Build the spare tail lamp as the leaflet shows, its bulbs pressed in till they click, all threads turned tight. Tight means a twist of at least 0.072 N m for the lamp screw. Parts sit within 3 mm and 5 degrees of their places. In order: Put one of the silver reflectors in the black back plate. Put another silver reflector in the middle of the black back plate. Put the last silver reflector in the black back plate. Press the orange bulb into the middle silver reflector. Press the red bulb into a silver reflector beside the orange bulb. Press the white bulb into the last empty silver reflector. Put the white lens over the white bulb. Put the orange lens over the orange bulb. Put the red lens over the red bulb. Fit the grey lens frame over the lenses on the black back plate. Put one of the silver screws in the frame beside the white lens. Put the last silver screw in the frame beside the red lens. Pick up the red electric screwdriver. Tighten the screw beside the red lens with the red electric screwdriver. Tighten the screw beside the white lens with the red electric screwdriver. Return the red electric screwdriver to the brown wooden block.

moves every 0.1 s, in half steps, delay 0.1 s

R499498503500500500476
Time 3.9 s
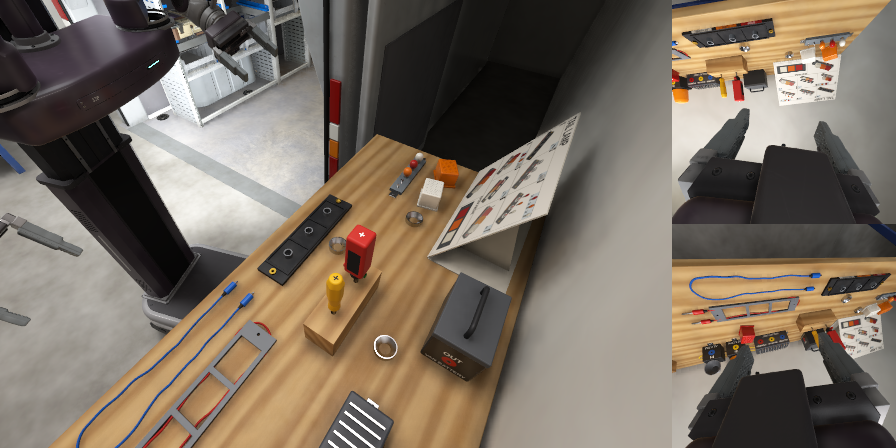C549 R403600303566575496526482595094e363489319 L457580445577544453561471574094e423486476

R501502504501498502500 L501502502502502499500
R501506512501492504500 L502506503508504497500
R502514525498482508500 L506514506518508495500
R504524538497470514500 L509524506529514493500
R503534551498460518500 L514534507539520491500
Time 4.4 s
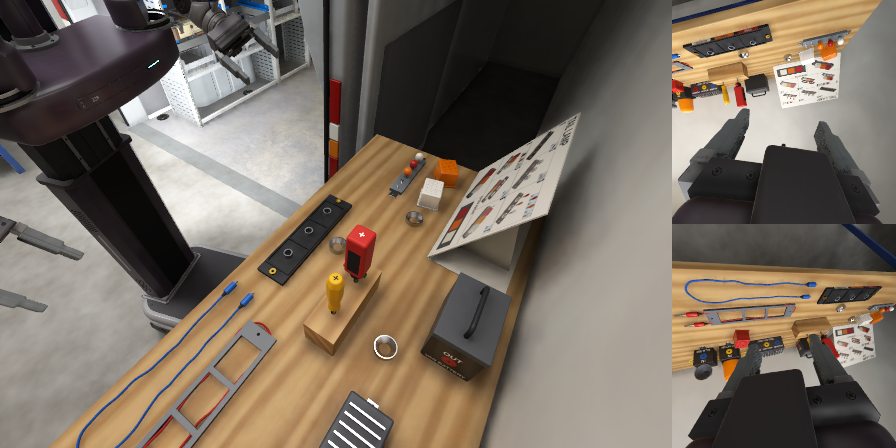C549 R403603308562579504515483597070e366490318 L459583445575547455564460565094e424487476

R498542559496448522500 L516544506549526491500
R494544559492442524500 L517548508555530490500
R489542555491438526500 L517550508557534488500
R483540547488436525500 L516550506557536488500
R482538538487436523500 L516550506557538488500
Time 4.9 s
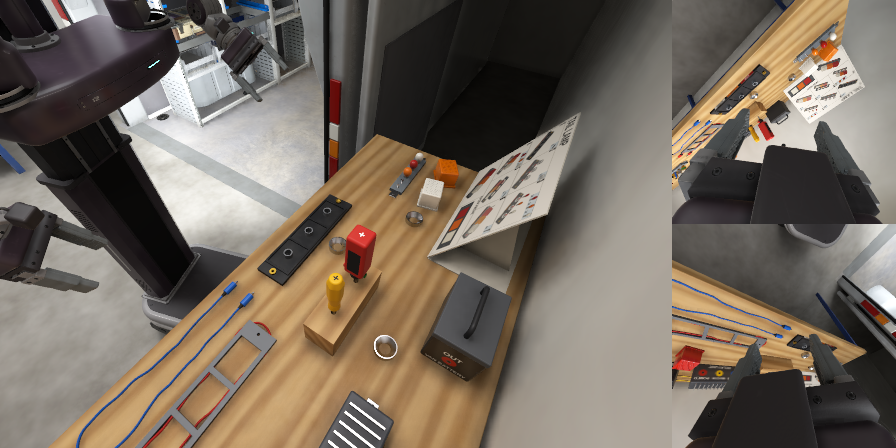C549 R401614322535591523466489594070e378494317 L464595447569561461571432518094e427492471

R484534530484436520500 L514550503557540491500
R484532520483436518500 L513550501555542492500
R487530513482434517500 L510548501555544492500
R493526507480434513500 L507548500553546493500
R498524501481436511500 L508548497552546495500
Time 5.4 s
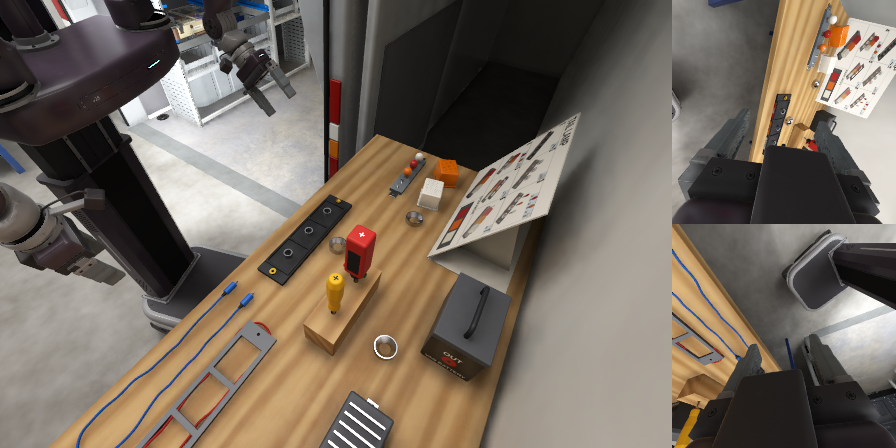C549 R398624326506598520420493559070e392498320 L467609446560574469560433456094e431498464

R505522497481436508500 L507548496550548496500
R513520494479436504500 L503546493548550497500
R520518494478436503500 L500544493547550498500
R530518494478434500500 L497546492545552499500
R538516496480434499500 L495546489543554500500
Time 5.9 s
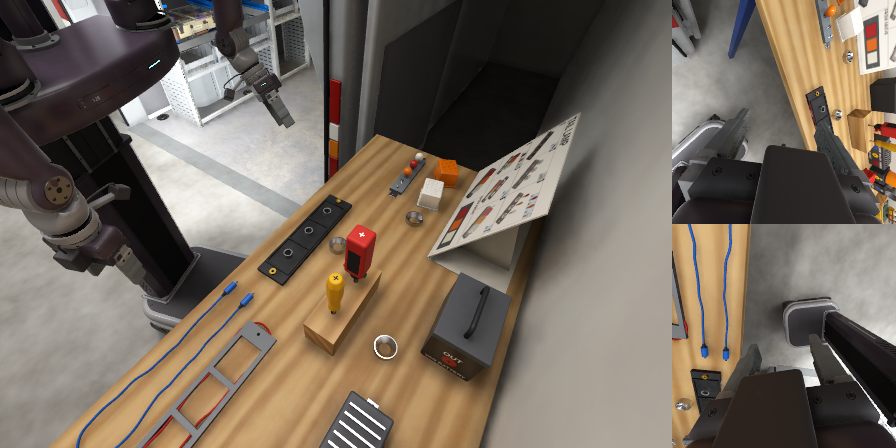C549 R403630325495600500400495505070e403503328 L469622444550584479526462411094e435505457

R546514501481434496500 L494544487542554501500
R554512505481436493500 L493542486539554501500
R561510512482436491500 L491536487534548501500
R565508522485434488500 L491530489528540503500
R570508533486434486500e503508527 L492520491518530502500e496516483
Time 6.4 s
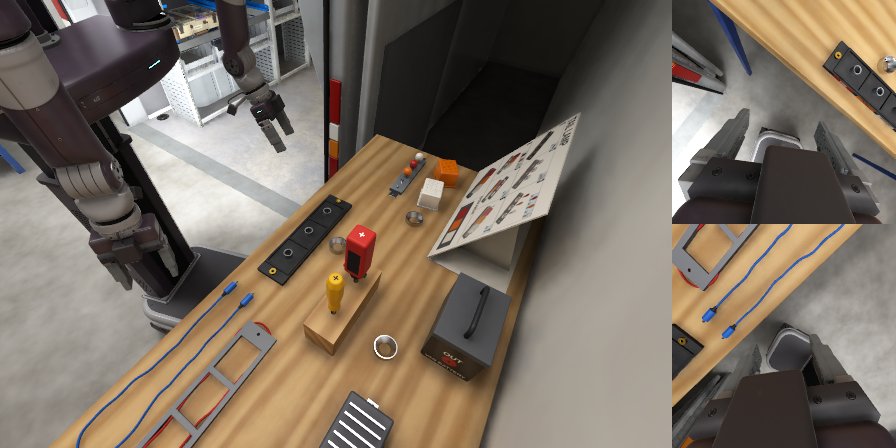C549 R418633327506598483415496447070e409508340 L467633440541590488483495402094e437512448

R574506542487436484500 L494512494511520502500
R574504554489436483500 L496506498506510501500
R573502562491438482500
R561502563495444482500
R546500558498454482500
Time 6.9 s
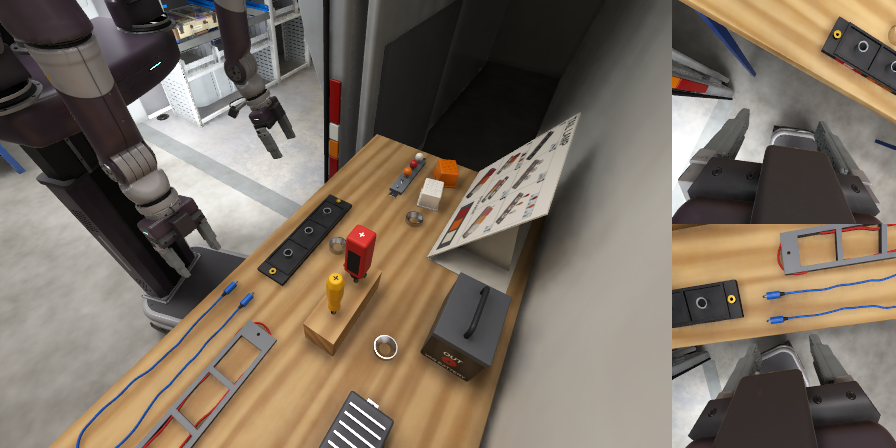C549 R437635341530594484457498410070e414512352 L467635439539591489474500403094e437514447

R533498546498468487500
R518498531500480493500
R508500516502490496500
hold
hold
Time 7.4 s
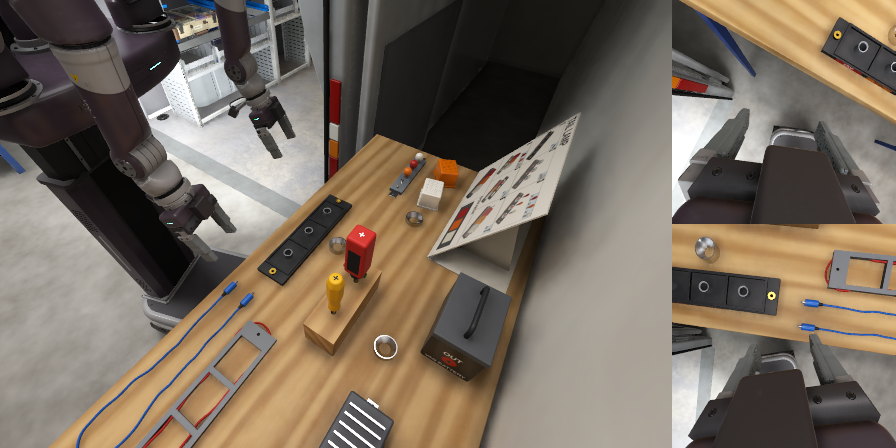C549 R442635348539591489474500404070e415514356 L467635439539591489474499403094e437514447

R497498499500500500500
hold
hold
L498496501
hold
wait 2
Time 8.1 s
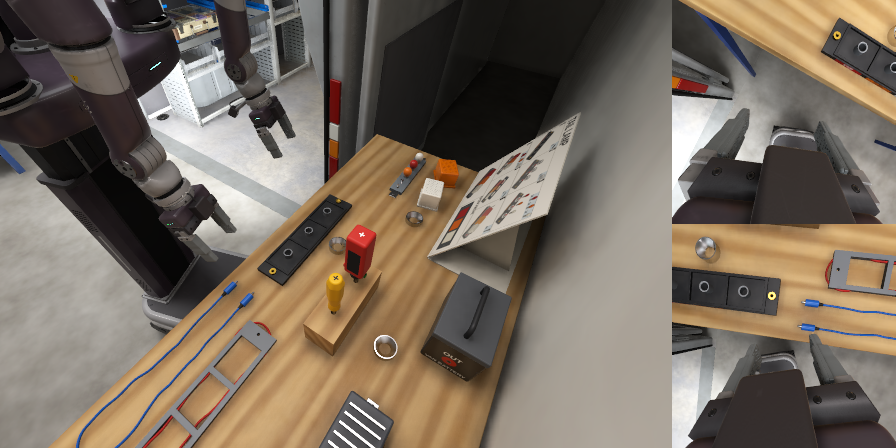C549 R442635348539591489474500404070e415514356 L467635439539591489474499403094e437513447

B502502499
B509507498
L498500501 B518513496
B527520495
B535526493
B543531491
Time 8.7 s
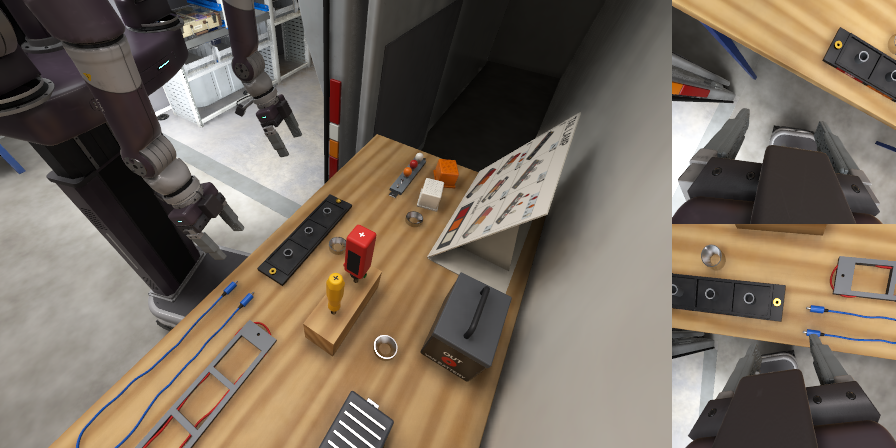C549 R450635351539591489472500404070e426514360 L476635442539591489473500404094e449514451

B548535490
B552538489
B554540489
B555540489
B553539489
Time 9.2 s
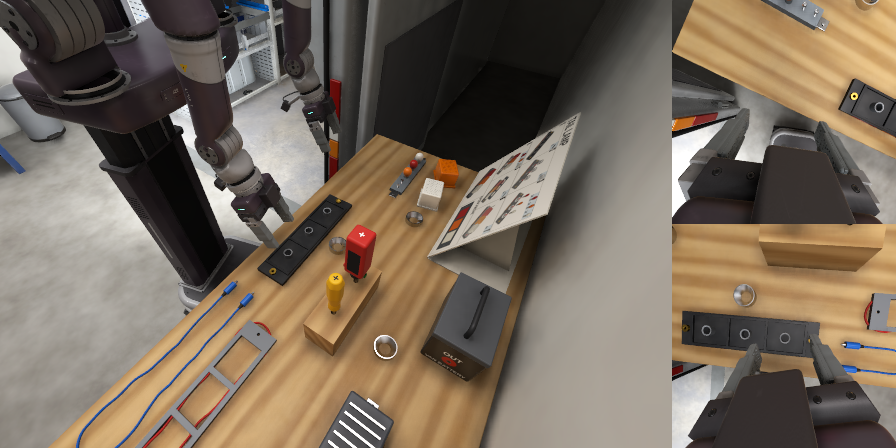C549 R480635359538591487469500405070e456514369 L509635449538591487469499405094e482513459

B551538489
B547535490
B541530491
L494496499502500499500 B534525493
B526519495
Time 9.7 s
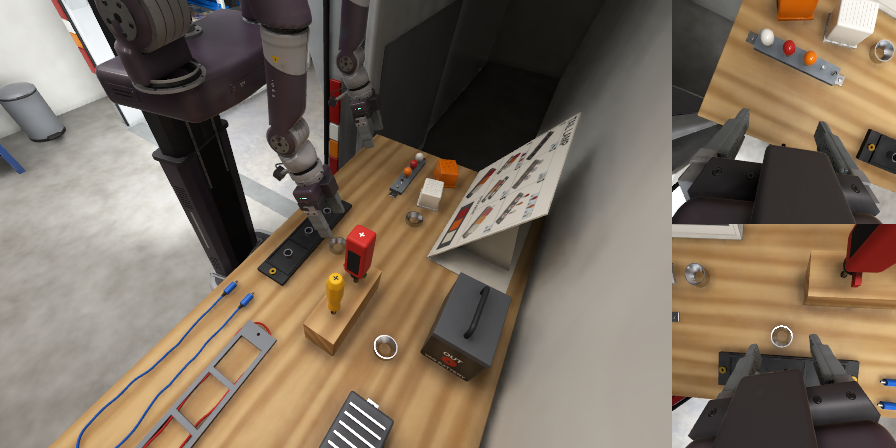C549 R507635366538592486465500406070e481513376 L539635455538592485466499406094e511513465

L493496498 B517513497
B508506498
hold
hold
hold
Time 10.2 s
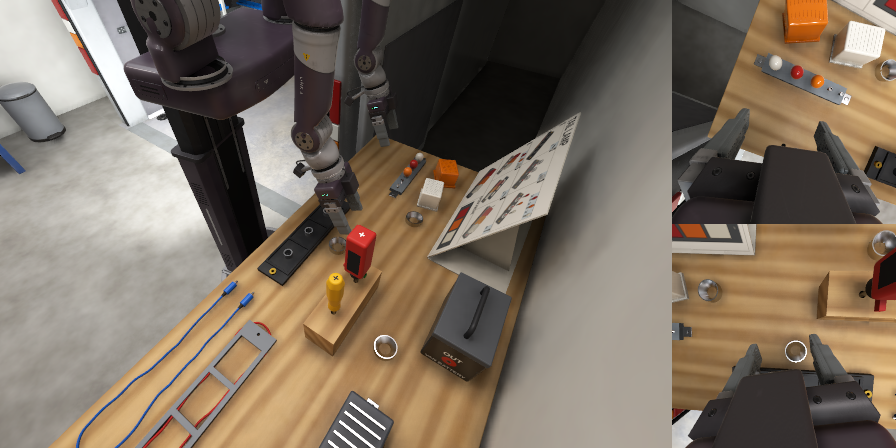C549 R513635367538591486464500407070e486513377 L546635456538591486465500406094e516513466

hold
hold
hold
hold
hold
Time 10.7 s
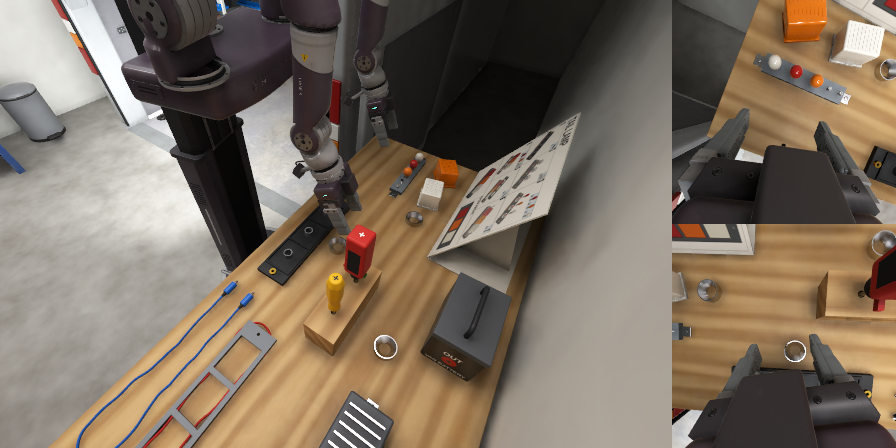C549 R513635367538592486464500407070e486514377 L546635456538591486465500406094e517513466

hold
hold
R490510500 L504496520500492500460
R478524502499498498500 L508490545500484500460
R466540502499494498500 L513484577500474500460
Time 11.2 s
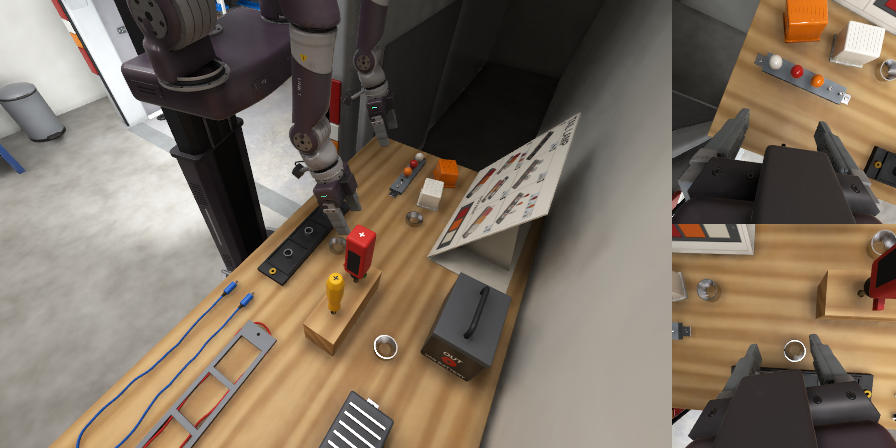C549 R512637367538591486465500406070e486516377 L546634458538591487468500405094e517513469

R460548502497492497500 L518480599500466500500
R463544502499494498500 L521480602500464500500
R476530502499496498500 L518486589502468499500
R490516500 L511500558502478499460
L505512532503488500481
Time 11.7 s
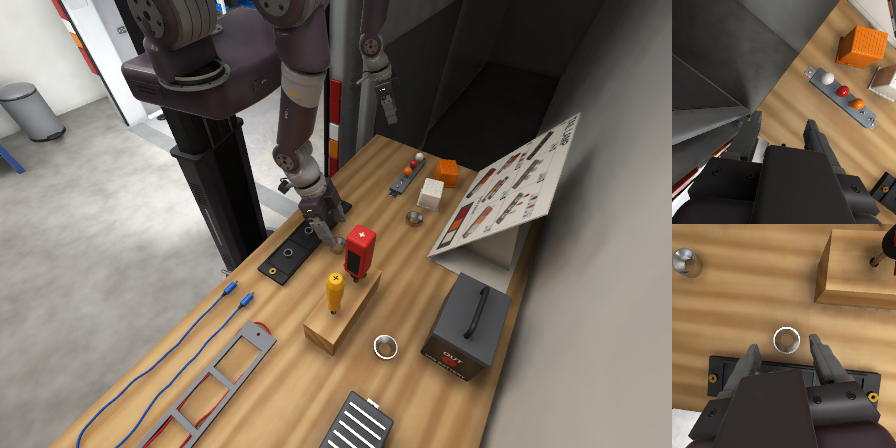C549 R504647368540591487469500405070e486527373 L551631481541591497495499400040e519510484

R497500500 L500510513
L498502504502498499500
hold
hold
hold
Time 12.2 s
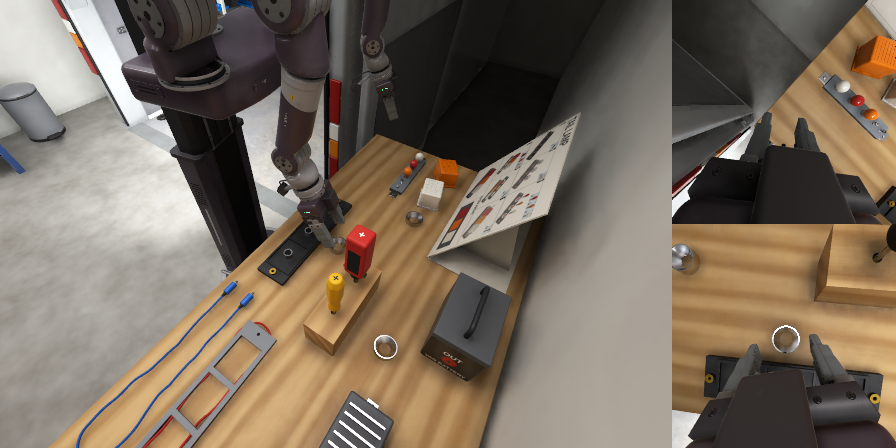C549 R504648367540591487469499405070e486527373 L552633484541591499499500400035e519511484

hold
R498498501
R497496500
hold
hold
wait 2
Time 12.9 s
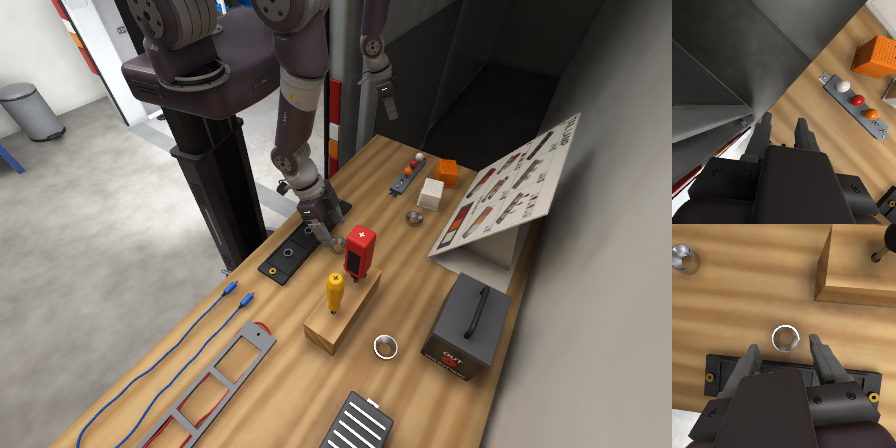C549 R504647367540591487469499405070e486526373 L552633484541591499499500400035e519511484

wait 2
R503514497502500499500
R507530496
R511540494
R515540493
R513532494
R509520498
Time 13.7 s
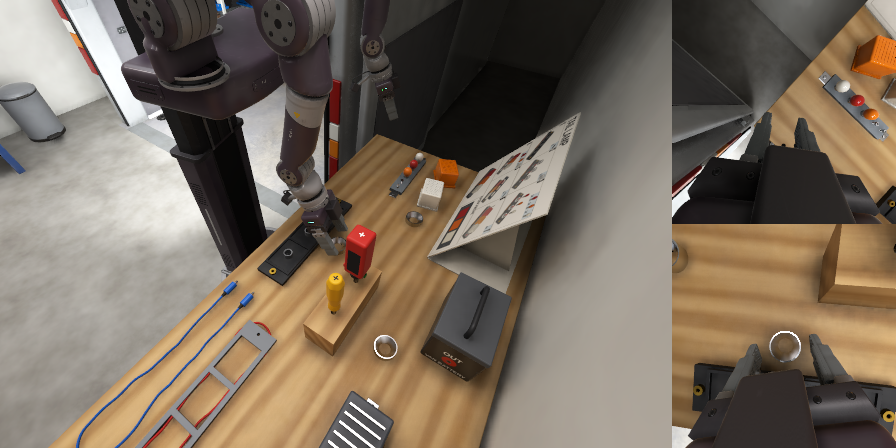C549 R507656366540591487469500405070e488536371 L552633484541591499499500400035e519511484

R503508500
hold
hold
R497498500500502500471
hold
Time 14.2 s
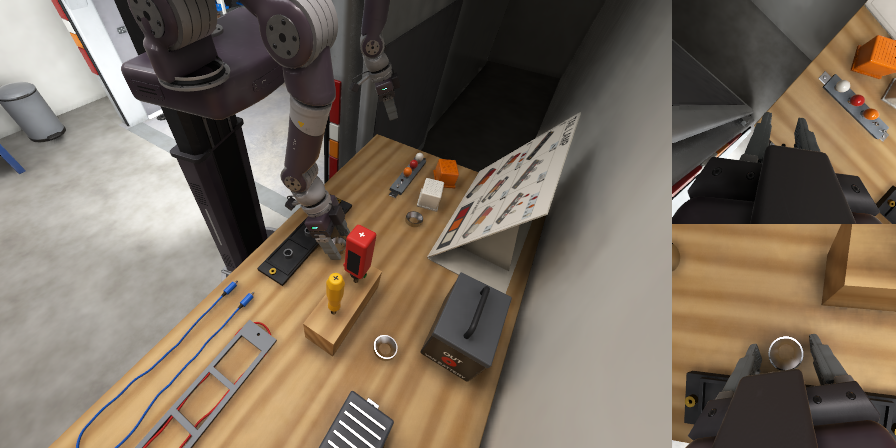C549 R508658366540591487469500405058e488537372 L552633484541591499499500400035e519511484

hold
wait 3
R500482500
R498464501
R494448512500506500500
R489444524500514500500
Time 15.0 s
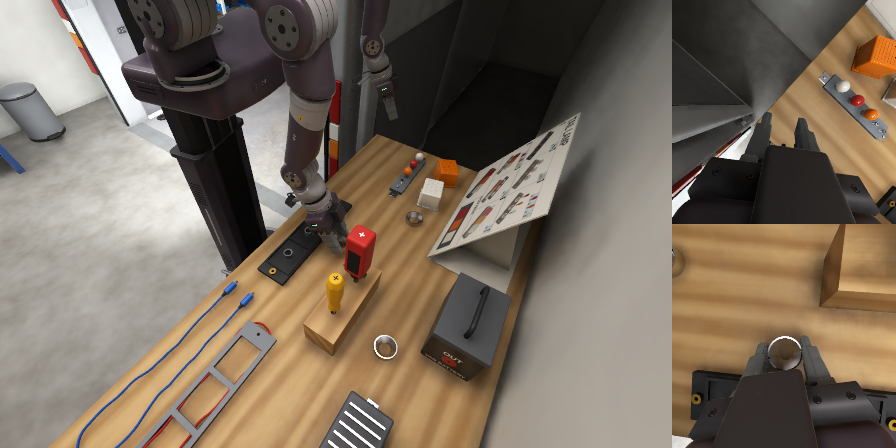C549 R508653366540591487468500405046e488531373 L552633484541591499499500400035e520511484

R486454537500526500500
R484470544500536500500
R484484547500544500500
R482492548500548500500
R481496549500548500500
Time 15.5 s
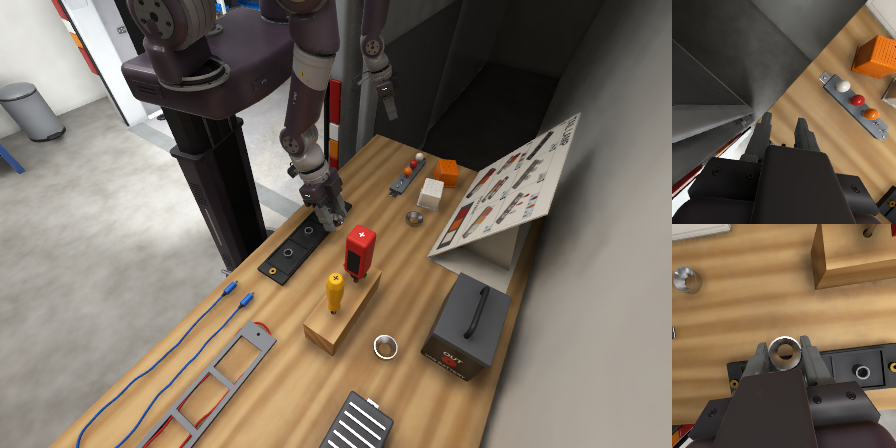C549 R504645377534591475441500419046e491524393 L552633484541591499499500400035e520511484

R479500550500546500500
R479506550500540500500
R481514546500532500500
R488522533502520499500
R493526516502508499500
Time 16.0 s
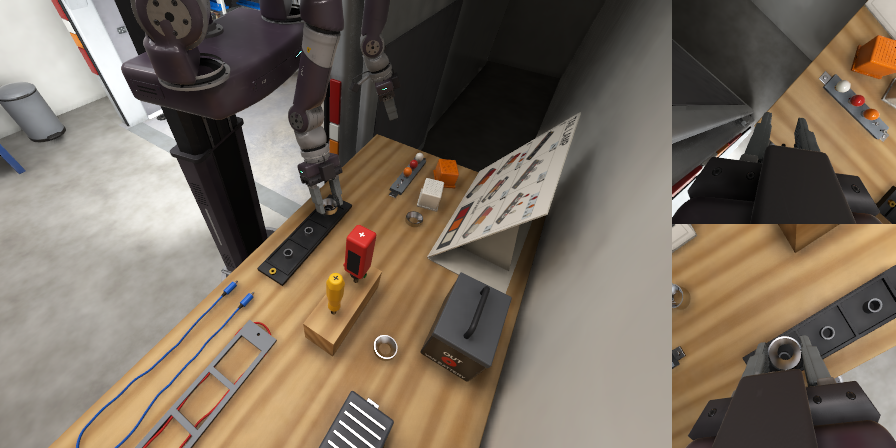C549 R500647390523590464416500446046e492527413 L552633484541591499499500400035e520511484

R495516504
R497504500
hold
hold
hold
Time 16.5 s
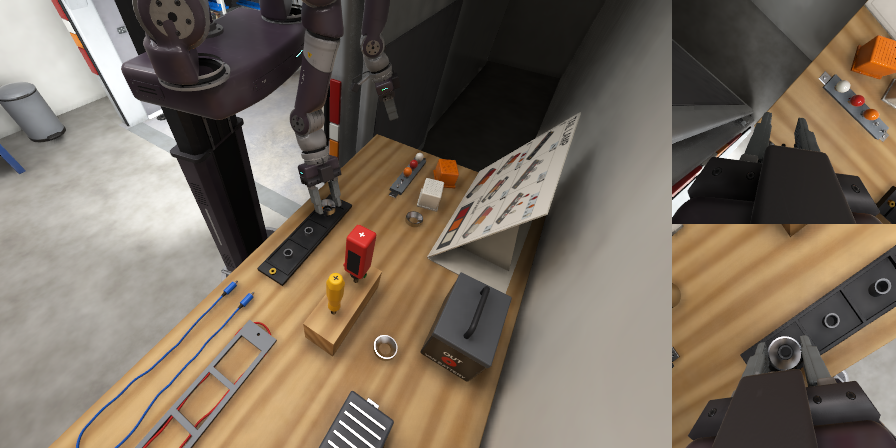C549 R499650391523591465415501447046e492529414 L552633484541591499499500400035e520511484

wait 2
R497502500
R497506503
R498508504
R497510503501500502500
R498510501
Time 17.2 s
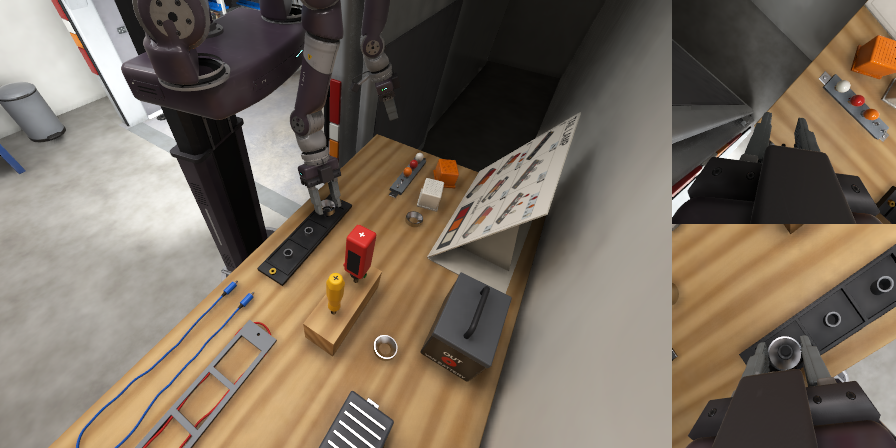C549 R499651392523591465415500447046e492530414 L552633484541591499499500400035e520511484

R497510500
R497510500
R497510500
R497510500
R497508500500500500510
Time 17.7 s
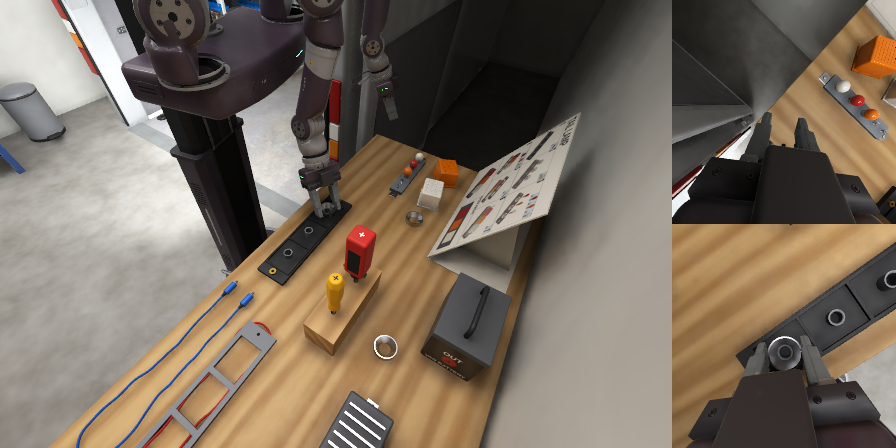C549 R499654392522591465415500447046e492534414 L552633484541591499499500400035e520511484

R497504500500500500507
hold
hold
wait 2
R499480498
R502458499
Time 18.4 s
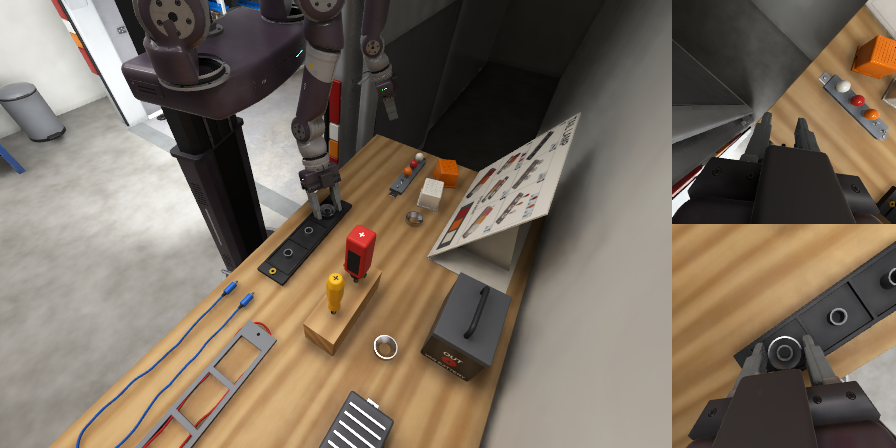C549 R499655392522591465415500447053e492533414 L552633484541591499499500400035e520511484

R509434492500498500500 L497498500
R523420481501496502517
R551420461504488502500
R577430442504478502500
R592442433504466505500
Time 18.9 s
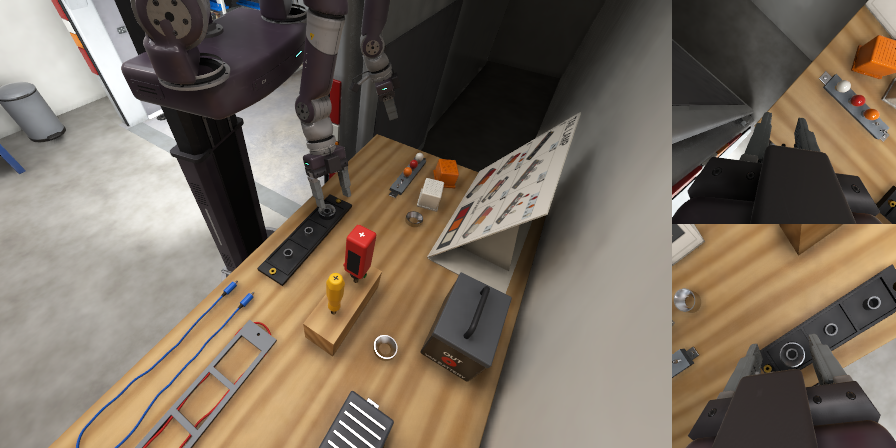C549 R507637387524592469419501441070e493513402 L552633484541591499499500400035e520511484

R595452430504456505500
R591458431504450505500
R585458431504448505500
R574458427504446505500
R562456418503446503500
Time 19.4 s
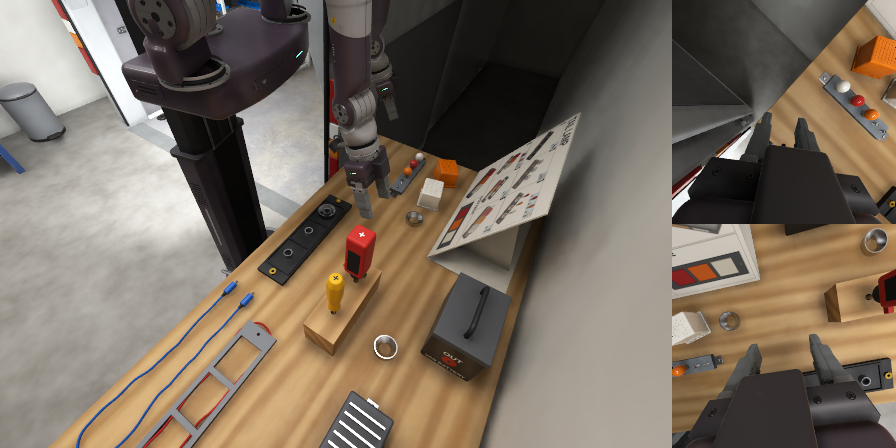C549 R532625368529594484451500413070e493505381 L552633484541591499499500400035e520511484

R547454405500446503500
R530450398498446501500e459512443
R514450393500446500500
R500452389500448500500
R483456385500450500500
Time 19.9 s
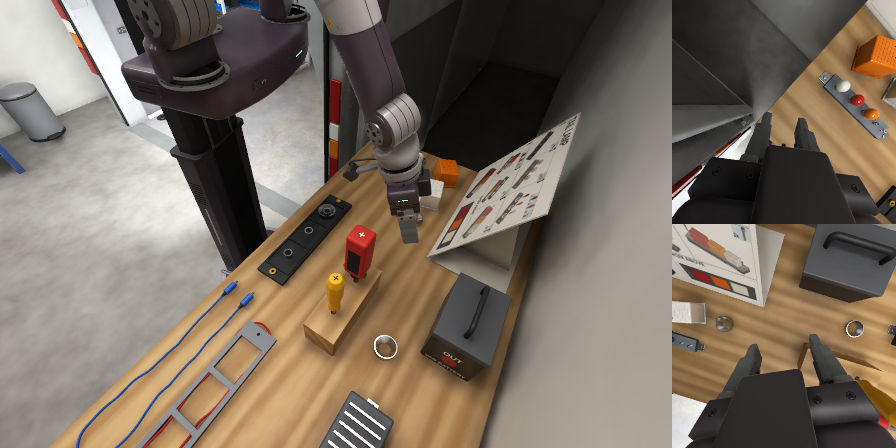C549 R541613342531595500499500400070e482507365 L551633484541591499499500400035e519511484

R471462385499452498500
R462484387499456498500
R460508391497462500500
R465548407498472501500
R473582426498480501500
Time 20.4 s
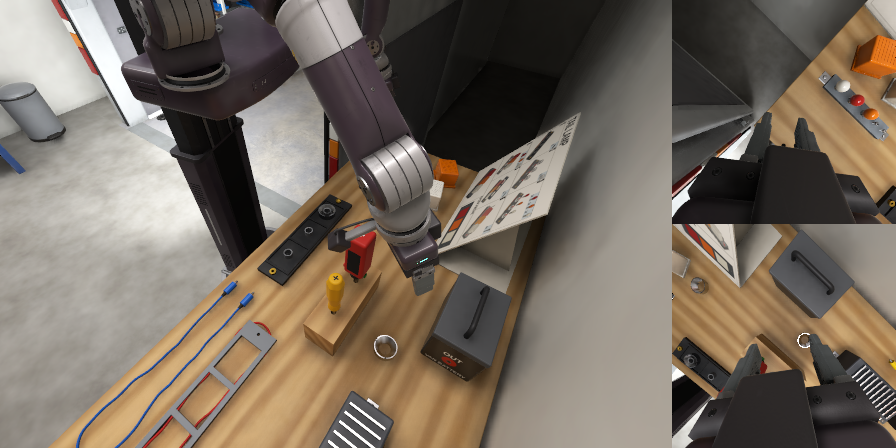C549 R533608314529595512536500407070e478514349 L551633484541591499499500400035e519511484

R482608453497488500500e509598451
R489620473497494500500
R495620491
R500608500
R501580504
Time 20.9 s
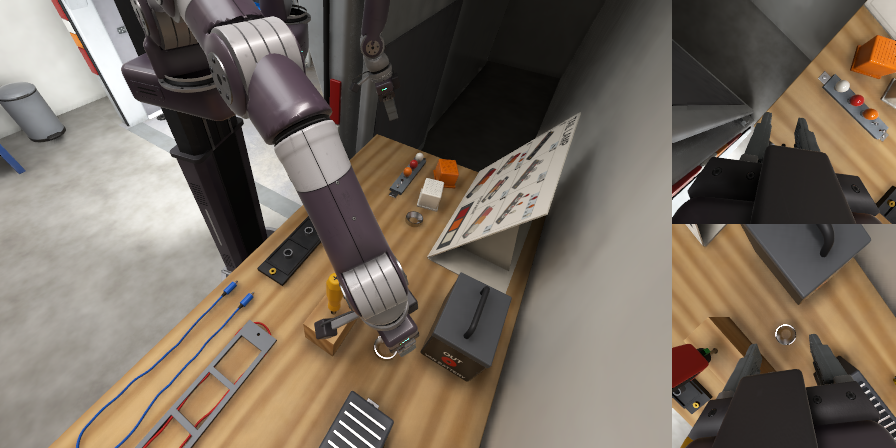C549 R529638301527595515546501411070e479545337 L552632484541591499499500400035e519511484

R501554504
R501526504
hold
hold
hold
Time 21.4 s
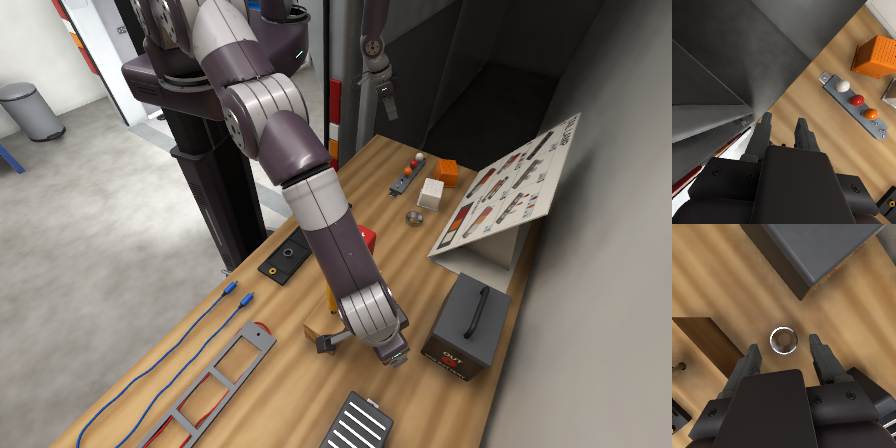C549 R529648301527595514546500411070e479552338 L552633484541591500499500400035e519511484

hold
hold
hold
R500498503
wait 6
R500512503
R502526506
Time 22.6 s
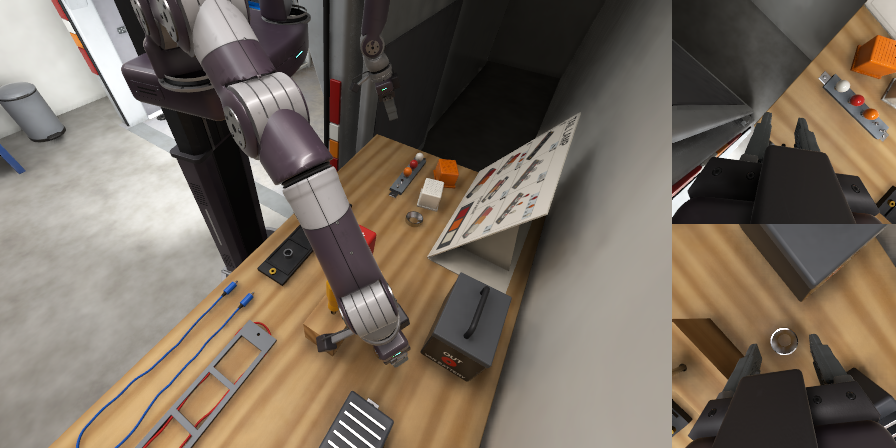C549 R529648301528595514545500411070e479553338 L552633484541591500499500400035e519511484

R505536509
R506538508
R507532505
R504522505e503522500 Le502500499
hold
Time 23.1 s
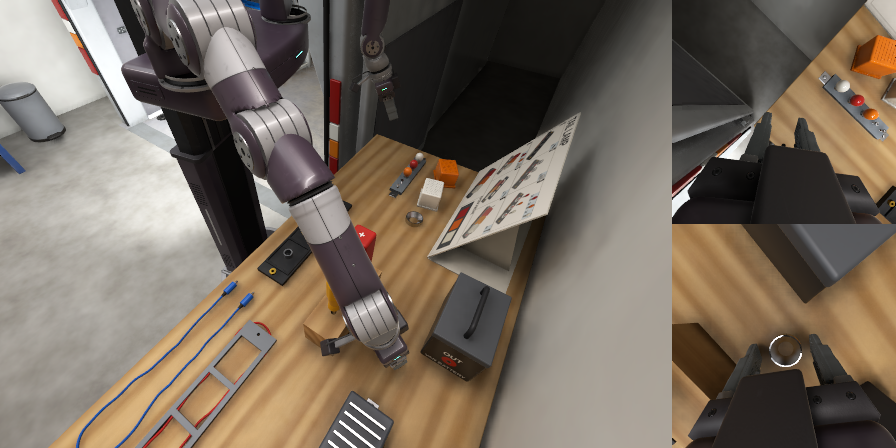C549 R531657303527595514545500411070e480563339 L552633484541591500499500400035e519511484

R500500503
hold
R500498503500500500472
hold
hold
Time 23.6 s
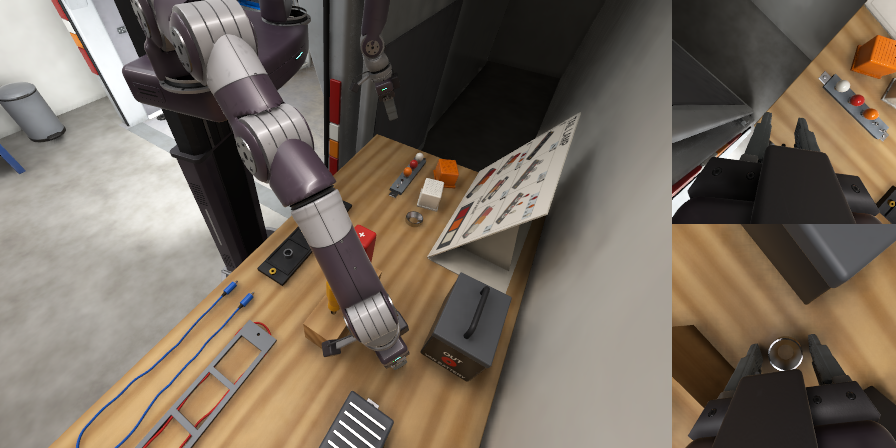C549 R531658303527595514545500411044e480563339 L551633484541591500499500400035e520511484

R497498503
hold
hold
hold
R498480501
R498456501
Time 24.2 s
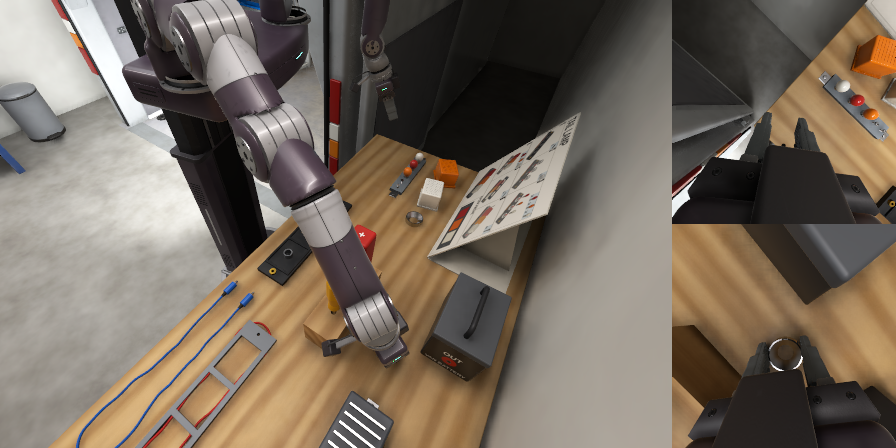C549 R531658303527595514545500411045e481561339 L552633484541591500499500400035e520511484

R498426501
R498402504
R499382506500500500500
R503374510501502502500
R508372519501508502500
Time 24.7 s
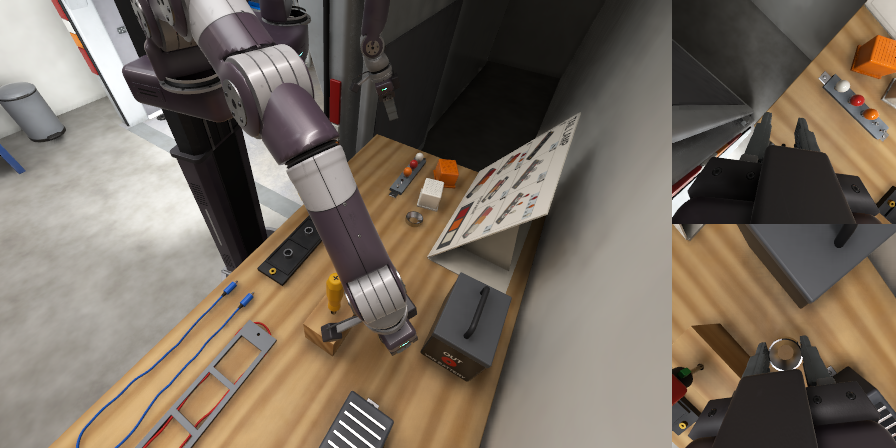C549 R531635303528595513545499410045e481535339 L552633484541591500499500400035e520511484

R511376530501514502500
R516388541503524500500
R520406550503534500500
R525432557503542500500
R528456560501548502500
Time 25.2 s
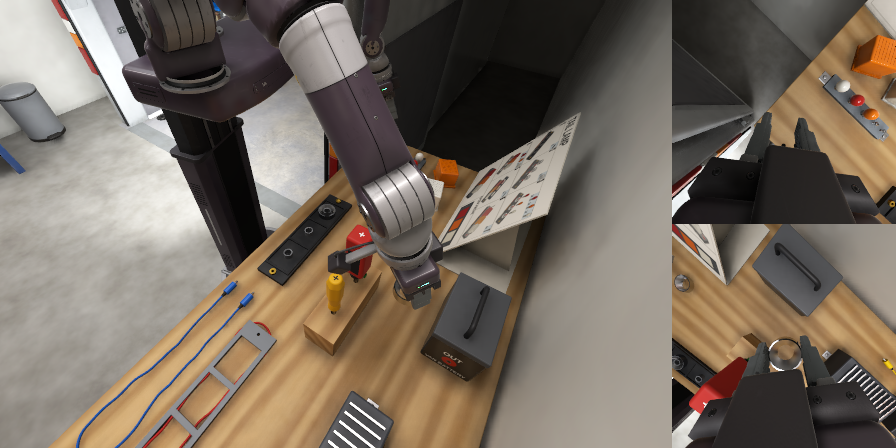C549 R536607313530595507524499403045e480509350 L551633484541591500499500400035e520511484

R525478559500552500500
R521490558500554500500
R514494561502554499500
R505496566502552499500
R490498573503548500500
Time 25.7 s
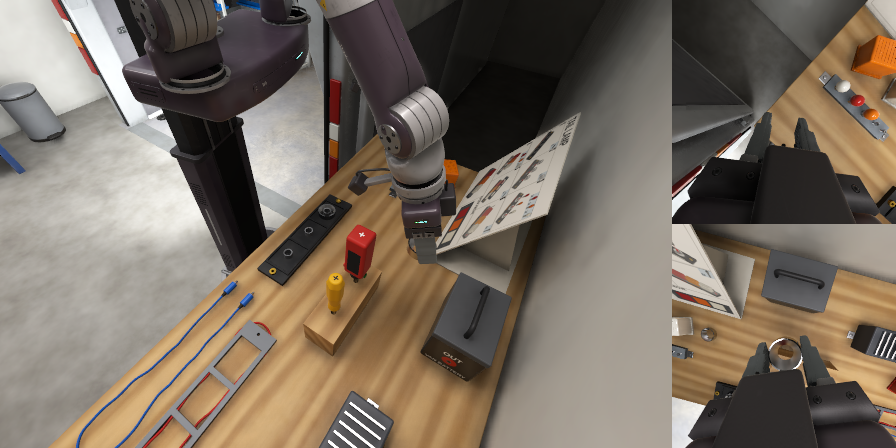C549 R542603328530595492476500403045e483500364 L552633484541591500499500400035e520511484

R474498578503542500500
R449498586e488460549
R426498589500502500500e473458546
R408500583501494502500e462458539 Le501500502
R396502575501494502500
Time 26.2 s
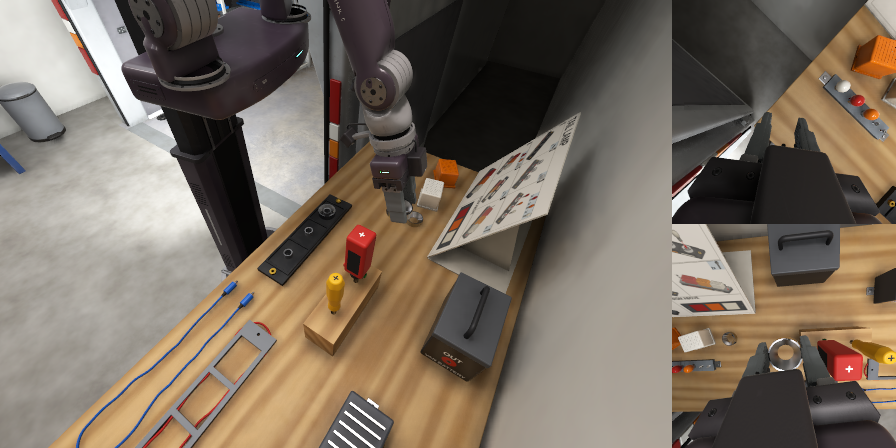C549 R530603350529595486456500410045e478489376 L552633484541591499499500400035e520511484

R391506566501494502500
R390516564501494502500
R394534560501488502500
R402554557501478502500
R417578547501470502500
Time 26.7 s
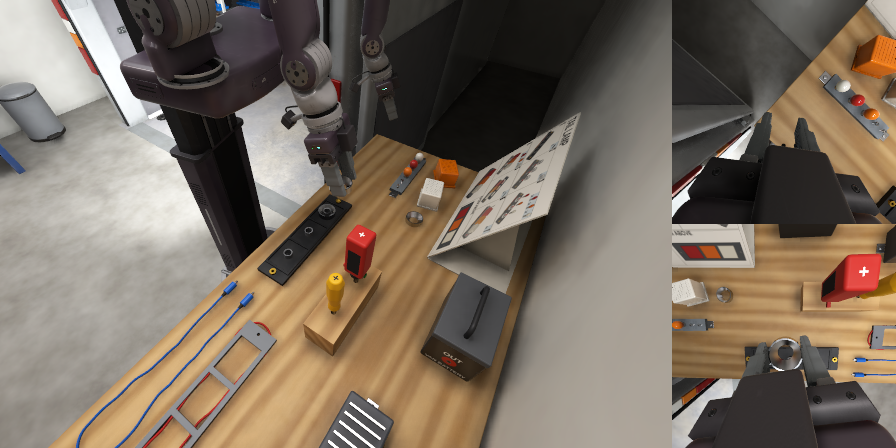C549 R502608367529595488464500407045e469488381 L551633484541591499499500400035e520511484

R435596537501466502500
R455610527500474500500e569610454 Le498500501
R470614517500484500500
R482612507
R491600502
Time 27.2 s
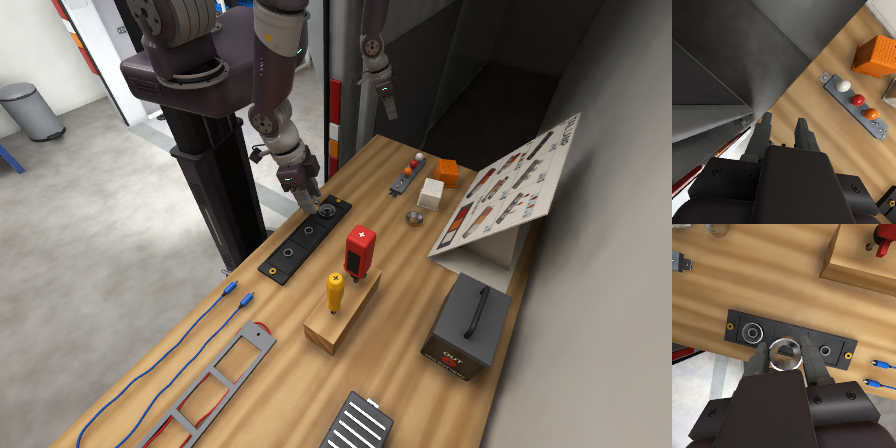C549 R490636376530595496486501401045e482516372 L552633484541591499499500400035e520511484

R493574501
R496548501
R499522498
hold
hold
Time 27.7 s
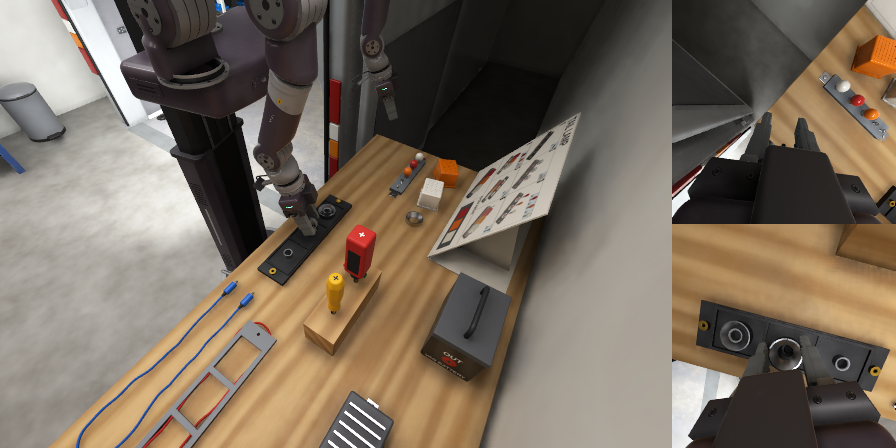C549 R489651376531595496486500401045e484528371 L552633484541591499499500400035e520511484

hold
hold
hold
R499500498
hold
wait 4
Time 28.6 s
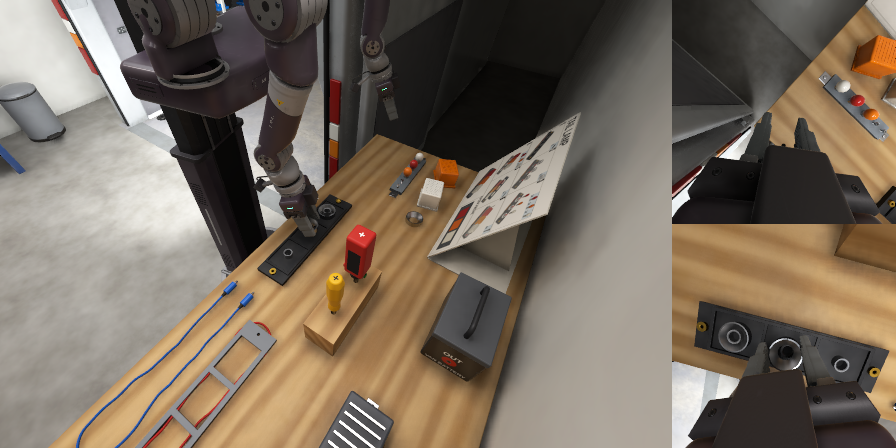C549 R489651375530595496486500401045e484529371 L552633484541591499499500400035e520511484

hold
R499500498
R496502495
R496504495
R496508498
R497510500
R498510501
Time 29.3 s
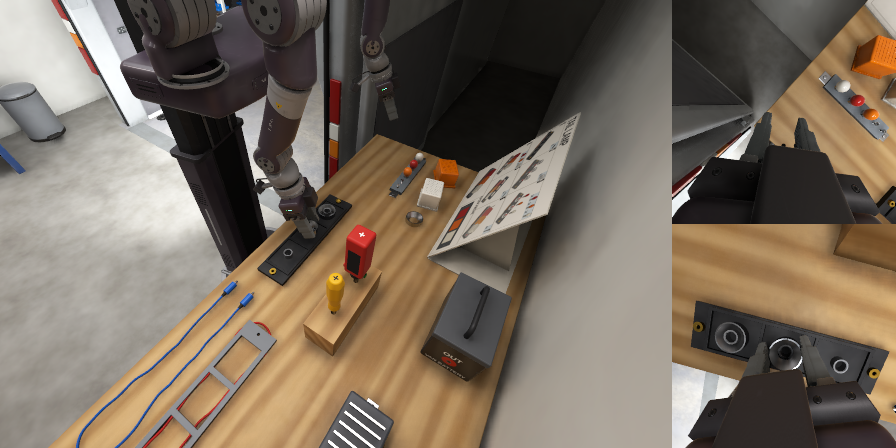C549 R489652375530595496486500401045e484530370 L552633484541591499499500400035e520511484

R498510501
R497510500
R497508500499500498510
R497504500500500500508
R498502501500500500500
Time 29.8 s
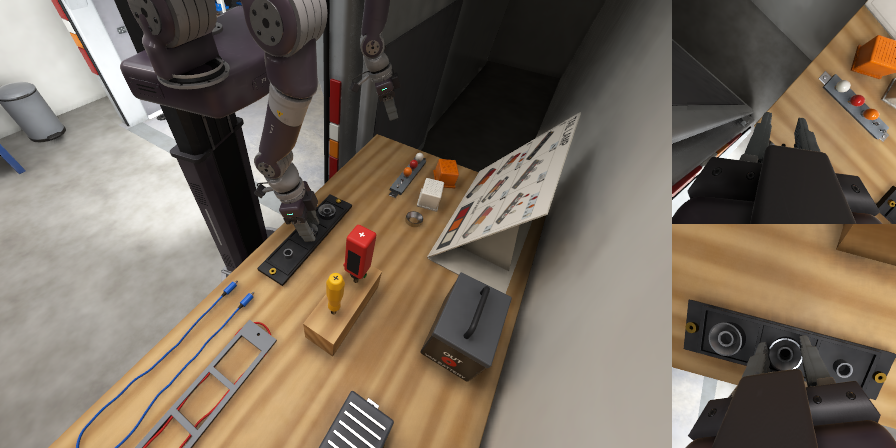C549 R489655375531595496486500401055e484533370 L552633484541591499499500400035e520511484

hold
hold
hold
R497480500
R501462502
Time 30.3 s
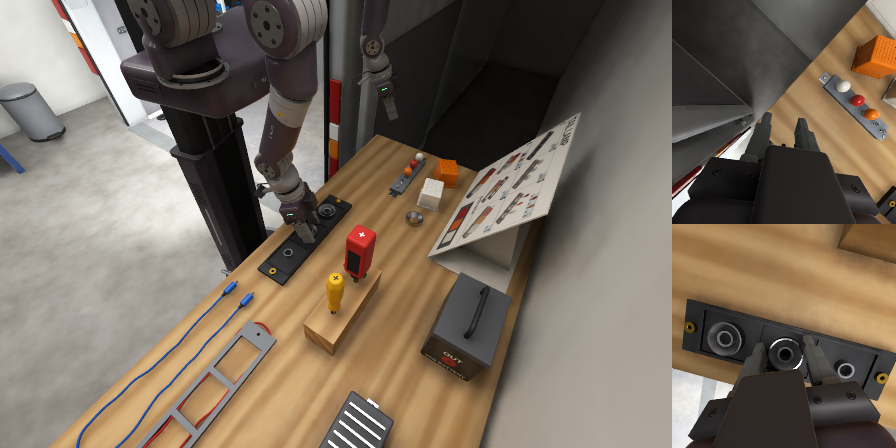C549 R489654375531595496486500401053e484532370 L552633484541591499499500400035e520511484

R515454506500498500500
R536456509499496498517
R568470517499494496500
R597486524501496494500
R614494529501502494500
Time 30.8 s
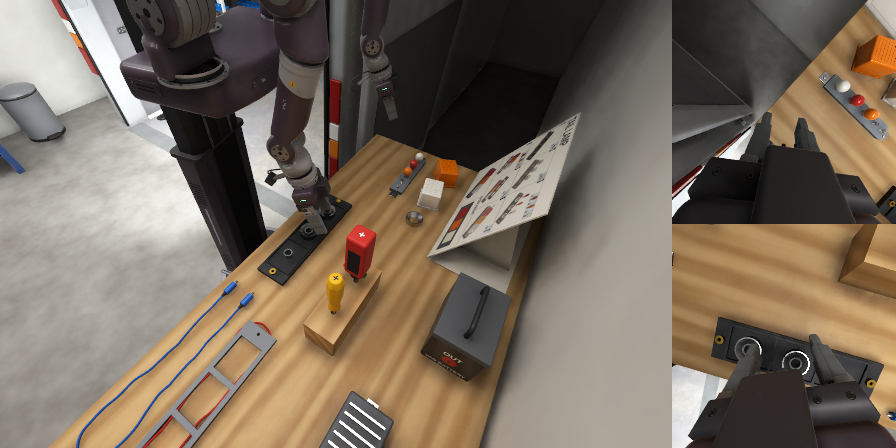C549 R503645378533594496489500401070e489522379 L551633484541591499499500400035e520511484

R621496531499508493500
R623496531499512493500
R622496530499514493500
R621498528498516491500
R619498529498516491500
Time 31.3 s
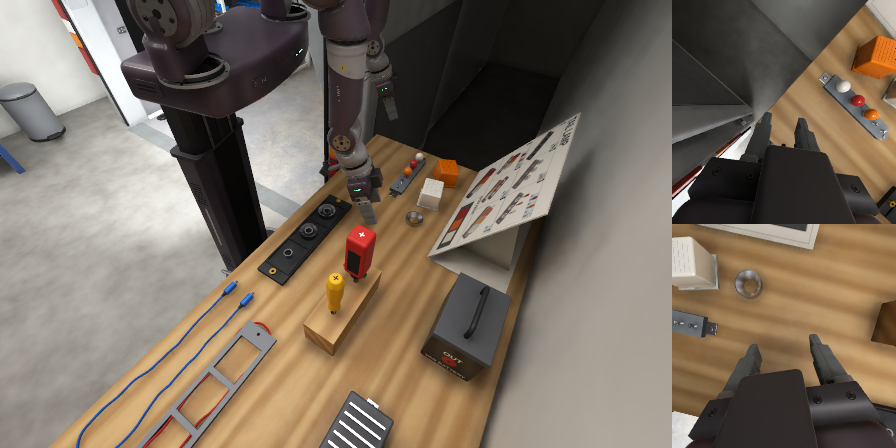C549 R536645386538592491478499403070e498525393 L552633484541591499499500400035e520511484

R608498525499514493500
R592500521501512494500
R561510515
R531516506499502498500
R510512500
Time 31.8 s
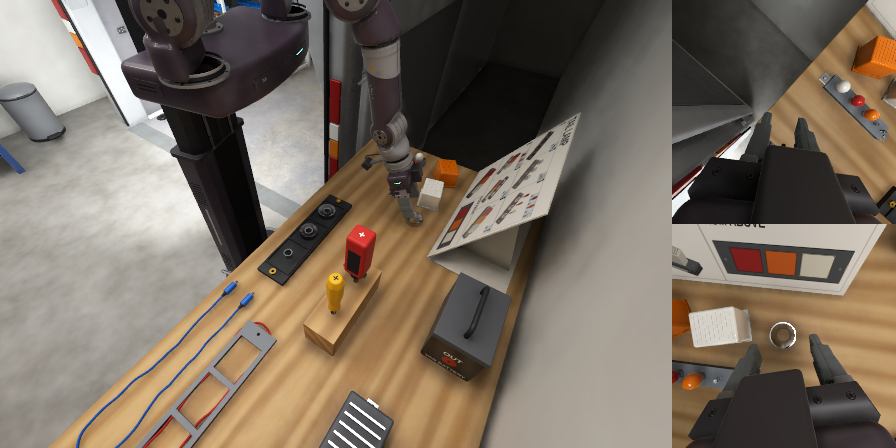C549 R557647391540591487469500405070e507530399 L552633484541591499499500400035e520511484

hold
hold
hold
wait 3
R497498497
hold
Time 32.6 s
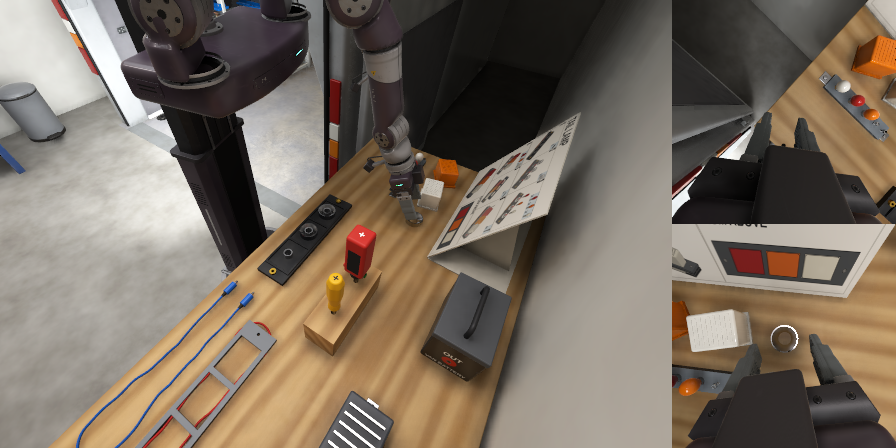C549 R557648391540591487469500405070e507531398 L552633484541591499499500400035e520511484

hold
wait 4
R503512497
R509526495
R513536494
R515538496
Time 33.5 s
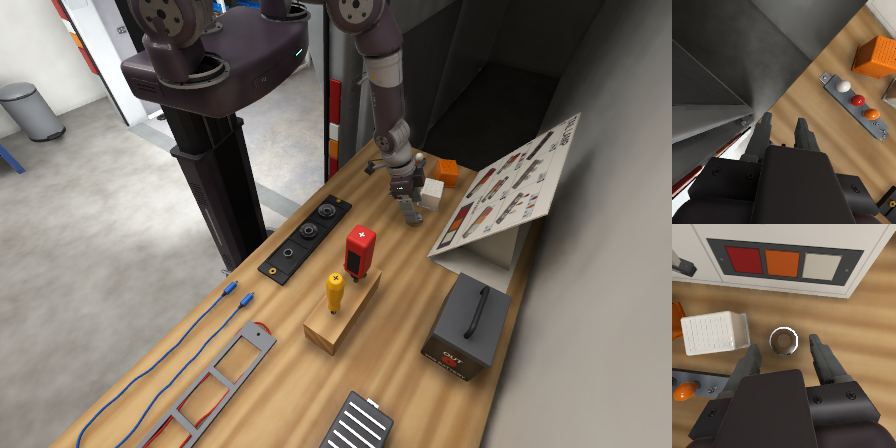C549 R558652390540591487469500405070e509537398 L552633484541591499499500400035e520511484

R512532498
R507520499
R502508499
hold
hold
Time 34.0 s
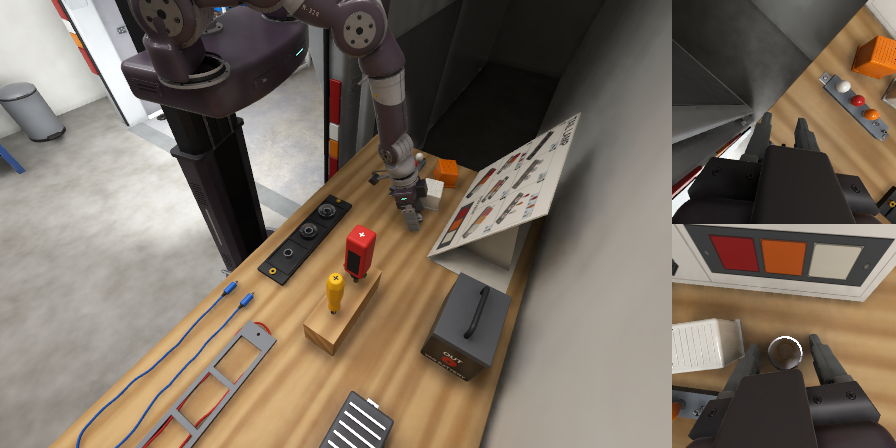C549 R561658390540591487469500405070e510542398 L552633484541591499499500400035e520511484

R499498498502500499471
hold
R497498500
hold
hold
hold
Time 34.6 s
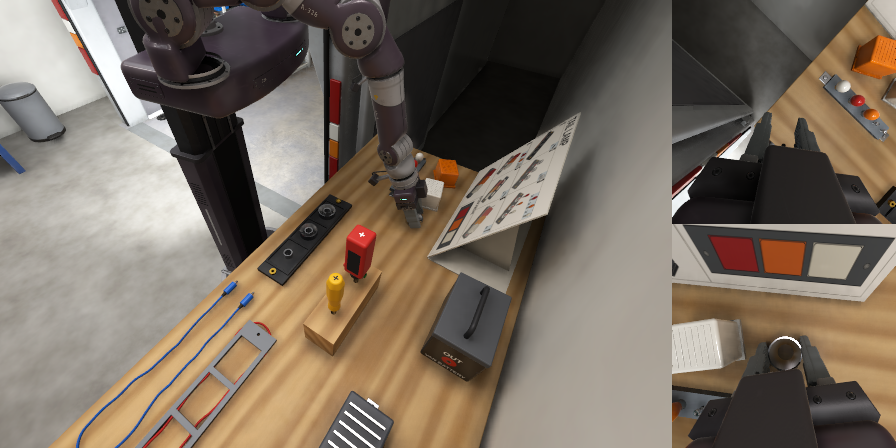C549 R561658390540591487469500405045e509542397 L552633484541591499499500400035e520511484

hold
R496480498
R489462496
R460458486500496500500
R432464473500492500500
R403476460500486500500
R384486453500482500500
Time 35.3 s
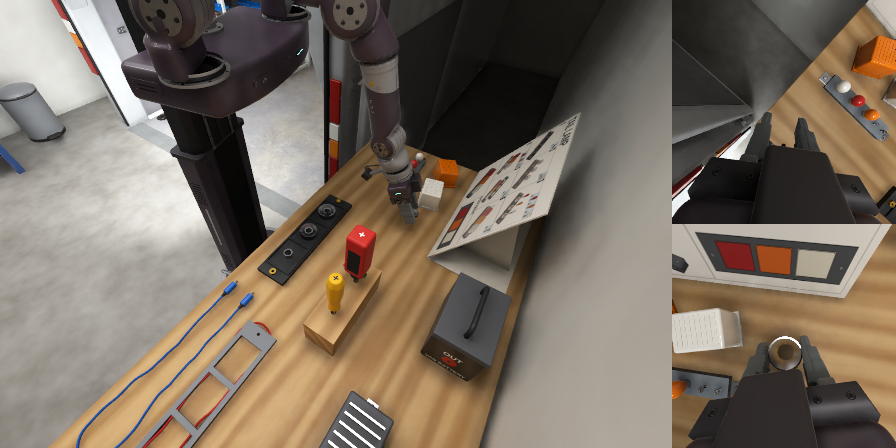C549 R552650386541590489474500404045e501532393 L552633484541591499499500400035e520511484

R374490453500480500500
R374492453500478500500
R375492455501478502500
R375492455501482502500
R374490453498486501500
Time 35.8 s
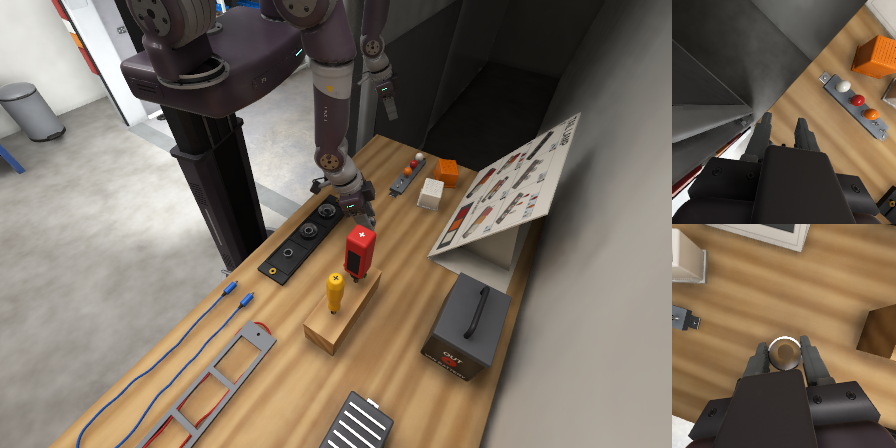C549 R519647374543590498492501400045e487526375 L552633484541591499499500400035e520511484

R373490451498490501500
R374490450500498500500
R378494452500508500500
R391502455498514501500
R407510462498518501500
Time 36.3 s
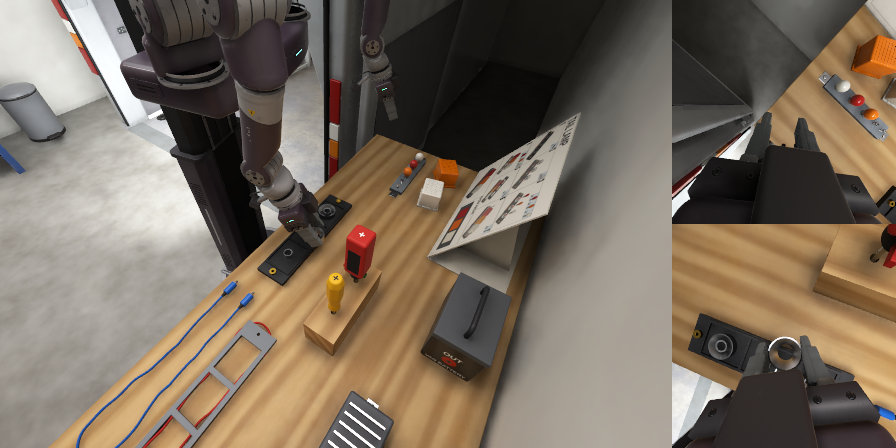C549 R487645361543590499495501400045e465525354 L551633484541591499499500400035e520511484

R440522477498514501500
R471530490498508501500
R492522496
hold
hold
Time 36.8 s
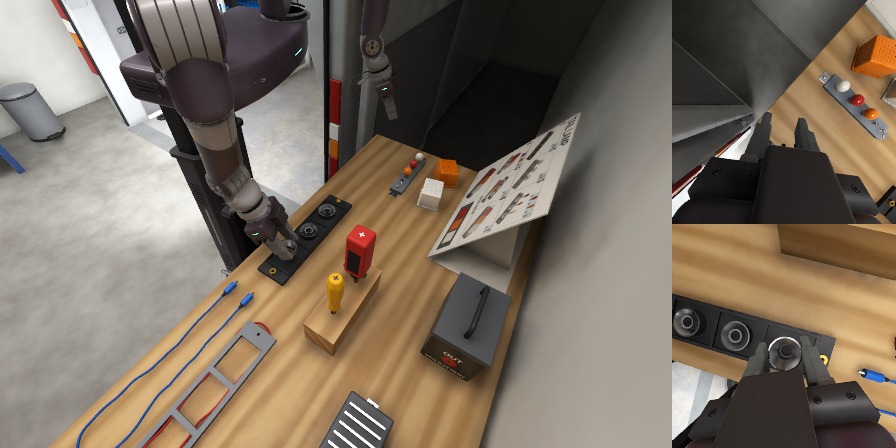C549 R477651357542590495487501401045e457531349 L552633484541591499499500400035e520511484

hold
hold
R497498500
hold
hold
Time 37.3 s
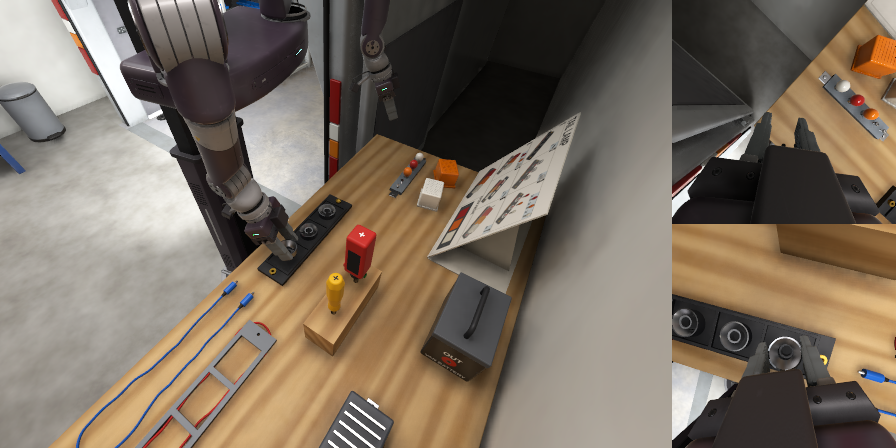C549 R477650357542590495487501401045e457530349 L552633484541591499499500400035e520511484

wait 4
R500498503
hold
hold
hold
R498500501
R498504501498500501500
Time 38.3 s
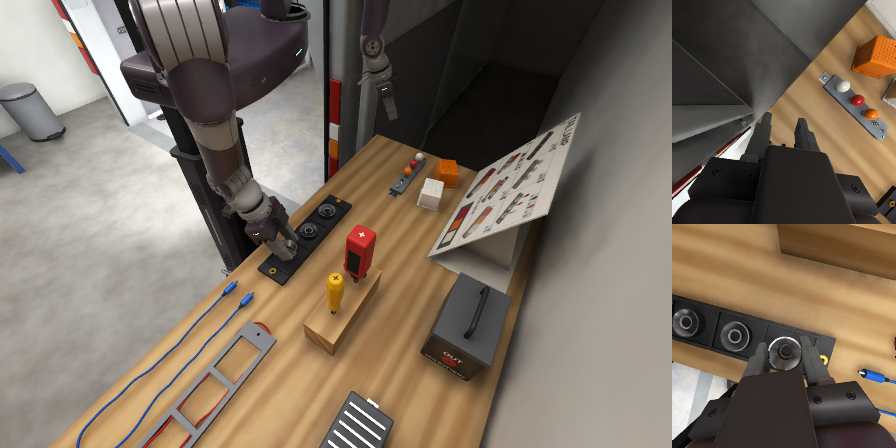C549 R477650357542590495487501401045e457530349 L552633484541591499499500400035e520511484

R498506501
R498508501
R498510501
R498510501
R500510503
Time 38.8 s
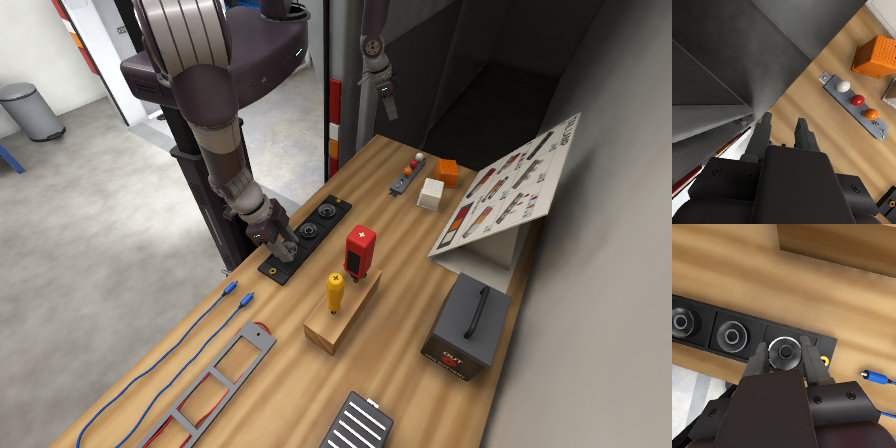C549 R477653357542591494487500401045e458533349 L552633484541591499499500400035e520511484

R498510501
R498510501500502500510
R498506501500502500508
R498500501500500500500
hold
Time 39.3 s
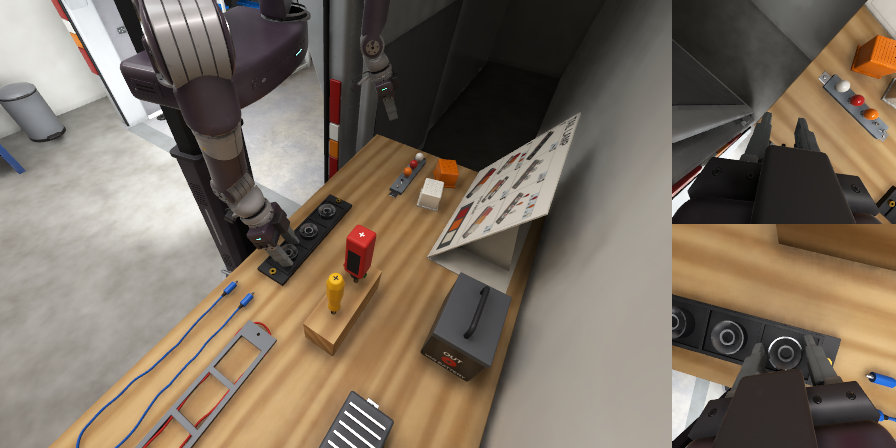C549 R477655357542591494486500401053e458535349 L552633484541591499499500400035e520511484

hold
hold
R498480501
R501460504500498500500
R511454514500492500500
R526456528500482500500
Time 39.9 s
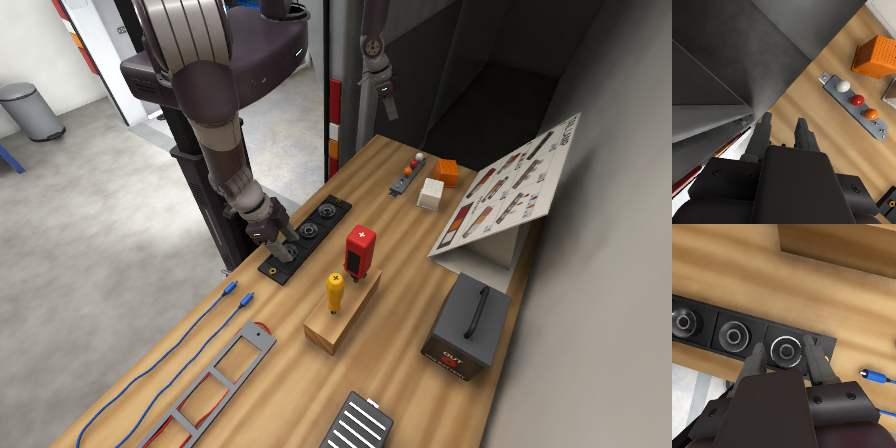C549 R478649358542591495488500401053e459529350 L551633484541591500499500400035e520511484

R548468549500466500500
R568482568500454500482
R583490582500446500500
R588492589502444499500
R591492593502448499500
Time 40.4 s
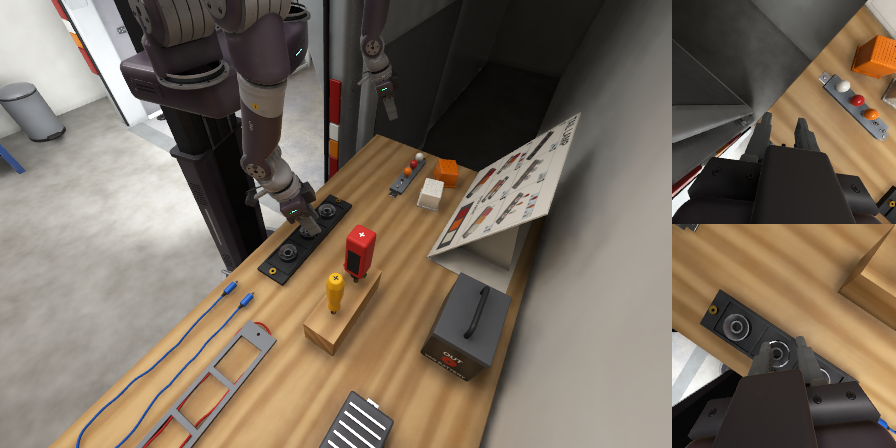C549 R496644376539591511528499404035e478523365 L552633484541591500499500400035e520511484

R590492594501452502500
R591492596501456502500
R593492595502460499500
R594492593502464499500
R593492592500470500500
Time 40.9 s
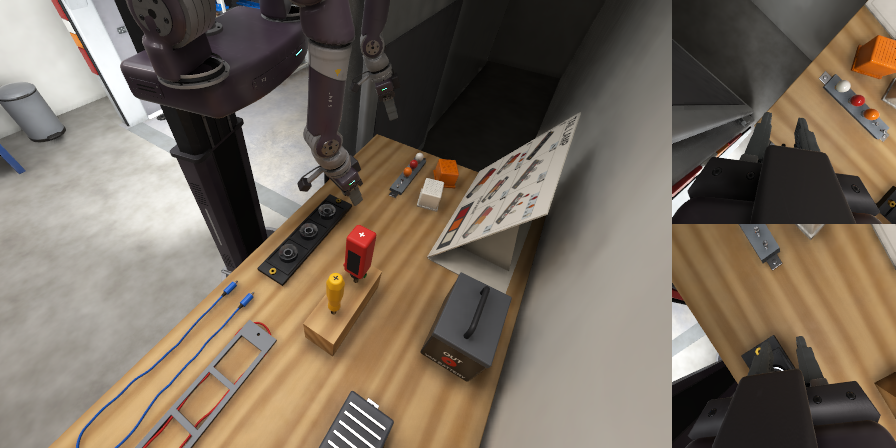C549 R521643400531592524562499421035e495521387 L552633484541591500499500400035e520511484

R595494591501482502500
R595494591
R596492589502516499500
R595492585502534499500
R587494579500536500500
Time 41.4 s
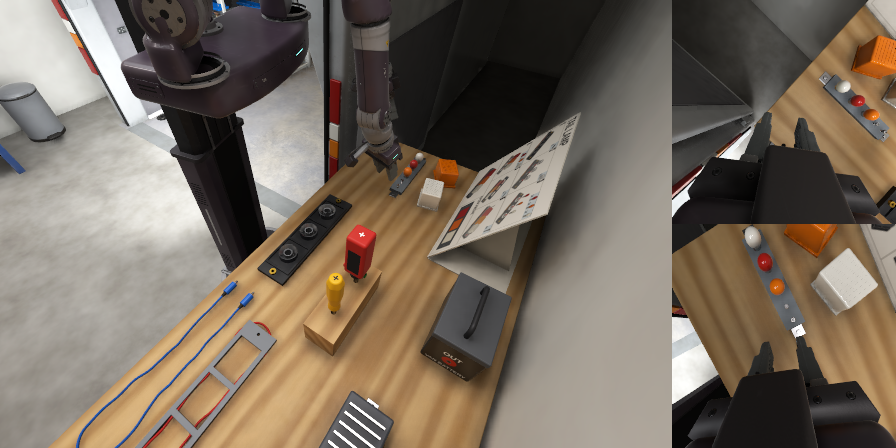C549 R546641423531592523558500419035e504523407 L552633484541591500499500400035e520511484

R576496567500530500500
R552506545500520497500
R529514523500510497500
R511512507502504499500
hold
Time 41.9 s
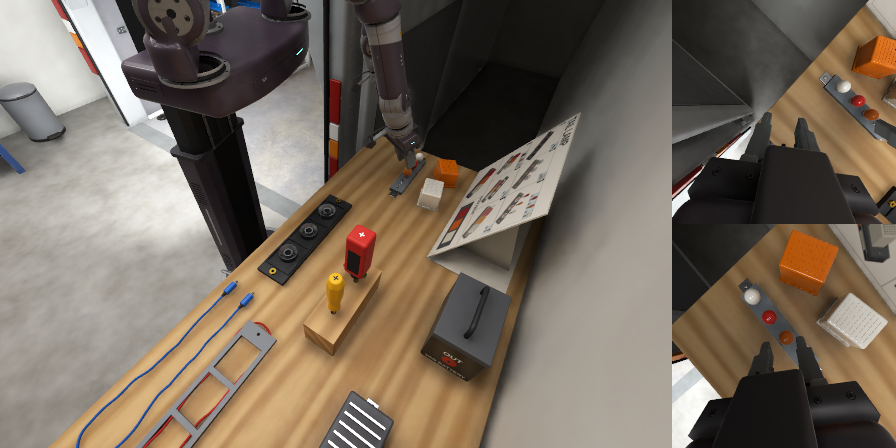C549 R558643434535592517545500411035e508528416 L552633484541591499499500400035e520511484

hold
hold
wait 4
R496498498
hold
hold
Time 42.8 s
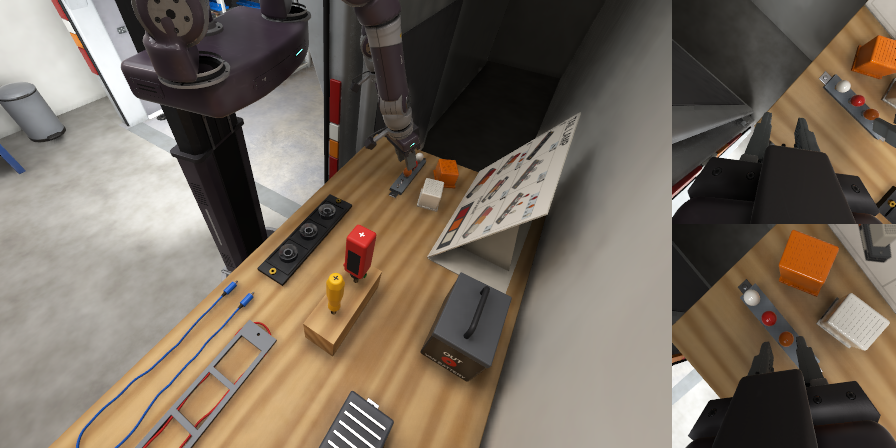C549 R558643434535592517545500411035e508528416 L552633484541591499499500400035e520511484

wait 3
R502512499
R507526499
R511536501
R514536504
R509530505
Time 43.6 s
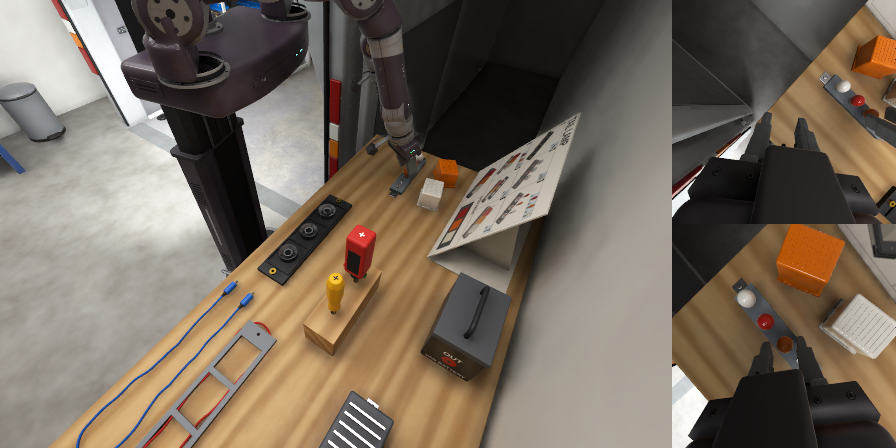C549 R561651434535592517545500411035e510535416 L552633484541591499499500400035e520511484

R505520503
R503508500
hold
R497498500
R497498500500500500485
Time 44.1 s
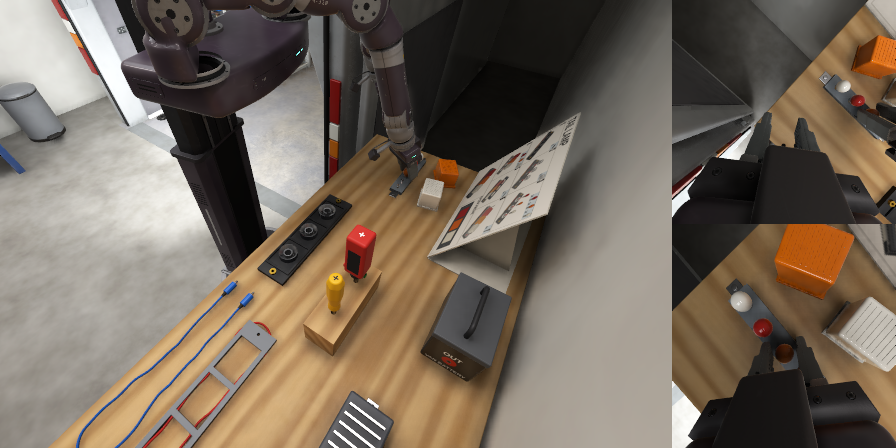C549 R562653435535592517545500411035e511539417 L552633484541591499499500400035e520511484

hold
hold
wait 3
R497480500
R496460498
R485444491500498500500
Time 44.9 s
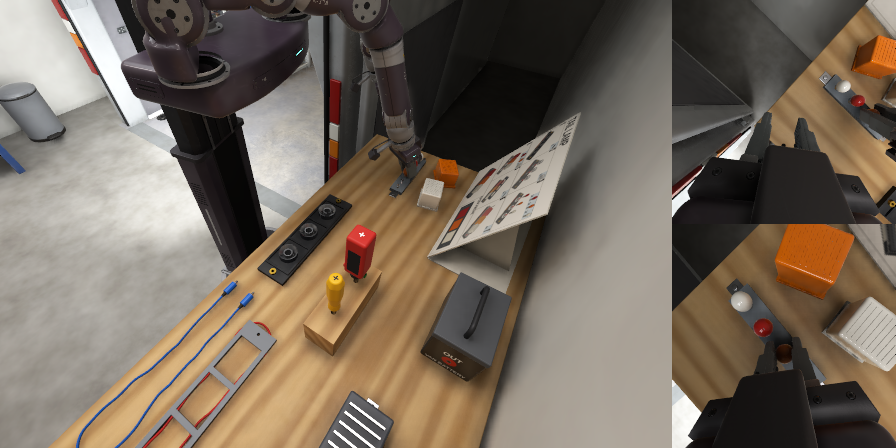C549 R562651435535592517545500411024e511535417 L552633484541591499499500400035e520511484

R470442478500492500500
R442454457500480500500
R415472437500468500500
R399486427500458500500
R391496424500452500500
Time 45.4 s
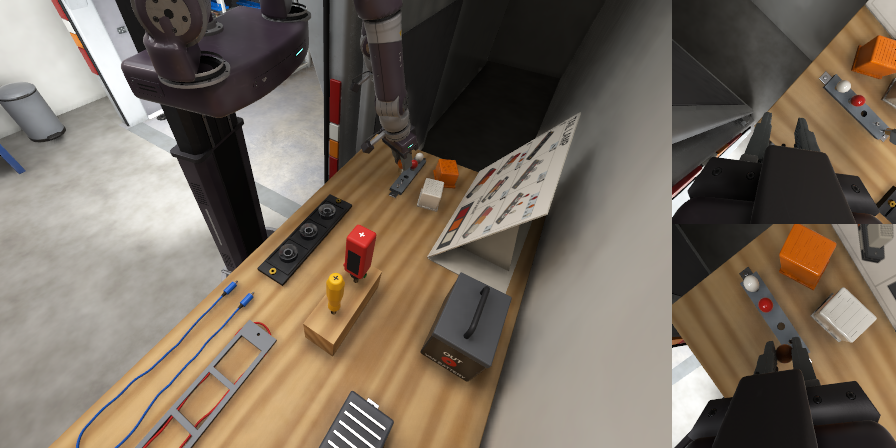C549 R549640425532592523560499420024e506521406 L552633484541591499499500400035e520511484

R391500424498454501500
R393502422500464503500
R394500421e467494421
R395500418500502500500e454496424
R396500417500518500500
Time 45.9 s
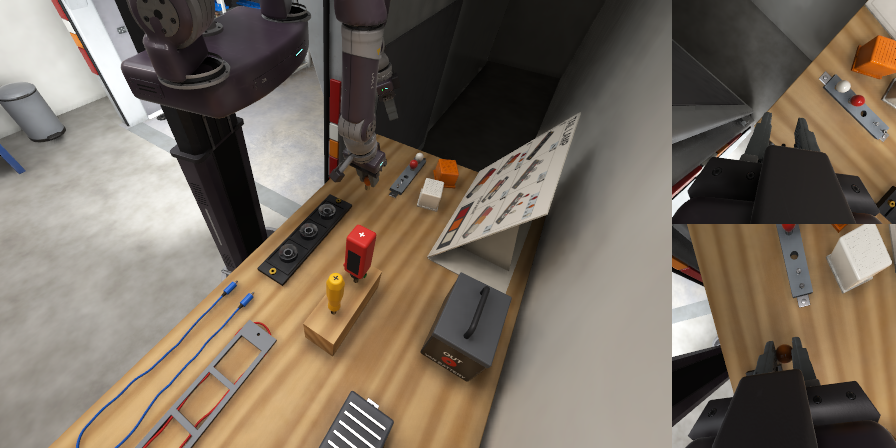C549 R522640404524592531580500440024e498518385 L552633484541591499499500400035e519511484

R398498416500530500500
R399500417498538501500
R402504417498542501500
R411510426498540501500
R427518438498538501500
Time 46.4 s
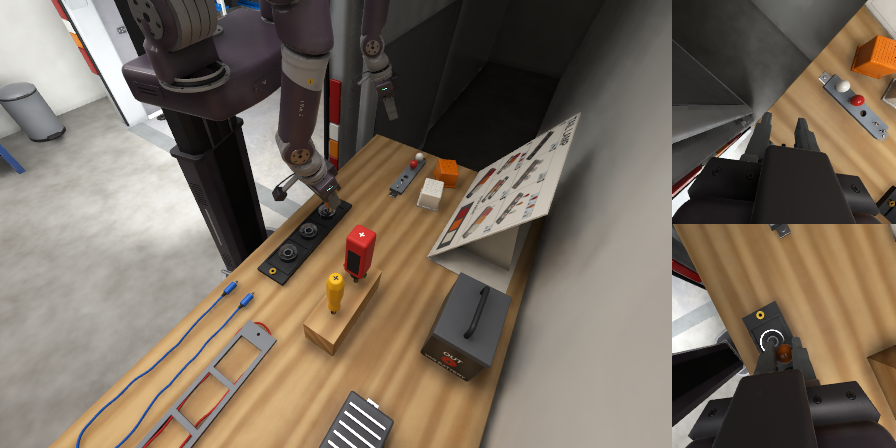C549 R496640383532592523559500419024e481519363 L552633484541591499499500400035e519511484

R453526461498526501500
R478530482498512501500
R491520495e491518502 Le502500499
R496506501498502501500
hold
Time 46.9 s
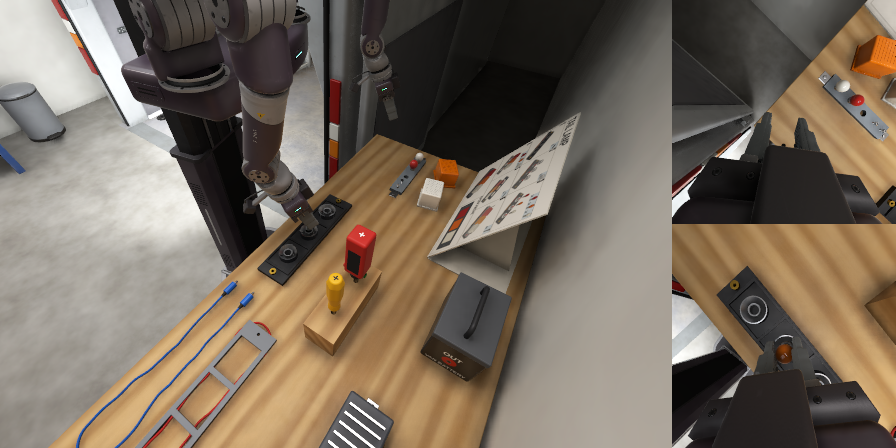C549 R488646375535592518546500411024e475525359 L552633484541591499499500400035e519511484

hold
hold
hold
hold
hold
hold
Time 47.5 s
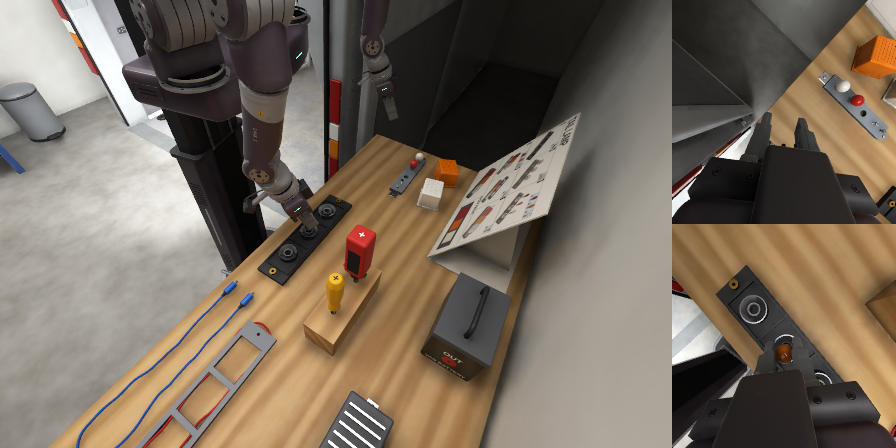C549 R488646376535592517545500411024e475525359 L552633484541591499499500400035e519511484

hold
R500500500
hold
R498498501
hold
R498498501500500500490
R500502500
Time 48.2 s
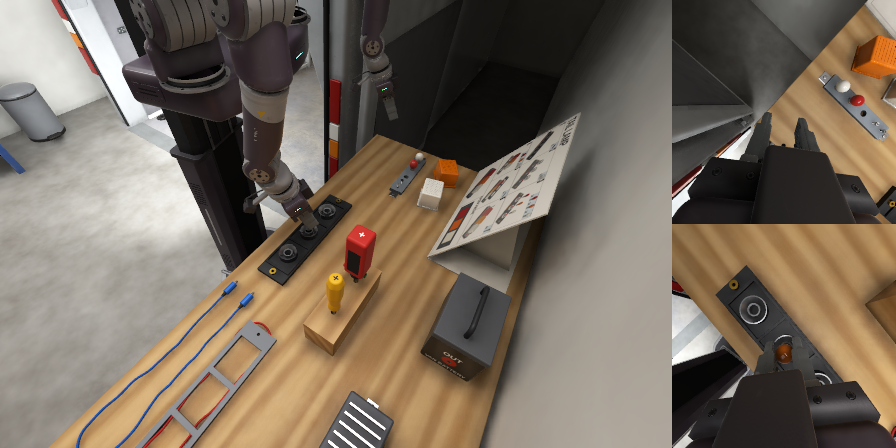C549 R488646376535592517545500411024e475525359 L552633484541591499499500400035e519511484

R500506500498500501500
R500510500
R498514501
R497516500
R498520501
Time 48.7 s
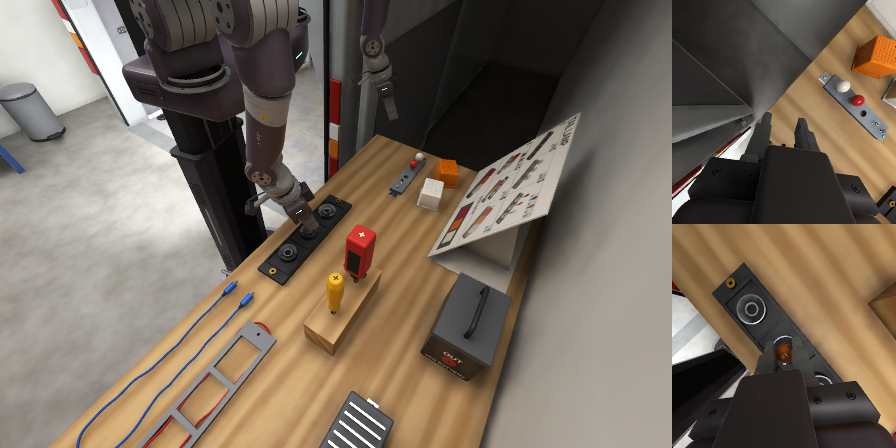C549 R488649376534592517545499411023e476528359 L552633484541591499499500400035e519511484

R498516501
R501514502
R501516502
R503520503
R503522503
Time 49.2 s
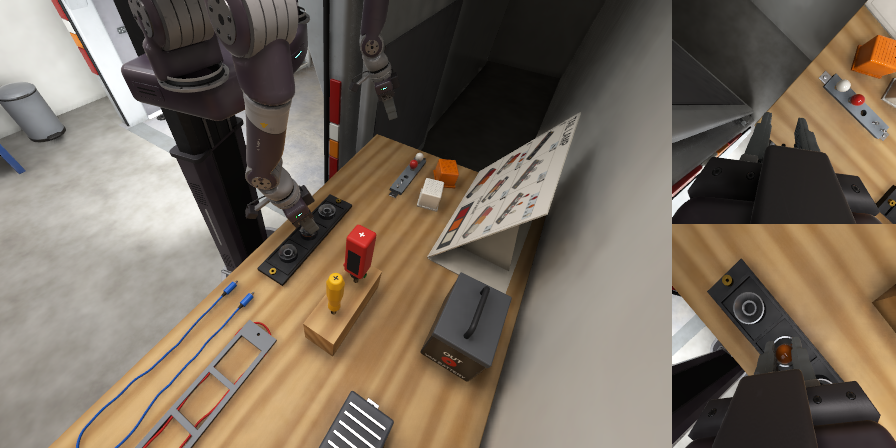C549 R488651376535592517545499411023e476530359 L551632484541591499499500400035e519511484

R503520503
R501512502
R498504501
R498502501
hold
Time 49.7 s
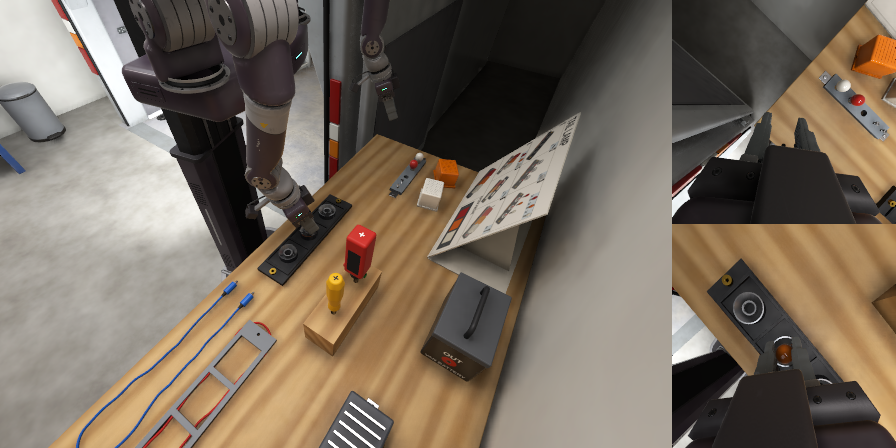C549 R488651376535592516545499411023e476529359 L552633484541591499499500400035e519511484

hold
R498500501500500500512 L506502482500508500500
R498496501 L514508460500518500500
R498482501 L523514433500530500500
R500462500 L529516409498540501500
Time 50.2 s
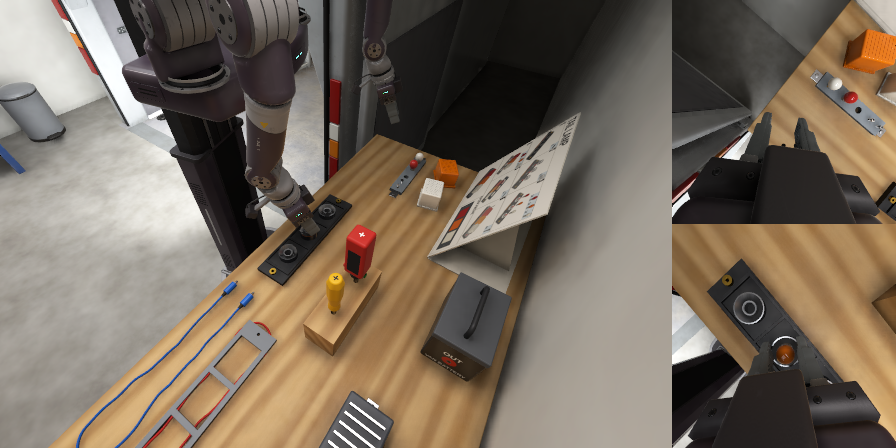C549 R488649376535592516545499411035e476528359 L555634476540591495487500401035e521513480

R506436498500502500500 L532518391500548503500
R518414493500508500500 L534520387500552503500
R543404486502518499500 L530520398498544501500
R565406478502530499500 L526518417498534501500
R578410475502542499500 L517520445499522498500
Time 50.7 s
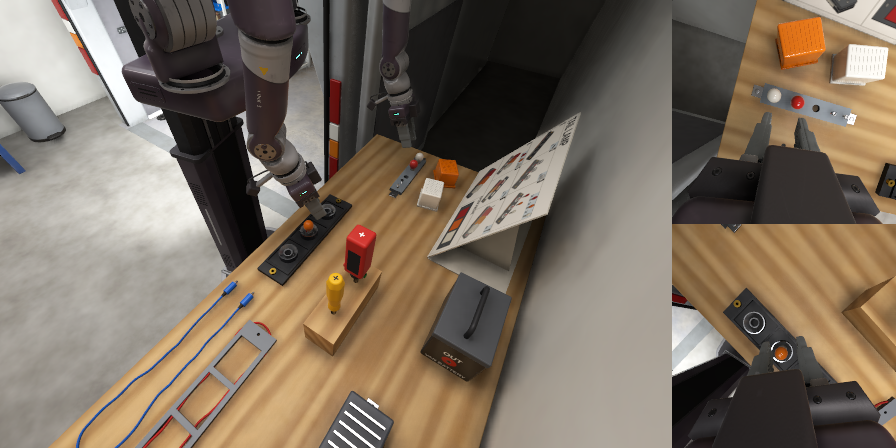C549 R497628373537592512534498406035e476506365 L563640449533592481450500414035e526520466

R583416471503548497500 L507522471499510498500
R583420471503552497500 L500516490
R580422471502552499500
R580422471500552497500 L498498501
R578424472500548497500
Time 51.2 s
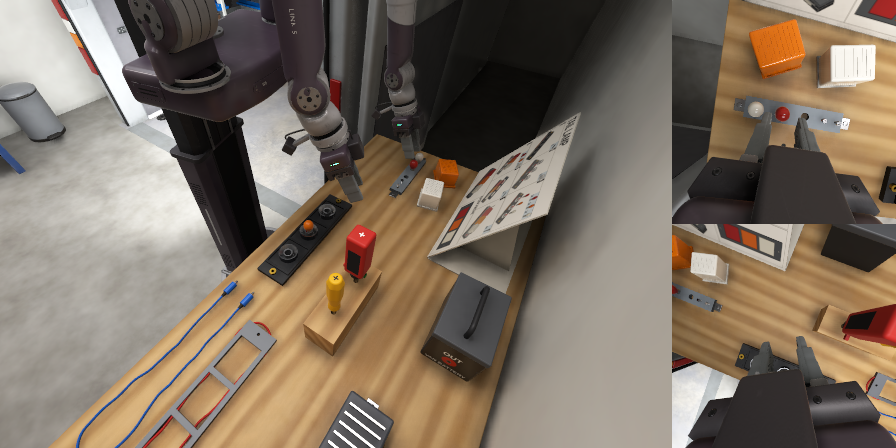C549 R518607365539592495488499401035e476488377 L565643445533592479446500416035e527524464

R569432477500538497500
R554448481500528497500
R535476487500516500500
R518500493500508500500
hold
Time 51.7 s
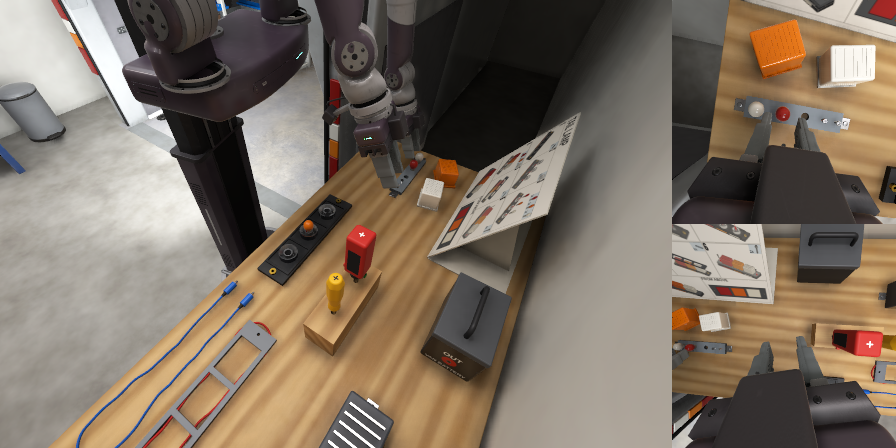C549 R531597360538592486465500406035e476485381 L565643445533592479446500416035e527524464

R500500500
hold
hold
L504512499
L512528496500502500500
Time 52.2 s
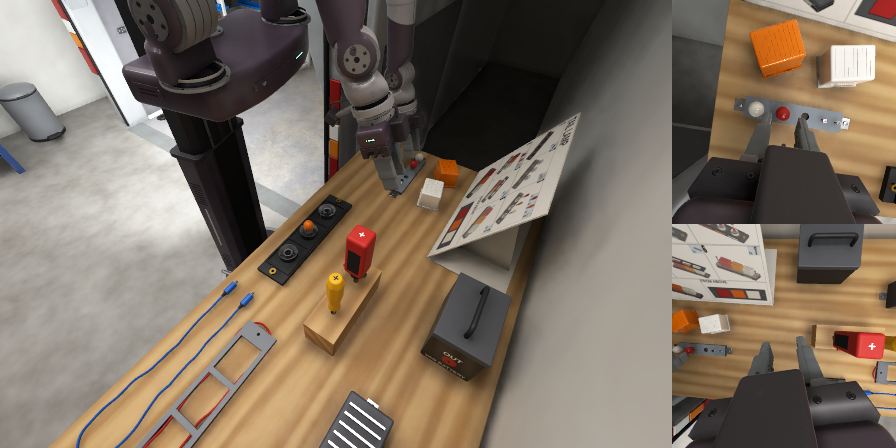C549 R531597360538591486465500406035e476485381 L565644445533592479446500416035e527525464

L513538494
L514538491
L509530492
L505520496
L502510499
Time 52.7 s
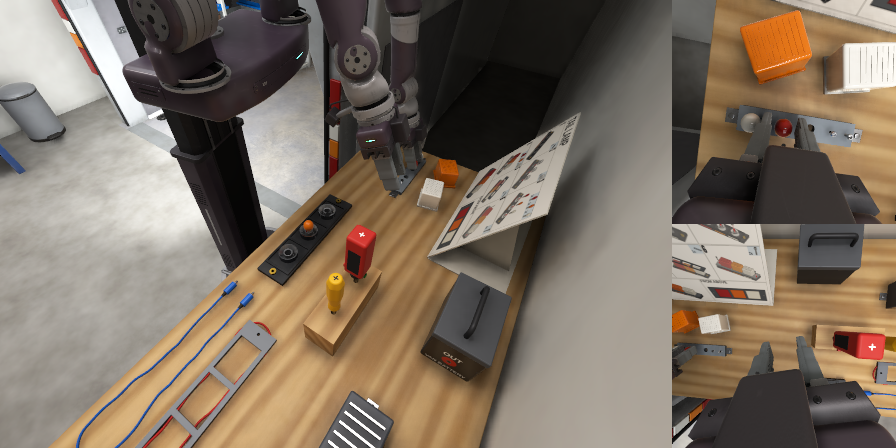C549 R531598360538591486465500406035e476485381 L568653443533592479445500416035e530534463

hold
hold
L500498500500500500485
hold
hold
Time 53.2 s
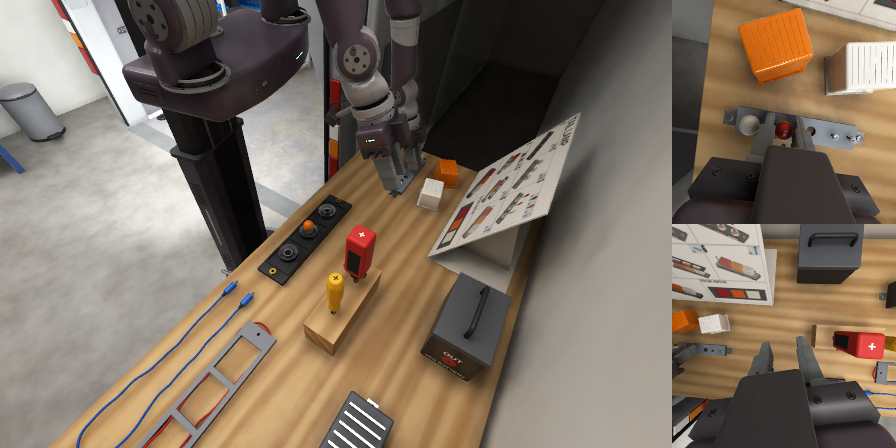C549 R531598360538591486465500406035e476485381 L569654443533592479445500416025e530534462

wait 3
L497478500
L496458498
L485446491500504500500
L469444481500508500500
L442458460500516500500
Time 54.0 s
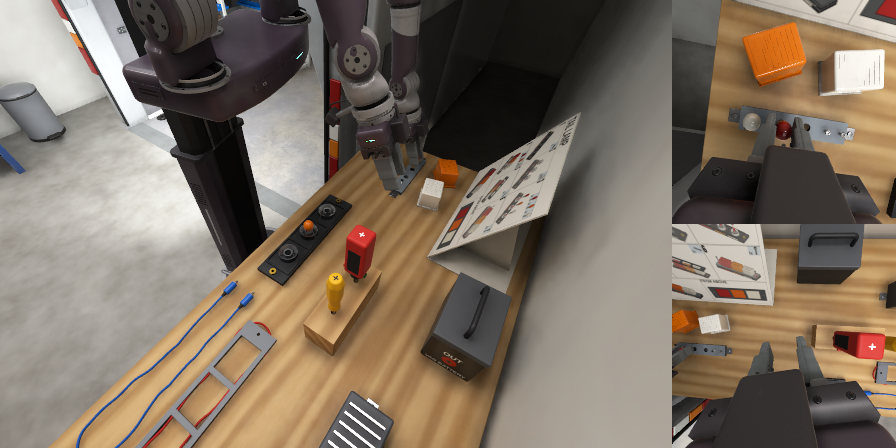C549 R531598360538591486465500406035e476485381 L567645442533592478444500417025e527525462

L417476439500524500500
L398490426498530501500
L390498422498532501500
L388502423500534503500
L388502423498536501500
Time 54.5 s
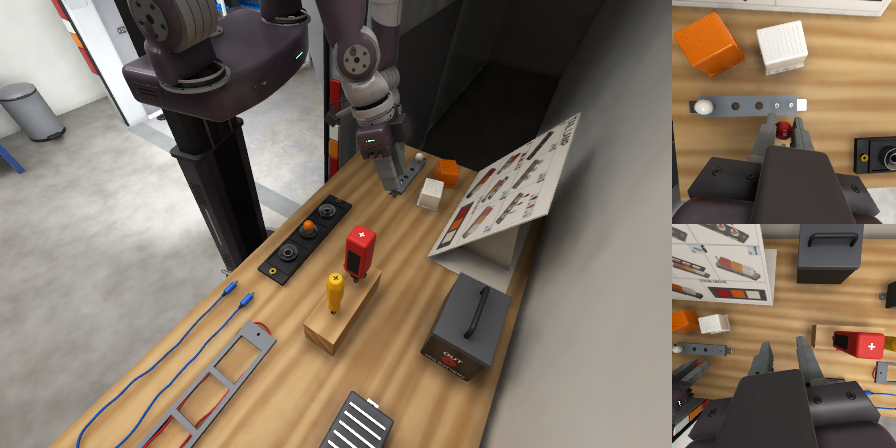C549 R531598360538591486465500406035e476486381 L544641425527592472426501432025e514520449

L388504423498538501500
L390504422498540501500
L388502423500540503500
L390502425498538501500
L398504431498534501500
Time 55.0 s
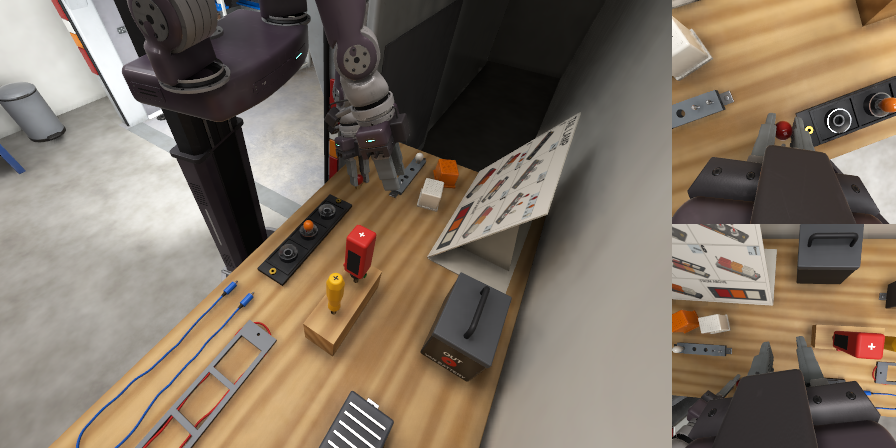C549 R531598360538591486465500406035e476486381 L516642404516592465408501461025e497521434

L412506440498530501500
L439512460498520501500
L465518479498512501500
L487514493
hold
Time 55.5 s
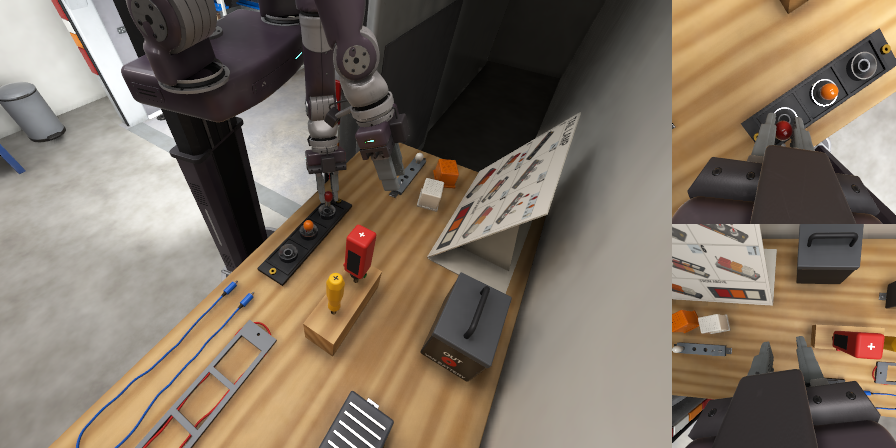C549 R531598360538591486465500406035e476486381 L499645392508592462402500479025e489524428

hold
hold
hold
hold
hold
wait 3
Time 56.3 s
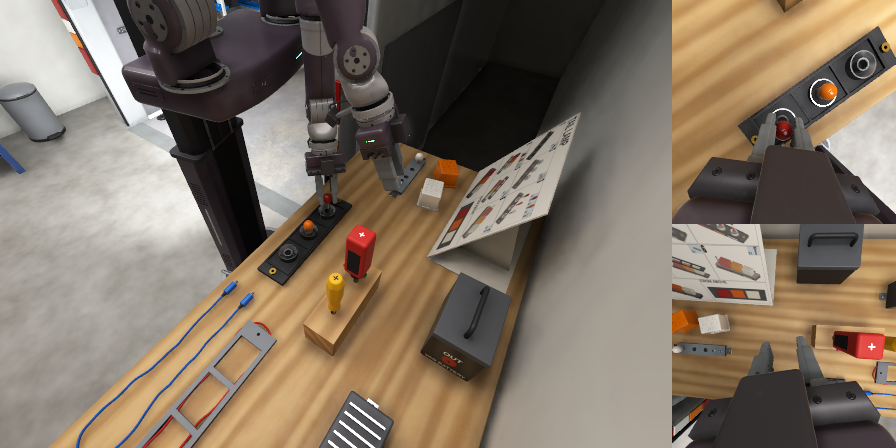C549 R531598360538591486465500406035e476486381 L499645392508592462402500479025e489524428

hold
L499502498500500497490
L499506493
L499508496500498497500
L499508498
L498510501
L500512503
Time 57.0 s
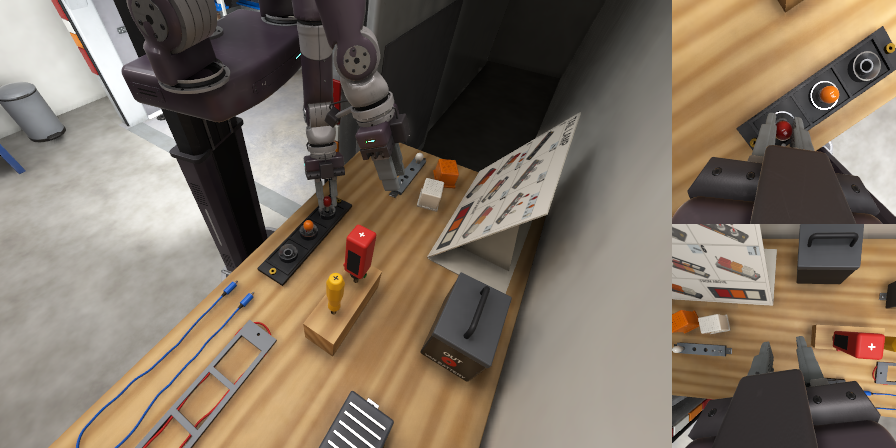C549 R531598360538591486465500406035e476486381 L499647390510592462402502478024e488527427

L500516503
L500520503
L500516500
L500514500
L498518501
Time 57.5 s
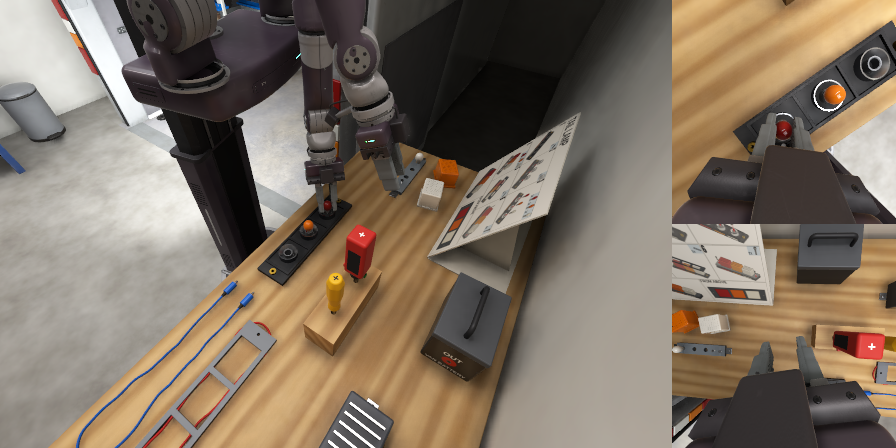C549 R531597360538591486465500406035e476486381 L499651390510592462402502478024e488530427

Re502500499 L500522500e498524504
hold
hold
L498512501
L498504504
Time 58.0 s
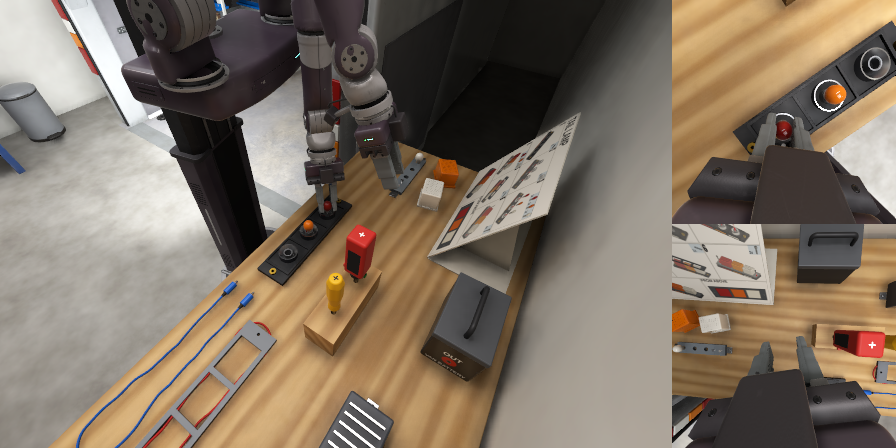C549 R531597361538591486465500406035e476486381 L499651390511592461402502478024e488531428

L498502504
hold
hold
hold
L498500501500500500511
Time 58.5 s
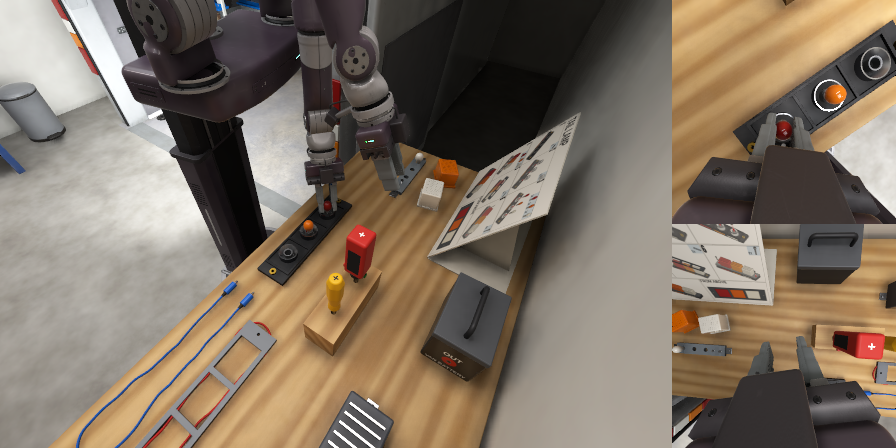C549 R531598360538591486465500406035e476485381 L499651390511592462402502478024e488531428

L498496501
L498480501
R498498501 L500458503
L504440512500498500500
L509438521500494500500
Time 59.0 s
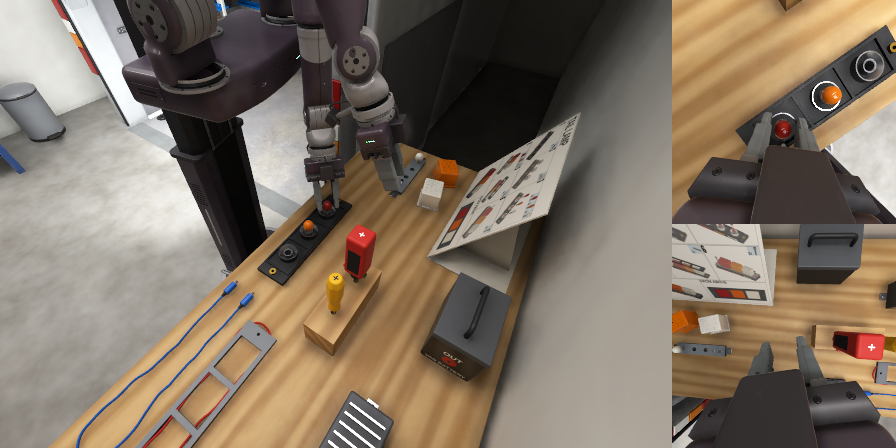C549 R531598360538591486465500406035e476485381 L500645391511592462402502478035e487523430

L507460518
L502484509
Re506496498
R501502507500498500500 L511488520500494500540
R508508522500494500500 L532466559500482500540
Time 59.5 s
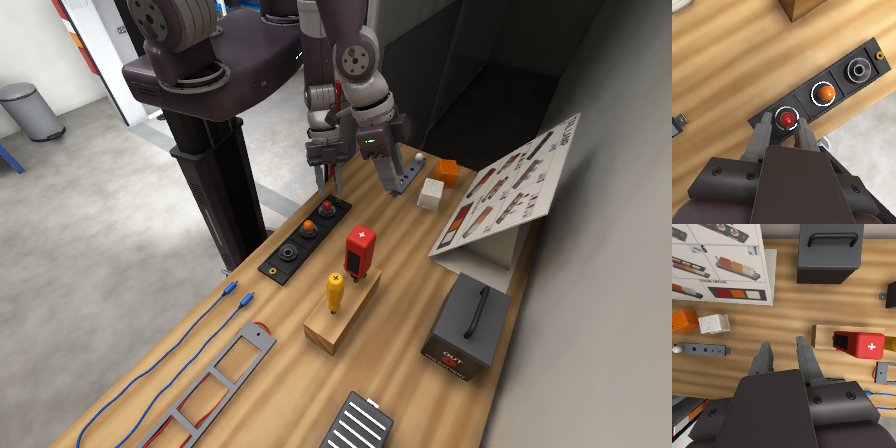C549 R531597360538591486465500406035e477485381 L501638393512592462403502475036e488517432

R517518546500488500500 L552450592500472500531
R528528575499480498500 L559446607500466500500
R536540595499474498500 L561448610500460500500
R542546605500470500500 L561448610500456500500
R544548611500470500500 L563448609500454500500
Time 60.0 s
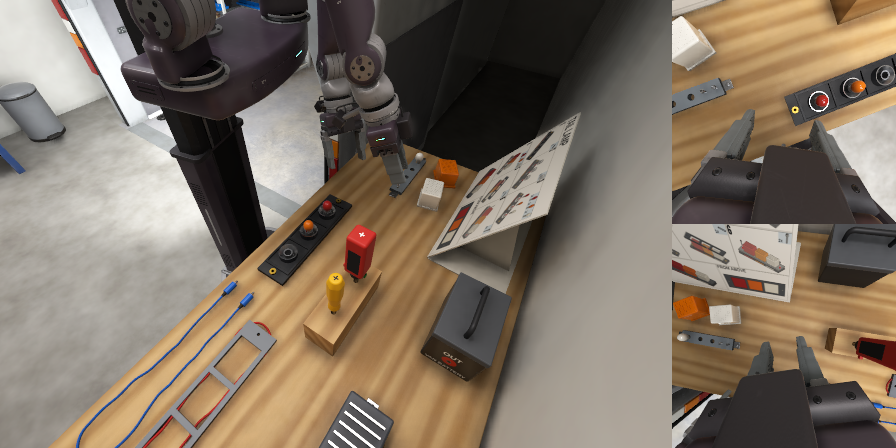C549 R538605376540591492481500402035e484493388 L515625418521592466414501449080e497503448

R544548614500470500500 L564448610500450500500
R542550615500470500500 L563448612502448499500
R544550617500472500500 L563446612502446499500
R544548617500474500500e522532536 L563446612502446499500e512452565
R542548615502474499500 L563448612502446499500
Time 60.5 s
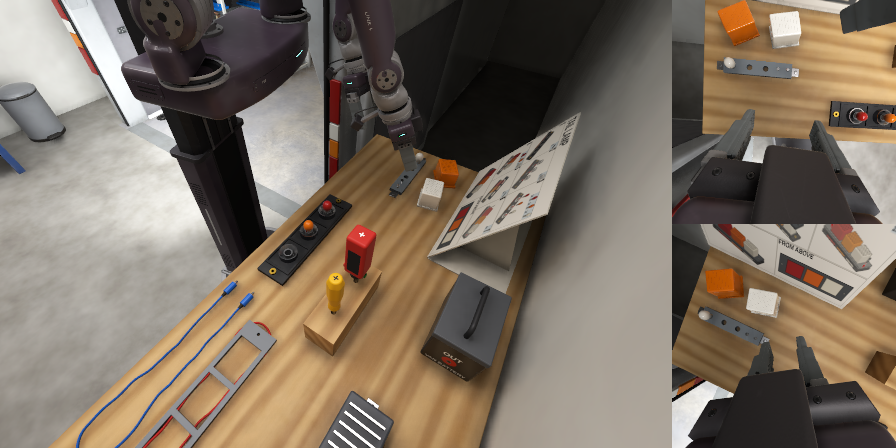C549 R551619405539592503507500400035e495507402 L532611447533592478445499416080e501489468

R542550615502476499500 L560448611502446499500
R542550615500476500500 L560448611502448499500
R542546615500476500500 L557450605502452499500
R542548615502476499500 L550458593502460499500
R537546606502474499500 L538472572503470497500
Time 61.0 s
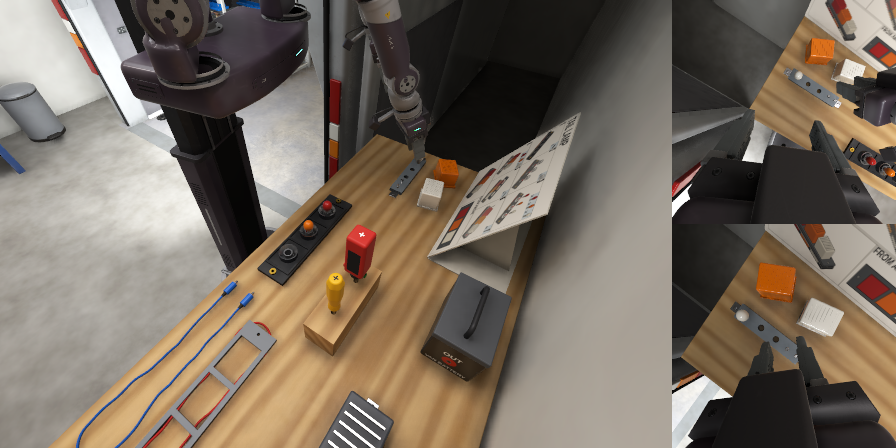C549 R563632434537592510529499404035e502525418 L547599475540592494487499401080e499480482

R532540590502474499500e524562542 L524492545503482497500
R523532566502478499500 L511504522502492499500
R513530538502486499500 L502506509
R507524518
R501512504
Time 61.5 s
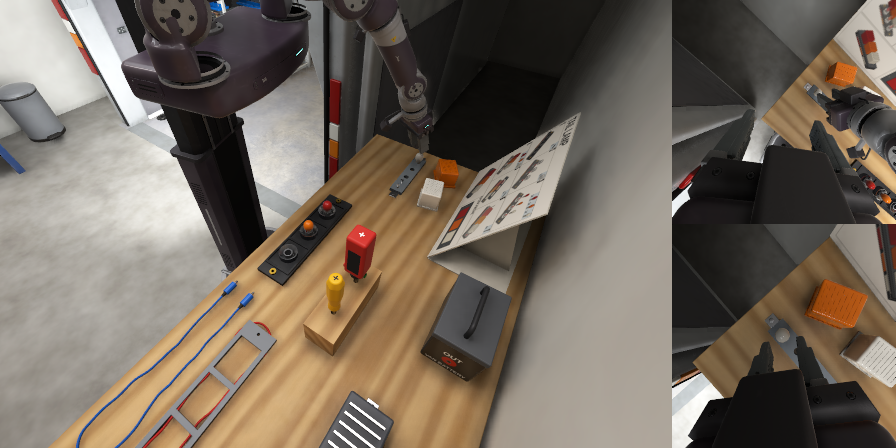C549 R570642452534592517545500411035e506539425 L552598484541591499498500400080e501481484

hold
hold
hold
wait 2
R497498497 L497496497
hold
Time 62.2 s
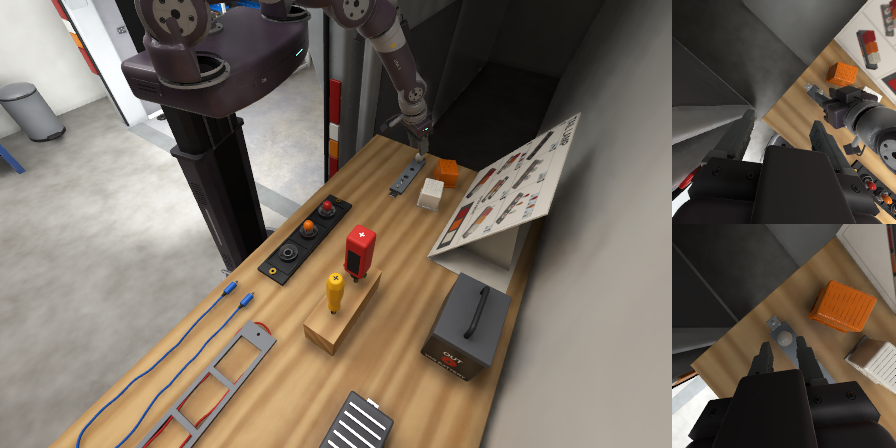C549 R570643452535592517545500411035e506540425 L552598484541591499498500400080e501481484

hold
L497498497500498500500
hold
hold
hold
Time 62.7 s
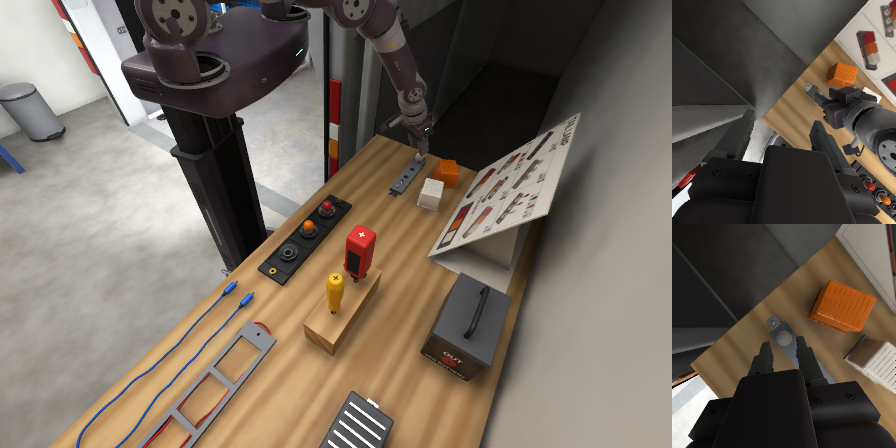C549 R570643452535592517545500411035e506540425 L552598484541591499499500400080e501481484

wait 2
R501512502
R507526505
R511536507502498499500
R512536506
R508530504
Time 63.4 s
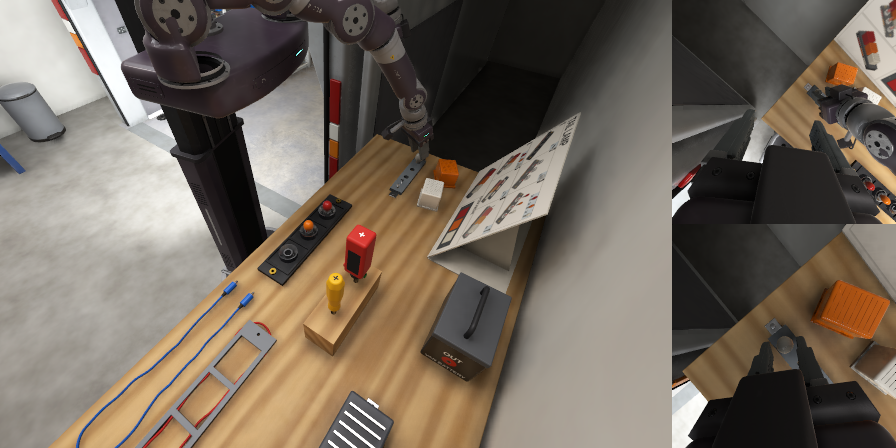C549 R573650453535592518546500411035e506549425 L552598484541591499499500400080e501481484

R505520503
R501510502
hold
R499498498
R499498498500500500484
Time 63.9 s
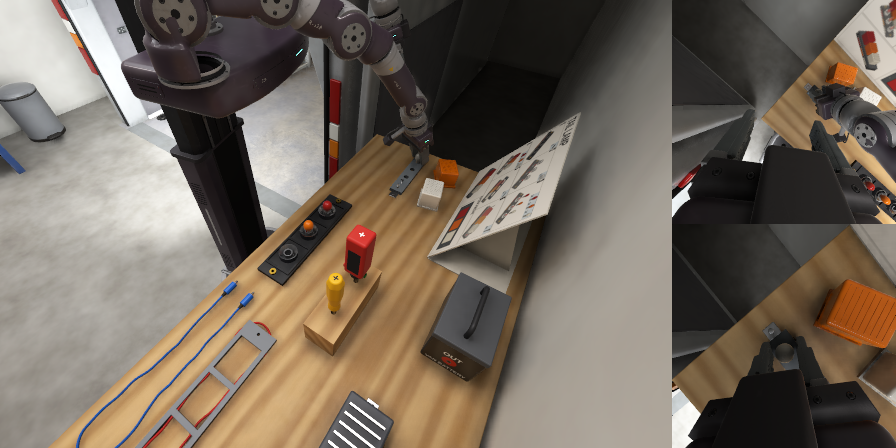C549 R574653454535592518546500411035e506554425 L552598484541591499499500400080e501481484

hold
hold
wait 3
R497478500
R495458497
R486446486500504500500
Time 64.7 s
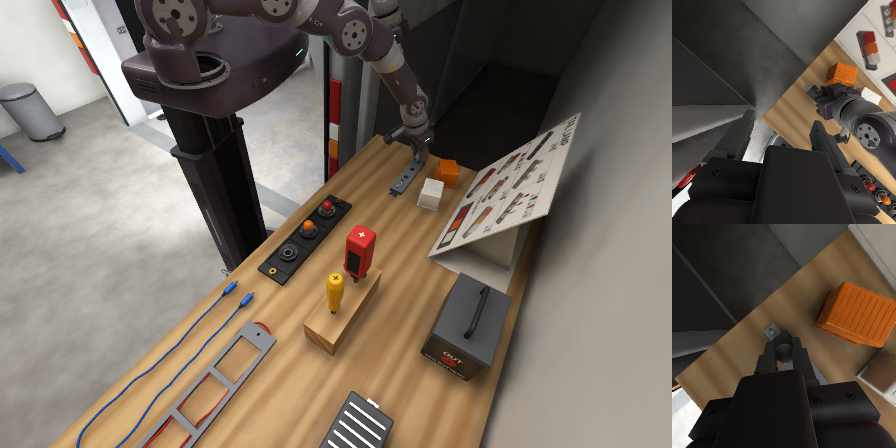C549 R574649454535592518546500411024e506549425 L552598484541591499499500400080e501481484

R468450467500508500500
R442460441500518500500
R420472418498524501500
R409482407498522501500
R403484403498518501500
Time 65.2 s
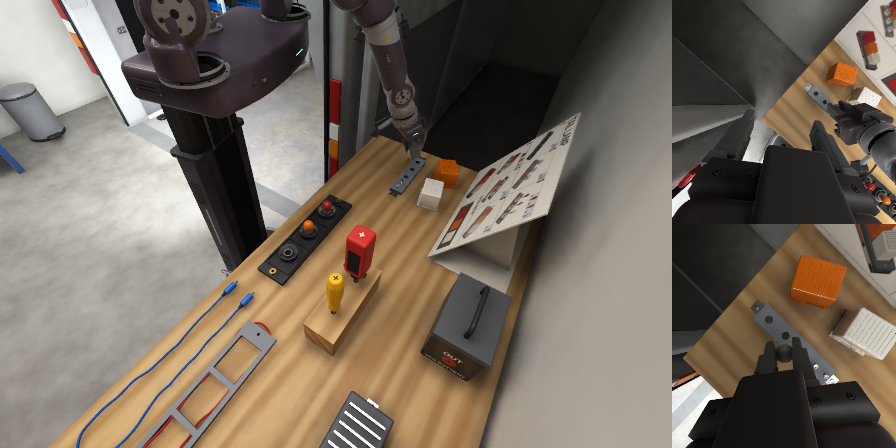C549 R559640438538592513532500405024e503528420 L552598484541591499499500400080e501481484

R401486400501518502500 L497498500
R402488399501518502500e488454453 Le498500501
R404488401498520501500
R402486402498522501500
R403486403498524501500
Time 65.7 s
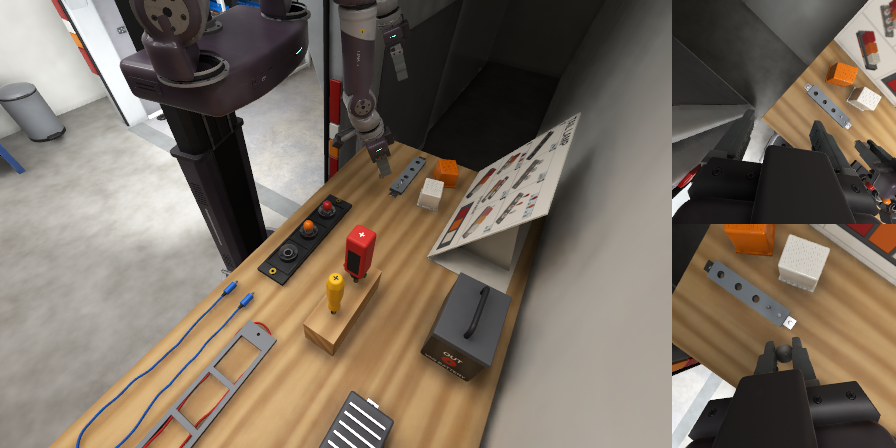C549 R533637413539592507516501401024e499516407 L552598484540591499499500400080e501481484

R403486403498526501500
R402488402498524501500
R402488402498518501500
R403486403497508500500
R403486406499498498500
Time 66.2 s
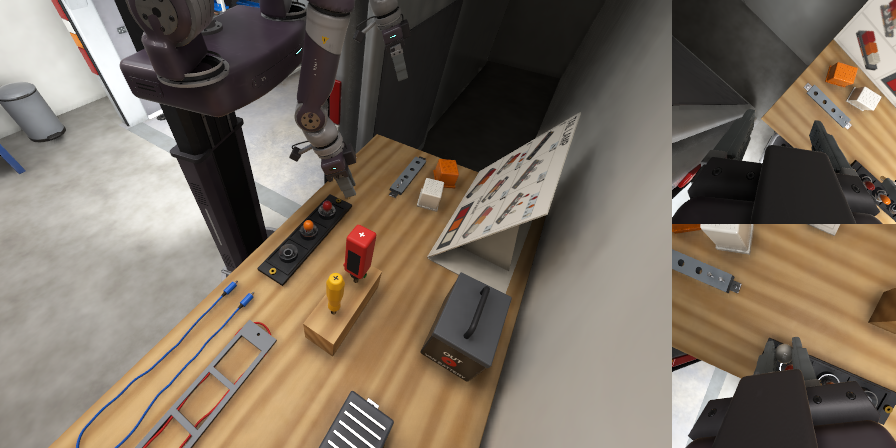C549 R508634388539592500499501400024e492512386 L552598483541591499499500400080e501481484

R401488407500494500500
R401492407498494501500
R404504408498500501500
R408518412498508501500
R428540430498512501500
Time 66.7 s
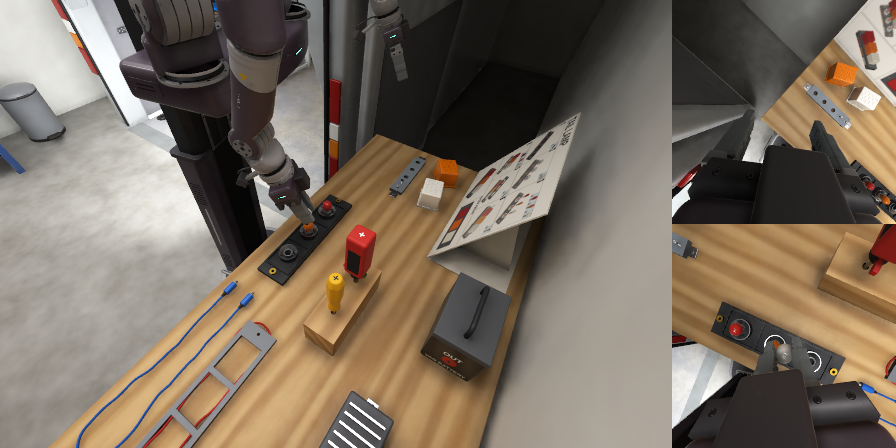C549 R484634363540592501501501400024e469513351 L552598483541591499499500400080e500481484

R450558451498512501500
R471558474498508501500
R488546492
R497526500
hold
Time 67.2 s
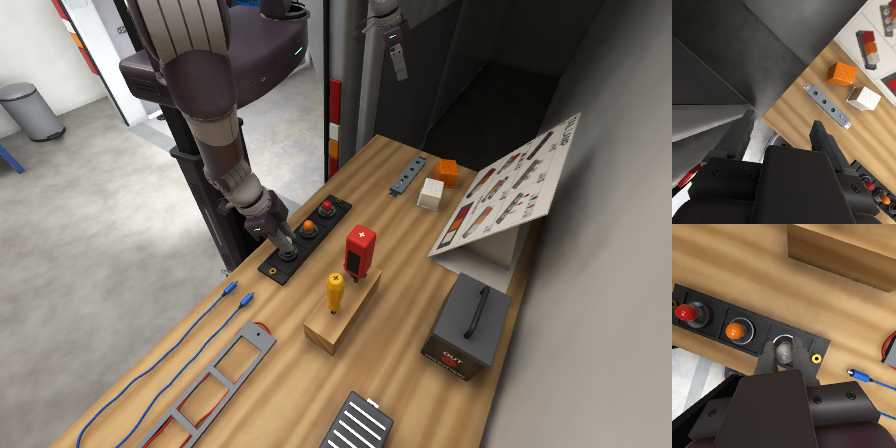C549 R477646357539592499495501400024e461526342 L552597483541591500499500400080e500481484

hold
hold
hold
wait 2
R500500503
hold
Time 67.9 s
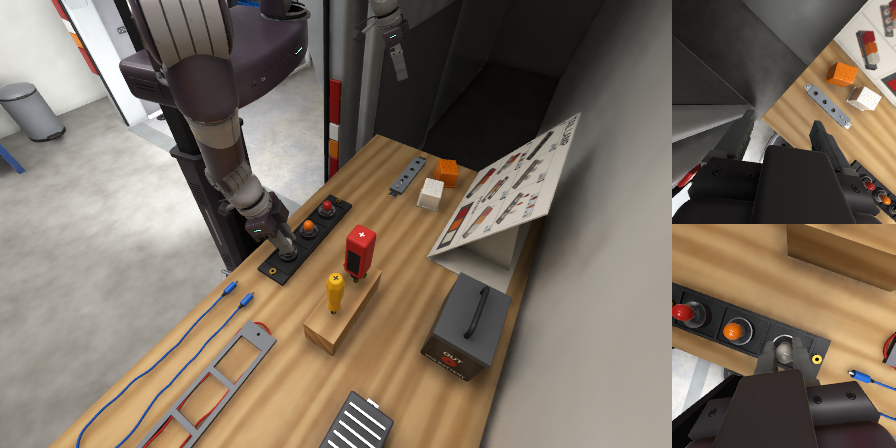C549 R477646357539592498495500400024e461526342 L552597483541591500499500400080e500481484

hold
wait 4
R498500501500500503490
R498502501499500506500
R498508501
R498514501
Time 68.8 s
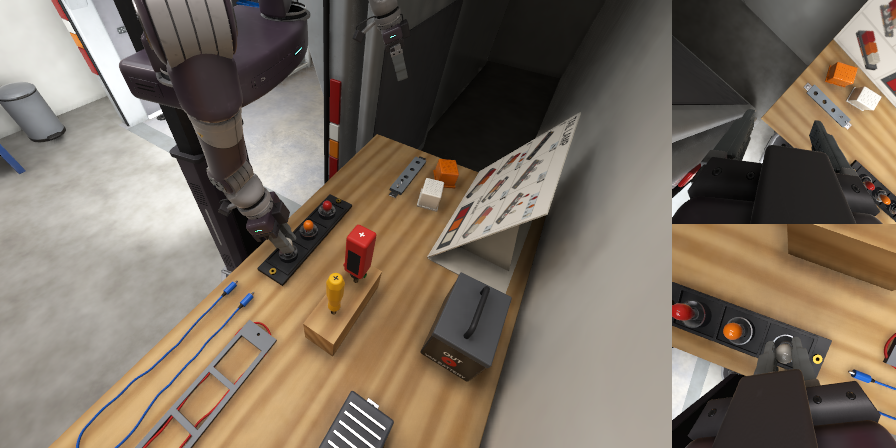C549 R477647357537593498495500400023e462527343 L551597483541591500499500400080e500481484

R498516501
R498516501
R498516501
R501516502
R503516500
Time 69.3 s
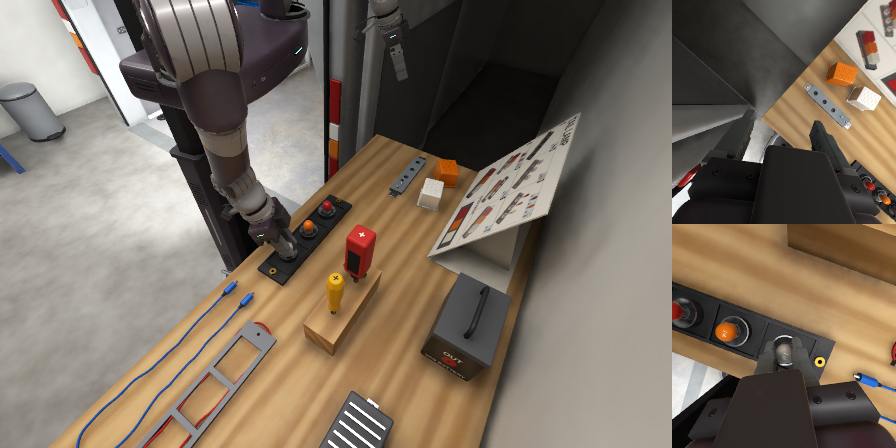C549 R477651357537593498495500400023e462531343 L551597483541591500499500400080e501481484

R503520500
hold
hold
R501512502
R500504500
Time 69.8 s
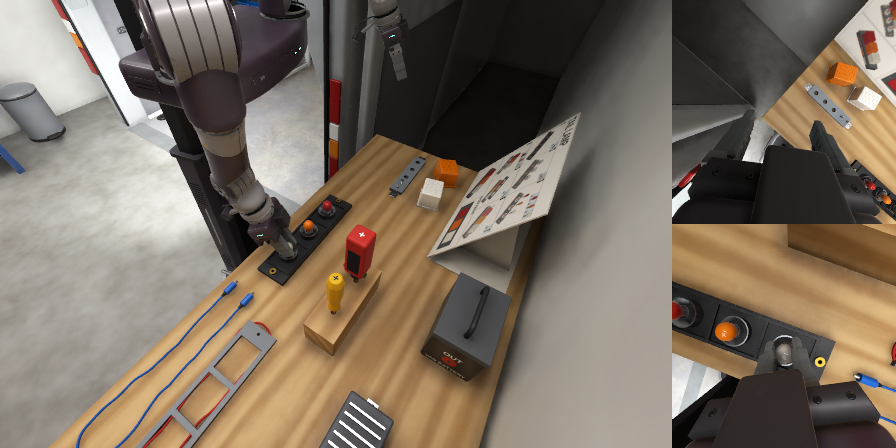C549 R477651357538593498495499400023e462531343 L551598484541591499499500400080e501481484

R498502501
hold
hold
R498500501500500500512 L502504490500508500500
R500496500 L508512475500518500500
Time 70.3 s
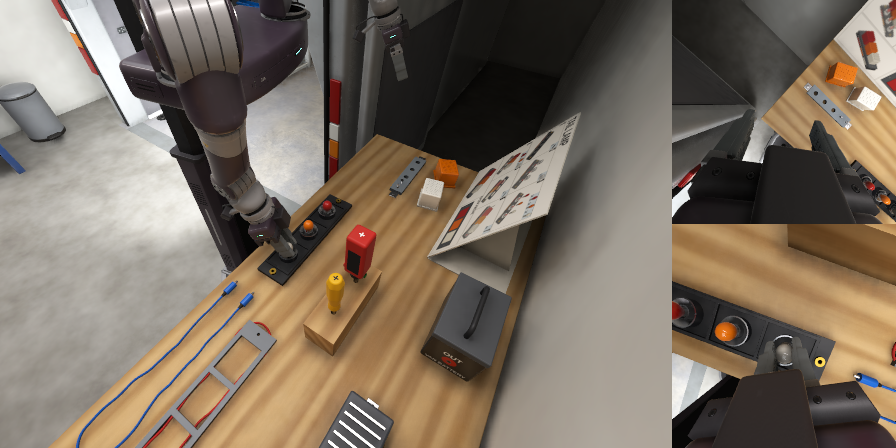C549 R477651357537593498495500400024e462531343 L552598483541591499498500400080e501482484

R500480500 L516520459500528500500
R500462500 L520526448499538498500
R498450494500504500500 L520532442499546498500
R495448484500510500540 L521534437497550500500
R487456462500522500540 L521534437497552500500
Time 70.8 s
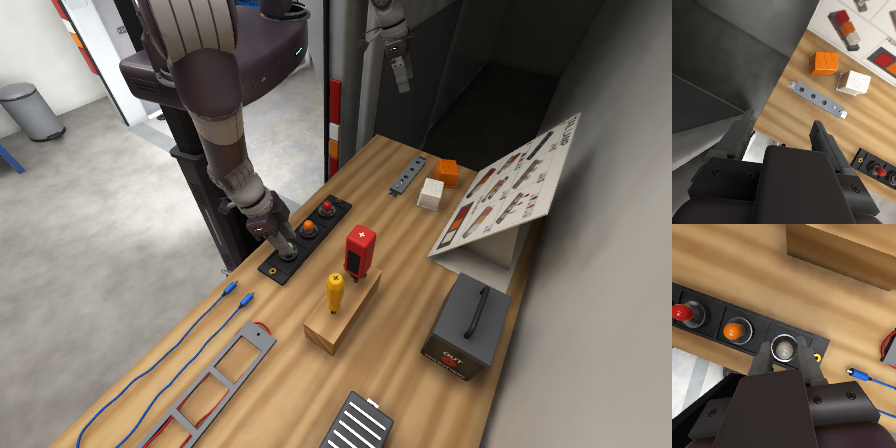C549 R476643356537593497493499400050e461521344 L557604471539591487467501406080e513487480

R482470440500536497515 L518532439499554498500
R475480422500546497500 L518532439499554498500
R472486412500550500500 L516530441499552498500
R470488406500552500500 L516530443498552501500
R468490407500552500500 L519530444497552500500
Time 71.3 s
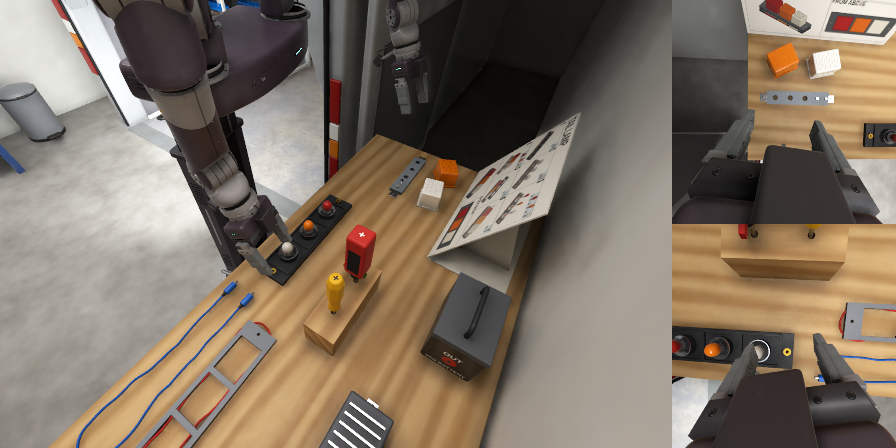C549 R471636337535592484458500409080e452514339 L562613454528591470427500432080e527495474

R467488406497552500500 L519532444497552500500
R463488407497552500500 L517530445499554498500
R452488413499552498500 L517530445499552498500
R441486421499554498500 L519532444497552500500
R431486438498554501500 L519532441497552500500
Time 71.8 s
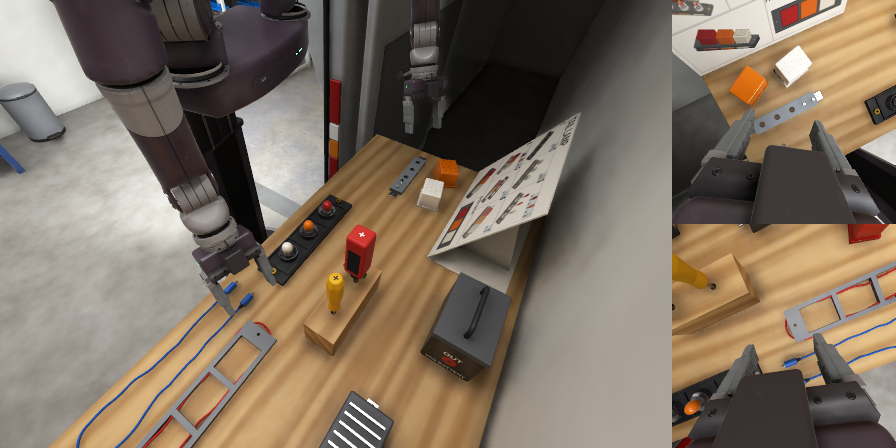C549 R460634313525592469421501439080e444511335 L567622439511591460404500474080e538506467

R421486456498554501500 L519534441499552498500
R412488484498552501500 L521536437499552498500
R405488507498552501500 L524538434497550500500
R403490527498552501500 L523538440497544500500
R407492537497552503500 L520536448499536498500
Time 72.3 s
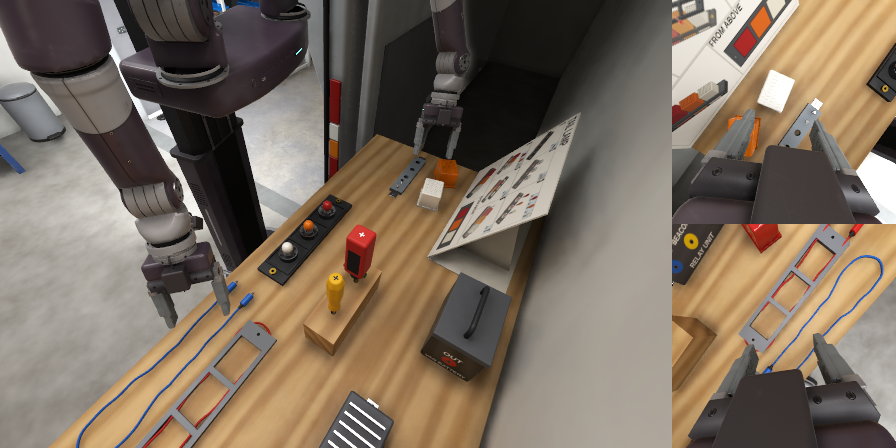C549 R438631307508592461401501483080e432509336 L573632422491591459402499521080e542524458

R415496541498546501500 L515532465499522498500
R425498535500540503500 L508528481499510498500
R448506525500526503500 L502518493
R471514516500514503500
R489512509500506500500
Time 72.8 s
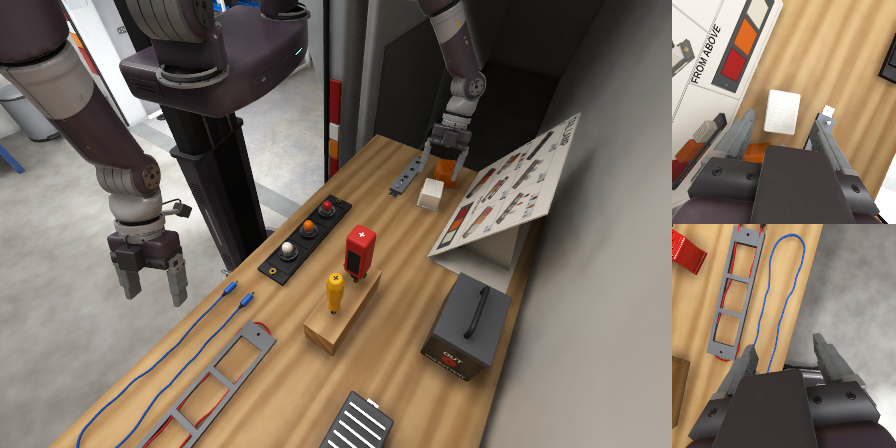C549 R420631314494591460401500517080e424510338 L576639415485591461406500535080e542535455

hold
hold
hold
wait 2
L499498506
hold
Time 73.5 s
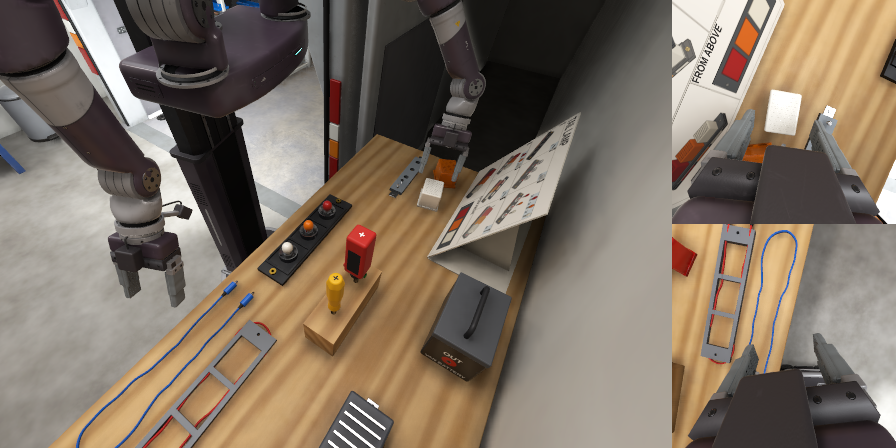C549 R420632315493591460402500518080e424511338 L576639415485591461406500535080e542535455

R498498504
hold
hold
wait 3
L497514497
L496528488
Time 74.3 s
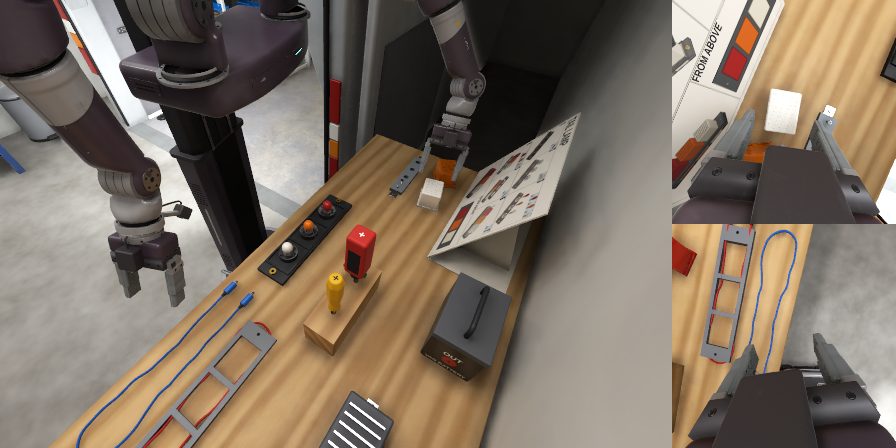C549 R420632315493591460402500518080e423511338 L576639415486591461406500535080e542536455

L493540482
L493542482
L494536487
L496522493
L497510497
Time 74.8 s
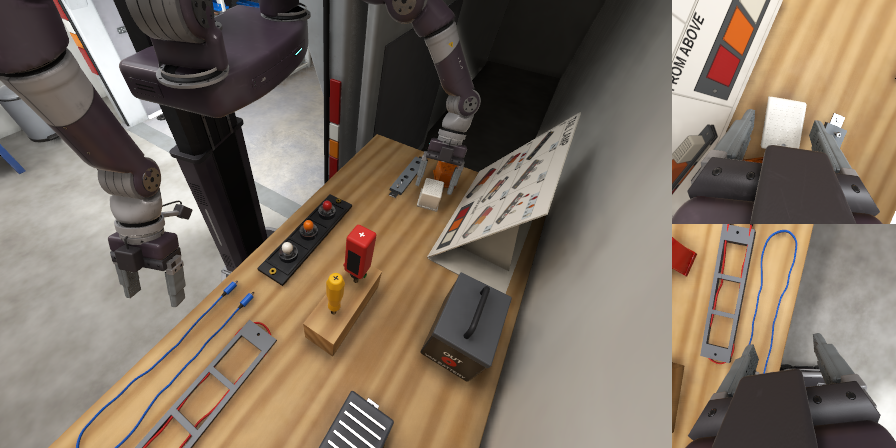C549 R420633315493591460402500518080e423511338 L575649411485591461406500535080e541546452

hold
hold
L500498503500498500468
hold
hold
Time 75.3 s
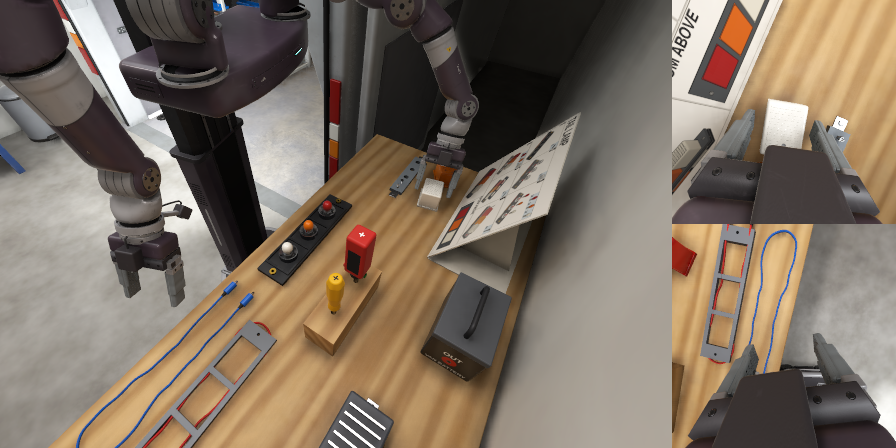C549 R420633315493591460402500518080e423511338 L575650410486591461406500534060e540547452

hold
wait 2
L497478503
L490460498
L463448483500504500500
L432448467500508500500
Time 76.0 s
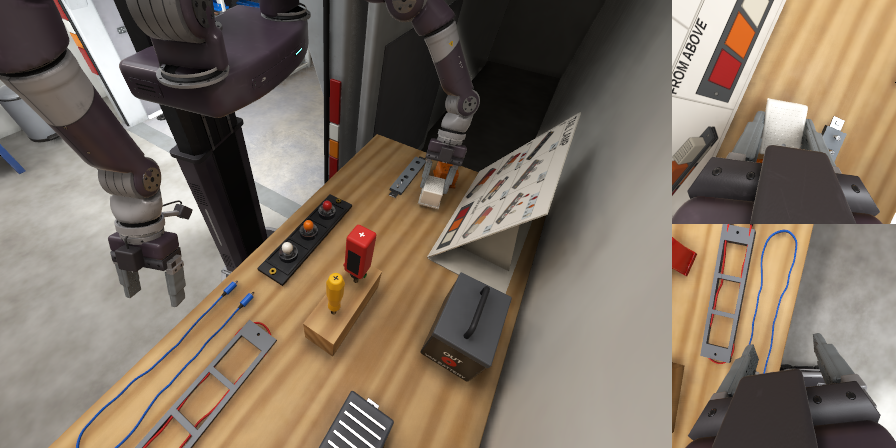C549 R420632315493591460402500518080e423511338 L573645409486591460406500534053e540538450

L407450452500510500500
L392456443500508500500
L385460441501508502500
L384462443500508503500
L384462443498508501500
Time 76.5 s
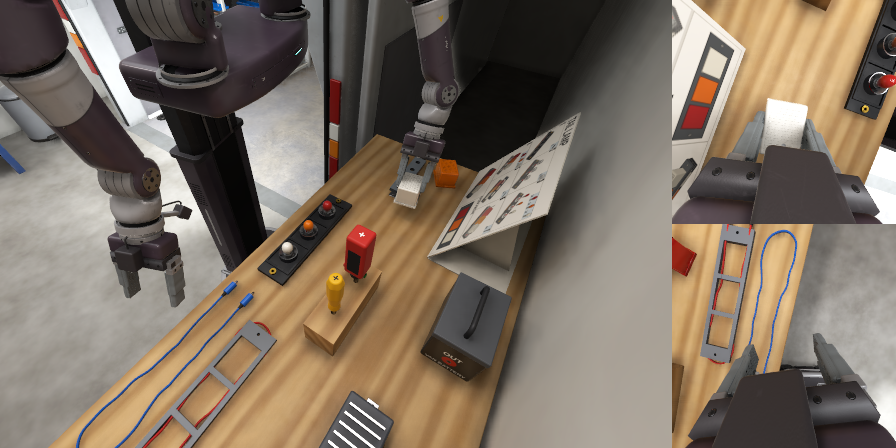C549 R419633315493591460402500518080e423511338 L548634395484591462408500540053e528520436

R500498503 L384460443498506501500
L385460441498506501500
L385462441500506503500
L385462441500508503500
L384464443498508501500
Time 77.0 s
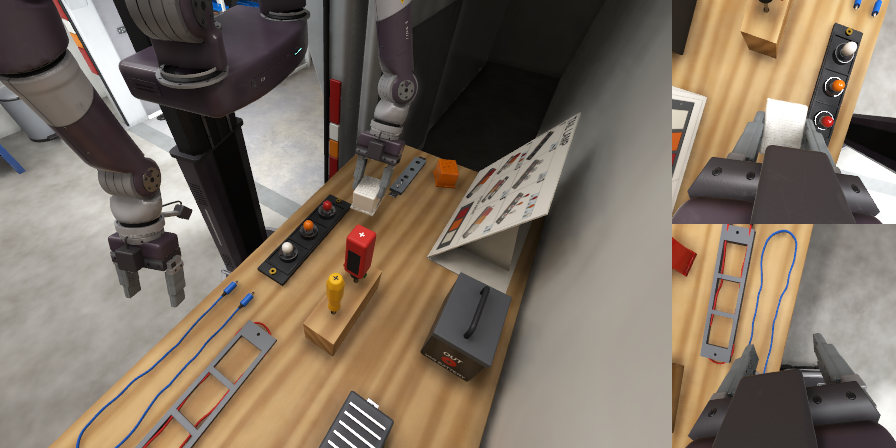C549 R420633315493591460402500518080e424511338 L518624379481591463411500545053e509508424

L384466443498506501500
L382472441500506500500
L383486438500510500500
L387502440498510501500
L406530451498508501500
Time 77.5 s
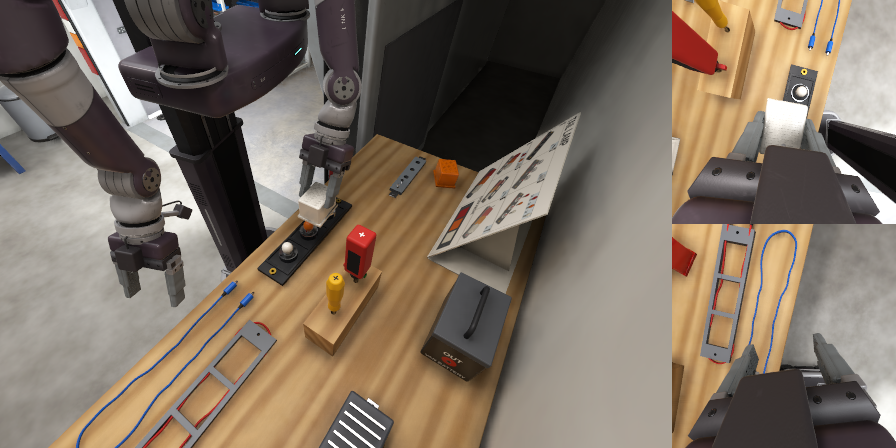C549 R419633315493591460402500518080e424511338 L487618363479591465414500551053e487506415

L430556464498508501500
L461582480
L485592494
L497578500
L501554502
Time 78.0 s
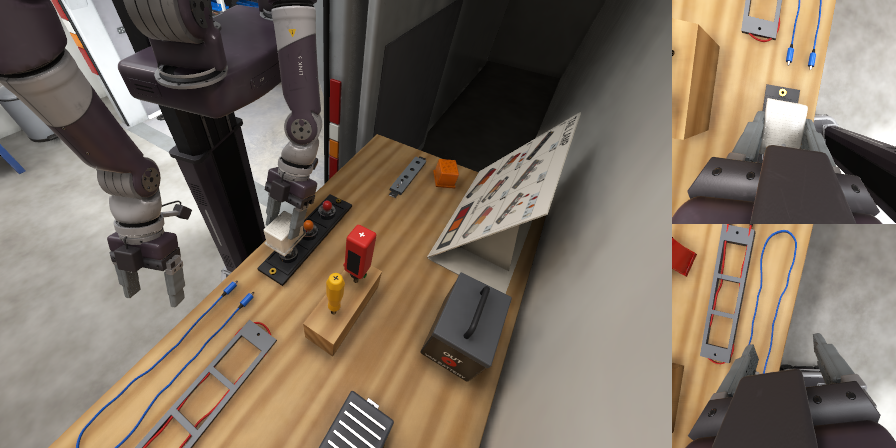C549 R419633315493591460402500518080e424511338 L474637356477591466416499555053e482525408

L501528502
hold
hold
hold
hold
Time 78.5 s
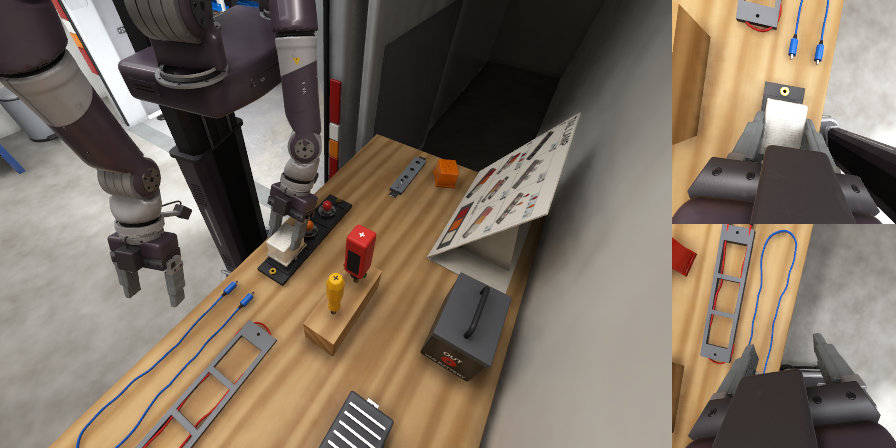C549 R419633315493591460402500518080e424511338 L475642356477591465416500555053e482528408

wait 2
L500500503
L501504502500500503500
L503508500
L501510502
L501510502
L500510503
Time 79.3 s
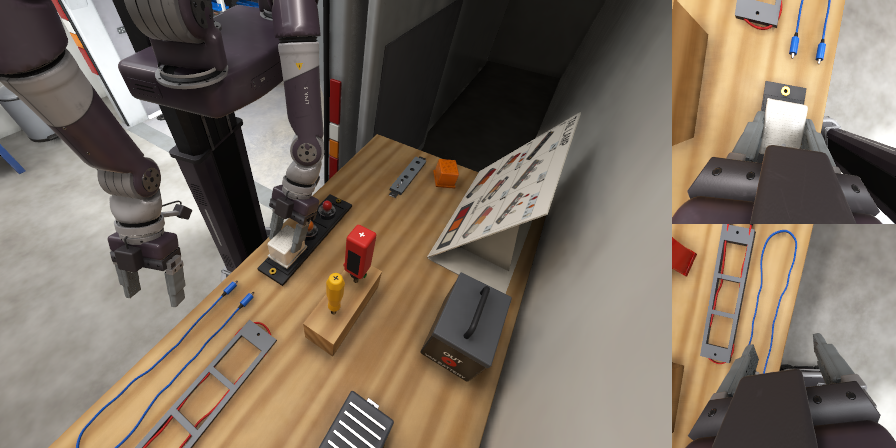C549 R419633315493591460402500518080e424511338 L475644355476591465416499555053e483531408

L500510503
L500510503
L500508503
L500498503500500500513
hold
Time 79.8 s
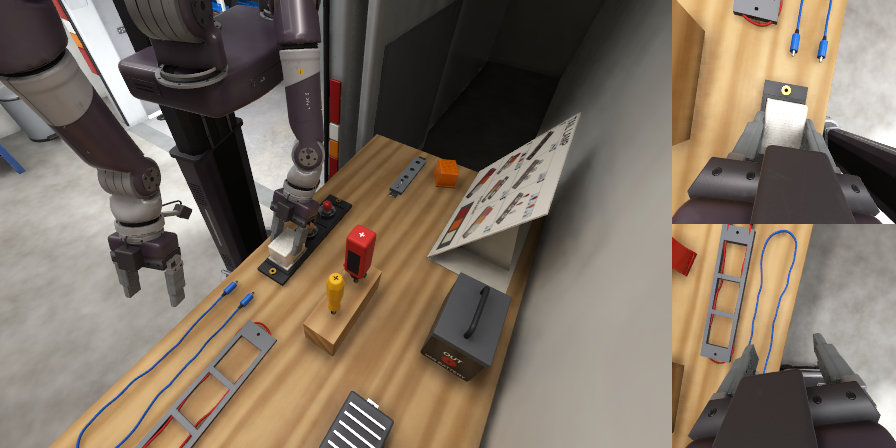C549 R419633315493591460402500518080e424511338 L475646356475590465416498555066e483533408

hold
hold
hold
hold
L500480503
L500462503
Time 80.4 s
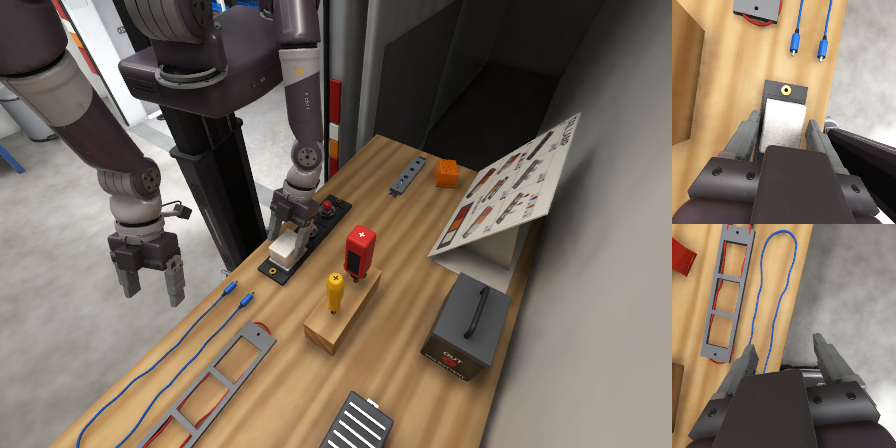C549 R419633315493591460402500518080e424511338 L475646356476591465416498555066e483531408

L505450506
L515448516500498500514
L541460534500494500500
L567478551500492500500
L587490566500490500500
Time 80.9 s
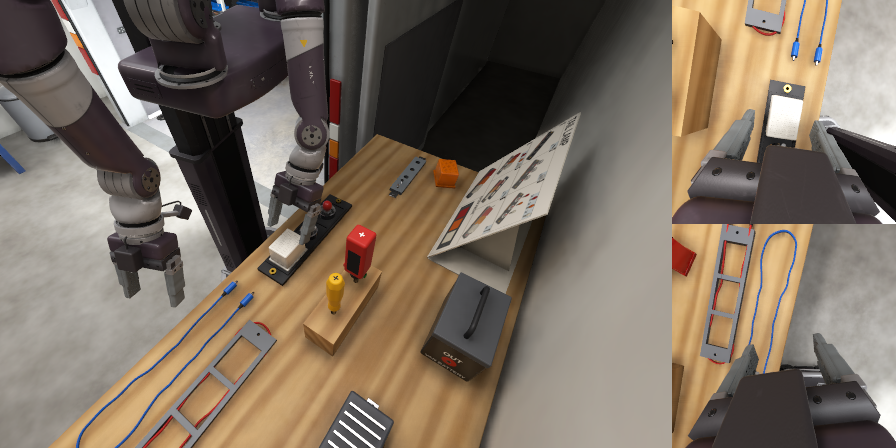C549 R419633315493591460402501518080e424511338 L481635360477591464415499552080e488520412

L598498573500488500500
L600502576500486500500
L600502576500486500500
L600502576502488499500
L602502574502488499500
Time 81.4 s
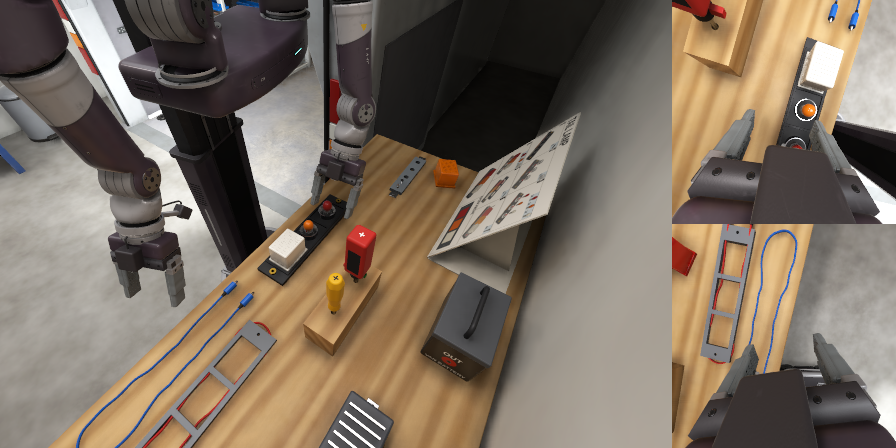C549 R420633315493591460402501518080e424511338 L507634379481590461410499543080e508517423

L602502574502488499500
L602502577502486499500
L600502576500486500500
L602502574499488498500
L603500573500488497500
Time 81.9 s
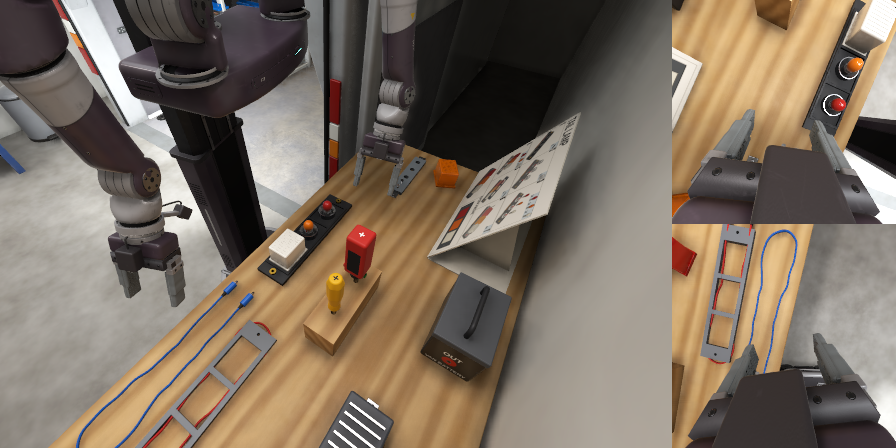C549 R420633315493591460402500518080e423511338 L534635398485590460405499532080e526518438

L602500574502488499500
L602502574502488499500
L603502576502488499500
L603502576499488498500
L603502576499488498500
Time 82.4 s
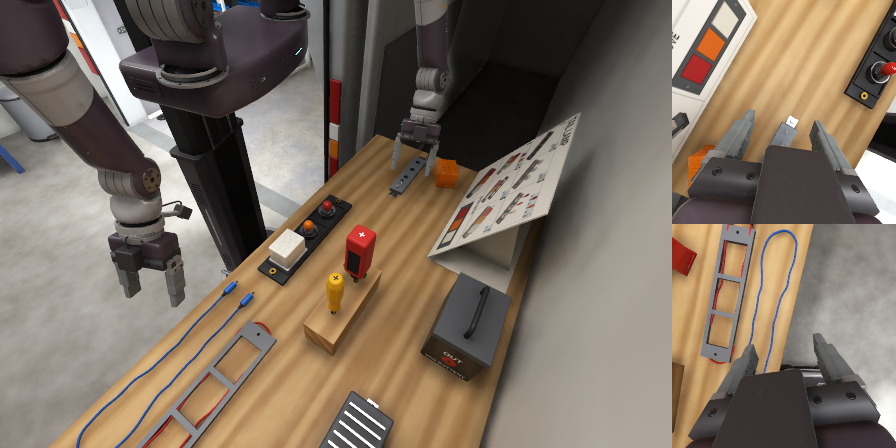C549 R420633315493591460402500518080e423511338 L561635418490590459402500522080e540521456

L602502574502488499500
L601502573502488499500
L591502568502490499500
L578504558502490499500
L553512540
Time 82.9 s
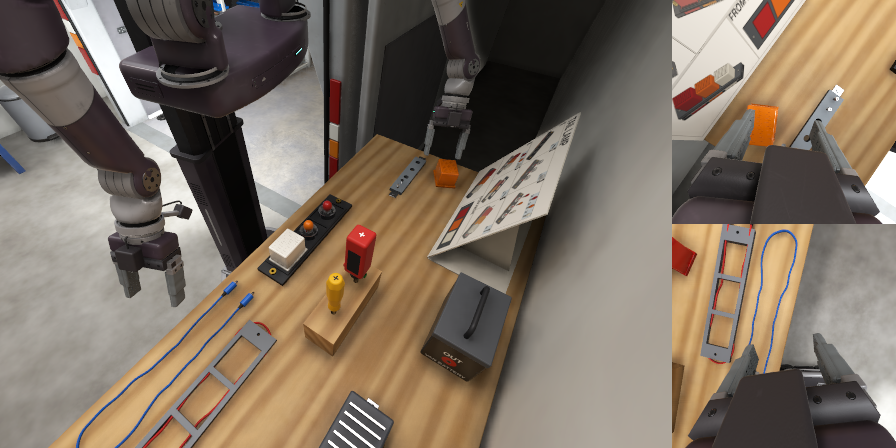C549 R420633315493591460402500518080e423511338 L586636436494590458401500513080e546532470

L528520521
L510514510500498497500
L503504503
hold
hold
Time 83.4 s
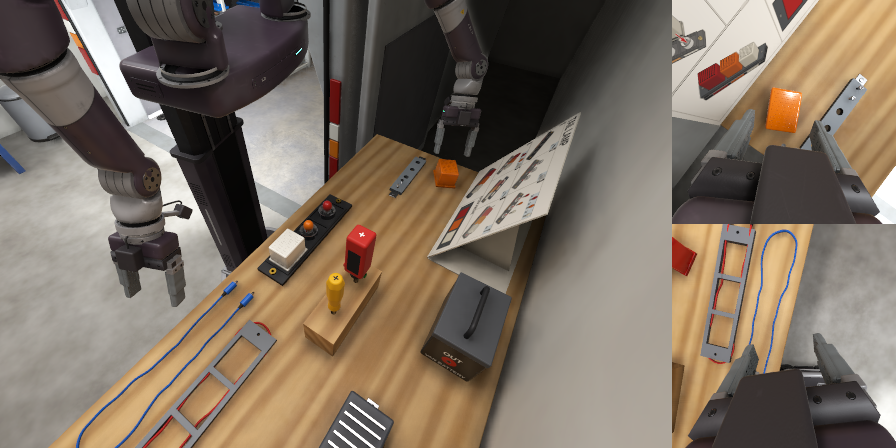C549 R420633315493591460402500518080e423511338 L592639440496591458401500510080e547536472

hold
hold
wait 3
L498514494
L499530486
L498542478
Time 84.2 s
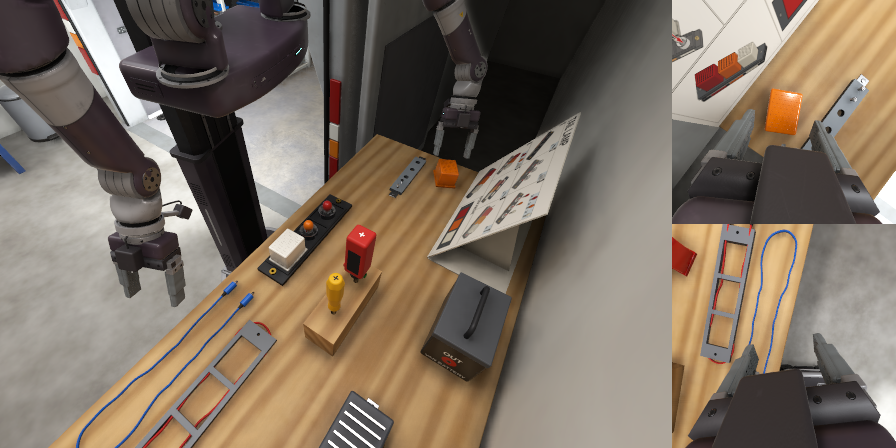C549 R420633315493591460402500518080e423511338 L592642439496591458401500510080e547540471

L498546478
L497538484498500501500
L498524488
L499510496
hold
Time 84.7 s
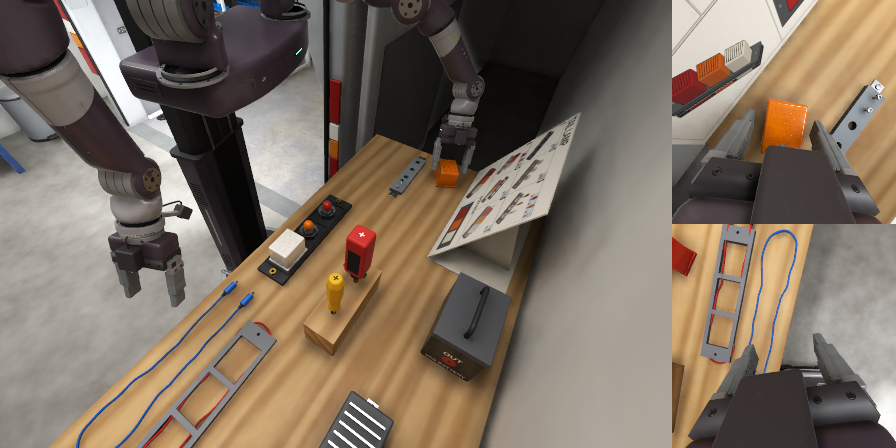C549 R420633315493591460402500518080e423511338 L592650434495590458401499510080e546550469

L498498501
L498498501500500500468
hold
hold
hold
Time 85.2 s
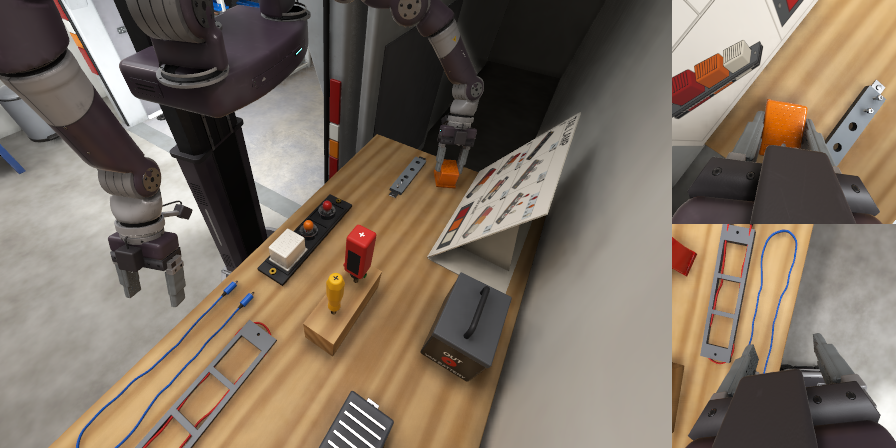C549 R420633315493591460402500518080e423511338 L592651434495591458401500510053e545551469

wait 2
L498482501
L492464496
L469454484500504500500
L442454470500508500500
L417458455500508500500
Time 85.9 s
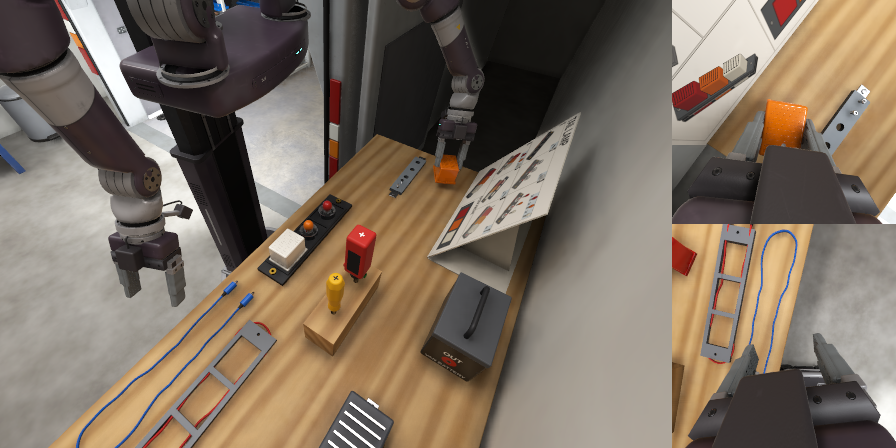C549 R420633315493591460402500518080e423511338 L586643431495591458401500513053e546537466

L398466444500510503500
L390472440500512503500
L390472440498512501500
L390472440498512501500
L390474440500512503500
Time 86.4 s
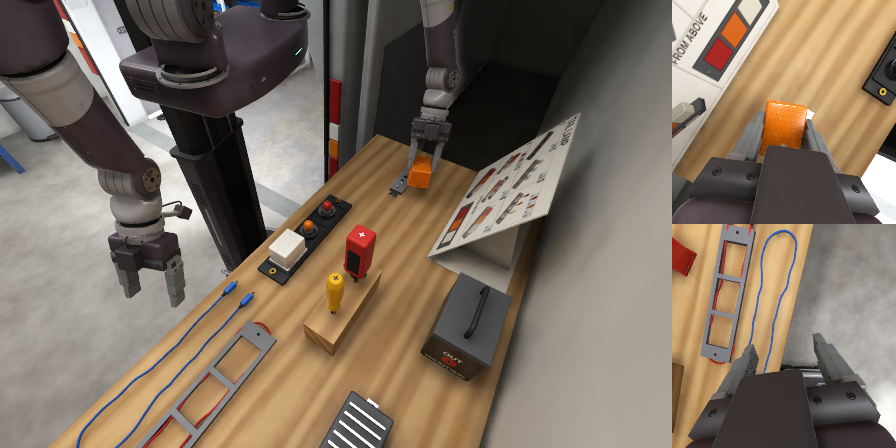C549 R420633315493591460402500518080e423511338 L559635415491591458402500521053e537520452

L390474440500512503500
L390472440498514501500
L390472440500514500500
L390474440498516501500
L390474440498516501500
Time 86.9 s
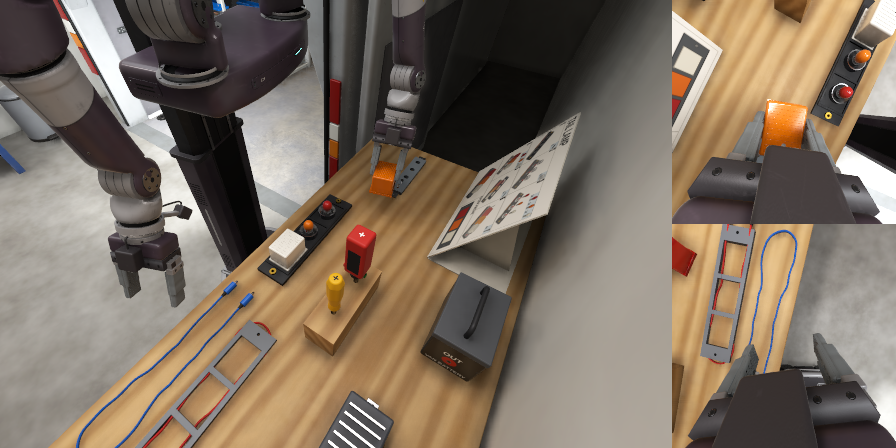C549 R420633315493591460402500518080e424511338 L530628398486591460405500533053e521511437

L390474440498516501500
L390474440498518501500
L390476440498518501500
L391484439498518501500
L392496441498518501500
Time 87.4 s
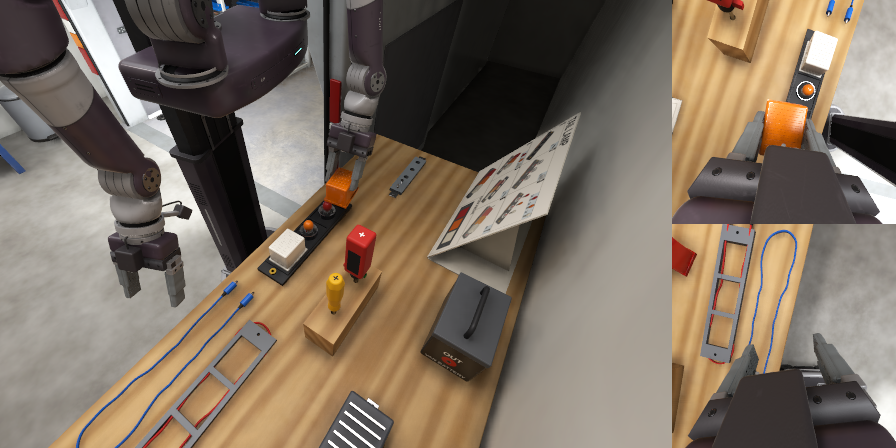C549 R419633315493591460402500518080e424511338 L502623382481591463412500547053e502505424

L408520451498516501500
L433542462498514501500
L462564479
L485576491
L497568500
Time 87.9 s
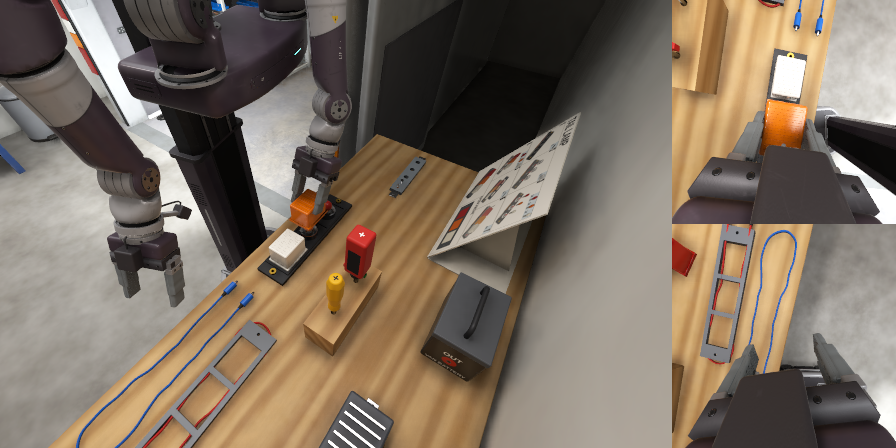C549 R419633315493591460402500518080e424511338 L487635373476591465416499555053e493518416

L498548501
L500524500
hold
hold
hold
hold
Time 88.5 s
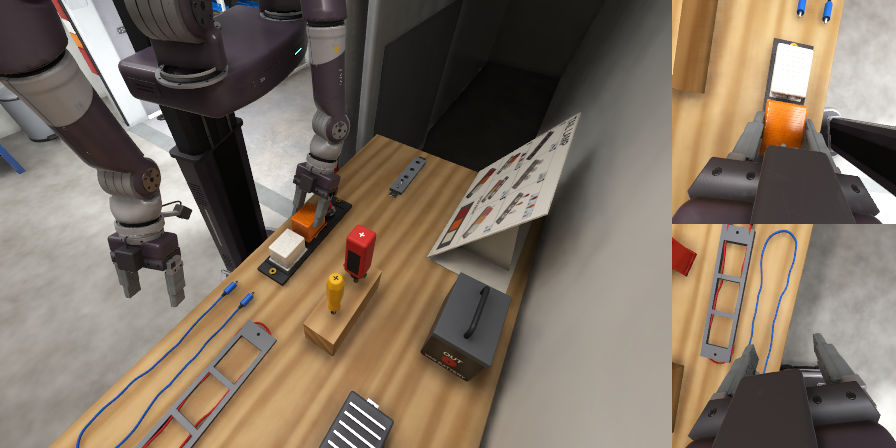C549 R419633315493591460402500518080e424511338 L487642373477590464416500555053e493524415

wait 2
L500502503
L498506504
L497508503500500503500
L498508501
L500510503
L500510503
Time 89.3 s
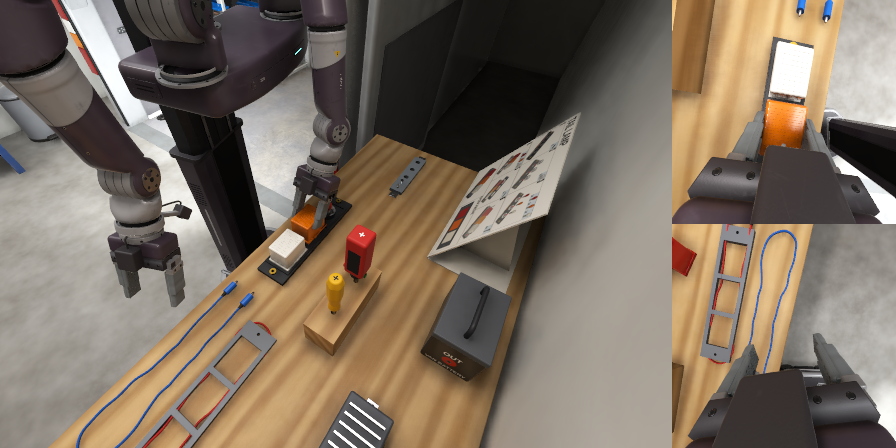C549 R419633315493591460402500518080e424511338 L486644373475590464416499555053e493527414

L500510503
L500510503
L500510503
L500510503500500500513
hold
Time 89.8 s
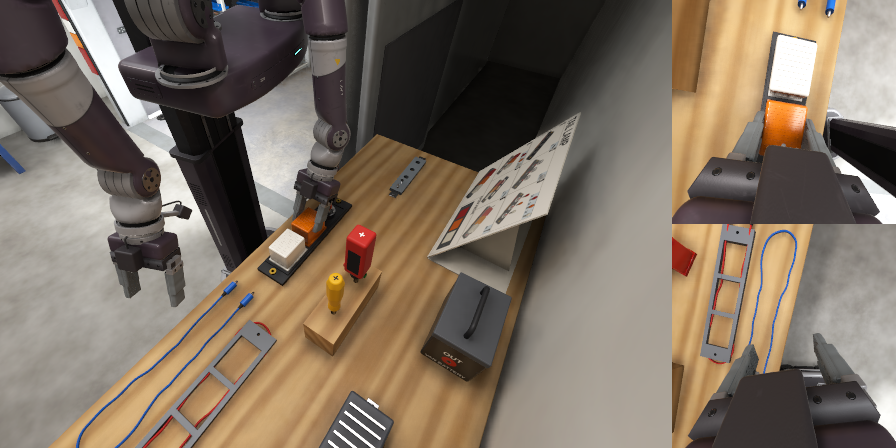C549 R419633315493591460402500518080e424511338 L486647373475590465416499555053e493530414

hold
hold
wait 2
R508498488500492500500 L500480503
R517500473499482498500 L500460503
R529500456497472500500 L505448509500498500500
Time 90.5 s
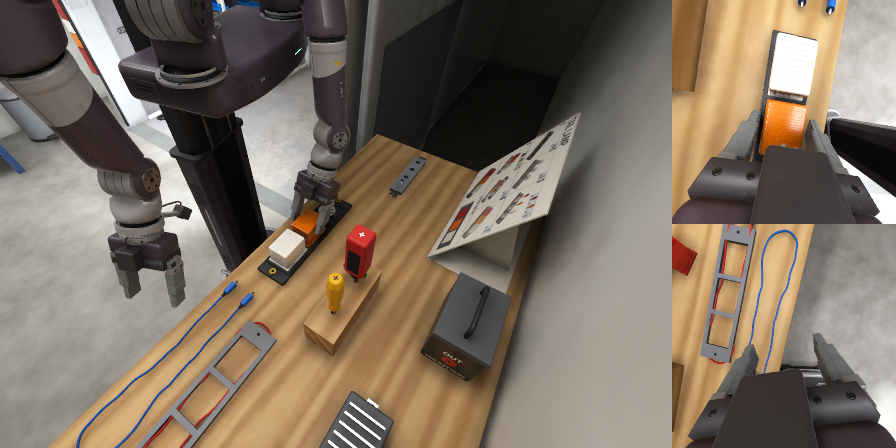C549 R421633313495591460401500514080e424511337 L487645373475590464416499555066e493526414

R540502444497462500500 L512446524500492500500
R545500435496454498500 L530458553500482500500
R548500432496450498500 L547474580500472500500
R551500430496448498500 L559486601500460500500
R553500426495448497500 L566492609502452499460
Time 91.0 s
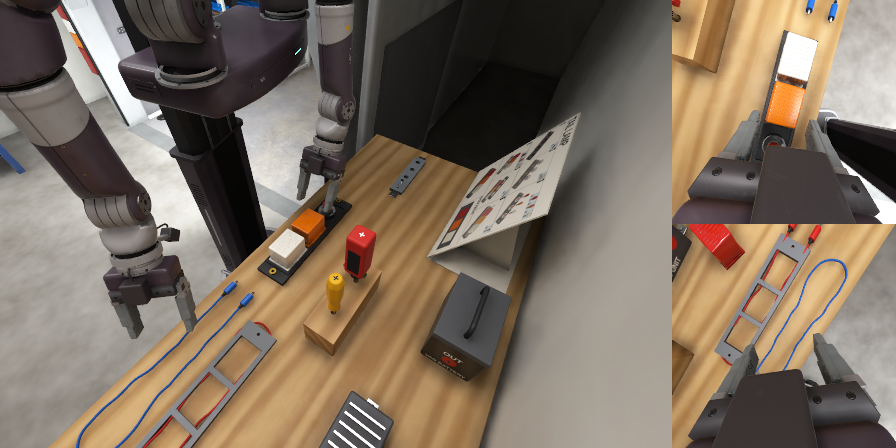C549 R432634297511590459403501476080e427514332 L494635385481590461409499541066e499515425

R558502416493450495500 L567494611502448499460
R561504407493456495500 L564494608502446499462
R563504400493470495500 L562496602502444499500e529492567
R566502397493482495500 L560496596502444499500e523494566
R566500397493488495500e523524481 L556496594503444500500e524494558
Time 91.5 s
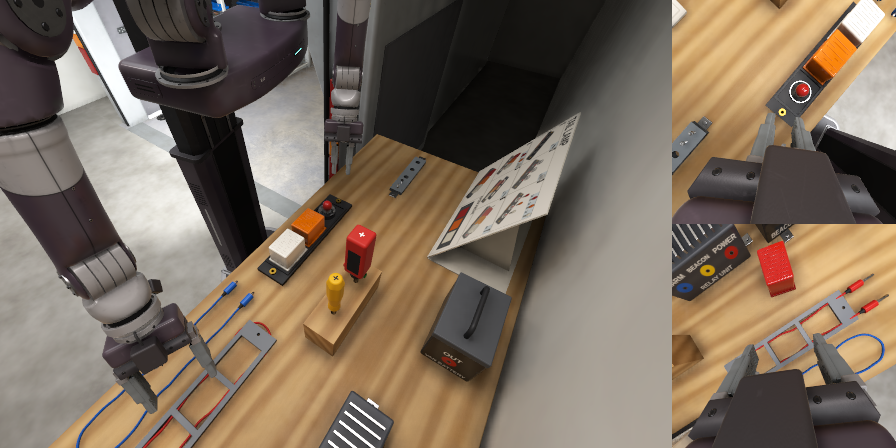C549 R447635272528588462418501443080e433522321 L511633413502590457400499494026e508512443

R563500400495490497500 L555496592503444500500
R554504415496492498500 L554496588503444497500
R541506433496494498500 L552496586503444497500
R524510457 L549496586502444499500
R511516478499498498500 L549494586502444499500
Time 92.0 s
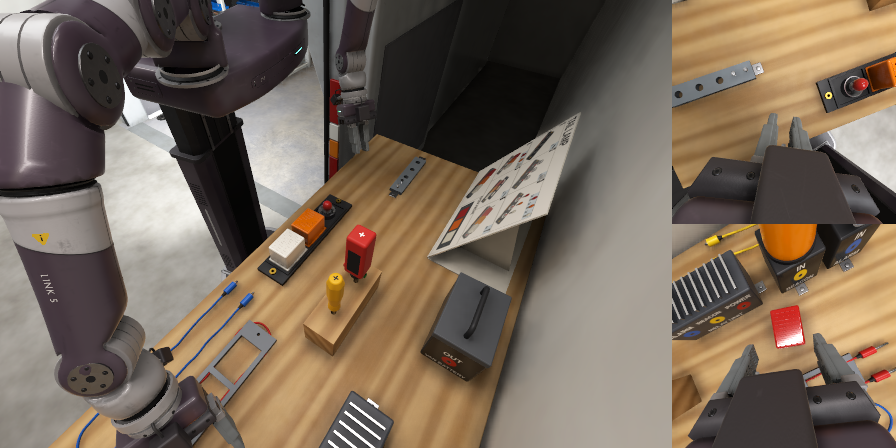C549 R461637250533586461423500436080e440535317 L525632436522591464416499446020e515511457

R504512492 L550494586503444500500
L550496586503444500500
L549496589502444499500
L550496590502444499500
L550494593503444500500
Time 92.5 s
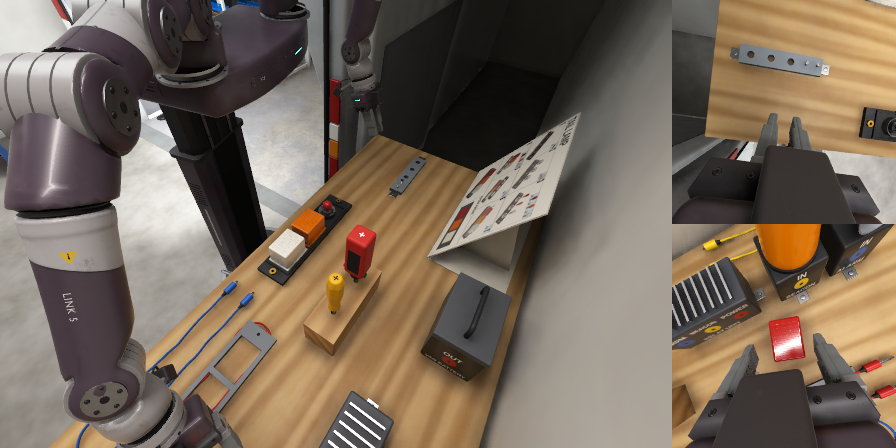C549 R462639248533586461423501436080e440538317 L538631458536591479452499412020e520509471

L551494595503444500500
L549496592502448499500
L544500583502456499500
L531508560503470500500
L516516536503482500500
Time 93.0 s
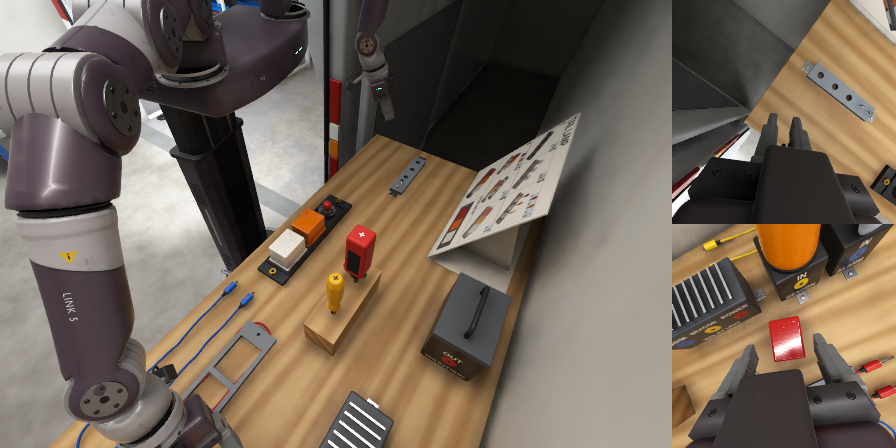C549 R462639248533586461423501436080e440538317 L550630481541591497494499400020e524509483

L508512516
hold
L500500503
R498496504
hold
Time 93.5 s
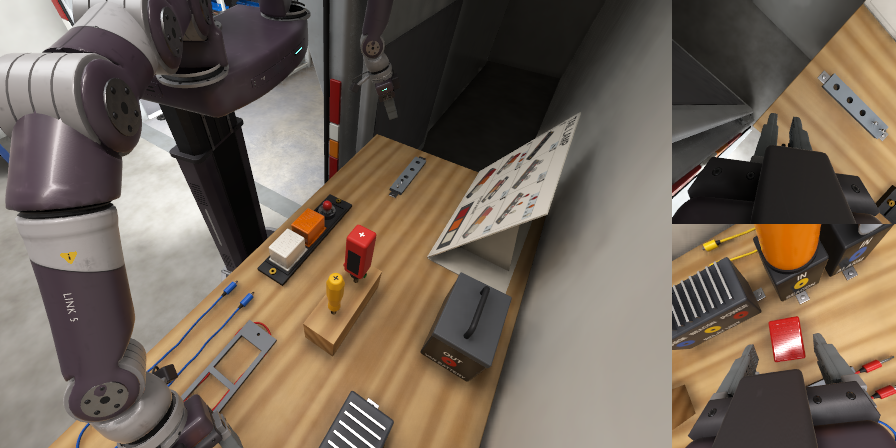C549 R462639248533586461423501436080e440538317 L551633483541591500499500400020e525511484

hold
R499512498
R499528493
R506538488
R511538486
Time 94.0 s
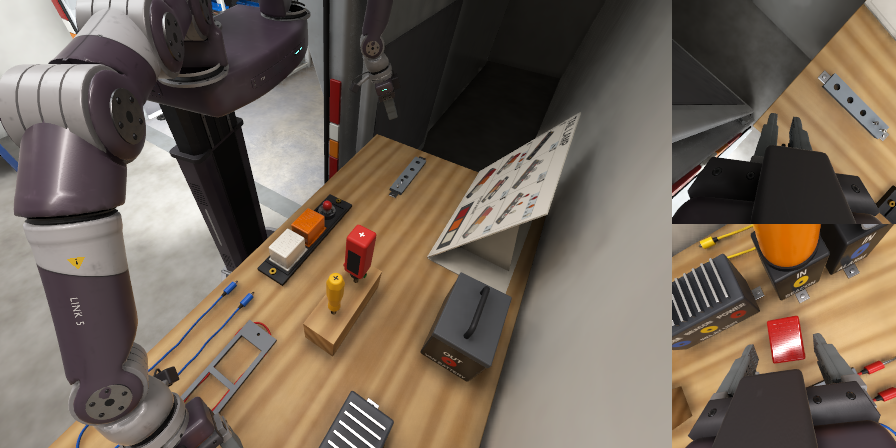C549 R462643246533586461423501436080e440546317 L551633483541591500499500400020e525511483

R511530488
R508520494
R505508496
R500500500
hold
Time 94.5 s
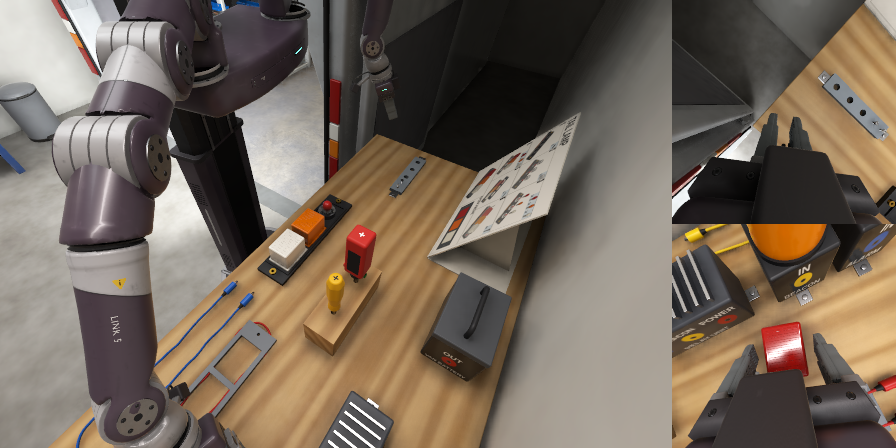C549 R465650244533586461423501436080e441555319 L551633483541591500499500400020e525511484

R498496501499500498468
hold
hold
hold
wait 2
R500478503
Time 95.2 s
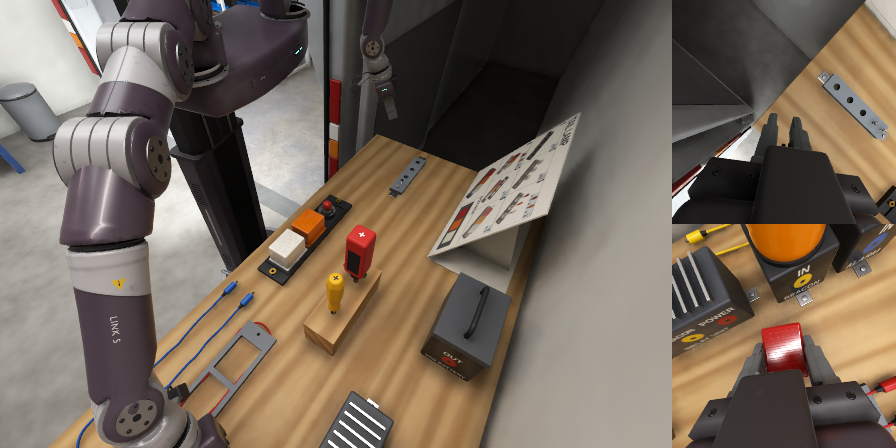C549 R464650244534585461423501436053e441555319 L551633483541591500499500400020e525511484

R501452504
R502420512500498500500
R504400527502494499500
R513396557502486499500
R521406589500476500500
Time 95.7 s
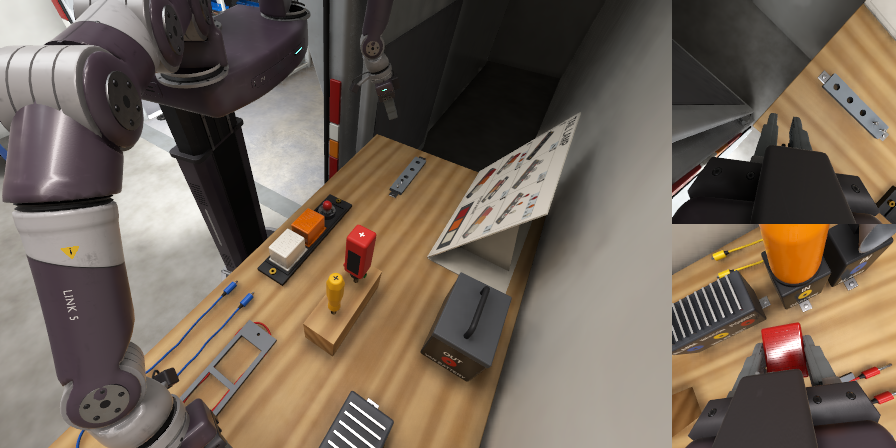C549 R466630249536585462426501432053e441530317 L551633483541591500499500400020e525511484

R528426614500466500500
R531446630502460499500
R533466636502454499500
R533476638502450499500
R534484640502446499500
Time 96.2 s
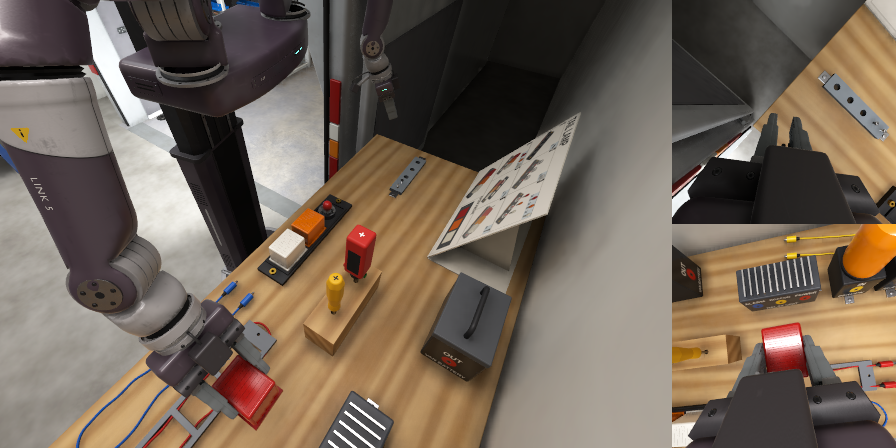C549 R474618281547585477455500411053e443507325 L551633483541591500499500400020e525511483

R532490641502446499500
R532496641502446499500
R531496642502448499500
R531496642502452499500
R530498641500458500500
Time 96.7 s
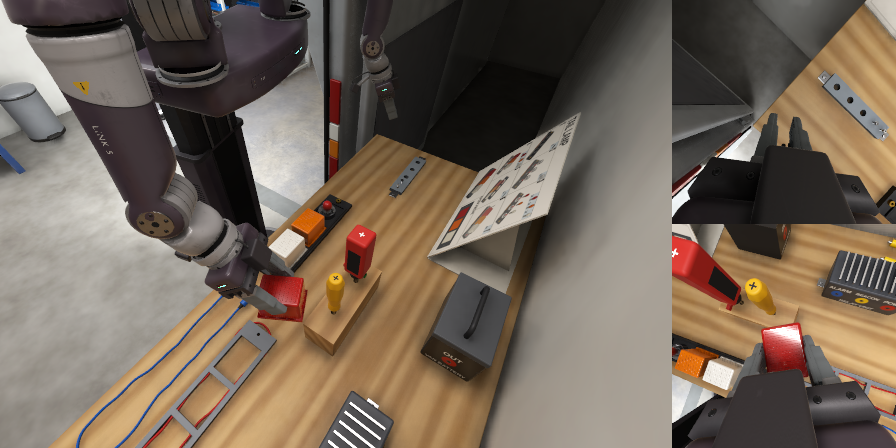C549 R483617317552585500500500400053e449500331 L551633483541591500499500400020e525511483

R530498641500460500500
R528498639502460499500
R528498639502456499500
R527498641502452499500
R526498639502448499500
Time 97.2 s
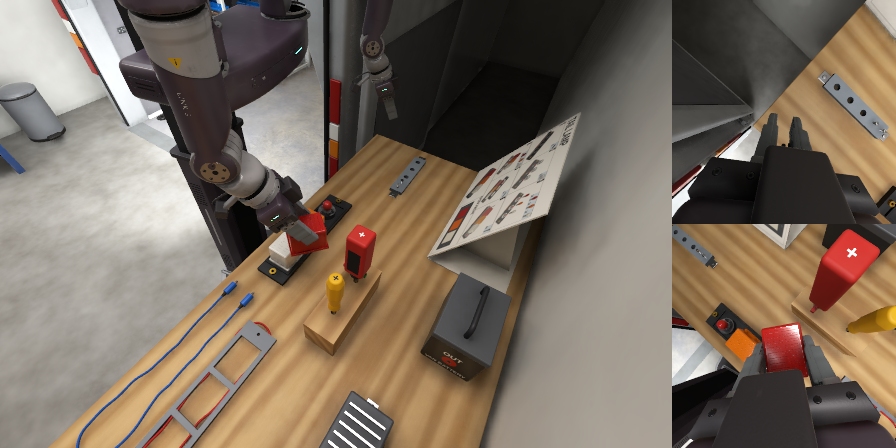C549 R491617353548586519537500407053e463499341 L551633483541591500499500400020e525511483

R524500638502446499500
R523506633502444499500
R521516630502444499500
R517536615502448499500
R513558595502456499500
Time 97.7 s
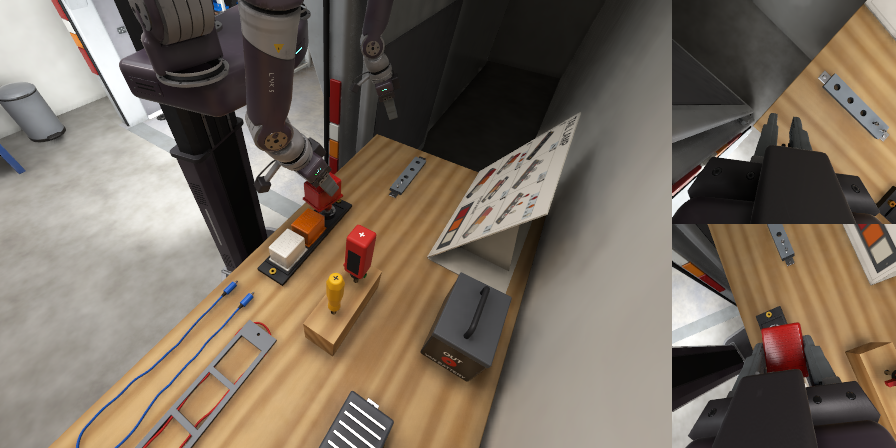C549 R498621386533586540576501436053e484503358 L552633484541591500499500400020e525511483

R507578559500472500500
R501586527 L497498500
R498572507
R497552500499500498500
R497526500
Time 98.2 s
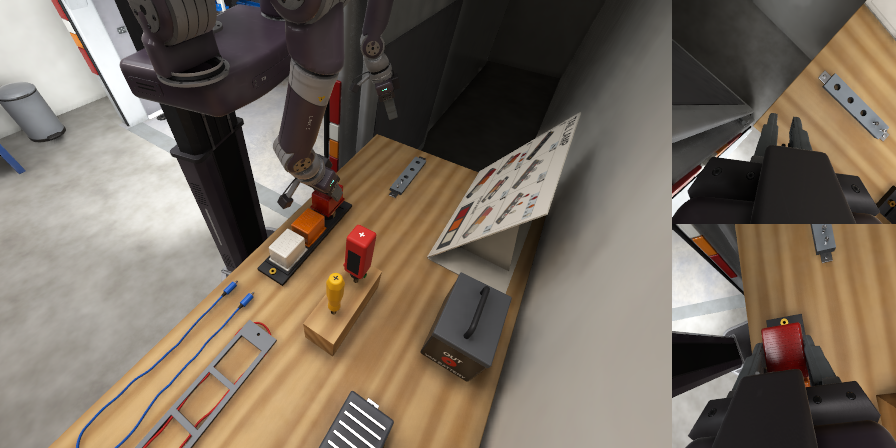C549 R499640394528585544584501446053e493523363 L551633483541591500499500400020e525511484

Re520514486
Re520506486
Re516506487
Re512506490
Re508504491
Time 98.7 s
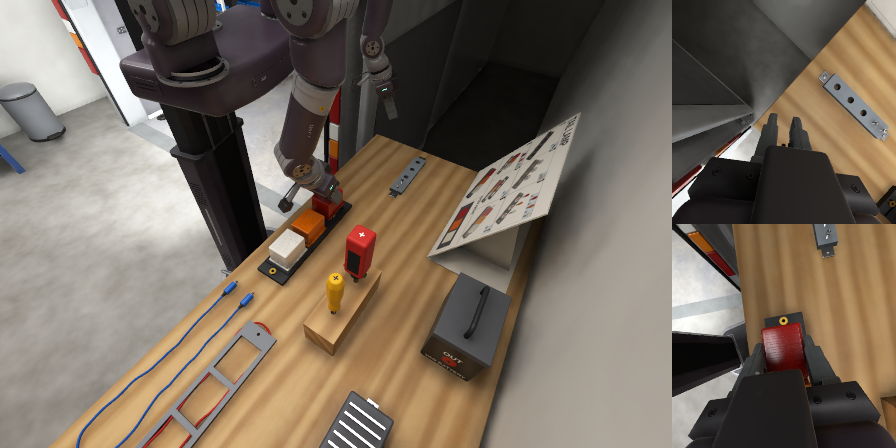C549 R499641394528586544584501446053e494524362 L551633484541591500499500400020e525511484

Re508504491
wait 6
R497500500
hold
R497498500
hold
hold
R497500500
R496504498502498499500
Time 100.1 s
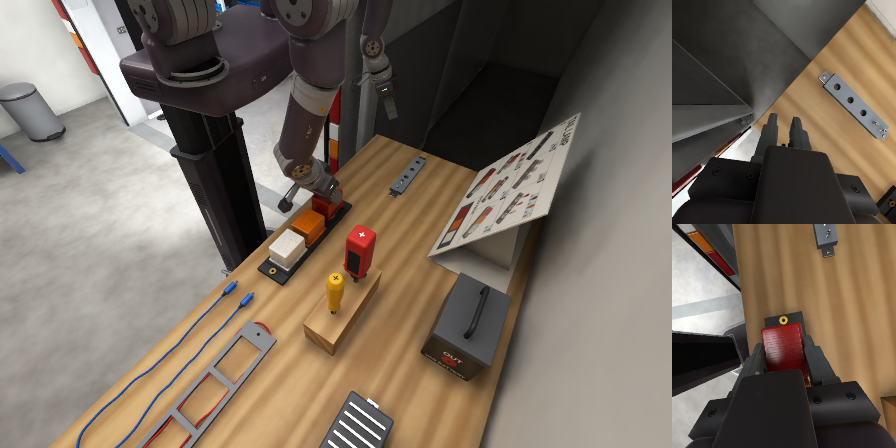C549 R499641394528586544584501446053e494525362 L551633484541591500499500400020e525511484

R497506497503496500500
R497508497
R497510497
R497510500
R498510501
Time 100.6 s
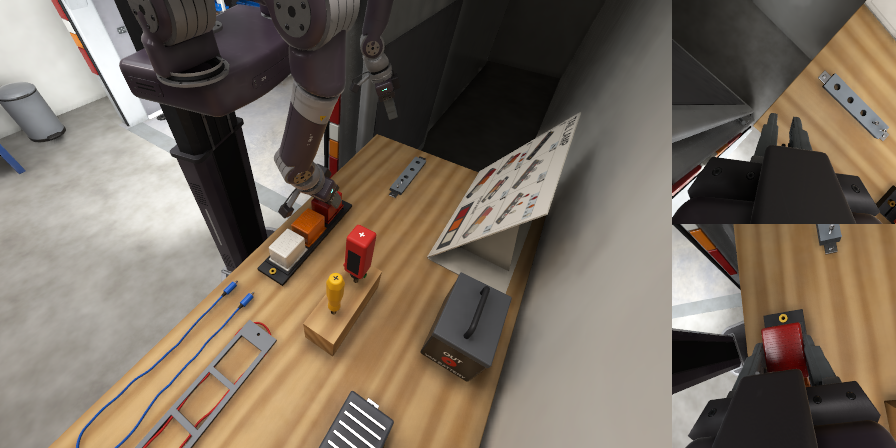C549 R499644393527585545585501447053e494527360 L551633483541591500499500400020e525511484

R498510501
R498510501
R497510500500498500513
R497506500
R497502500500500500500
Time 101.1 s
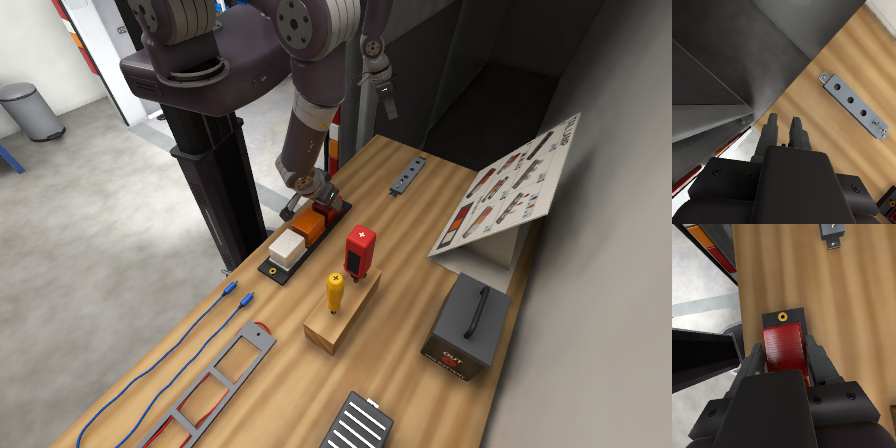C549 R498647394526585546585502448066e494530360 L551633484541591500499500400020e525511484

hold
hold
R498498501
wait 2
R497478500
R497460500
R498452494500506500500
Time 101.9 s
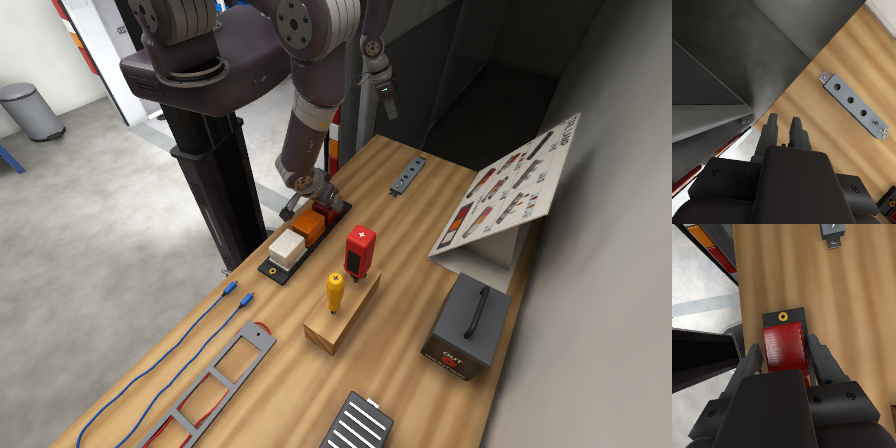C549 R498644393526585545585502448066e494526360 L551633483541591500499500400020e525511484

R500452487500514500528
R501464473500526503500
R503480459500538503500
R502490449498548504500
R501496448499554506500
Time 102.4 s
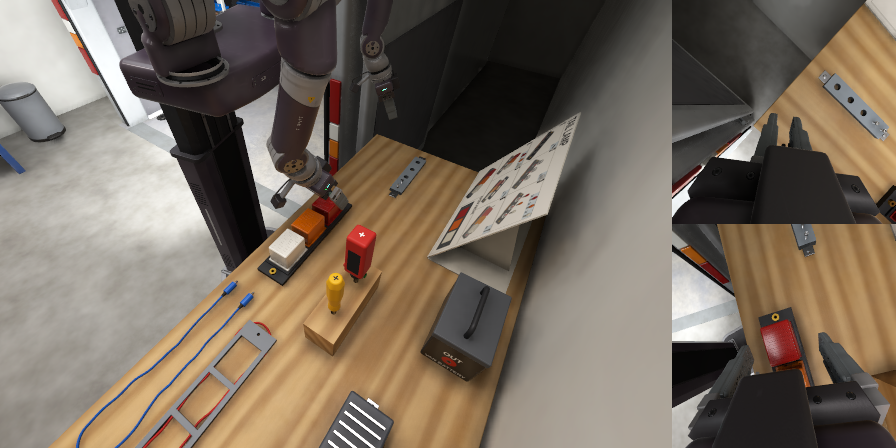C549 R499635387534586538571503430094e488518356 L551633484541591500499500400020e525511484

R501498448499554506500
R501500450499554506500
R501500450499556506500
R501500450499556506500
R498500450499556506500
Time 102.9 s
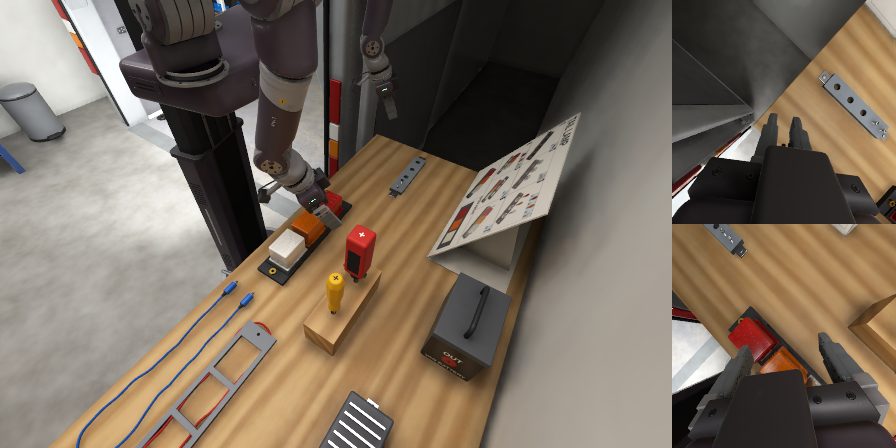C549 R500635373544588518527505404094e484517353 L551633484541591500499500400020e525511484

R494502451499554506500
R492502452501554504500
R491500454502554506500
R488500453502556506500
R486500455502556506500
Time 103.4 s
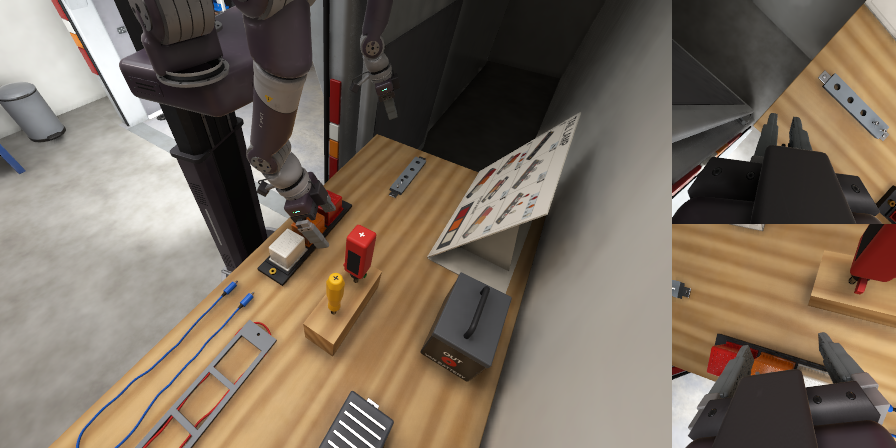C549 R498636360543590497477507403094e483516352 L551633483541591500499500400020e525511484

R483500454502554506500
R481500454504554505500
R478500454504554505500
R476500455504554505500
R476500455507552505500
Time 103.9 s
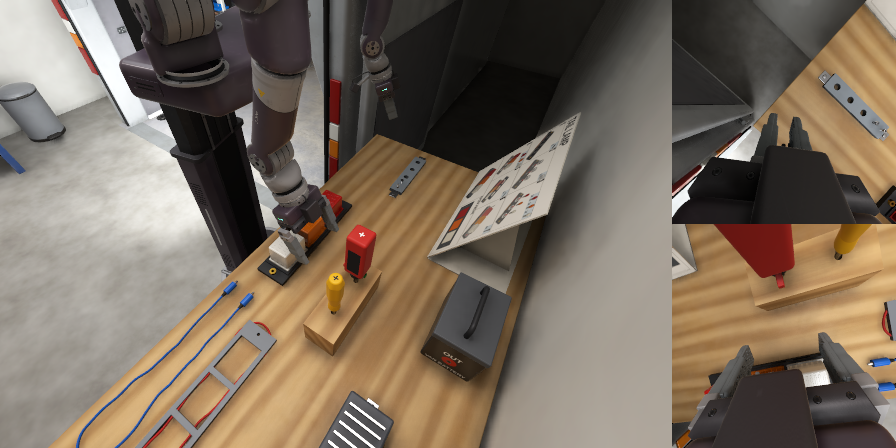C549 R493636347533592481432509427094e482515351 L551633483541591500499500400020e525511484

R475500456507548505500
R473500457505542503500
R472500456505536503500
R462502443509538505500
R451502427514544504500
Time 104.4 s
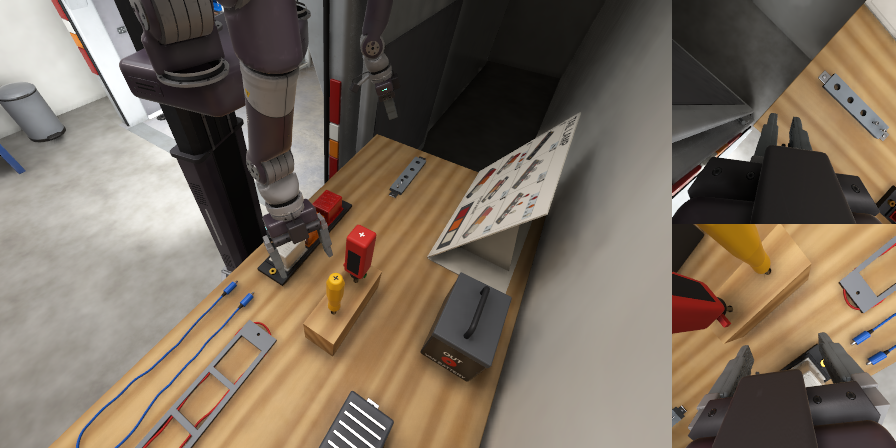C549 R487637335520595476409510460094e476513344 L551633484541591500499500400020e525511484

R440502417514550504500
R434502412515552506500
R430502410517552505500
R425502409518552503500
R420502405517552505500
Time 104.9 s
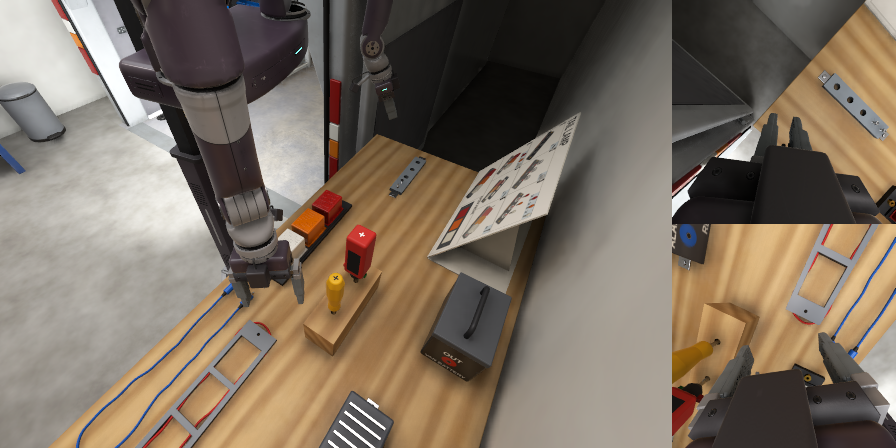C549 R470638313507598484401509507094e460513331 L551633483541591500499500400020e525511484

R419502401517550505500
R418504396516546500500
R418508399514542501500
R429520413510534502500
R443534430507526502500
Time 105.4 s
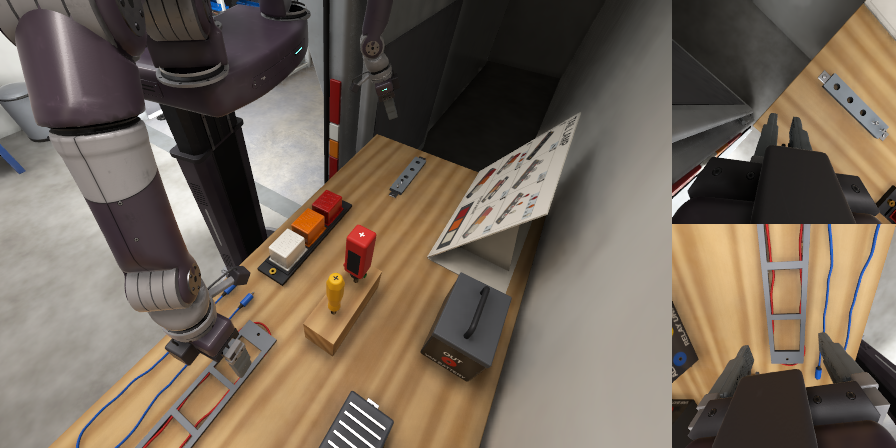C549 R449640286501600498412502548094e443524321 L551633483541591500499500400020e525511484

R467540460504514502500
R486538486500506503500
R497524500
hold
hold
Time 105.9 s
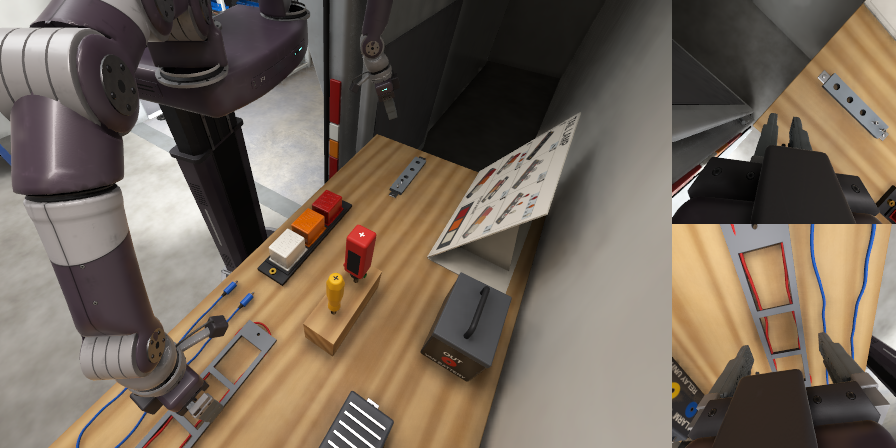C549 R443648279500600500418500557094e440535319 L551633483541591500499500400020e525511484

hold
hold
hold
hold
R500496503
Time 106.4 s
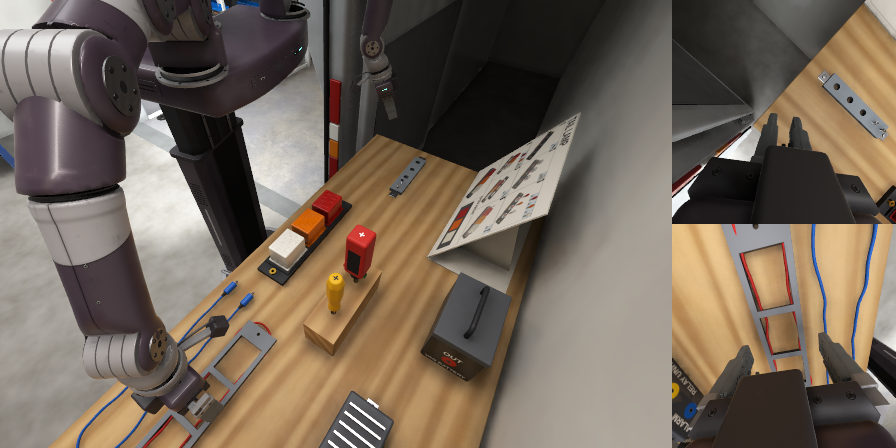C549 R443648279500600500417500556094e440535319 L551633483541591500499500400020e525511483

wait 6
R501512502
R503530500499498498500
R503542500
R502542499500498500500
R501534502500498500500
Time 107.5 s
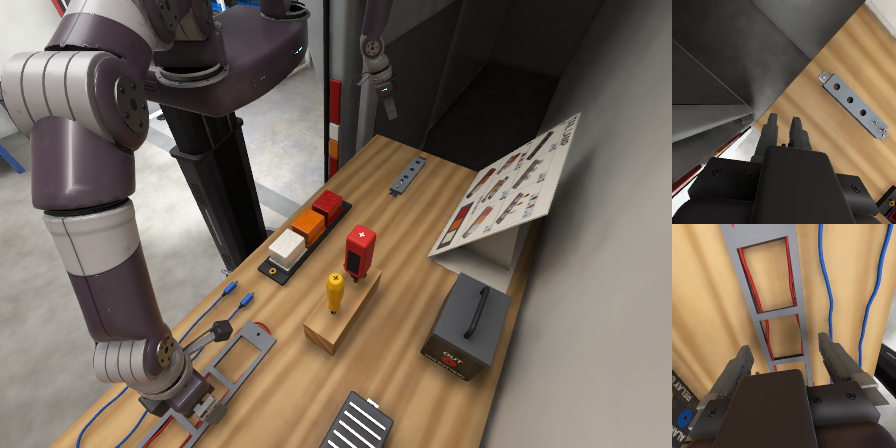C549 R444655278500600500417500556094e441543319 L551633483541591500499500400020e525511484

R500522503
hold
hold
R498498501
R498498501500500500473
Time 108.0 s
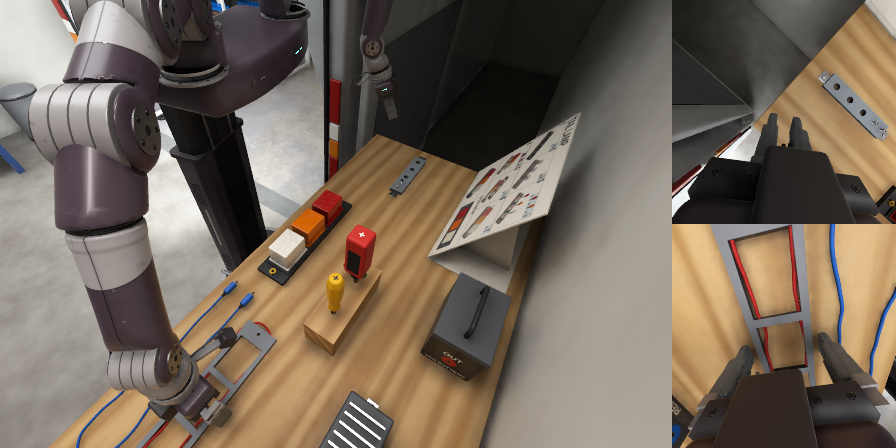C549 R444660278500600500417500555094e441546319 L551633483541591500499500400020e525511484

hold
hold
hold
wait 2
R500480503
R501458504
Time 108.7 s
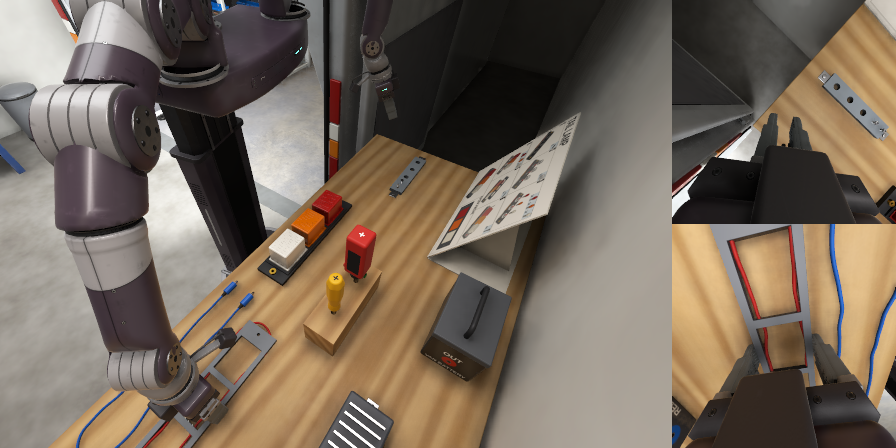C549 R444659278500600500417500555075e441545319 L551633483541591500499500400020e525511484

R505432516
R511418532500502500500
R525420562500506500500
R536434592503510500500
R546454610503514500500
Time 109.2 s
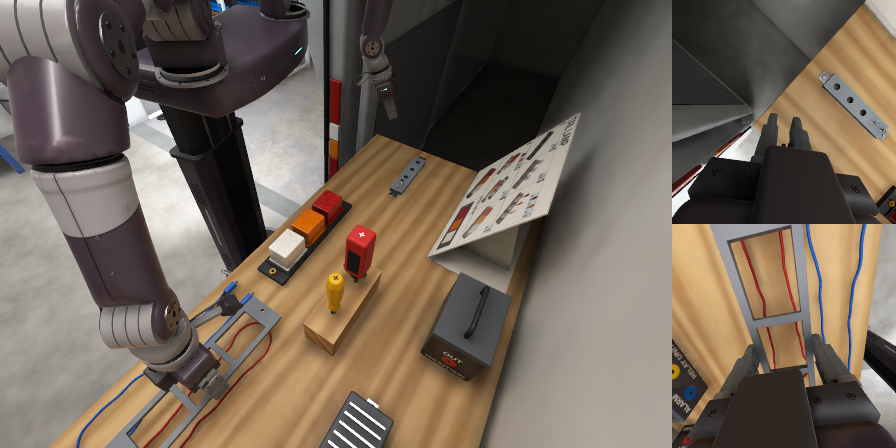C549 R449641290500600499419501558075e445522322 L551633483541591500499500400020e525511484

R548470616503516500500
R549482620502518499500
R549488620502518499500
R548490619503514500500
R546492617503512500500
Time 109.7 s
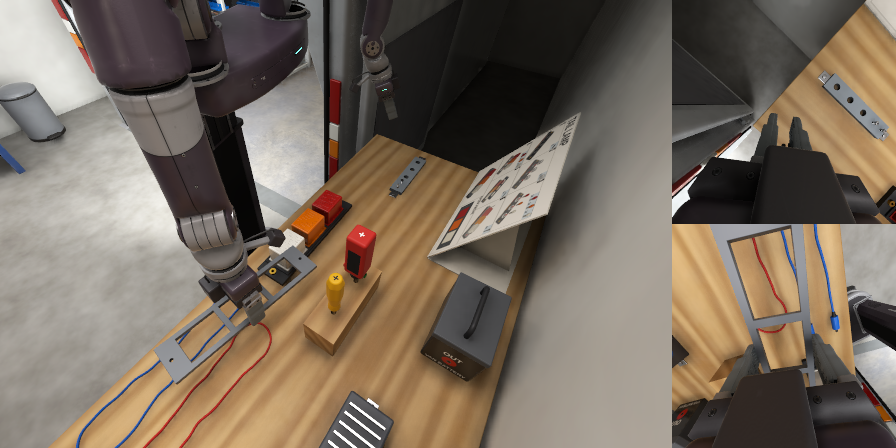C549 R463636320500600499428500570075e458510332 L551633483541591500499500400020e525511483

R546492617
R546492617500504500500
R549492617502500499500
R549492620502492499500
R549494620502484499500
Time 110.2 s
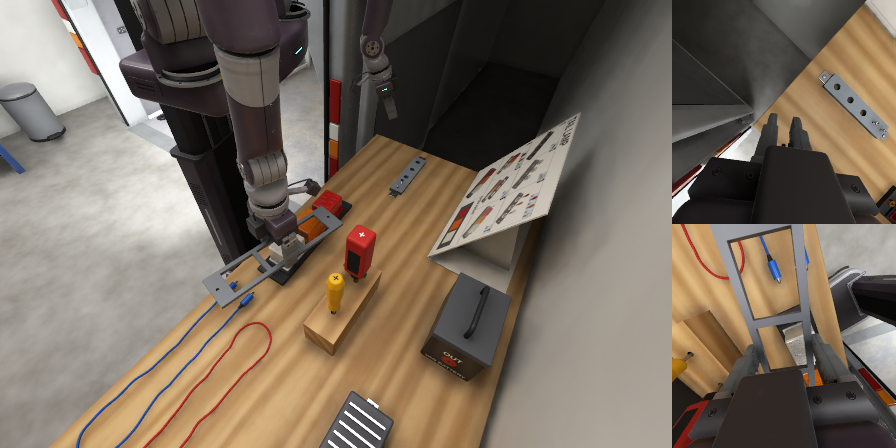C549 R476635351499600499430500571075e478508350 L551633483541591500499500400020e525511483

R548496616502478499500
R541508604503474497500
R531520583503476497500
R519530552502484499500
R508534522502492499500
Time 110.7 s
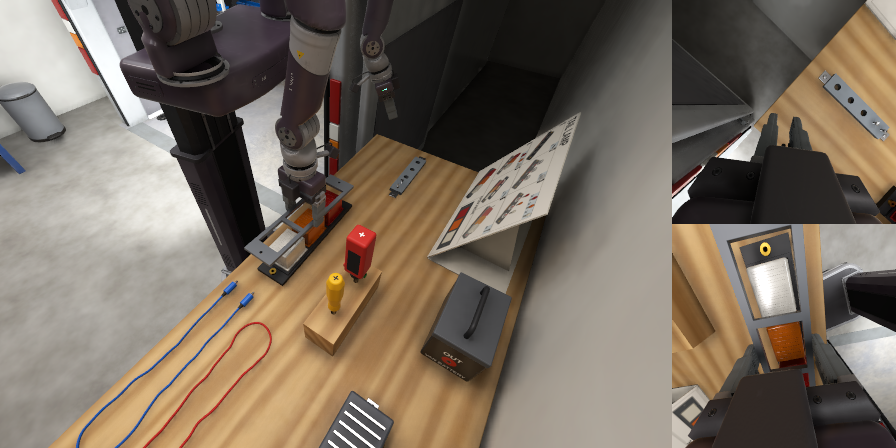C549 R486638374500600499417500556075e493512371 L551633484541591500499500400020e525511483

R501524504
hold
hold
hold
hold
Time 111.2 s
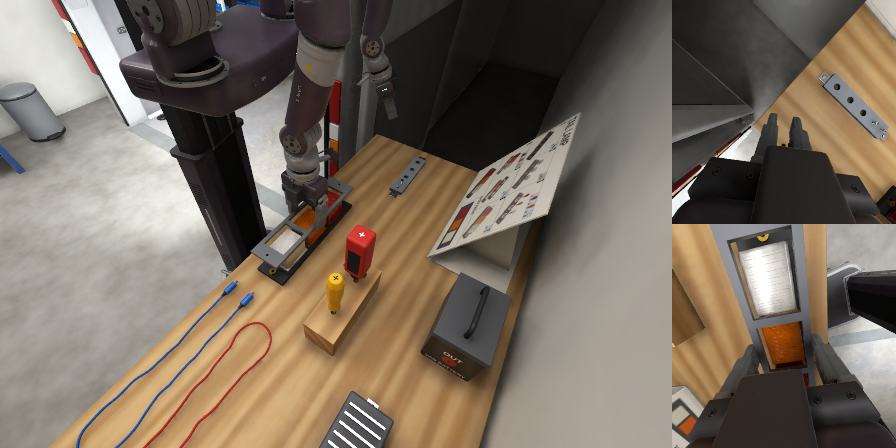C549 R486641375501600500417501556075e494515371 L551633484541591500499500400020e525511484

R498498501
hold
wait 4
R497500500
hold
hold
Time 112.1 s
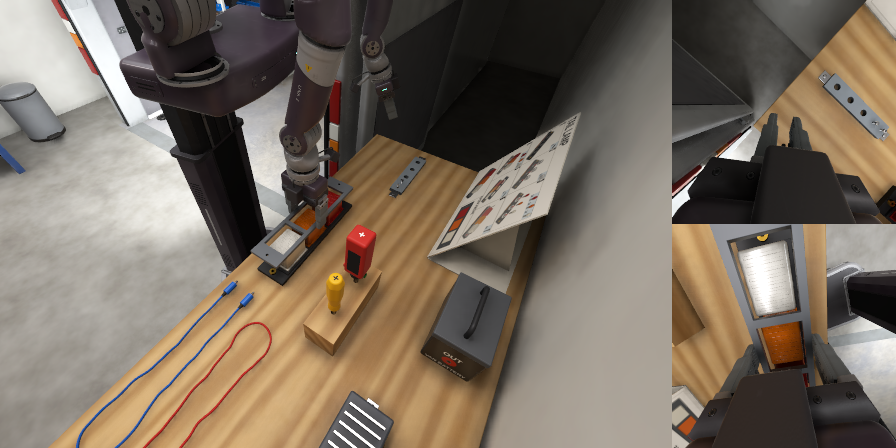C549 R486642375500600500417500556075e494515371 L551633484541591500499500400020e525511484

hold
R500500500500498500500
R500504500
R501508502
R498510501
R498510501
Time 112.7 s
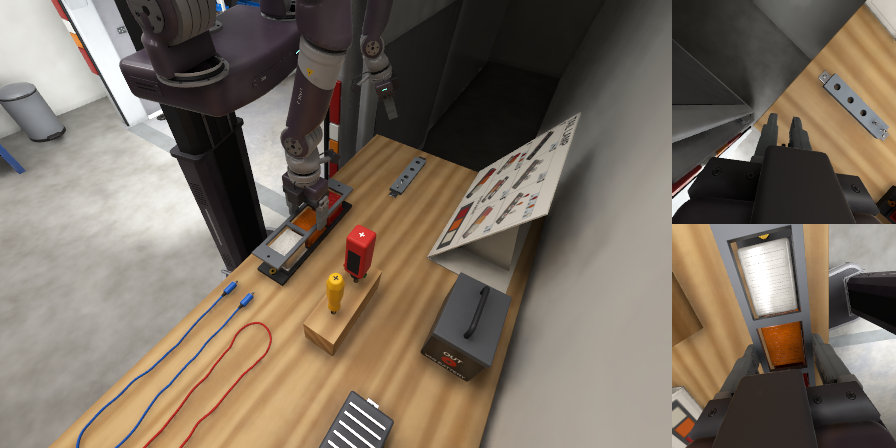C549 R486643375500600500416500555075e495517371 L551633484541591500499500400020e525511484

R498510501
R497508500
R497508500
R498510501
R498510501
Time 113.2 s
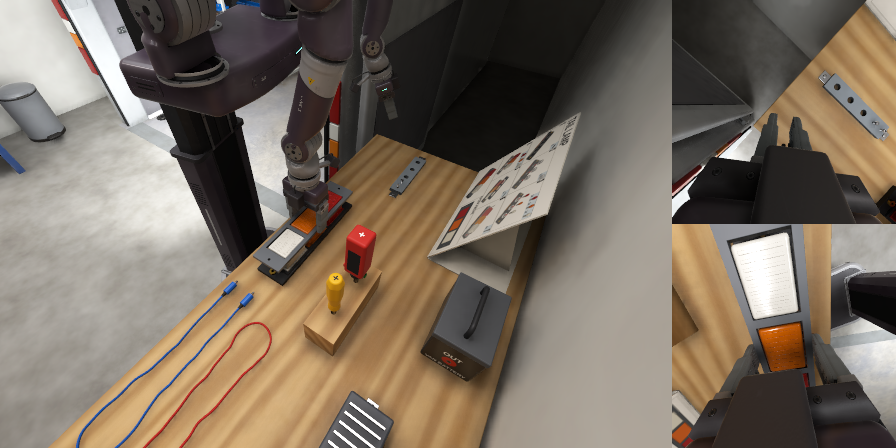C549 R486646375500600500416500555075e496520371 L551633484541591500499500400020e525511484

R497510500
R499510498
R500510500
R498508501
R497510500
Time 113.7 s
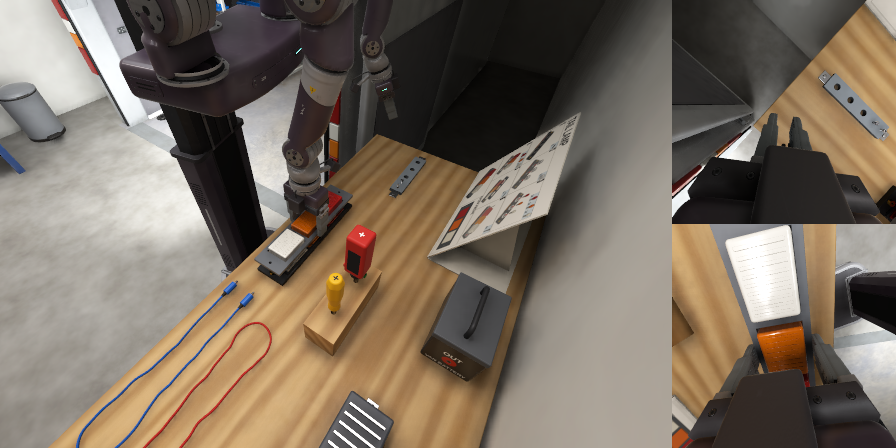C549 R486650375500600500416500555075e496524371 L551633484541591500499500400020e525511484

R497510500
R498510501
R498510501
R497510500
R499508498
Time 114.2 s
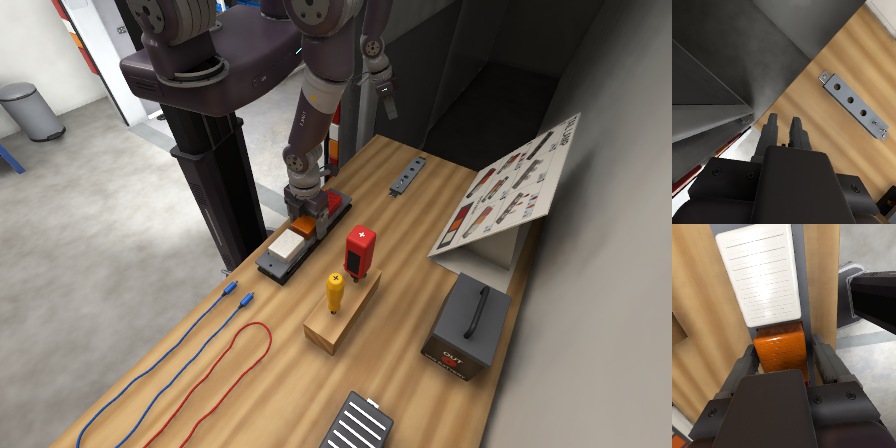C549 R486653375500600500416500555075e497527371 L551633484541591500499500400020e525511484

R497508500
R498510501
R498510501
R498508501500500500513
hold
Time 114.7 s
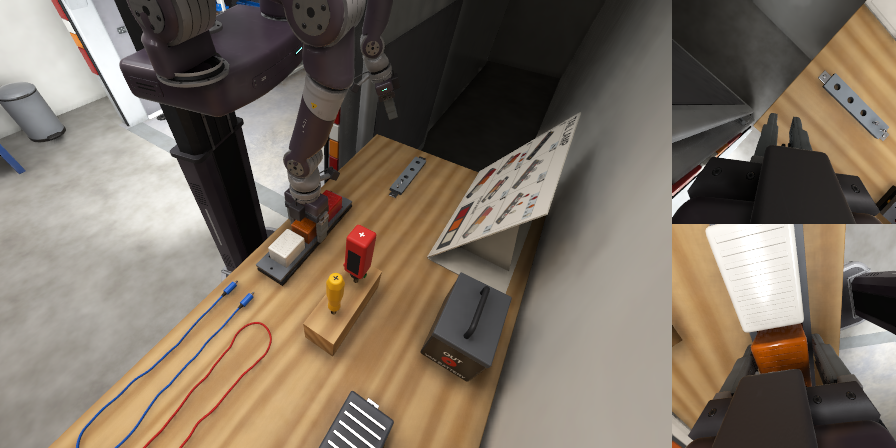C549 R487656375500600500416500555088e497530371 L551633484541591500499500400020e525511484

R497500500
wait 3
R498480501
R498460501
R500440500
R501430502500496500500
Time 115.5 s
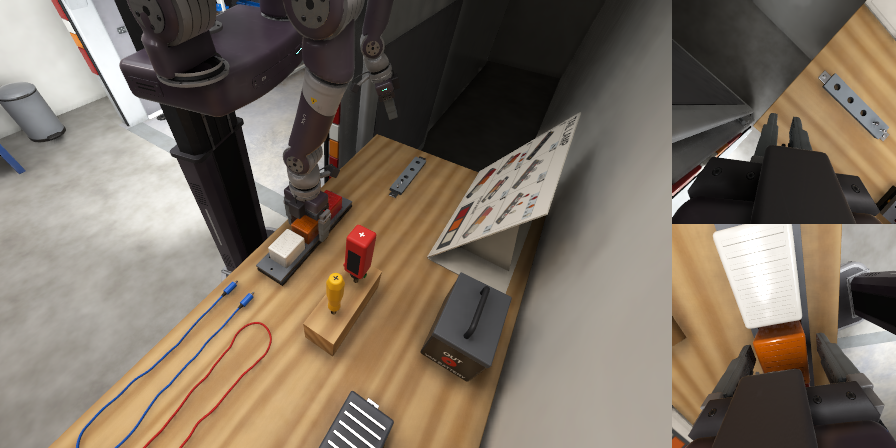C549 R486650375500600500416500555088e496523371 L551633484541591500499500400020e525511484

R509442508500486500500
R521460516500476500500
R532476523500464500500
R538484528501454502460
R542492530500448500460
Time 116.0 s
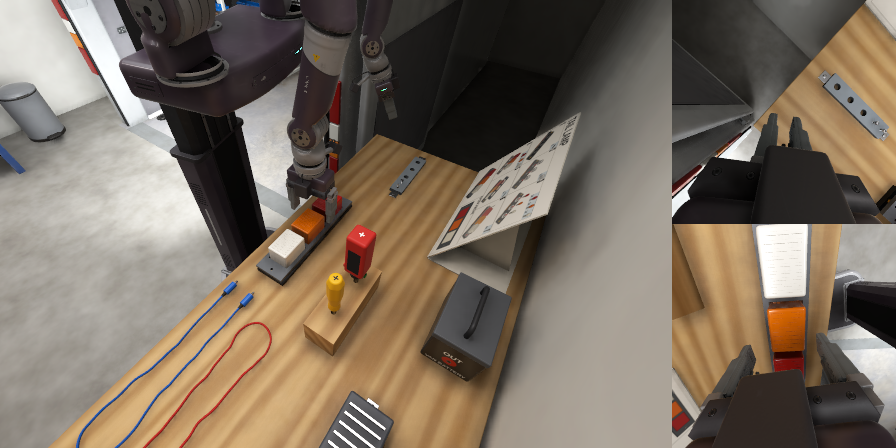C549 R492639379500600500407500536087e497512379 L551633484541591500499500400020e525511483

R541496531500446500460
R541498531500448500472
R540498530500448500500
R540498527502448499500
R538498528502446499500
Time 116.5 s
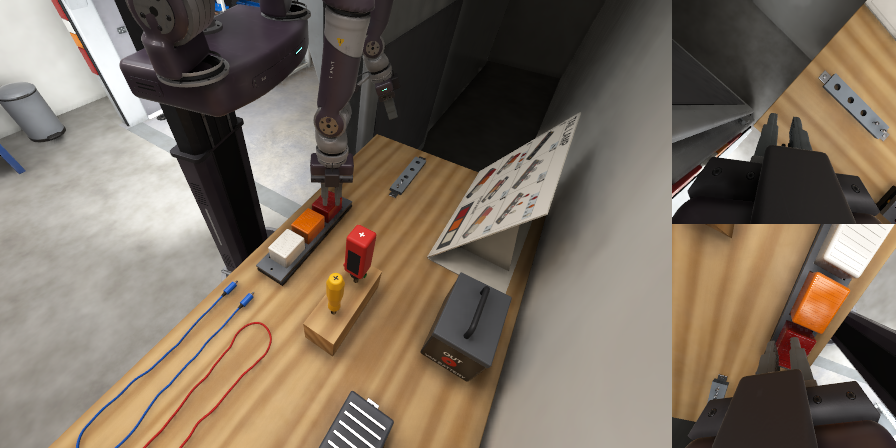C549 R503638387500600499401500488020e500511389 L551633484541591500499500400020e525511484

R538500528500446500500
R537500529500448500500
R538498528500448500500
R538498528500448500500
R538498528500448500500
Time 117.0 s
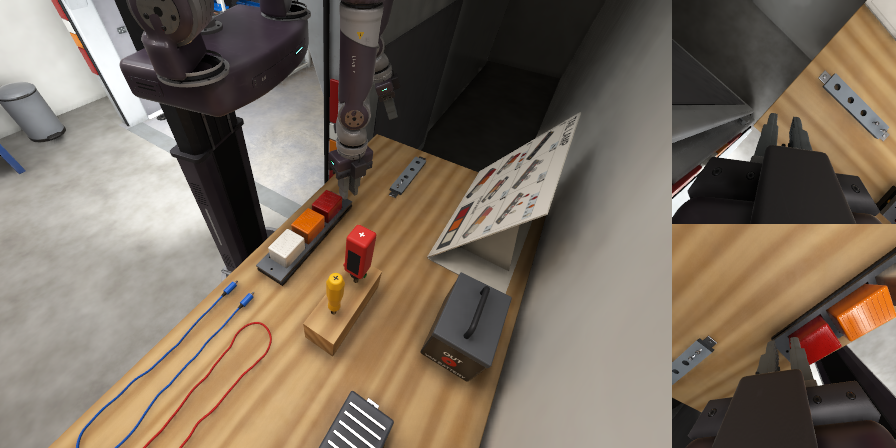C549 R514638395500600500418500442020e503512396 L551633484541591500499500400020e525511484

R538498528500446500500
R538500528502446499500
R538500528502448499500
R540498530502448499500
R541498531500446500500
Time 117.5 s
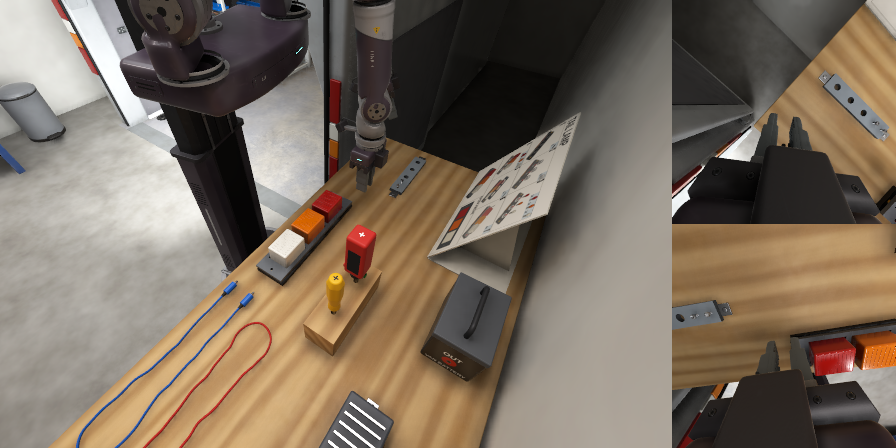C549 R525638402500600500455500411020e505514402 L551633484541591500499500400020e525511484

R544498531500446500500
R544498531500448500500
R545500533502448499500
R548498533502448499500
R550498536502448499500
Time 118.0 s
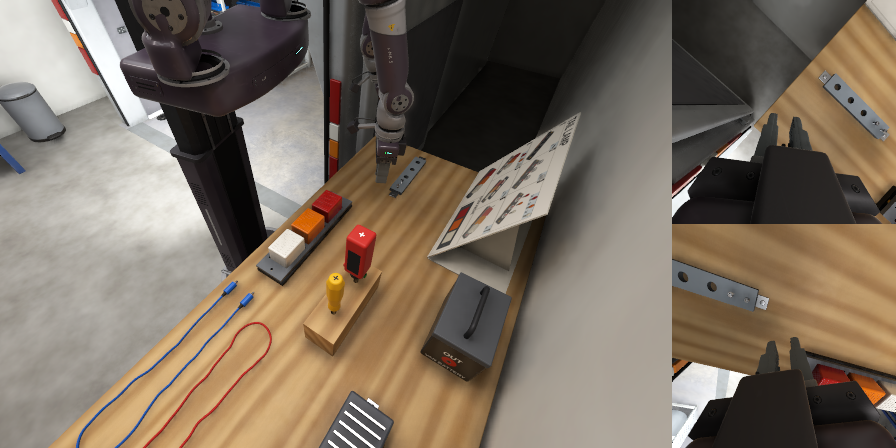C549 R537638411499600500503500400020e507519408 L551633484541591500499500400020e525511484

R552500538500448500500
R550508536499454498500
R545516533500462497500
R528524521502476499500
R513528510502490499500
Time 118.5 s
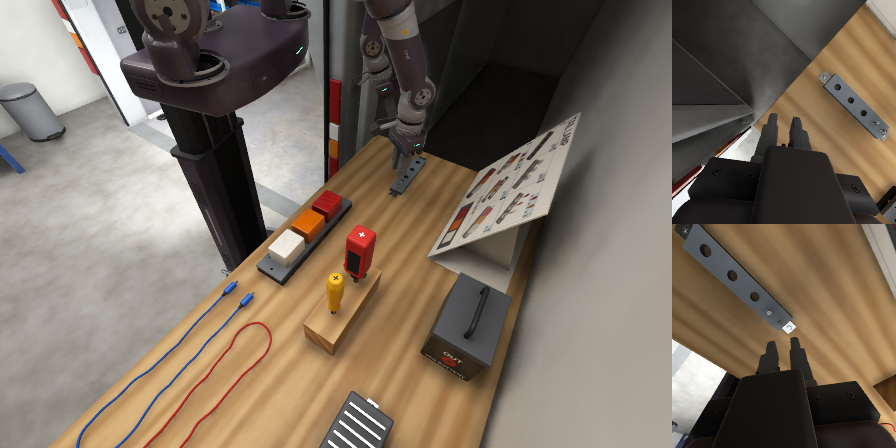C549 R550641421500600499543500410020e510529413 L551633484541591500499500400020e525511484

R501520502
hold
hold
hold
hold
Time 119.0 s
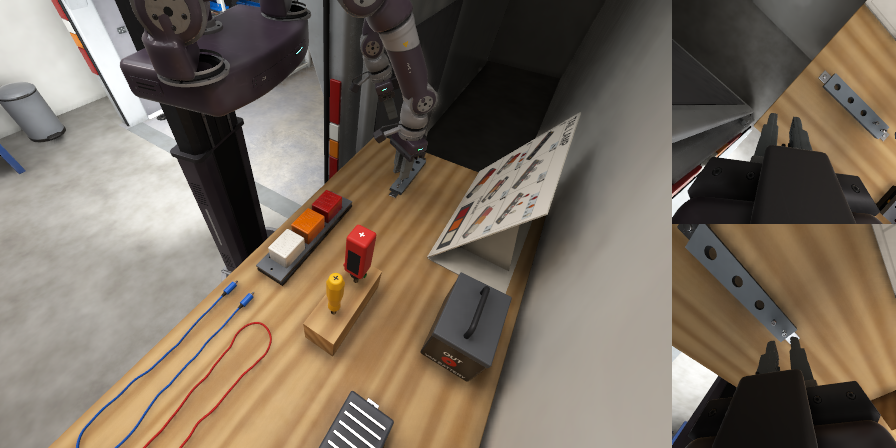C549 R551644421500600500545500411020e510531413 L551633484541591500499500400020e525511484

hold
R499498498
hold
hold
hold
R499496498500498500500
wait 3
R496514498
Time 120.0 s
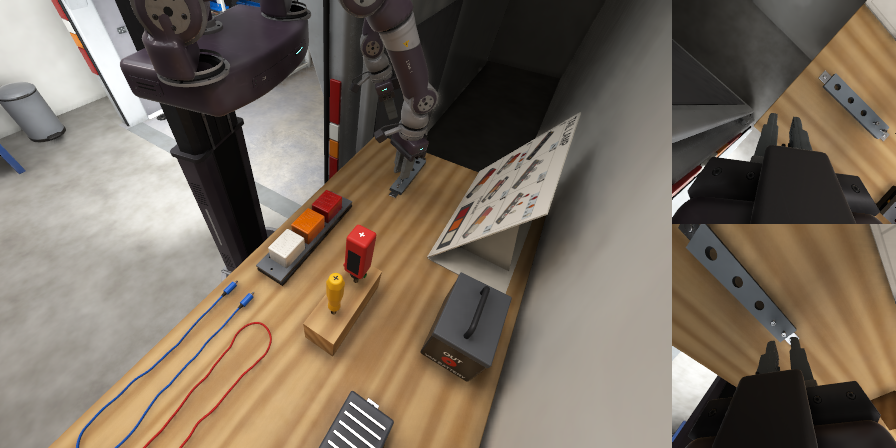C549 R552644421500600500546500411020e510531413 L551633484541591500499500400020e525511484

R496530498
R496540498
R499542498
R497534500
R497522500
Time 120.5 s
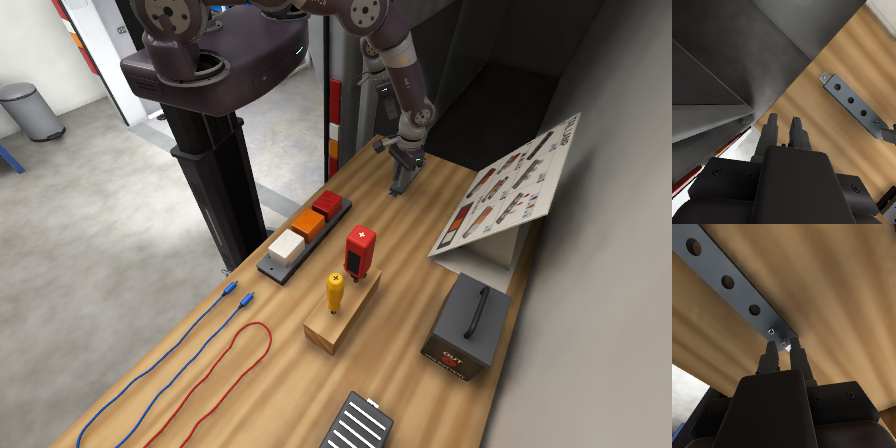C549 R551654421499600500546500411020e511541413 L552633484541591500499500400020e525511484

R497510500
hold
R499498498
R499498498500500500487
hold
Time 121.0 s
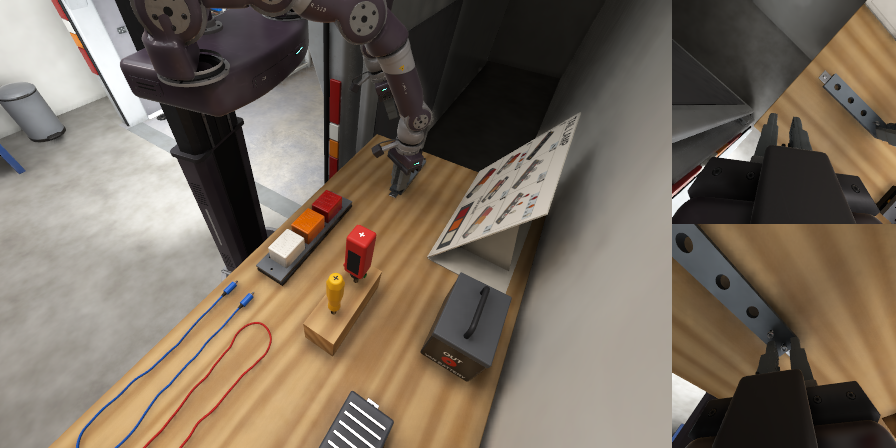C549 R551655421500600500546500411017e510542413 L551633484541591500499500400020e525511484

hold
hold
R497498500502500499497
R497498500502500499504
hold
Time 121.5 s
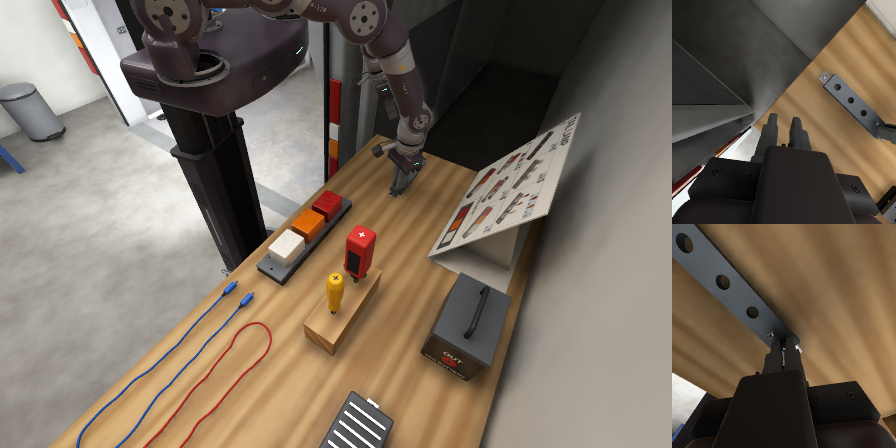C549 R551655421500600500546500411008e510542413 L551633484541591500499500400020e525511484

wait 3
R499478498
R495458497
R484448487500498500500
R467448472498492501500
R443456449498484501500
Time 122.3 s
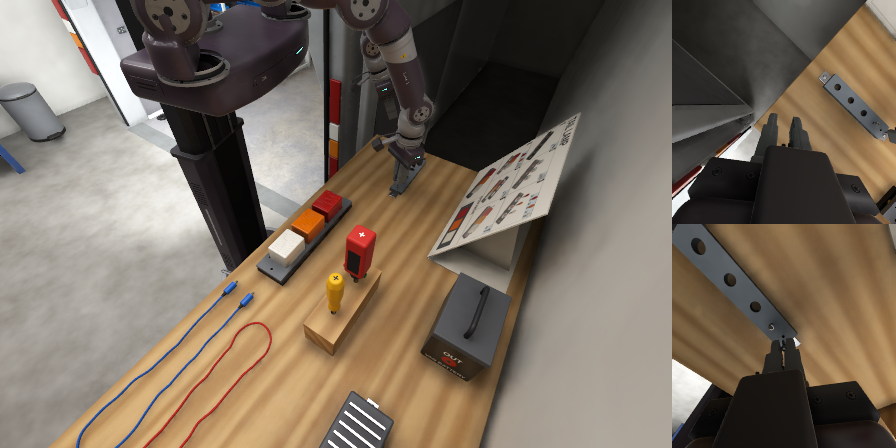C549 R550647419501600500547500412008e510531411 L552633484541591499499500400020e525511484

R418466428501478502500
R405474415501472502500
R401476410498468501500
R400478412498466501500
R401478413498464501500
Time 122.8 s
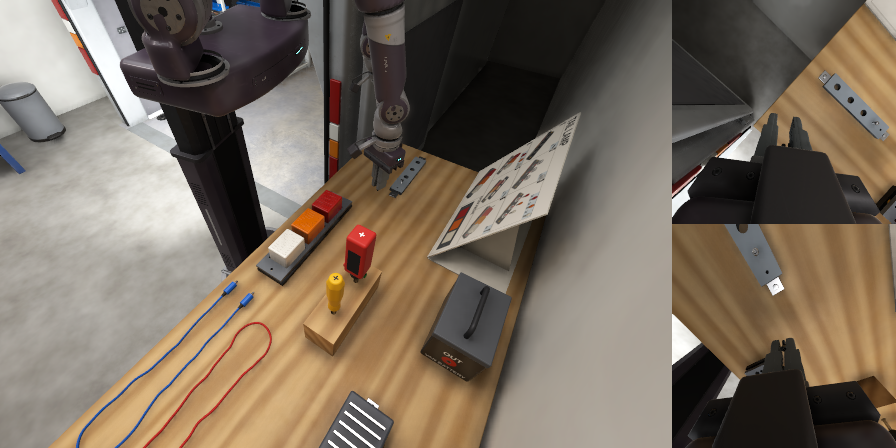C549 R528639400501600501566500425008e505515397 L551633484541591499499500400020e525511484

R401478413498464501500
R401478413498468501500
R400478412498472501500
R398480413501476502500
R401478413501482502500
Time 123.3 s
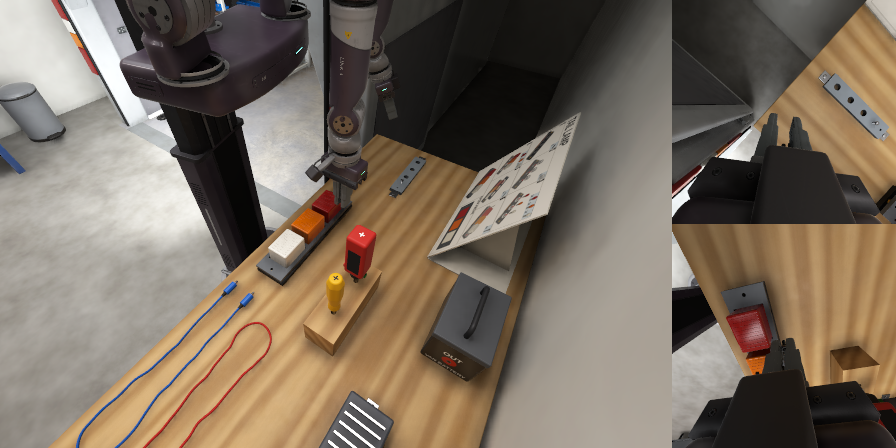C549 R502634377500600500585500447008e495507376 L551633484541591499499500400020e525511484

R402478412498488501500
R404482413497496503500
R404490413497504503500
R409508420498510501500
R416528429498512501500
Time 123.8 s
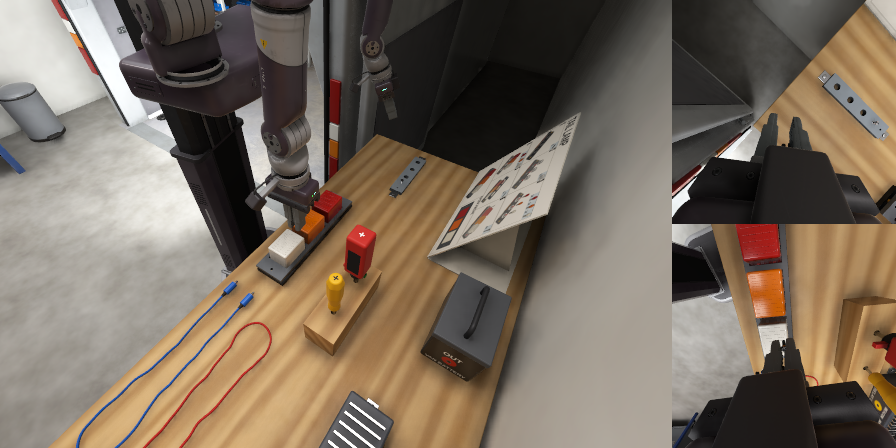C549 R477630354500600501587500451008e473504353 L551633484541591499499500400020e525511484

R441552450498510501500
R466568471497508503500
R486564489
R496548498
R498526501
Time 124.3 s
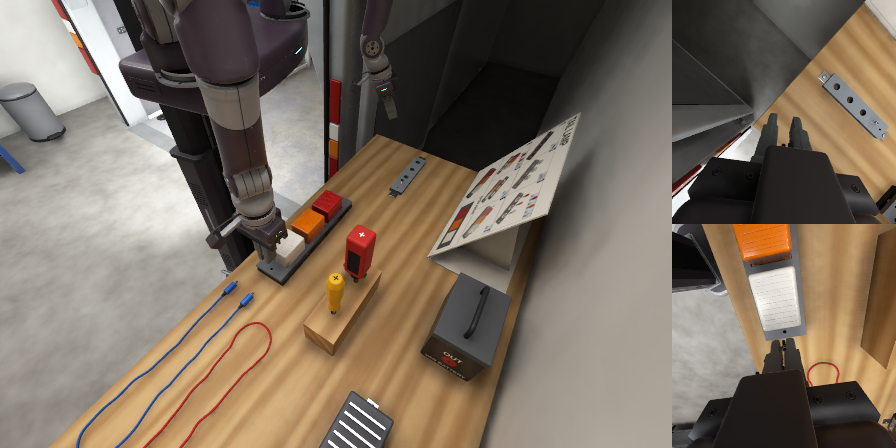C549 R466644345499600500584501446008e468518343 L551633483541591500499500400020e525511484

R498508501
Re511502476
hold
Re507500484
Re505502491
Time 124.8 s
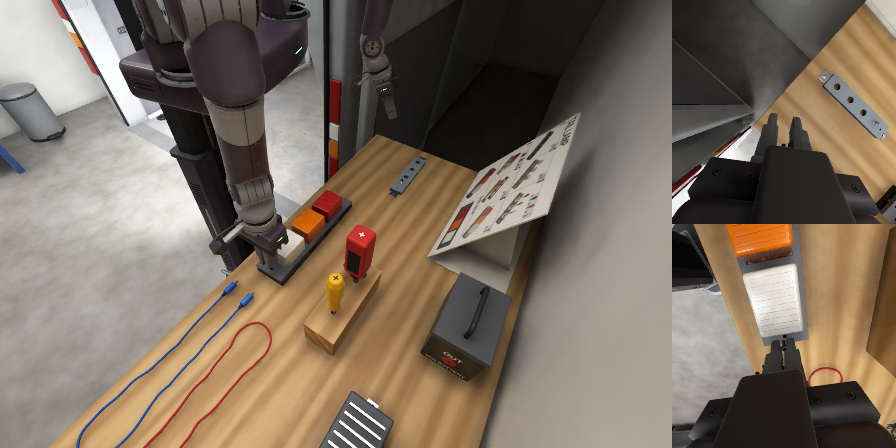C549 R466646345499600500584501446008e469520340 L551633483541591500499500400020e525511484

hold
hold
hold
hold
R500498503
hold
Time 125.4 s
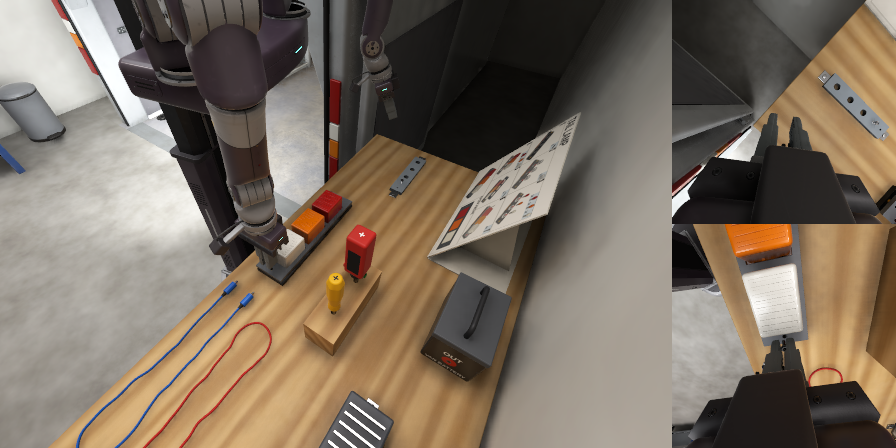C549 R466646345499600500584501446008e470520340 L551633483541591500499500400020e525511484

hold
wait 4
R498500501
R501504502
R501508502
R500510500
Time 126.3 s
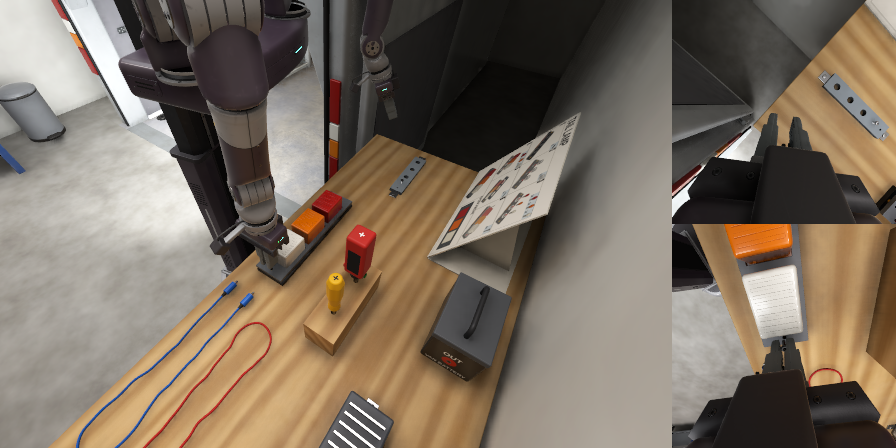C549 R467647345499600500584501446008e470521340 L551633483541591500499500400020e525511484

R498510501
R498506501
R498504501
R498504501
R498506501
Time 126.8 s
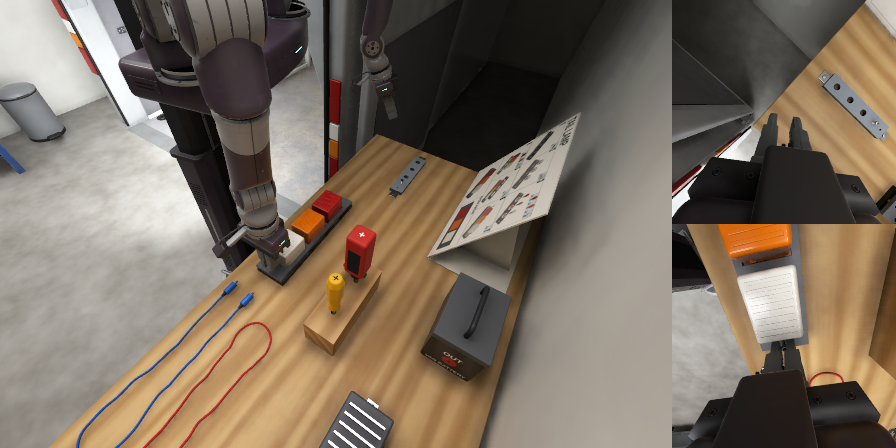C549 R467650345499600500584501446008e471523339 L551633483541591500499500400020e525511484

R500506503
R501506502
R500504500
R500502500
R498502501
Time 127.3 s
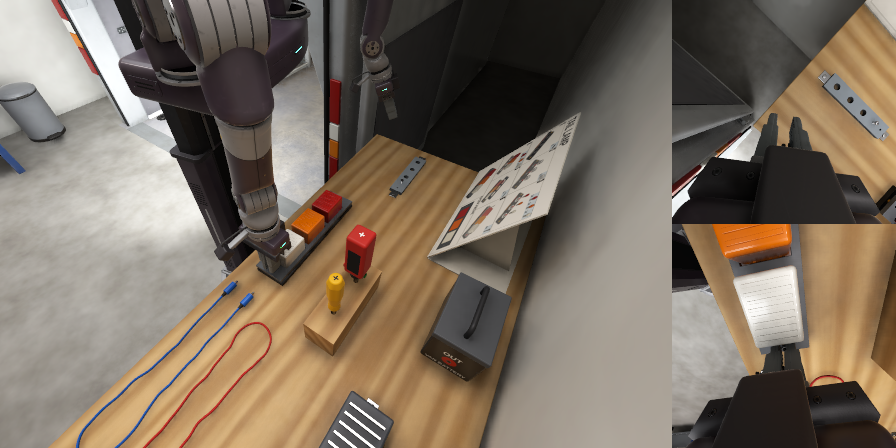C549 R467651345499600500584501446008e471525339 L551633483541591500499500400020e525511484

R498502501
R498502501
R498502501
R498504501
R498506501
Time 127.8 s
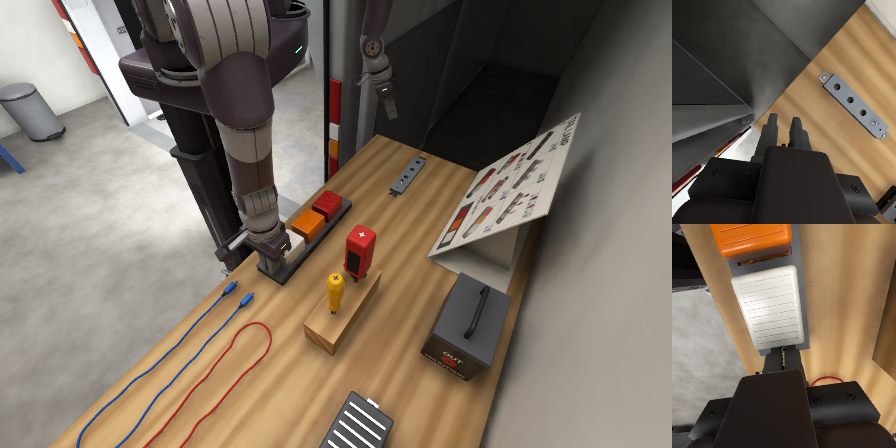C549 R467652345499600500584501446008e471526339 L551633483541591500499500400020e525511484

hold
hold
hold
hold
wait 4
R498498501500500500512 L500502482500508503500
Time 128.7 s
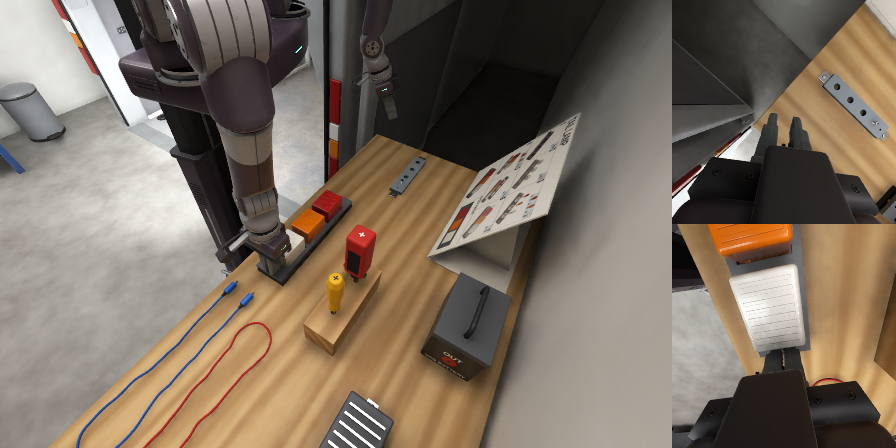C549 R467653345499600500584501446008e471527339 L551633483541591500499500400020e525511484

R498496501 L503506456501516507500
R498478501 L505512424501526514500
R498456501 L505514398504532520500
R498426501 L506516381506538526500
R498406501 L505516380506538529500
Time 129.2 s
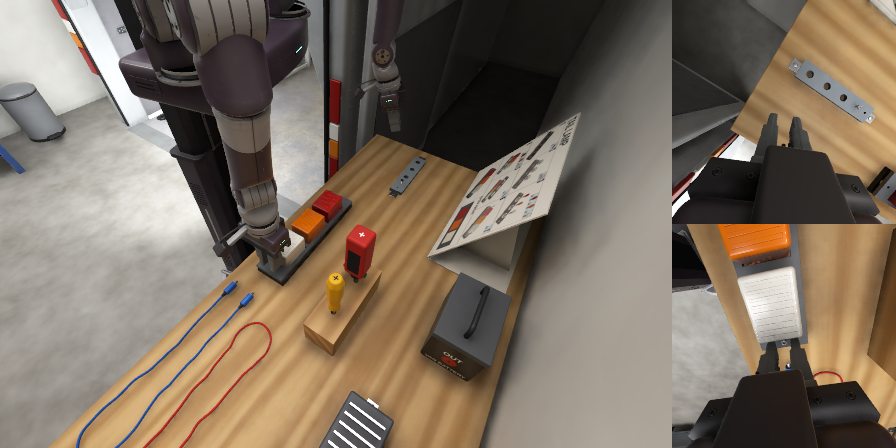C549 R467644345499600500584500446020e470518341 L553636462526596495475501403020e527512468

R498424501500502500500 L503510415505526522500
R500456503 L500504456503514510500
R501472502500502500500 L501502473502508506500
R501474502502502499500 L501502473502506506500
R501474502502504499500 L503502475502506506500
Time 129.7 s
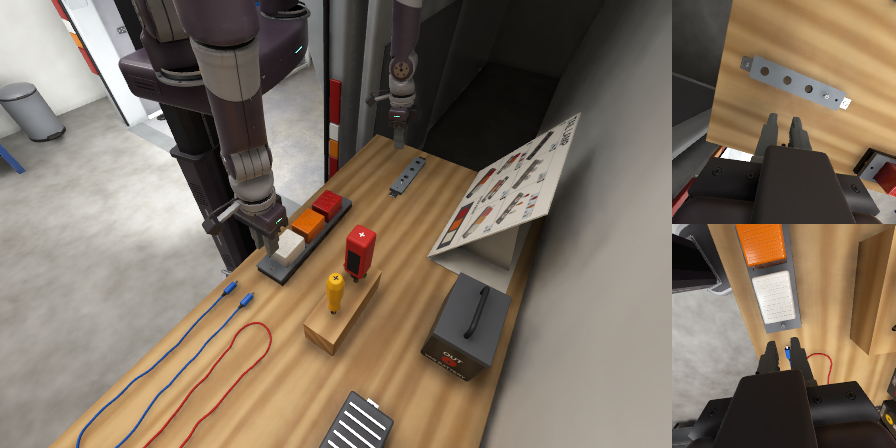C549 R468631345500600500583500444020e468504344 L554638448513599494461500408020e529515458

R501474502 L501502476504506505500
R501474502500502500500 L503500475503506503500
R501474502500502500500 L501500476503506503500
R501474502500502500500 L497502477501506504500
R503474500500504500500 L497502477501506507500
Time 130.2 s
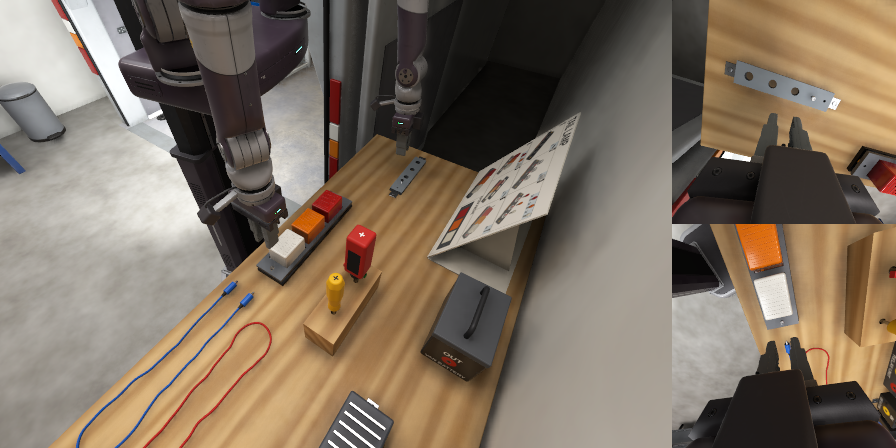C549 R468625344500600500582500442020e467498347 L555639441508600496456500410020e529516453

R506464501500510500500 L499504470504508507500
R520434496500524500500 L505508447505514509500
R529418494502538499540e481432556 L505514437506516511500e518524446
R533426493502550499540e483446555 L503520453504510507500
R534444491501554502540e493464539 L499522480501504502500
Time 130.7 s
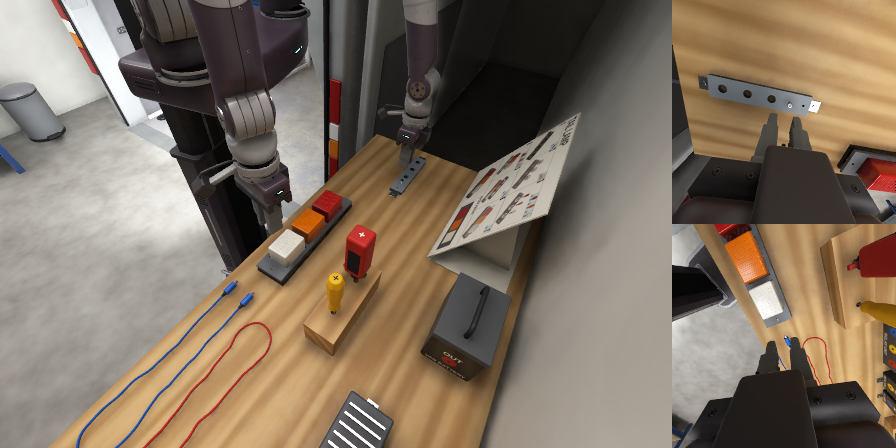C549 R474609343500600500564500423020e463484357 L556643428500600501447500415020e531522443

R531460493501556502540 L501512494499502498500
R529470494500556500540
R527476496502556499540
R528480493502556499538
R526486494500556500500
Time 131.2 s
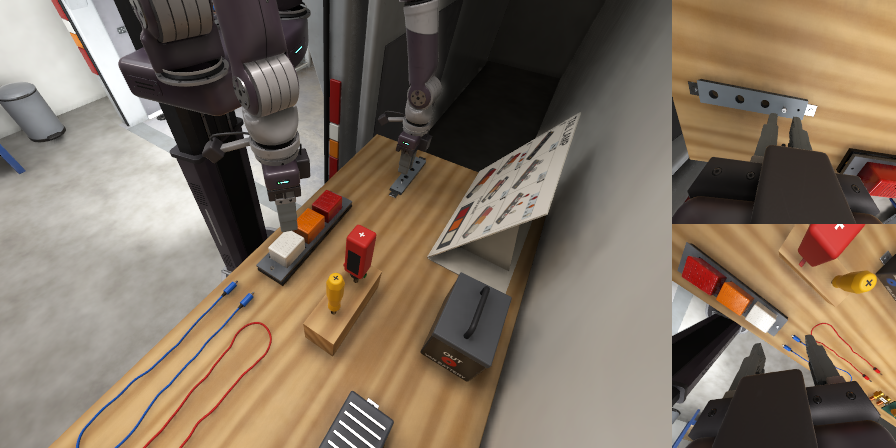C549 R482601341500600501517501402066e464480362 L556644427500600500446500416020e531523443

R525488495500556500500
R523490497500556500500
R523492497500556500500
R525492495500554500500
R523494494502554499500
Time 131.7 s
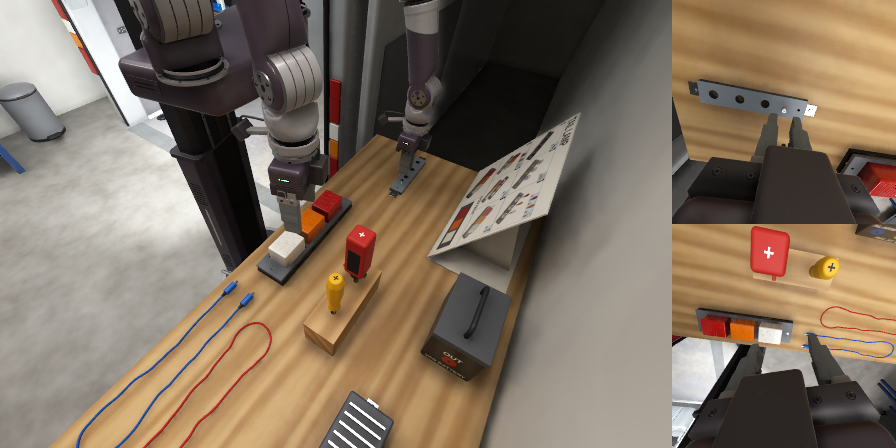C549 R489599339500600500467500406066e467480362 L556644427500600500446500416020e531523443

R522496495500556497500
R523496497499556498500
R523494497500556500500
R523494497500554500500
R522496495500554500500
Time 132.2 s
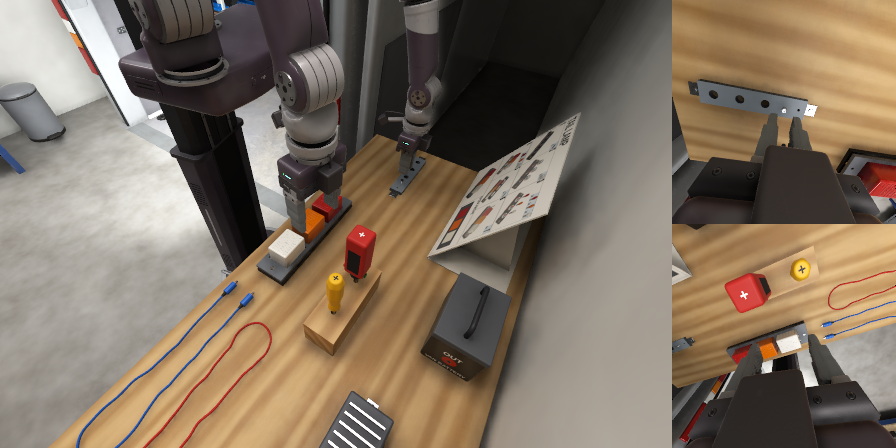C549 R495598337500600500425500434066e470481362 L556644427500600500446500416020e531523443

R522496495500556500500
R525496495500556500500
R525494495500556500500
R525494495502556499500
R525496495502556499500
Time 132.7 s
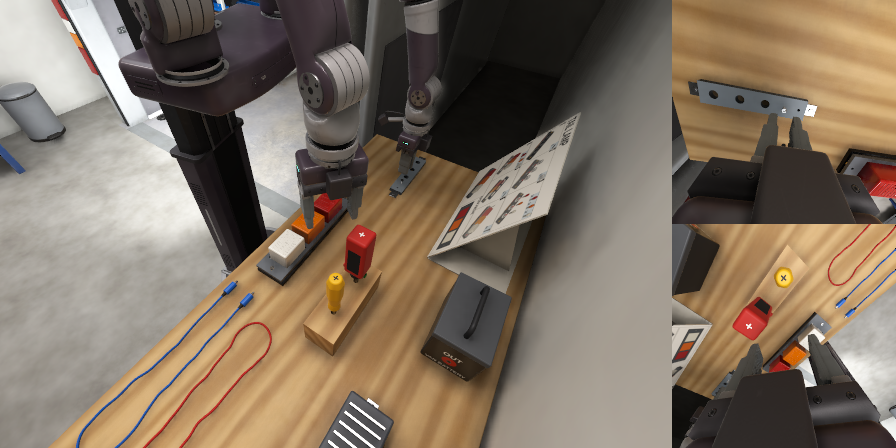C549 R502598335500600501402500480066e473483362 L556644427500600500446500416020e531523443

R526496494500554500500
R529494494500554500500
R529494494500556500500
R531496493499554498500
R529498494499548498500
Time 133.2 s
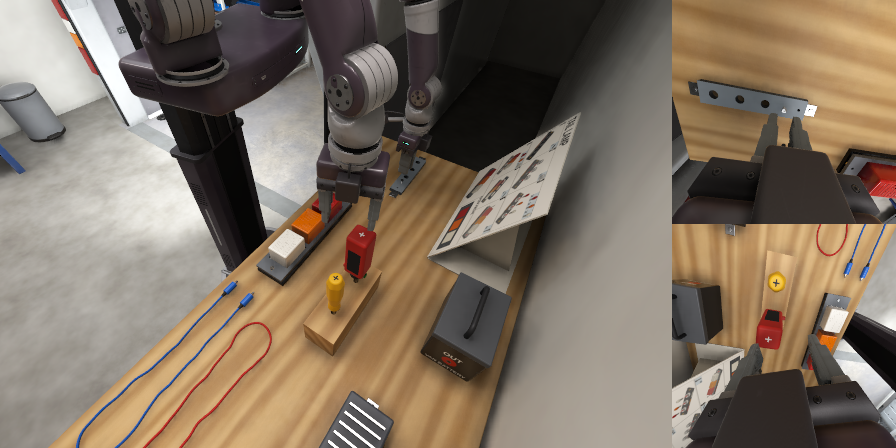C549 R510597333500600501405500531066e477485361 L556644427500600500446500416020e531523443

R527502496500540500500
R519510498500526500500
R509514498500514500500
hold
hold
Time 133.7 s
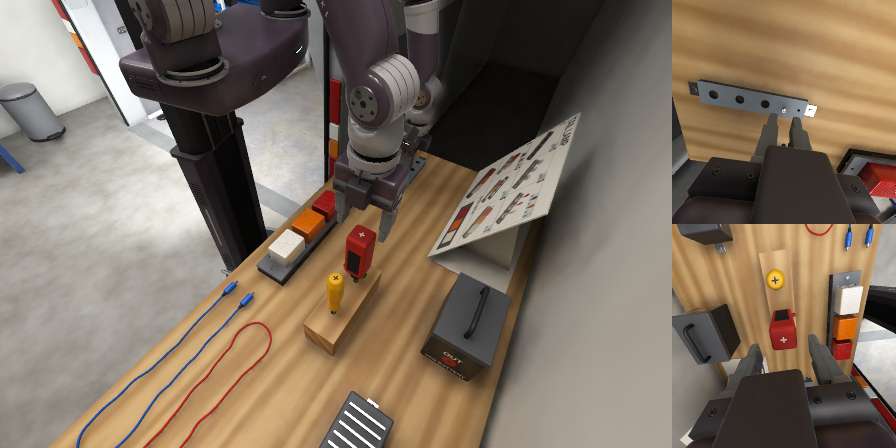C549 R514599332500600501414500551066e480488360 L556644427500600500446500416020e531523443

R498498504
hold
hold
L498514501
L498530501
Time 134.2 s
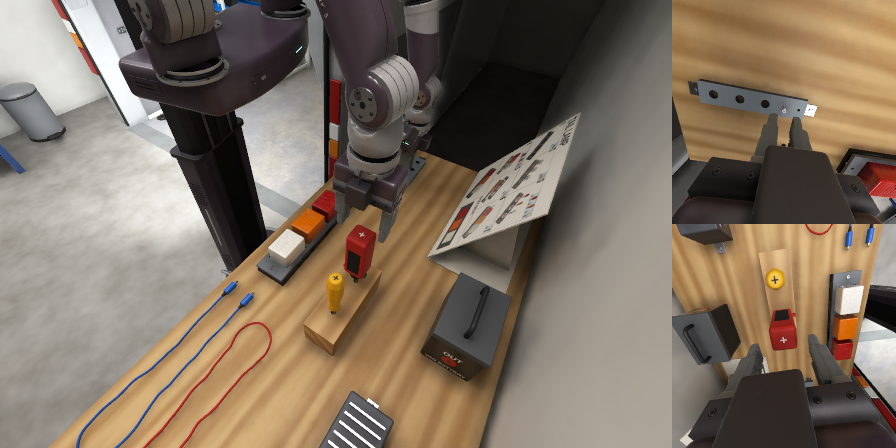C549 R514599332500600501414500550066e480488360 L556645427500600500446500416020e531524443

L498540504
L500542503500500500500
L497534503
L497524503
hold
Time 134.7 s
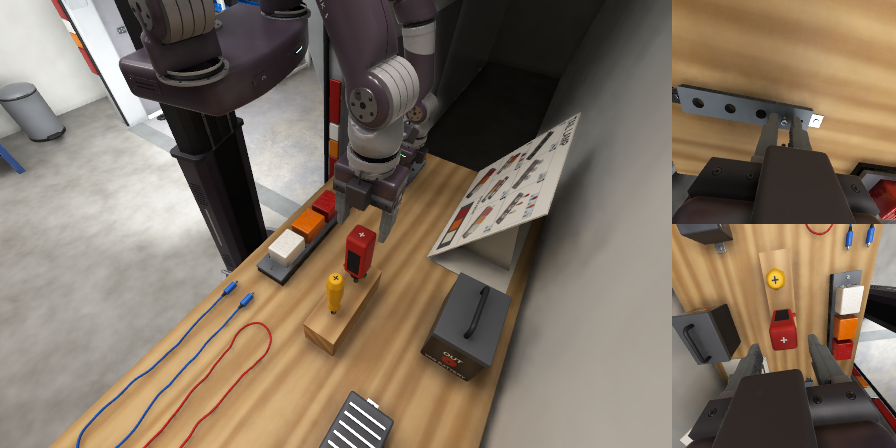C549 R514599332500600501414500550066e480488360 L556655427500600500446500416020e532534442

hold
hold
L498500501500500500486
hold
hold
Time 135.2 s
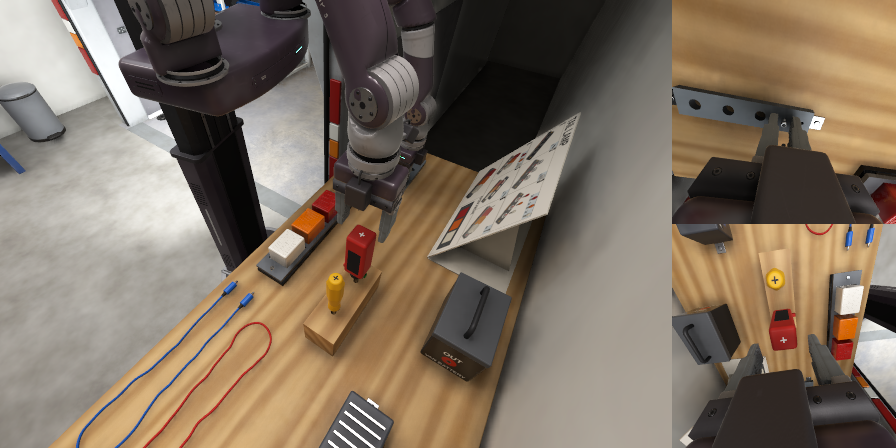C549 R514599332500600501414500550066e480488360 L556656428500600501446500416008e532534442

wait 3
L500478503
L498458501500502500500
L486452496500508500500
L470454488500518500500
L454466481500534500500
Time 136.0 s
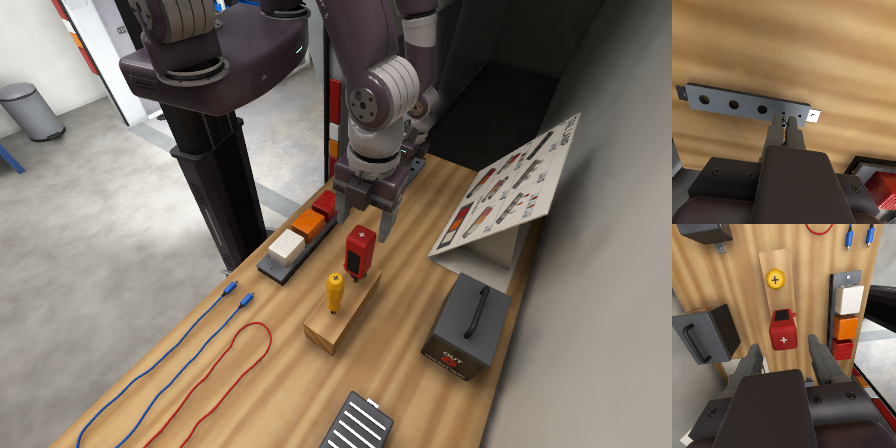C549 R514599332500600501414500550066e480488360 L554648427500600500443501418008e530525441

L444478476500546500500
L440488474501552502500
L440490474500556500500
L440494477498556501500
L444494476498556501500
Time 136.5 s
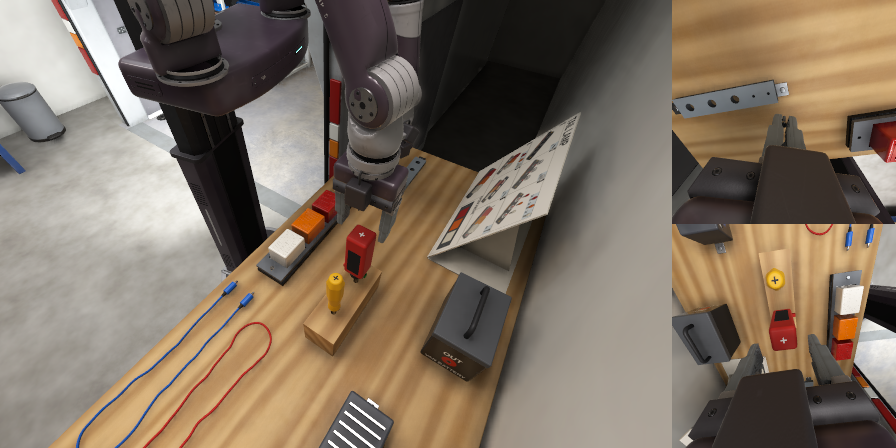C549 R514599332500600501414500550066e480488360 L539643420501600500413501451008e521520433

L445494477501556502500
L447492479500556500500
L447492479498554501500
L445494477498554501500
L445494477500556500500
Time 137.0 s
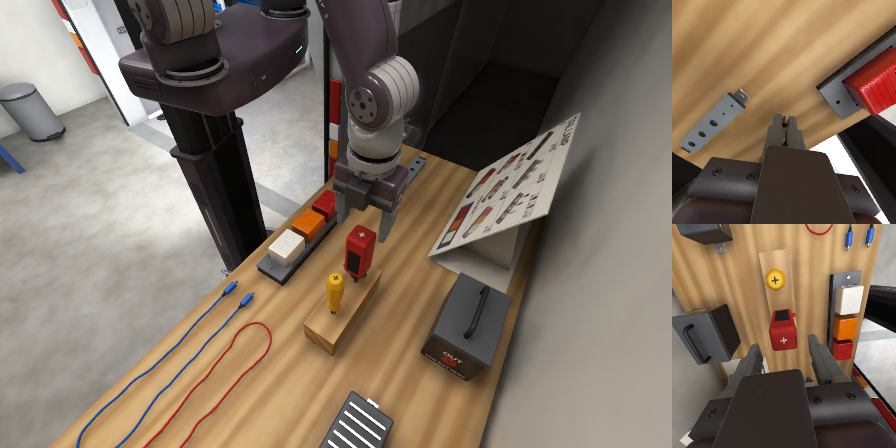C549 R514599332500600501414500550066e480488360 L525642413501600500400501500008e512517426

L444494476500556500500
L443494477501552502500
L444494479498548501500
L454500481498540501500
L466510487500528500500
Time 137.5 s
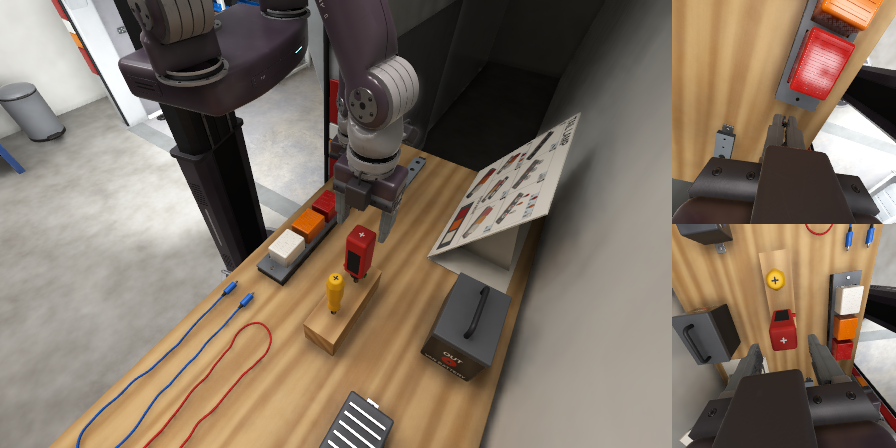C549 R514599332500600501414500550066e480488360 L511641406501600500412501547008e501516420

L479524494500514500500
L492530499
L498520504
L500506503
hold
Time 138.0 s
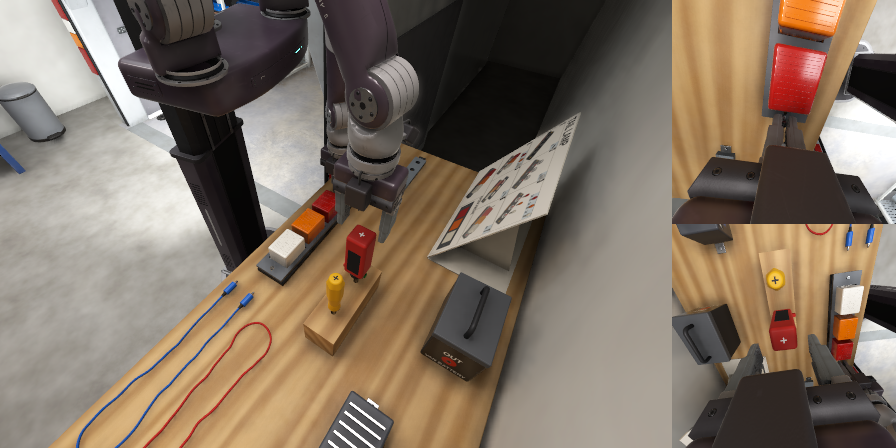C549 R514599332500600501414500550066e480488360 L507646404501600500416500555008e500521418

hold
hold
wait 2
L498500504
L497506505
L495510504
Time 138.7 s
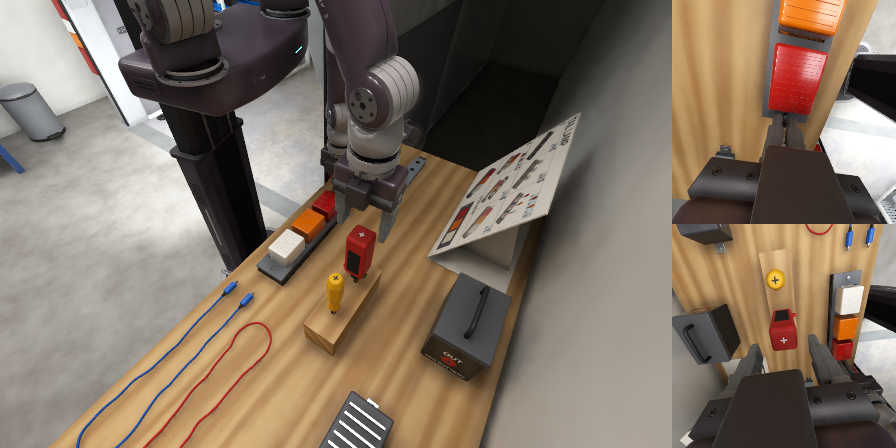C549 R514599332500600501414500550066e480488360 L507647405501600500416501555008e500522418

L497510503
L497508503
L500506503
L500506503
L498506501
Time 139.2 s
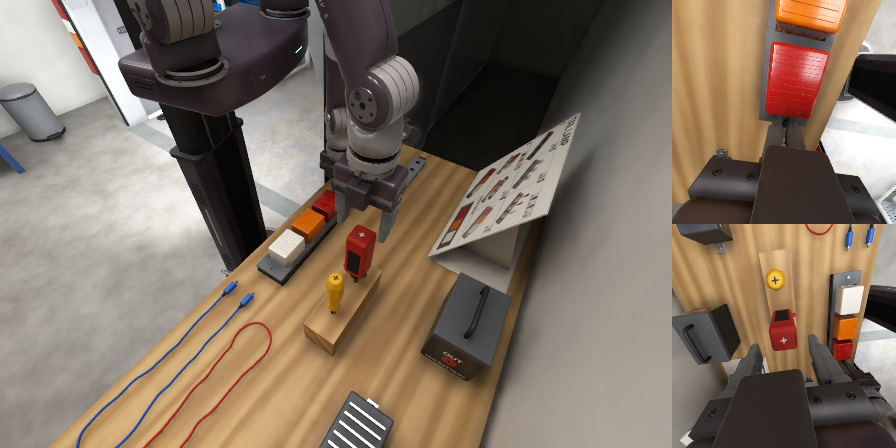C549 R514599332500600501414500550066e480488360 L507650405501600500416501555008e500524418

L498504501
L500504503
L500506503
hold
L498502501
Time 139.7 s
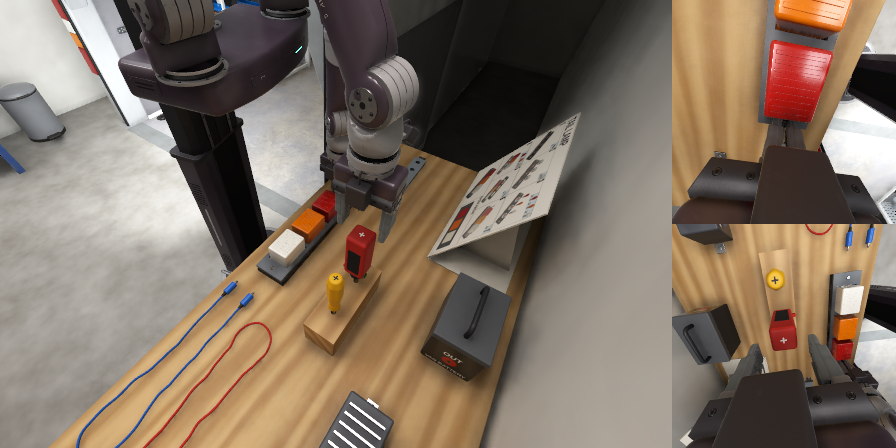C549 R514599332500600501414500550066e480488360 L507651405501600500416501555008e500526417

L498502501
L500504503
hold
L498502504
L497504503
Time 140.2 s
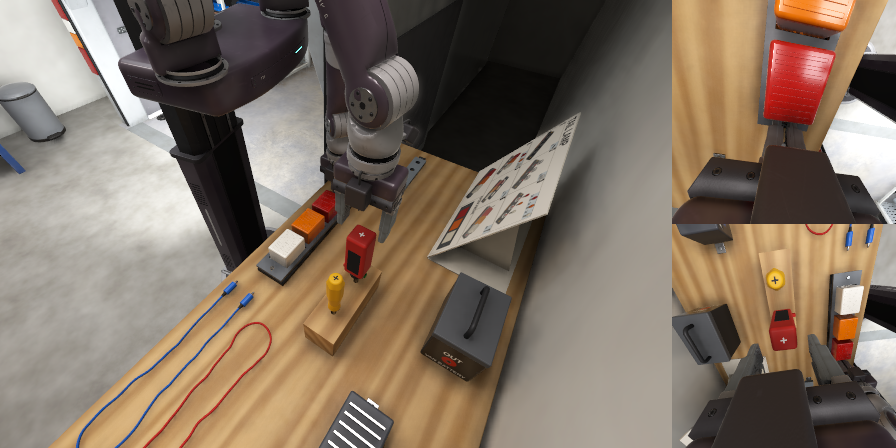C549 R514599332500600501414500550066e480488360 L507652405501600500416501555008e500527417

L498506501
hold
L500500503
hold
hold
L500498503500500500512
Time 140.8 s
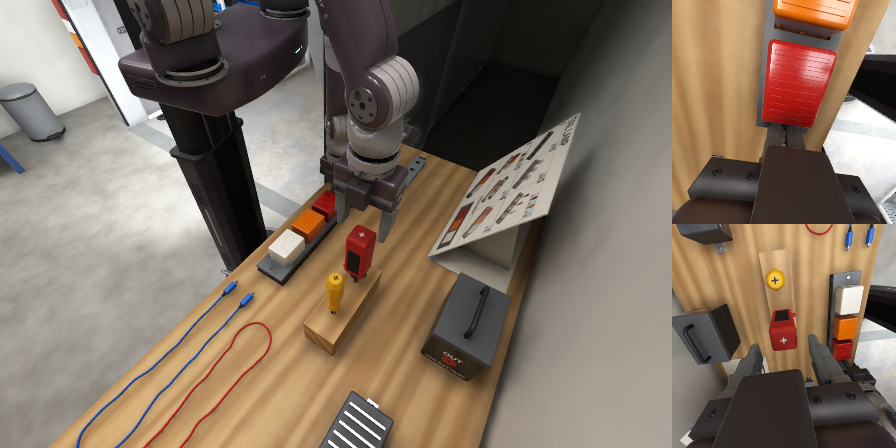C549 R514599332500600501414500550066e480488360 L507653405501600500416501555008e500528417

L500496503
L500482503
L500468503
L500464503496500498500
L502468506492500496500
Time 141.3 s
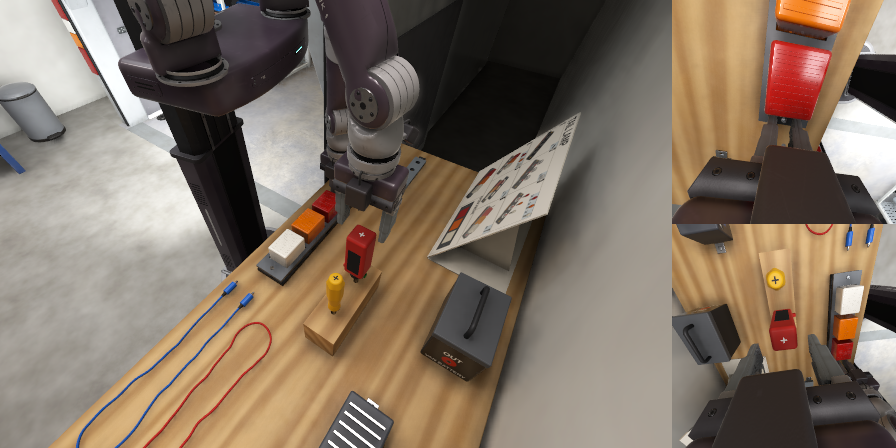C549 R514599332500600501414500550066e480488360 L507648405501600499416501555020e500523418

L508480509483500495500
L512494511473500496500
L512500511462500500500
L509502511455502508540
L505504509454504517540
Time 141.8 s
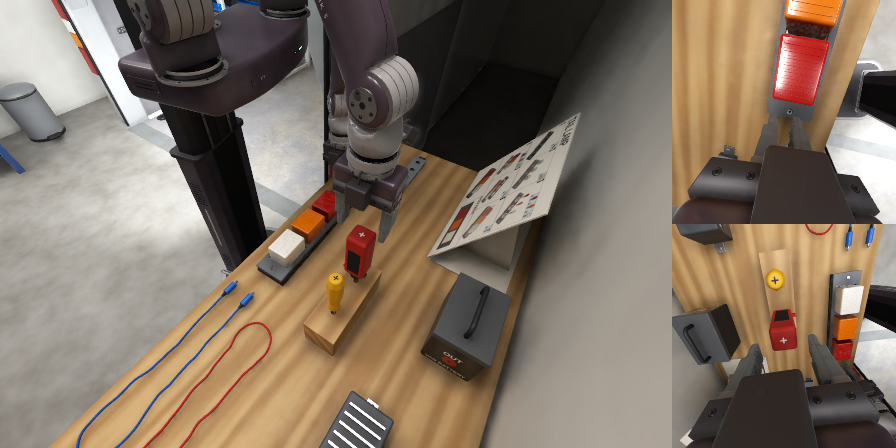C549 R514599332500600501414500550066e480488360 L510646407501596472417516553028e508522424

L502502509456504525540
L499502511461506532535
L499500511466506538500
L500500513475508539500
L500502516482508535500
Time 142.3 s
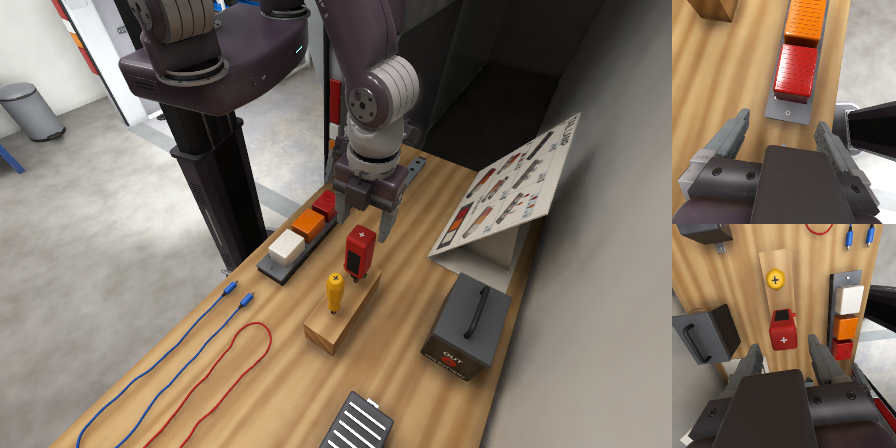C549 R514599332500600501414500550066e480488360 L510647409474579444415509552094e528532439

L501508514489506527500
L502510512494504518500
hold
hold
L497500503500500500500
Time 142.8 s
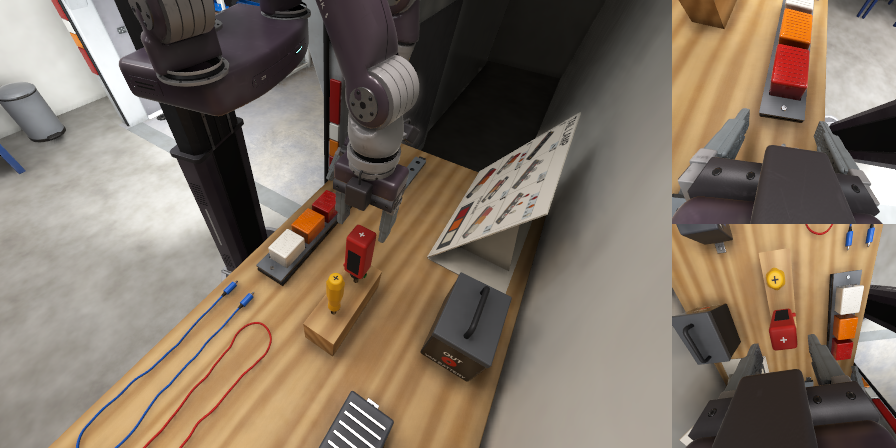C549 R514599332500600501414500550066e480488360 L511649411461571441416500555094e534539445

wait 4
L498498501
hold
hold
R497504500499504498500 L495510494
R497512500499508498500 L490522485
R497526500500508500500 L485528479
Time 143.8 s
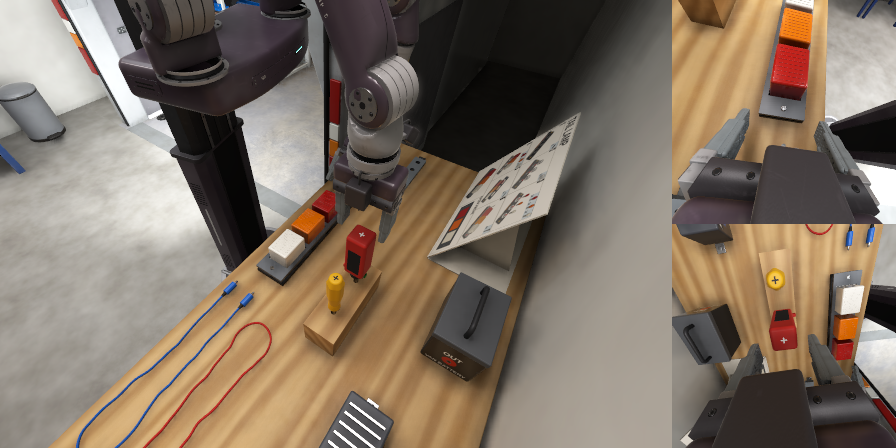C549 R514600332501600500415500552066e480489359 L510650410461571441416500555094e533541443

R499540498500506500500 L484528477
R497558500 L488522482
R497568503 L490514488500500500476
R498562504497500500500 L495506494
R500546503 L497502500
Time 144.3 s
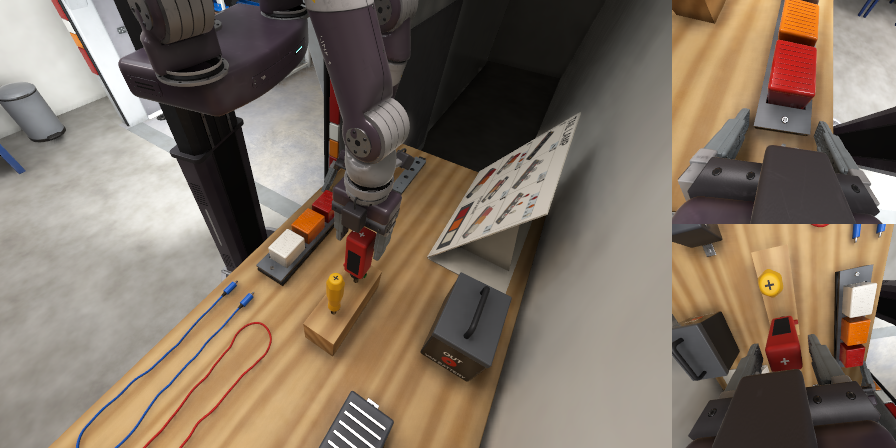C549 R514614332500600501417500555066e485499355 L507656405461571441416499555079e529546439

R500530503
R497520503
R497510503
hold
hold
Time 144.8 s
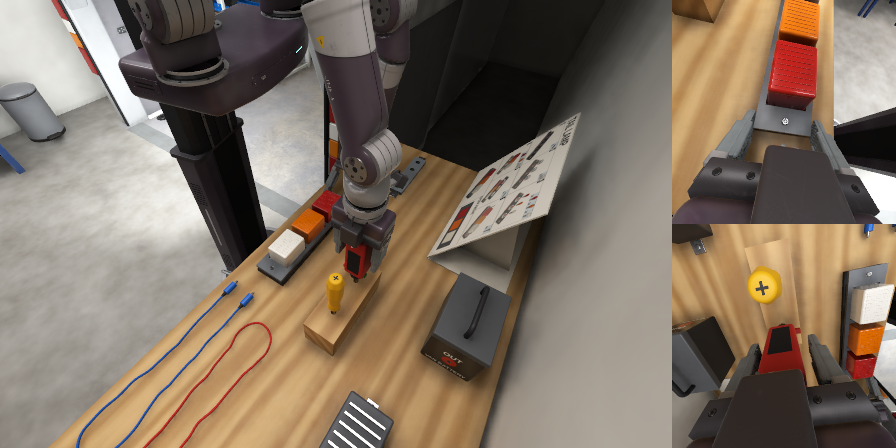C549 R514621332500600500416501555066e487504354 L507656405461571441416499555078e529546439

R500498503500500500460
R500498503500500500460
R498498501500500500460
R498498501500500500490
R498498501500500500490
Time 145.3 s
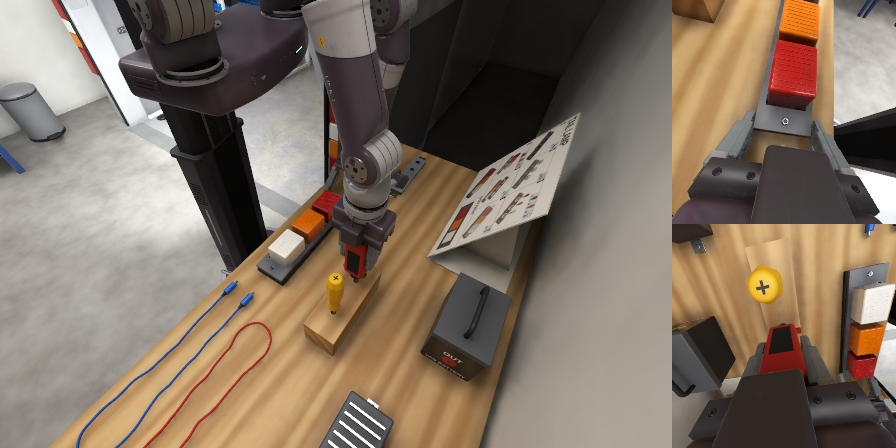C549 R514621332501600500417501555046e487504354 L507656405461571441416499555078e529547439

R500498503500500500490
hold
hold
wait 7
R498484504
R498468504
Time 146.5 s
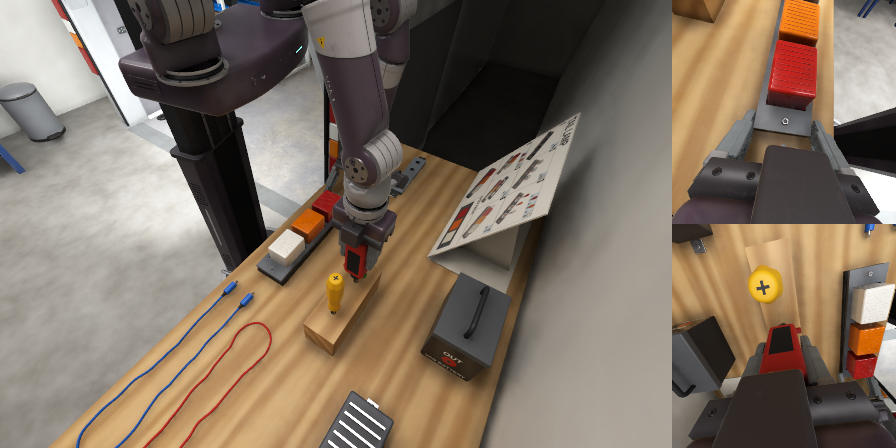C549 R514620332501600500417501555046e486503355 L507656405461571441416499555078e529546439

R500448503
R500434503
R500428503
R498430501
R498434504500498500500
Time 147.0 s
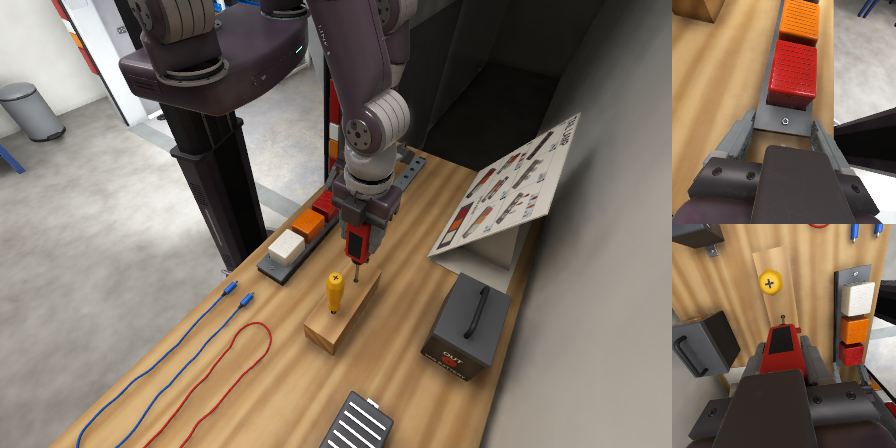C549 R514605332501600500417501555046e482492358 L507656405461571441416499555078e529547439

R497440513500494500500
R498456535500484500500
R495472561500472500500
R493488580500460500500
R492498589500452500500
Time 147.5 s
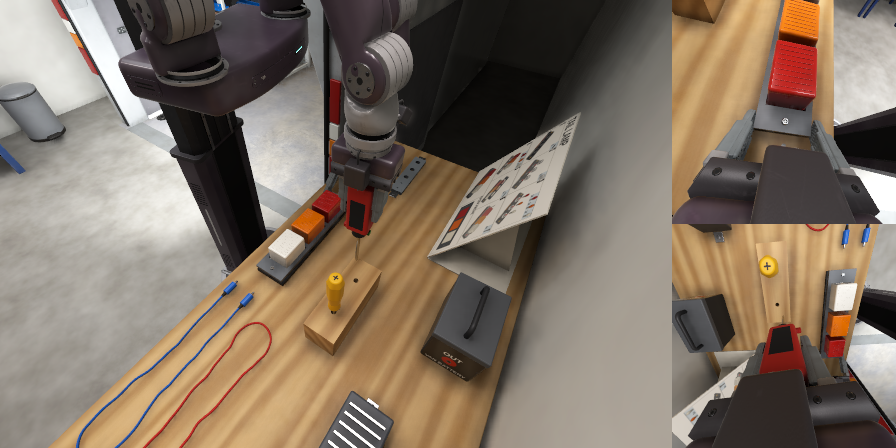C549 R513596343501600500407501538046e478483367 L507656405461571441416499555078e529547439

R493502586500448500500
R492504582501448502500
R492504579501448502500
R492504576500446500500
R494502575500446500500
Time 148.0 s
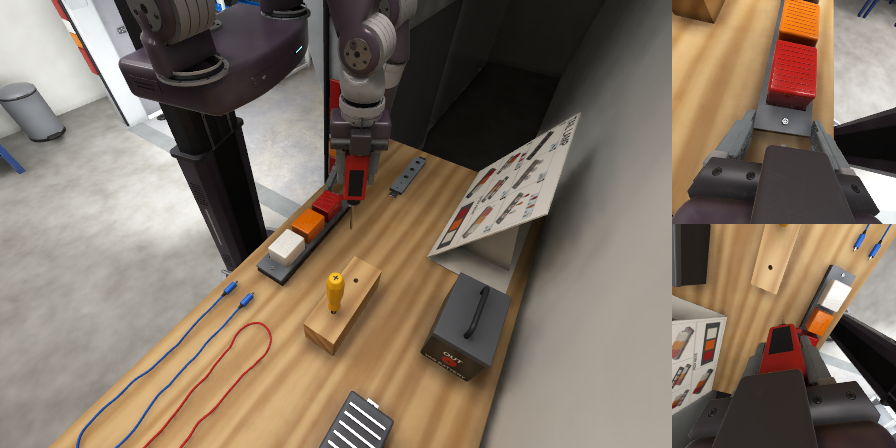C549 R512597364501600499400501491046e479480378 L507656405461571441416499555078e529547439

R493502573501448502500
R493502570501448502500
R493504570502446499500
R494504572502446499500
R494502572500448500500
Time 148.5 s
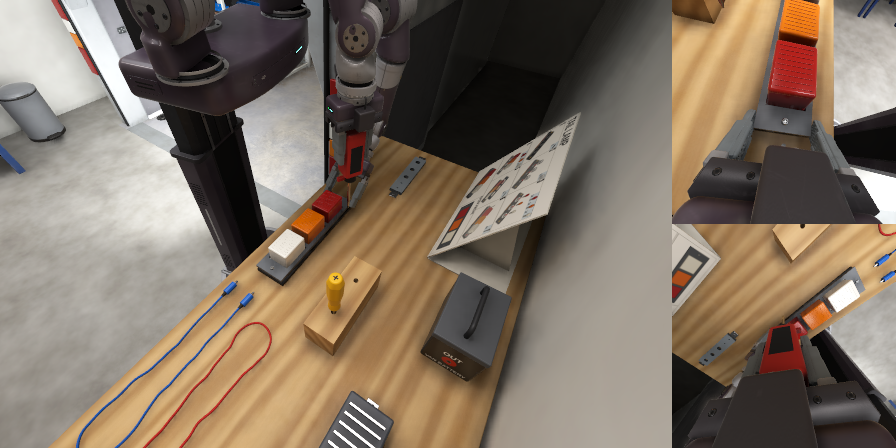C549 R510599382501600500416500445046e480479389 L507656405461571441416499555078e529547439

R493504573500448500500
R493506573500448500500
R493510570501452502500
R494516562501458502500
R495532545502470499500
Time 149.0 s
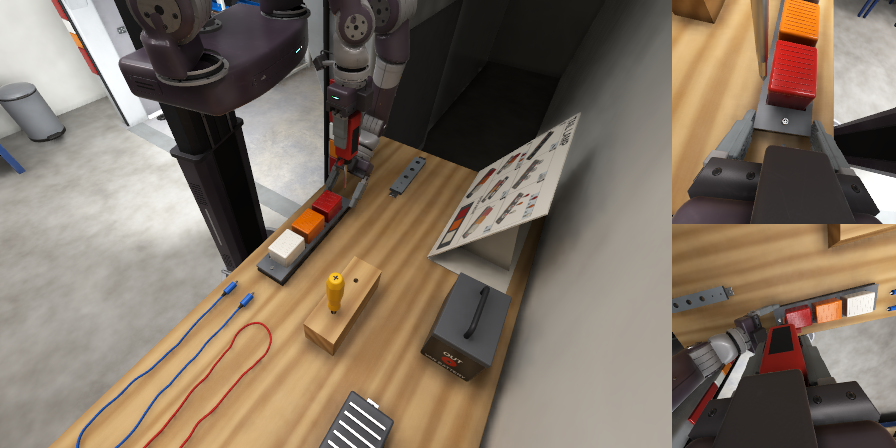C549 R509602400500600499448499415046e481480400 L507656405461571441416499555078e529547439

R496544527502484499500
R497546513
R498538504500498500500 L498500501499500498500
R498520501
R498504501
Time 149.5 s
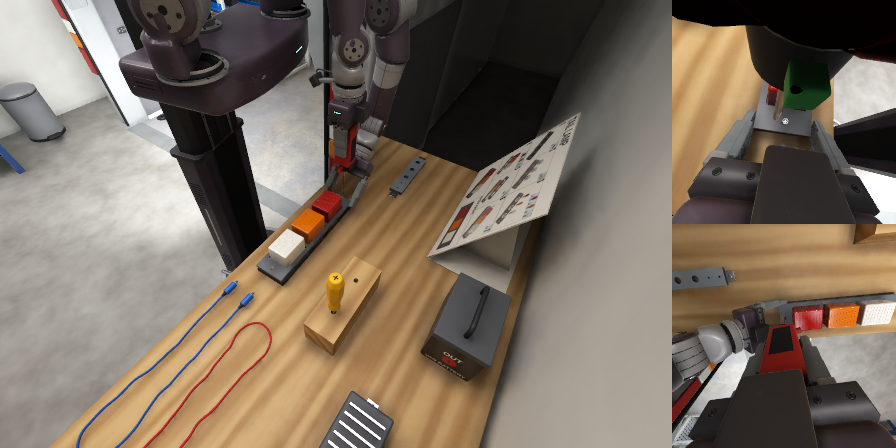C549 R509612404500600500454500411046e488488402 L507656405461571441416499555078e529547439

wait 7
R497498500
hold
hold
hold
R485498504
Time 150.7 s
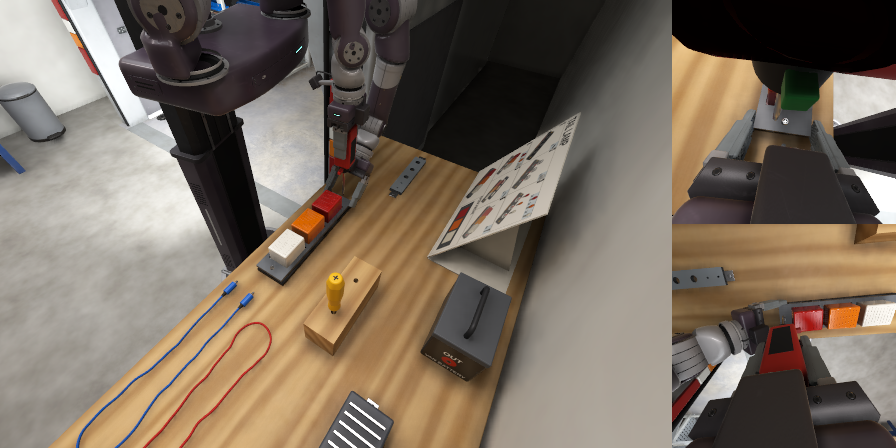C549 R509612404500600500454500411046e488488402 L507656405461570441416499555078e529547439

R475500507
R479500506
R491500505
R498500501
R498502501
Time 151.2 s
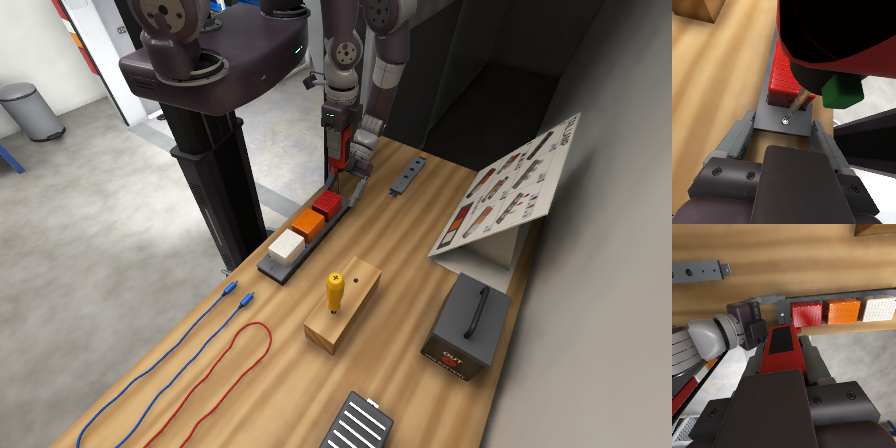C549 R505613405500600500454500411046e487489403 L507656405461571441416500555078e529547439

R498504501
R498508501
R498510501
R497510500
R497508500
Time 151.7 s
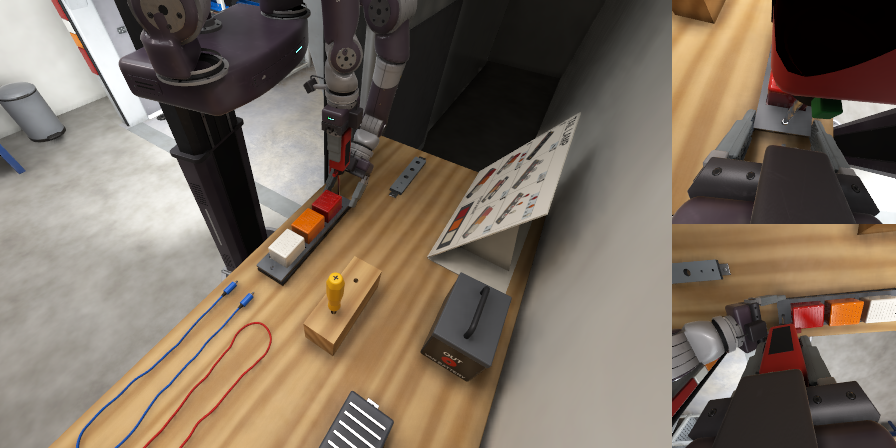C549 R506615405500600500454500411046e489490403 L507656405461571441416500555078e529547439

hold
hold
hold
hold
hold
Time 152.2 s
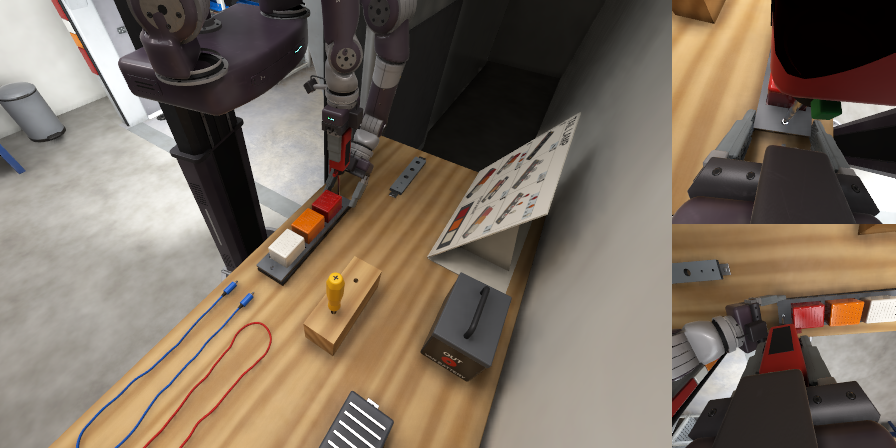C549 R506615405500600500454500411046e489490403 L507656405461571441416500554078e529547439

R496508498
hold
hold
R497508500
hold
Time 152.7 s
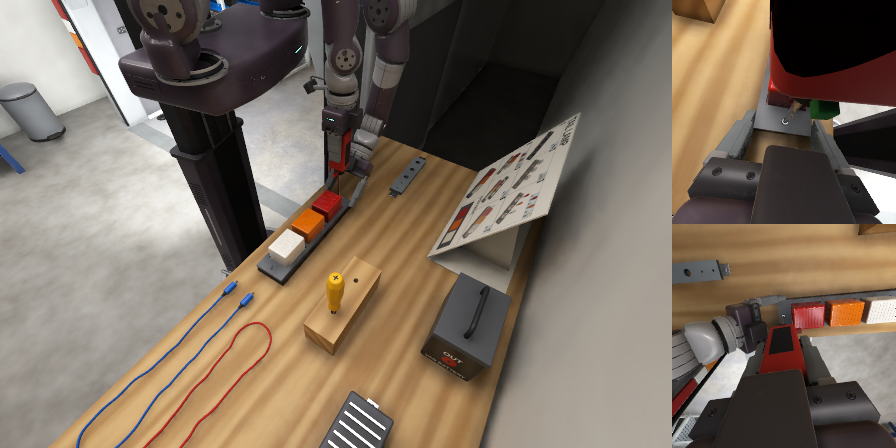C549 R506615405501600500454500411046e489491403 L507656405461571441416500554078e529547439

hold
R496508498
hold
hold
hold
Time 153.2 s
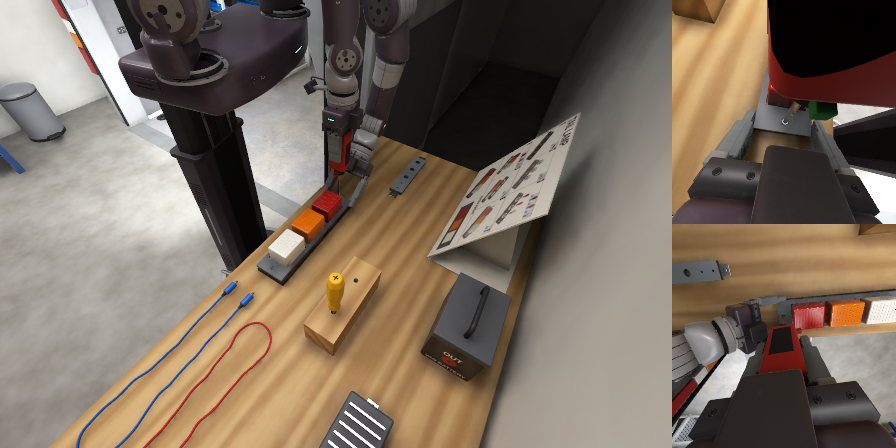C549 R506616405501600500454500411046e489491403 L507656405461571441416500554078e529547439

hold
R494508499
hold
hold
hold
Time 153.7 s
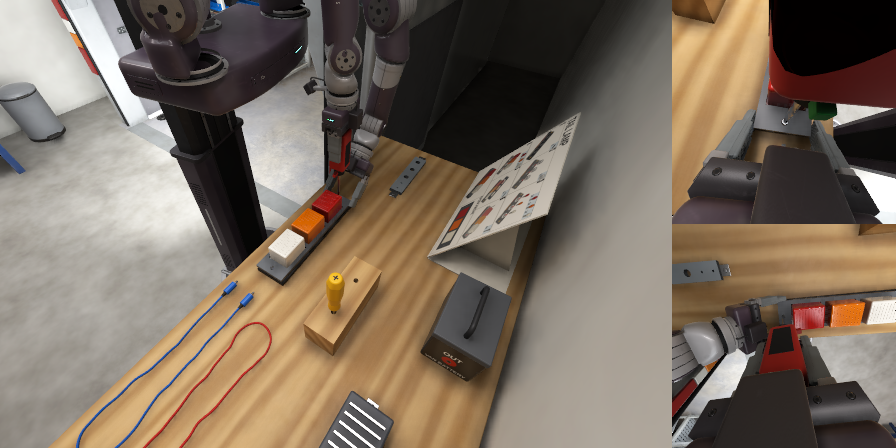C549 R506616405501600500454500411046e489491403 L507656405461571441416500554078e529547440

hold
hold
R494508499
hold
hold
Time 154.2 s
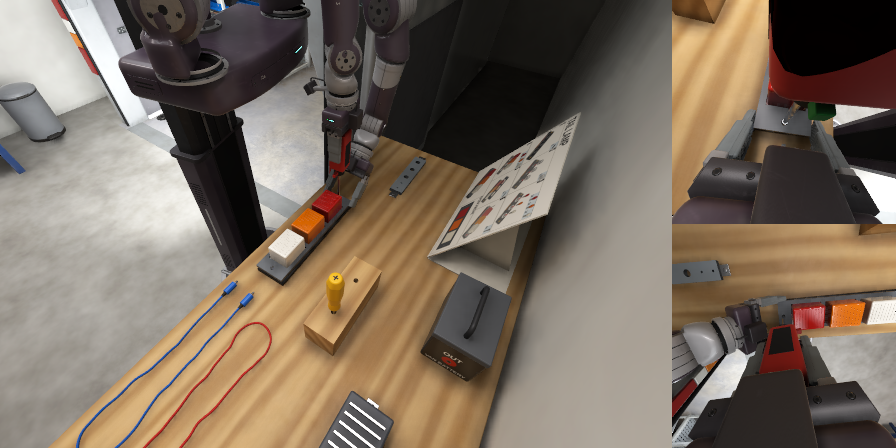C549 R506616405501600500454500411046e489491403 L507656405461571441416500554078e529547439

R496508498
hold
hold
hold
hold
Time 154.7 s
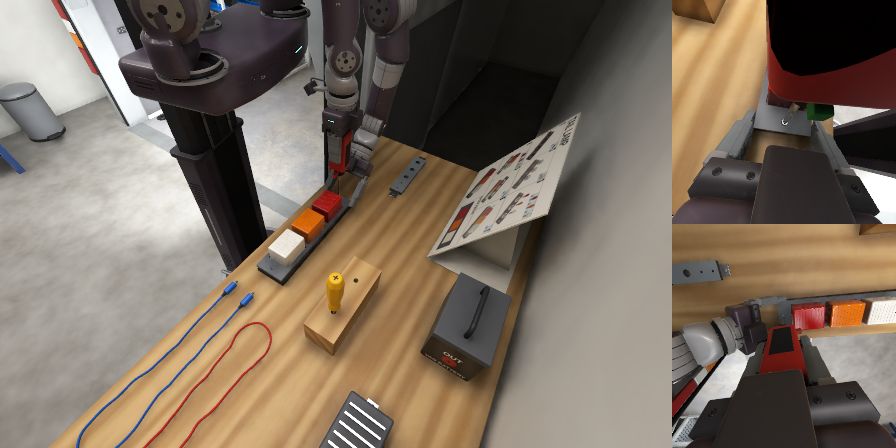C549 R506616405501600500454500411046e489491403 L507656405461571441416500554078e529547439

hold
hold
hold
L500500500
hold
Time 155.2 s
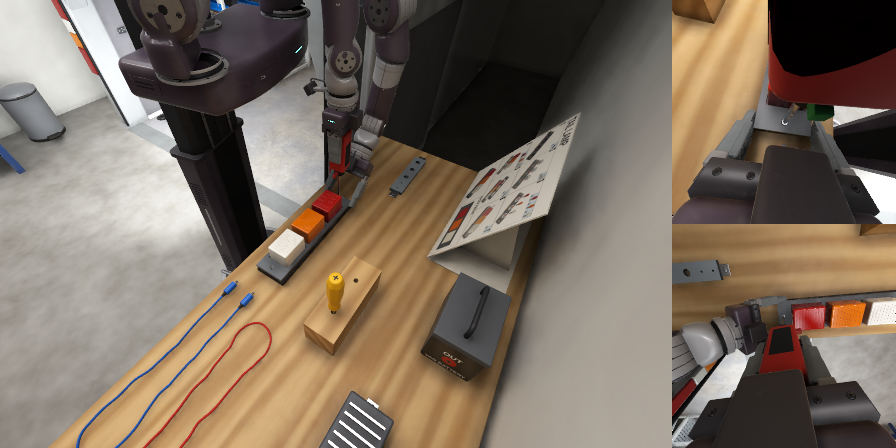C549 R506616405501600500455500411046e489491403 L507656405461570441416500555078e529547440

hold
hold
hold
R496506498
hold
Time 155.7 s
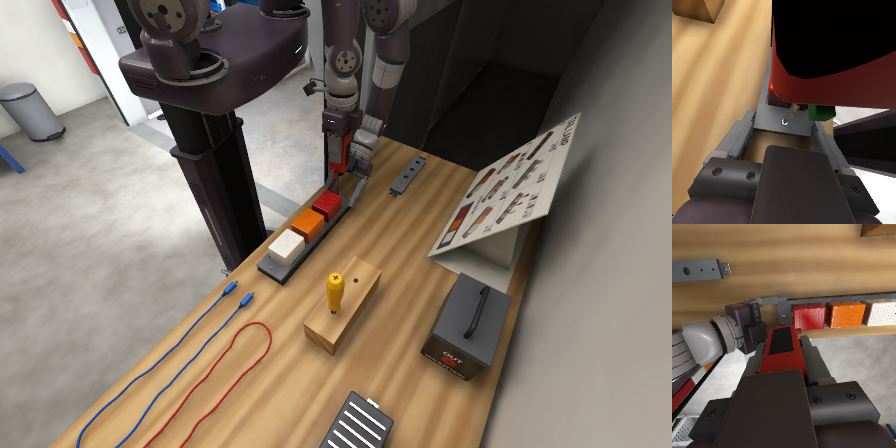C549 R506616405501600500456500410046e489491403 L507656405461570441416500555078e529547440

hold
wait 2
R494506499498496501500
R494504499498488501500
R494492499
R496474498
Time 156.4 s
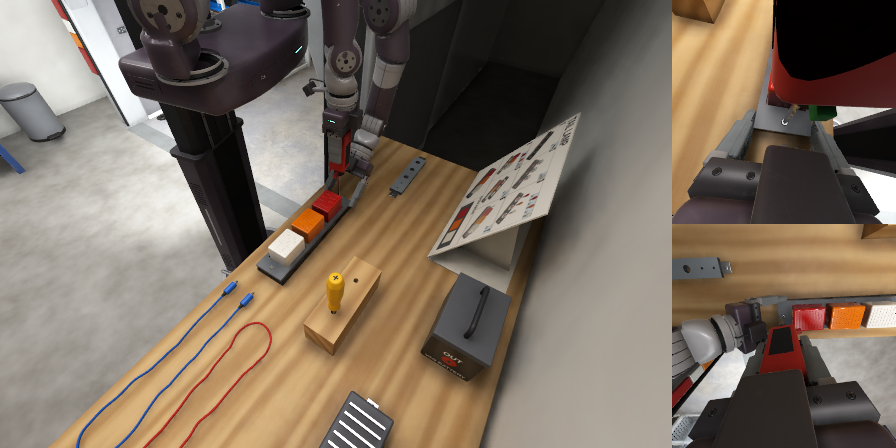C549 R506616405501600500460500408046e489491403 L507656405461570441416500555078e529547440

R496448498
R495432497
R484432477500502500500
R468444451500504500500
R454464424500506500500
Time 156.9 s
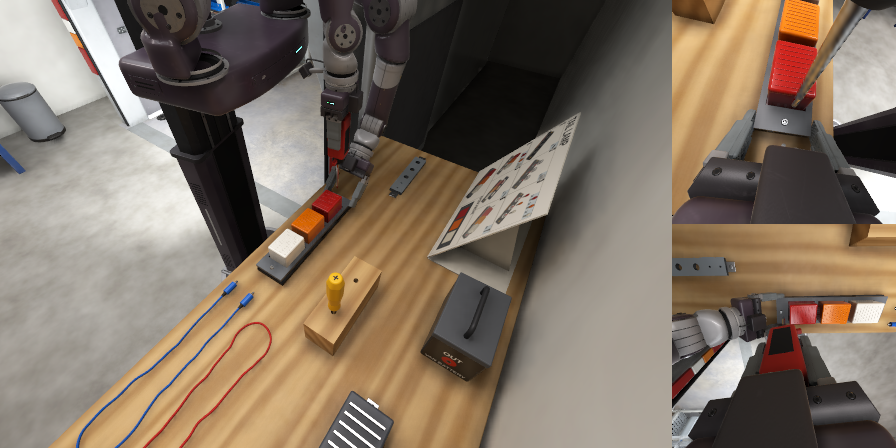C549 R503603401501600500459500409046e478479399 L507656405461570441416500555078e529547440

R441480406500508500500
R434492397498510501500
R433500395498510501500
R434504394498512501500
R433504395497514503500
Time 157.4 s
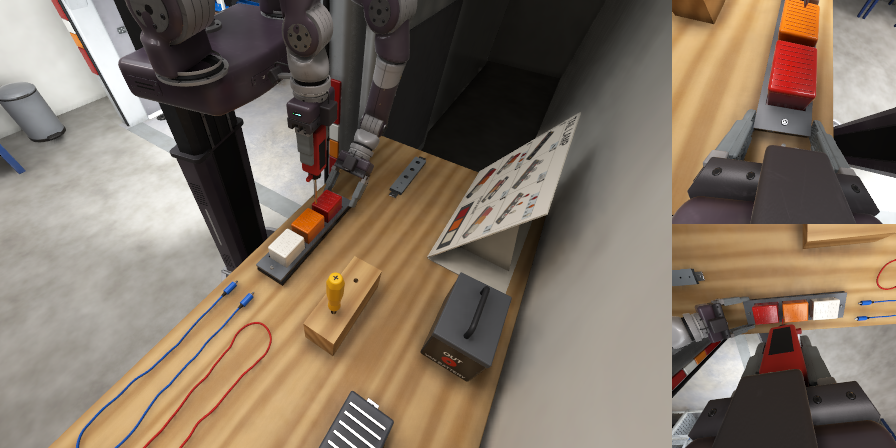C549 R488600376501600501453501412046e469476381 L507656405461570441416500555078e529547440

R433504395497514503500
R432504398497516503500
R439506406498518501500
R447512419498516501500
R465526444496512501500
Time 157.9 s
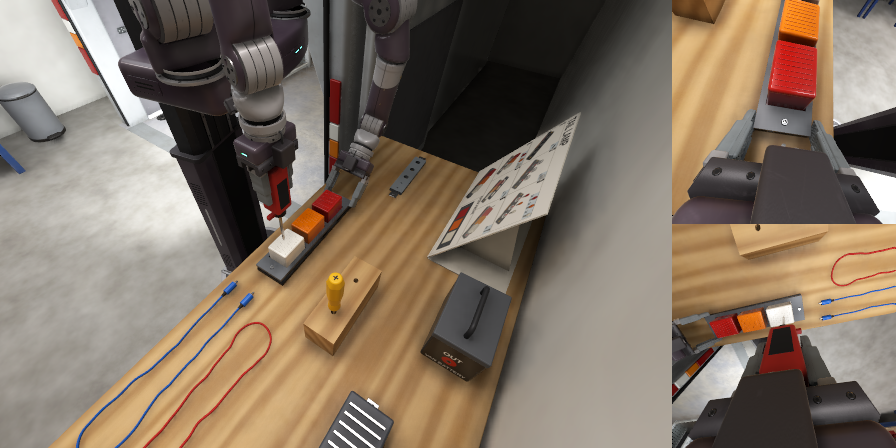C549 R472602350500600501440501420046e459478362 L507656405461571441416500555078e529547440

R480538472
R491540492498502501500
R497534500
R498520501
hold
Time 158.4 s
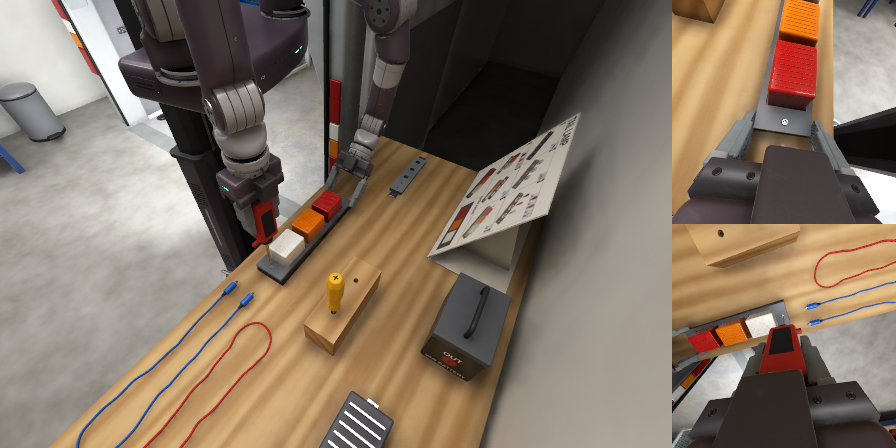C549 R468612344499600500437499422046e461486355 L507656405461571441416500555078e529547440

hold
hold
hold
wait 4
R496498508
R494500512
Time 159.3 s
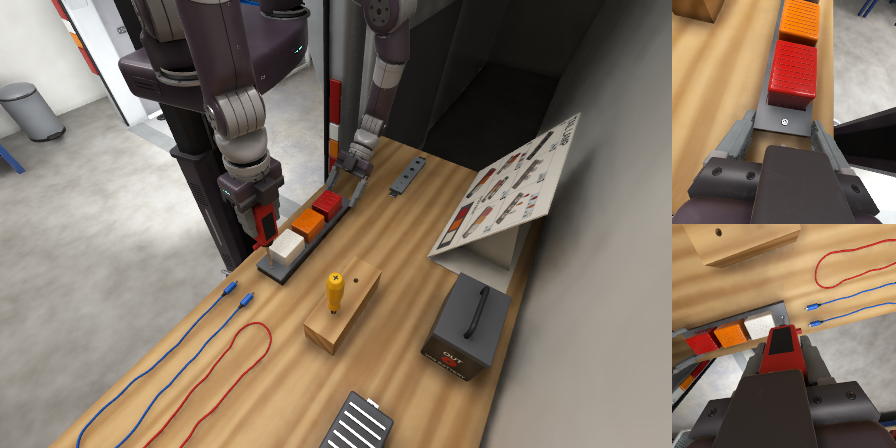C549 R468612344499600500437499422046e461486355 L507656405461571441416500555078e529547440

R495504509
R497510505
R498510501
R498510501
R500510503
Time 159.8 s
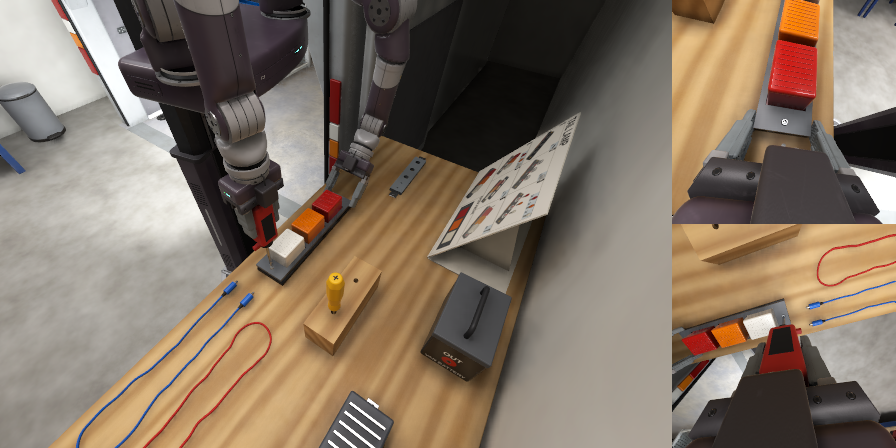C549 R467615345499600500437499422046e461489355 L507656405461571441416500555078e529547440

R498510501
hold
R498510501
hold
R498512501
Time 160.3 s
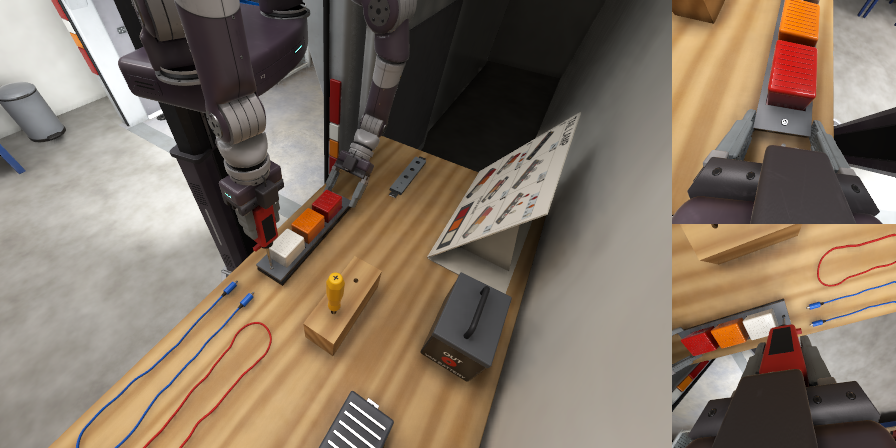C549 R467615345499600500437499422046e461490355 L507656405461571441416500555078e529547439

hold
hold
hold
hold
hold
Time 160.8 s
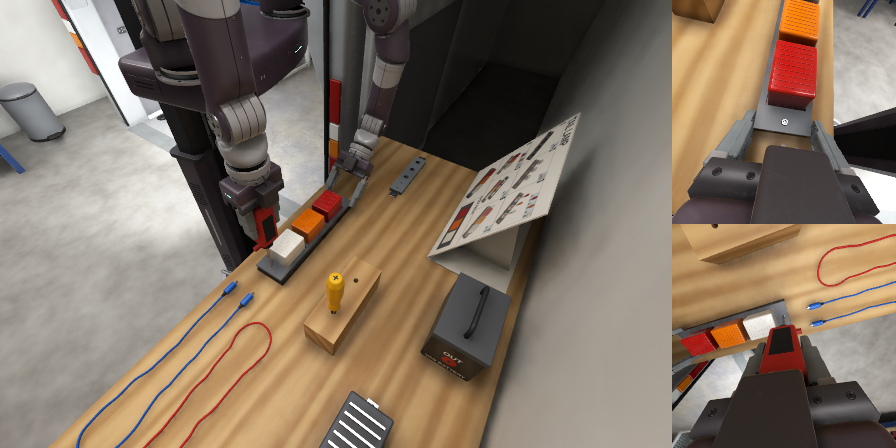C549 R467615345499600499437499422046e461490355 L507656405461571441416500555078e529547439

hold
hold
R498510501
hold
R498510501
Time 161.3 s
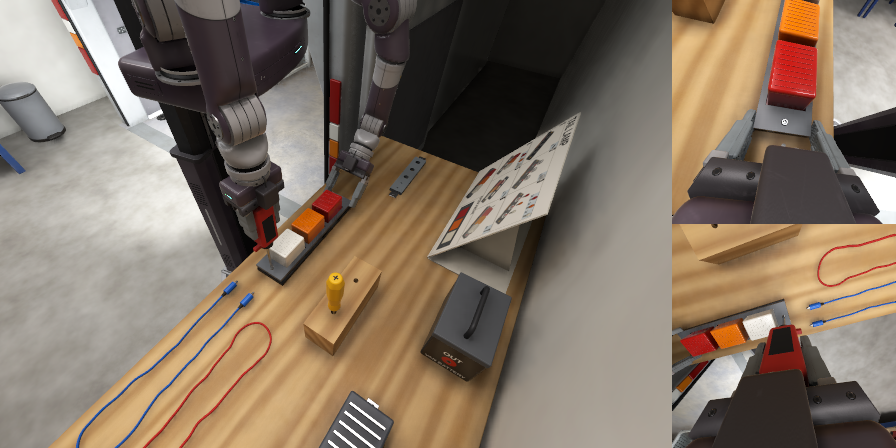C549 R467616345499600499437499422046e461490355 L507656405461571441416500555078e529547439

hold
hold
R497510503
hold
hold
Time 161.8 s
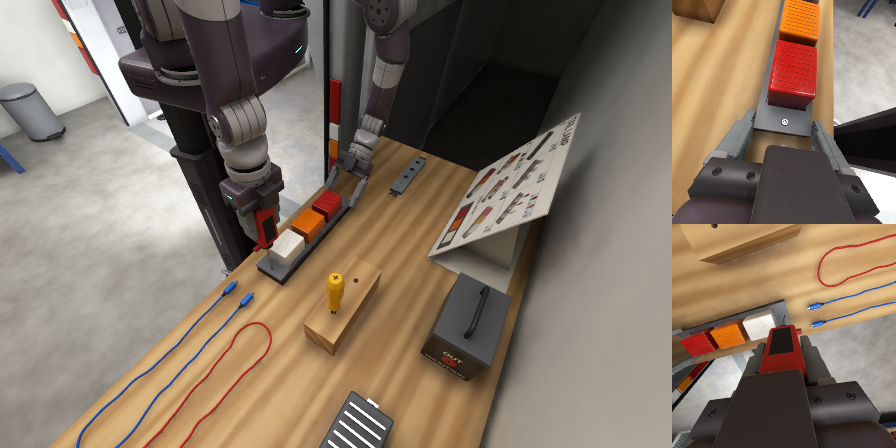C549 R467616345500600499437499422046e461490355 L507656405461571441416500555078e529547439

R498510501
hold
hold
hold
hold
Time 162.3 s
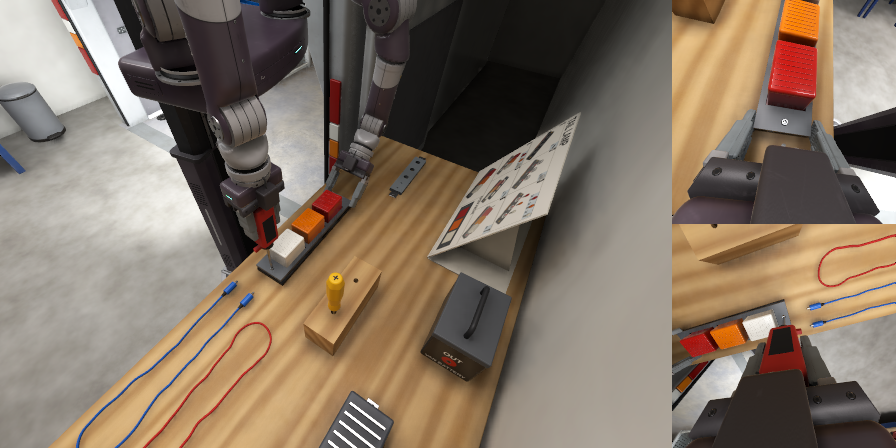C549 R467616345499600499437499422046e461491355 L507656405461571441416500555078e529547440

R497508503
hold
hold
hold
hold
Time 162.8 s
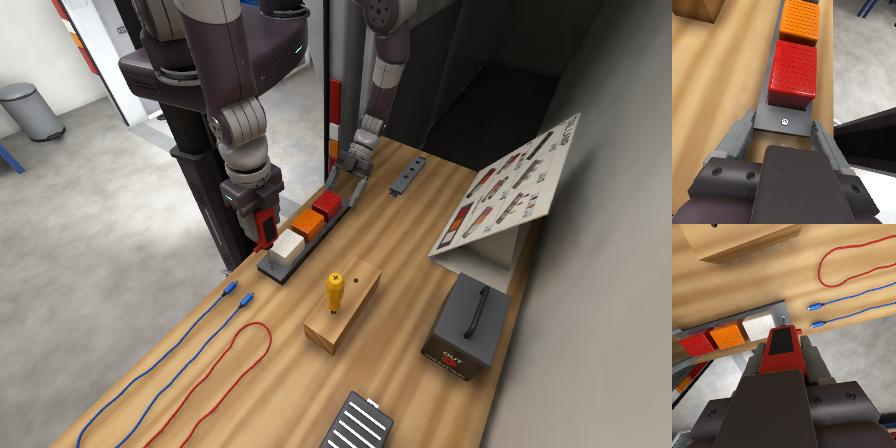C549 R467617345500600499438499422046e461491355 L507656405461571441416500555078e529547440

R497508503
hold
hold
hold
hold
hold
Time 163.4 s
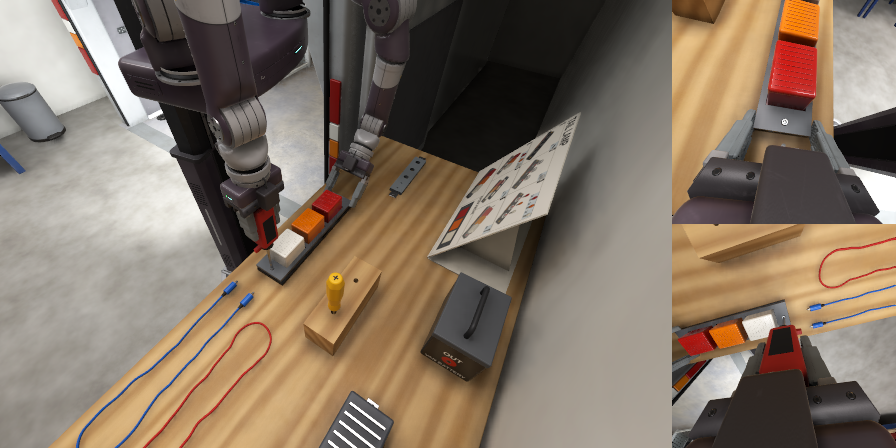C549 R467617345500600499439499421046e461491355 L507656405461571441416500555078e529547440

R497508503500498500500
R497506503500490500500
R498494501
R498476501
R500448500
R507432499500504500500 L498500501500500500516
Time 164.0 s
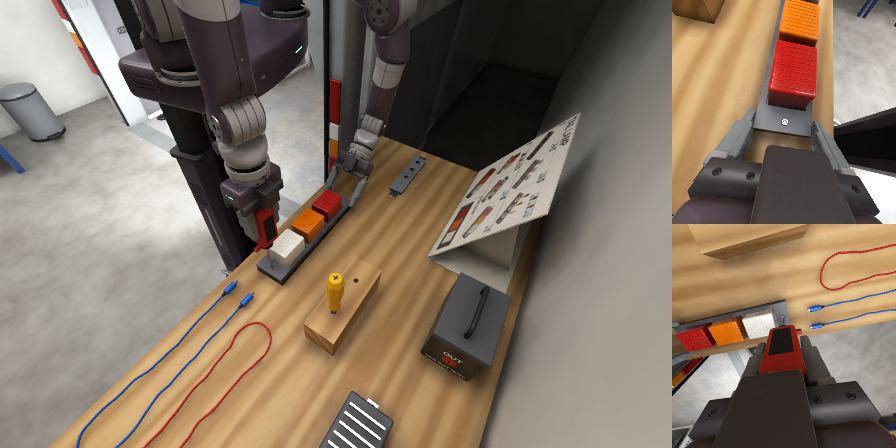C549 R467614345500600499443499418046e461486356 L507656405461571441416500555078e529547440

R526440494500516500500
R545454486500530500500 L500498503
R557470482500544500500 L506488511
R560482482502552499500 L512476521
R557490484500554497500 L519458533
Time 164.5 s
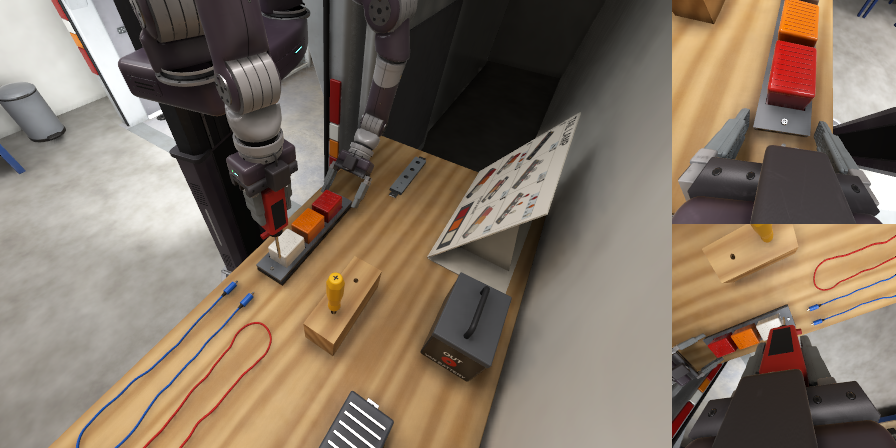C549 R477601341499600499424499435046e464479361 L508655406461571441416500555094e531544441

R553492485499556498500 L524444539
R545494486499556498500 L527430543
R545494486499556498500 L525424544
R545494486499556498500 L522424539500500500500
R544494487499556498500 L519432533
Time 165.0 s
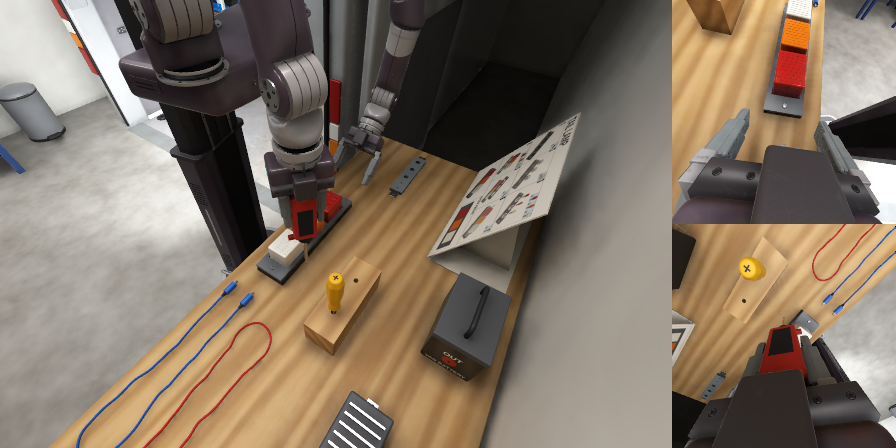C549 R491600337499600500402499482046e470482360 L515638416462571441416500555094e537526452

R545494486499556498500 L515448524
R547492485499556498500 L510464518
R550494485499556498500 L503482510
R553494483499554498500
R550496485500548500500 L498498501
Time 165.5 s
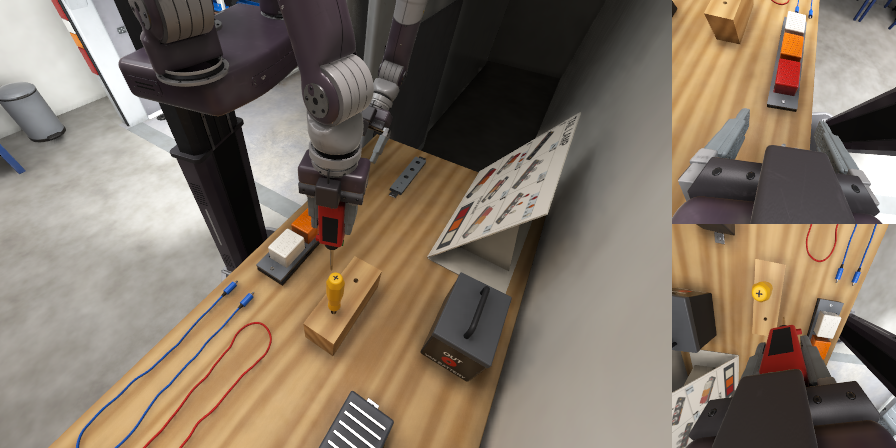C549 R504600332499600499406499533046e476486359 L518628421462571441416500555094e537519457

R545500486499538498500
R529512492499524498500
R513518497499512498500
R503512500e512510490 Le498502501
hold
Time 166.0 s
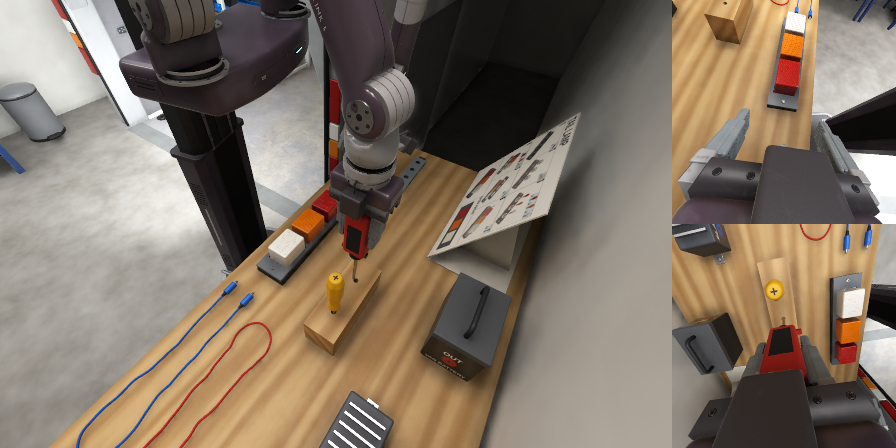C549 R513603329499600499417500555046e481490357 L518628421461571441416500555094e537518457

hold
hold
hold
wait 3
R498494504
hold
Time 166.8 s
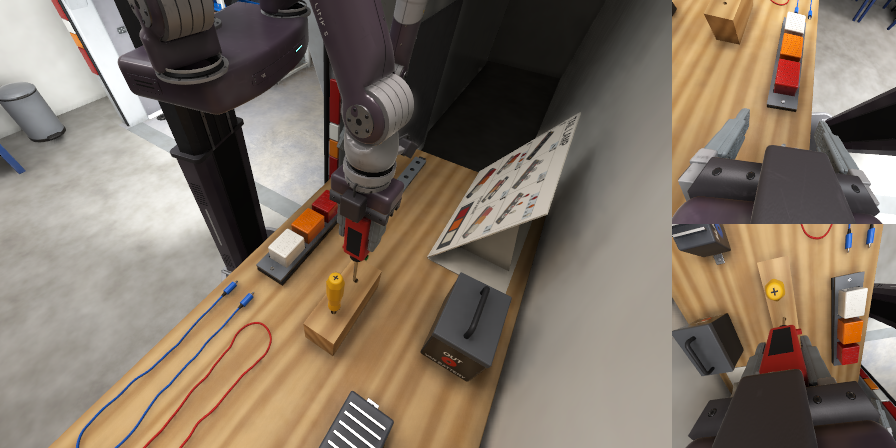C549 R513603329499600499417500555046e481490357 L518628421461571441416500555094e537518457

hold
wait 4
R504500507
R507504515
R506506513498500501500
R501506507
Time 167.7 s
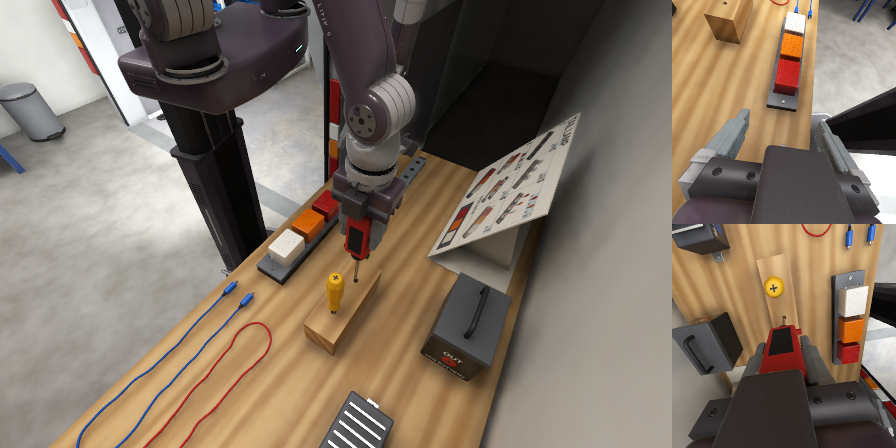C549 R514604331499600499417500555046e483491358 L518628421461571441416500555094e537518457

R500508503
R497512503
R497520503
R498528501
R498536501
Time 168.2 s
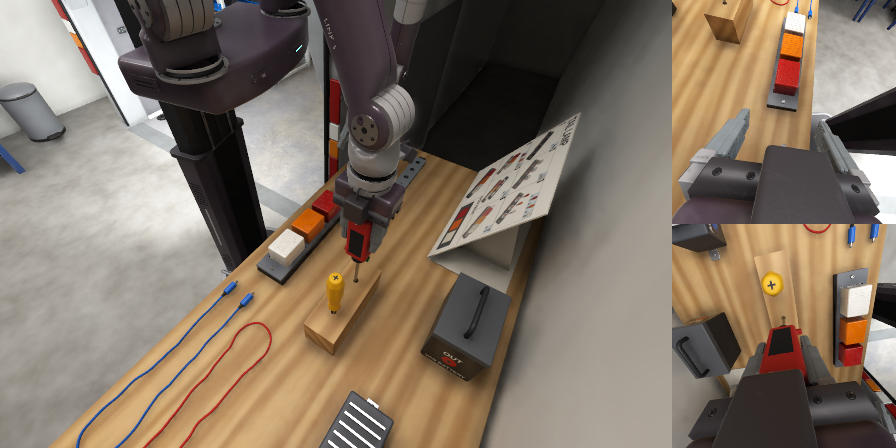C549 R514608331498600499417499555046e484494357 L518628421461571441416500555094e537518457

R497552503 L498500501
R497564503
R499538498
R497524503
R497516503499500498516
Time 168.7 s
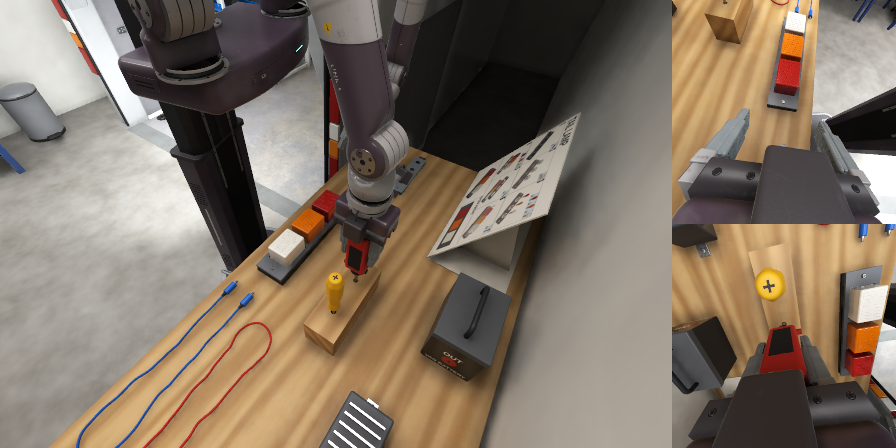C549 R514620331498600499417499555046e488502354 L518629421461571441416500555094e537518457

R498508504
hold
R498498501
hold
hold
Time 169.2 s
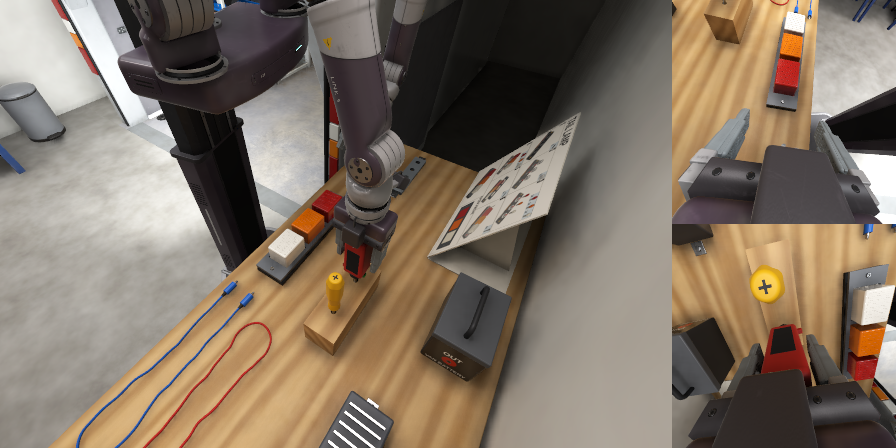C549 R514622331499600499417500555062e488504354 L518628421461571441416500555094e537519457

hold
R498482501
R498462501
R498438501
R500420503e488472510 Le509502498
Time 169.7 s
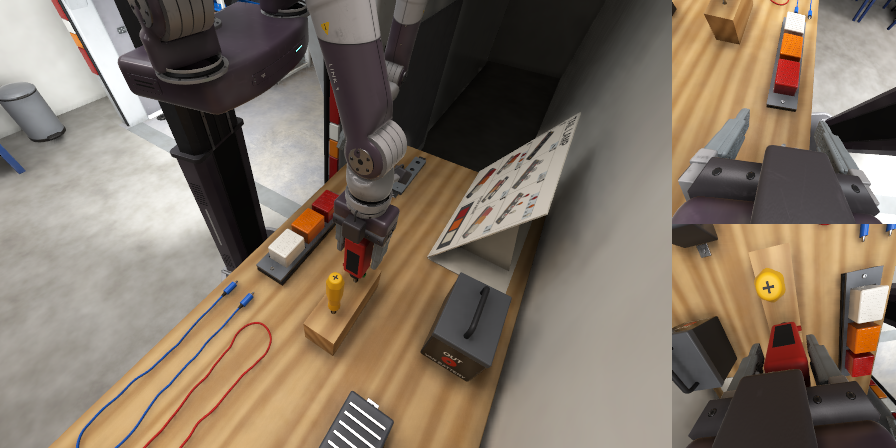C549 R514614331499600499417500555062e486498355 L518628421461571441416500555094e537519457

R500412503
R501414507
R508432519
R521456535
R532478552
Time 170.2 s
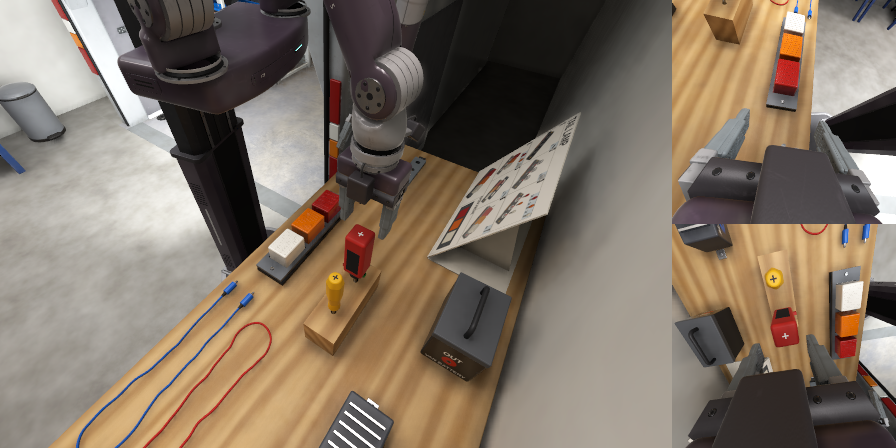C549 R516596335499600498417500555062e481486363 L517628421461571441416500555094e538519456

R538492562
R533498553
R522498536
R508498519
R501498507
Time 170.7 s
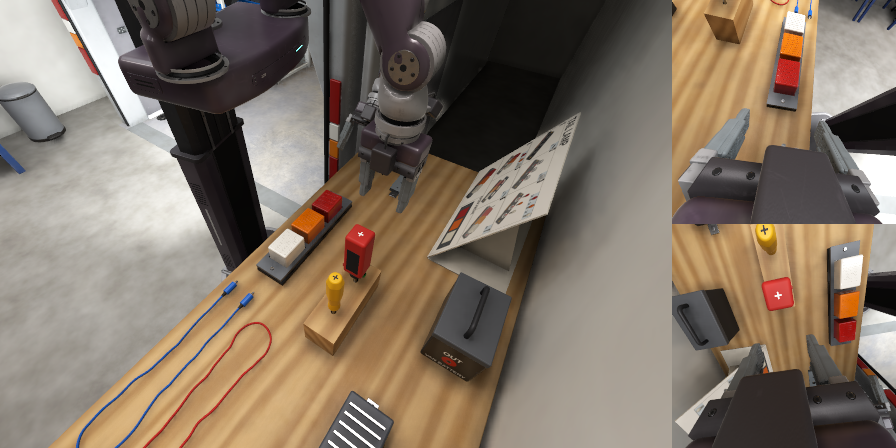C549 R524595346499600498417500555062e485485369 L518628421461571441416500555094e538518456

hold
hold
hold
hold
hold
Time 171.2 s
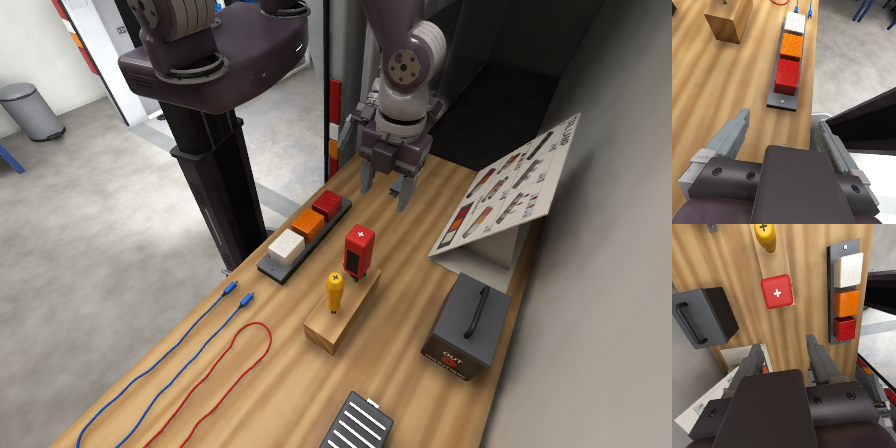C549 R524595346499600499417500555062e485485369 L518628421461571441416500555094e538519456

hold
hold
hold
hold
hold
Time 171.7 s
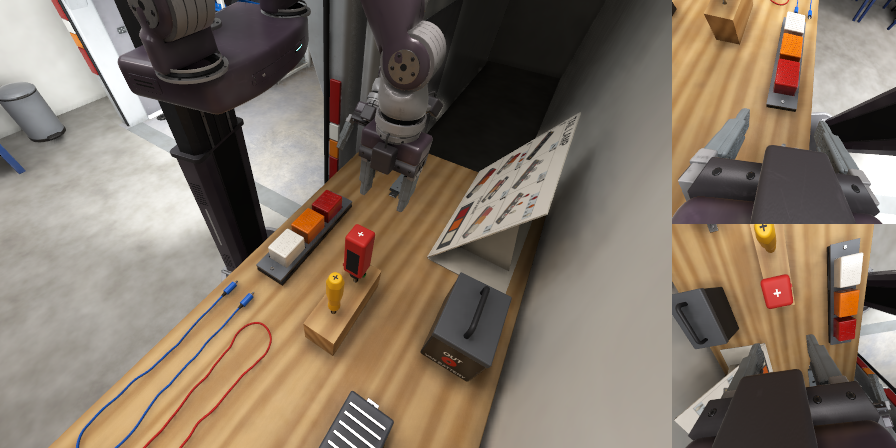C549 R524595346499600499417500555062e485485369 L518628421461571441416500555094e538519456

done
